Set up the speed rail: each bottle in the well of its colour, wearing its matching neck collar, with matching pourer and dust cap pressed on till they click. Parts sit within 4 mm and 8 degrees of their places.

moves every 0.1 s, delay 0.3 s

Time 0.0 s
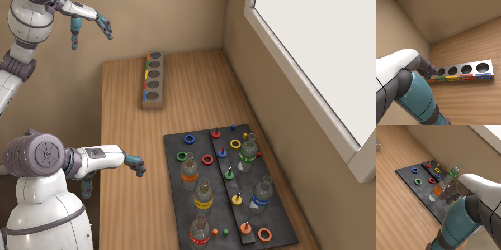C548 R445658351500600501584499553119t521487652i530630654m506630655e435685257 L399644501501600500416500446119t521514652i530370654m506370654e309679506

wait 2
R500501500 L500501500
Re498498497 Le498499501
Re497496495 Le495498502
R500500500e497495494 L500500500e494497502
Re496494493 Le494496502
Re495493491 Le494495501
R500502500e494492490 L501502501e492495502
Re493491489 Le491494502
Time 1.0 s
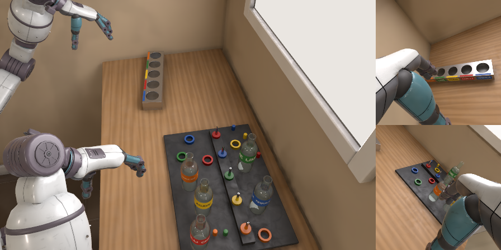C548 R445658351501600501584499553119t521487652i530630654m506630655e434684256 L399644501501600500416501446119t521514652i530370654m506370654e307678507

Re492489488 Le490492502
Re492489488 Le489492502
Re491487487 L500500499e488490501
Re490486486 Le488491501
Re490485486 Le487490501
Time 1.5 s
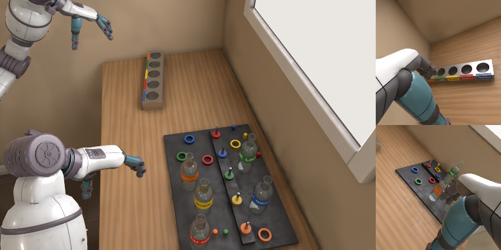C548 R445659351501600500585499553119t521487652i530630654m506630655e431679250 L399645502500600500416500446119t521513652i530370654m506370654e303675507

Re490485487 Le487489501
Re490485488 Le488489500
Re490485488 Le488489500
Re490485488 Le488489500
Re491485489 L499500500e489489500
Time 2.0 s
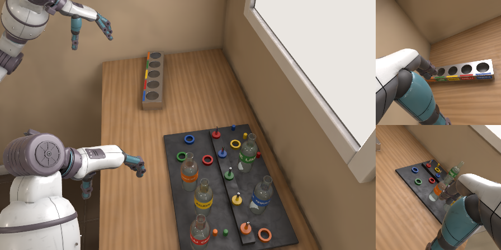C548 R445659351501600500584499553119t521487652i530630654m506630655e426672244 L399644501501600500416500446119t521514652i530370654m506370654e296669508

Re491486490 Le490490500
Re492487491 Le491490500
R500500500e493488492 Le491491500
Re494489493 L500499500e492492500
R499498499e495491494 Le493493500
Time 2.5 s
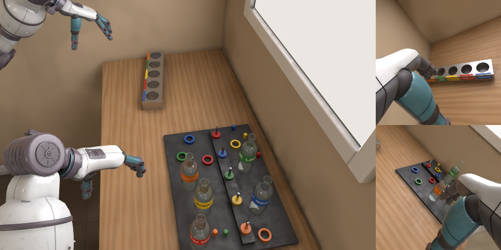C548 R445659351501600500584499553119t521487652i530630654m506630655e421664238 L399644501500600500416500446119t521514652i530370654m506370654e291663508

Re496493495 Le495494499
L500499500
Re498495498
hold
hold
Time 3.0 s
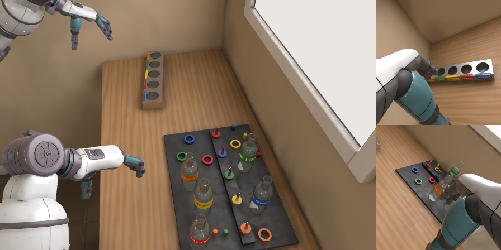C548 R445658351501600500585499553119t521487652i530630654m506630655e418658235 L399644501500600500416500446119t521514652i530370654m506370654e287659508

hold
hold
B501499499
B504496494
B509490486
B516482477
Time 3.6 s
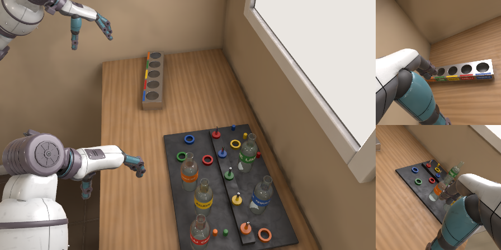C548 R445659351501600500585499553119t521487652i530630654m506630655e418657234 L399644501501600500416500446119t521514652i530370654m506370654e287658507

B521476469
B526471463
B529467458
B530464455
B531463453
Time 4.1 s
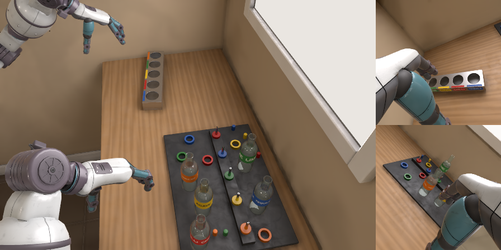C548 R454658338501600500588499548119t521487652i530630654m506630655e420657223 L417644491501600499413501451119t521514652i530370654m506370654e306658504

B531464453
B529466455
B526469460
B523473466
B519479473
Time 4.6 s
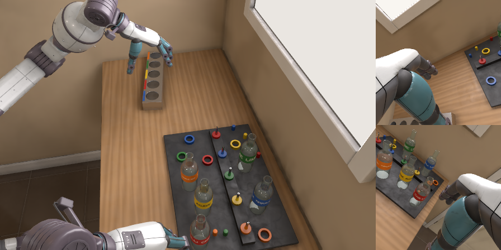C548 R476659298501600500594499533119t521487652i530630654m506630655e423657191 L465644456500600500406500466119t521514652i530370654m506370654e357658487

B513485480
B507492489
hold
hold
hold
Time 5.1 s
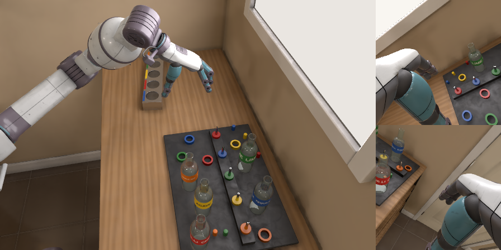C548 R487659268500600501598499522119t521487652i530630654m506630655e422657168 L495644426500600500403500478119t521514652i530370654m506370654e391658470

hold
hold
hold
hold
hold
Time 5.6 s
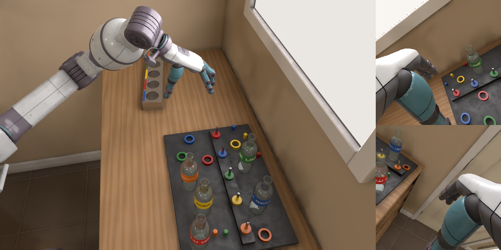C548 R487658268501600500598499521119t521487652i530630654m506630655e422657167 L495644425501600500402500478119t521514652i530370654m506370654e392658469

hold
hold
hold
hold
Li502500500m501500500
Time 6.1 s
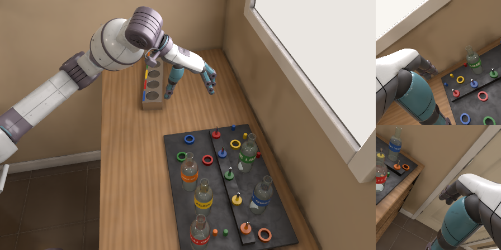C548 R487658268501600500598499521119t521487652i530630654m506630655e422657167 L496644425500600500402500478119t521514652i530370654m506370654e393658469

Li503500500m502500500
Li503500500m503500500
hold
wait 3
L500496498t500499500i500504501m500502500
L500493495t500495501i500508501m500505500
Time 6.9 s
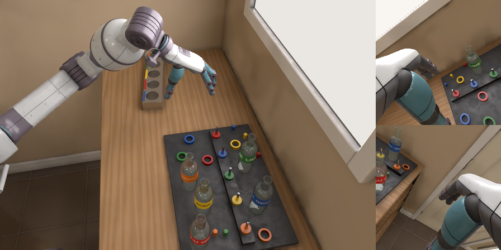C548 R487658268501600500598499521119t521487652i530630654m506630655e422657167 L496644425500600500402500478119t521514652i533371654m509370654e393658469

L499495484t500492501i501511501m500508500
L499499473500501499500t500490501i501511500m500510500
L499505461500502499500t500490501i500510500m500511500
L499510454500502499500t500489500i500510500m500511500e515501489
L498514450501502499500t500489500i500510500m500511500e517501487
L498514451t500489500i500511500m500511500e518502486
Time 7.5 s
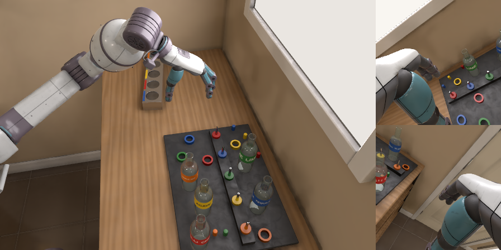C548 R487658268501600500598499521119t521487652i530630654m506630655e422657167 L495642418501600500402501479106t522506653i534383655m509378654e396657467

L498517451500502500500t500490500i500511500m500511500e519505485
L499519453499502499500t500489500i500511500m500512500e518507485
L499523460500502499500t500490500i500505500m500512500e514511489
L498525469t500490500i500505500m500506500e510511492
L499522483t500493500i500504500m500505500
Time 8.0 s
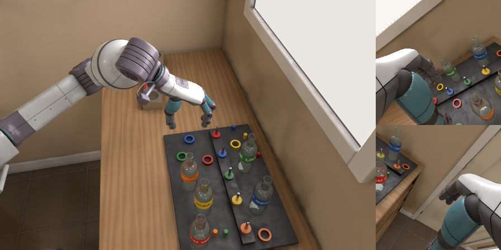C548 R487658267501600500598499521119t521487652i530630654m506630655e422657167 L495649393503600501402503482073t522490653i534399655m509395654e405659460

L500515493499501500500t500498500m500503500
L500508499t500501500i500501500m500501500
Lt500497499i500503499m500502499
Lt500499500i500500499m500501500
L500500500t500498500i500501500
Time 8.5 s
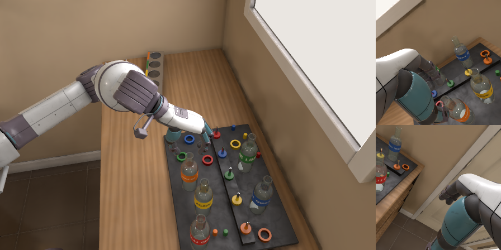C548 R487658267501600500598499521119t521487652i530630654m506630655e422657167 L495660379504600501401504484050t522477653i534408655m509407654e409664457

L500501500
L500506501t500496500i500504500m500504500
L499511501t500495500i500505500m500505500
L499517501i500505500
L500519500t500496500i500504500m500505500
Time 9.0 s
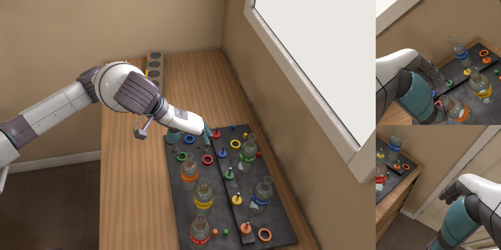C548 R487658267501600500598499521119t521487652i530630654m506630655e422657167 L495661379504600500401504484047t522476653i534409655m509408654e409664457

L500519500t500496500i500505500m500505500
L500515500t500496500i500505500m500505500
L500509500t499496500i500505500m500505500
L500505500t499495500i500505500m500505500
Lt500495500i500505500m500505500
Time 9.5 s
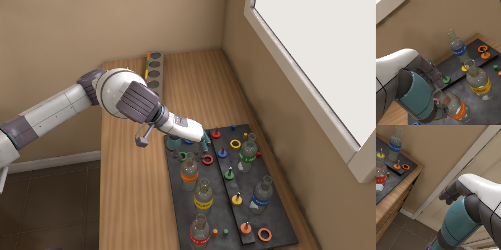C548 R487658268501600500598499521119t521487652i530630654m506630655e422657167 L495669380504600500401504484035t522470653i534416654m509416654e408669458

Lt500495500i500505500m500505500
Lt500495500i500505500m501505500
Lt500498500i500501500m501505500
Lt500493498i499503499m500502499
Lt501486496i499505498m499505497
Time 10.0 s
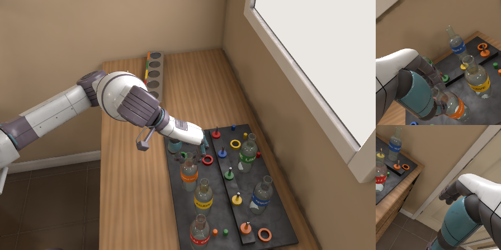C548 R487658268501600500598499521119t521487652i530630654m506630655e422657167 L495672380504600500401504484021t521464653i534423655m509423654e407671459

Li499506498
L500499500
L499497500t501486496i499508498m500507497
L499494501500499500500
L500491502
L500488506t502484495m499508497
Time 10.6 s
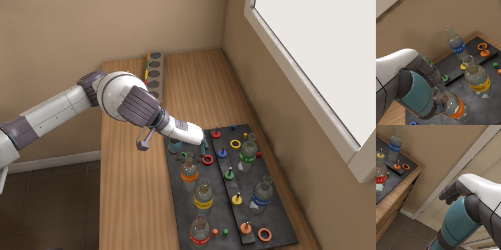C548 R487658268501600500598499521119t521487652i530630654m506630655e422657167 L495672380504600500401504484017t521461653i534425655m509424654e407671459

L499486511t502483495i498509497m499509497e495492505
L498485520500499500500t502481495e490492509
L497485528i498510497m500509496e485494513
L495487537500499500500e480495516
L495490544500498500500t502482494e475498519
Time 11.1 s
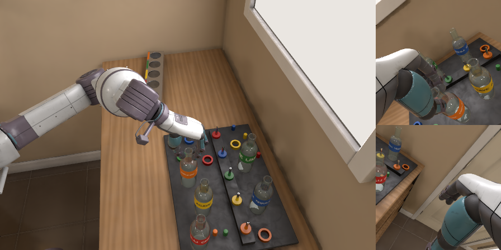C548 R487659267501600500598499521119t521487652i530630654m506630655e422657167 L495667382504600500401504484016t522461653i534425655m509425654e406668459

L494492550500498500500e471499521
L493494554500498500500e469501521
L492496556500498500500e468502520
L492496556500498500500e467501519
L492497556500498500500e467501518
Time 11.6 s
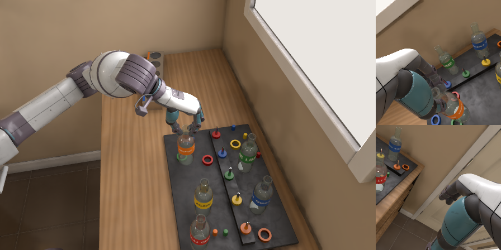C548 R487658268501600500598499521119t521487652i530630654m506630655e422657167 L492661402504600500402504481016t522461653i534425655m509425654e395666468

L492497557500497500500e468500516
L491497556
L490497556501498500500
L490498556501497500500
L491497556
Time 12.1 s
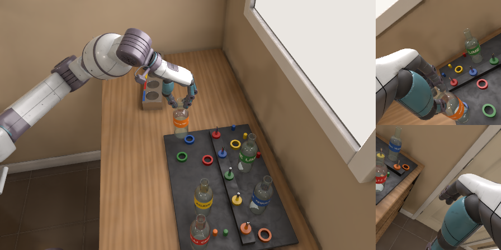C548 R487659268501600500598499521119t521487652i530630654m506630655e422657167 L487660432504600500403504477016t522461653i534425655m509425654e377667478

L490498556500498500500e473498509
L490499556500498500500e475496508
L489497557500497500500e479498506
L489498556e481499505
L489498555501498500500e484499504
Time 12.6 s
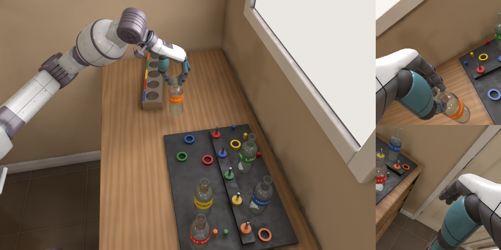C548 R487658268501600500598499521119t521487652i530630654m506630655e422657167 L481659462503600500404503474016t522461653i534425655m509425654e363668483

L488498555501497500500e484497504
L488497555
L487497556501498500500
L487498555501497500500
L487498555
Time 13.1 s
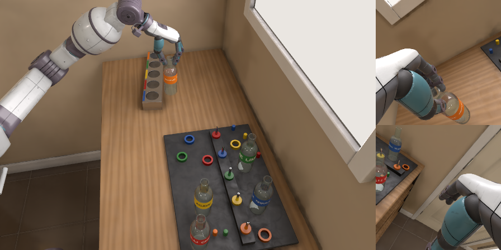C548 R487658268501600500598499521119t521487652i530630654m506630655e422657167 L475658491503600500405503470016t522461653i534425655m509425654e353666485

L486498555501498500500
L486498555501497500500e500493500
L485498555
L484497554501498500500
L484498552501498500500
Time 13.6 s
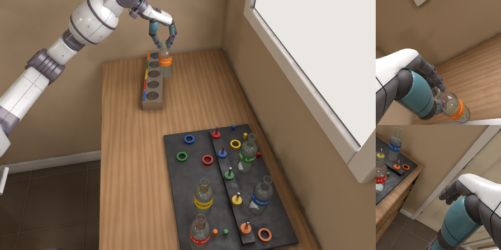C548 R487658268501600500598499521119t521487652i530630654m506630655e422658167 L467657521503600500406503466016t522461653i534425655m509425654e350666486

L484499550501497500500
L484499546
L485500540501498500500
L487501531
L489502523502499500500e502492500
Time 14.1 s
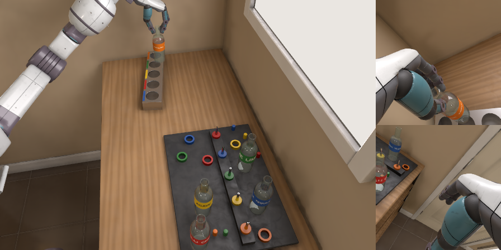C548 R487659268501600500598499521119t521487652i530630654m506630655e422657167 L458657549503600500407503462016t522461653i534425655m509425654e354662485

L493501515502499500500
L495501509
L498501504
L499501501
hold
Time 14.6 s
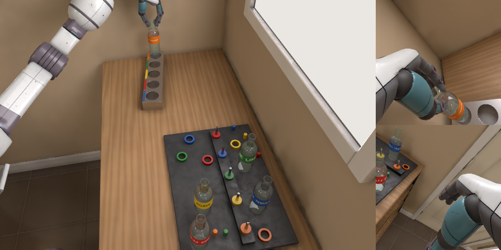C548 R487658268501600500598499521119t521487652i530630654m506630655e422657167 L450658565503600500408503460016t522461653i534425655m509425654e357657484

hold
hold
L501501498
L503503497
L503505497
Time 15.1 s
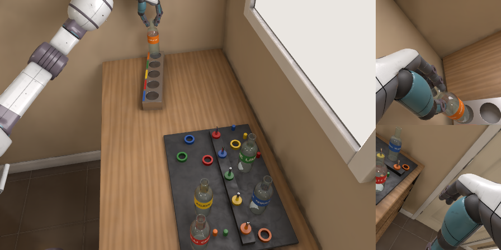C548 R487658268501600500598499521119t521487652i530630654m506630655e422657167 L450659566503600501408503460016t522461653i534425655m509425654e357658484

L502506497
L500508498
L500509499
L500510500
L500512500
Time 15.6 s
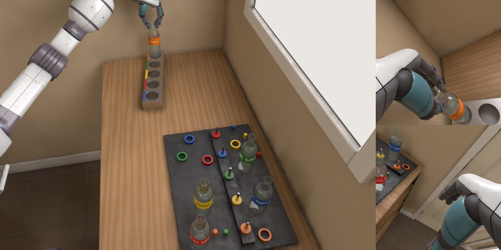C548 R487658268501600500598499521119t521487652i530630654m506630655e422657167 L451661565503600501408503460016t522461653i534425655m509425654e356659484

L500514500
L500515500
L499514500
L499511500
L500506499
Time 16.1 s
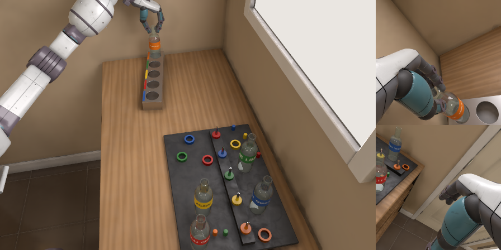C548 R487658268501600500598499521119t521487652i530630654m506630655e422657167 L451668564503600501408503460016t522461653i534425655m509425654e353663485

L500504499499500500500
hold
hold
hold
L500500500t501491497i499505498m499504498
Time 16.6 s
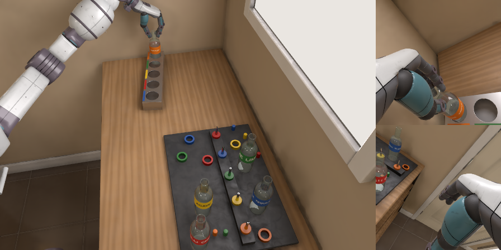C548 R487658268501600500598499521119t521487652i530630654m506630655e422657167 L451673564503600501408503460016t522461653i534425655m509425654e351666486

L500501500t499500500i500501500m500501500
L500500500t500501500i500499500m500499500
L500498500
L501493499t501500500i500498500m500499500
L503486495m500499500
L509479482500501500500t500504500i500495500m500494500
L515476469t500508500i500491500m500490500e502493500
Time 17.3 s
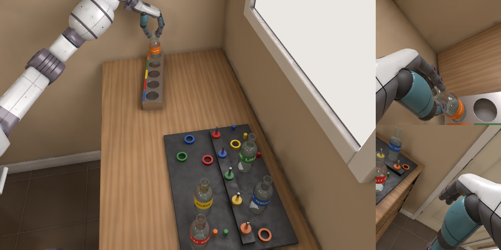C548 R487658268501600500598499521119t521487652i530630654m506630655e422657167 L451673564503600501408503460020t521464653i534424655m509424655e351666486

L521478459501502500500t500512499i500488500m500486499
L524483454t500511500i500489500
L526489451500502500500t500505500m500494500
L526491450499502500500
L526492449499503500500
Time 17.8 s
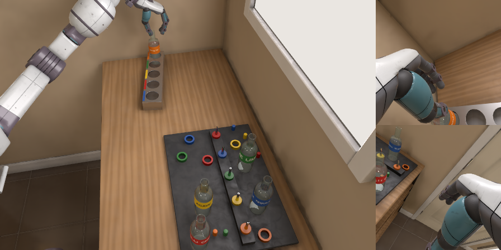C548 R487658267501600500598499521119t521487652i530630654m506630655e422657167 L457663553503600501408503461036t522471653i534415655m509414655e352663485

L526492449e509500497
L526493449499502500500e513497497
L526494449499502500500
L526495449499503500500
L527496449499503500500
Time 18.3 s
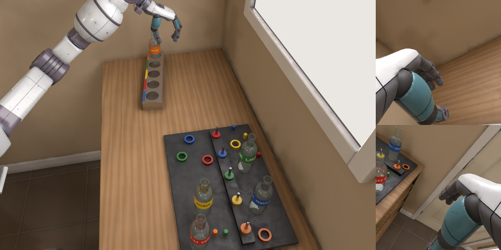C548 R487658268501600500598499521119t521487652i530630654m506630655e422657167 L472658527503600502406504465048t521476653i534408655m509408654e356665484

L526496449499502500500
L527496449500502500500e521498492
L527496449500503499500
L526496449
L526497449499502500500
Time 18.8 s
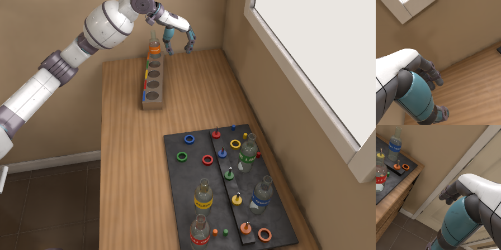C548 R487658268501600500598499521119t521487652i530630654m506630655e422657167 L486655500503600501405503468048t521476653i534408655m509408654e366665482

L527498449500502500500
L527498449500503500500e530495485
L527498449e529495484
L526497449500502500500e530495482
L527499449500502500500e531497480
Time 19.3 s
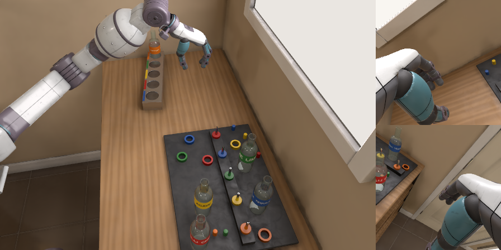C548 R487658268501600500598499521119t521487652i530630654m506630655e422657167 L501653473504600501404504472048t521476653i534408655m509408654e381664476

L527498449500502499500e531496479
L527499449500502500500e529495478
L527499449500503500500
L527500449
L527502449500502499500
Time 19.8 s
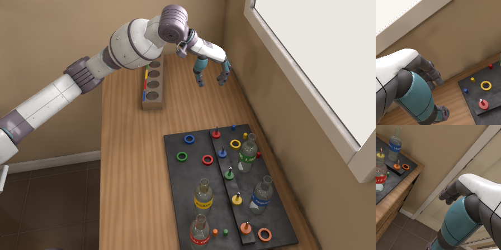C548 R487659268501600500598499521119t521487652i530630654m506630655e422657167 L516652447504600501403504476048t521476653i534408655m509408654e397662466

L528502450500502499500
L528504451500502499500e527495471
L528506451500502499500e526495470
L527510455500502499500e525499470
L525514462500502499500e519502475
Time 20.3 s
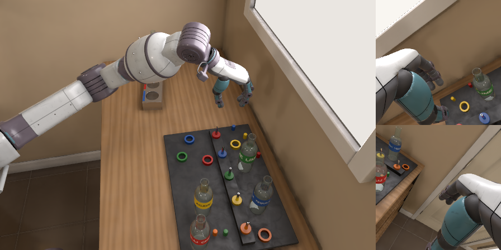C548 R487658268501600500598499521119t521487652i530630654m506630655e422657167 L531653420503600500402504480048t521476653i534408655m509408654e414660452

L517516477e513505484
L509514491e505507494
L503509500
hold
L499500500
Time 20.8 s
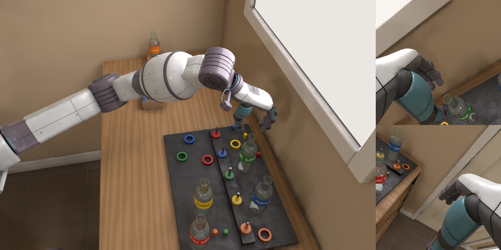C548 R487659267501600500598499521119t521487652i530630654m506630655e422657167 L545658399504600501402504483048t522476653i534408655m509408654e426659438

hold
L500501500t500496500i500503500m500502500
L500506500500501501500t500493500i500507500m500505500
L500511499m500505500
L500517499t500495500i500507500m500505500
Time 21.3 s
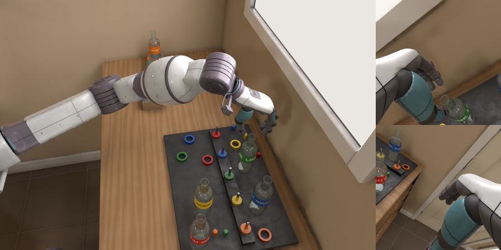C548 R487658267501600500598499521119t521487652i530630654m506630655e422657167 L546660399504600500402504483048t521476653i534408655m509408654e426660438

L500520500t500496500i500507500m500505500
L500519500t500496500i500507500m500505500
L500515500499500501500t500496500i500507500m500505500
L500509500t500496500i500507500m500505500
L500505499t500496500i500507500m500505500
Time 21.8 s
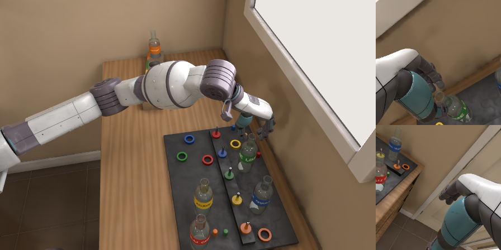C548 R487658267501600500598499521119t521487652i530630654m506630655e422657167 L546667399504600500401504484032t522468653i534418655m509414654e425664439

Lt500495500i500507499m500505500
L499501500t500498500i500502499m500505500
Li499503499m500501500
Lt500492497i499505498m500503498
Lt501485495i498509497m500505497
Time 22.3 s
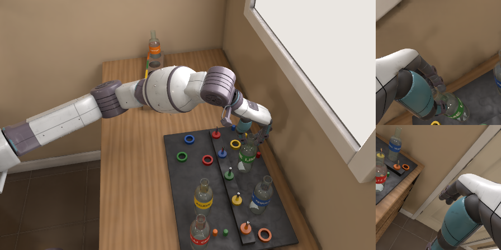C548 R487658267501600500598499521119t521487652i530630654m506630655e422657167 L546672399503600500401503484019t522463654i534427655m509422655e425667440

Lt501486496i498508498
hold
L500499500
L500497500
L500493500
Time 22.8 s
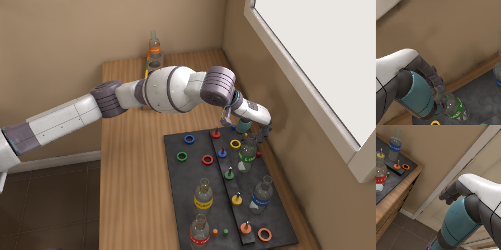C548 R487658268501600500598499521119t521487652i530630654m506630655e422657167 L546672399503600500401503484016t522461653i534429655m509423654e425667440

L500488500t501486496i499508497m499506497
L499481501t502485496i499509497m499507497
L498474502t502483495m499508497e501483498
L496469505t502482495i498509497e500481499
L493468510t502482495m500509497e497482502
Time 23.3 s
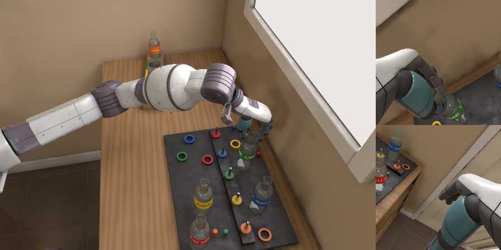C548 R487658268501600500598499521119t521487652i530630654m506630655e422657167 L546669399503600499401502484015t521462653i534429655m509423654e425666439

L488470517
L483473524
L478478531500501500500
L475483536
L472488540e474500529
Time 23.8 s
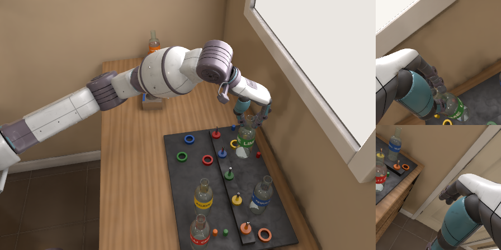C548 R487658267501600500598499521119t521487652i530630654m506630655e422657167 L542654404503600500401503484014t521461653i534430655m509423654e424658440

L470492543e471500531
L469495545
L470498546
L470500546500501501500
L470500546
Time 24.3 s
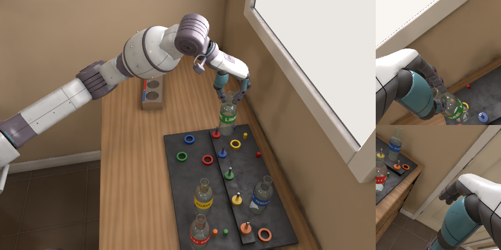C548 R487659268501600500598499521119t521487652i530630654m506630655e422657167 L527647424503600500401503485014t521461653i534430655m509423654e412657454

L470500546
L470501547e467504523
L471502547e465503522
L471502547500501500500
L471502546
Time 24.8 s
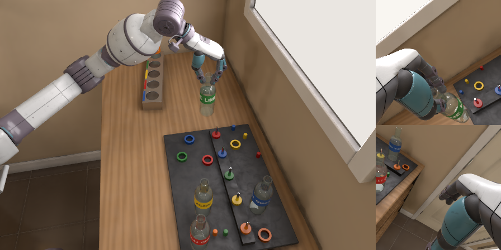C548 R487658268501600500598499521119t521487652i530630654m506630655e422657167 L510647448503600500401503486014t521461653i534430655m509423654e396661467

L472503547
L472503547
L472503547e470502513
L472503547500501501500e469499512
L472503547
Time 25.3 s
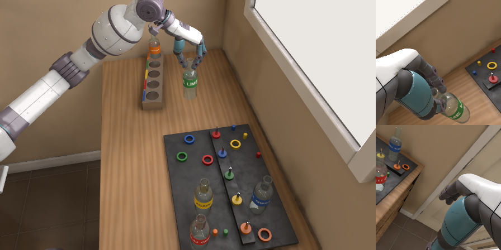C548 R487658268501600500598499521119t521487652i530630654m506630655e422657167 L494649473504600500401504487014t521461653i534430655m509423654e378664477

L473504547
L473504547
L473504548500500500500
L473504548
L473504547
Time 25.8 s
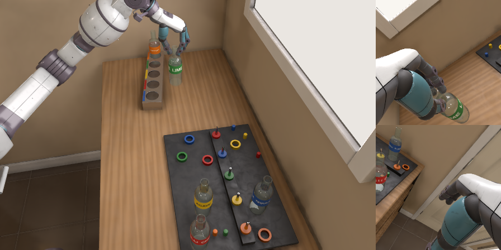C548 R487658268501600500598499521119t521487652i530630654m506630655e422657167 L479651497503600500401503488014t521461653i534430655m509423654e363664483

L474504547e484495504
L475505547
L475505545500501500500
L477505541
L481505536
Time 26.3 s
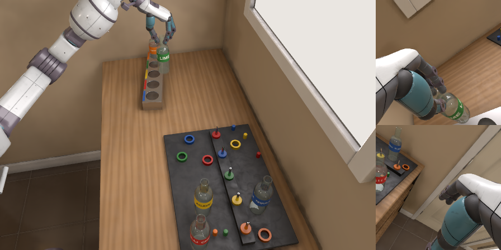C548 R487658268501600500598499521119t521487652i530630654m506630655e422657167 L464654522503600499401503488014t521461653i534430655m509423654e353664485

L485505528
L488505521
L492504514
L495503509
L497502504
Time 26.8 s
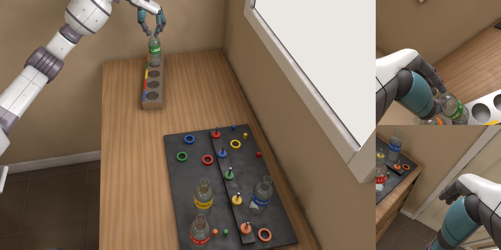C548 R487658268501600500598499521119t521487652i530630654m506630655e422657167 L453657541503600499401503489014t521461653i534430655m509423654e350663486

hold
hold
L500499500
hold
hold
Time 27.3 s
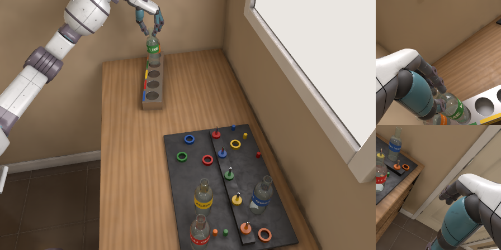C548 R487658268501600500598499521119t521487652i530630654m506630655e422657167 L451659545503600499401503489014t521461653i534430655m509423654e349664486

L500502501
L500504502
L500506502
L500507502
L500508501
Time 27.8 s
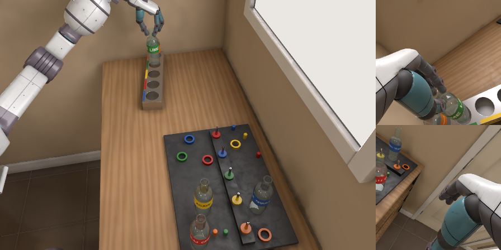C548 R487658268501600500598499521119t521487652i530630654m506630655e422657167 L451659545503600499401503489014t521461653i534430655m509423654e349664486

L500509500
L500511500
L500513500
L500514499e492503502
L500514499e491502502
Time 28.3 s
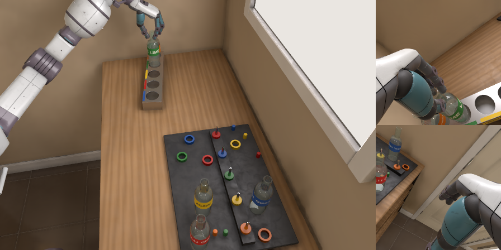C548 R487658268501600500598499521119t521487652i530630654m506630655e422657167 L451664546503600499401503489014t521461653i534430655m509423654e348665486

L499513500
L500510500t503483495i497510496m500510495
L500507500
L500504500
L500501500
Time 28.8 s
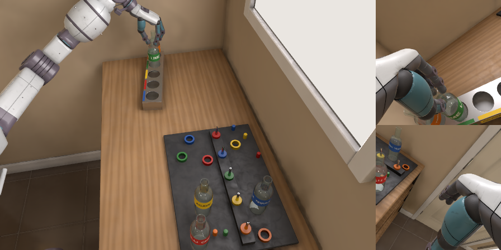C548 R487658268501600500598499521119t521487652i530630654m506630655e422657167 L451672546503600500401503489014t521461653i534430655m509423654e343667487

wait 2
L500501500t501491498i499505499m500505499
Lt499500500i500501500m500501500
Lt500501500i500499500m500499500
L500499500
L500494499t500500499i500499499m500499499
L501487496t500501500i500499500m500499500
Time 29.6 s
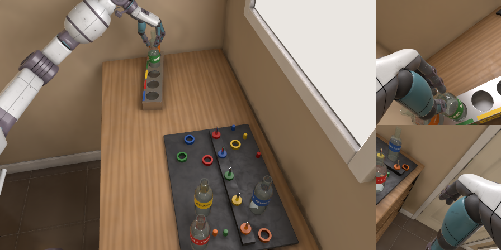C548 R487658267501600500598499521119t521487652i530630654m506630655e422657167 L451673545503600499401503489016t522462653i534429655m509423654e342668487

L504479484t500504500i499495500m500495500
L507474469t500509500i499487500m500490500
L511477457t500511500i500486500m500487500
L512482451t500510500i500485500m500489500e497497501
L513487448t500505500m500495500e497497501
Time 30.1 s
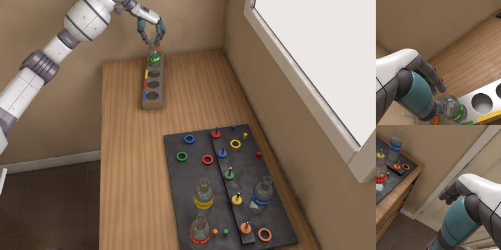C548 R487658268501600500598499521119t521487652i530630654m506630655e422657167 L452669543503600499401503489021t522465653i534427655m509420654e344667487

L513489446i500495500m500499500
L513492446m500501500
L514493446
L514494446
L514495445
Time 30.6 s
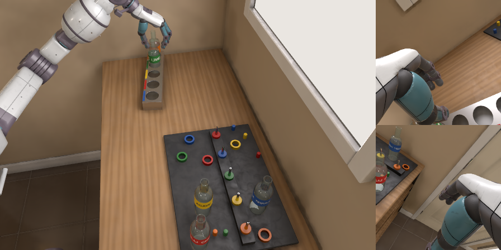C548 R487659268501600500598499521119t521487652i530630654m506630655e422657167 L459659517503600500401503489048t521476653i533409655m509407654e342667487

L513495445e512499498
L513495446e515499497
L513495446e519500496
L514498445e520500496
L514498445500501500500
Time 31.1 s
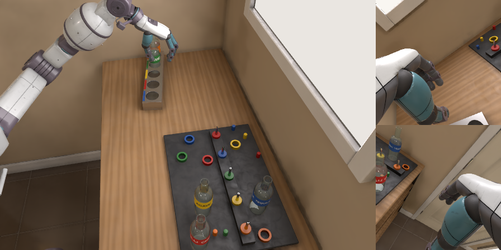C548 R487658268501600500598499521119t521487652i530630654m506630655e422657167 L467656489503600500401503489048t521476653i533408655m509408654e347667486

L514497446
L514496446
L513497446
L514497445e531496489
L514498445e531496488
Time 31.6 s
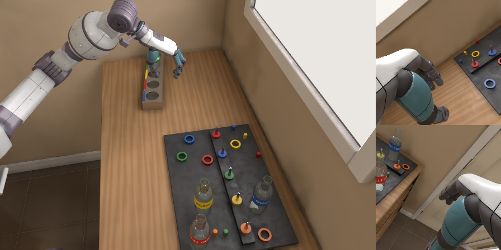C548 R487658268501600500598499521119t521487652i530630654m506630655e422658167 L475654460503600500401503489048t521476653i533408655m509408654e359667484

L514499446e533496486
L514500446500500500500e535498484
L514498446e537496481
L514499445e536495480
L514500445e536494478
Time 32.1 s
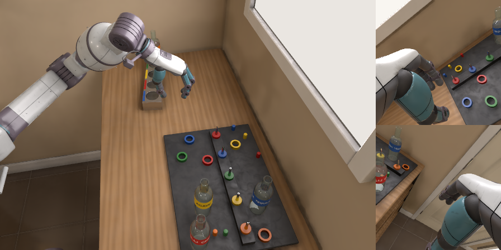C548 R487658268501600500598499521119t521487652i530630654m506630655e422657167 L483653431503600500401503489048t521476653i533408655m509408654e376666478

L514500445e536494476
L514500445
L514501446
L514502446
L515502446e533494470
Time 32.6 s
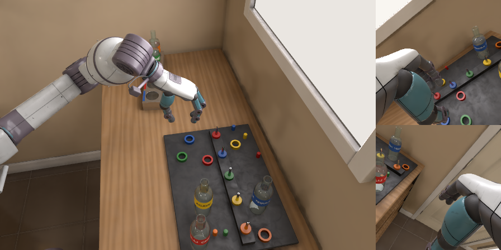C548 R487658268501600500598499521119t521487652i530630654m506630655e422657167 L491653403503600500401503489048t521476653i533408655m509408654e396663467

L515503446500500499500e532491467
L515506447e530495467
L514509452e526497469
L513515460
L509514475
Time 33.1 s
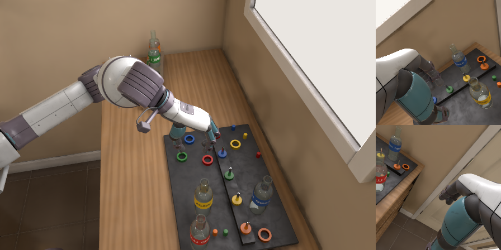C548 R487659268501600500598499521119t521487652i530630654m506630655e422657167 L500654374503600500401503489048t521476653i533408655m509408654e415660451

L505514490
L502508499
hold
hold
hold
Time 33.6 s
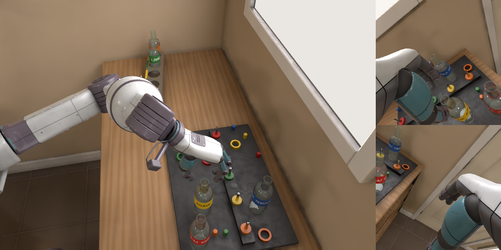C548 R487659267501600500598499521119t521487652i530630654m506630655e422657167 L506660357503600501401503489048t521476653i533408655m509408654e424661440

L500505499t500498500i500503500m500501500
L500511500500499500500t500495500i500506500m500504500
L500517500
L500520500t500496500i500506500m500504500
L500519500t500496500i500506500m500504500
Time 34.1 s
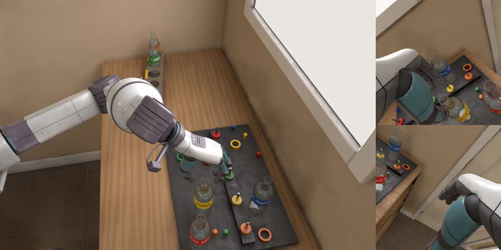C548 R487658267501600500598499521119t521487652i530630654m506630655e422657167 L506662357504600500401504489048t521476653i533409655m509408654e424662441

L500515500i500506499m500504500
L500509500t500496500i500506499m500504500
L500505500t500496500i500505500m500504500
Lt500496500m500504500
Lt500496500i500504500m500504500
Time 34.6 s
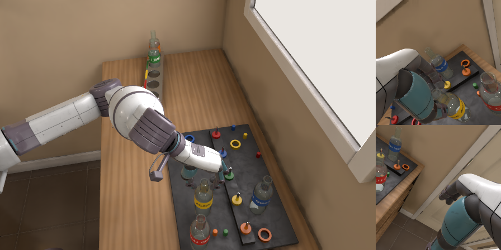C548 R487658268501600500598499521119t521487652i530630654m506630655e422657167 L506670357504600500401504488033t522470653i533418655m509414654e423667442

Lt500496500i500505500m500504500
Lt500496500i500505500m500504500
Lt499496500i500501500m500504500
Lt500501500i500499499m500504500
Lt500496499i500504499m500501500
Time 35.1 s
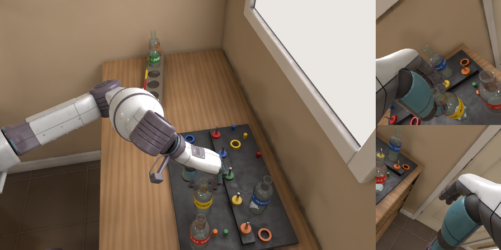C548 R487658268501600500598499521119t521487652i530630654m506630655e422657167 L506672357504600500401504488022t522464653i534425655m509420654e423668442

Lt501489497i499508498m500503498
L500498500t501488497i499507499m500503498
L499494502t501487497m500505498
L498490505i499506498
L497485511t502486496i498508497m500506497e494490508
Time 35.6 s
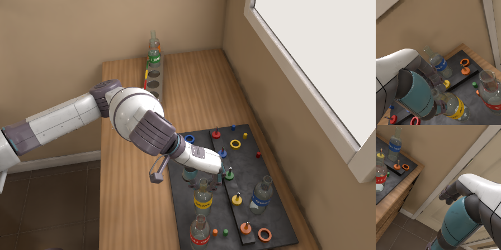C548 R487658268501600500598499521119t521487652i530630654m506630655e422657167 L506672357504600500401504488018t522463653i534427655m509423654e423668442

L495481517t502485495i498509497m499508497
L493478525t502483495i498509497
L491478532
L489479540m500508497
L488482545
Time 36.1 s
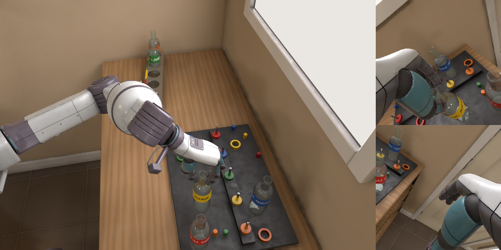C548 R487659268501600500598499521119t521487652i530630654m506630655e422657167 L505666361504600500401504488016t522461653i534428655m509423654e421665445

L487485549e472497528
L486488551e469497529
L486489552e468500528
L486492552e468503526
L486493552e465502526
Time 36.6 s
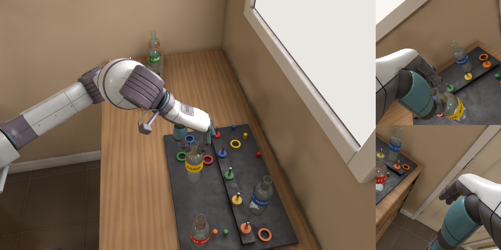C548 R487658268501600500598499521119t521487652i530630654m506630655e422657167 L499657382504600500401504488015t522461653i534428655m509423654e410663456

L486494553e464502525
L485494553
L485495553
L486496552
L486496552e466501517
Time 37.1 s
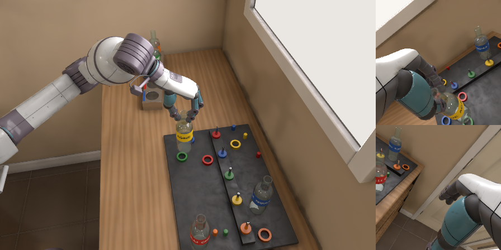C548 R487658268501600500598499521119t521487652i530630654m506630655e422657167 L490652410504600500401504488015t522461653i534428655m509423654e391663470

L485497552e465500516
L485496553
L485497553
L485498553
L485498552
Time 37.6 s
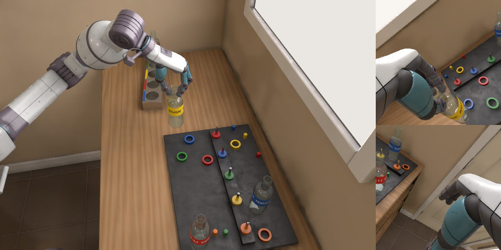C548 R487658268501600500598499521119t521487652i530630654m506630655e422657167 L482651437504600500401504488015t522461653i534428655m509423654e373665479

L485498552e473498508
L485499552e474497507
L485499553e476497506
L485500553
L484500552
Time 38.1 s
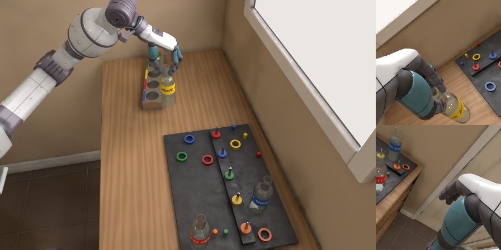C548 R487658268501600500598499521119t521487652i530630654m506630655e422657167 L473650465504600500401504488015t522461653i534428655m509423654e358666484

L484501552
L484502552
L484502551
L485505549
L485508544e489497502
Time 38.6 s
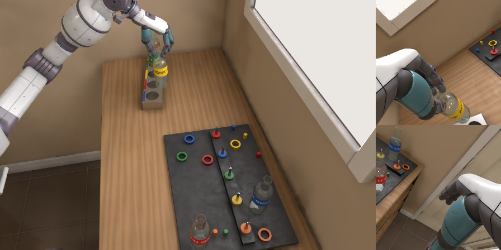C548 R487658268501600500598499521119t521487652i530630654m506630655e422657167 L464650493504600500401504488015t522461653i534428655m509423654e347665486

L486509539
L488509531
L491510524
L494509516
L496507509
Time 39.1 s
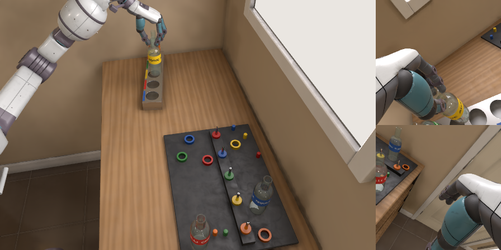C548 R487658268501600500598499521119t521487652i530630654m506630655e422657167 L455654517504600500401504488015t522461653i534428655m509423654e341665487

L497504504
L498502501
hold
hold
hold
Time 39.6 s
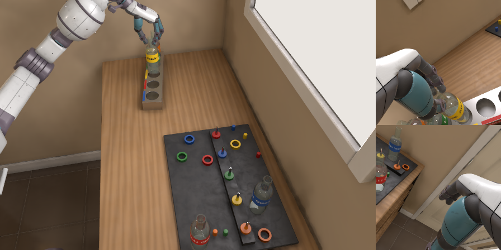C548 R487658268501600500598499521119t521487652i530630654m506630655e422657167 L452658525504600500401504488015t522461653i534428655m509423654e338666487

L500502500i498510496
L500505500
L500507500
L500508500
L500508500
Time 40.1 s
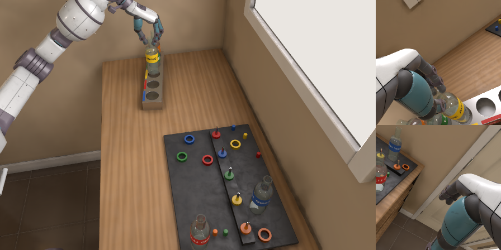C548 R487658268501600500598499521119t521487652i530630654m506630655e422657167 L452659525504600500401504488015t522461653i534428655m509423654e338666487

L500509500
L500511500
L499512500
L499514500
L500515499
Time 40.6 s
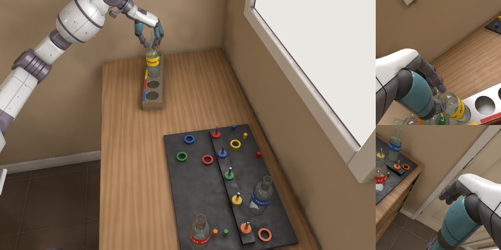C548 R487658268501600500598499521119t521487652i530630654m506630655e422657167 L452663525504600500401504488015t522461653i534428654m509423654e335667487

L500513499499500500500
L500510500
L499507500
L500504500
L500501500
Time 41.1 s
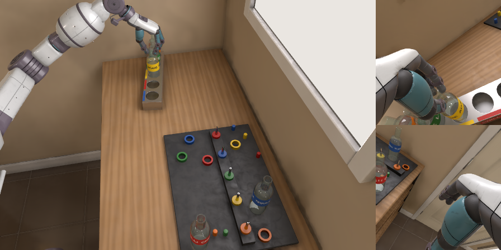C548 R487658268501600500598499521119t521487652i530630654m506630655e422657167 L452671525504600500401504488015t522461653i534428654m509423654e331668487

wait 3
L500501500t501492498i499505499m500504499
Lt501500500i500501500m500501500
Lt500501500i500499500m500499500
L500499500
L500494499t500500499i500499500m500499500
L501486495t500501500i500499500m500498500
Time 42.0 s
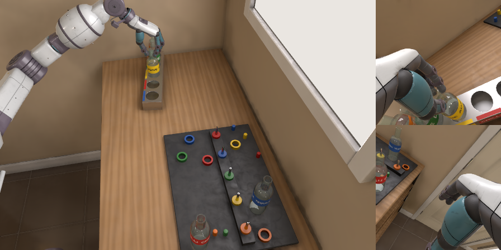C548 R487658267501600500598499521119t521487652i530630654m506630655e422657167 L452673525504600500401504488017t522462653i534428655m509423654e330669488

L504478482t500504500i500495500m500495500e507494500
L507475468t500509500i500488500m500490500
L510476455t500511500i500485500m500489500
L512482448t500510500i500487500m500490500
L513487446t500505500m500496500
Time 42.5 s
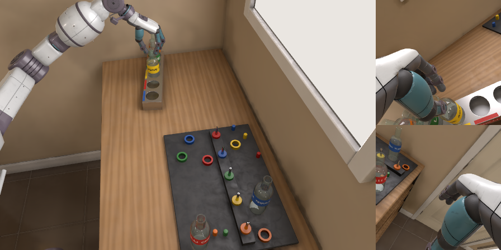C548 R487658268501600500598499521119t521487652i530630654m506630655e422657167 L453667520504600500401504488024t521465653i534424655m509419654e332668487

L512490446
L512492444
L512493444e517499498
L512493444e517498498
L512494444e521498497
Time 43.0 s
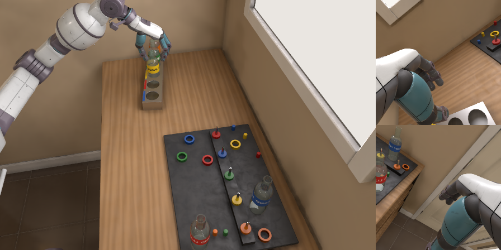C548 R487658268501600500598499521119t521487652i530630654m506630655e422657167 L460658493504600500401504488047t521476653i534409655m509408654e337667487

L512496444e525501496
L513496444e530499494
L513497444e532499493
L513496444e533499492
L512497444e535498490
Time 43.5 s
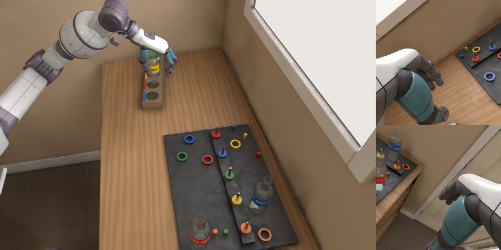C548 R487658268501600500598499521119t521487652i530630654m506630655e422657167 L467655464504600500401504488048t521476653i534409655m509408654e348667486

L512497444e537497488
L512497444500500500500e537496487
L513498444e540496484
L513498443e542495481
L512498443e542494479
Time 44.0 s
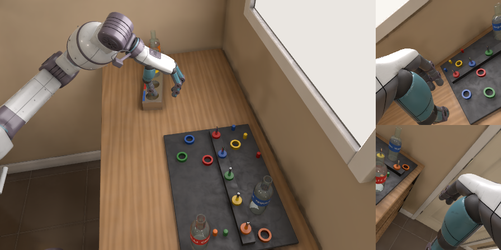C548 R487658268501600500598499521119t521487652i530630654m506630655e422657167 L475654434504600500401504488048t521476653i534409655m509408654e366666482

L512499443e540493478
L513499444e540493476
L513498444e540491473
L513500444
L513499444
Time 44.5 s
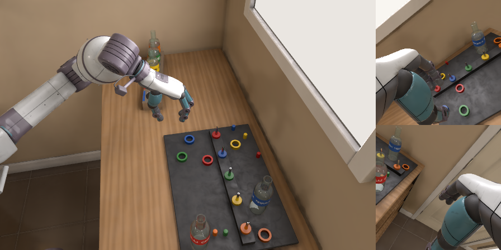C548 R487658268501600500598499521119t521487652i530630654m506630655e422657167 L482653404503600500401503488048t521476653i534409655m509408654e387664473

L512501444e533485471
L513500444e528477472
L513500444e529480468
L513501444e531488464
L513503444e531491461
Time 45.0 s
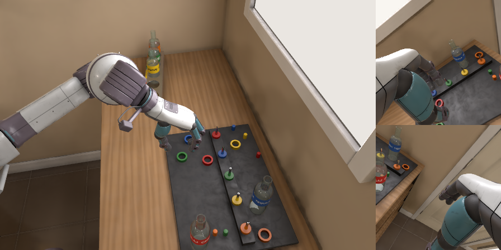C548 R487659268501600500598499521119t521487652i530630654m506630655e422657167 L490653375503600500401503488048t521476653i534409655m509408654e408658458

L514505445e530493459
L514506445e528494458
L513511450e524499462
L512513458e519502468
L509516474e511506482
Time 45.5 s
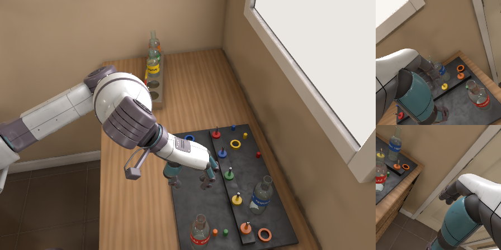C548 R487659268501600500598499521119t521487652i530630654m506630655e422657167 L498654345503600500401503488048t521476653i534409655m509408654e425651438

L505513489
L501509498
hold
hold
hold
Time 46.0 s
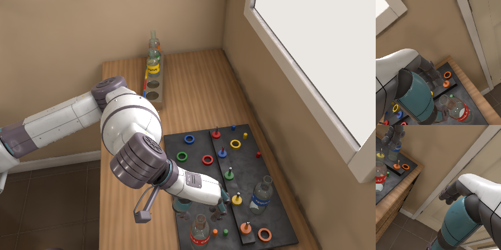C548 R487659267501600500598499521119t521487652i530630654m506630655e422657167 L503661330503600500401503488048t521476653i534409655m509408654e434651425

L501505501t500498500i500502500m500502500
L501511501t500495500i500505500m500505500
L500517501t500495500
L500519501t500496500i500505500m500505500
L500518500t500496500i500505500m500505500
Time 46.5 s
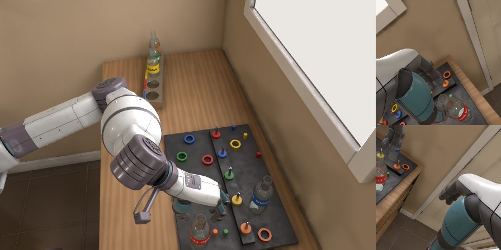C548 R487658267501600500598499521119t521487652i530630654m506630655e422657167 L503663330503600500401503488046t521475653i534410655m509409654e434653425

L500514500i500505500m500505500
L500509500t500497500i500505500m500505500
L500506500t500496500i500505500m500505500
Lt500496500i500505500m500505500
Lt500496500i500505500m500505500
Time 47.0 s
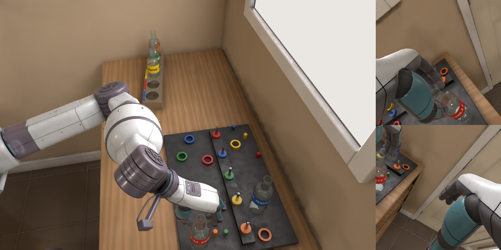C548 R487658268501600500598499521119t521487652i530630654m506630655e422657167 L503671330503600500401503488031t521469653i534418655m509417655e433658426

Lt500496500i500505500m500505500
Lt500496500i500505500m500505500
Lt500501500i499506500m500501500
Lt500494499i499503499m500503499
Lt501486496i498505498m500505497
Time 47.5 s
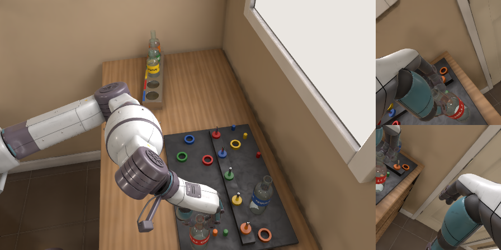C548 R487658268501600500598499521119t521487652i530630654m506630655e422657167 L503672330503600500401503488020t522464653i534425655m509424655e433659427

L500499500
L500497501i499505498
L499493503t501487497i499507498m500507498
L498489506t501486496i499509497m499509497
L497485511t501484496e495490507
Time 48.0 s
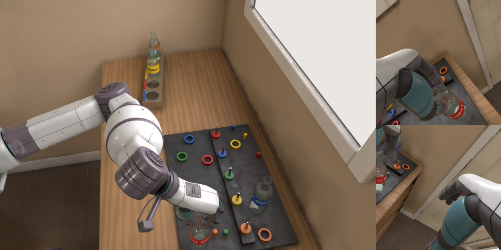C548 R487659268501600500598499521119t521487652i530630654m506630655e422657167 L503672330503600500401503488017t522462653i533426655m509425654e433659427

L496481518t502481495i498510497m499510496e492489512
L494477527i498509497e488489518
L491477535e484491524
L490479542e480494529
L489483547e477498532
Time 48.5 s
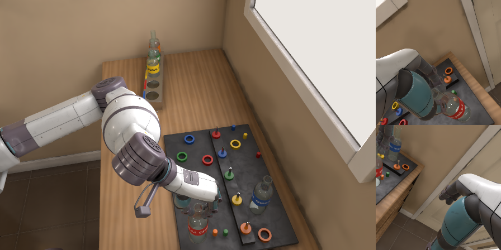C548 R487658267501600500598499521119t521487652i530630654m506630655e422657167 L502665336503600500401503488016t522462653i534427655m508426655e431656430

L488485551e473499535
L487488553e471502535
L487489555e469502534
L487492554e467504534
L487493555e466504532
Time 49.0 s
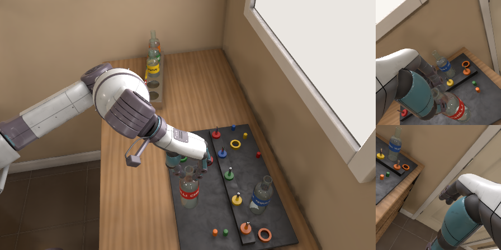C548 R487659268501600500598499521119t521487652i530630654m506630655e422657167 L495656360504600500401504488016t522462653i534427655m508426655e419654446

L487494555e465504530
L487494555e463504529
L487496554
L487495555
L487497555500499501500
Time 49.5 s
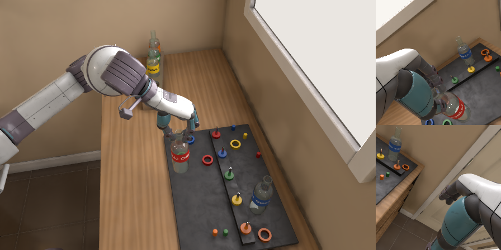C548 R487658268501600500598499521119t521487652i530630654m506630655e422657167 L487652389504600500401504488016t522462653i534427655m508426655e401656463

L487497555e461504522
L487497554
L486496555t501482495
L486497555
L486498555
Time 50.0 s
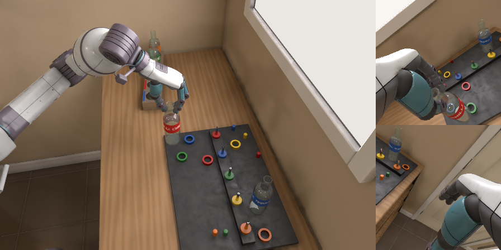C548 R487659268501600500598499521119t521487652i530630654m506630655e422657167 L480651418503600500401503487016t522462653i534427655m508426655e381660476

L487499555e465503512
L487499554e467500510
L486499555e467502509
L486499554e471501507
L486500555
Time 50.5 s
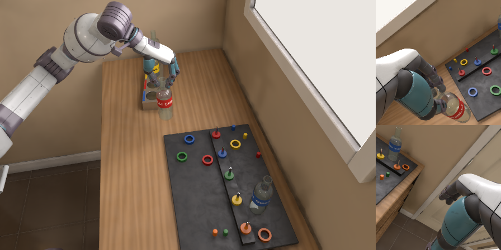C548 R487658268501600500598499521119t521487652i530630654m506630655e422657167 L472650447503600499401503487016t522462653i534427655m508426655e362662483

L486501554
L485502554
L485503553
L485506552
L486508548
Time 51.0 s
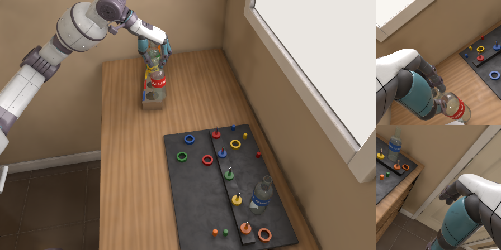C548 R487658268501600500598499521119t521487652i530630654m506630655e422657167 L463650475503600499401503487016t522462653i534427655m508426655e346663486

L488509542e482499502
L489510533
L490510525
L493509517
L496507510
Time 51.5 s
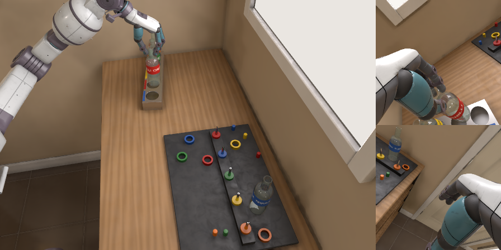C548 R487659268501600500598499521119t521487652i530630654m506630655e422657167 L456654500503600499401503487016t522462653i534427655m508426655e336664487

L498505504
L499503501
Lt500482495
L500499500
hold
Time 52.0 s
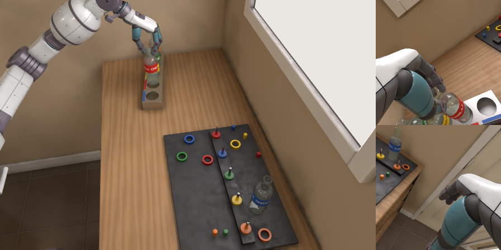C548 R487658268501600500598499521119t521487652i530630654m506630655e422657167 L453659507503600500401503487016t522462653i534427655m508426655e332664487

hold
L499501500
L499504500
L499507500
L499508500
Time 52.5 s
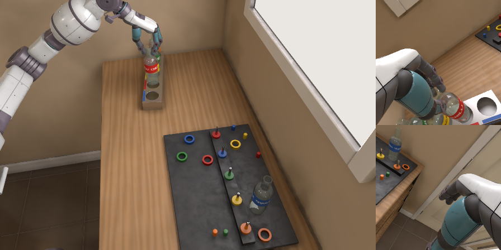C548 R487658268501600500598499521119t521487652i530630654m506630655e422657167 L453659507503600500401503487016t521462653i534427655m508426655e331664487

L500509500
L500509500
L500510500
L499512500
L499515500
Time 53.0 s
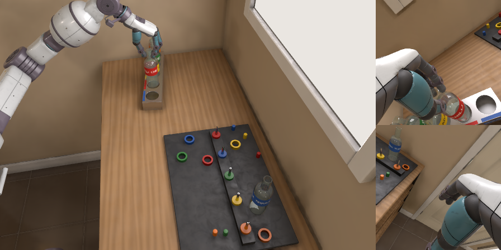C548 R487658268501600500598499521119t521487652i530630654m506630655e422657167 L452663507503600500401503487016t521462653i534427655m508426655e329665487

L499515500
L500513500
L500511500
L500507500
L500503500
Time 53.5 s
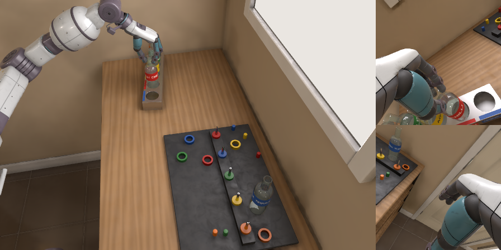C548 R487658268501600500598499521119t521487652i530630654m506630655e422657167 L452670507503600500401503487016t521462653i534427655m508426655e325666487

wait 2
L500501500t501486496i499507498m500508497
Lt500495499i500502499m500503499
Lt500501500i500499500m500499500
L500499500
L501493499t500501500i499499500m500499500
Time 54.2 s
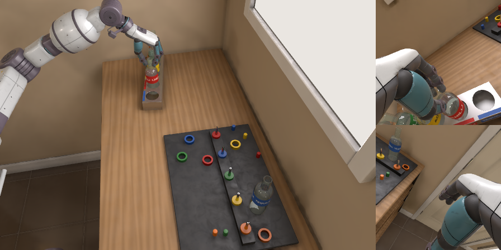C548 R487658268501600500598499521119t521487652i530630654m506630655e422657167 L452673507503600500401503487016t521462653i534427655m509426655e324666487

L502486495i500499500m500499500
L509478484t500502500i500497500m500497500
L517474472t500506499i500492499m500492499
L524476460t500510499i500489500m500488499e531497499
L528482454t500510500i500488500m500488500
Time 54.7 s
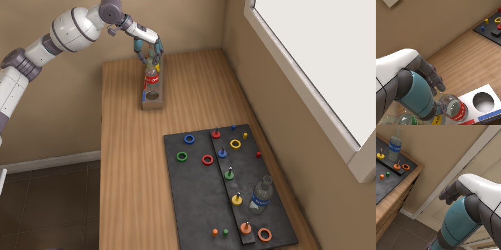C548 R487658268501600500598499521119t521487652i530630654m506630655e422657167 L453669506503600500401503487021t521465654i534425655m509423655e325666487

L529486452t500508500i500490500m500491500
L529489451t501503500i500494500
L529491450
L529492450e535496493
L529494450
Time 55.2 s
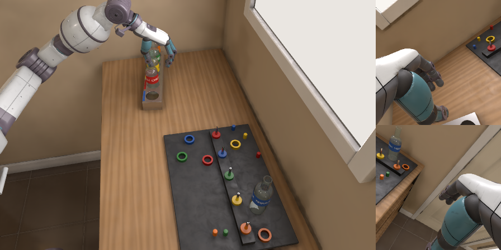C548 R487658267501600500598499521119t521487652i530630654m506630655e422657167 L467659484503600500401503487047t521476653i534410654m509409655e341665487

L529494451
L530495450
L530495450
L529496450e539494484
L529496451e539493482
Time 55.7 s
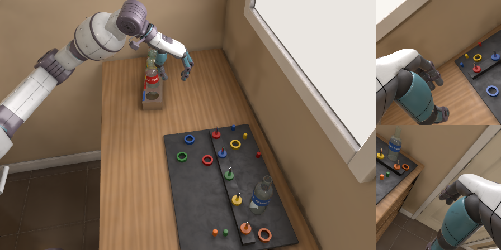C548 R487658267501600500598499521119t521487652i530630654m506630655e422657167 L483655458503600500401503487048t522476653i534408655m509408654e362664483

L529496451e539493480
L530497450e539493478
L530497450500500499500
L530498451
L529498451
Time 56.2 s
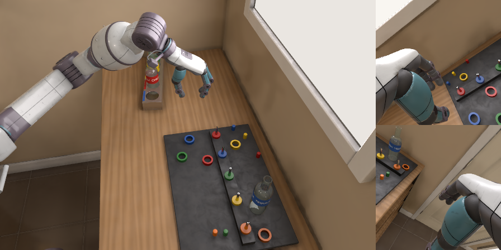C548 R487658268501600500598499521119t521487652i530630654m506630655e422657167 L499653433503600500401503487048t522476653i534408655m509408654e384661474

L530498451
L530498450e536491468
L530499451e534490467
L530500451501500499500e533491465
L530501451e532492463
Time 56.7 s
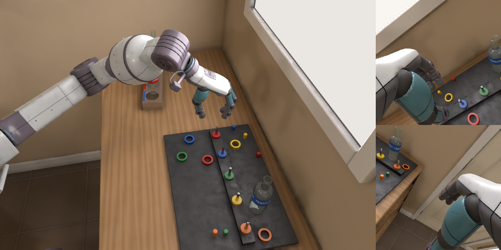C548 R487658268501600500598499521119t521487652i530630654m506630655e422657167 L516652407503600499401503487048t522476653i534408655m509408654e405658460

L531502451e528492463
L531502452
L531504452
L532507454
L532512459
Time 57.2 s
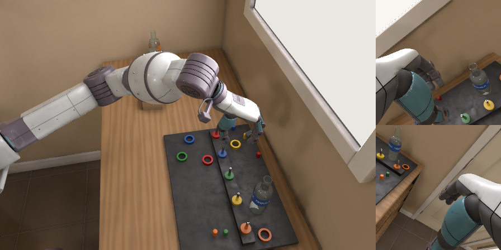C548 R487658268501600500598499521119t521487652i530630654m506630655e422657167 L533652381503600500401503487048t522476653i534408655m509408654e423653441

L529516466e516500468
L519517479
L510514492
L503508500
hold
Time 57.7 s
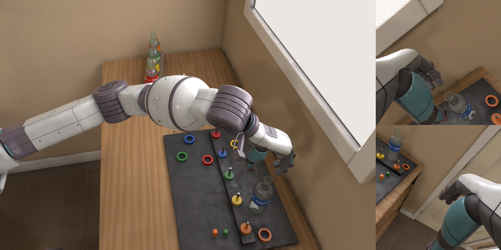C548 R487659267501600500598499521119t521487652i530630654m506630655e422657167 L550658360503600500401503487048t522476653i534408655m509408654e436651420

hold
hold
L501506499t500498500i500502500m500502500
L501511499t500495500i500505500m500505500
L500517500
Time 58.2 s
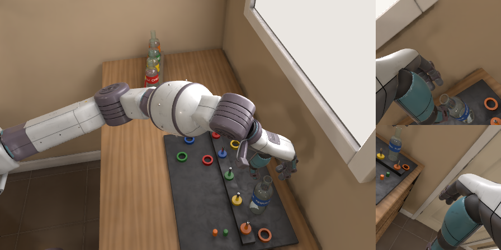C548 R487658268501600500598499521119t521487652i530630654m506630655e422658167 L551661359504600500401504487048t522476653i534408655m509408654e437653418

L500519500i500505500m500505500
L500519500t500497500i500505500m500505500
L500515500i500505500m500505500
L500509500t500497500i500505500m500505500
L500505501t499497500i500505500m500505500
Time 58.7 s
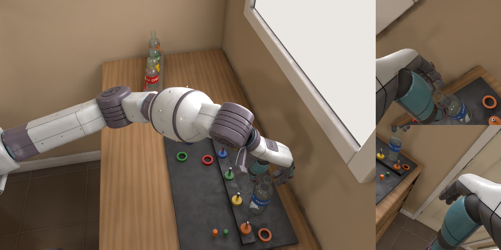C548 R487658268501600500598499521119t521487652i530630654m506630655e422658167 L551668359504600500401504487038t522472653i534414655m509413654e437657419

Lt499497500i500505500m500505500
L500501500t500497500i500505500m500505500
Lt500496500i500505500m500505500
Lt500496500i500505500m500505500
Lt500496500i500506500m500505500
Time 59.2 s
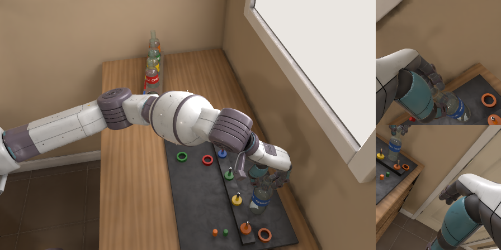C548 R487658268501600500598499521119t521487652i530630654m506630655e422658167 L551672359504600500401504487026t521468653i534422655m509421655e437660420

Lt500501500i500501500m501500500
Lt501494498i499503498m500503498
L500499500t501486496i498505497m500505497
L500497500t502481495i498508497m499508496
L500492500
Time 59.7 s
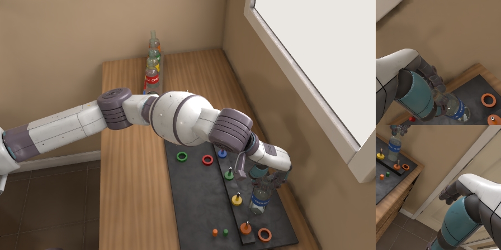C548 R487658268501600500598499521119t521487652i530630654m506630655e422658167 L551672359504600500401504487020t521466653i534427655m509425655e437660420

L499486501i499509498m499508497
L497478503i499509497e497486501
L495471506t501484496
L492464511
L488462516
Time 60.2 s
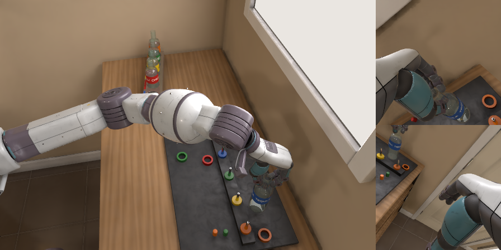C548 R487658268501600500598499521119t521487652i530630654m506630655e422658167 L551668359504600500401504487016t522462652i534427655m508426654e437658420

L484461524
L480462529e487483520
L476468535e483485526
L473472540e481491530
L470476543e476495535
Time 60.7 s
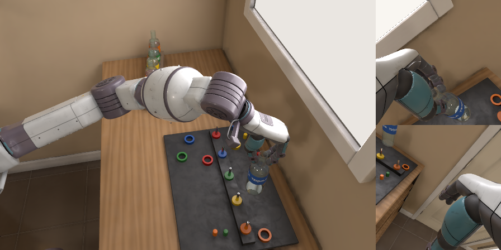C548 R487659267501600500598499521119t521487652i530630654m506630655e422657167 L545649368504600500401504487016t522463653i534428654m508426654e434649423

L469483545e477500534
L469484546e475499534
Re500500500 L468489546e473503534
L467492547e470504535
L466493547e467504535
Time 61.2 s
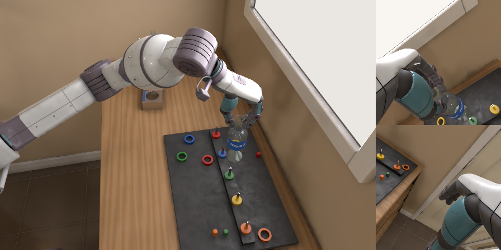C548 R487658268501600500598499521119t521487652i530630654m506630655e422657167 L529637389505600500401505487016t522462653i534428654m508426654e423645439

L466497548e469507532
L468498548e467509531
L468501548e465508530
L467501547
L466502547
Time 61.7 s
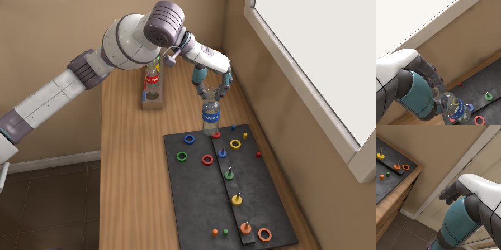C548 R487658268501600500598499521119t521487652i530630654m506630655e422657167 L511634413505600500401505487016t522462653i534428654m508426654e406648457

L467505547
L467506547e460509524
L468508547499500501500e457508523
L467509547
L467510546
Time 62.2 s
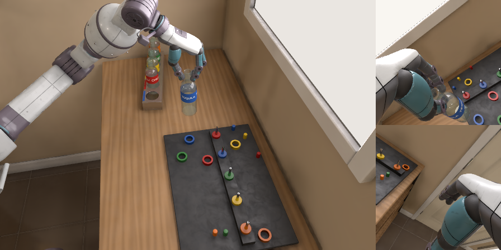C548 R487658268501600500598499521119t521487652i530630654m506630655e422657167 L493636438505600500401505487016t522462653i534428654m508426654e387654472

L467513545
L467514545
L468517544
L469518542
L471519538
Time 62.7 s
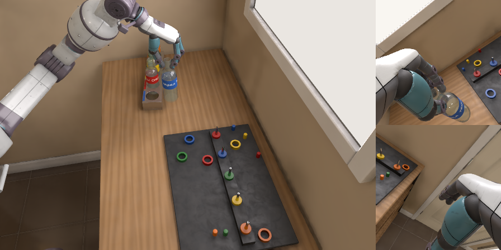C548 R487658268501600500598499521119t521487652i530630654m506630655e422657167 L474642462504600500401504487016t522462653i534428654m508426654e364659482

L473520534e457502507
L478520527
L482516521
L489513513
L493510509
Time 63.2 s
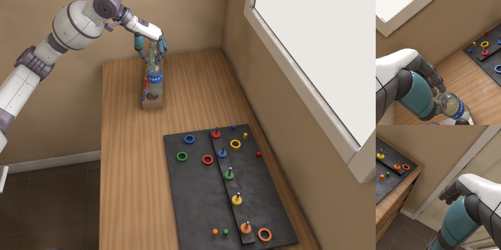C548 R487659268501600500598499521119t521487652i530630654m506630655e422657167 L458653482504600500401504487016t522462653i534428654m508426654e340663487

L496506504t500484495i498507498m500509496
L498503501
hold
L500500500
hold
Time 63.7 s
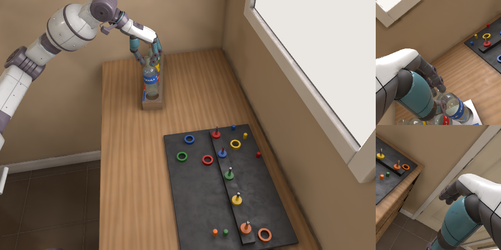C548 R487658268501600500598499521119t521487652i530630654m506630655e422658167 L454658487504600500401504487016t521462653i534428654m508426654e330664487

hold
L500502499
L499504498
L499507498
L499508499
L500509500
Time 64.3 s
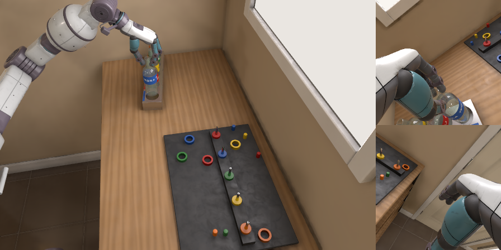C548 R487658268501600500598499521119t521487652i530630654m506630655e422658167 L454659487504600500401504487016t521462653i534428655m508426654e329664487

L500509501
L499511500
L499512500
L500514499
L500515500
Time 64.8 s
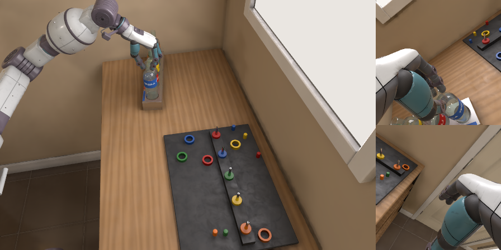C548 R487658268501600500598499521119t521487652i530630654m506630655e422658167 L454664487504600500401504487016t521462653i534428655m508426654e327665487

L500513500
L499511500
L500507500
L500504500
hold
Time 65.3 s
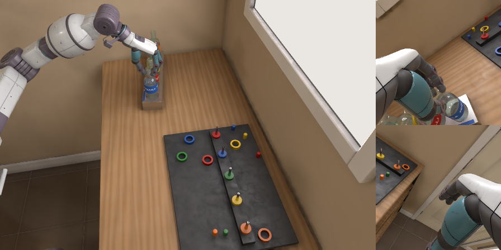C548 R487658268501600500598499521119t521487652i530630654m506630655e422658167 L453671487504600500401504487016t521462653i534428655m508426654e323666487

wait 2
L500501500t500492498i499504499m500505498
Lt500501500i500501500m500501500
Li500499500m500499500
L500499499
L501495498t500500499i500498500m500499500
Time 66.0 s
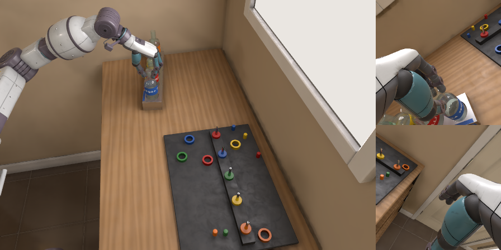C548 R487658268501600500598499521119t521487652i530630654m506630655e422658167 L453673487504600500401504487016t521463653i534427655m508426654e322666487

L503490494500499500500t500501500m500499500
L510486482500496500500t500504500i500495500m500495500
L518486469500493500500t500509500i500489499m500488499
L525491459500491500500t501513500i500486500m500485499e535500499
L528496454500490500500t501512500i500486500m501487500
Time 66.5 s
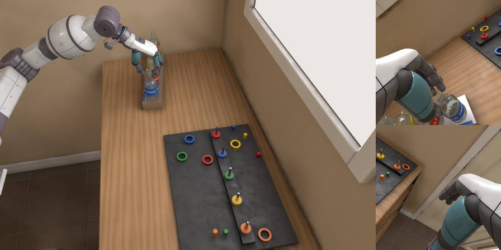C548 R487658268501600500598499521119t521487652i530630654m506630655e422658167 L454671485504600500401504486021t521465653i534425655m508423655e323666487

L528498452501490500500t500511500i500487500m501490500
L528501451501490500500t500508500i500490500m501492500
L528502451500490500500t500504500m500495500
L528502451500490500500t500500501e551500488
L528503451500490501500e550496486
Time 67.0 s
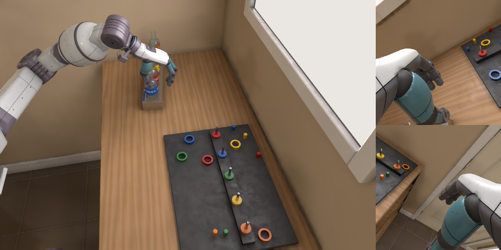C548 R487658268501600500598499521119t521487652i530630654m506630655e422657167 L468667463504600500405504469055t521481653i534406654m509405654e342667487

L529503451500490500500
L529503452501490500500t500499500
L528505452501490500500
L528505452500490500500e551496474
L528505452500490500500
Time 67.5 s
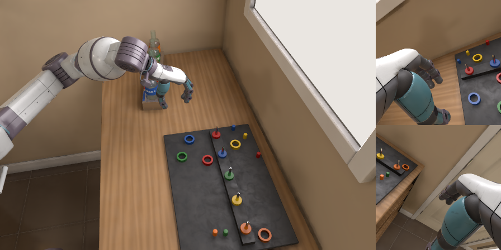C548 R487658268501600500598499521119t521487652i530630654m506630655e422657167 L484669438504600500413503452061t521483654i534402655m509402654e369667481

L528505452501490500500e549494468
L529506451501490500500e544483468
L529506451500490500500e538468468
L528506452500490500500e533459467
L528505453500490499500e531455463
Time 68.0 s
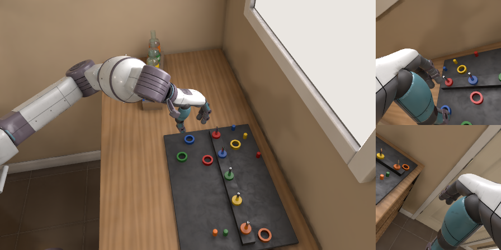C548 R487658268501600500598499521119t521487652i530630654m506630655e422657167 L500672413503600501423503436060t521482653i534402655m509402654e397665467

L528506453500490499500e531459460
Re502503501 L528507453500490500500e531466455
L529509453500490500500e532474450
L530507453500490499500e530476447
L528509453500490499500e529484445
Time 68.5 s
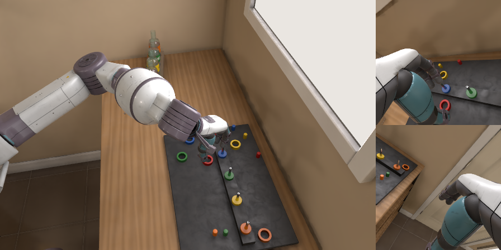C548 R487659268501600500598499521119t521487652i530630654m506630655e422657167 L515675388502600501437502423060t521482653i534402655m509402654e416645448

L528509453500490499500e528492443
L529511454500491499500e529502440
L530513454500491499500e527508438
L530515455500490499500e524511435
L530518456500490499500e521515433
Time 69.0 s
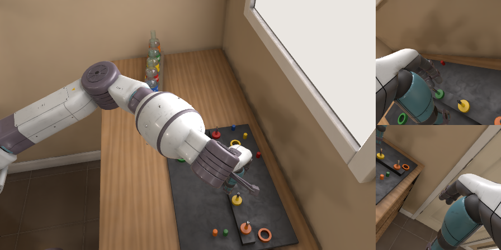C548 R487658268501600500598499521119t521487652i530630654m506630655e422657167 L532680363501600501453502412060t521482653i534402655m509402654e433635420

L529522458500491499500e517518431
L526526465500493499500e513522438
L522529474501494499500e508527448
L515526486501496499500e504521466
L508520494
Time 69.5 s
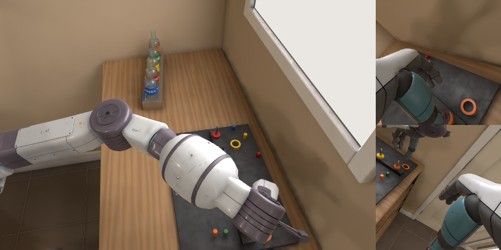C548 R487658267501600500598499521119t521487652i530630654m506630655e422657167 L548689341500600501469501405060t521482653i534402655m509402654e445641384

L503509500
L500504501500500499500
hold
hold
hold
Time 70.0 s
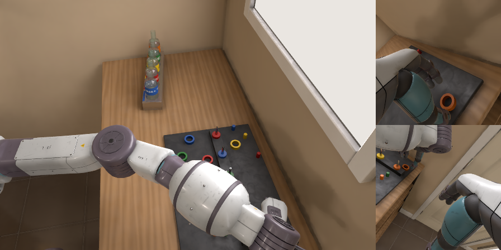C548 R487658268501600500598499521119t521487652i530630654m506630655e422657167 L554699335501600502474502404060t521482653i534402655m509402654e448650368

hold
L500505501t500496500i500503500m500503500
L500511501499500500500t500495500i500505500m500505500
L500517500t500495500
L500519500t500495500i500505500m500505500
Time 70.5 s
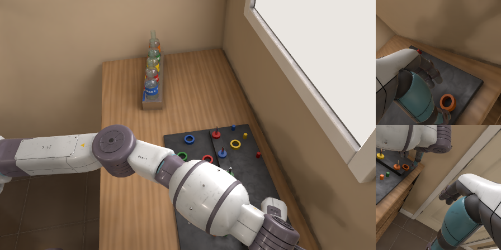C548 R487658268501600500598499521119t521487652i530630654m506630655e422657167 L554699336501600502474502404060t521482653i534402655m509402654e448650368

L500517499t500496500i500505500m500505500
L500513500t500496500i500505500
L500509500t500496500i500505500m500504500
L500505500t500496500i500505500m500504500
Lt500495500i500505500m500504500
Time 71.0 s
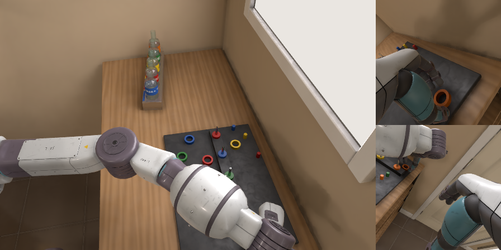C548 R487658268501600500598499521119t521487652i530630654m506630655e422657167 L554707336501600501474501403045t521475654i534410655m509410654e449654370

L500500500t500495500i500505500m500504500
Lt500495500i500505500m500504500
Lt500499500i500501500m500504500
Lt500497499i500501500m500501500
Lt500492498i499503499m500501499
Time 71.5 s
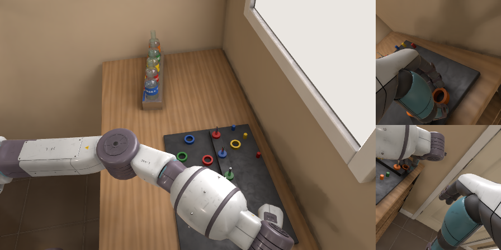C548 R487658268501600500598499521119t521487652i530630654m506630655e422657167 L554709336501600501474501403034t521470654i534416655m509415654e449656370

L500499500t501488497i499505498m500503498
L500494502t501491498i499505499m500503499
L500488507t501491498m500504499
L499482520500502500500e498487522
L498479534500504500500e497483537
L496479547500505500500t501491498i499506498e494485551
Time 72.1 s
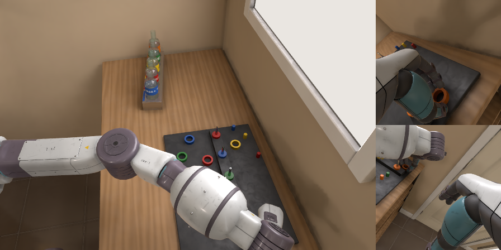C548 R487659267501600500598499521119t521487652i530630654m506630655e422657167 L554708336501600501474502403031t521468653i534417654m509416654e449656370

L495481553499505501500t501490498m500505498e491486554
L493485555499505501500t501489497i499507498m500506498
L492485554500505500500t501488498
L491489554500506500500e484492553
L491488555499506501500i499506499e481491551
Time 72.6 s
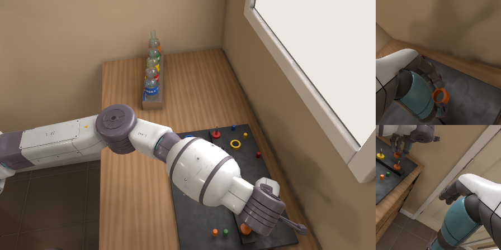C548 R487658268501600500598499521119t521487652i530630654m506630655e422658167 L552698354501600502468502405031t521468653i534417654m509416654e446648390

L489488556499505501500e480495549
L488488555500505500500e477495548
L487490554500505500500e476494545
L487490554500505501500
L487490554500506501500
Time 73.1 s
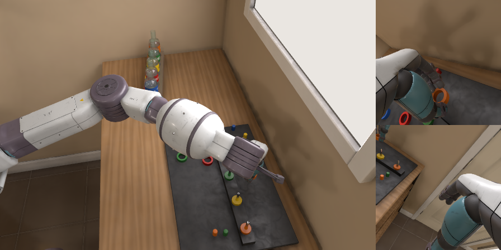C548 R487658268501600500598499521119t521487652i530630654m506630655e422657167 L546691383502600501458502409031t521468653i534418655m509416654e436644418

L486491554499506500500e471500541
L484491554499505500500e470499539
L483490554500505500500e469497536
L483491553500506500500e469499534
L482490553500506500500e468502533
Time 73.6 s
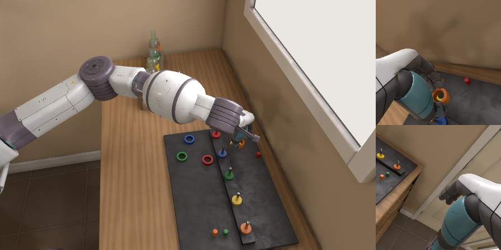C548 R487658267501600500598499521119t521487652i530630654m506630655e422658167 L538686412501600501449502414031t521468653i534418655m509416654e421643441

L482490553500505500500e466501531
L481491553500505500500
L480491552499505500500
L479492552499506500500e467503525
L479492552500506500500
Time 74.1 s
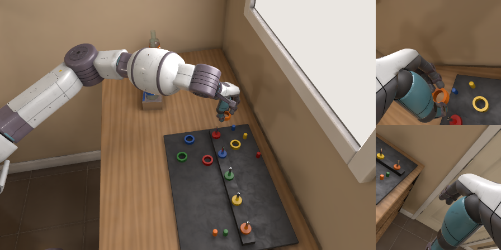C548 R487658268501600500598499521119t521487652i530630654m506630655e422658167 L528681440502600501440502420031t521468653i534418655m509416654e404643458

L478491552500505500500
L477490551500505500500e469504519
L476492551500505500500e467504518
L476491550500506499500e470502516
L476492551500506500500
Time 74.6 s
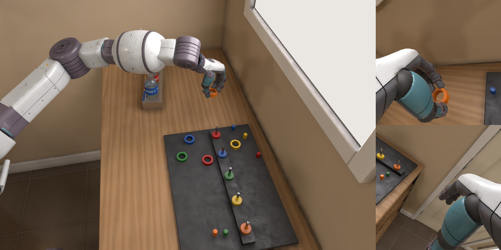C548 R487658268501600500598499521119t521487652i530630654m506630655e422658167 L517676467502600500432502427031t521468653i534418655m509416654e386645471

L475491550500505500500
L474491550500505500500
L473491549500505500500e473504510
L472491549500506500500e476503509
L472491548500506500500e477502507
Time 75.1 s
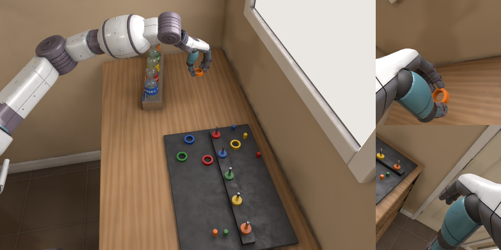C548 R487658268501600500598499521119t521487652i530630654m506630655e422658167 L503671494502600500425502434031t521468653i534418655m509416654e370647478

L471493548500505500500e478502506
L471492548500505500500
L470491548500505500500
L469492547500505500500
L468492546501505500500t502488497
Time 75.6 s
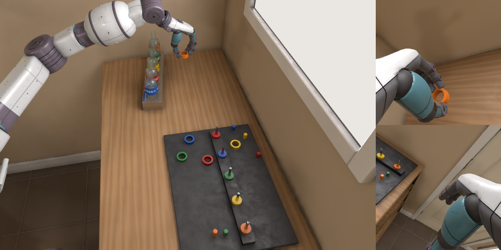C548 R487659268501600500598499521119t521487652i530630654m506630655e422658167 L487667519502600500418502442031t521468653i534418655m509416654e358649483

L467492545501506500500e488497502
L466492545500506500500
L465492544500505500500
L466494542500505500500
L469496537501505500500
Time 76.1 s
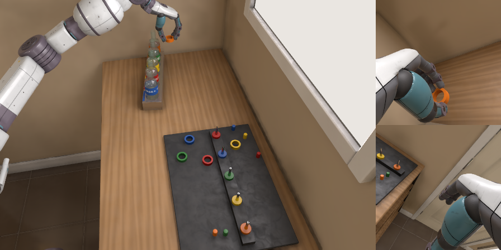C548 R487658268501600500598499521119t521487652i530630654m506630655e422657167 L470663543502600500413502451031t522468653i534417655m509416654e351650484

L474497529501504500500
L483501518
L491504508
hold
L500502501
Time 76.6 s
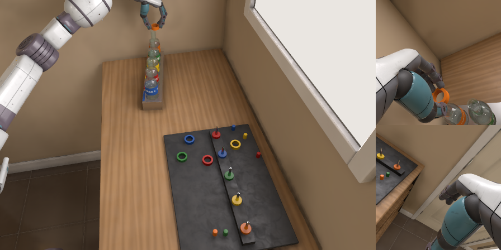C548 R487658268501600500598499521119t521487652i530630654m506630655e422657167 L452660563503600500409503459031t522468653i534417655m509416654e350648484

L501500500500501501500
L500500500
L500500499500500500500
L500500500
hold
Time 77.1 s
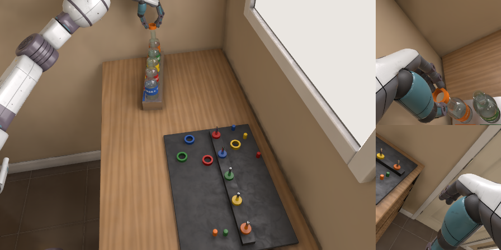C548 R487658268501600500598499521119t521487652i530630654m506630655e422657167 L450661566502600500408502460031t522468653i534417655m509416654e350649484

L500500500
L500503499
L500505499
L500507500
L499509500
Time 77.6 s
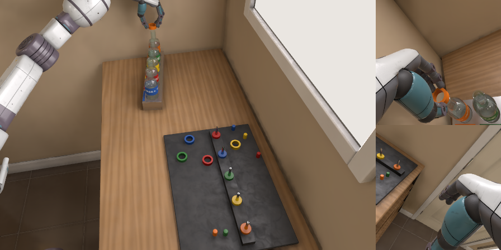C548 R487658268501600500598499521119t521487652i530630654m506630655e422657167 L450661566502600500408502460031t522468653i534417655m509416654e350649484

L499510500
L500510500
L500511500
L500513500e493504501
L500515500e493502502
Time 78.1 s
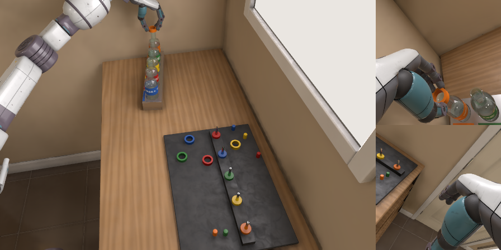C548 R487658268501600500598499521119t521487652i530630654m506630655e422657167 L450665565502600500408502460031t522468653i534417655m509416654e348651485

L500515500
L500514500
L499513500
L500509500
L500505500
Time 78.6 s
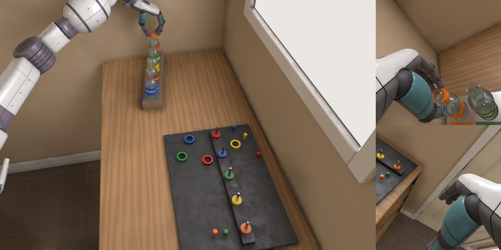C548 R487658268501600500598499521119t521487652i530630654m506630655e422657167 L450672565502600500408502460031t522468653i534417655m509416654e345653486

L500502500
hold
hold
Lt501494499i500503499m500503499
L500501500t499500500i500501500m500501500
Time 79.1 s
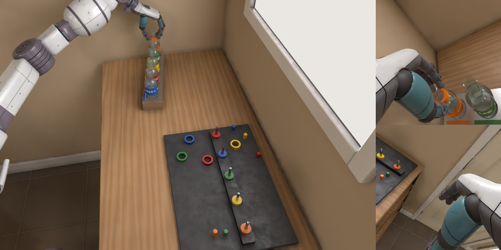C548 R487658267501600500598499521119t521487652i530630654m506630655e422657167 L450676565502600500408502460031t522468653i534417655m509416654e343655486

Lt500501500i500499500m500499500
L500498500
L500492500t501500500i500498500m500498500
L500485499t500501500
L501476497t500505500i500494500m500495500
L503470492500501500500t500508500i500491500m500492500
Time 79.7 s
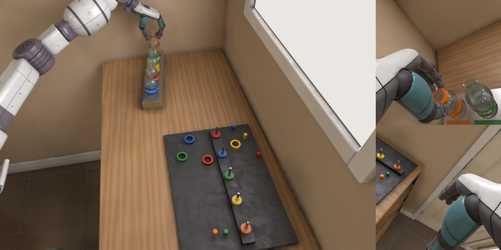C548 R487658268501600500598499521119t521487652i530630654m506630655e422657167 L450676565502600500408502460034t522470653i534416655m509415654e344655486

L506471478t500510500i500489500m500489500
L510477463500502500500t500509500i500491500m500491500
L513484452e484499502
L514490447500503500500
L514494444
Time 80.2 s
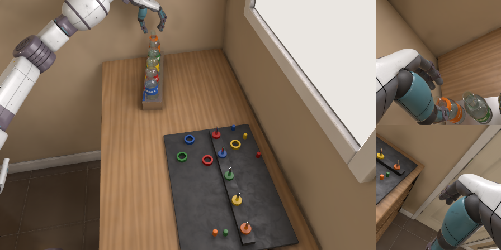C548 R487658268501600500598499521119t521487652i530630654m506630655e422657167 L452663559503600500408502461053t522478653i534405655m509405654e346651485

L515498444499503500500
L515501444499503500500
L515503444499503500500
L515505444499503500500e498499500
L515506444498503500500
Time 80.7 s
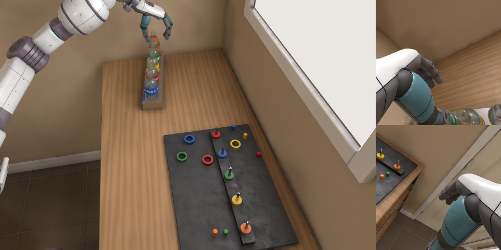C548 R487658268501600500598499521119t521487652i530630654m506630655e422658167 L460659531503600501406503465061t521482653i534402655m509401654e339653486

L515507444498503500500
L515510444499503500500
L514511445
L514511445499502500500e508498499
L514511445499503500500e511496498
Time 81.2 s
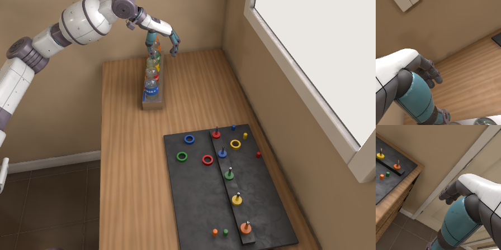C548 R487658267501600500598499521119t521487652i530630654m506630655e422657167 L469661501503600501405503470061t521482653i534402655m509401654e338653486

L514513445499503500500e512497498
L513515446499503500500e514500498
L513514445499503500500e516497497
L512516446500503500500e519496496
L512517447500503500500
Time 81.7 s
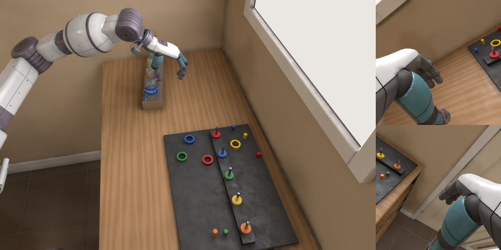C548 R487659267501600500598499521119t521487652i530630654m506630655e422658167 L477668472503600500404503474061t521482653i534402655m509401654e343653486

L512518447
L512520447499502500500
L511521447499503500500e525498493
L510523448500503500500e526497492
L508525449500503499500e525500492
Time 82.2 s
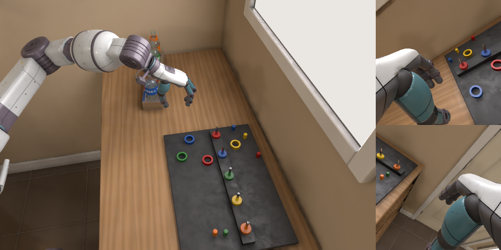C548 R487658268501600500598499521119t521487652i530630654m506630655e422658167 L484677444503600500403503478061t521482653i534402655m509401654e354652484

L506528450e526502491
L503529457499502500500e522504493
L500527465e518505493
L496522479
L495515491500501500500
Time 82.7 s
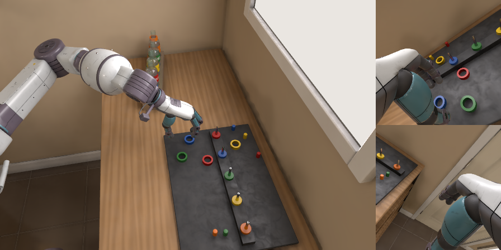C548 R487658268501600500598499521119t521487652i530630654m506630655e422657167 L489690417503600500402503482061t522482653i534402655m509401654e368652480

L497507498
hold
hold
hold
L500505500t500494500i500504500m500503500
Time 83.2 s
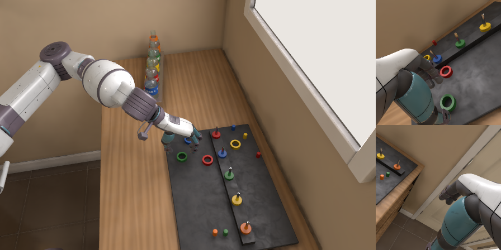C548 R487658268501600500598499521119t521487652i530630654m506630655e422658167 L488698409503600500401503484061t522482653i534402655m509401654e372654479

L499510501t500493500i500505500m500505500
L499516501i500505500
L500518500t500495500i500506500m500505500
L501517500t500496500i500506500m500505500
L500513500i500506500
L500508500t500496500i500506500m500504501
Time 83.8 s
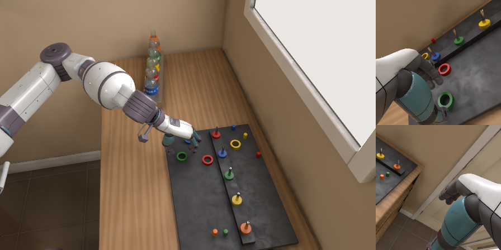C548 R487658268501600500598499521119t521487652i530630654m506630655e422658167 L488702409503600500401503484050t522476653i534406655m509406654e372656479

L500505500t500496500i500506500m500504501
Lt500496500i500506500m500505500e501497499
Lt499495500i500506500m500506500
Lt499500500i500501500m500506500
Lt500499500i500502500m500501500
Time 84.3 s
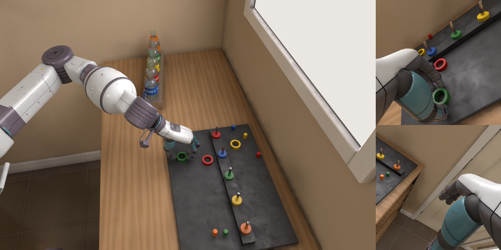C548 R487658268501600500598499521119t521487652i530630654m506630655e422658167 L488708409503600500401503484038t522471653i534415655m509412655e372658479

Lt501494499i499504499m500502499
Lt501489497i499506498m500503498
L499499500
L499494500t501489498i499506499m500505499
L500486500i499506499
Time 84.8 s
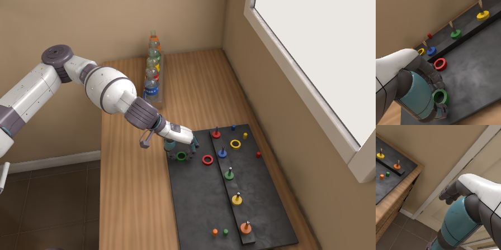C548 R487658268501600500598499521119t521487652i530630654m506630655e422658167 L488708409503600500401503484033t521470654i534419655m509416655e372658479

L500473505m499505499
L500464511m499505498
L499461524t501489498e487488504
L498463535e481489505
L496468544i499507498e475494508
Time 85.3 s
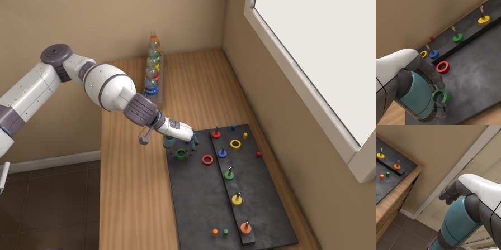C548 R487658268501600500598499521119t521487652i530630654m506630655e422658167 L488703410503600500401503484031t522469653i534420655m509417655e371656479

L496474548t501487497m500505498e475499508
L496478550m500506498e476499507
L495481550500501501500
L494483551
L493486552
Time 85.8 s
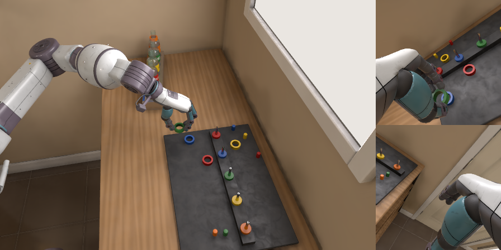C548 R487658268501600500598499521119t521487652i530630654m506630655e422658167 L486684428503600500401503484030t522469653i534420655m509417655e361652482

L493486552
L492487552e480502504
L492488552e482499503
L491488553
L490489553501501500500
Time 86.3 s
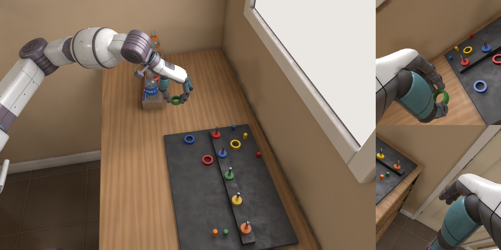C548 R487658268501600500598499521119t521487652i530630654m506630655e422657167 L482676456502600499401502485030t522468653i534420655m509417654e350654485

L490489553
L489489552
L488490551500500500500e494499501
L488490552e493496500
L487490552
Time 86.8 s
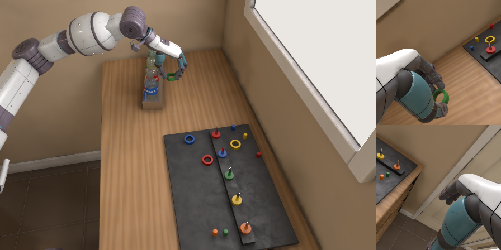C548 R487658268501600500598499521119t521487652i530630654m506630655e422658167 L476669483503600500401503486030t522468653i534420655m509417654e343655486

L486491552501501500500
L486491551
L484491551
L483491551
L481492550e506493499
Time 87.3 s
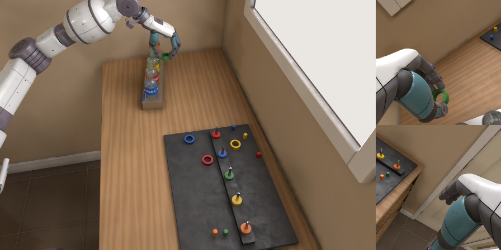C548 R487658267501600500598499521119t521487652i530630654m506630655e422658167 L469664511503600499401503487030t522468653i534420655m509417654e340654486

L479493547e504492499
L478495540501500500500e503494500
L479499530e499497501
L485503517
L491504506
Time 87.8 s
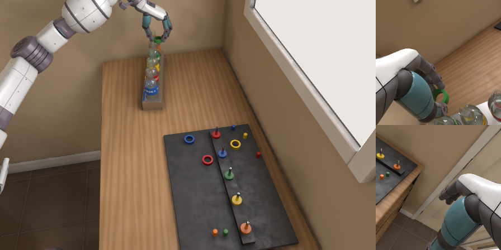C548 R487658268501600500598499521119t521487652i530630654m506630655e422657167 L459660537503600499401503488030t522468653i534420655m509417654e343652486

hold
L499501500
hold
hold
L500503500
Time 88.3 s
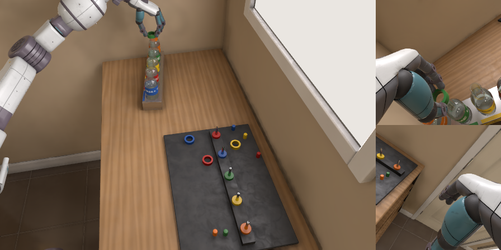C548 R487658268501600500598499521119t521487652i530630654m506630655e422657167 L451661545503600500401503488030t522468653i534420655m509417654e341652486

L500506500500501500500
L500508501
L501510501
L500510500
L500510500
L500511500
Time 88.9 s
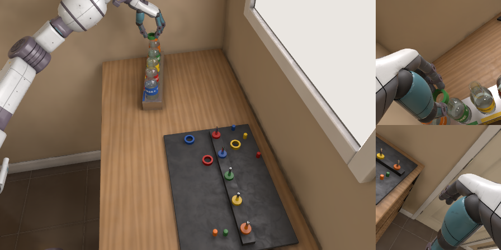C548 R487658268501600500598499521119t521487652i530630654m506630655e422657167 L451663546503600500401503489030t522468653i534420655m509417654e340653486

L500513500
L500515500
L500516500499500500500
L500515500
L500512500
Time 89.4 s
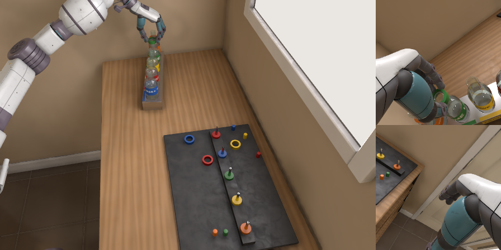C548 R487658267501600500598499521119t521487652i530630654m506630655e422657167 L452669546503600500401503489030t522468653i534420655m509417654e338655487

L500508500
L500505500
hold
hold
hold
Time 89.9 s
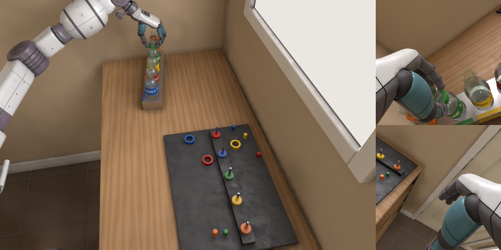C548 R487658268501600500598499521119t521487652i530630654m506630655e422657167 L452676546503600499401503489030t522468653i534420655m509417654e336657487

L499500500t500493499i500503499m500503499
L499501500t501500500i500501500m500501500
Lt500501500i500499500m500499500
L500499500
L500493500t500501500i500499500m500499500
L501485500i500499500m500499500
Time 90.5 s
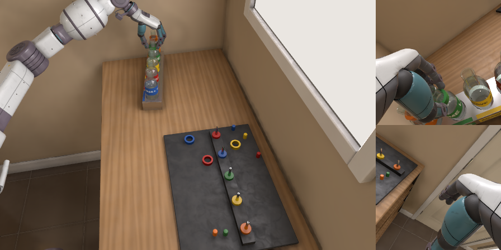C548 R487658268501600500598499521119t521487652i530630654m506630655e422657167 L451676546503600499401503489032t522470654i534419655m509417655e336658487

L502476498500501500500t500505500i500494500m500495500
L505471493500502500500t500507500i499489500m500492500
L513473480501505500500t500509500i500487500m500489500e511487497
L521479468501507500500t500509500i500489500m500490500
L528486458500509501500t500506500
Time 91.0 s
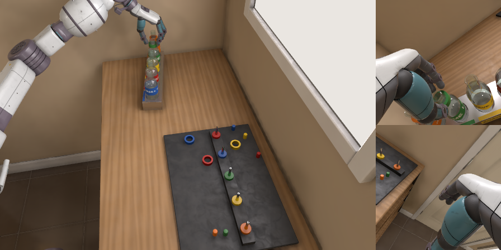C548 R487658268501600500598499521119t521487652i530630654m506630655e422657167 L452669545503600499401503490039t522473654i534415655m509413655e338656487

L531493454500510501500
L533498453500511500500
L532501452499511500500e518498496
L532503452499511500500e518496495
Re499497500 L532504452499511500500
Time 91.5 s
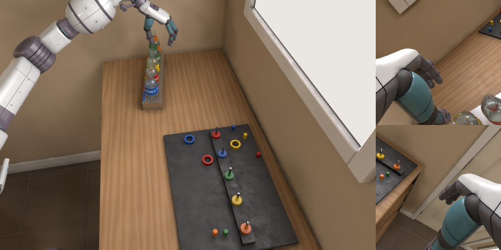C548 R487658267501600500598499521119t521487652i530630654m506630655e422658167 L465661526503600500400503505061t521482654i534402655m509402655e346652485

L532505452499511500500
L532507452500511499500
L531509454500511499500
L532509453499511500500
L532510453499511500500
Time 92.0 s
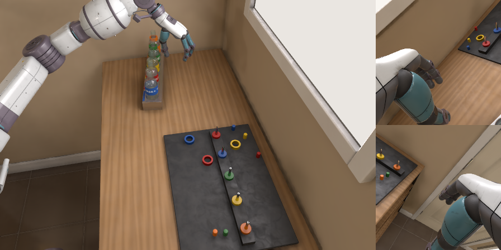C548 R487658267501600500598499521119t521487652i530630654m506630655e422657167 L483662501502600499403502525061t521483654i534402655m509401655e357649483

L532512453500511500500e530501489
Re499498499 L531513453500511499500e529499488
L531513454499510499500e530501487
L531515454499510500500e531502485
L532515454500511500500
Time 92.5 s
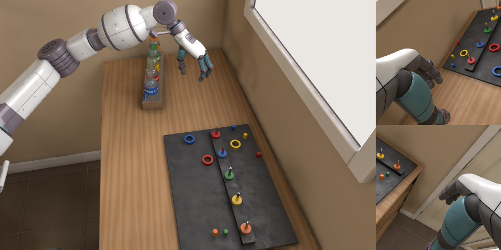C548 R487658268501600500598499521119t521487652i530630654m506630655e422657167 L501668477502600499410502544061t521483654i534402655m509401655e372651479

L532517454500511500500
L531518455500510500500
L530520456500510499500e532506479
L530521457500510499500e532506477
L530523458500510499500e535508474
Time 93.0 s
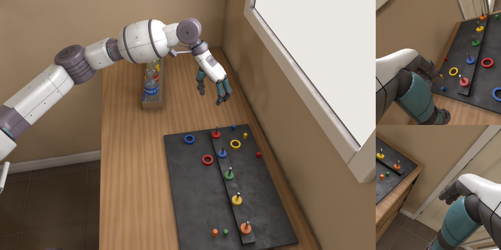C548 R487658268501600500598499521119t521487652i530630654m506630655e422657167 L518676453502600498420503560061t521483654i534402655m509401655e389652470

L530527459500510500500e535511471
L528529464500508500500e532512472
L523532471500507500500e525514476
L515525483e516511485
L507518494500502499500e507508494
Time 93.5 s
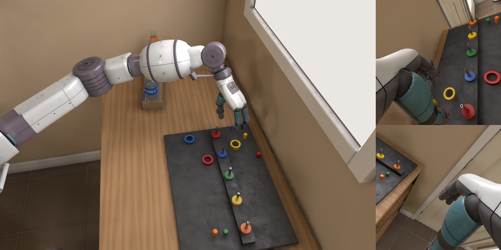C548 R487658268501600500598499521119t521487652i530630654m506630655e421657167 L534688431501600498433503574061t521483654i534402655m509401655e408656457

L501508499
hold
hold
hold
L501505500t500495500i500503500m500502500
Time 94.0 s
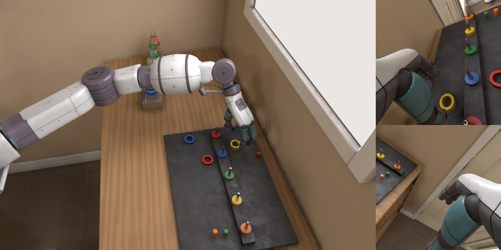C548 R487658268501600500598499521119t521487652i530630654m506630655e422657167 L540698425502600498437503578061t521483654i534402655m509401655e416661450

L501511500t500492500i500506500m500505500
L500516500500499500500m500505500
L500518500t500495500i500506500m500506500
L500516500t500496500i500507500m500506500
L500513500t500496500i500507500m500505500
L500509500t500496500i500507500m500506500
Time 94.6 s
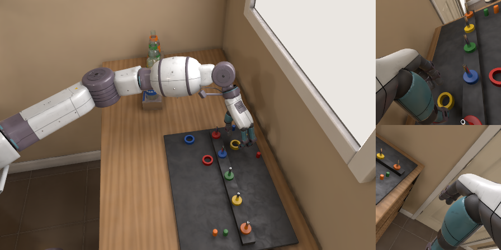C548 R487658267501600500598499521119t521487652i530630654m506630655e422657167 L540702424502600498437503577050t521476654i534407655m509405655e416663451

L500505500t500495500i500507500m500506500
Lt500495500i500507500m500506500
Lt500498500i500502500m500506500
Lt500499499m500506499
Lt500495499i499505499m500501499
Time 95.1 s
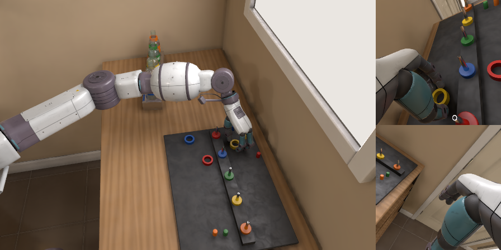C548 R487658268501600500598499521119t521487652i530630654m506630655e422657167 L540708425502600498436503577036t522471654i534417655m509414655e415666451

Lt501490498i499507498m500502499
Lt501487498i499508498m500502499
L500499500t501488498i499507498m500503499
L500493500
L499486501
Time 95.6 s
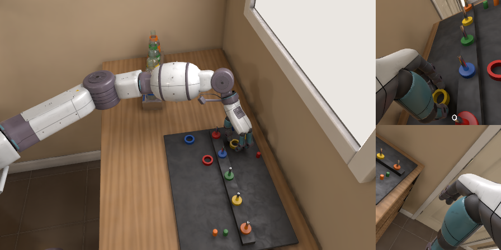C548 R487658268501600500598499521119t521487652i530630654m506630655e422657167 L540708425502600498436503577032t521470654i534419655m509418655e415667451

L496473505500498500500e495484504
L491463511500497500500t501488497e492480508
L484458520500495500500m500504498e484479515
L477462528500493501500t501487497i499508498e477483521
L474466534499492500500e472485525
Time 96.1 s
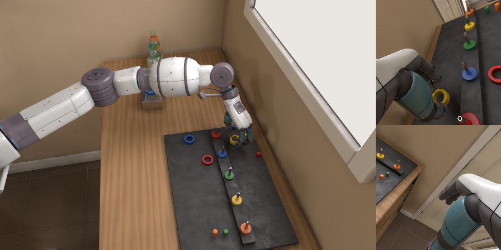C548 R487659268501600500598499521119t521487652i530630654m506630655e422657167 L539700426502600498435503576031t521470654i534419655m509418654e415663452

L471471537499492500500t502486498m500505499
L470474539500491500500i498509498
L468478540500491501500
L468480540500491501500t502486497e466492522
L468482541500491501500e466492520
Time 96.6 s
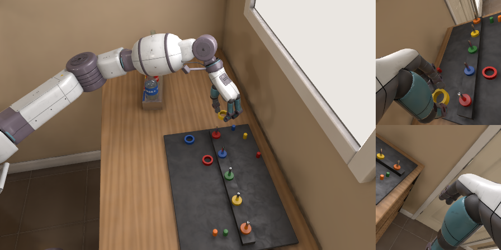C548 R487658268501600500598499521119t521487652i530630654m506630655e421657167 L526682442503600498426503567031t521469653i535419655m509418654e401655463

L468483541500491500500e466496519
Re502502501 L467484542500490500500e465497518
L466487542500490501500e466497516
L467486542500491501500e467498514
Re499497501 L467486541500491500500e468498512
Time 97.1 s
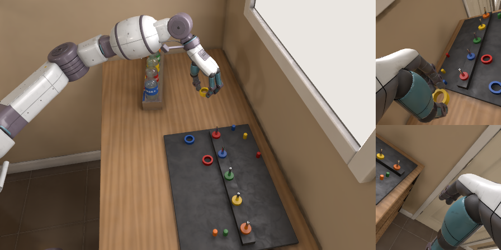C548 R487658267501600500598499521119t521487652i530630654m506630655e421656167 L508672463503600498415503553031t521469654i534419655m509418655e382652474

L466487542500490500500e468500512
Re502502501 L466489542500490501500e471502510
L467488542500491501500e472500508
L467490542500491501500e473501507
L466488542500490500500e473499507
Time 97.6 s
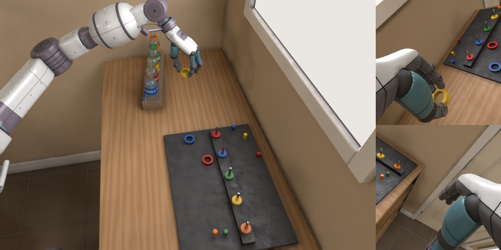C548 R487658267501600500598499521119t521487652i530630654m506630655e421656167 L489665485503600499407503537031t521469654i534419655m509418655e364651481

L465491542500490500500e473501506
L465491542500490500500e474500505
L465494542500490501500
L466494541500491501500
L468498537501491500500
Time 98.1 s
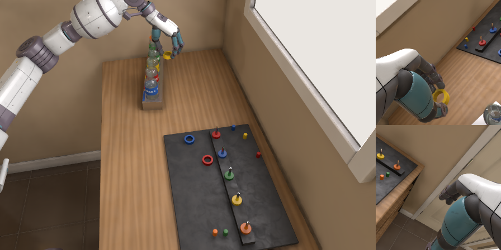C548 R487658268501600500598499521119t521487652i530630654m506630655e422657167 L471660507503600498402503520031t521469654i534419655m509418655e349651485

L472503530501492500500
L481508518
L491509508500498501500
L498506501
L500503500
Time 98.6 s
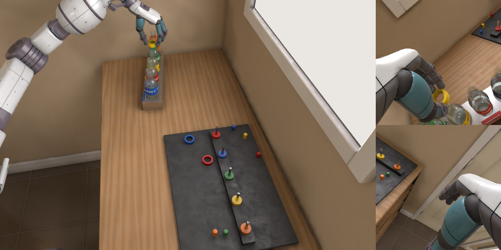C548 R487658268501600500598499521119t521487652i530630654m506630655e422657167 L453659525503600499400503504031t521469654i534419655m509418655e337654487

hold
hold
L499502500
L499504499
L499506499
L499507500
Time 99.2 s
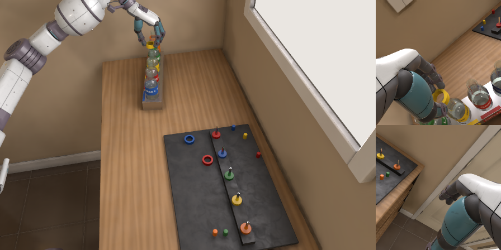C548 R487658268501600500598499521119t521487652i530630654m506630655e422657167 L452661526502600499400502503031t521469654i534419655m509418655e335655487

L500509500
L500510500
L500511499
L500514500
L500520501
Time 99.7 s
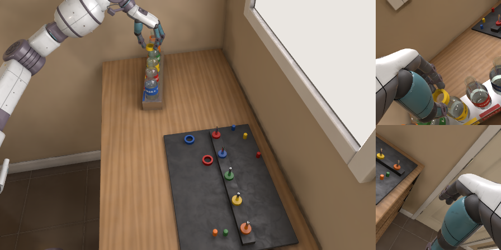C548 R487658268501600500598499521119t521487652i530630654m506630655e422657167 L452665526502600499400502503031t521469654i534419655m509418655e333656487

L501523502
L501519502500500500500
L500512500
L499507499
L499504499
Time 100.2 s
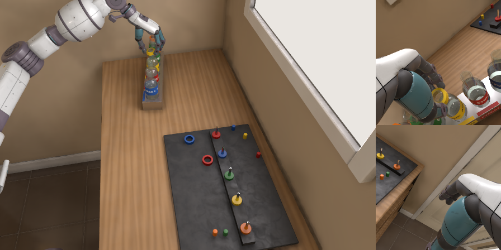C548 R487659267501600500598499521119t521487652i530630654m506630655e422657167 L452672526502600499400502503031t521469654i534420655m509418655e330659487

L500503500
hold
hold
Lt503486497
Lt502490498i499506498m500504498
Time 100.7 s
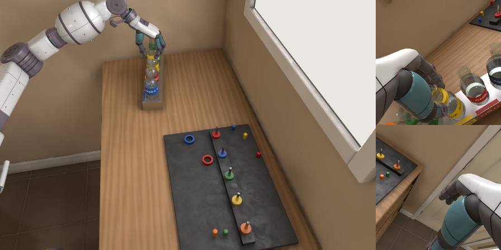C548 R487658267501600500598499521119t521487652i530630654m506630655e422657167 L452676526502600499400502503031t521469654i534420655m509418655e329660487

Lt501496499i500502499m500501499
L500501500t499500500i500499500m500499500
L500500500t499501500
L500498500m500499500
L500493500t500501500i499499500m500499500
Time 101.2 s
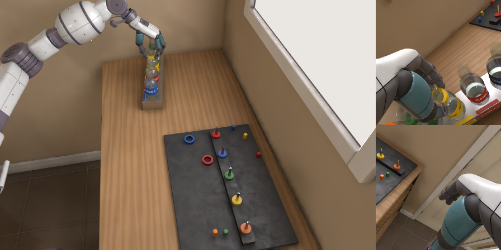C548 R487658268501600500598499521119t521487652i530630654m506630655e422657167 L452676526502600499400502503031t522469654i535419655m509418654e329660487

L500486499t500503500i499497500m500497500
L502475496500502500500t500507500i499492500m500493500e509490498
L505468490500504500500t500508500i500488499m500490500
L511470476500507500500t500509500i500488499m500489500
L517479463500510500500t500507500i500491500m500492500
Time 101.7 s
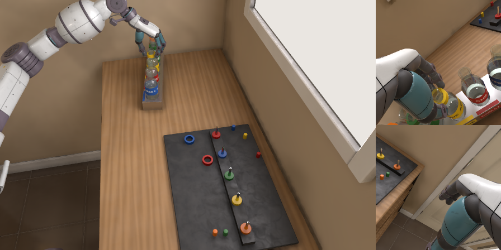C548 R487658268501600500598499521119t521487652i530630654m506630655e422657167 L452673526502600499400503503036t521472654i534417656m509415655e330659487

L521489454500512500500t500504500i500495500
L522497451500513500500i500498500
L523502450500513500500e516496498
L523505450500513500500e515494497
L523508449500513500500
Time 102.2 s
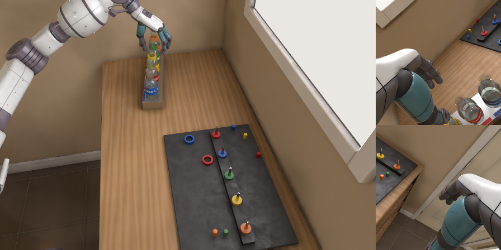C548 R487658267501600500598499521119t521487652i530630654m506630655e422657167 L459661511503600499402503518060t521482654i534402655m509402655e337655487

L522510450499513500500
L523510450499514500500
L522512451499514500500
L522512451499513500500e523499495
L522513451500513500500e523499494
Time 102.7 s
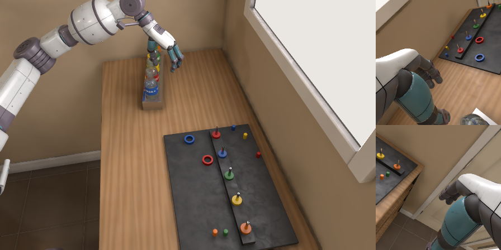C548 R487658267501600500598499521119t521487652i530630654m506630655e422658167 L471663485502600499409502541061t521483654i534402655m509401655e346653485

L522514451500513500500e526500493
L523516451499513500500e530502492
L524515451499513499500e530500491
L523516452500513500500e530500489
L522516452500513500500
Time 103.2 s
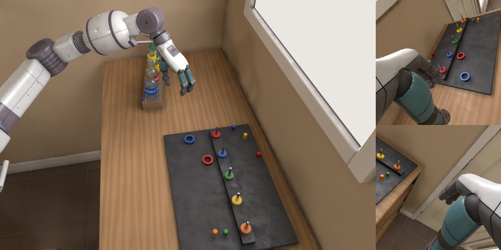C548 R487658267501600500598499521119t521487652i530630654m506630655e422657167 L484670459502600499421502562061t521483654i534402655m509401655e360653483

L522516452499513500500
L522518453499512499500
L522520454500512499500e534504483
L522522454500512500500e534505481
L522524456500512500500e535505479
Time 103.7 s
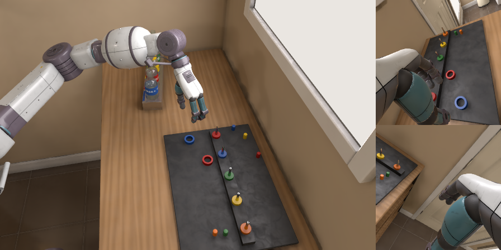C548 R487658267501600500598499521119t521487652i530630654m506630655e422658167 L497678434501600498439502579061t521483654i534402655m509401655e378654477

L521528462500511499500
L518528470500509499500
L511525483500505500500
L505517494500502500500
L501508499
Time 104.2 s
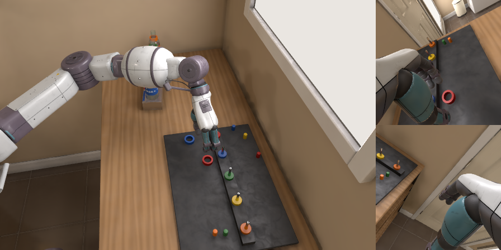C548 R487658267501600500598499521119t521487652i530630654m506630655e422657167 L509690411502600498457502590061t521483654i534402655m509401655e396658467

hold
hold
L500501500
hold
hold
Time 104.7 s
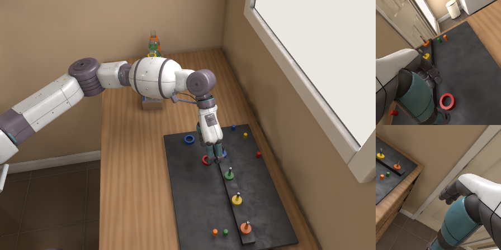C548 R487658268501600500598499521119t521487652i530630654m506630655e422657167 L512698406501600498462502592061t521483654i534402655m509401655e400662464

L500504500t500495500i500504500m500504500
L500510500499500500500t500494500i500505500m500505500
L500516500i500505500m500505500e498505502
L500518501t500495500i500506500m500505500
L500517501t500496500i500506500m500505500
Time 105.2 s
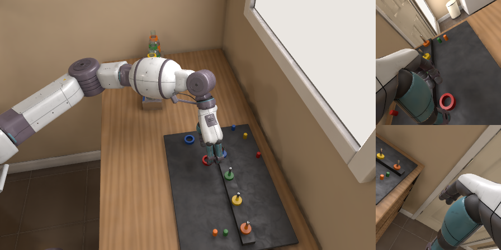C548 R487658268501600500598499521119t521487652i530630654m506630655e422657167 L512699406502600498461502592060t521482654i534402655m509402655e400662464

L500513500t500495500i500506500m500505500
L500509500t500495500i500506500m500505500
L500505500t500495500i500506500m500505500
Lt500495500i500506500m500505500
Lt500494500i500506500m500505500
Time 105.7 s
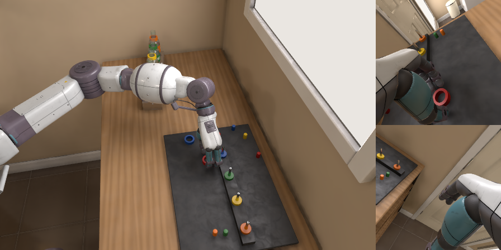C548 R487658268501600500598499521119t521487652i530630654m506630655e422657167 L512707406501600497462503592044t521474654i534411655m509410655e400665465

Lt500493500i500506500m500505500
Lt500497499i500501499m500501499
Lt501493498i499502499m500502499
Lt501488497i499504499m500504498
L500499500t501485497i499506499m500506498
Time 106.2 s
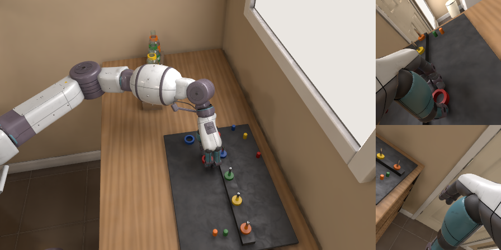C548 R487658268501600500598499521119t521487652i530630654m506630655e422657167 L512708406501600498461503592032t521470654i534419655m509417655e399666465

L500494500t501487497
L500486501i499507498m500507498
L497474505500498500500e497487502
L494465511500496500500e490482506
L489460520500493500500e483483511
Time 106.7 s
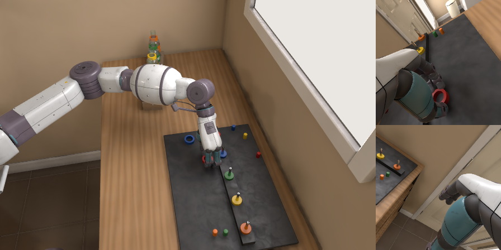C548 R487658268501600500598499521119t521487652i530630654m506630655e422657167 L512708406501600497461503592030t522468653i534419655m509416655e399666465

L485461528500490501500e478483514
L482465536500489501500e471485517
L479469539500488500500e466487519
L478474541500487500500
L477476542500486500500
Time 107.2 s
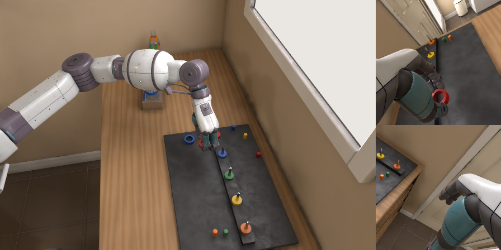C548 R487659267501600500598499521119t521487652i530630654m506630655e422657167 L508690414501600498452503588030t522468653i534420655m509417655e393658469

L477479544499486500500
L476481545500486501500e465496515
L476483545500486501500e467494512
L476483545500486500500e465497512
L476485545500486500500e466500511
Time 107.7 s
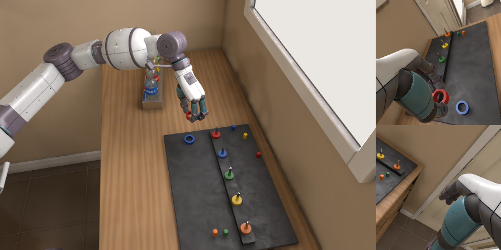C548 R487658267501600500598499521119t521487652i530630654m506630655e422657167 L496676436503600498433504574030t522468653i534420655m509417655e374654478

Re500498499 L476485545500486501500e468499509
L475486545500486501500e470498507
L475487546501486501500
L476486546501485500500
L475486546500485500500
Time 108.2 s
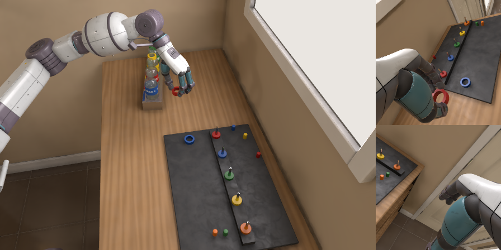C548 R487658268501600500598499521119t521487652i530630654m506630655e421657167 L482668459502600497416504554030t522468653i534420655m509417655e356653484

L474489546500486500500e473500504
L474490546501486500500
L474490545501485501500
L474493544500485501500
L476497539501487500500t500487497
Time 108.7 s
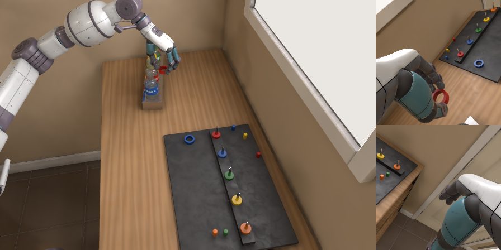C548 R487658268501600500598499521119t521487652i530630654m506630655e422658167 L468661483503600498405503530030t522468653i534420655m509417655e341654486

L479502531501490500500
L486507518501494501500
L493509508500497501500
L498506502
L500502500501500500500
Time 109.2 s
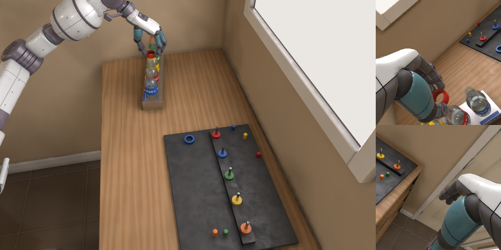C548 R487658268501600500598499521119t521487652i530630654m506630655e422657167 L454659504503600499400503506030t521468653i534420655m509417655e330656487

hold
hold
L500502500
L500505500
L500508500
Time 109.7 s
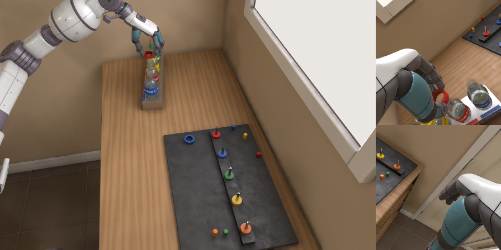C548 R487658268501600500598499521119t521487652i530630654m506630655e422657167 L452661506502600499400502503030t521468653i534420655m509417655e328657487

L500509500
L500509501
L500510500
L500511500
L500515500
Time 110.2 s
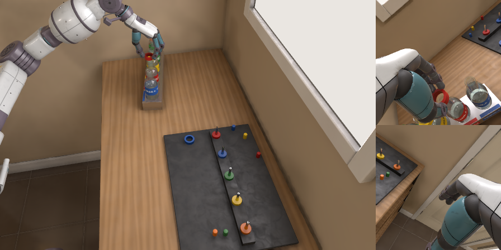C548 R487658268501600500598499521119t521487652i530630654m506630655e422657167 L452664506502600499400502503030t521468653i534420655m509417655e327658487

L501520501
L501521501
L500515501t500491498i500503499m500506498
L499511500
L499508499
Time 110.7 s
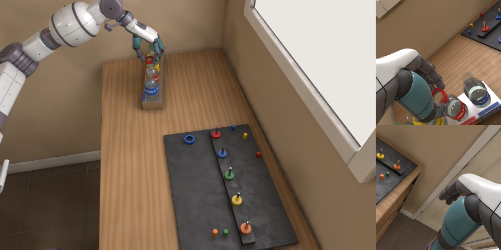C548 R487658267501600500598499521119t521487652i530630654m506630655e422657167 L452670506502600500400502503030t521468653i534421654m509416655e325660487

L500505499
L500503500
hold
hold
hold
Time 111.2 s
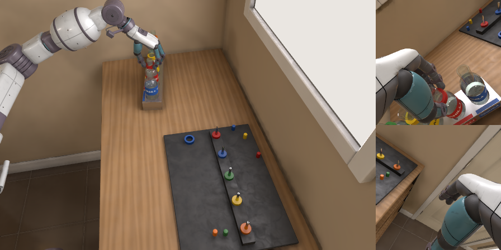C548 R487658267501600500598499521119t521487652i530630654m506630655e422657167 L452676506502600499400502503030t521469653i534421654m509416655e323661487

Lt500495499i499501500m500503499
Lt500499500i500501500m500501500
Lt500501500i500499500m500499500
L500499500
L500494500t500501500i500499500m500499500
L501486500t500501500i500498500m500499500
L502475498500499500500t500505500i500494500m500495500
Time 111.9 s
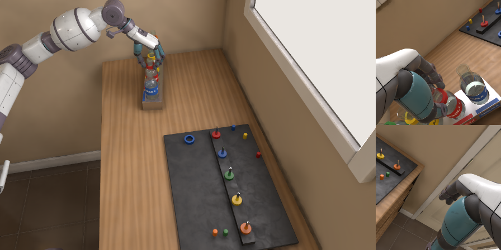C548 R487658268501600500598499521119t521487652i530630654m506630655e422657167 L452676506502600499400502503032t521470653i534420655m509415655e323661487

L503468493t500508500i500489500m500492500e511488498
L508468482t500510500i500487500m500490499
L514475471500499500500t500509500i499488500m500491499
L519488461500498500500t500505500
L522497455
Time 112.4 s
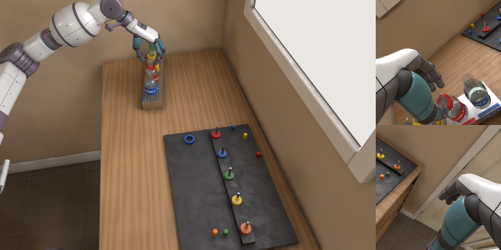C548 R487658268501600500598499521119t521487652i530630654m506630655e422657167 L453667505502600499400502502042t521474653i534414654m509410655e326659487

L523505453500498500500i500499500
L523509453
L523513454500498499500e515495498
L523516454
L522517454500498500500
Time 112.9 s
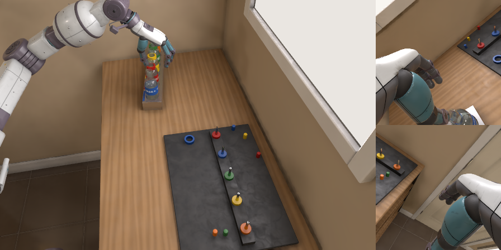C548 R487658268501600500598499521119t521487652i530630654m506630655e422657167 L463661485502600499400502500061t521482653i533402654m509401654e334655487

L521520455
L522521457499499499500
L522522457499498499500e520497496
L521525458
L521526459500499499500
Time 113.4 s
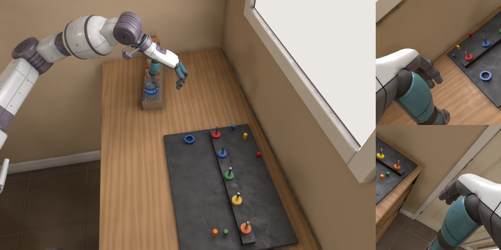C548 R487658267501600500598499521119t521487652i530630654m506630655e422657167 L476669461502600500400502496061t521482653i534402654m509401654e345654486

L521530461500499500500
L520532464500498500500e525501493
L517534471
L514533479500499499500
L509527488
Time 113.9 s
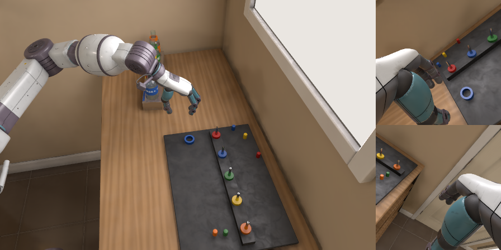C548 R487658267501600500598499521119t521487652i530630654m506630655e422657167 L488683440503600499400502493061t521482653i534402654m509401654e358654483

L504518495
L500509500
hold
hold
hold
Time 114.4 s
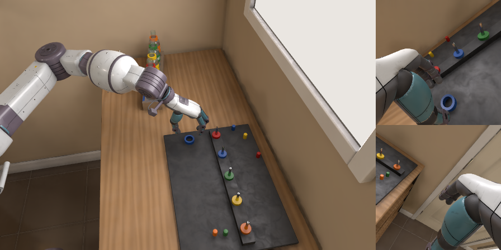C548 R487658268501600500598499521119t521487652i530630654m506630655e422657167 L495698430503600500400503492061t521482653i534402654m509401654e366656481

L501505500t501498500i500502500m500501500
L501511500t501494500i500505500m500505500
L501516500
L501518500t500495500i500505500m500505500e500502500
L501517500t500496500i500505500m500504500
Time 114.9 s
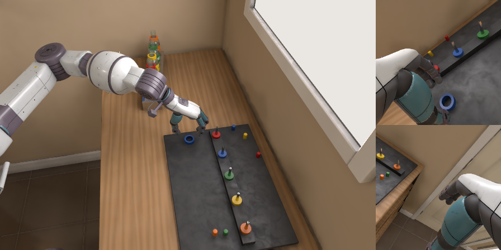C548 R487658267501600500598499521119t521487652i530630654m506630655e422657167 L495699430503600500400503492061t521482653i534402654m509401654e365657481

L500513500t500496500i500505500m500504500
L499510500t500496500i500505500m500504500
L500505500t500496500i500505500m500504500
Lt499496500i500505500m500504500
Lt499496500i500505500m500504500
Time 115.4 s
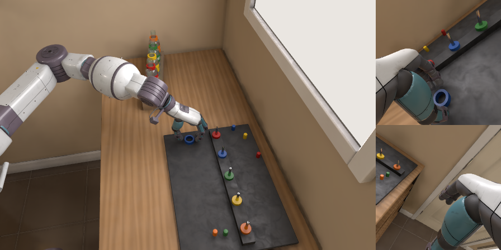C548 R487658267501600500598499521119t521487652i530630654m506630655e421657167 L495707430503600500400503492046t522475653i534410654m509409654e365659482

Lt500495500i500505500m500504500
Lt500499500i500502500m500504500
Li500499500m500504501
Lm500505500
L500499500t501494499i500503500m500500499
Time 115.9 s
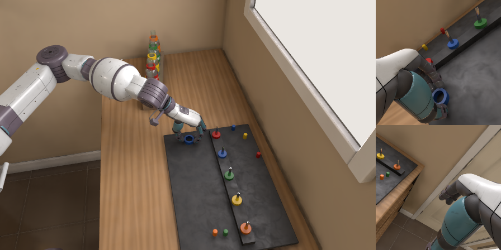C548 R487658268501600500598499521119t521487652i530630654m506630655e421657167 L495708430503600500400503492034t521470654i534417655m509415654e365660482

L500494500t501489498i499506499m500501498
L499485501t501492498i500504499m500499499
L497472504t500493499i499505499m500501500
L495461509t501492499m500502500
L490456517i499506498m500503499e489487503
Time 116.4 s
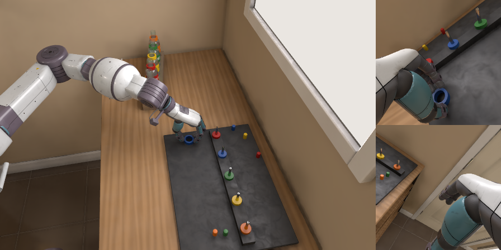C548 R487658268501600500598499521119t521487652i530630654m506630655e421657167 L495708430503600500400503492032t521469653i534417655m509417654e365659482

L485455524t501491498i499507498m500504499e481487504
L480459531500499501500e476491506
L478463536t502489498i499507499e475495506
L476470539500499500500t502488498i499508499m500504499e473498506
L475473540500499500500t502487497e472501506
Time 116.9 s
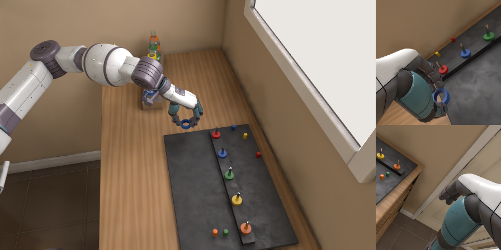C548 R487659267501600500598499521119t521487652i530630654m506630655e422657167 L491688437503600500400503492031t521468653i534417655m509417654e360654483

L474474542t502488497e473501505
L473477543500499501500i499508498e474500504
L472478543
L471479543500499501500
L471481543500498501500
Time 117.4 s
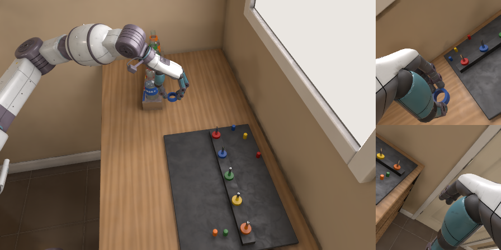C548 R487658268501600500598499521119t521487652i530630654m506630655e422657167 L477672457503600499401503490030t521467653i534417655m509418654e345654486

L471483542
L473488537
L477493529501499500500
L484501518
L492506507
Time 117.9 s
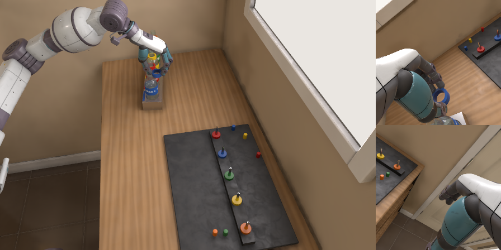C548 R487658268501600500598499521119t521487652i530630654m506630655e422657167 L461661479503600499401503488030t521468653i534417655m509418654e332656487

L498505501
L500502500
hold
L500500500
L500500500499500500500
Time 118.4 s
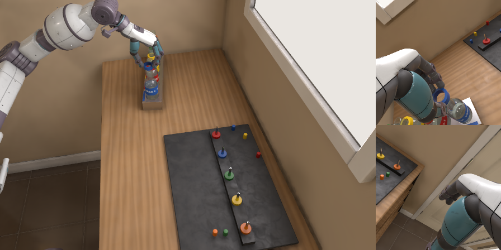C548 R487658268501600500598499521119t521487652i530630654m506630655e422657167 L454661487503600500401503487030t521468653i534417655m509418654e325658487

L499502500498500499500
L499505501497500497500
L498507502496500497500
L498508502497500497500
L499509501
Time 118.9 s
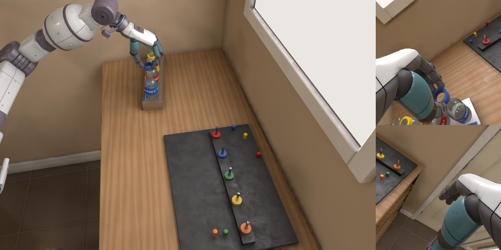C548 R487658268501600500598499521119t521487652i530630654m506630655e422657167 L454662487504600498401504487030t521468653i534417655m509418654e324658487

L500509500
L500511500499500500500
L500514500
L500516500
L500516500
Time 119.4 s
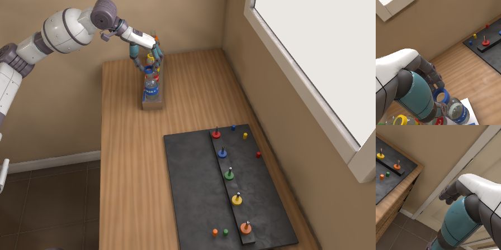C548 R487658268501600500598499521119t521487652i530630654m506630655e422657167 L453666488507600495401507487030t521468653i534417655m509418654e320660487

L500514500
L500512500
L500508500
L500505500
hold
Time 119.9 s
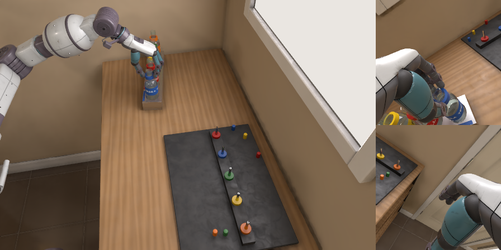C548 R487658268501600500598499521119t521487652i530630654m506630655e422657167 L453674488507600494401507487030t521468653i534417655m509418654e318662487

hold
hold
L500501500t501494499i499505499m500502499
Lt501500500i500501500m500501500
Lt500501500i500499500m500499500
L500498500i500499500
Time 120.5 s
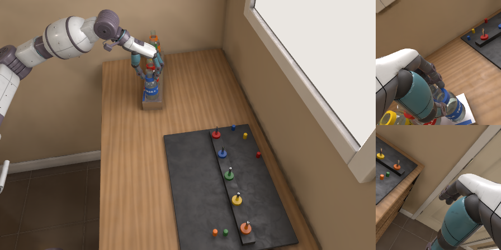C548 R487658268501600500598499521119t521487652i530630654m506630655e422657167 L453676488508600494401507487030t521468653i534417655m509418654e317663487

L500493500t500501500i500499500m500498500
L500486499i500499500m500498500
L502479497t500505500i500495500m500495500
L504474492t500507500i500491499m500492500
L511476479t500509500i500490499m500491500e518489500
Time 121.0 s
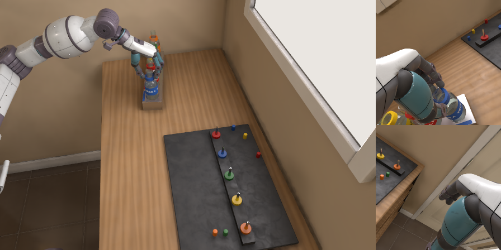C548 R487658268501600500598499521119t521487652i530630654m506630655e422657167 L453674488507600494401507487034t521470653i534415655m509416654e317662487

L518482465501499501500t501505500i500494499e523488499
L523489455e527488499
L525495452e529488498
L526498451
L525501451501499500500
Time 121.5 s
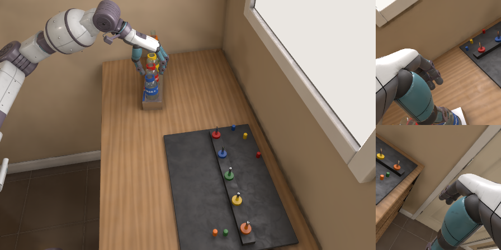C548 R487658268501600500598499521119t521487652i530630654m506630655e421657167 L459663477507600495401506486053t521478653i534405654m509406654e325658487

L525503451
L525503450
L526504450e534489493
L526504451500499500500e536487491
L525504451e537486489
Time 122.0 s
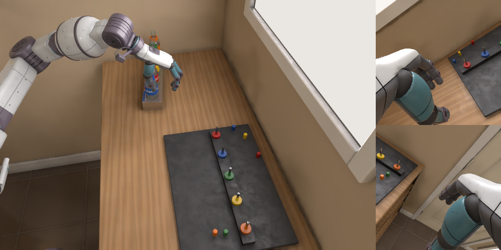C548 R487658268501600500598499521119t521487652i530630654m506630655e422657167 L473663452506600496401506485053t522478653i534405654m509406654e341653486

L525506451
L525506451501500499500
L525506451e541490483
L525506451500499500500e542488480
L525506451500499500500e541490479
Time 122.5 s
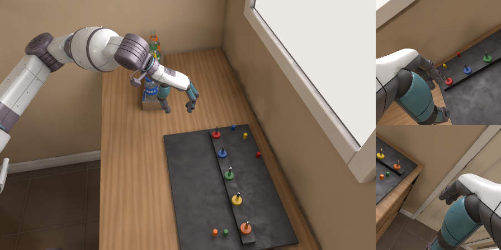C548 R487658268501600500598499521119t521487652i530630654m506630655e422657167 L487666426506600496401505484053t522478653i534405654m509406654e361646481

L525507451e542491476
L526507451501499499500e541490474
L525508452e540493473
L525508452e540493470
L525508452500500500500e539493468
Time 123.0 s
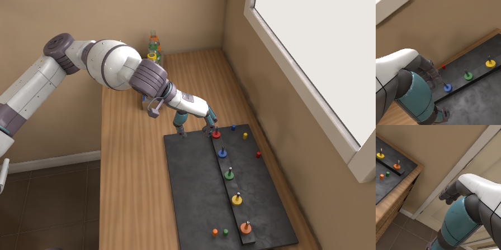C548 R487658268501600500598499521119t521487652i530630654m506630655e422657167 L501669400505600497402505482053t522478653i534405654m509406654e384641471

L526508452500499500500e539494465
L526509451e538498464
L525510451501500499500e536499463
L525510452501500499500e534498461
L525512453e532499460
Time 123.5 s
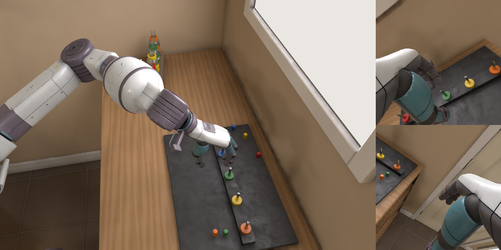C548 R487659268501600500598499521119t521487652i530630654m506630655e422657167 L516673375505600498402504481053t522478653i534405654m509406654e405637455

L526514453500499499500e531501458
L526515455
L524520460501499499500
L520522468
L513521481
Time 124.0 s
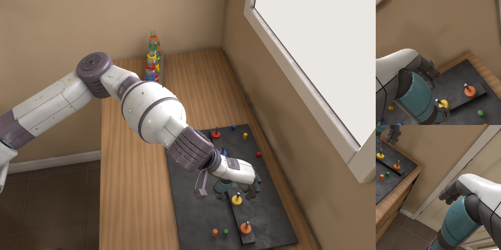C548 R487658268501600500598499521119t521487652i530630654m506630655e422657167 L530679350505600499402504480053t522478653i534405654m509406654e424636434

L506515493e505506494
L502508500e501502500
Le500500501
L500501500
hold
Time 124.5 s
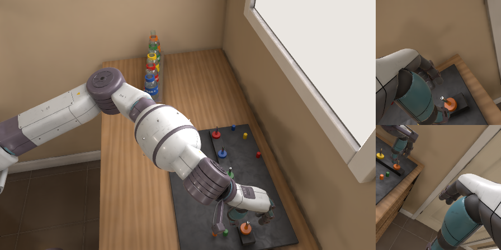C548 R487658268501600500598499521119t521487652i530630654m506630655e422657167 L538689339505600500402505479053t522478653i534405654m509406654e434641421

hold
hold
L499507501t500494500i500503500m500503500
L499515500500500501500t500493500i500504500m500505500
L500524500i500504500
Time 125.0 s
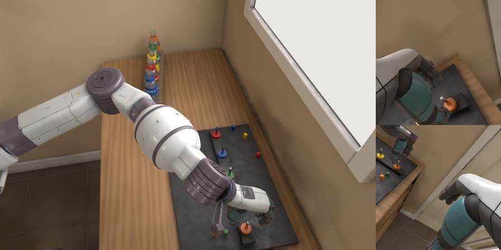C548 R487658267501600500598499521119t521487652i530630654m506630655e422657167 L538689339505600500402505479053t522478653i534405654m509406654e434641421

L501526500t500495500i500504500m500505500e502512501
L500525501t500496500i500504500m500505500e501510502
L500519501t500496500i500504500m500505500e500506502
L499513500t499496500i500504500m500505500e500506502
L500507500t499496500i500504500m500505500
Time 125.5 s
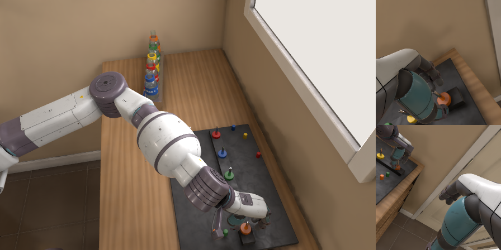C548 R487658268501600500598499521119t521487652i530630654m506630655e422657167 L538699339504600500402504479040t522471653i534410654m509412654e434646421

Lt500496500i500504500m500505500
Lt500496500i500504500m500505500
Lt500501500i500504500m500499500
Li500504500m500499500
Lt500494499i499501500m500503499
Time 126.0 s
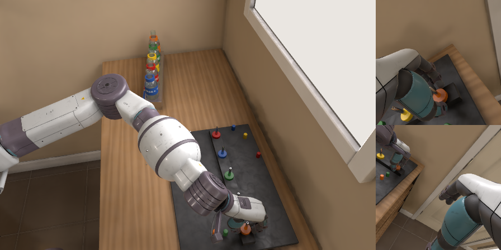C548 R487658268501600500598499521119t521487652i530630654m506630655e422657167 L538704339505600500402505479028t521466654i534416654m509418654e435648422

Lt501485496i499505498m499508498
Lt502477493i498509497m499511496
Lt502478493i499510497m499511496
L500499500
L500494500
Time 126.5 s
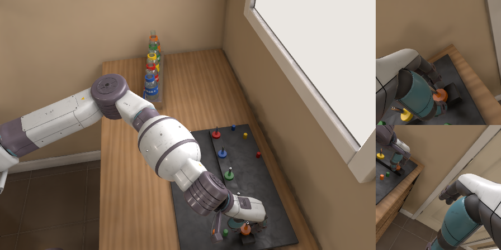C548 R487658268501600500598499521119t521487652i530630654m506630655e422657167 L538704339505600500402505479025t521464653i534418654m509420654e435648422

L500486500i498510497
L499475501i498511497
L498466504t501479493m500511496e495481502
L493464516500499500500t501478493
L487468529
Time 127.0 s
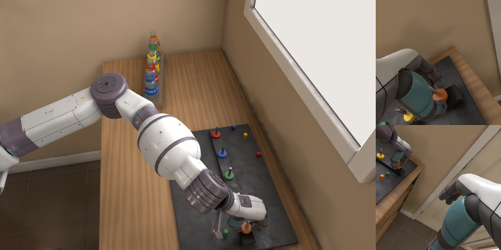C548 R487658268501600500598499521119t521487652i530630654m506630655e422657167 L538700339505600500402504479024t522463653i534418654m509420654e434647422

L483475541500498500500
L481480548500498501500e475492537
L480484550500498501500e472492538
L479485550500498501500e469494539
L479488550500497501500e469498537
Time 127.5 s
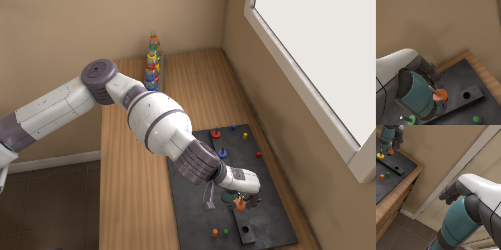C548 R487658268501600500598499521119t521487652i530630654m506630655e422657167 L532684352505600500403505477024t521463653i534418654m509420654e428640430

L480488551500497501500e468498535
L480490552500497501500e468500533
L480491553e467502532
L480491552500498501500e465502531
L480491552500497500500
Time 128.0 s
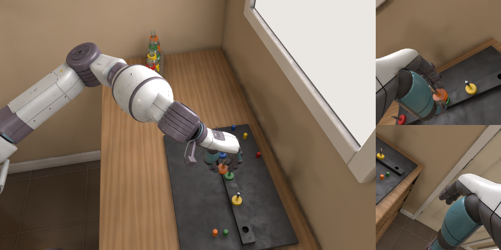C548 R487659268501600500598499521119t521487652i530630654m506630655e422657167 L520677379505600500404505473024t521463653i534418654m509420654e411638450

L480492552
L481493552500498501500e465506525
L481493552500497501500e465502522
L481492553
L481493553501498501500
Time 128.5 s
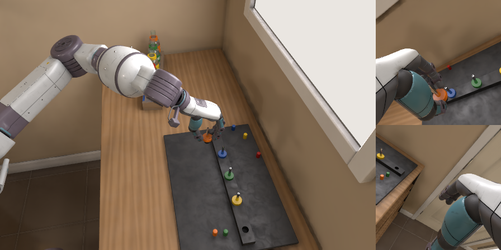C548 R487658267501600500598499521119t521487652i530630654m506630655e422657167 L509673406505600500405505469024t521463653i534418654m509420654e392640466

L481494553500497501500e467507517
L481493552500497500500e468506515
L481493553500497500500e468507514
L481493553e470507512
L482494553501498501500e472506510
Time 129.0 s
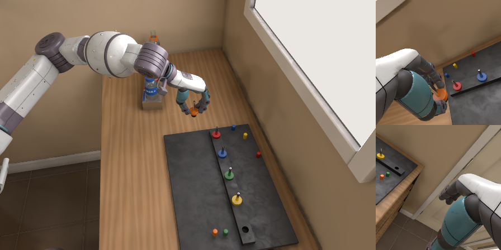C548 R487659268501600500598499521119t521487652i530630654m506630655e422657167 L498669434504600500407504465024t521463653i534418654m509420654e373643476

L482494552501497501500e473506509
L482494552500497500500e474506508
L482493553500497500500e475506507
L482494554e477507506
L482494553501498500500e479506505
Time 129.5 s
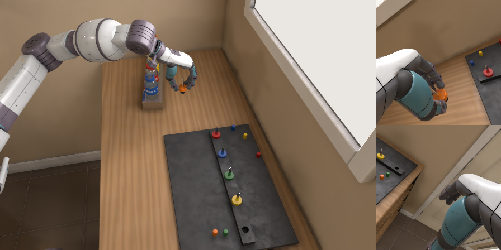C548 R487658268501600500598499521119t521487652i530630654m506630655e422657167 L487666462504600501408504460024t521463653i534418654m509420654e357647482

L483494553501497500500e481505504
L483494553500497500500e485504503
L483494553500497500500e486505503
L482495553e486503502
L483494553501498500500t500478493m499512495
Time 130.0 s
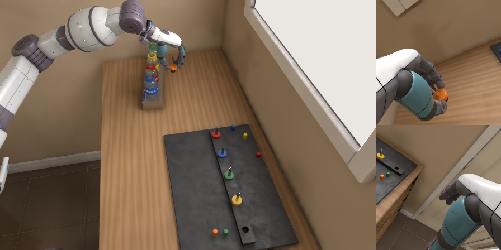C548 R487658268501600500598499521119t521487652i530630654m506630655e422657167 L477662490504600501410504456024t521463653i534418654m509420654e345650485

L483495554501497500500
L484493553501497500500
L483495553501497500500
L483494553501498500500e501497500
L483495553501498500500e501495499
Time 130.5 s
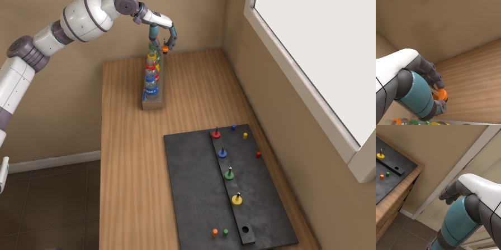C548 R487658268501600500598499521119t521487652i530630654m506630655e422657167 L467660518504600501412504453023t521463653i534418654m509420654e339652486

L484494553501497500500e504494498
L483496553501497500500e508494498
L484496552501497500500
L484498546
L487499536501498500500
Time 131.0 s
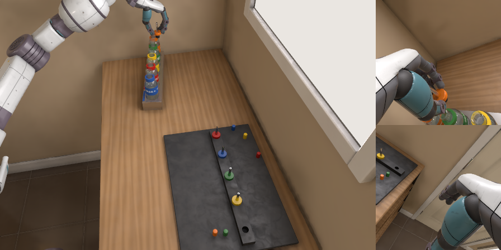C548 R487658268501600500598499521119t521487652i530630654m506630655e422657167 L457657546504600501414504449023t521463653i534418654m508420654e340650486

L490502522
L495504510
hold
L500501500
hold
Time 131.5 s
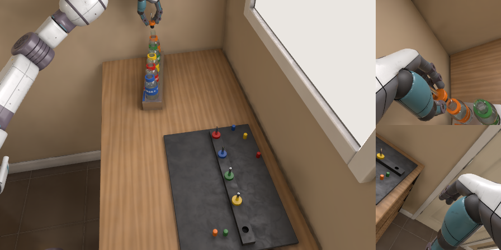C548 R487658268501600500598499521119t521487652i530630654m506630655e422657167 L449657565504600501416504446023t521463653i534418654m508420654e346648485

hold
L501503500
L501505500
L501507499
L501508499
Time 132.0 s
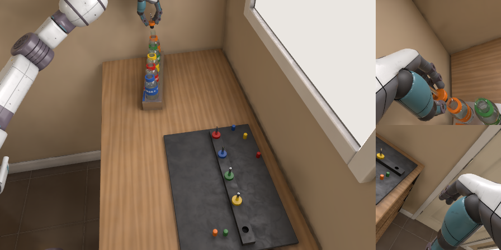C548 R487658268501600500598499521119t521487652i530630654m506630655e422657167 L449658565504600502416504446023t521463653i534418654m508420654e345648485

L501509500
L500509500
L500508500
L500508500
L500505500
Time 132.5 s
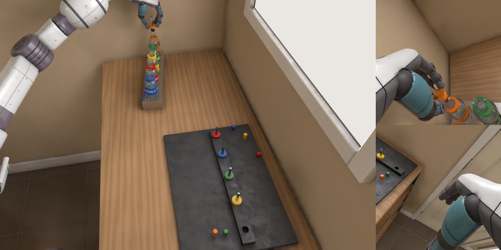C548 R487658268501600500598499521119t521487652i530630654m506630655e422657167 L450662565504600502416504446023t521463653i534418654m508420654e344650485

hold
hold
L500503500
L500507500
L500510500
L500509500
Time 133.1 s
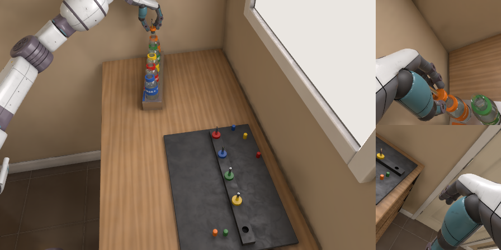C548 R487658268501600500598499521119t521487652i530630654m506630655e422657167 L450664565504600502416504446023t521463653i534418654m508420654e343651486

L500510501
L500511501
L500511502
L500510502
L500506502
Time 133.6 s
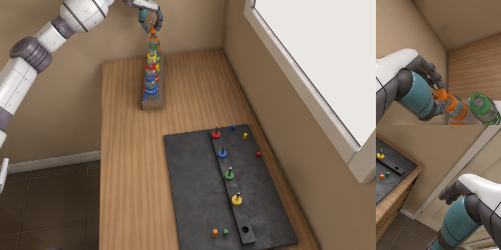C548 R487658267501600500598499521119t521487652i530630654m506630655e422657167 L450666565504600502416505446023t520463653i534419654m508420653e342653486

L500502502
L501499502e502496499
L501497501e502494499
L500496500
hold
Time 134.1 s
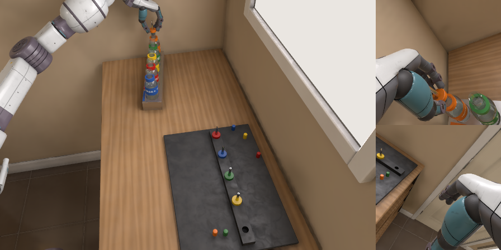C548 R487658267501600500598499521119t521487652i530630654m506630655e422657167 L450666565504600502416505446023t520463653i534419654m508420653e342653486

hold
hold
hold
L500500499t501483495i499508498m500509497
Lt500494499i500503500m500503499
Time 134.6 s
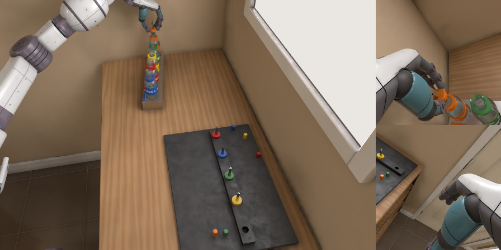C548 R487658268501600500598499521119t521487652i530630654m506630655e422657167 L450666565504600502416504446023t520463653i534418654m508420654e342651486

Lt500501500i500499500m500499500
L500498500
L501493498i500499500
L504488493t500500499i500499500m500499500
L512487481500501500500t500502500i500497500m500497500
L520489469500503500500t500509500i500493500m500493500
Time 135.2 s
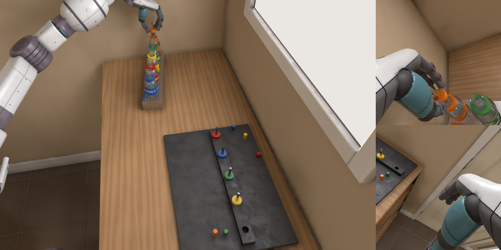C548 R487658268501600500598499521119t521487652i530630654m506630655e422657167 L450665565504600502416504446027t520465653i534417654m508418654e342651486

L525493459500503500500t501512500i500489500m500490500
L527495454500503500500t501512500i500489500m500490500e503498500
L527498451499503500500i500494500e502496499
L527498450499504500500i500499500
L526501450499504500500
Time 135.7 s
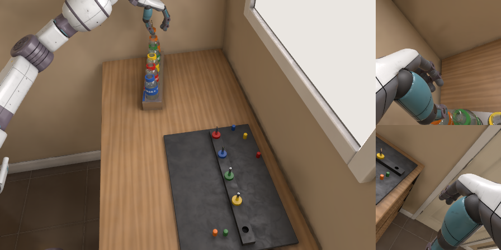C548 R487658268501600500598499521119t521487652i530630654m506630655e422657167 L459660551504600502414505449044t521473653i534408654m508410654e344650485

L526502450499504500500m501499500
L526502450500503500500
L525502449500503500500e512497498
L524503449499504500500e511495497
L524503449499504499500e513496497
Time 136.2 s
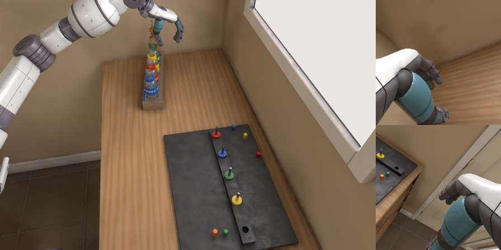C548 R487658268501600500598499521119t521487652i530630654m506630655e422657167 L474660525504600502411504455053t521479653i534405654m509405654e346650485

L523504449499503500500e515498496
L523503448499503500500e517494495
L522506449500504500500e517496495
L522504448500504499500e519495494
L521504448499503499500
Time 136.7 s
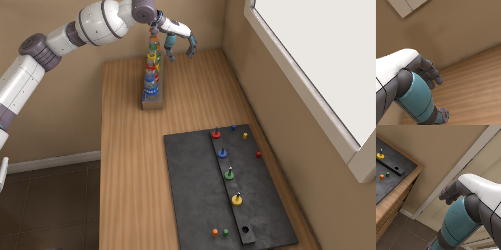C548 R487658268501600500598499521119t521487652i530630654m506630655e421657167 L487661498504600501409504460054t521479653i534405654m509405654e353648484

L521506448499503500500
L521506448500504500500
L520507448500504500500e522494491
L519507447500503500500e523494490
L519506447499503500500e523494489
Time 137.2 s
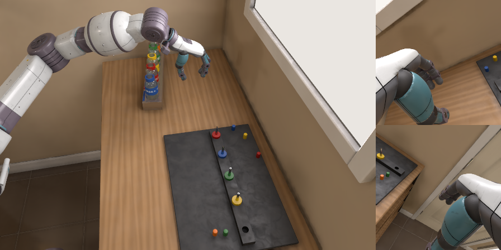C548 R487658268501600500598499521119t521487652i530630654m506630655e422658167 L500664470505600501406505465054t521479653i534405654m509405654e364646480

L518508447499504500500e524495488
L518509447500504500500
L518509447500503499500
L517510447500503499500e528497484
L516510448500504500500e527496483
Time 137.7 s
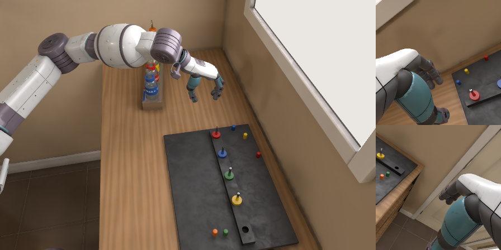C548 R487659268501600500598499521119t521487652i530630654m506630655e422657167 L510668443505600501404505472054t521479653i534405654m509405654e377643475

L516510447500504500500e528495481
L515513447499503500500e528500481
L515514447499503499500e528501480
L514518449500503499500e528502479
L514520450500503500500e527501478
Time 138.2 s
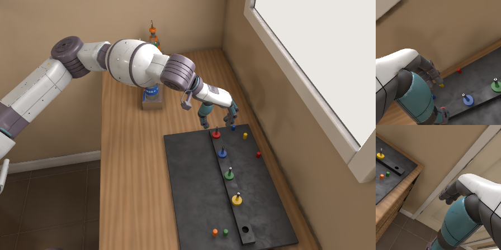C548 R487658268501600500598499521119t521487652i530630654m506630655e422657167 L520673415505600501403505478054t521479653i534405654m509405654e392641466

L513523456500503500500
L511526464500503499500
L507525479
L503518492
L500509499
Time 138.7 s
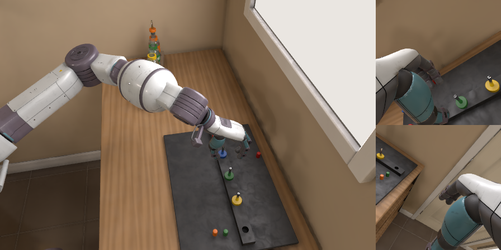C548 R487658267501600500598499521119t521487652i530630654m506630655e422657167 L528683389505600501402505483054t521479653i534405654m509405654e407642455

hold
hold
hold
L501507500500500501500t500499500i500501500m500501500
L500515500t500495500i500505500m500504500e500504501
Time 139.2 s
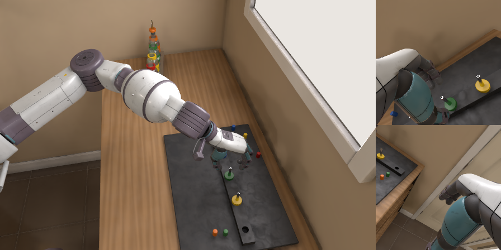C548 R487658268501600500598499521119t521487652i530630654m506630655e422657167 L530690386506600500402506484054t521479653i534405654m509405654e410646453

L500523499499500501500e501508501
L500526499i500504500m500504500e500509502
L500523500t500497500i500504500m500504500
L500519500t500497500i500504500m500504500
L500513500i500504500m500504500
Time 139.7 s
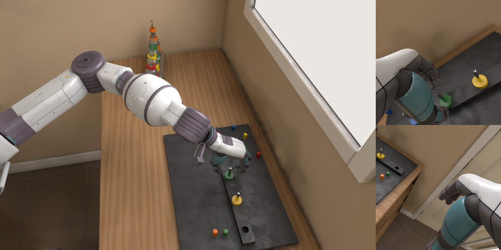C548 R487659268501600500598499521119t521487652i530630654m506630655e422658167 L530697385505600500401504484046t521475653i534410654m509408654e411648454

L500507500t500497500i500504500m500504500
Lt500497500i500504500m500504500
Lt500497500i500504500m500504500
L500500500t500497500i500504500m500504500
Lt500497500i500504500m500499500
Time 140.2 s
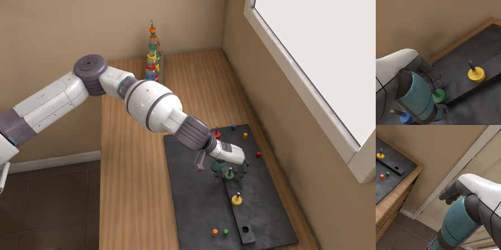C548 R487658268501600500598499521119t521487652i530630654m506630655e422657167 L530704385505600500401504484037t521471653i534415654m509414654e411652454

Lt500496500i500504500
Lt500496500i499500500
Lt500496500
Li499503499m500502499
Lt501490497i499508498m499506498
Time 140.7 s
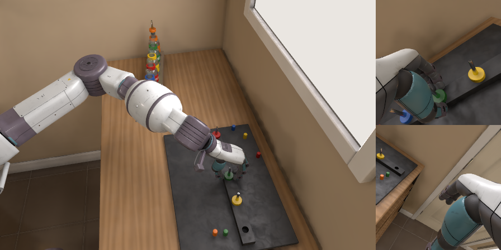C548 R487658268501600500598499521119t521487652i530630654m506630655e422657167 L530704385505600500401505483030t522467653i534419655m509415654e411652454

L500500500t501492498
Lt501491497
Lt501489497i499509498m500505499
Lt501487496i499511497m500506498
hold
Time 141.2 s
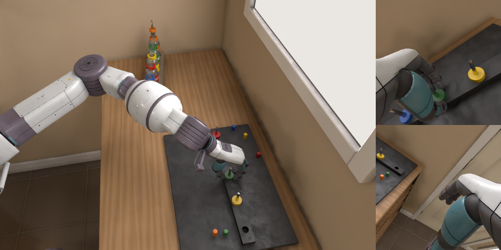C548 R487658268501600500598499521119t521487652i530630654m506630655e422657167 L530704385505600499401505483026t522464653i533419655m509417653e411652454

Lt501485496i499512497m500507498
L499499499t502481495i498514496m500509497
L499494499
L499486500t502480494i498515495m499511496
L499473502
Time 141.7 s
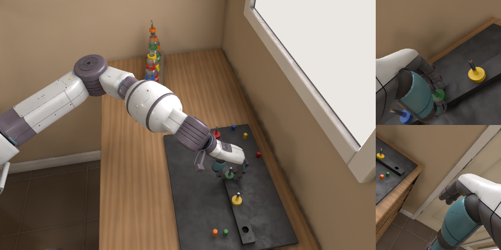C548 R487658268501600500598499521119t521487652i530630654m506630655e422657167 L530704386505600500402505483025t521463652i534419655m509417654e411652454

L497465506e495482501
L493462517
L487464530500501500500
L482472541
L481476546e469495524
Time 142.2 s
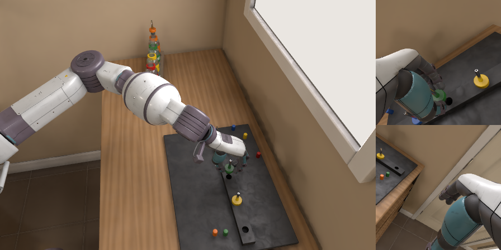C548 R487658267501600500598499521119t521487652i530630654m506630655e422657167 L529692387505600500401505484023t521463652i534421654m508418653e410648454

L480481547e469497523
L479483548e467499523
L479483548e466499522
L478486549500501501500e468503520
L479488549e467504519
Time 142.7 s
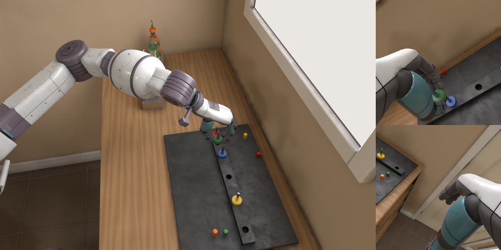C548 R487659268501600500598499521119t521487652i530630654m506630655e422658167 L519679409505600500401505485023t521463652i534421654m508418653e395644465

L479490549e468503517
L479489549e468505516
L478490549e470505514
L478491550e469505513
L479491550e471503511
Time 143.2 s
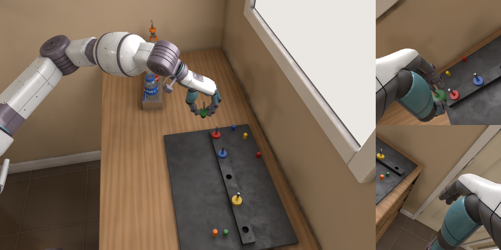C548 R487658268501600500598499521119t521487652i530630654m506630655e422657167 L506672435505600499401505486023t521463652i534421654m508418653e377645475

L479491550500501500500
L479491549
L478492550
L478492550500500501500
L478492550e479502505
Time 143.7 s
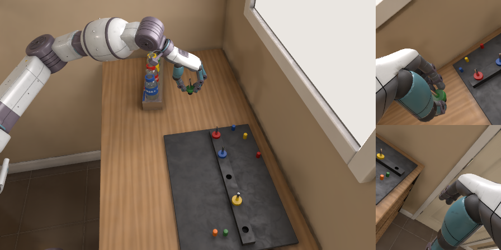C548 R487658268501600500598499521119t521487652i530630654m506630655e422657167 L494667461505600499401505487023t521463652i534421654m508418653e361648482

L478492549e481500504
L477491549e482503504
L478492550e484503503
L478493550501501500500e485500502
L477493550
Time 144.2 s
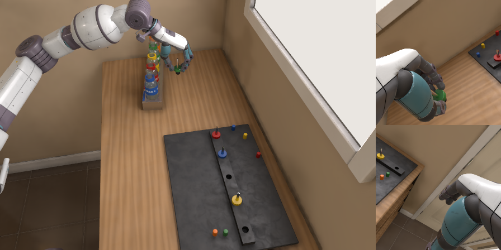C548 R487659268501600500598499521119t521487652i530630654m506630655e422657167 L482663487505600499401504487023t521463652i534421654m508418653e349651485

L477492549
L478492549
L477493550
L476493549
L476494548e498495500
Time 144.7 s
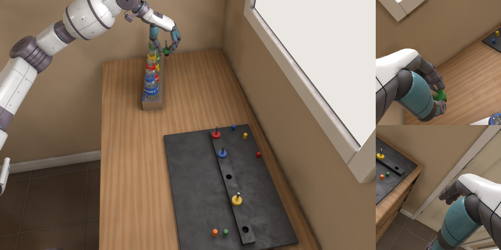C548 R487658268501600500598499521119t521487652i530630654m506630655e422658167 L469659513505600499401505488023t521463652i534421654m508418653e342652486

L476495547e501493500
L478497541501501501500e503493499
L481501532
L488502519
L493504508
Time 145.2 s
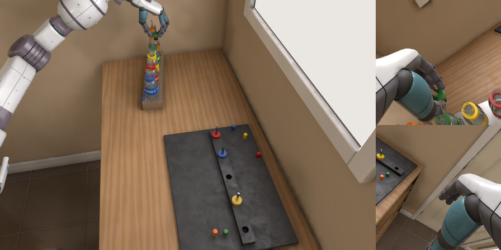C548 R487658268501600500598499521119t521487652i530630654m506630655e422657167 L455656538505600499401505488023t521463652i534421654m508418653e341651486

L497503502
L499501500
hold
hold
L501503500
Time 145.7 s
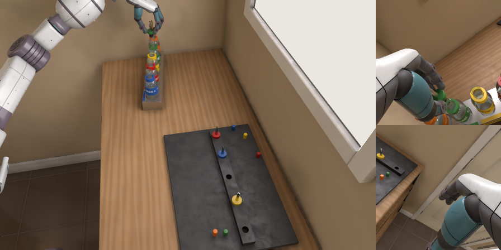C548 R487658268501600500598499521119t521487652i530630654m506630655e422657167 L450657545504600500401504489023t521463652i534421654m508418653e340651486

L501506501
L501508501
L501509501
L501510500
L501509500
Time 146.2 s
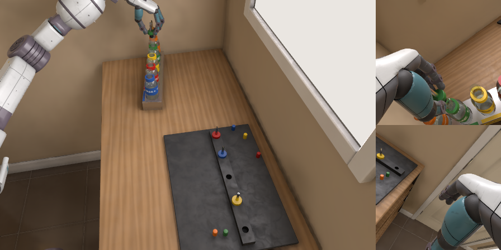C548 R487658268501600500598499521119t521487652i530630654m506630655e422657167 L451659545504600500401504489023t521463652i534421654m508418653e340651486

L500508500
L500507500t504479494m500509497
L500505500
hold
hold
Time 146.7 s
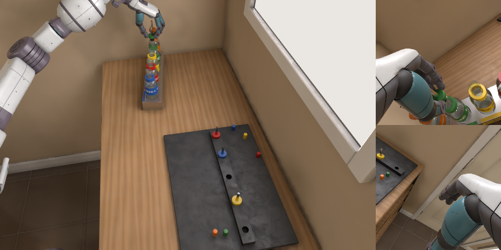C548 R487658268501600500598499521119t521487652i530630654m506630655e422657167 L451663545504600500401504489023t521463652i534421654m508418653e339653486

hold
L500504500
L500508500
L500509500
L500508500
L500509500499500500500
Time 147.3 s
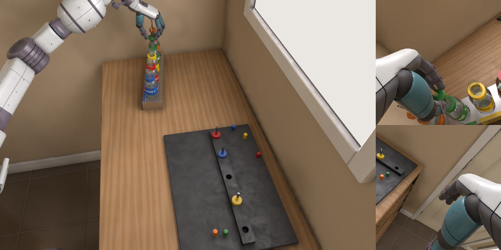C548 R487658267501600500598499521119t521487652i530630654m506630655e422657167 L451665545504600500401504489024t521463653i534421654m509419653e338654486

L500511501
hold
hold
L500506501t503478493i498512497
L500502500
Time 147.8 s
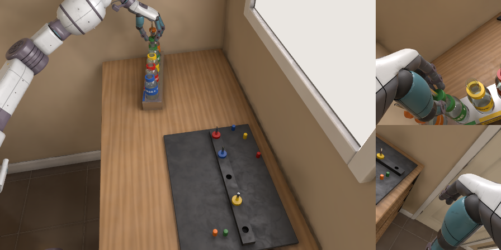C548 R487658267501600500598499521119t521487652i530630654m506630655e422657167 L451666545505600500401505489023t521463653i534422654m509419653e337655487

L500499499
L499496499
hold
hold
L500498499
hold
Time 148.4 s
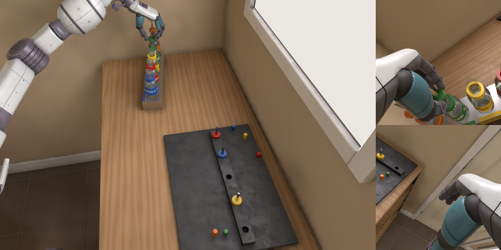C548 R487659268501600500598499521119t521487652i530630654m506630655e422657167 L451666545504600499401504489024t521463652i534421655m509418653e337655487

hold
L500497500
L500496500
L500496499
hold
hold
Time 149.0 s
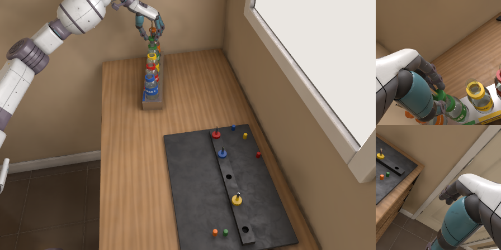C548 R487658268501600500598499521119t521487652i530630654m506630655e422657167 L451665545504600499401504489024t521463652i534421655m509418653e337655487

hold
L499503500t501489497i499507498m500505498
L499505500t499500500i500501500m500501500
Lt500501500i500499500m500499500
L501498500
L502492498t501500500i500498500m500499500
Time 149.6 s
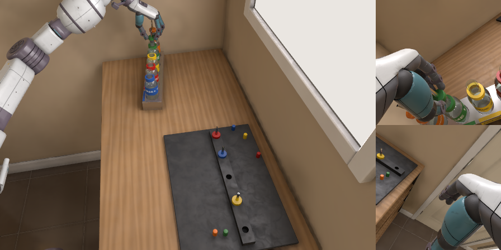C548 R487658268501600500598499521119t521487652i530630654m506630655e422657167 L451665545504600499401504489024t521463653i534421655m509418653e337655487

L503488493m500499500
L508486479t500504500i500495500m500495500
L514487465t500508500i500490500m500491500e496495499
L519491455t500512501i499487500m500488501
L520495449
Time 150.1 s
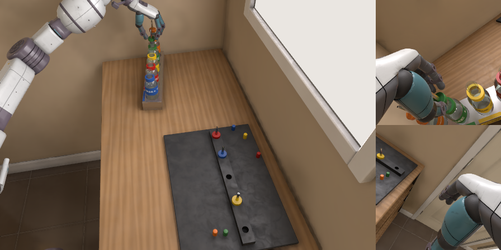C548 R487658268501600500598499521119t521487652i530630654m506630655e422657167 L451663544505600499401504489028t521466653i534419655m509417654e338654486

L522499447500499500500t501506500m500496501
L522500447
L522502447m500501500
L522503447e507498499
L522502447499500499500e507494498
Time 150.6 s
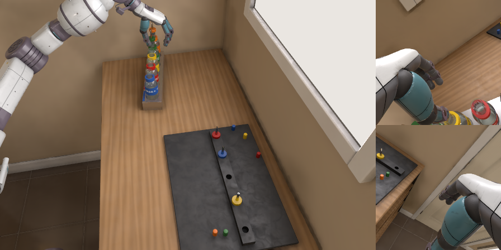C548 R487658267501600500598499521119t521487652i530630654m506630655e422657167 L461659521504600500401504488053t521477654i533406655m509404655e337653486

L522503446
L521504447
L522504447
L522505448500499500500
L522505447e521493495
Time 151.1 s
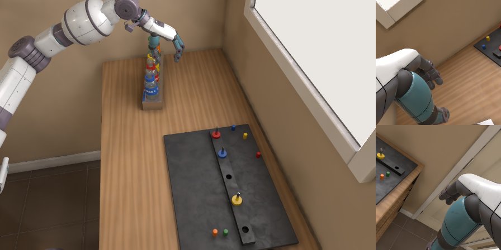C548 R487659268501600500598499521119t521487652i530630654m506630655e422658167 L473660493505600500401505487053t522478653i533405655m509405655e342652486

L522505447e523492494
L522505447e524491493
L522506447e526493492
L522506447e530493490
L522507447e530493489
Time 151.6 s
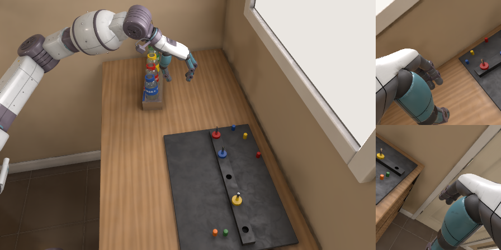C548 R487658268501600500598499521119t521487652i530630654m506630655e422657167 L486662465505600500401505486053t522478653i533405655m509405655e353649484

L522506447499499499500e532492487
L521506447e532493486
L522506448e533492484
L522507448e536492481
L522508447e537493479
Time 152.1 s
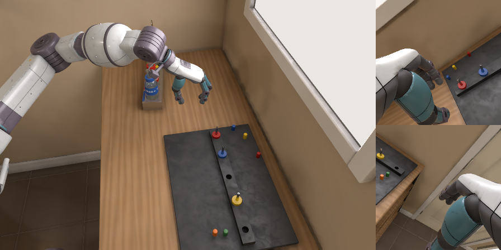C548 R487658268501600500598499521119t521487652i530630654m506630655e422657167 L499666437505600500401505486053t522478653i533405655m509405655e369645478

L522509447e536495478
L522509448500499499500e537494475
L522510448e535493474
L522509448
L522511448
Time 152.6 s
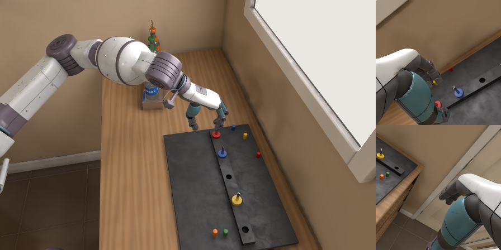C548 R487658268501600500598499521119t521487652i530630654m506630655e422657167 L511670409505600499401505485053t522478653i533405655m509405655e388641469

L523513449e535498468
L523516449
L522519452500499499500
L520524458e528506470
L517526466
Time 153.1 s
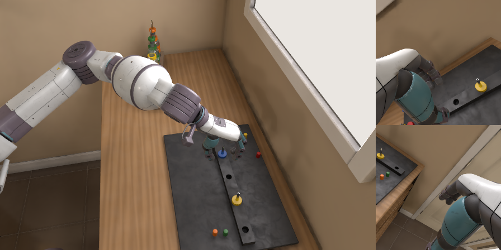C548 R487658268501600500598499521119t521487652i530630654m506630655e422657167 L524675382505600499401505484053t522478653i533405655m509405655e408639453

L511523480
L505518492
L501509499
L500504500
hold
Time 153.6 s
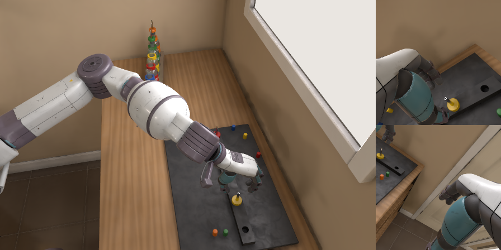C548 R487659267501600500598499521119t521487652i530630654m506630655e422657167 L534687362505600500402505483053t522478653i533405655m509405655e422642439

L500500500
L500501500t500498500i500502500m500502500
L499507500t500495500i500506500m500505500
L499514500501500501500m500506500
L499522500t500496500i500506500m500505500e502508500
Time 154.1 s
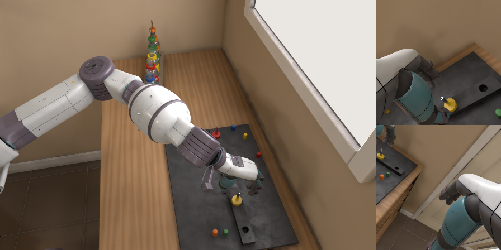C548 R487658267501600500598499521119t521487652i530630654m506630655e422657167 L534690362506600499402505483053t522478653i533405655m509405655e423644439

L499526499t500496500i500506500m500506500e501508501
L499525499i500506500m500506500
L500519500t500497500i500506500m500506500
L500513500t500496500i500506500m500506500
L500506500i500506500m500506500
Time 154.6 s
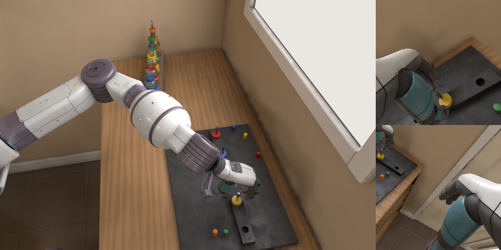C548 R487659267501600500598499521119t521487652i530630654m506630655e422657167 L534698362505600500402505483040t522473653i533413655m509412655e423647440

L500503500t499496500i500501500m500501500
Lt499496500
Lt500495500m500499499
L499501500t500495500
Lt500496499i500505499m500504499
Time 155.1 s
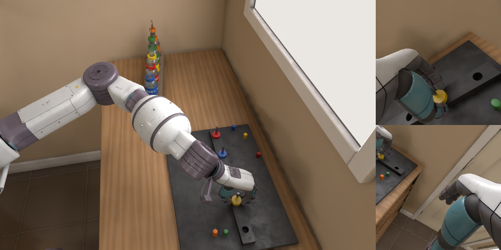C548 R487658268501600500598499521119t521487652i530630654m506630655e422657167 L534704362505600500402505483029t522468653i534420655m509419655e423650440

Lt501488496i499510497m500509497
Lt502479494i498515496m500513496
Lt502477493
L499500500i498515495m499512495
L499494500
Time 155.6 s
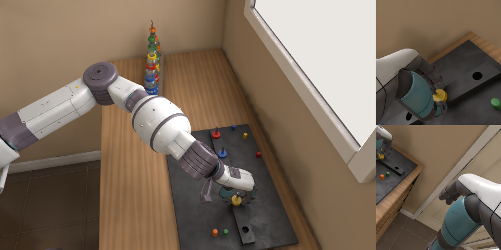C548 R487658268501600500598499521119t521487652i530630654m506630655e422657167 L534704362505600500402505483025t522464653i534419655m509419654e423650440

L499485500m499513495
L498470502i498513496m500512496e497485500
L497459506t501484495i498510497m500509497e494478502
L493452516e488476508
L488454526t501485496i498509498m500508497
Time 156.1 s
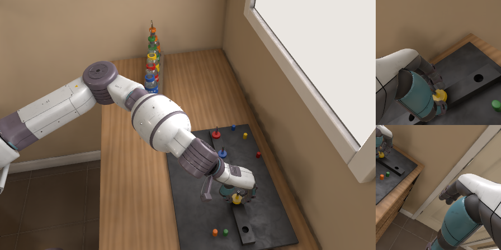C548 R487658268501600500598499521119t521487652i530630654m506630655e422657167 L534700362505600500402505483023t521464653i534421654m508420654e423649440

L484459536t502483495
L482466542500501500500t502480494i498511497m500510496e474489526
L480473545t502478493i498512496m499511496e470492529
L479476547t502477493i498513496e468494529
L478481549t502483495i499509497m499508497e467499529
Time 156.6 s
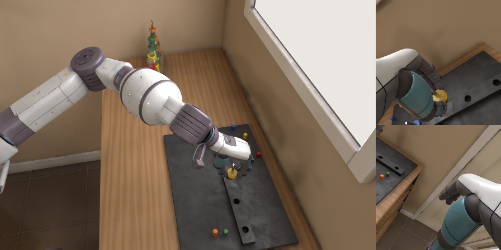C548 R487658267501600500598499521119t521487652i530630654m506630655e422657167 L528677375505600500402505483024t521465653i534421655m509420654e415639446

L478482550500500501500t502482495i498510497m500509497e466500528
L477485550t502479494i498511497m500510497e465501527
L477486550500501501500t502477493i498512496m500511496
L477487550t502483495i499509497m500508497
L477489551
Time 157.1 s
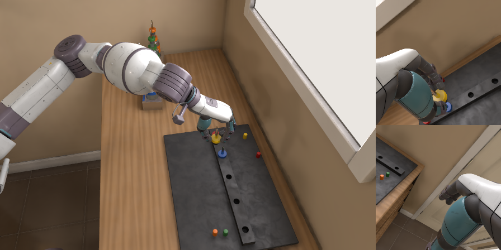C548 R487658268501600500598499521119t521487652i530630654m506630655e422657167 L516666400506600500401506484024t521465653i534421655m508420654e398637461

L477490551t502484496e465505520
L477491551e465504518
L477490551t502481495i498510498m500509497e467505516
L477491551t502482495i498509498m500508497e467507515
L477492551500501500500e467509514
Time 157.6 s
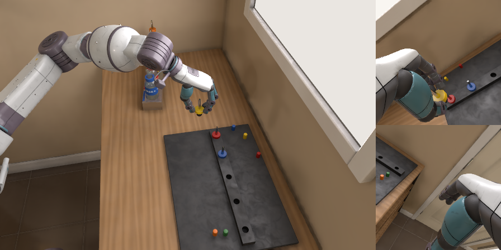C548 R487659268501600500598499521119t521487652i530630654m506630655e422657167 L502660426505600500401505485024t521465653i534421654m509420654e379640474

L477494551e469508512
L477493552
L476493552500500501500t502480494i498510496m499509496
L476495551t503478493i498512496m499511496
L476495551t503476493
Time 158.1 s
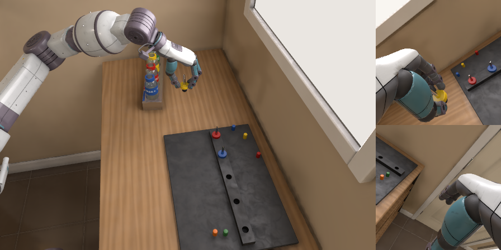C548 R487658268501600500598499521119t521487652i530630654m506630655e422657167 L489656453506600500401506486024t521465653i534421655m509420654e360644481

L476496551e477504505
L476495551500501500500e477505505
L476495552e480506504
L476497552e481504503
L475500552501500501500
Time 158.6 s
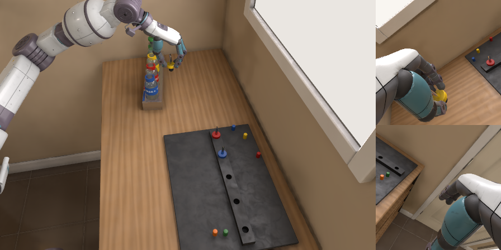C548 R487659268501600500598499521119t521487652i530630654m506630655e422657167 L476653480505600500401505487024t521464653i534421655m508420654e346649485

L476497550
L475500550
L475502550
L476506546500500500500
L479510538
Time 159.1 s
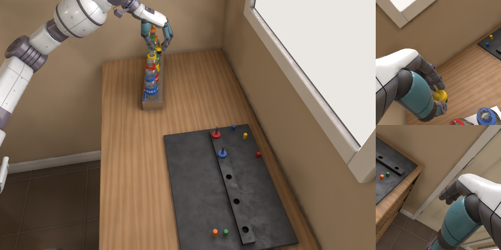C548 R487658268501600500598499521119t521487652i530630654m506630655e422657167 L462652507505600500401505488024t521464653i534421655m508420654e337652486

L486513524
L493512511
L498508502t502480494i498511497m500510496
Lt502484496i499509498m500507498
hold
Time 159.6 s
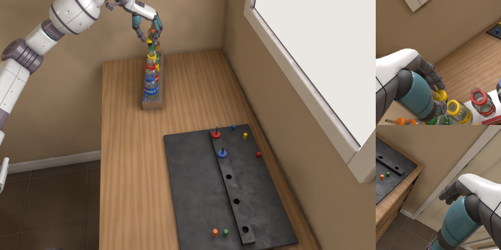C548 R487658268501600500598499521119t521487652i530630654m506630655e422657167 L451656526505600500401505488024t521464653i534421655m508420654e331655487

hold
L501502500i498509497m500508497
L501504500
L501506500500501500500e496498499
L501507500
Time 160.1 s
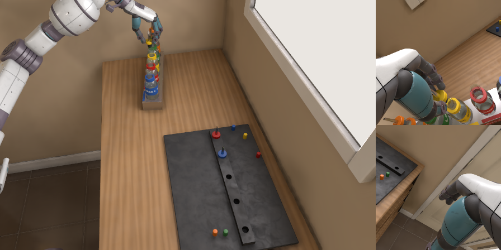C548 R487658268501600500598499521119t521487652i530630654m506630655e422657167 L451658526505600500401505488024t521465653i534421655m509420655e330656487

L500507500
L500509500
L500509501
L501508500
hold
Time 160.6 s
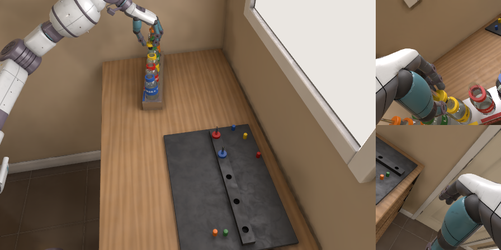C548 R487658267501600500598499521119t521487652i530630654m506630655e422657167 L451661526505600500401505489024t521465653i534422655m509420654e329656487

L500501500
hold
hold
L500504500
L500508500
L500510500
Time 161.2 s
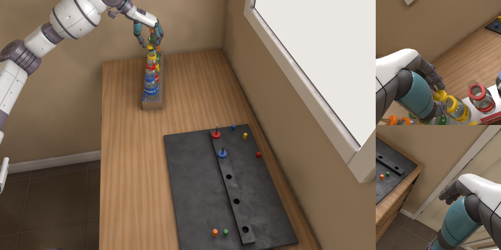C548 R487658268501600500598499521119t521487652i530630654m506630655e422657167 L451664526505600500401505489024t521465653i534422655m509420654e328657487

L500508500
L499509500t502482495
L500511501t503480494i498510497m500509497
Lt503477493i498511496m500510496
L500509502t503477493i498512496m500511496
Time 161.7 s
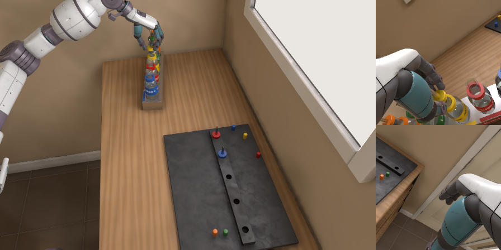C548 R487658267501600500598499521119t521487652i530630654m506630655e422657167 L451666526506600500401506489024t521465653i534422655m509420654e327658487

L500505501
L500501502
L500498502
L500496501
L500495500t502480494i498511497m499510497
Lt503478493m499510496
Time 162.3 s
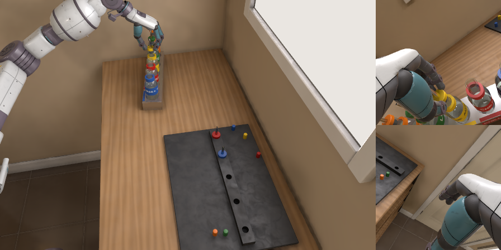C548 R487658267501600500598499521119t521487652i530630654m506630655e422657167 L451666526505600500401505489024t521464653i534422654m509420654e327658487

Lt503477493i498512497m499511496
L500499500
Li498513496
Lt502482495i498509497m500508497
L500501500t501494499i499503499m500503499
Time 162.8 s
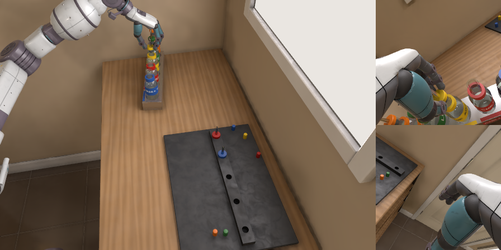C548 R487658268501600500598499521119t521487652i530630654m506630655e422657167 L451665526505600500401505489024t522464653i534421655m509420654e328657487

L500502500t500501500i500499500m500499500
hold
L500498500i500499500m500499500
L500493500t500500499i500499500m500499500
L500487499t500502500i500497500m500497500
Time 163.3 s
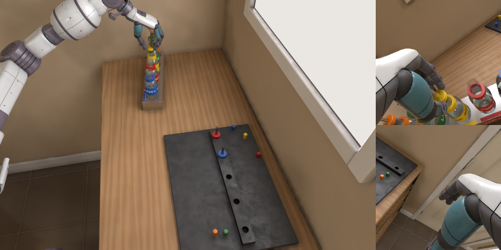C548 R487658268501600500598499521119t521487652i530630654m506630655e422657167 L452666526505600500401505489026t522466653i534420655m509420654e328658487

L500482499t500507500i500492500m500493500
L501481498t500510501i500489500m500491500
L507488491t500511501i500489500m500490500
L513497481500499500500t500507500
L521504469
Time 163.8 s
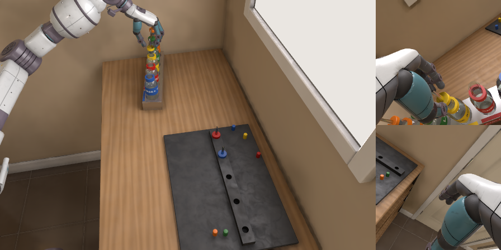C548 R487658268501600500598499521119t521487652i530630654m506630655e422657167 L451661526505600500401505489033t521468653i534416655m509416655e330656487

L526507461e508496499
L529510456
L530509455500499500500
L530511455
L531510455
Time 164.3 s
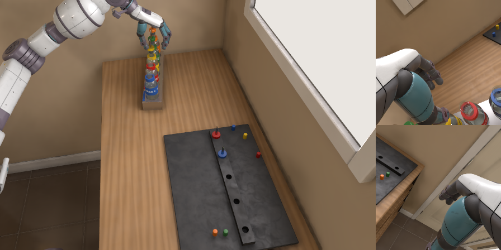C548 R487658268501600500598499521119t521487652i530630654m506630655e422657167 L460659514505600500401505488053t521479653i534406655m509406655e334655487

L530510455e519496497
L530510454e521493496
L530510454500499499500e524492495
L531511455
L531511455
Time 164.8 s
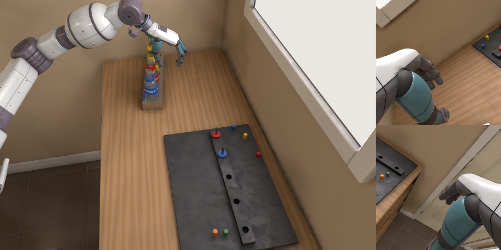C548 R487658268501600500598499521119t521487652i530630654m506630655e422657167 L477665491504600500401504487053t521479653i534405655m509406655e343653486

L530511456
L530512455500499500500e529494491
L531511455e531492489
L531512455
L531515456
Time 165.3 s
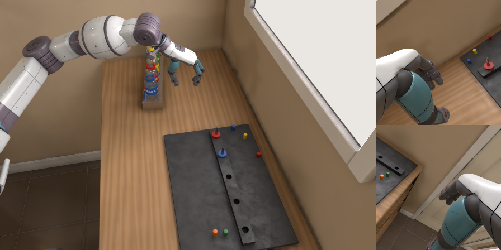C548 R487658268501600500598499521119t521487652i530630654m506630655e422657167 L494670467505600500401505486053t521479653i534405655m509406655e358650483

L531516458500499499500
L530519460e531497485
L527523465
L523525472
L514524483
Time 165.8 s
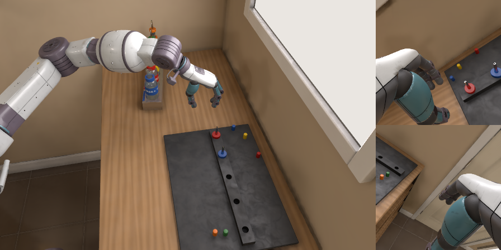C548 R487658268501600500598499521119t521487652i530630654m506630655e422657167 L511677444504600501401504484053t521479653i534405655m509406655e376648476

L507517494
L501508500
L500502500
hold
hold
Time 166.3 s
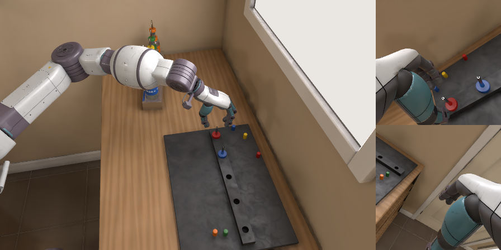C548 R487659267501600500598499521119t521487652i530630654m506630655e422657167 L521689432505600501401505484053t521479653i534405655m509406655e387650471

L500507500t500497500i500503500m500502500
L500515500499499500500t500494500i500506500m500505500
L499523499i500506500
L499527499t500496500i500506500m500505500e498506502
L500525499t500497500i500507500m500505500e498507502
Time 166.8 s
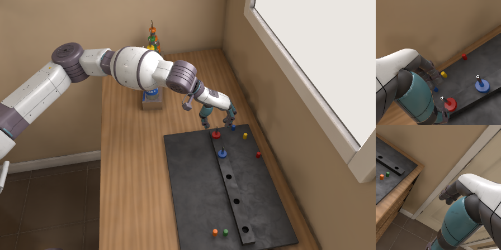C548 R487658267501600500598499521119t521487652i530630654m506630655e422657167 L521690432505600501401505484053t521478653i534406655m509406655e387651472

L500520500t500497500i500507500m500505500e500507501
L500514501t500497500i500507500m500505500
L500505501t500496500i500507500m500505500
L499502500t500496500i500507500m500505500
Lt500496500i499502499m500505500
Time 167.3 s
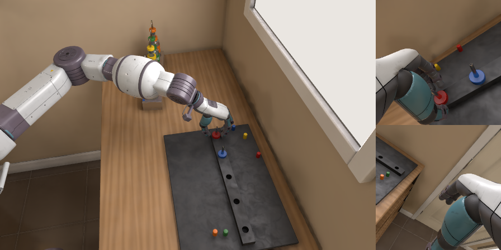C548 R487659267501600500598499521119t521487652i530630654m506630655e422657167 L521703432505600500402505483037t522472653i534416655m509414655e387655472

Lt500496500m501500500
Lt500496500
Li500504499m500503499
Lt501489497i499509498m499509497
L500501500t502481494i498513496m499513495
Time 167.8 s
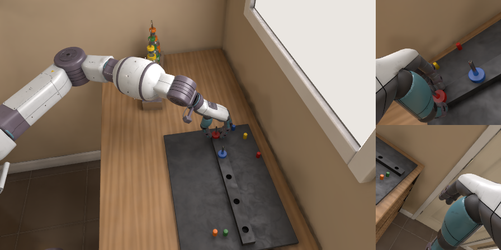C548 R487658268501600500598499521119t521487652i530630654m506630655e422657167 L521704432505600500402505483028t522467653i534420655m509419655e386656472

Lt502478493i498514496m499514495
L499500500t502477493
L499495500
L499487500
L498472501
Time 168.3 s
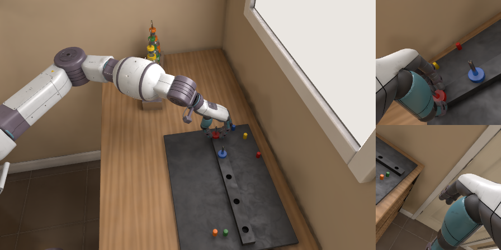C548 R487659267501600500598499521119t521487652i530630654m506630655e422657167 L521704432505600500402505483024t522464653i534422654m508420654e386656472

Re501500500 L496461503e497484499
L491455511t502480494i498511497m500511496e491483503
L485455518t501485496i498508498m500509497e484485506
L479461526e477490510
L475465531t502482495i498510497m500510496e473493512
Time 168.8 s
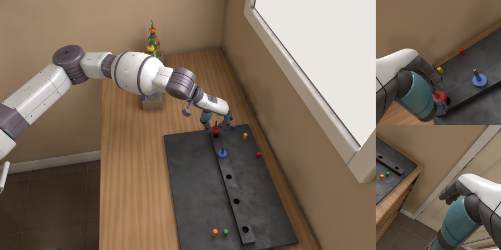C548 R487658268501600500598499521119t521487652i530630654m506630655e422657167 L520694433505600500402505483023t522465653i534423654m508420654e386652472

L471471535500501500500t502479494i498511497m500511496e470495513
L469475536t502477493i498512496m500512495
L468479537500501501500t502483495i499509497m500509496
L469481538t502482495i499510497m500510496
L468483539t502479494i499511497m499511496
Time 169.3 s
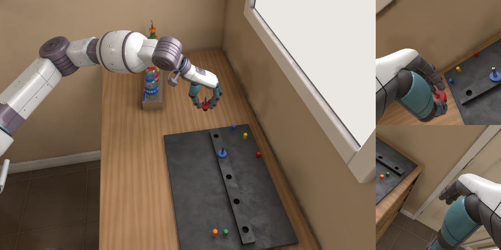C548 R487658268501600500598499521119t521487652i530630654m506630655e422658167 L509674446506600500402506483024t522465653i534423655m509420654e373647477

L467484539t502476493m499512496e467503510
L466485539500501500500t502483495i498508497m499509497e467503509
L466486539t502484496e470502507
L466489540500501501500
L467488540i499508498
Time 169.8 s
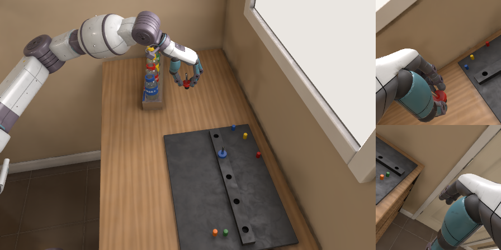C548 R487658268501600500598499521119t521487652i530630654m506630655e422657167 L491664466506600500401506484023t521465653i535424655m509420654e356649483

L467488540t502481495i499509498
L465489540t502483495
L464490539500501501500i498508498
L465493538t502482495
L469498533i498509497
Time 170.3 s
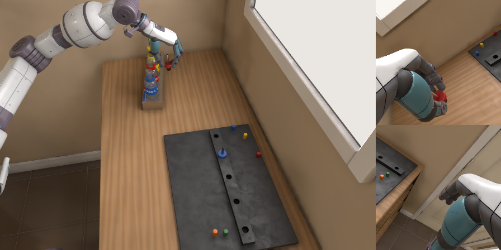C548 R487658268501600500598499521119t521487652i530630654m506630655e422658167 L472658486506600500401506486024t522465653i534423655m508420654e340652486

L473502527t502484496i499508497
L483506516500500500500
L492508507
L498506501
hold
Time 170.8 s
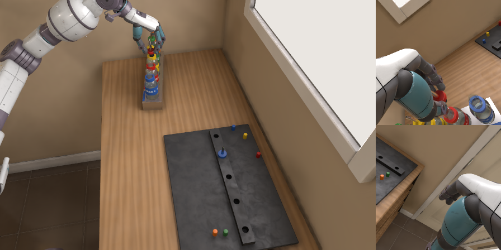C548 R487658268501600500598499521119t521487652i530630654m506630655e422658167 L454655504505600500401505487024t522465653i534423655m508420654e328656487

hold
hold
L500502501
L500505501
L500507501
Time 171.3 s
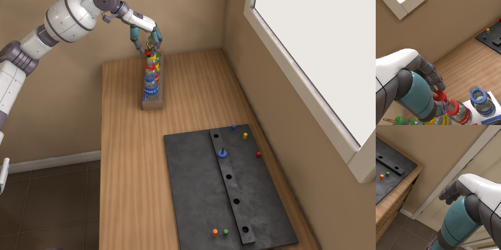C548 R487658267501600500598499521119t521487652i530630654m506630655e422658167 L452657506505600500401505487024t522465653i534423654m508420654e326658487

L500507501
L500508501
L500509500
L500509500
L500507500
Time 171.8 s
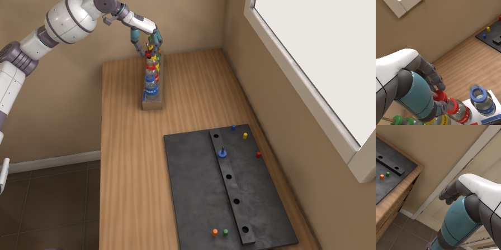C548 R487658268501600500598499521119t521487652i530630654m506630655e422658167 L452660506505600500401505487024t522465653i534423654m508420654e325658487

L500504500
hold
hold
L499504500
L499508500
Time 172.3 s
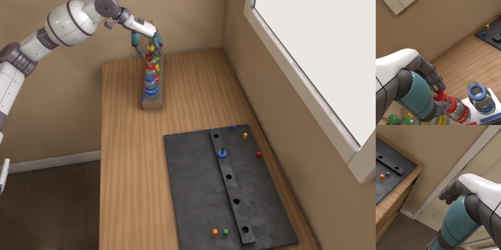C548 R487658268501600500598499521119t521487652i530630654m506630655e422658167 L452664506506600500401505487024t522465653i534423654m508420654e324659487

L500510500
L501509500
L500509500t502482495i498508498m500509497
L500510501t502480494i498510497m500510496
Lt502478493i498511497m500511496
Lt502477493i498512496m500512495
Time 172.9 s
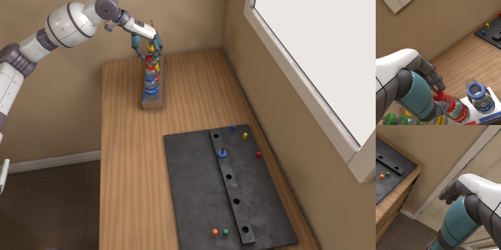C548 R487658267501600500598499521119t521487652i530630654m506630655e422658167 L452666506506600500401506487023t522465653i534423654m508420654e322660487

L501505501
L501501501
L501498501
L501495500
Lt502480494i498510497m500511496
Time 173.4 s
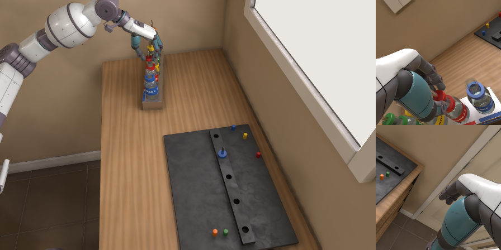C548 R487658267501600500598499521119t521487652i530630654m506630655e422658167 L452666506506600500401506487023t522464652i534423654m509420654e322660487

Lt502483496i498509498m500509497
Lt502484496i498508498
Lt502482495i498510497m499510496
Lt502479494i498511497m499511496
Lt502476492i498512496m499512495
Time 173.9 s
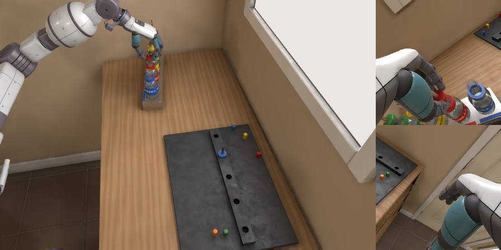C548 R487658268501600500598499521119t521487652i530630654m506630655e422658167 L452665506505600500401505487024t522465653i534423655m509420654e323660487

hold
Lt503476493
Lt502482495i499509497m500509497
L500500500t501494499i500503499m500503499
L500501500t500501500i500499500m500499500
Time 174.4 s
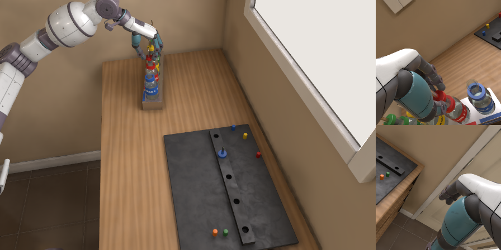C548 R487658268501600500598499521119t521487652i530630654m506630655e422658167 L452665506505600500401505487023t521465653i534423655m508420654e323660487

hold
L500498500i499499500m500499500
L500492500t500500499i499499500
L500486499t500502500i500497500m500497500
L502481496t500507500i500492500m500494500
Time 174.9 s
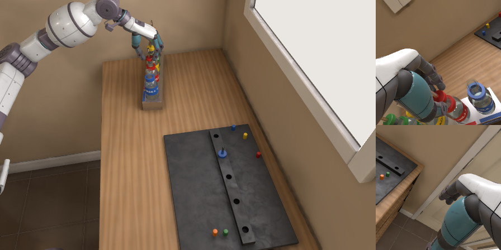C548 R487658268501600500598499521119t521487652i530630654m506630655e422658167 L452665506505600500401505487027t521467653i534422655m508418655e323660487

L506479491t500510501i500488500m500491500
L514484479t500512501i500487500m500489500
L522491468t500507500e519491499
L528499459t500503500e519489498
L531503455
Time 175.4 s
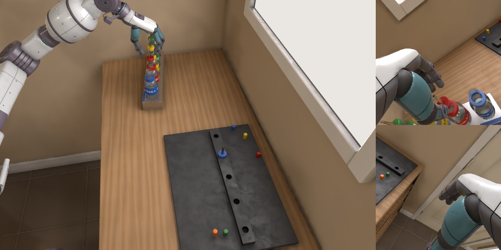C548 R487658268501600500598499521119t521487652i530630654m506630655e422658167 L454657504506600500401506487042t521474653i534412655m508411655e327658487

L531506455500499500500
L531508455
L531509455
L530509455
L530510455500499500500e528493494
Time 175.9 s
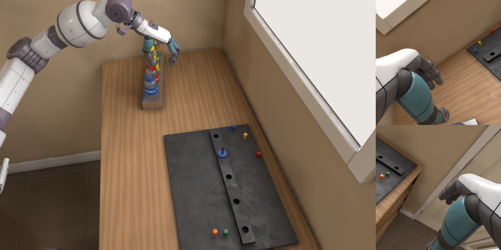C548 R487658267501600500598499521119t521487652i530630654m506630655e422658167 L470657482505600500401505486054t521479653i534405655m509405655e338654486

L530511455e528492493
L531512456e530494492
L531512456500500499500e531496491
L530513456e533495489
L530514456500499500500e533496488
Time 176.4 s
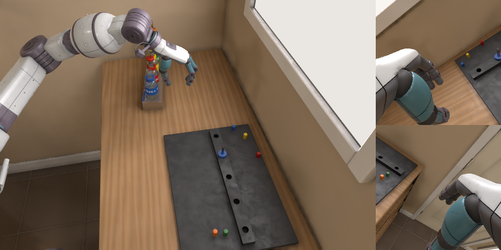C548 R487658268501600500598499521119t521487652i530630654m506630655e422657167 L487663459505600500401504485054t521479653i534405655m509405655e354650484

L530514456e535496486
L530514456e537498484
L530517457e536499483
L531518458500499499500e535500482
L530520459e534500481
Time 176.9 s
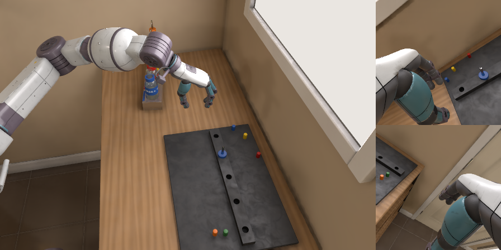C548 R487658268501600500598499521119t521487652i530630654m506630655e422657167 L503669436504600500401504484054t521479653i534405655m509405655e372648478

L529522461e534503480
L526525466e530504481
L522529473
L514523485
L506518495
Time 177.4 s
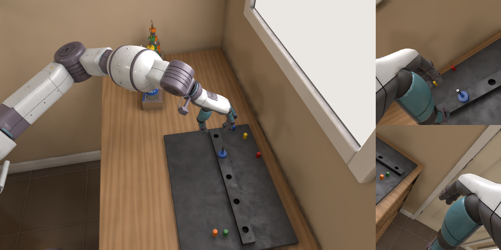C548 R487659267501600500598499521119t521487652i530630654m506630655e422658167 L520680415505600500402504483054t521479653i534405655m509405655e392648468

L501508500
hold
hold
hold
L500508500500499500500t500497500i500503500m501502500
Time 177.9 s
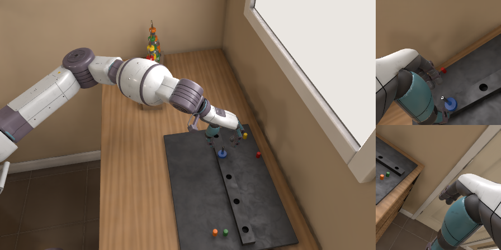C548 R487658268501600500598499521119t521487652i530630654m506630655e422658167 L525689409505600500402505483054t521479653i534405655m509405655e399651464

L500516500t500493500i500506500m501506500
L500524499500499500500t500494500i500506500
L500527500t500495500i500507500m500506500e499509502
L499526500t500496500i500507500m500506500e500506501
L499520500t500496500i500507500m500506500e500507501
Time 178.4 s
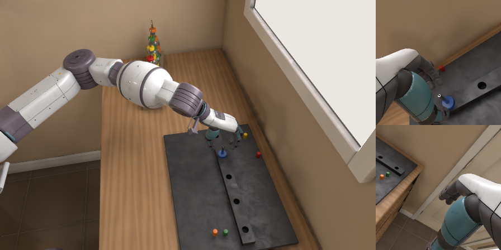C548 R487658267501600500598499521119t521487652i530630654m506630655e422658167 L525693409505600500402505482046t521475653i534409655m509408655e399653464

L500512499t500496500i500507500m500506500
L500507500t500496500i500507500m500506500
Lt500496500i500502500m500501500
Lt500495500i500501499
Lt500495500
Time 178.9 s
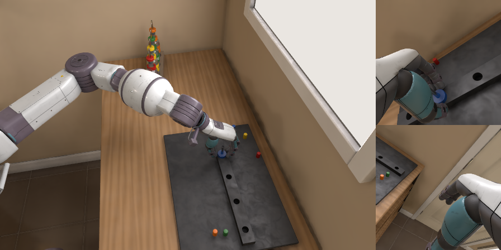C548 R487658268501600500598499521119t521487652i530630654m506630655e422658167 L525704409505600500402505482031t522469653i534419655m509417655e399657465

Lt500497499i499506499m500504499
Lt501488497i499511498m499508498
Lt502480493i498515496m499513495
Lt502476492i498515495m499513495
Lt502476492i497515495m499513495
L499501500
L499495500
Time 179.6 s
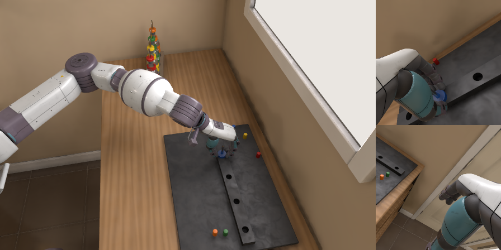C548 R487658267501600500598499521119t521487652i530630654m506630655e422658167 L526704409506600500402506482024t522464653i534421655m509419655e398657465

L499487500i498514496
L498472502
L495459504e497483500
L489452512e489479505
Re499498499 L483454520t502482495i498511497m500509497e483481509
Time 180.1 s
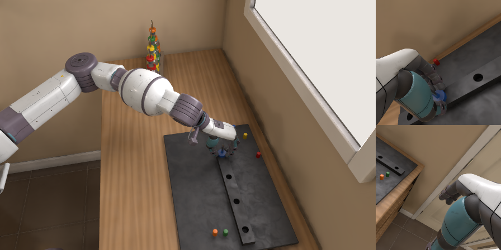C548 R487659268501600500598499521119t521487652i530630654m506630655e422658167 L526702409505600500402505482023t521464653i534422655m508419654e398657465

L477461528e475486514
L473466534500501501500
L470472537t503479494i498512496m500510496
L468476538t503477493i498513496m500512496
L467479539t503476492i498514495
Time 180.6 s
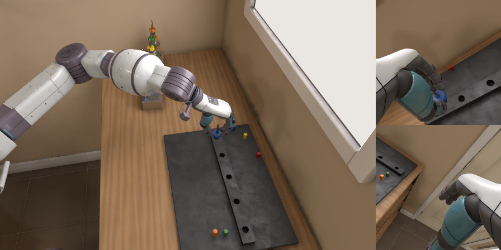C548 R487658267501600500598499521119t521487652i530630654m506630655e422657167 L518680416506600500402506482023t521464653i534422655m509419654e391648469

L467481541500501500500e462499517
L466483541m499512495e461500516
L466484542t503478494i497512497m499511496e462501514
L466486541t504477493i497512496
L466487541500501501500t503478494
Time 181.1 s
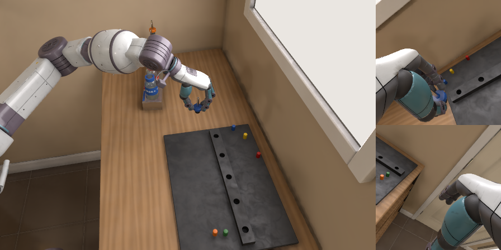C548 R487659268501600500598499521119t521487652i530630654m506630655e422657167 L501667436506600500402506483023t521464653i535423655m509420655e372648478

L465487541t503481495i498510497m500509497
L465488541t503479494i498511496m500510496
L464489541500501501500t503481495i498510497m500508497
L464490541t503478494i498511496m499510496e465506506
L464491541t503481495i498510497m499509497e467504504
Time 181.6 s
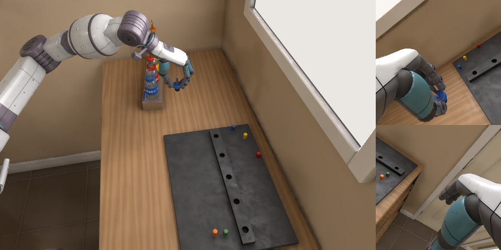C548 R487658268501600500598499521119t521487652i530630654m506630655e422657167 L482660458506600500401506485023t521465653i534423655m509420655e352650484

L464493540t504478494i498511496m499510496
L467498536500501501500t503482495i498509497m500508497
L472501530t503481495i498510497
L481507518
L490508507t503482495
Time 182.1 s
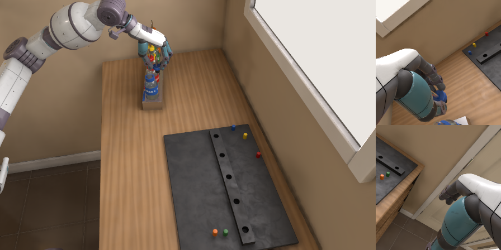C548 R487659268501600500598499521119t521487652i530630654m506630655e422657167 L462655479505600500401505486024t521465653i534423655m509420654e333655487

L497506501
hold
L501501500
hold
hold
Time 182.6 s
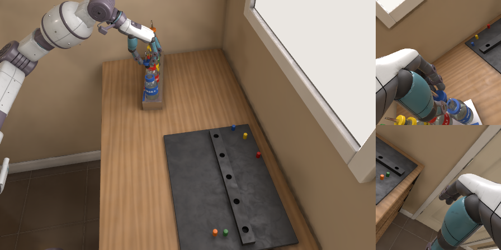C548 R487658268501600500598499521119t521487652i530630654m506630655e422657167 L453657487505600500401505487024t521465653i534423655m509420654e325658487

L501502500
L502504500
L502506500
L501507500
L500507500
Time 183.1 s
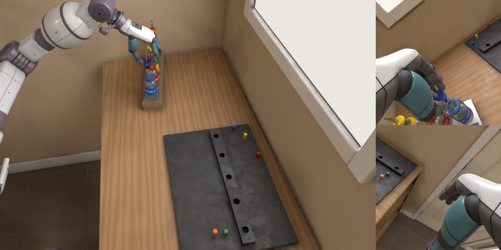C548 R487658268501600500598499521119t521487652i530630654m506630655e422657167 L453658487505600500401505487024t522465653i534423655m509420654e325658487

L500507500
L500508500
L500508500
L500505500
hold
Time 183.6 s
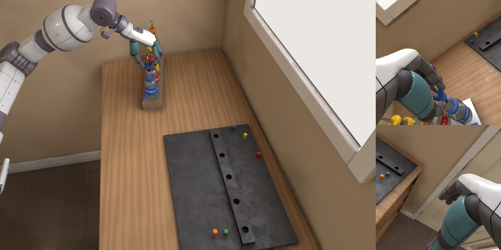C548 R487658268501600500598499521119t521487652i530630654m506630655e422657167 L454662487505600500401505487024t522465653i534423655m509420654e324659487

hold
L500504500
L500508500
L499509500
L500508500
L500509500t502481495
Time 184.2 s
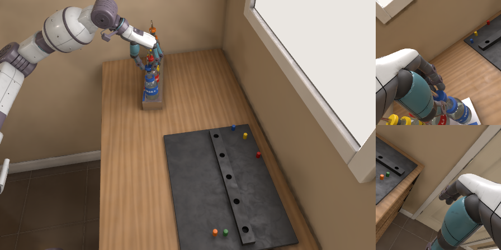C548 R487658267501600500598499521119t521487652i530630654m506630655e422657167 L454664487505600500401505487024t522465653i534423655m509420654e323660487

L500510500t502479494i498512497m500509497
L500510501t502476493i498513496m500511496
L501509501t503475493i498514496
L501506501m499512496
L501502501
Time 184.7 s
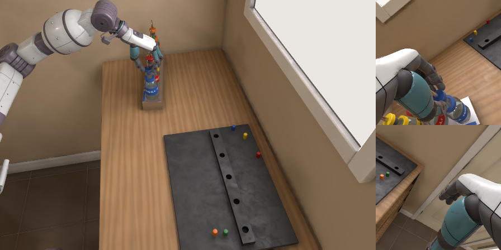C548 R487658267501600500598499521119t521487652i530630654m506630655e422657167 L453666487506600501401506486023t521465653i534423655m509420654e322660487

L500498501
L500496500
L500496499t502478494i498512496m500510496
Lt502477493i498513496m500511496
Lt503475492i498513495m500512495
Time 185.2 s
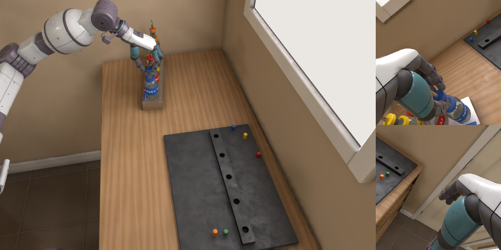C548 R487659268501600500598499521119t521487652i530630654m506630655e422657167 L453666487505600500401505486023t521465653i534423655m509420655e322660487

hold
hold
hold
L500500500t502481494i498510497m499509496
L500502500t501494499i499503499m500503499
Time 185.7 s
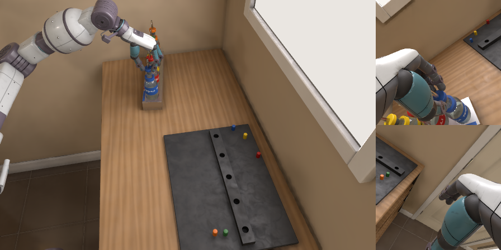C548 R487658268501600500598499521119t521487652i530630654m506630655e422657167 L453665487505600500401505487023t521465653i535423655m509420655e323660487

L499501500t500501500i500499500m500499500
L500498500
L501493498i500499500m500499500
L502489494500499500500t500500499i500499500m500499500
L507489482500497500500t500503500i500497500m500497500
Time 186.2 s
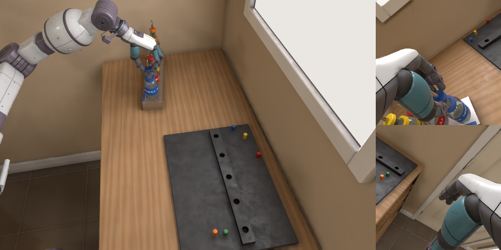C548 R487658268501600500598499521119t521487652i530630654m506630655e422657167 L453665487505600500401505486026t521467654i535422655m509419655e322660487

L513491468500495500500i500494500m500496500e515491499
L518495457500494500500t500502500i499494500m500498500e520489499
L521498451500493499500i499496500m500499500e524488498
L521503449500493500500t501500500
L521504449500493500500
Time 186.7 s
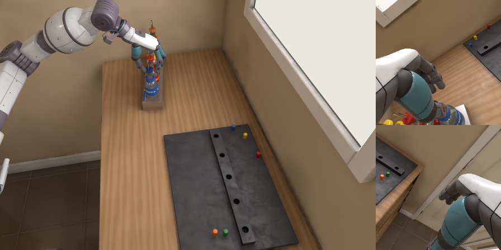C548 R487658268501600500598499521119t521487652i530630654m506630655e422657167 L458661477505600500402505481032t521469653i535418655m509415655e327658487

L521506449500493500500
L521506449500493499500
L521507449500493499500e536487492
L521507449500493500500e540484489
L521507450501493500500e543486487
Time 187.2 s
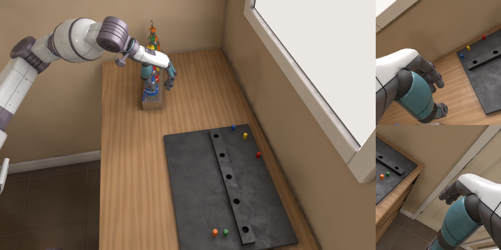C548 R487658268501600500598499521119t521487652i530630654m506630655e422657167 L469662451505600501405505468034t521469653i534415655m509415655e342653486

L521508450501493500500e544488485
L522508450500493499500e547488481
L521508449500493499500e548488478
L520509449500493500500e546488477
L521510449500493500500e548490473
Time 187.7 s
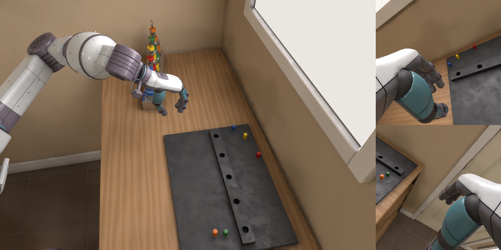C548 R487659268501600500598499521119t521487652i530630654m506630655e422657167 L481666425505600502410506456034t521469653i534415655m509415655e364646480

L522509450500493500500e548491470
L521510450500493500500e547491467
L521510450500493499500e545492465
L521510450501493499500e544492462
L521511450501493500500e543493459
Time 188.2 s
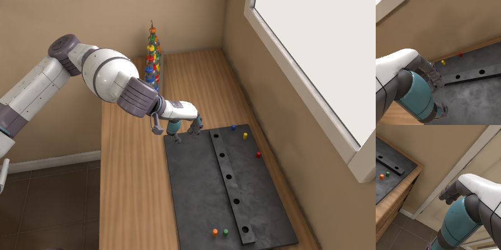C548 R487659268501600500598499521119t521487652i530630654m506630655e422657167 L493671398505600502417506444034t521469653i534415655m509415655e389640468

L522511450500493499500e542496456
L521512450500493499500e540500455
L521514451500493499500e537501454
L521514452500493499500e534500452
L521517452500493500500e532500449
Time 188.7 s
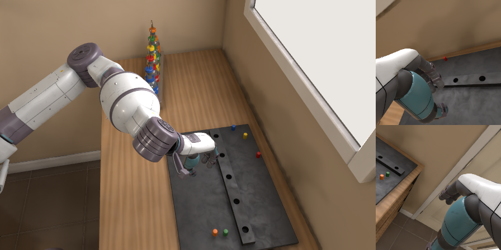C548 R487658267501600500598499521119t521487652i530630654m506630655e422657167 L506677372505600503425506434034t521469653i534415655m509415655e413636448

L521519453500493500500e526492449
L521521455501494499500e523493449
L519525463501495498500e520504457
L515529471500496499500e517514467
L510526484499497499500e510515483
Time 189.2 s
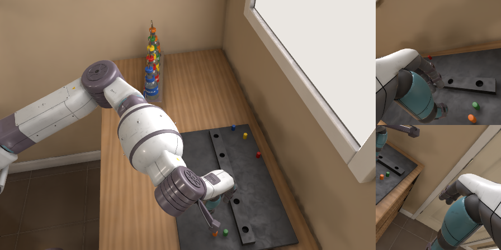C548 R487658268501600500598499521119t521487652i530630654m506630655e422657167 L518686347504600504435506424034t521469653i534415655m509415655e431636422

L505518494e505511494
L501509500e501506501
hold
L499500500
hold
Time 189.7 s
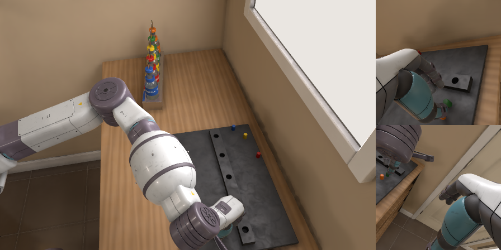C548 R487659268501600500598499521119t521487652i530630654m506630655e422657167 L524698337505600505439507421034t521469653i534415655m509415655e439640407

hold
hold
L500500501
L500500501
hold
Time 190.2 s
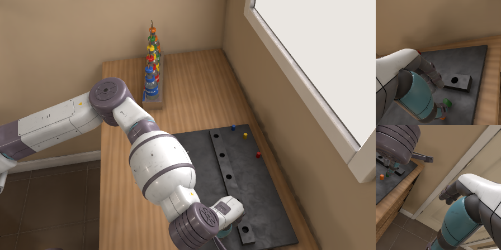C548 R487658268501600500598499521119t521487652i530630654m506630655e422657167 L524698337505600504439507421034t521469653i534415655m509415655e439640407

hold
L500505500t500496500i500504500m500504500
L500510500501500501500t500495500i500506500m500506500
L499515499t500495500
L500517499t500496500i500506500m500506500
L500516499t500496500i500506500m500506500
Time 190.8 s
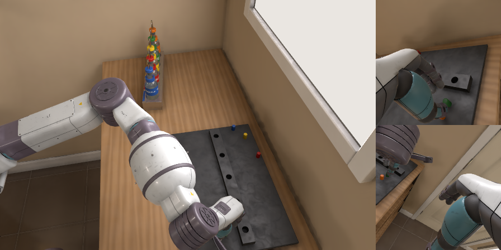C548 R487658268501600500598499521119t521487652i530630654m506630655e422657167 L524699337505600505439507421031t522468653i534417655m509417655e439641408

L500513500t500496500i500506500m500506500e501505500
L499508500t500496500i500506500m500506500e500500500
L500504500t500496500i500506500m500506500
L500501500t500496500i500506500m500506500
Lt499495500i500506500m500506500
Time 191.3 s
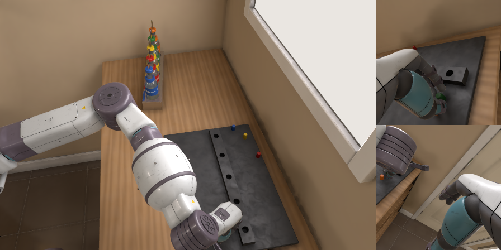C548 R487658268501600500598499521119t521487652i530630654m506630655e422657167 L524707337504600505439507421015t522461653i534426655m509426655e440645407

L500500500t500499499i500502499m500501499
Lt500493498i499504498m499503498
Lt501486495i498506497m499506496
Lt502482494i498508497m499508496
L500499500
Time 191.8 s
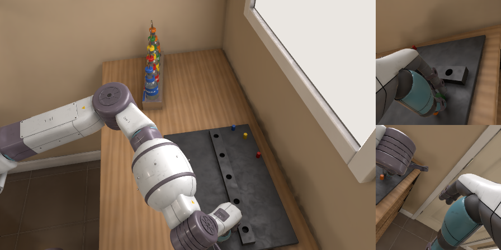C548 R487658268501600500598499521119t521487652i530630654m506630655e422657167 L523707337505600505439507421007t521458653i534432655m509432655e440645407

L500493500i498509496
L500485502i498509497
L498472507
L495461514e491480512
L492456524500499500500e486476521
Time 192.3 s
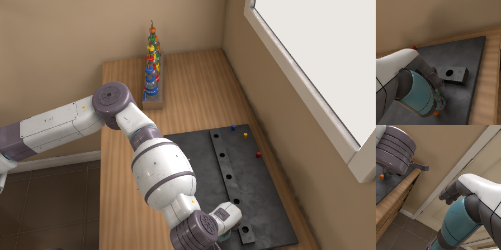C548 R487658268501600500598499521119t521487652i530630654m506630655e422657167 L523706337505600505439507421002t522455652i534432654m509433654e440645407

L489459533e483479528
L487464541500499500500e479480534
L486470546500499501500
L486473548500499501500
L485476549500498501500e474492539
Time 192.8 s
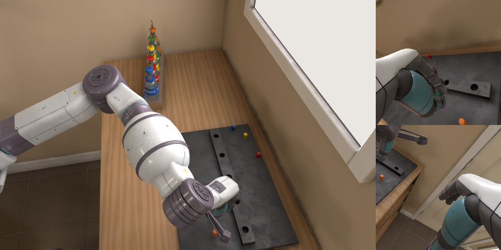C548 R487658267501600500598499521119t521487652i530630654m506630655e422657167 L519686348505600505440507421002t522455652i534432655m509433654e435635415

L484480550e473492537
L484481551e470493538
L483483552500499500500e469496537
L483485552500498500500e468498536
L484486553e468501534
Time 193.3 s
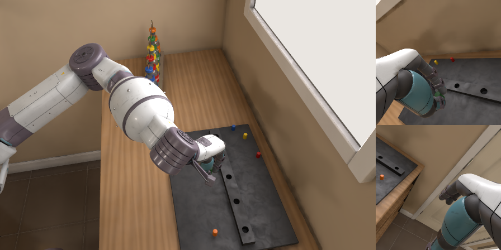C548 R487658268501600500598499521119t521487652i530630654m506630655e422657167 L510673374505600505441507419002t522455652i534433655m509433654e421629435

L484486553500499501500e467500532
L483488553500499501500t501486496i497510496e467502530
L483487553e465502529
L483490553501498500500e466507528
L483490553e467507525
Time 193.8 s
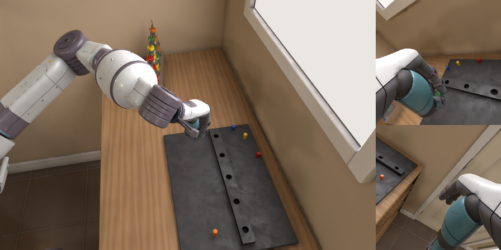C548 R487658268501600500598499521119t521487652i530630654m506630655e422657167 L501665401504600505443507418002t522455652i534433655m509433654e403629454

L484490553500499501500e465506524
L484490553500499501500e465506522
L483491553500498500500e465508521
L483492553e466509519
L483491554501499500500e467509517
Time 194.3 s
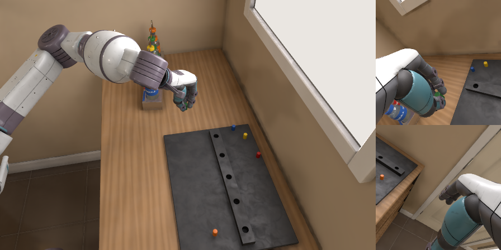C548 R487658268501600500598499521119t521487652i530630654m506630655e422657167 L491659430504600505445507417002t522455652i534433655m508433654e384631468

L483492554501499500500e469509515
L483492553500498500500e470511514
L483492553e472511512
L483493553e477517511
L483492554501499500500
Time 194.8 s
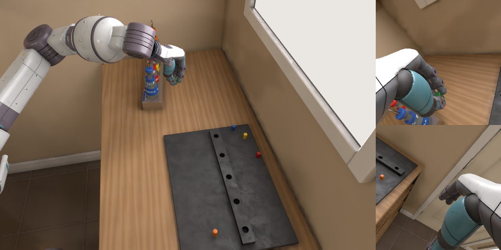C548 R487658268501600500598499521119t521487652i530630654m506630655e422657167 L481655458504600506447507416002t522455652i534433655m508433654e366636477

L483494554501498500500
L483493554
L483493553500499500500
L483493553500499500500
L482494554501498500500
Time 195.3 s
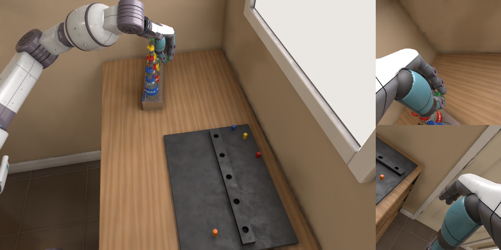C548 R487658268501600500598499521119t521487652i530630654m506630655e422657167 L471651486504600506449507415002t522455652i534433655m508433654e353643483

L483495554
L483495553
L483494553500499500500
L483494554501498499500
L483495552501498499500
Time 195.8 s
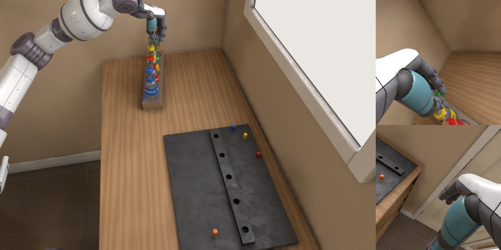C548 R487658268501600500598499521119t521487652i530630654m506630655e422657167 L461648514503600506450506414002t522455652i534433655m508433654e345648485

L485498546
L488499537501499500500
L493502523
L498505510
L500504502
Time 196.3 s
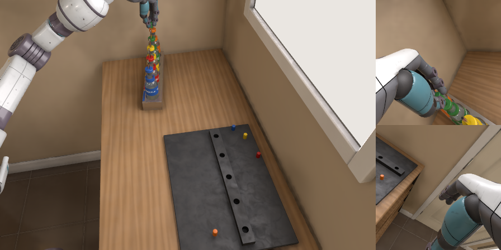C548 R487658268501600500598499521119t521487652i530630654m506630655e422657167 L452646541504600505452506412002t522455652i534433655m508433654e342649485

hold
L500500500
hold
hold
L500503499500500498500
L500505499500500497500
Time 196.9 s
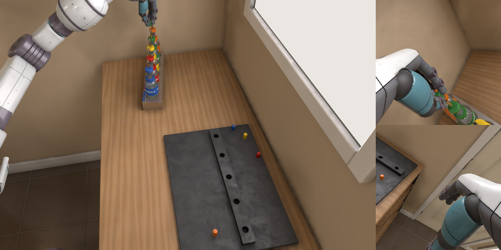C548 R487658268501600500598499521119t521487652i530630654m506630655e422657167 L450647545504600506453507412002t522455652i534433655m508433654e341650486

L499508500500500497500
L500509500
L501509500499500499500
L501508500
L500507500
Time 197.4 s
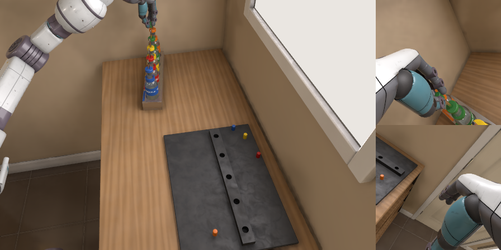C548 R487658268501600500598499521119t521487652i530630654m506630655e422657167 L450649545507600506453509412002t522455652i534433655m508433654e339652486

L499507500
hold
hold
hold
hold
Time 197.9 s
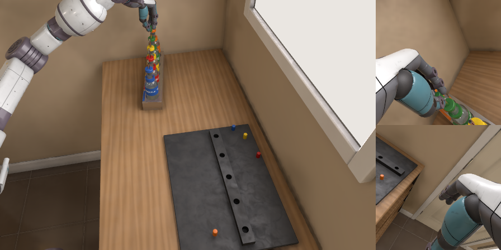C548 R487658268501600500598499521119t521487652i530630654m506630655e422657167 L451653545508600506453509412002t522455652i534433655m508433654e337654486

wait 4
L500504499
L500508499
L500511500
L500510501
L500511501500500500500
L501512501i498510496m500506498
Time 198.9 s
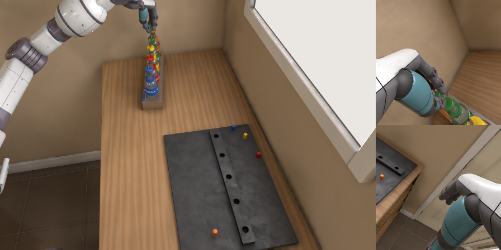C548 R487658267501600500598499521119t521487652i530630654m506630655e422657167 L451655545508600506453509412002t522455652i534433655m508433654e336654487

hold
Lt501485495i498508497m500507497
L501507502
L501502502
L501499502
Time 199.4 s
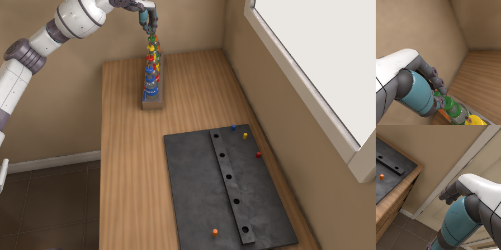C548 R487658267501600501598499521119t521487652i530630654m506630655e422657167 L451656544508599507453510412001t522454652i534434654m509433654e335655487

L501497502
L501496501
hold
hold
hold
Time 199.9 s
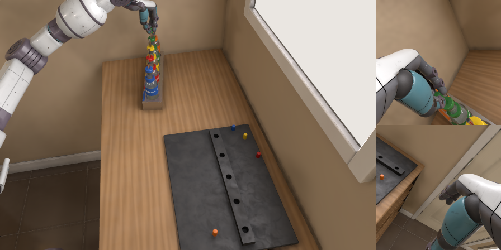C548 R487659268501600500598499521119t521487652i530630654m506630655e422657167 L451656545508600506453509412001t522454652i534433654m509433654e336655487

hold
L500498500
L500496499
hold
hold
hold
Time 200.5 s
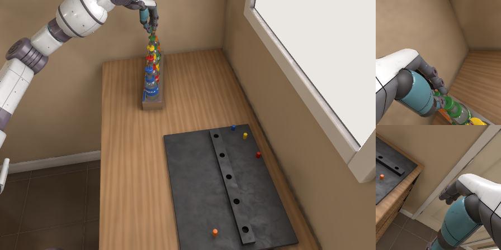C548 R487658268501600500598499521119t521487652i530630654m506630655e422657167 L451655545508600506453509412001t522454652i534433654m509433654e337654487

L500502500t501489496i498506497m499506497
L500505500t500496499i499502499m500502499
Lt500501500i500499500m500499500
L499499500
L500492499t500501500m500499500
L501486495500501500500t500501500i500499500m500499500
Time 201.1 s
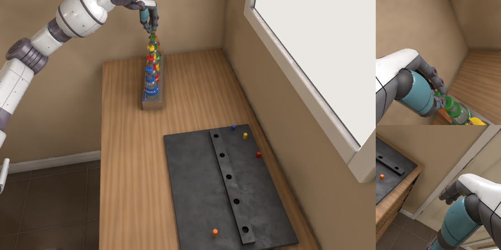C548 R487658268501600500598499521119t521487652i530630654m506630655e422657167 L451656545508600506453509412002t522455652i534432654m508433654e336655487

L505481482500502500500t500503500i500498500m500497500
L509480468501503500500t500507499i500492499m500490499e503492498
L513485455501504500500t500511500i500488499m500488499
L514491448500505500500t500512501i500487500m500487500
L516497445500506500500t500507501
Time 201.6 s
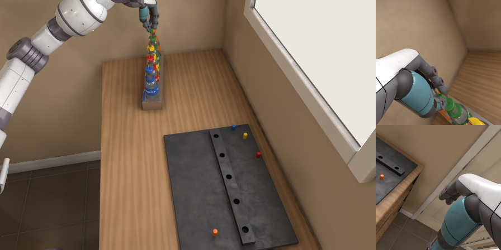C548 R487658268501600500598499521119t521487652i530630654m506630655e422657167 L452651542508600506452509413007t522457653i534430655m509430655e338654486

L516500445500506500500
L516502444499505501500t500499500e507497499
Re499498499 L516504444499505501500e511494498
L515505444499506500500e511496498
L515507445499506500500e512499498
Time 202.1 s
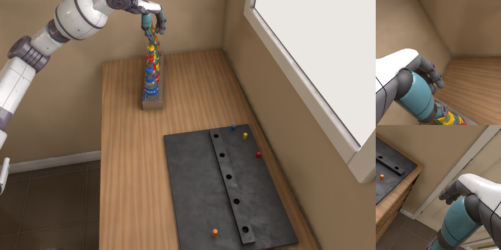C548 R487658268501600500598499521119t521487652i530630654m506630655e422658167 L460646516509599507444511418034t522470653i534416654m509415654e340652486

L516505445500506500500e516497497
L516507445500505500500e518495496
L516507445499505500500e521495495
L515506445499506500500e520495495
L515508445500506501500e523495494
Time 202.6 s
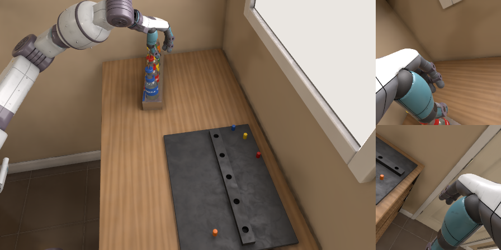C548 R487658268501600500598499521119t521487652i530630654m506630655e422657167 L469649487510599507436511424033t522468653i534416655m509415654e346650485

L515509445500505500500e524494493
L516509445500505500500e526495492
L515510446500506500500e528495490
L515510446500506500500e529495489
L515510446499505500500e531494487
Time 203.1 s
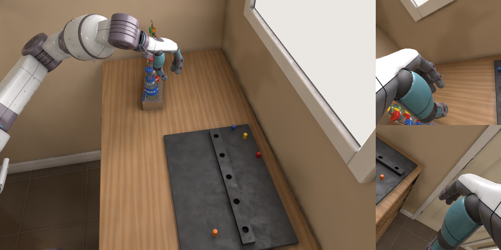C548 R487658268501600500598499521119t521487652i530630654m506630655e422657167 L478653458511599506429512430033t522468653i534416655m509415654e358647482

L515510445499505500500e531493486
L515511446500506500500
L515511446500506500500
L515512446500505500500e534496481
L515512446500505500500e533495480
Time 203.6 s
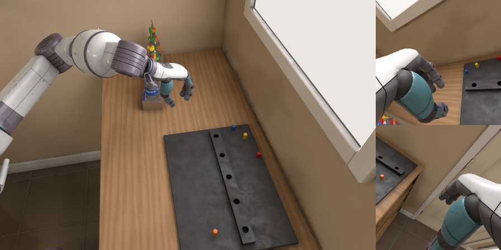C548 R487658268501600500598499521119t521487652i530630654m506630655e422657167 L487658429511599505423512437033t522468653i534416655m509415654e374644476

L515512446500506499500e534498478
L515514446500506500500e535500476
L515515446500505500500e534497474
L515516447500505500500
L515515447500505499500
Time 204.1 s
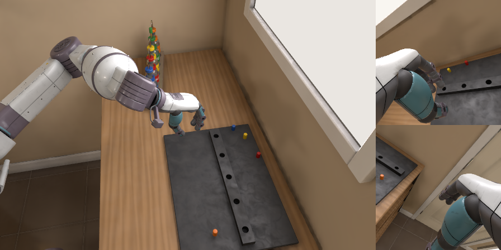C548 R487658267501600500598499521119t521487652i530630654m506630655e422657167 L496664400512599505417513446033t522468653i534416655m509415654e392642466

L514517447500506499500e532502470
L514518447500506499500e531503469
L514519448500505499500e530504468
L514523449500505500500e529507467
L514525451500505500500e526509469
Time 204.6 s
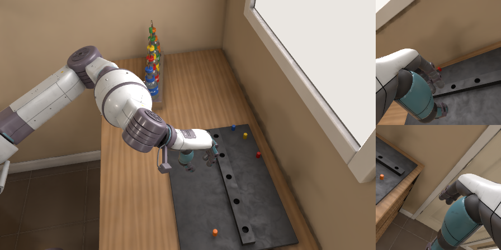C548 R487658268501600500598499521119t521487652i530630654m506630655e422657167 L504673372512599505412513454033t522468653i534416655m509415654e411642452

L513528454500505499500e524513470
L510532461500504499500e520514474
L508535469500503499500e516516479
L505530482e509516490
L502520493e503511498
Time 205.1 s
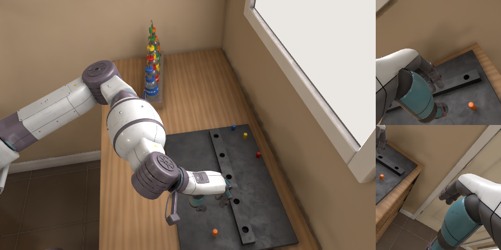C548 R487658267501600500598499521119t521487652i530630654m506630655e422657167 L513685346512599504408513462033t522468653i534416655m509415654e427646435

L500510500
hold
L500500501500501500500
L500499500
hold
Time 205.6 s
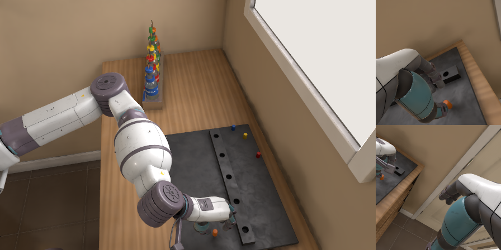C548 R487658268501600500598499521119t521487652i530630654m506630655e422657167 L515698337513599504407514465033t522468653i534416655m509415654e431652429

hold
hold
L499505500t500497500i500503500m500503500
L499510500t500495500i500505500m500505500
L499516500
L499518500500499501500t499496500i500505500m500505500
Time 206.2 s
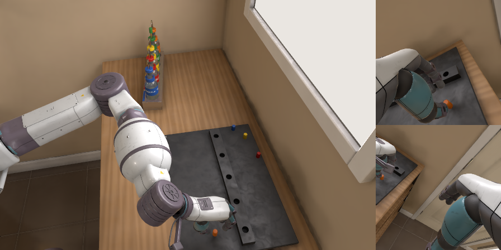C548 R487658268501600500598499521119t521487652i530630654m506630655e422657167 L515698337513599504407514466033t522468653i534416655m509415654e431652429

L499517500t499496500i500505500m500505500e501507500
L500513500i500505500m500505500e500504501
L500508500t500496500i499505500m500505500e500501500
L499504500t500496500i499505500m500505500e500501500
Lt500496500i500505500m500505500
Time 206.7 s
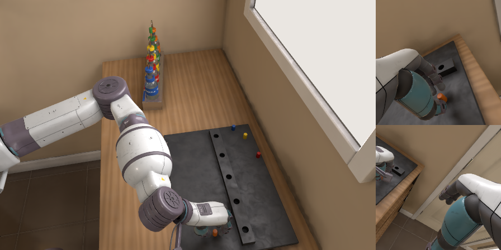C548 R487659268501600500598499521119t521487652i530630654m506630655e422657167 L515706337512599504407513465019t521462653i534423655m509423654e432656429

L500501500t500496500i500505500m500505500
Lt500496500i500505500m500505500
Lt500501500i500506500m501500500
Lt500496499i500502499m500502499
Lt501489497i499504498m500504498
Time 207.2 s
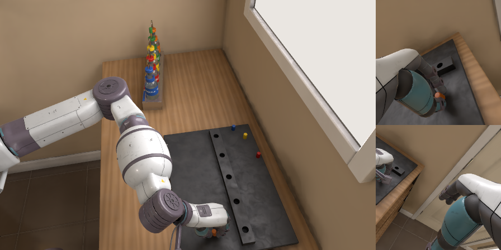C548 R487658268501600500598499521119t521487652i530630654m506630655e422657167 L515707337512599504407513465007t521457653i534430655m509429655e432657429

L500499500t502486496m499506497
L500493500i499504498
L500485501t501488496i498506498m499507497
L499472505500499500500i498507498
L497462510500498500500e494481506
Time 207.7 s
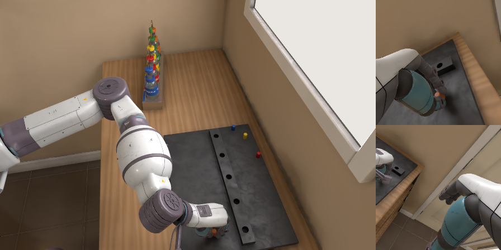C548 R487658268501600500598499521119t521487652i530630654m506630655e422657167 L515707337512599504407513465004t522455653i534432655m509430654e432657429

L495458520500496500500e490477511
L493458530500495500500e485478518
L491463539500494500500e481482524
L489468544500493500500t500488496i499507497e478484527
L489474547500493501500t500486496i499508497m500507497e477489527
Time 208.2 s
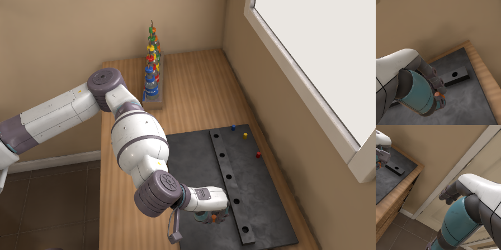C548 R487658267501600500598499521119t521487652i530630654m506630655e422657167 L513690343513599504409513461003t522454653i534432655m508431654e429650432

L489475548500493501500t501485495i498509496m500508496e475492529
L488480550500492500500t501486496i498507497m500507497e474493528
L488482551500492500500t501489497i498506498m500506498e473493527
L488485552501492501500e474496525
L488485552501492501500e473498525
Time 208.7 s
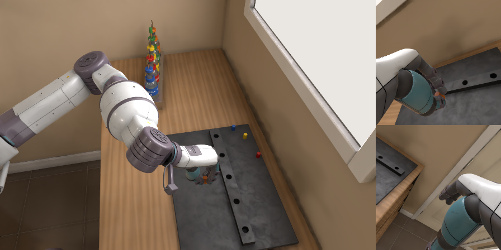C548 R487658268501600500598499521119t521487652i530630654m506630655e422657167 L506675367512599505414513450002t521454653i534433654m509431654e417643446

L488487552500492500500t501488496m499507496e472499524
L488488552500492500500t501487496i498507497e471501524
L488489553500492501500e472502522
L488489553501492501500i498508497m500507497e472500520
L488490553501492500500e471499519
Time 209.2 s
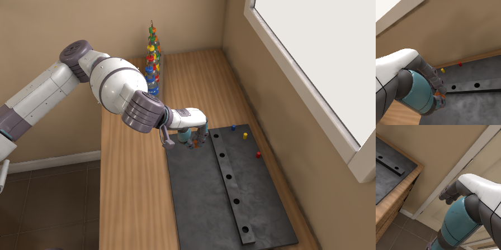C548 R487659268501600500598499521119t521487652i530630654m506630655e422657167 L499667394511599507423513438003t522454653i534432655m509431654e402641460

L487491553501492500500t501486495e472503518
L488492553500492500500e472504517
L488493553500492501500t501485495i498509497e473502515
L488492553500492501500m499508496e474504514
L488492553501492500500e476504512
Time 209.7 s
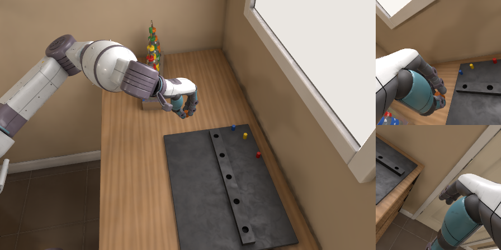C548 R487658267501600500598499521119t521487652i530630654m506630655e422657167 L491661422510599509432513428002t522454653i534432655m509431654e386642470

L488494554501492500500t501484495e475505512
L488493554501492500500t500487496i498508497m500507497e475503511
L488494554500491500500t500490497i499507498m500506498e478503509
L488494553500491500500t500489496i498507497e480504508
L488494553501492500500m500506497e481503507
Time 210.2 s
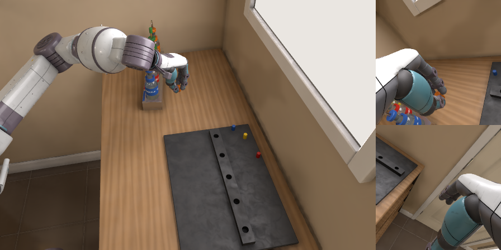C548 R487658267501600500598499521119t521487652i530630654m506630655e422657167 L484658451508599509444512418002t522454653i534432655m508431654e372644477

L488493553501492500500t501488496i498507497m500507497
L488494553501492500500t501486495m500507496
L488495553501492500500t501485495i498508497m499508496
L488495554501492500500t501484495e486501504
L488495554500492500500i498509497e488499503
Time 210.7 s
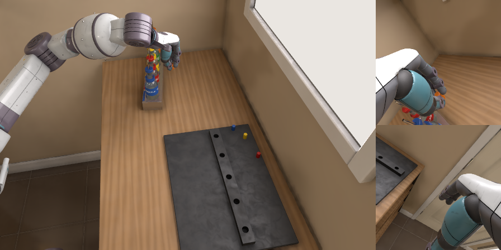C548 R487658268501600500598499521119t521487652i530630654m506630655e422657167 L477654479506599510457512411003t521454653i534432655m509431655e361646481

L487494553501492500500e490499502
L487495553501492500500
L487495554501492499500
L488495554501492499500
L487495553501492500500e498496500
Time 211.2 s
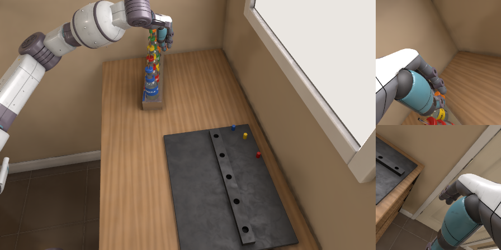C548 R487659268501600500598499521119t521487652i530630654m506630655e422657167 L469652508504599511470512405002t521454653i534432655m508431654e354647483

L487495553501492500500
L487494552501492500500
L487496552501492500500
L486496552502492500500
L484497551502492500500e505494497
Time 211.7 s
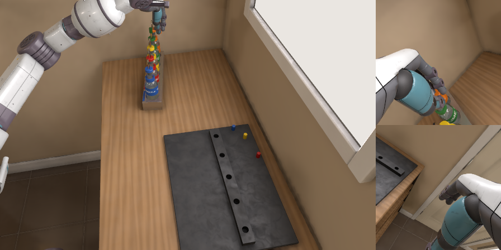C548 R487658268501600500598499521119t521487652i530630654m506630655e422657167 L461649536502599510484511402002t521454653i534432655m508431654e353646483

L483497544502493500500
L484497534502494500500
L489501519
L494504507501498499500
hold
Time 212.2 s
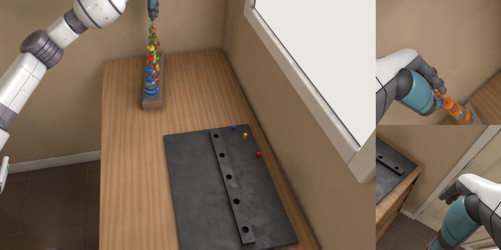C548 R487658268501600500598499521119t521487652i530630654m506630655e422657167 L452647561500599511498511401002t521454653i534432655m508431654e357644482

L500501500501500500500
hold
hold
L501501500500500501500
L502503499500500502500
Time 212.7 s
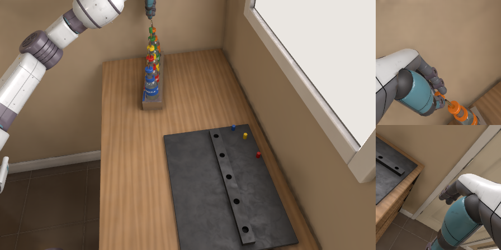C548 R487658268501600500598499521119t521487652i530630654m506630655e422657167 L450649565501599512501512401002t521454653i534432655m508431654e356644482

L503505499500500502500
L502505499500500502500
L501506500
L500507500
L499507500
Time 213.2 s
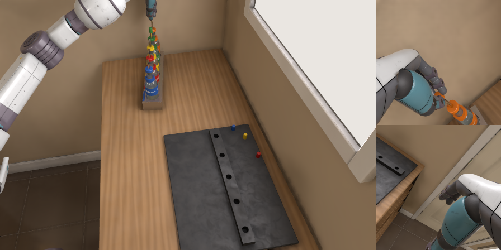C548 R487658268501600500598499521119t521487652i530630654m506630655e422657167 L450650564498599512500512401002t521454653i534432655m508431654e357644482

L499507500
hold
hold
hold
hold
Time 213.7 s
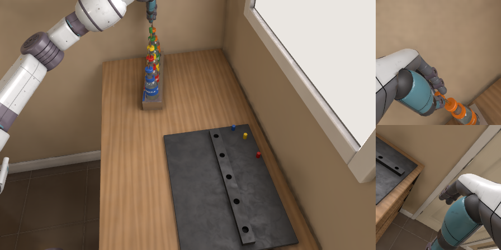C548 R487658268501600500598499521119t521487652i530630654m506630655e422657167 L450653564497599512500512401002t521454653i534432655m508431654e357646482

L500504500i498510496
L500509500
L500511500
L500510501t501488496i497508497m500506497
L500510501t501490497
L500511501t502489497
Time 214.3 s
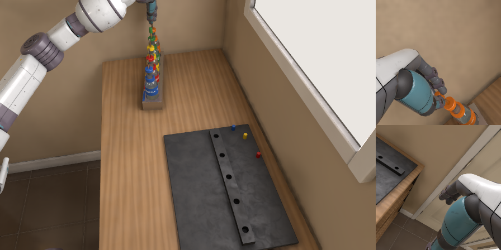C548 R487658267501600500598499521119t521487652i530630654m506630655e422657167 L450655564497599512500512401001t521453653i534433655m508431654e356647483

L500511502t502487496i498510496m500506498
L500510503t503486496
L500506503m500506498
L501501502i497510496e501496499
L501498501e502494499
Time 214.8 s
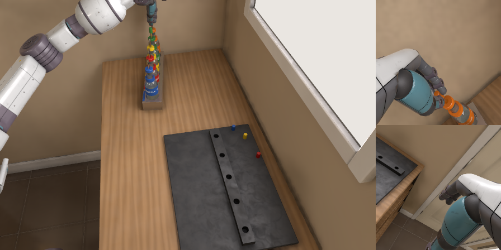C548 R487658267501600501598499521119t521487652i530630654m506630655e422657167 L450656564498599513500513401000t520453652i534433655m508432653e355648483

L501496500
L500496499
hold
hold
hold
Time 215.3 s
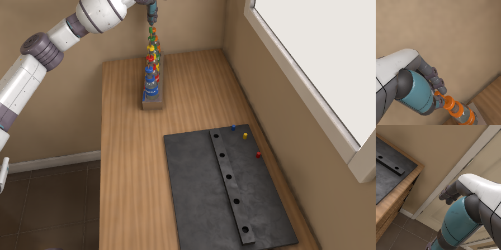C548 R487658268501600500598499521119t521487652i530630654m506630655e422657167 L451656564497599512500512401000t520453653i534433655m508432654e356647483

L500498500
L500497500
L500497500
hold
hold
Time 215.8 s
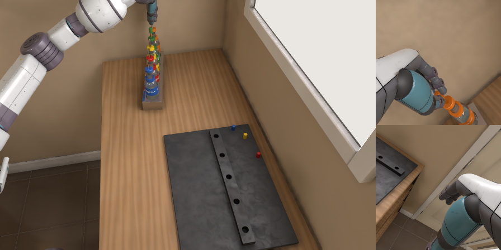C548 R487658268501600500598499521119t521487652i530630654m506630655e422657167 L451655564498599512500512401000t520453653i534433655m508432654e356646483

L500501500t503489497i498508497m500505498
L500503500t501496499i499503499m500502499
Lt500501500i500499500m500499500
L500498499
L500491499t500501500m500499500
L502485496500501500500t500501500i499500500
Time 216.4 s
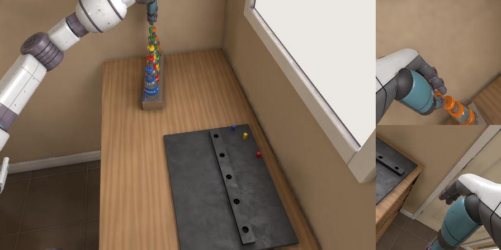C548 R487658268501600500598499521119t521487652i530630654m506630655e422657167 L451656564497599512500512401001t520453653i534432655m508432654e356647483

L509481486500504500500t500503500i499498500m500497500
L518480473500506500500t500507500i500490500m500492499
L525485462500508500500t501510500i501484500m501487499e506494497
L529491456499510500500t501512500i500483499m501485498e505495497
L530498454499511500500i499492499m501490500e506498498
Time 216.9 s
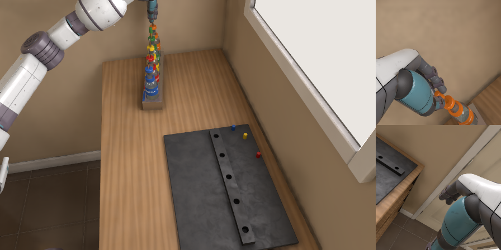C548 R487658268501600500598499521119t521487652i530630654m506630655e422657167 L452651562498599512498512401006t520455653i534429655m508430655e357645482

L531502453499511500500i499499499m500497500e508500498
L531505453499511500500m500501501e508501498
L531507453498511500500i500502500e510501497
L530509453498510500500e511500496
L530509453498510500500
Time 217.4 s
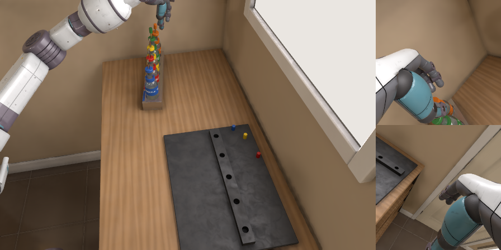C548 R487658267501600500598499521119t521487652i530630654m506630655e422657167 L468647540500599512480512403035t521468653i534413654m509414654e361643481

L530509454499511500500
L530511454499511500500
L530512454499511500500
L530513454498511500500e515501494
L530513454498511500500e516499493
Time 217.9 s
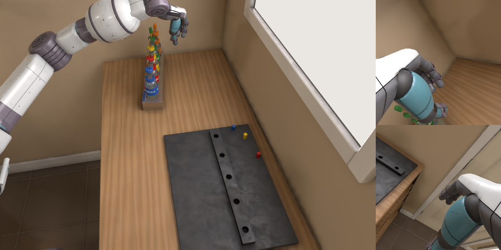C548 R487658267501600500598499521119t521487652i530630654m506630655e422657167 L485651515502599511462511408034t521469653i534415654m509415654e367644479

L529514454499510500500e518500492
L529516454499510499500e519504492
L530516455499510499500e520503491
L530517456499511500500
L530517456499511500500
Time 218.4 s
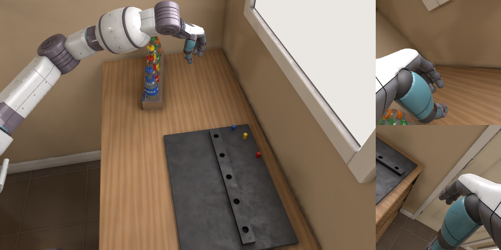C548 R487659268501600500598499521119t521487652i530630654m506630655e422657167 L501658491503600509444509417034t521469653i534415654m509415654e376645476

L529519456499510499500
L529520456499510499500e522506489
L530522458499510500500e523504486
L531522459499510500500e525505484
L531524459499510499500e525509484
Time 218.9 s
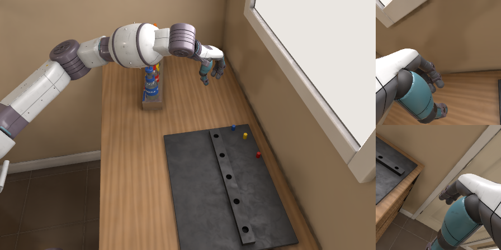C548 R487658268501600500598499521119t521487652i530630654m506630655e422657167 L518666468505600507430509429034t521469653i534415654m509415654e388647470

L531526461499510499500e523510484
L531529464499510499500e524512483
L531532468499509499500e522514483
L530534475499508499500e522515483
L527532482500506499500
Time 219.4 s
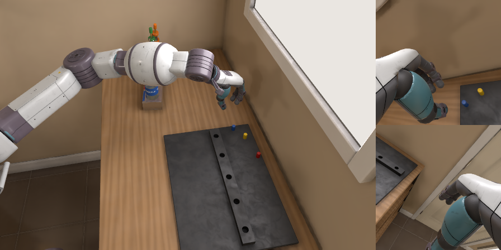C548 R487658267501600500598499521119t521487652i530630654m506630655e422657167 L535679446506600505418508443034t521469653i534415654m509415654e402651462

L518527491500504499500
L510518498500502499500
L504508501
hold
hold
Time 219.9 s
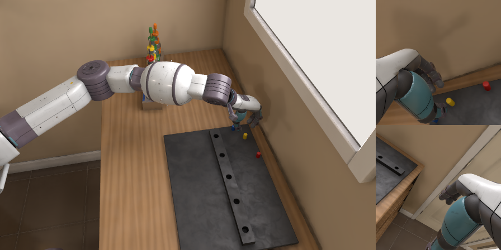C548 R487659267501600500598499521119t521487652i530630654m506630655e422657167 L550695434507600503411507454034t521469653i534415654m509415654e413658453

hold
L499505501499501500500t500499500m500501500
L499510500t500496500i500504500m500505500
L499515500
L500517499t500496500m500505500
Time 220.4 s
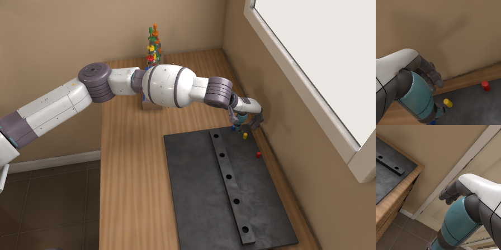C548 R487658267501600500598499521119t521487652i530630654m506630655e422657167 L551697434507600503411508455034t521469653i534415654m509415654e413659453

L500517500t500497500i500504500m500505500e500504501
L500514500t500497500m500505500
L499507500t500497500i500504500m500505500
L499505500t500496500i500504500m500505500
Lt500496500i500504500m500505500
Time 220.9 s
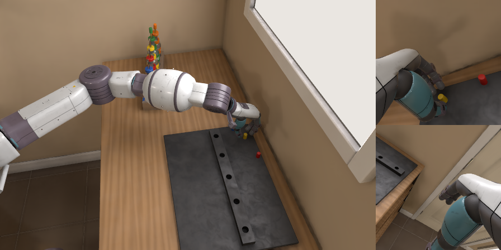C548 R487658268501600500598499521119t521487652i530630654m506630655e422657167 L550705434507600502411508456024t521464653i534419654m509421654e412663454

Lt500496500i500504500m500505500
Lt500496500i500504500m500505500
Lt500496500i500504500m500505500
Lt500496500i500504500m500505500
Lt500501500i500505500
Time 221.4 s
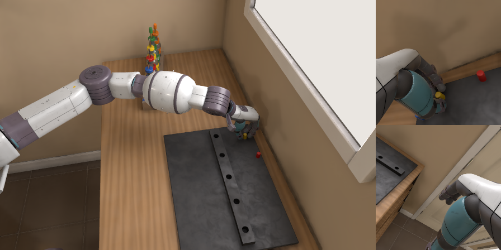C548 R487658268501600500598499521119t521487652i530630654m506630655e422657167 L550707434507600502411508456012t521459653i534425654m509429654e412663455

L500499500t500496499i499501500m500502499
L500493500500500501500t501489496i499503498m500504497
L499485501t502481494i498505497m499506496
L496470504i499507497
L491460508i498509497m499506497
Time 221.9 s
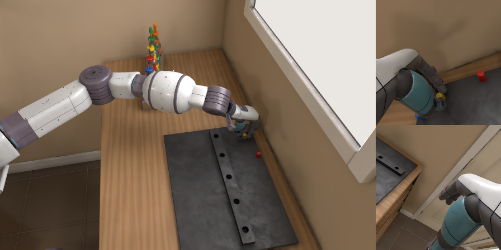C548 R487658268501600500598499521119t521487652i530630654m506630655e422657167 L550707434507600502411508456006t521458653i534430655m509434655e412663455

L484454515500499500500t502488496i498512496m500503499e487479510
L478455522t502495499i498510497m501499501e481480515
L473458529t502495498i498511496m501497502e475482519
L469464532t503492498i497512496
L467467534t502489496i497509497m500501500
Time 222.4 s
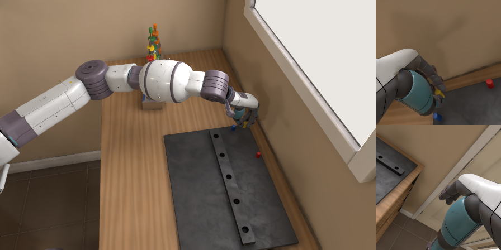C548 R487658267501600500598499521119t521487652i530630654m506630655e422657167 L546691437507600502411507455000t520450651i534427655m508440651e409657456

L465473535
L464474537500499500500t502488496i497511496m500502499e467492522
L463477538i498512496m500501500
L462478538499499501500t503491497i498511497m500499501
L462479538t503489497
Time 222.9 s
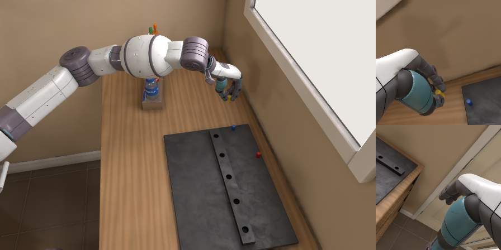C548 R487658268501600500598499521119t521487652i530630654m506630655e422657167 L529672454507600503411508455000t520450651i534427655m508441651e394651467

L462481539500499501500t503489496i497512496m500499500e466498516
L462482539m500501500e465498515
L462483539t503494498i498511496m500498501e467498513
L461484539
L461485539500499501500i498510497
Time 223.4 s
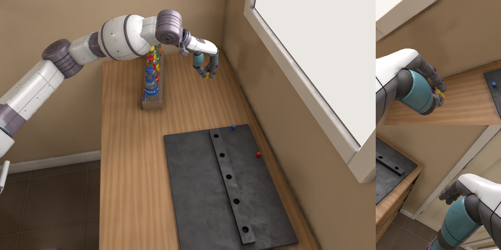C548 R487658268501600500598499521119t521487652i530630654m506630655e422657167 L509661473507600502412508453000t520448651i535427656m508442651e375649477

L461484539t504492498i497510497m501499501
L461486539t504493498m501498501
L460486539499499500500e469500507
Re500500500 L460487540t503493498
L460488540500499501500
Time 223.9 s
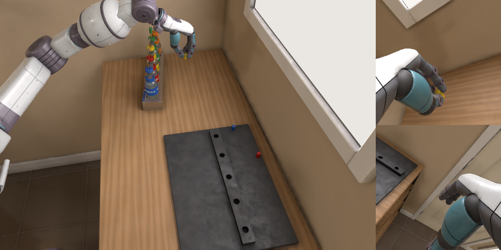C548 R487658268501600500598499521119t521487652i530630654m506630655e422657167 L487652493507600503412507452000t520449651i535428655m508442651e358650483

L460489539t502492497i497512496m500498502
L459493538
L463496535500499500500t502492498m500497502
L467501529
L478506518
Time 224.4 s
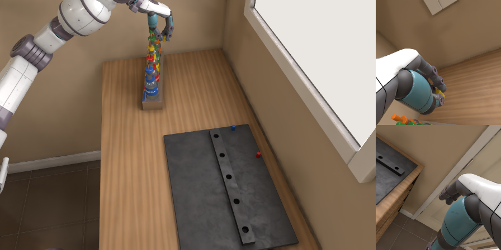C548 R487658267501600500598499521119t521487652i530630654m506630655e422657167 L465646514507600502413507452000t521449652i535427656m508443650e342651486

L489509508
Lm501498501
L500503500
hold
hold
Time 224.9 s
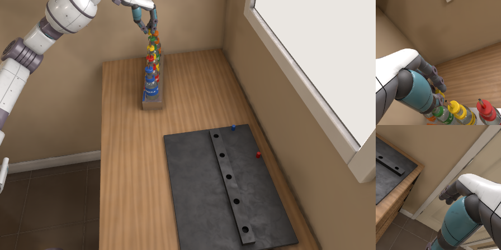C548 R487658268501600500598499521119t521487652i530630654m506630655e422657167 L451647526507600502413507451000t521449652i535427656m508442651e332655487

L498502499500500496500
L496504498500500493500
L495506499501500493500t501491497i497513496m500498502
L497506498500500494500
L499508499
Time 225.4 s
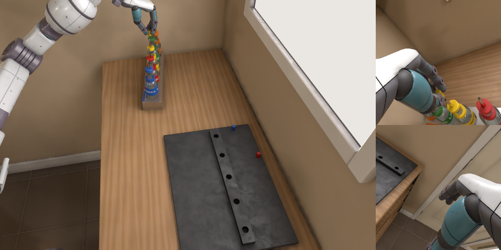C548 R487658267501600500598499521119t521487652i530630654m506630655e422657167 L451648526509600503413509451000t521449652i535427656m508443651e330655487

L500508499t502491497
L500508500
L500506500
L500504500
hold
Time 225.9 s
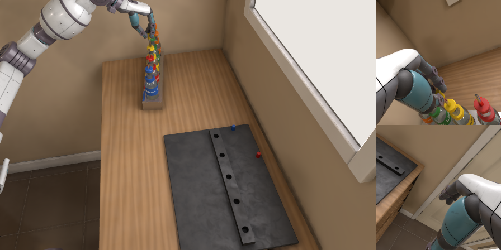C548 R487658268501600500598499521119t521487652i530630654m506630655e422657167 L450651525516599503414516451000t520449652i535428656m508443651e323659487

hold
L500500500
hold
hold
L500504500
L500509500
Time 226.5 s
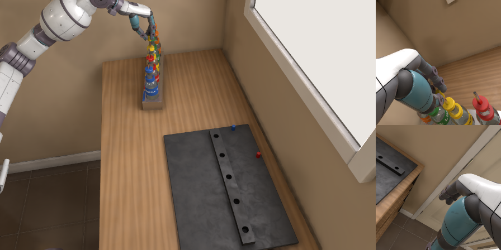C548 R487658268501600500598499521119t521487652i530630654m506630655e422657167 L449653525516599503414516451000t520449652i535428656m508443651e322659487

L500511500
L500510500
L500510500500500500500t502490497i497513496
L500512501t502488496i496514495
Lt502487495i496515494m500499501
Lt502487495
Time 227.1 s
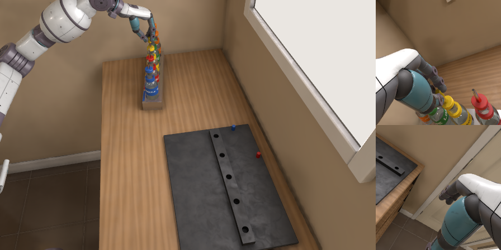C548 R487658267501600500598499521119t521487652i530630654m506630655e422657167 L449656525517598503415516451000t521449652i535428656m508443651e320660487

L501506502i497514495m500502499
L501501502
L502498502
L501496502
L500496501t501490496i496512496m500501500
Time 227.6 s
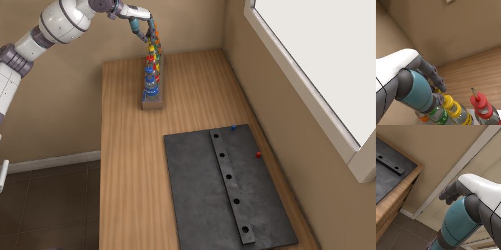C548 R487658267501600500598499521119t521487652i530630654m506630655e422657167 L449656525518598504415517451000t521448652i535427656m508443651e320661487

Lt501491497i496511496m500500501
Lt502489496i496512496
L500498499t502487496i496513496m500501500
Lt502486495m500501499
Li496514495
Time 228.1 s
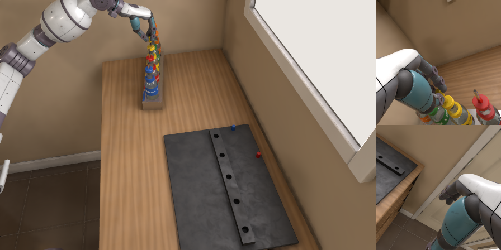C548 R487658268501600500598499521119t521487652i530630654m506630655e422657167 L450655526517599503414516451000t521448652i536428656m508444651e321660487

hold
Lm500501500
hold
L500497500
L500494500
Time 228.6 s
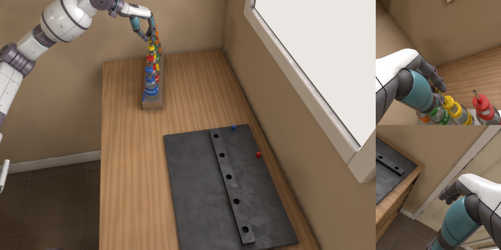C548 R487658268501600500598499521119t521487652i530630654m506630655e422657167 L450655525517599503415516451000t522448652i535428656m508445650e321660487

hold
hold
Lt501488496i497513496
Lt501487495
Lt501489496i498510497
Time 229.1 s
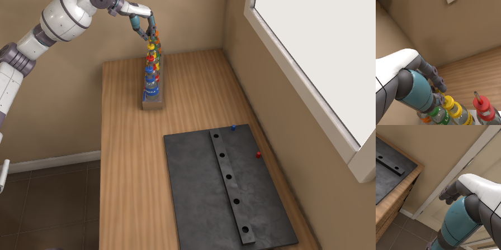C548 R487658268501600500598499521119t521487652i530630654m506630655e422657167 L450654525517599503414516451000t522448652i535428656m508445651e322660487

L500502500t500496499i499503499
L500504500t500501500i500499500m500499500
Li499499500
Lt499501500i499499500m500498500
hold
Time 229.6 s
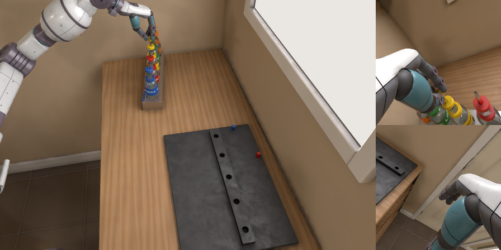C548 R487658268501600500598499521119t521487652i530630654m506630655e422657167 L450654526517599503414516451000t522449652i536428656m508445651e322660487

L501499500t498503499i500497499m500496500
Lt498508500i500493499m500490501
L502499501500502500500t498512500i500489499m501487502
L502500501500505502500t498515501i499489498m501483503
L503500502501509503500t499514501i498494499m501484503
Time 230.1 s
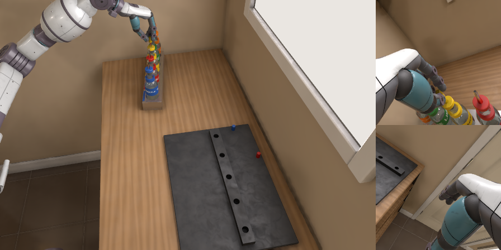C548 R487658268501600500598499521119t521487652i530630654m506630655e422657167 L450655526517599503415516451000t524450652i535424656m508444650e321660487

L503500503501513504500t500513501i499495499m501482502
L502499506500515504500t500513500i499494500m500482501
L502499508500516504500t500512500i500491500m500484501
L502499511500515504500t500512500i500489500m500486501
L502500514501513505500t500510500i500490500m500489500e518490497
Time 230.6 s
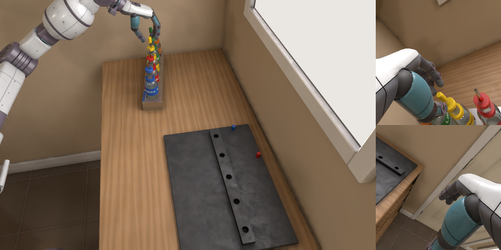C548 R487658268501600500598499521119t521487652i530630654m506630655e422657167 L451654526513599502408513462032t521469653i534412654m509421654e325659487

L502501517502511505500t500506500i500495500m500493500
L502501522504507504500
L501503525505503503500
L501504526507501503500
L502504526508500503500
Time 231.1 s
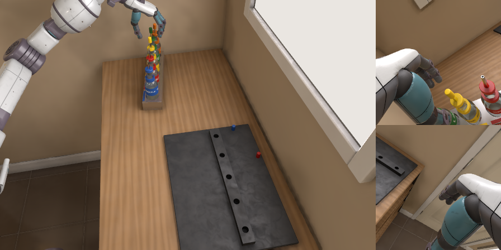C548 R487659268501600500598499521119t521487652i530630654m506630655e422657167 L451654533506600501401506487066t521485653i534399654m509400654e335655487

L504504524508499503500
L505505523508499503500
L505505521507500503500
L505505518506500502500
L504504513505500502500
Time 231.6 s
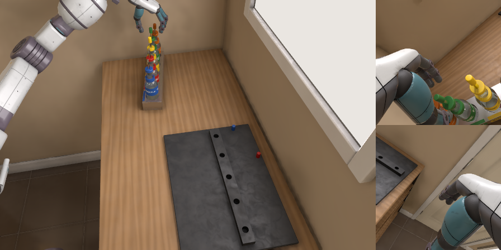C548 R487658268501600500598499521119t521487652i530630654m506630655e422657167 L452656547500599511400501490067t521485653i534399654m509399654e343652486

L502503508504500501500
L501502504
hold
hold
hold
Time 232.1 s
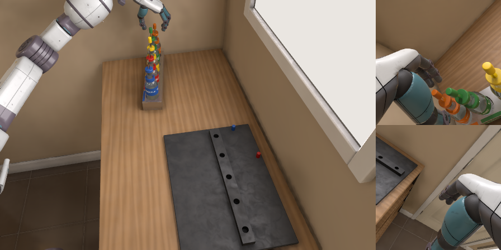C548 R487658268501600500598499521119t521487652i530630654m506630655e422657167 L454659555496598520400498490067t521485653i534399654m509399654e349651485

L499503500t500494500i500504500m500503500
L499507500t500493500i500505500m500505500
L498511501i500505500
L499513502t500496500i500505500m500505500
L499512502t500497500i500505500m500505500
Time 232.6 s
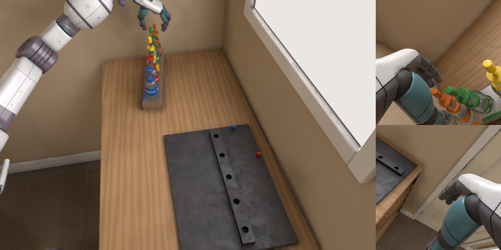C548 R487658267501600500598499521119t521487652i530630654m506630655e422657167 L454660556496598521401498490063t521483653i534401654m509400654e348651485

L499509502t500497500i500505500m500505500
L499506502t500497500i500505500m500505500
Lt500497500i500505500m500505500
Lt500496500i500504500m500505500
L500501500t500496500i500504500m500505500
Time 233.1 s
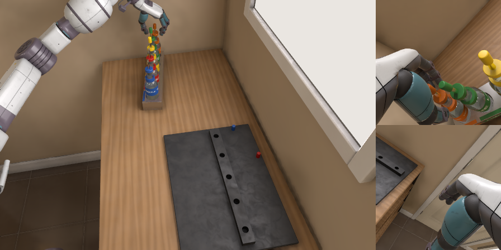C548 R487658268501600500598499521119t521487652i530630654m506630655e422657167 L453665557496598521401498490049t521477653i534408654m509408654e346654486

Lt500496500i500504500m500505500
Lt500496500i500504500m500505500
Lt500496500i500504500m500505500
Lt500496500i500504500m500505500
Lt500496500i500504500m500505500
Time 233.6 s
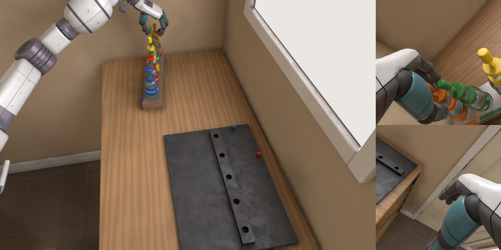C548 R487658268501600500598499521119t521487652i530630654m506630655e422657167 L453666557496598521401498490036t522472653i534415654m509416654e345654486

Lt500496500i500505500m500505500
Lt499500500i500505500m501500500
Li500502500m500499500
L500500500t500491498i500502499m500504498
Lt502482496i499505498m499508497
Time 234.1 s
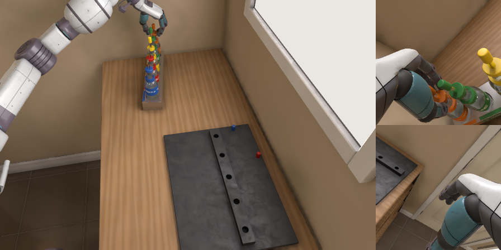C548 R487658268501600500598499521119t521487652i530630654m506630655e422657167 L453666557496598521401498490027t522468654i534421655m509421655e346654486

hold
Li499507498m499508497
hold
hold
L500499501499500500500m500508497
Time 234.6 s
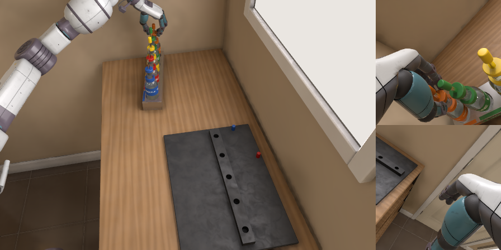C548 R487658268501600500598499521119t521487652i530630654m506630655e422657167 L453666557496598521401498490025t522466653i534421654m509421655e346654486

L500497501
L499497503497500499500
L498496505496500499500t501484496m500509497
L497497508494500498500t501485496m500508497e509492498
L498496510494500498500t501484496
L497496512493500498500t501482495i498508497m499509496
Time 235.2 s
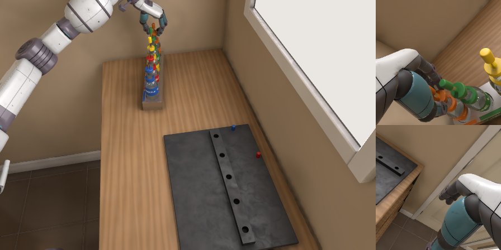C548 R487658268501600500598499521119t521487652i530630654m506630655e422657167 L453665557497598519400498490025t522466653i534422654m509421654e347654485

L497497511493500498500t501480494i498509497m499510496
L497498510493500498500t501479494i498510497m499511496
L497499509494499498500
L498499507496499498500
L499499504498500499500
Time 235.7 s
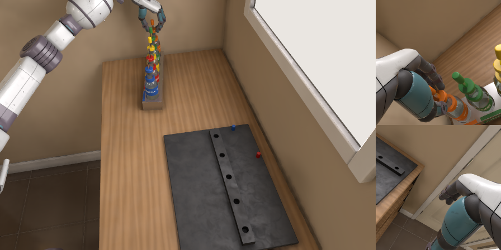C548 R487658268501600500598499521119t521487652i530630654m506630655e422657167 L451664562501600507400501491024t522466653i533422654m509422654e354650484

hold
hold
hold
hold
L499500500
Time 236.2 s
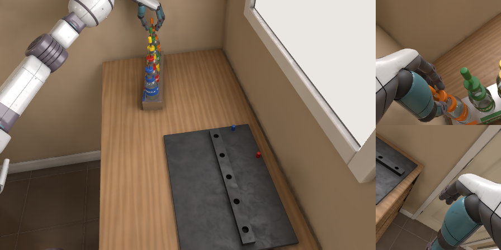C548 R487658268501600500598499521119t521487652i530630654m506630655e422657167 L450664565504600500401504490024t522466653i533422654m508422655e360647482

L499502500
L500503501
L500503501
hold
hold
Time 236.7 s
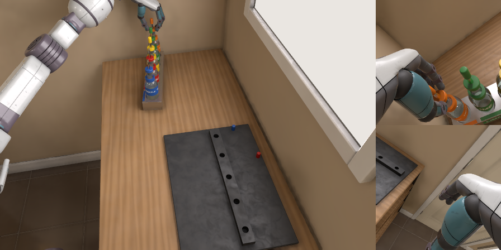C548 R487658268501600500598499521119t521487652i530630654m506630655e422657167 L450665565503600500401503490024t522466653i533422654m508422655e360648482

hold
hold
hold
Lt500484496i499508498m500508497
Lt500495499i500503499m500503499
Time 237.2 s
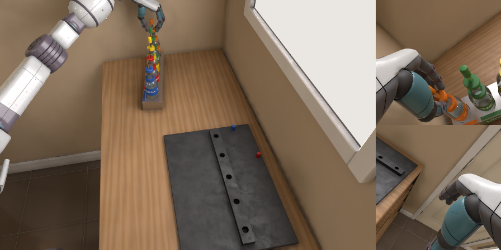C548 R487658268501600500598499521119t521487652i530630654m506630655e422657167 L450666565503600500401503490024t522466653i533422654m508422655e360648482

L500498499t500501500i500499500m500499500
L500497499
L500497499500499500500i500499500m500499500
L500496498500498500500t500500499i500499500m500499500
L500495496500496499500t500503500i500497500m500497500
L500494495500493499500t500506500i500493500m500492500
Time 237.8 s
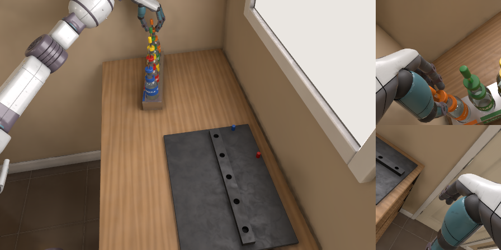C548 R487658268501600500598499521119t521487652i530630654m506630655e422657167 L450665565503600500401503490028t522468653i534420654m509420655e360648482

L500492491500492499500t500509500i500490500m500489499
L500491487500492498500t500511500i500488500m500488499
L500491483500492498500t500511500i500488500m500488500
L499492479500491498500i500491500
L499492475500492498500
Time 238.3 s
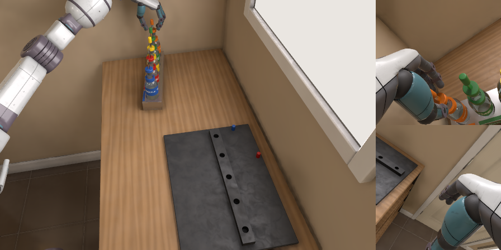C548 R487658268501600500598499521119t521487652i530630654m506630655e422657167 L451662563504600501402504481039t522472653i534414654m509413655e353650484

L498493472500493498500
L499492469499495499500
L500491467499497500500e484501501
L501488464e485499500
L501484462
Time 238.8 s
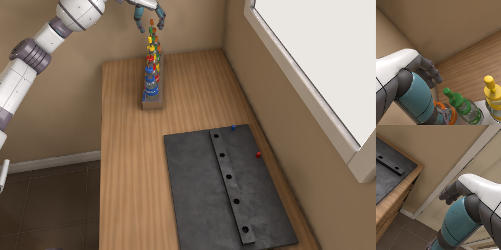C548 R487658268501600500598499521119t521487652i530630654m506630655e422657167 L451658551507600502406508466062t522483653i534401654m509401655e339655487

L502482463
L503482466
L504486474
L503490483
L502495492
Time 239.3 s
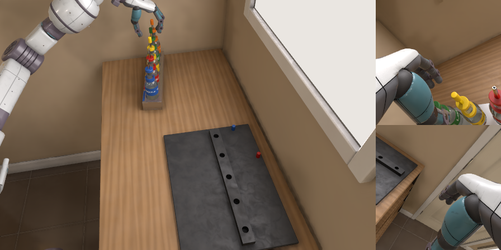C548 R487658267501600500598499521119t521487652i530630654m506630655e422657167 L451651532507600503407508463062t522483653i534401654m509401655e332655487

hold
hold
hold
L501497498t500497500i500502500m500502500
L503494493t500493500i500505500m500506500
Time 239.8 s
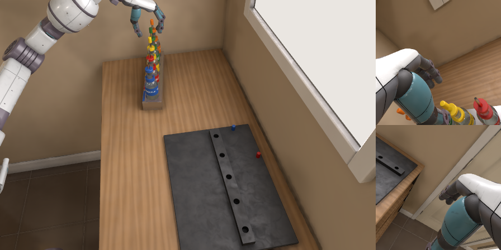C548 R487658268501600500598499521119t521487652i530630654m506630655e422657167 L453646524507600502407507464062t522483653i534401654m509401655e333654487

L510495482t500490500i500508500m500509500
L517498470500501499500t500489500i500510500m500511500
L524501460500502500500t500491500i500510500m500505500e509496498
L528503454500502500500t500498500i500505500m500505500
L531505452500502500500t500498500i500503500
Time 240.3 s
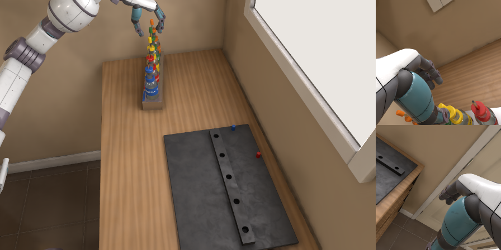C548 R487658268501600500598499521119t521487652i530630654m506630655e422657167 L455645521507600502407507464052t522478653i534405655m509406655e335654487

L532507452500503500500t499500500
L532509453t500494499i500503500m500504499
L533510454500502500500t500499500i500501500m501501500e524493495
L533512455500502500500t500497500i500502500m500502500
L534511455500502499500t500501500i500499500m500499500
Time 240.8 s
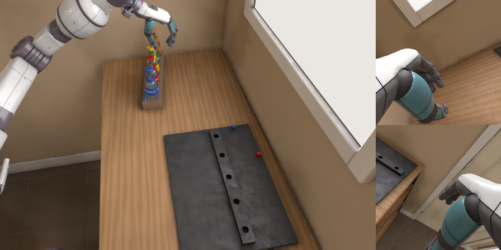C548 R487658267501600500598499521119t521487652i530630654m506630655e422657167 L470647498507600502406508467036t522470653i534415655m509415655e343652486

L535514456499502499500t500501500m500499500
L535514457499503499500e531496491
L535515458e530495490
L535514458500502500500
L536516459500502500500
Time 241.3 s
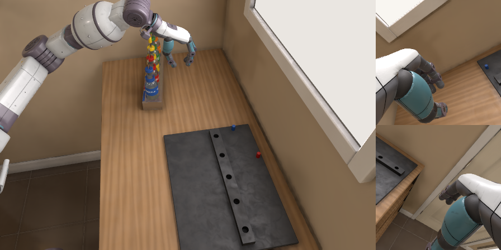C548 R487658267501600500598499521119t521487652i530630654m506630655e422657167 L489652474508600502405508471032t522468653i534416655m509416654e358650483

L537518460500502499500
L538519461500502499500e534500484
L537519461500502499500e535497482
L537520461500502499500
L538521462500502499500
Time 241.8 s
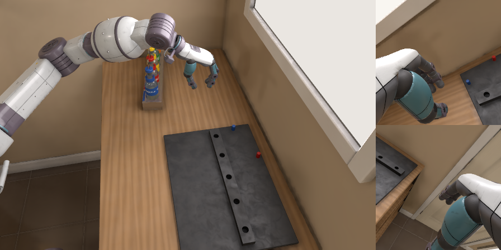C548 R487658267501600500598499521119t521487652i530630654m506630655e422657167 L508661453507600501404507474034t521469653i534415655m509415654e376649476

L539523465501502499500
L539523465501502499500e534503476
L539525466500502499500
L538525467500502499500
L538529469500502499500
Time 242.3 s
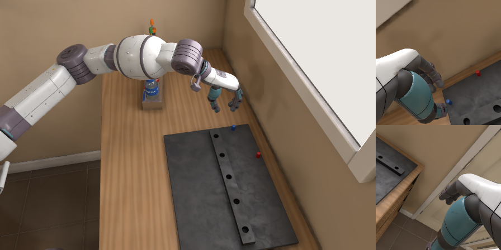C548 R487658268501600500598499521119t521487652i530630654m506630655e422657167 L529672433508600501403508478034t521469653i534415655m509415654e396650466

L538530472500502499500
L536532477e528511472
L531530481500501499500e523510475
L520525489
L510517496
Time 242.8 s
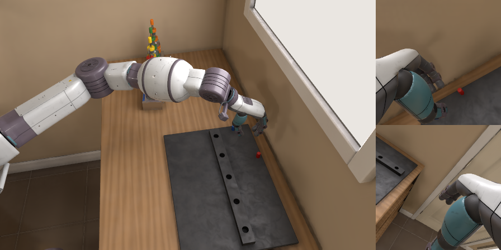C548 R487658268501600500598499521119t521487652i530630654m506630655e422657167 L550686417507600500402507482034t521469653i534415655m509415654e414654451

L503508501
hold
hold
hold
L500505500501501500500t500499500i500502500m500502500
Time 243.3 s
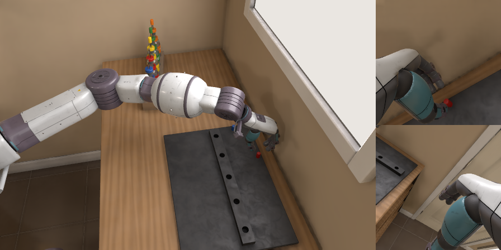C548 R487658268501600500598499521119t521487652i530630654m506630655e422657167 L560697411508600500402508482034t521469653i534415655m509415654e422659443

L499511500t500496500i500505500m500505500
L499516500
L500518500t500496500i500505500m500505500
L500517500t500497500i500505500m500505500
L500514500t500497500i500505500m500505500
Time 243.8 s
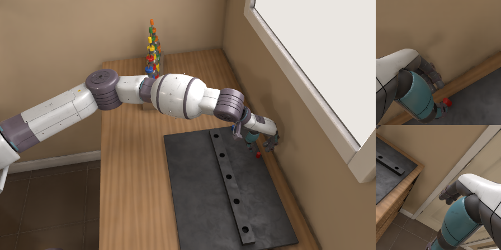C548 R487658267501600500598499521119t521487652i530630654m506630655e422657167 L560699411508600501402508483031t521468653i534417655m509417655e422660444

L500508500t500497500i500505500m500505500
L499504499t500497500i500505500m500505500
Lt500496500i500505500m500505500
Li500505500m500505500
Lt500496500i500506500m500505500
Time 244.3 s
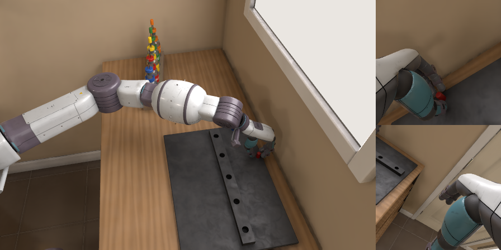C548 R487658268501600500598499521119t521487652i530630654m506630655e422657167 L560707411508600501402508483018t522463653i534425655m509425655e421664444

Lt499496500i500506500m500505500
Lt499500500i500502500m500501500
Lt500494498i499503498m500503498
Lt502487496i498505497m499505496
Lt502482494i498507497m499508496
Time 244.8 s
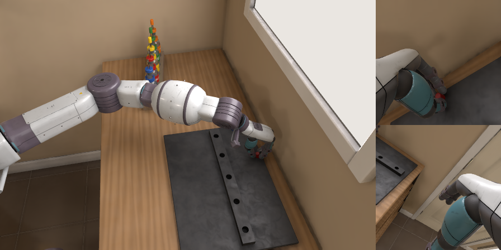C548 R487658268501600500598499521119t521487652i530630654m506630655e422657167 L560707411508600501402508483007t522459653i534432655m509432655e421664445

L500497500e500494500
L500490501i499508497
L498478503i498509497
L495465505m499508496
L488457511
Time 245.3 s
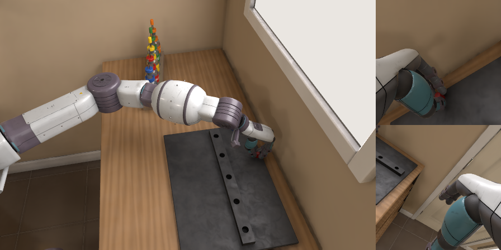C548 R487659268501600500598499521119t521487652i530630654m506630655e422657167 L560707411508600501402508483003t522456652i533432655m509433654e421663445

L481455518e486479515
L476457524e480481520
L471461528499501501500e476484523
L468466532e471487526
L466471534
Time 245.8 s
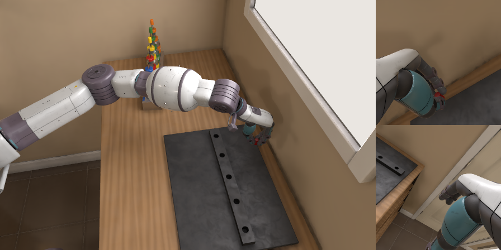C548 R487659267501600500598499521119t521487652i530630654m506630655e422657167 L555689415508600501402509483003t522455652i533432655m508433654e417656448

L465474535
L464475535
L463478536500501501500e466493525
L463480537
L462480538
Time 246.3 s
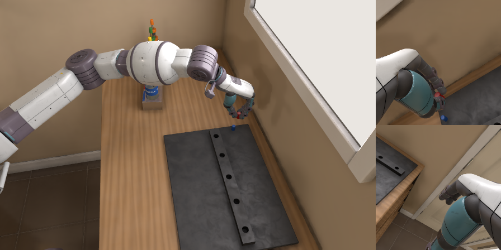C548 R487658268501600500598499521119t521487652i530630654m506630655e422657167 L537672431509600501402509484003t522455652i533432655m508433654e402650462

L462483538
L462483538
L462484538500501501500e464500517
L461484537e466497515
L461485538e465501514
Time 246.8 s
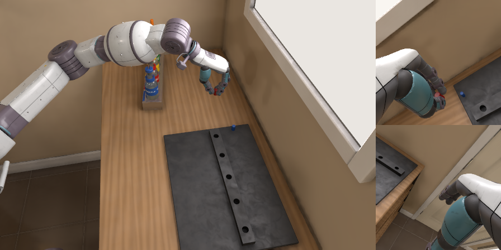C548 R487658268501600500598499521119t521487652i530630654m506630655e422657167 L517661450509600501401509485003t522455652i533432655m508433654e383649473

L461486538e467501512
Re500500500 L461487538499501501500
L461487538
L460485538t501486496i498510496m500507497
L460490538
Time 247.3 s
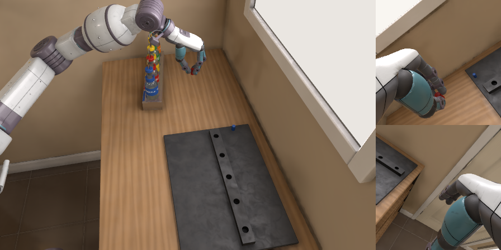C548 R487658267501600500598499521119t521487652i530630654m506630655e422658167 L495653470508600501401508486003t522455652i533432655m508433654e363649481

L461489538
L460490538500501501500
L459491538
L461495535
L465500530
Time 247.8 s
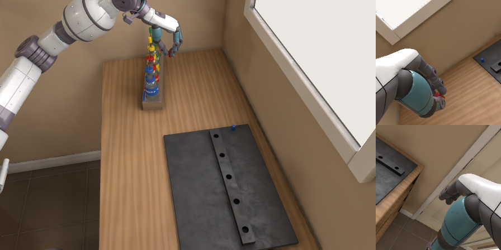C548 R487658268501600500598499521119t521487652i530630654m506630655e422657167 L474647489508600500401508487003t522456652i533433655m508433654e346651485

L474505522
L485509512
L494509504
hold
hold
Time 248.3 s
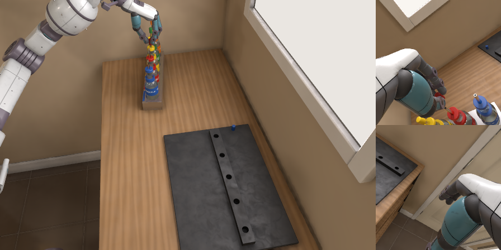C548 R487658268501600500598499521119t521487652i530630654m506630655e422657167 L454645505508600500401508488003t521456652i533433655m508433654e332655487

hold
hold
L500502500
L499504500
L499507500
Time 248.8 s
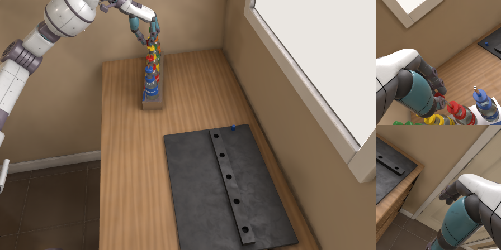C548 R487658267501600500598499521119t521487652i530630654m506630655e422657167 L453647506508600500401508488003t521456652i533433655m508433654e330656487

L499507500
L500507500
L500507500
L500507500
L500507500
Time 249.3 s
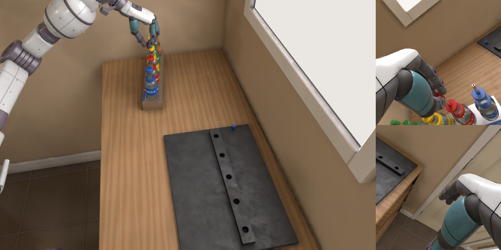C548 R487658268501600500598499521119t521487652i530630654m506630655e422657167 L452650506508600500401508488003t521456652i533433655m508433654e329657487

hold
hold
L500500500
hold
L500501500
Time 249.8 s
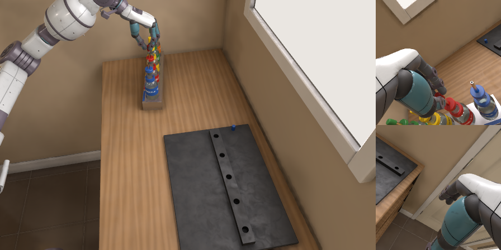C548 R487658268501600500598499521119t521487652i530630654m506630655e422657167 L452653506508600500401508488003t521456652i533433655m508433654e327658487

L500505500
L500508500
L500510500
L500509500
L500510500500501500500
L500512501
hold
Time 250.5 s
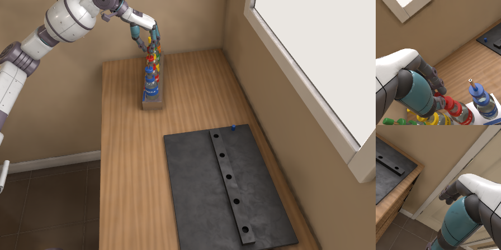C548 R487658267501600500598499521119t521487652i530630654m506630655e422657167 L452656506508600500401508488002t521455652i533433654m508433654e326659487

hold
L501505501i498507497m500507497
L501501502
L500498502
L499496502
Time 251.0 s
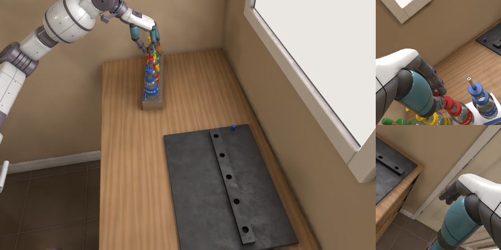C548 R487658267501600500598499521119t521487652i530630654m506630655e422657167 L452656506509600501401509489002t521455652i533434654m508433654e325659487

L499496501
hold
L500498499
hold
hold
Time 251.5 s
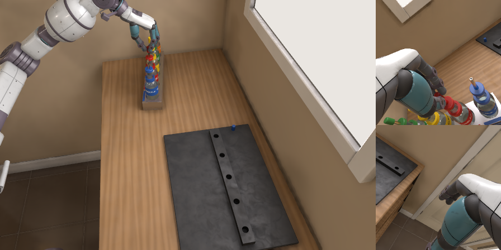C548 R487658268501600500598499521119t521487652i530630654m506630655e422657167 L452655507508600500401508489002t522456652i533433654m509433654e326659487

hold
L500500500t501489496i499506498m500505497
L500501500t500496499i500502499m500502499
Lt500501500i500499500m500499500
L500498500
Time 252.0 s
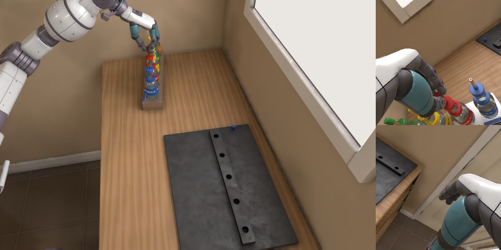C548 R487658268501600500598499521119t521487652i530630654m506630655e422657167 L452655507508600500401508489002t522456652i533433654m509433654e326659487

L500491500t500501500i499499500m500499500
L500484499m500499500e506494499
L502479497t500502500i500497500m500497500e510490499
L506477495t500507499i500490500m500491499
L517485487500499500500t500510500i500487500m500487500
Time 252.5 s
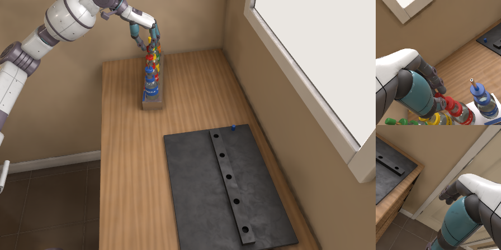C548 R487658268501600500598499521119t521487652i530630654m506630655e422657167 L452653507508600500401508489007t522458653i533431655m509431654e327659487

L528497477t500511500i500487500m500487500
L537508470t500507501
L541514466501499500500t500502500
L542518465t500499500e526495496
L541519465t500499500
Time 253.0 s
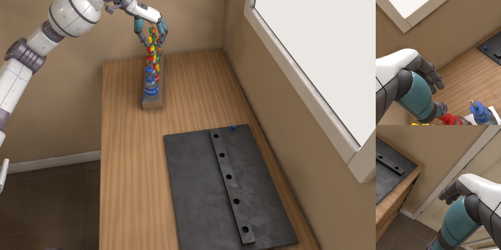C548 R487658268501600500598499521119t521487652i530630654m506630655e422657167 L461647500508600500401508488031t521468653i533418654m509417654e335655487

L541520466500499499500
L542522466
L542522466
L541522466
L541523467500499500500e531499490
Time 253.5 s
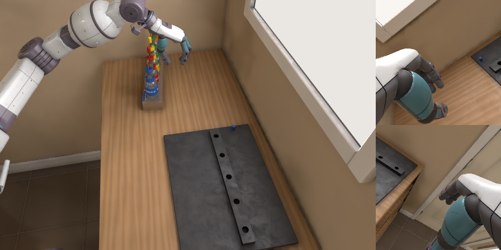C548 R487658268501600500598499521119t521487652i530630654m506630655e422657167 L483656482507600501401507486034t521469653i533415654m509415654e350653485

L541523468e533498489
L541524468500499499500e535499487
L541526469
L541527469500499499500
L541528471
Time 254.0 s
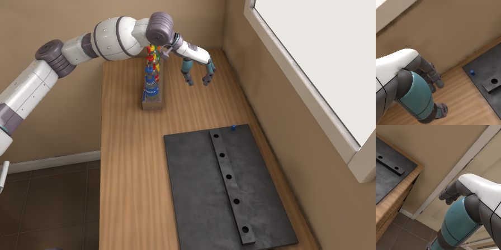C548 R487658268501600500598499521119t521487652i530630654m506630655e422657167 L506668465507600500401507485034t521469653i533415654m509415654e368652480

L540530472
L539532475e533507481
L535535481501499499500e527507483
L529534487
L519529493
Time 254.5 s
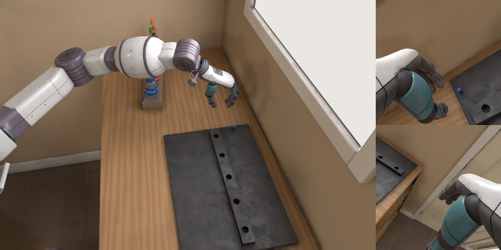C548 R487658268501600500598499521119t521487652i530630654m506630655e422657167 L528683450507600500402507484034t521469653i533415654m509415654e388656472

L510519499
L503509501
hold
hold
hold
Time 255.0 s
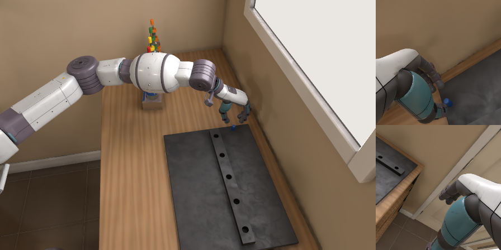C548 R487659268501600500598499521119t521487652i530630654m506630655e422657167 L540697446507600501402507483034t521469653i533415654m509415654e399660465

L500505500t500499500i500501500m500501500
L500510500499499500500t500496500i500504500m500504500
L500516500
L500518500t500496500i500504500m500504500
L499518500t500497500i500504500m500504500
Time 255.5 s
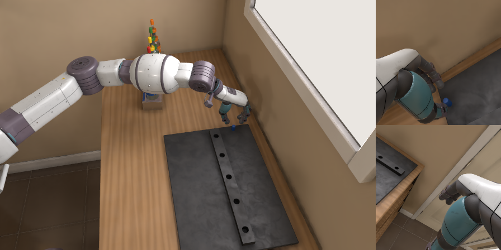C548 R487658267501600500598499521119t521487652i530630654m506630655e422657167 L540699445508600501402508483033t521469653i533416654m509416654e399661465

L500513500t500497500i500504500m500504500
L500508500t500497500i500504500m500504500
L500505499t500496500i500504500m500504500
Li500504500m500504500
Lt500496500i500505500m500504500
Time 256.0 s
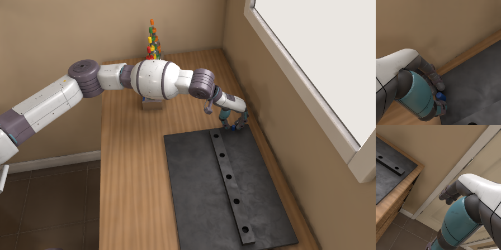C548 R487658268501600500598499521119t521487652i530630654m506630655e422657167 L540706446508600500402508482021t522463653i533422654m509422654e398665466

Lt500496500i500505500m500504500
Li500505500m500504500
Lt499496500i500505500m500505500
Lt499501500i500505500m500505500
L500499500t500499500i500501500m500500499
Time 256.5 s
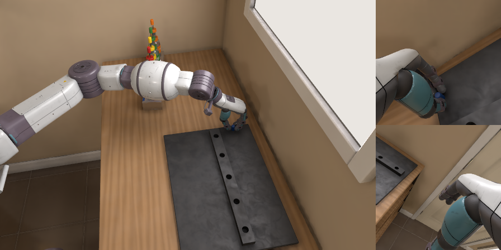C548 R487658268501600500598499521119t521487652i530630654m506630655e422657167 L540707445508600500402508482009t522458653i533429655m509428654e398665466

L500493500t501492498i500502499m500502498e500493500
L499484501t502484495i499504498m500504497
L496470502t502481494i498507497m499507497
L491458504t501484495m499508497
L484451509t501487496e490479506
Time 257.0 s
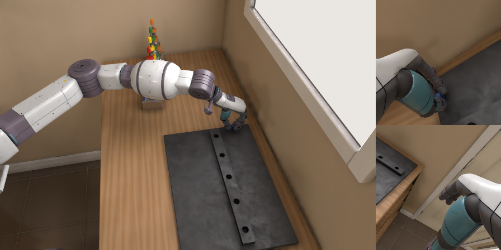C548 R487659268501600500598499521119t521487652i530630654m506630655e422657167 L540705445508600500402508482006t522457653i534432655m509430654e398664466

L477451513t500491497m500507497
L469454517t500490497
L464460519500501501500t500488496m500507497
L461463521t501485495i499508497m499508497
L459468523t501484495e466491517
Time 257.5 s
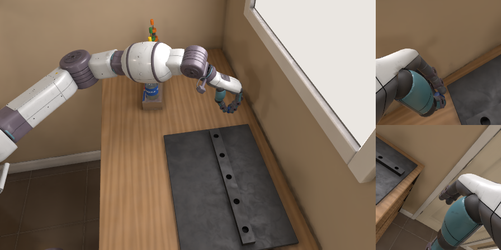C548 R487658267501600500598499521119t521487652i530630654m506630655e422657167 L531683449508600501402508482003t522455653i533432654m509431654e393656468

L456470524499501501500e464493517
L454473524i498508497e462496516
L454475525500501501500e461498515
L454477525e460499514
L453477525499501501500e461499512
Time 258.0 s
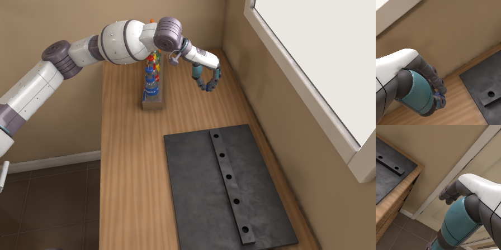C548 R487658267501600500598499521119t521487652i530630654m506630655e421657167 L509665460508600500402508484002t522454653i534432654m508431654e376651477

L452479525499501501500
L451481526
L451481526500501501500
L451482526
L451485525500501501500
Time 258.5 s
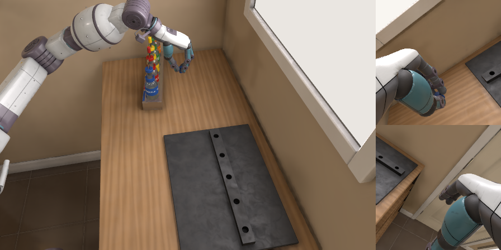C548 R487659268501600500598499521119t521487652i530630654m506630655e422657167 L484653473508600500401508485002t522454653i534432654m508431654e355651484

L454489523
L460495519499501501500
L474502512
L488507505t500486495i498509497m500508496
L497507501
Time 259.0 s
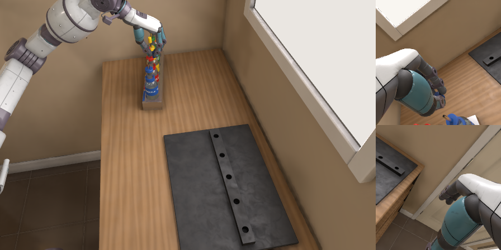C548 R487658268501600500598499521119t521487652i530630654m506630655e422657167 L458645484508600501401508486002t522454653i534432654m508431654e335655487

L500503500
hold
hold
L500502500
L500505500
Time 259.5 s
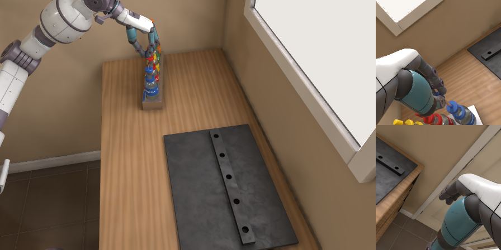C548 R487659267501600500598499521119t521487652i530630654m506630655e422657167 L453647487508600500401508487002t522454653i533433655m508431654e329657487

L500507501
L500507501
L500507500
L500507500
L500507500
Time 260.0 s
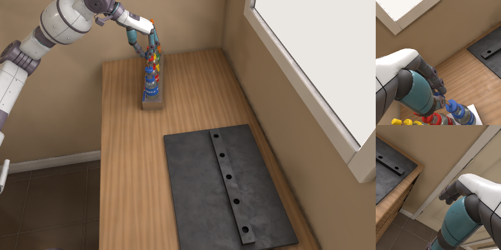C548 R487658268501600500598499521119t521487652i530630654m506630655e422657167 L453649487508600500401507487002t522454653i533433655m508431654e328657487

L499506500
L500504500
L500502500
hold
hold
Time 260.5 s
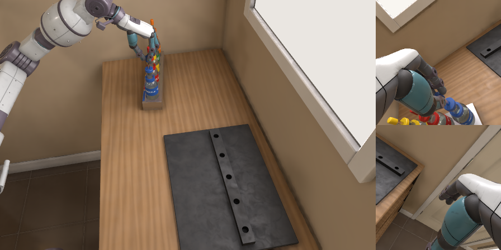C548 R487658268501600500598499521119t521487652i530630654m506630655e422657167 L453653487508600500401507487002t522454653i533433655m508432654e326658487

L500504500
L500508500
L500510500
L500510500
L500510500
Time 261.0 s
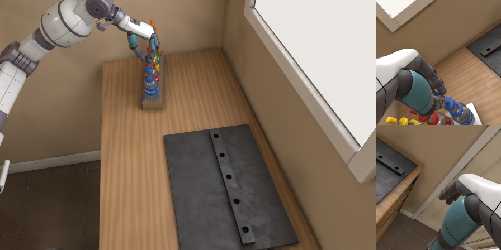C548 R487658267501600500598499521119t521487652i530630654m506630655e422657167 L453654487508600500401508487002t522454653i533433655m508432654e326659487

L500512501
hold
L501510501t501485495i498508497m500507497
L501506501e498498499
L500502502e499496499
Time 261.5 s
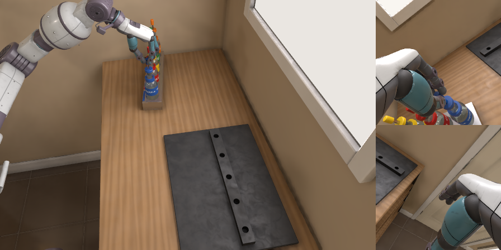C548 R487658267501600500598499521119t521487652i530630654m506630655e422657167 L453656487509600500401509487002t522454652i533433655m508432654e324660487

L500499502
L499497502
L499496501
L499497500
hold
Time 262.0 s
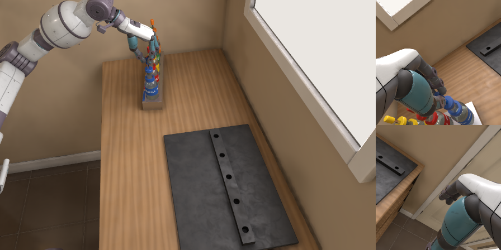C548 R487659268501600500598499521119t521487652i530630654m506630655e422657167 L453655487508600500401508487002t522454652i533432655m509431654e324659487

hold
L500497500
L500496500
hold
hold
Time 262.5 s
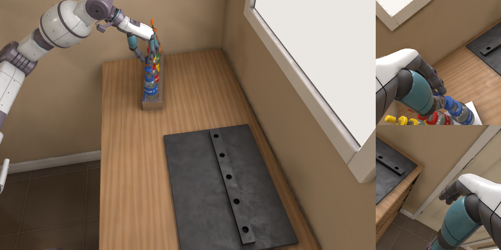C548 R487658268501600500598499521119t521487652i530630654m506630655e422657167 L453655487508600500401507487002t522454652i533432655m509431654e324658487

hold
L500502500t500492498i499504499m500504499
L500504500t500499500i500501500m500501500
Lt500501500i500499500m500499500
L500498500
L500493500t500501499i500499499m500499499
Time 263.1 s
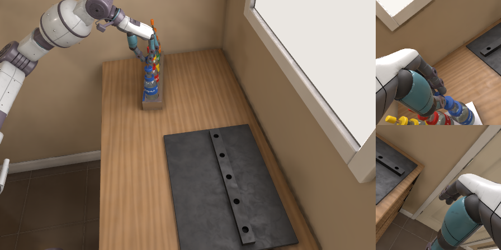C548 R487658268501600500598499521119t521487652i530630654m506630655e422657167 L453655487508600500401507487003t522454653i533432655m509431655e325658487

L500487499i500499499m500499499
L498478499t500504500i500495500m500495500
L494472498t500509500i500489500m500491500
L482474496500500501500t499512501i500487501m500488501
L469480494500500502500t499513501i500487500m500488500
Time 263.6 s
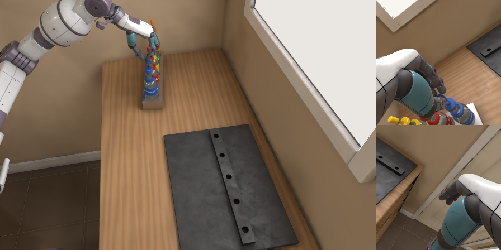C548 R487658268501600500598499521119t521487652i530630654m506630655e422657167 L452651487508600500401508487007t522457652i534430654m509429654e325658487

L457488493500500503500t500512500i500488500m500488500
L451493491500500503500t500512500i500489500m500489500
L449500490500500503500t500512500i500489500m500489500
L449504490499500503500i500492500m500492500
L455508491499500503500t500504500
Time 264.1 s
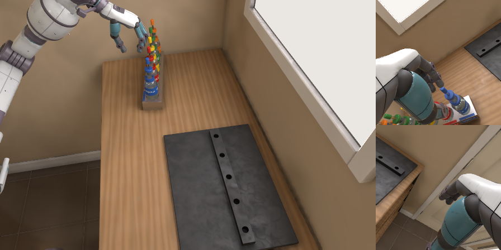C548 R487658268501600500598499521119t521487652i530630654m506630655e422657167 L438641484505600500401505487041t521473653i534412655m509412654e322657487

L463510493499500503500
L478512496
L491511498
L498507499
L500503500
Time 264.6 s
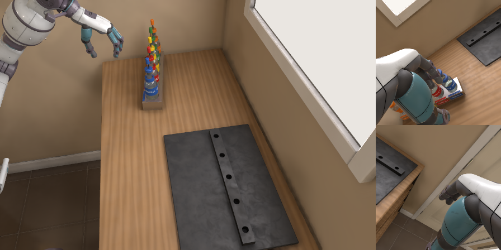C548 R487658268501600500598499521119t521487652i530630654m506630655e422657167 L415644479502600500401502486060t521482653i534402655m509402654e304663485

hold
hold
hold
hold
hold
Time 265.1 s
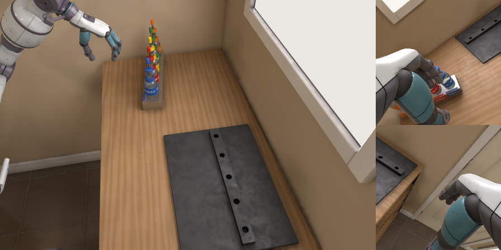C548 R487658268501600500598499521119t521487652i530630654m506630655e422657167 L414647478501600499401501486060t521482653i534402655m509402654e301664484

hold
hold
hold
hold
hold
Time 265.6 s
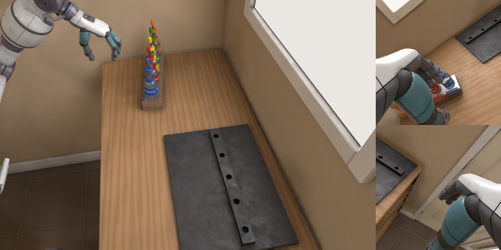C548 R487658268501600500598499521119t521487652i530630654m506630655e422657167 L414647478501600499401501486060t521482653i534402655m509402654e301664484

done
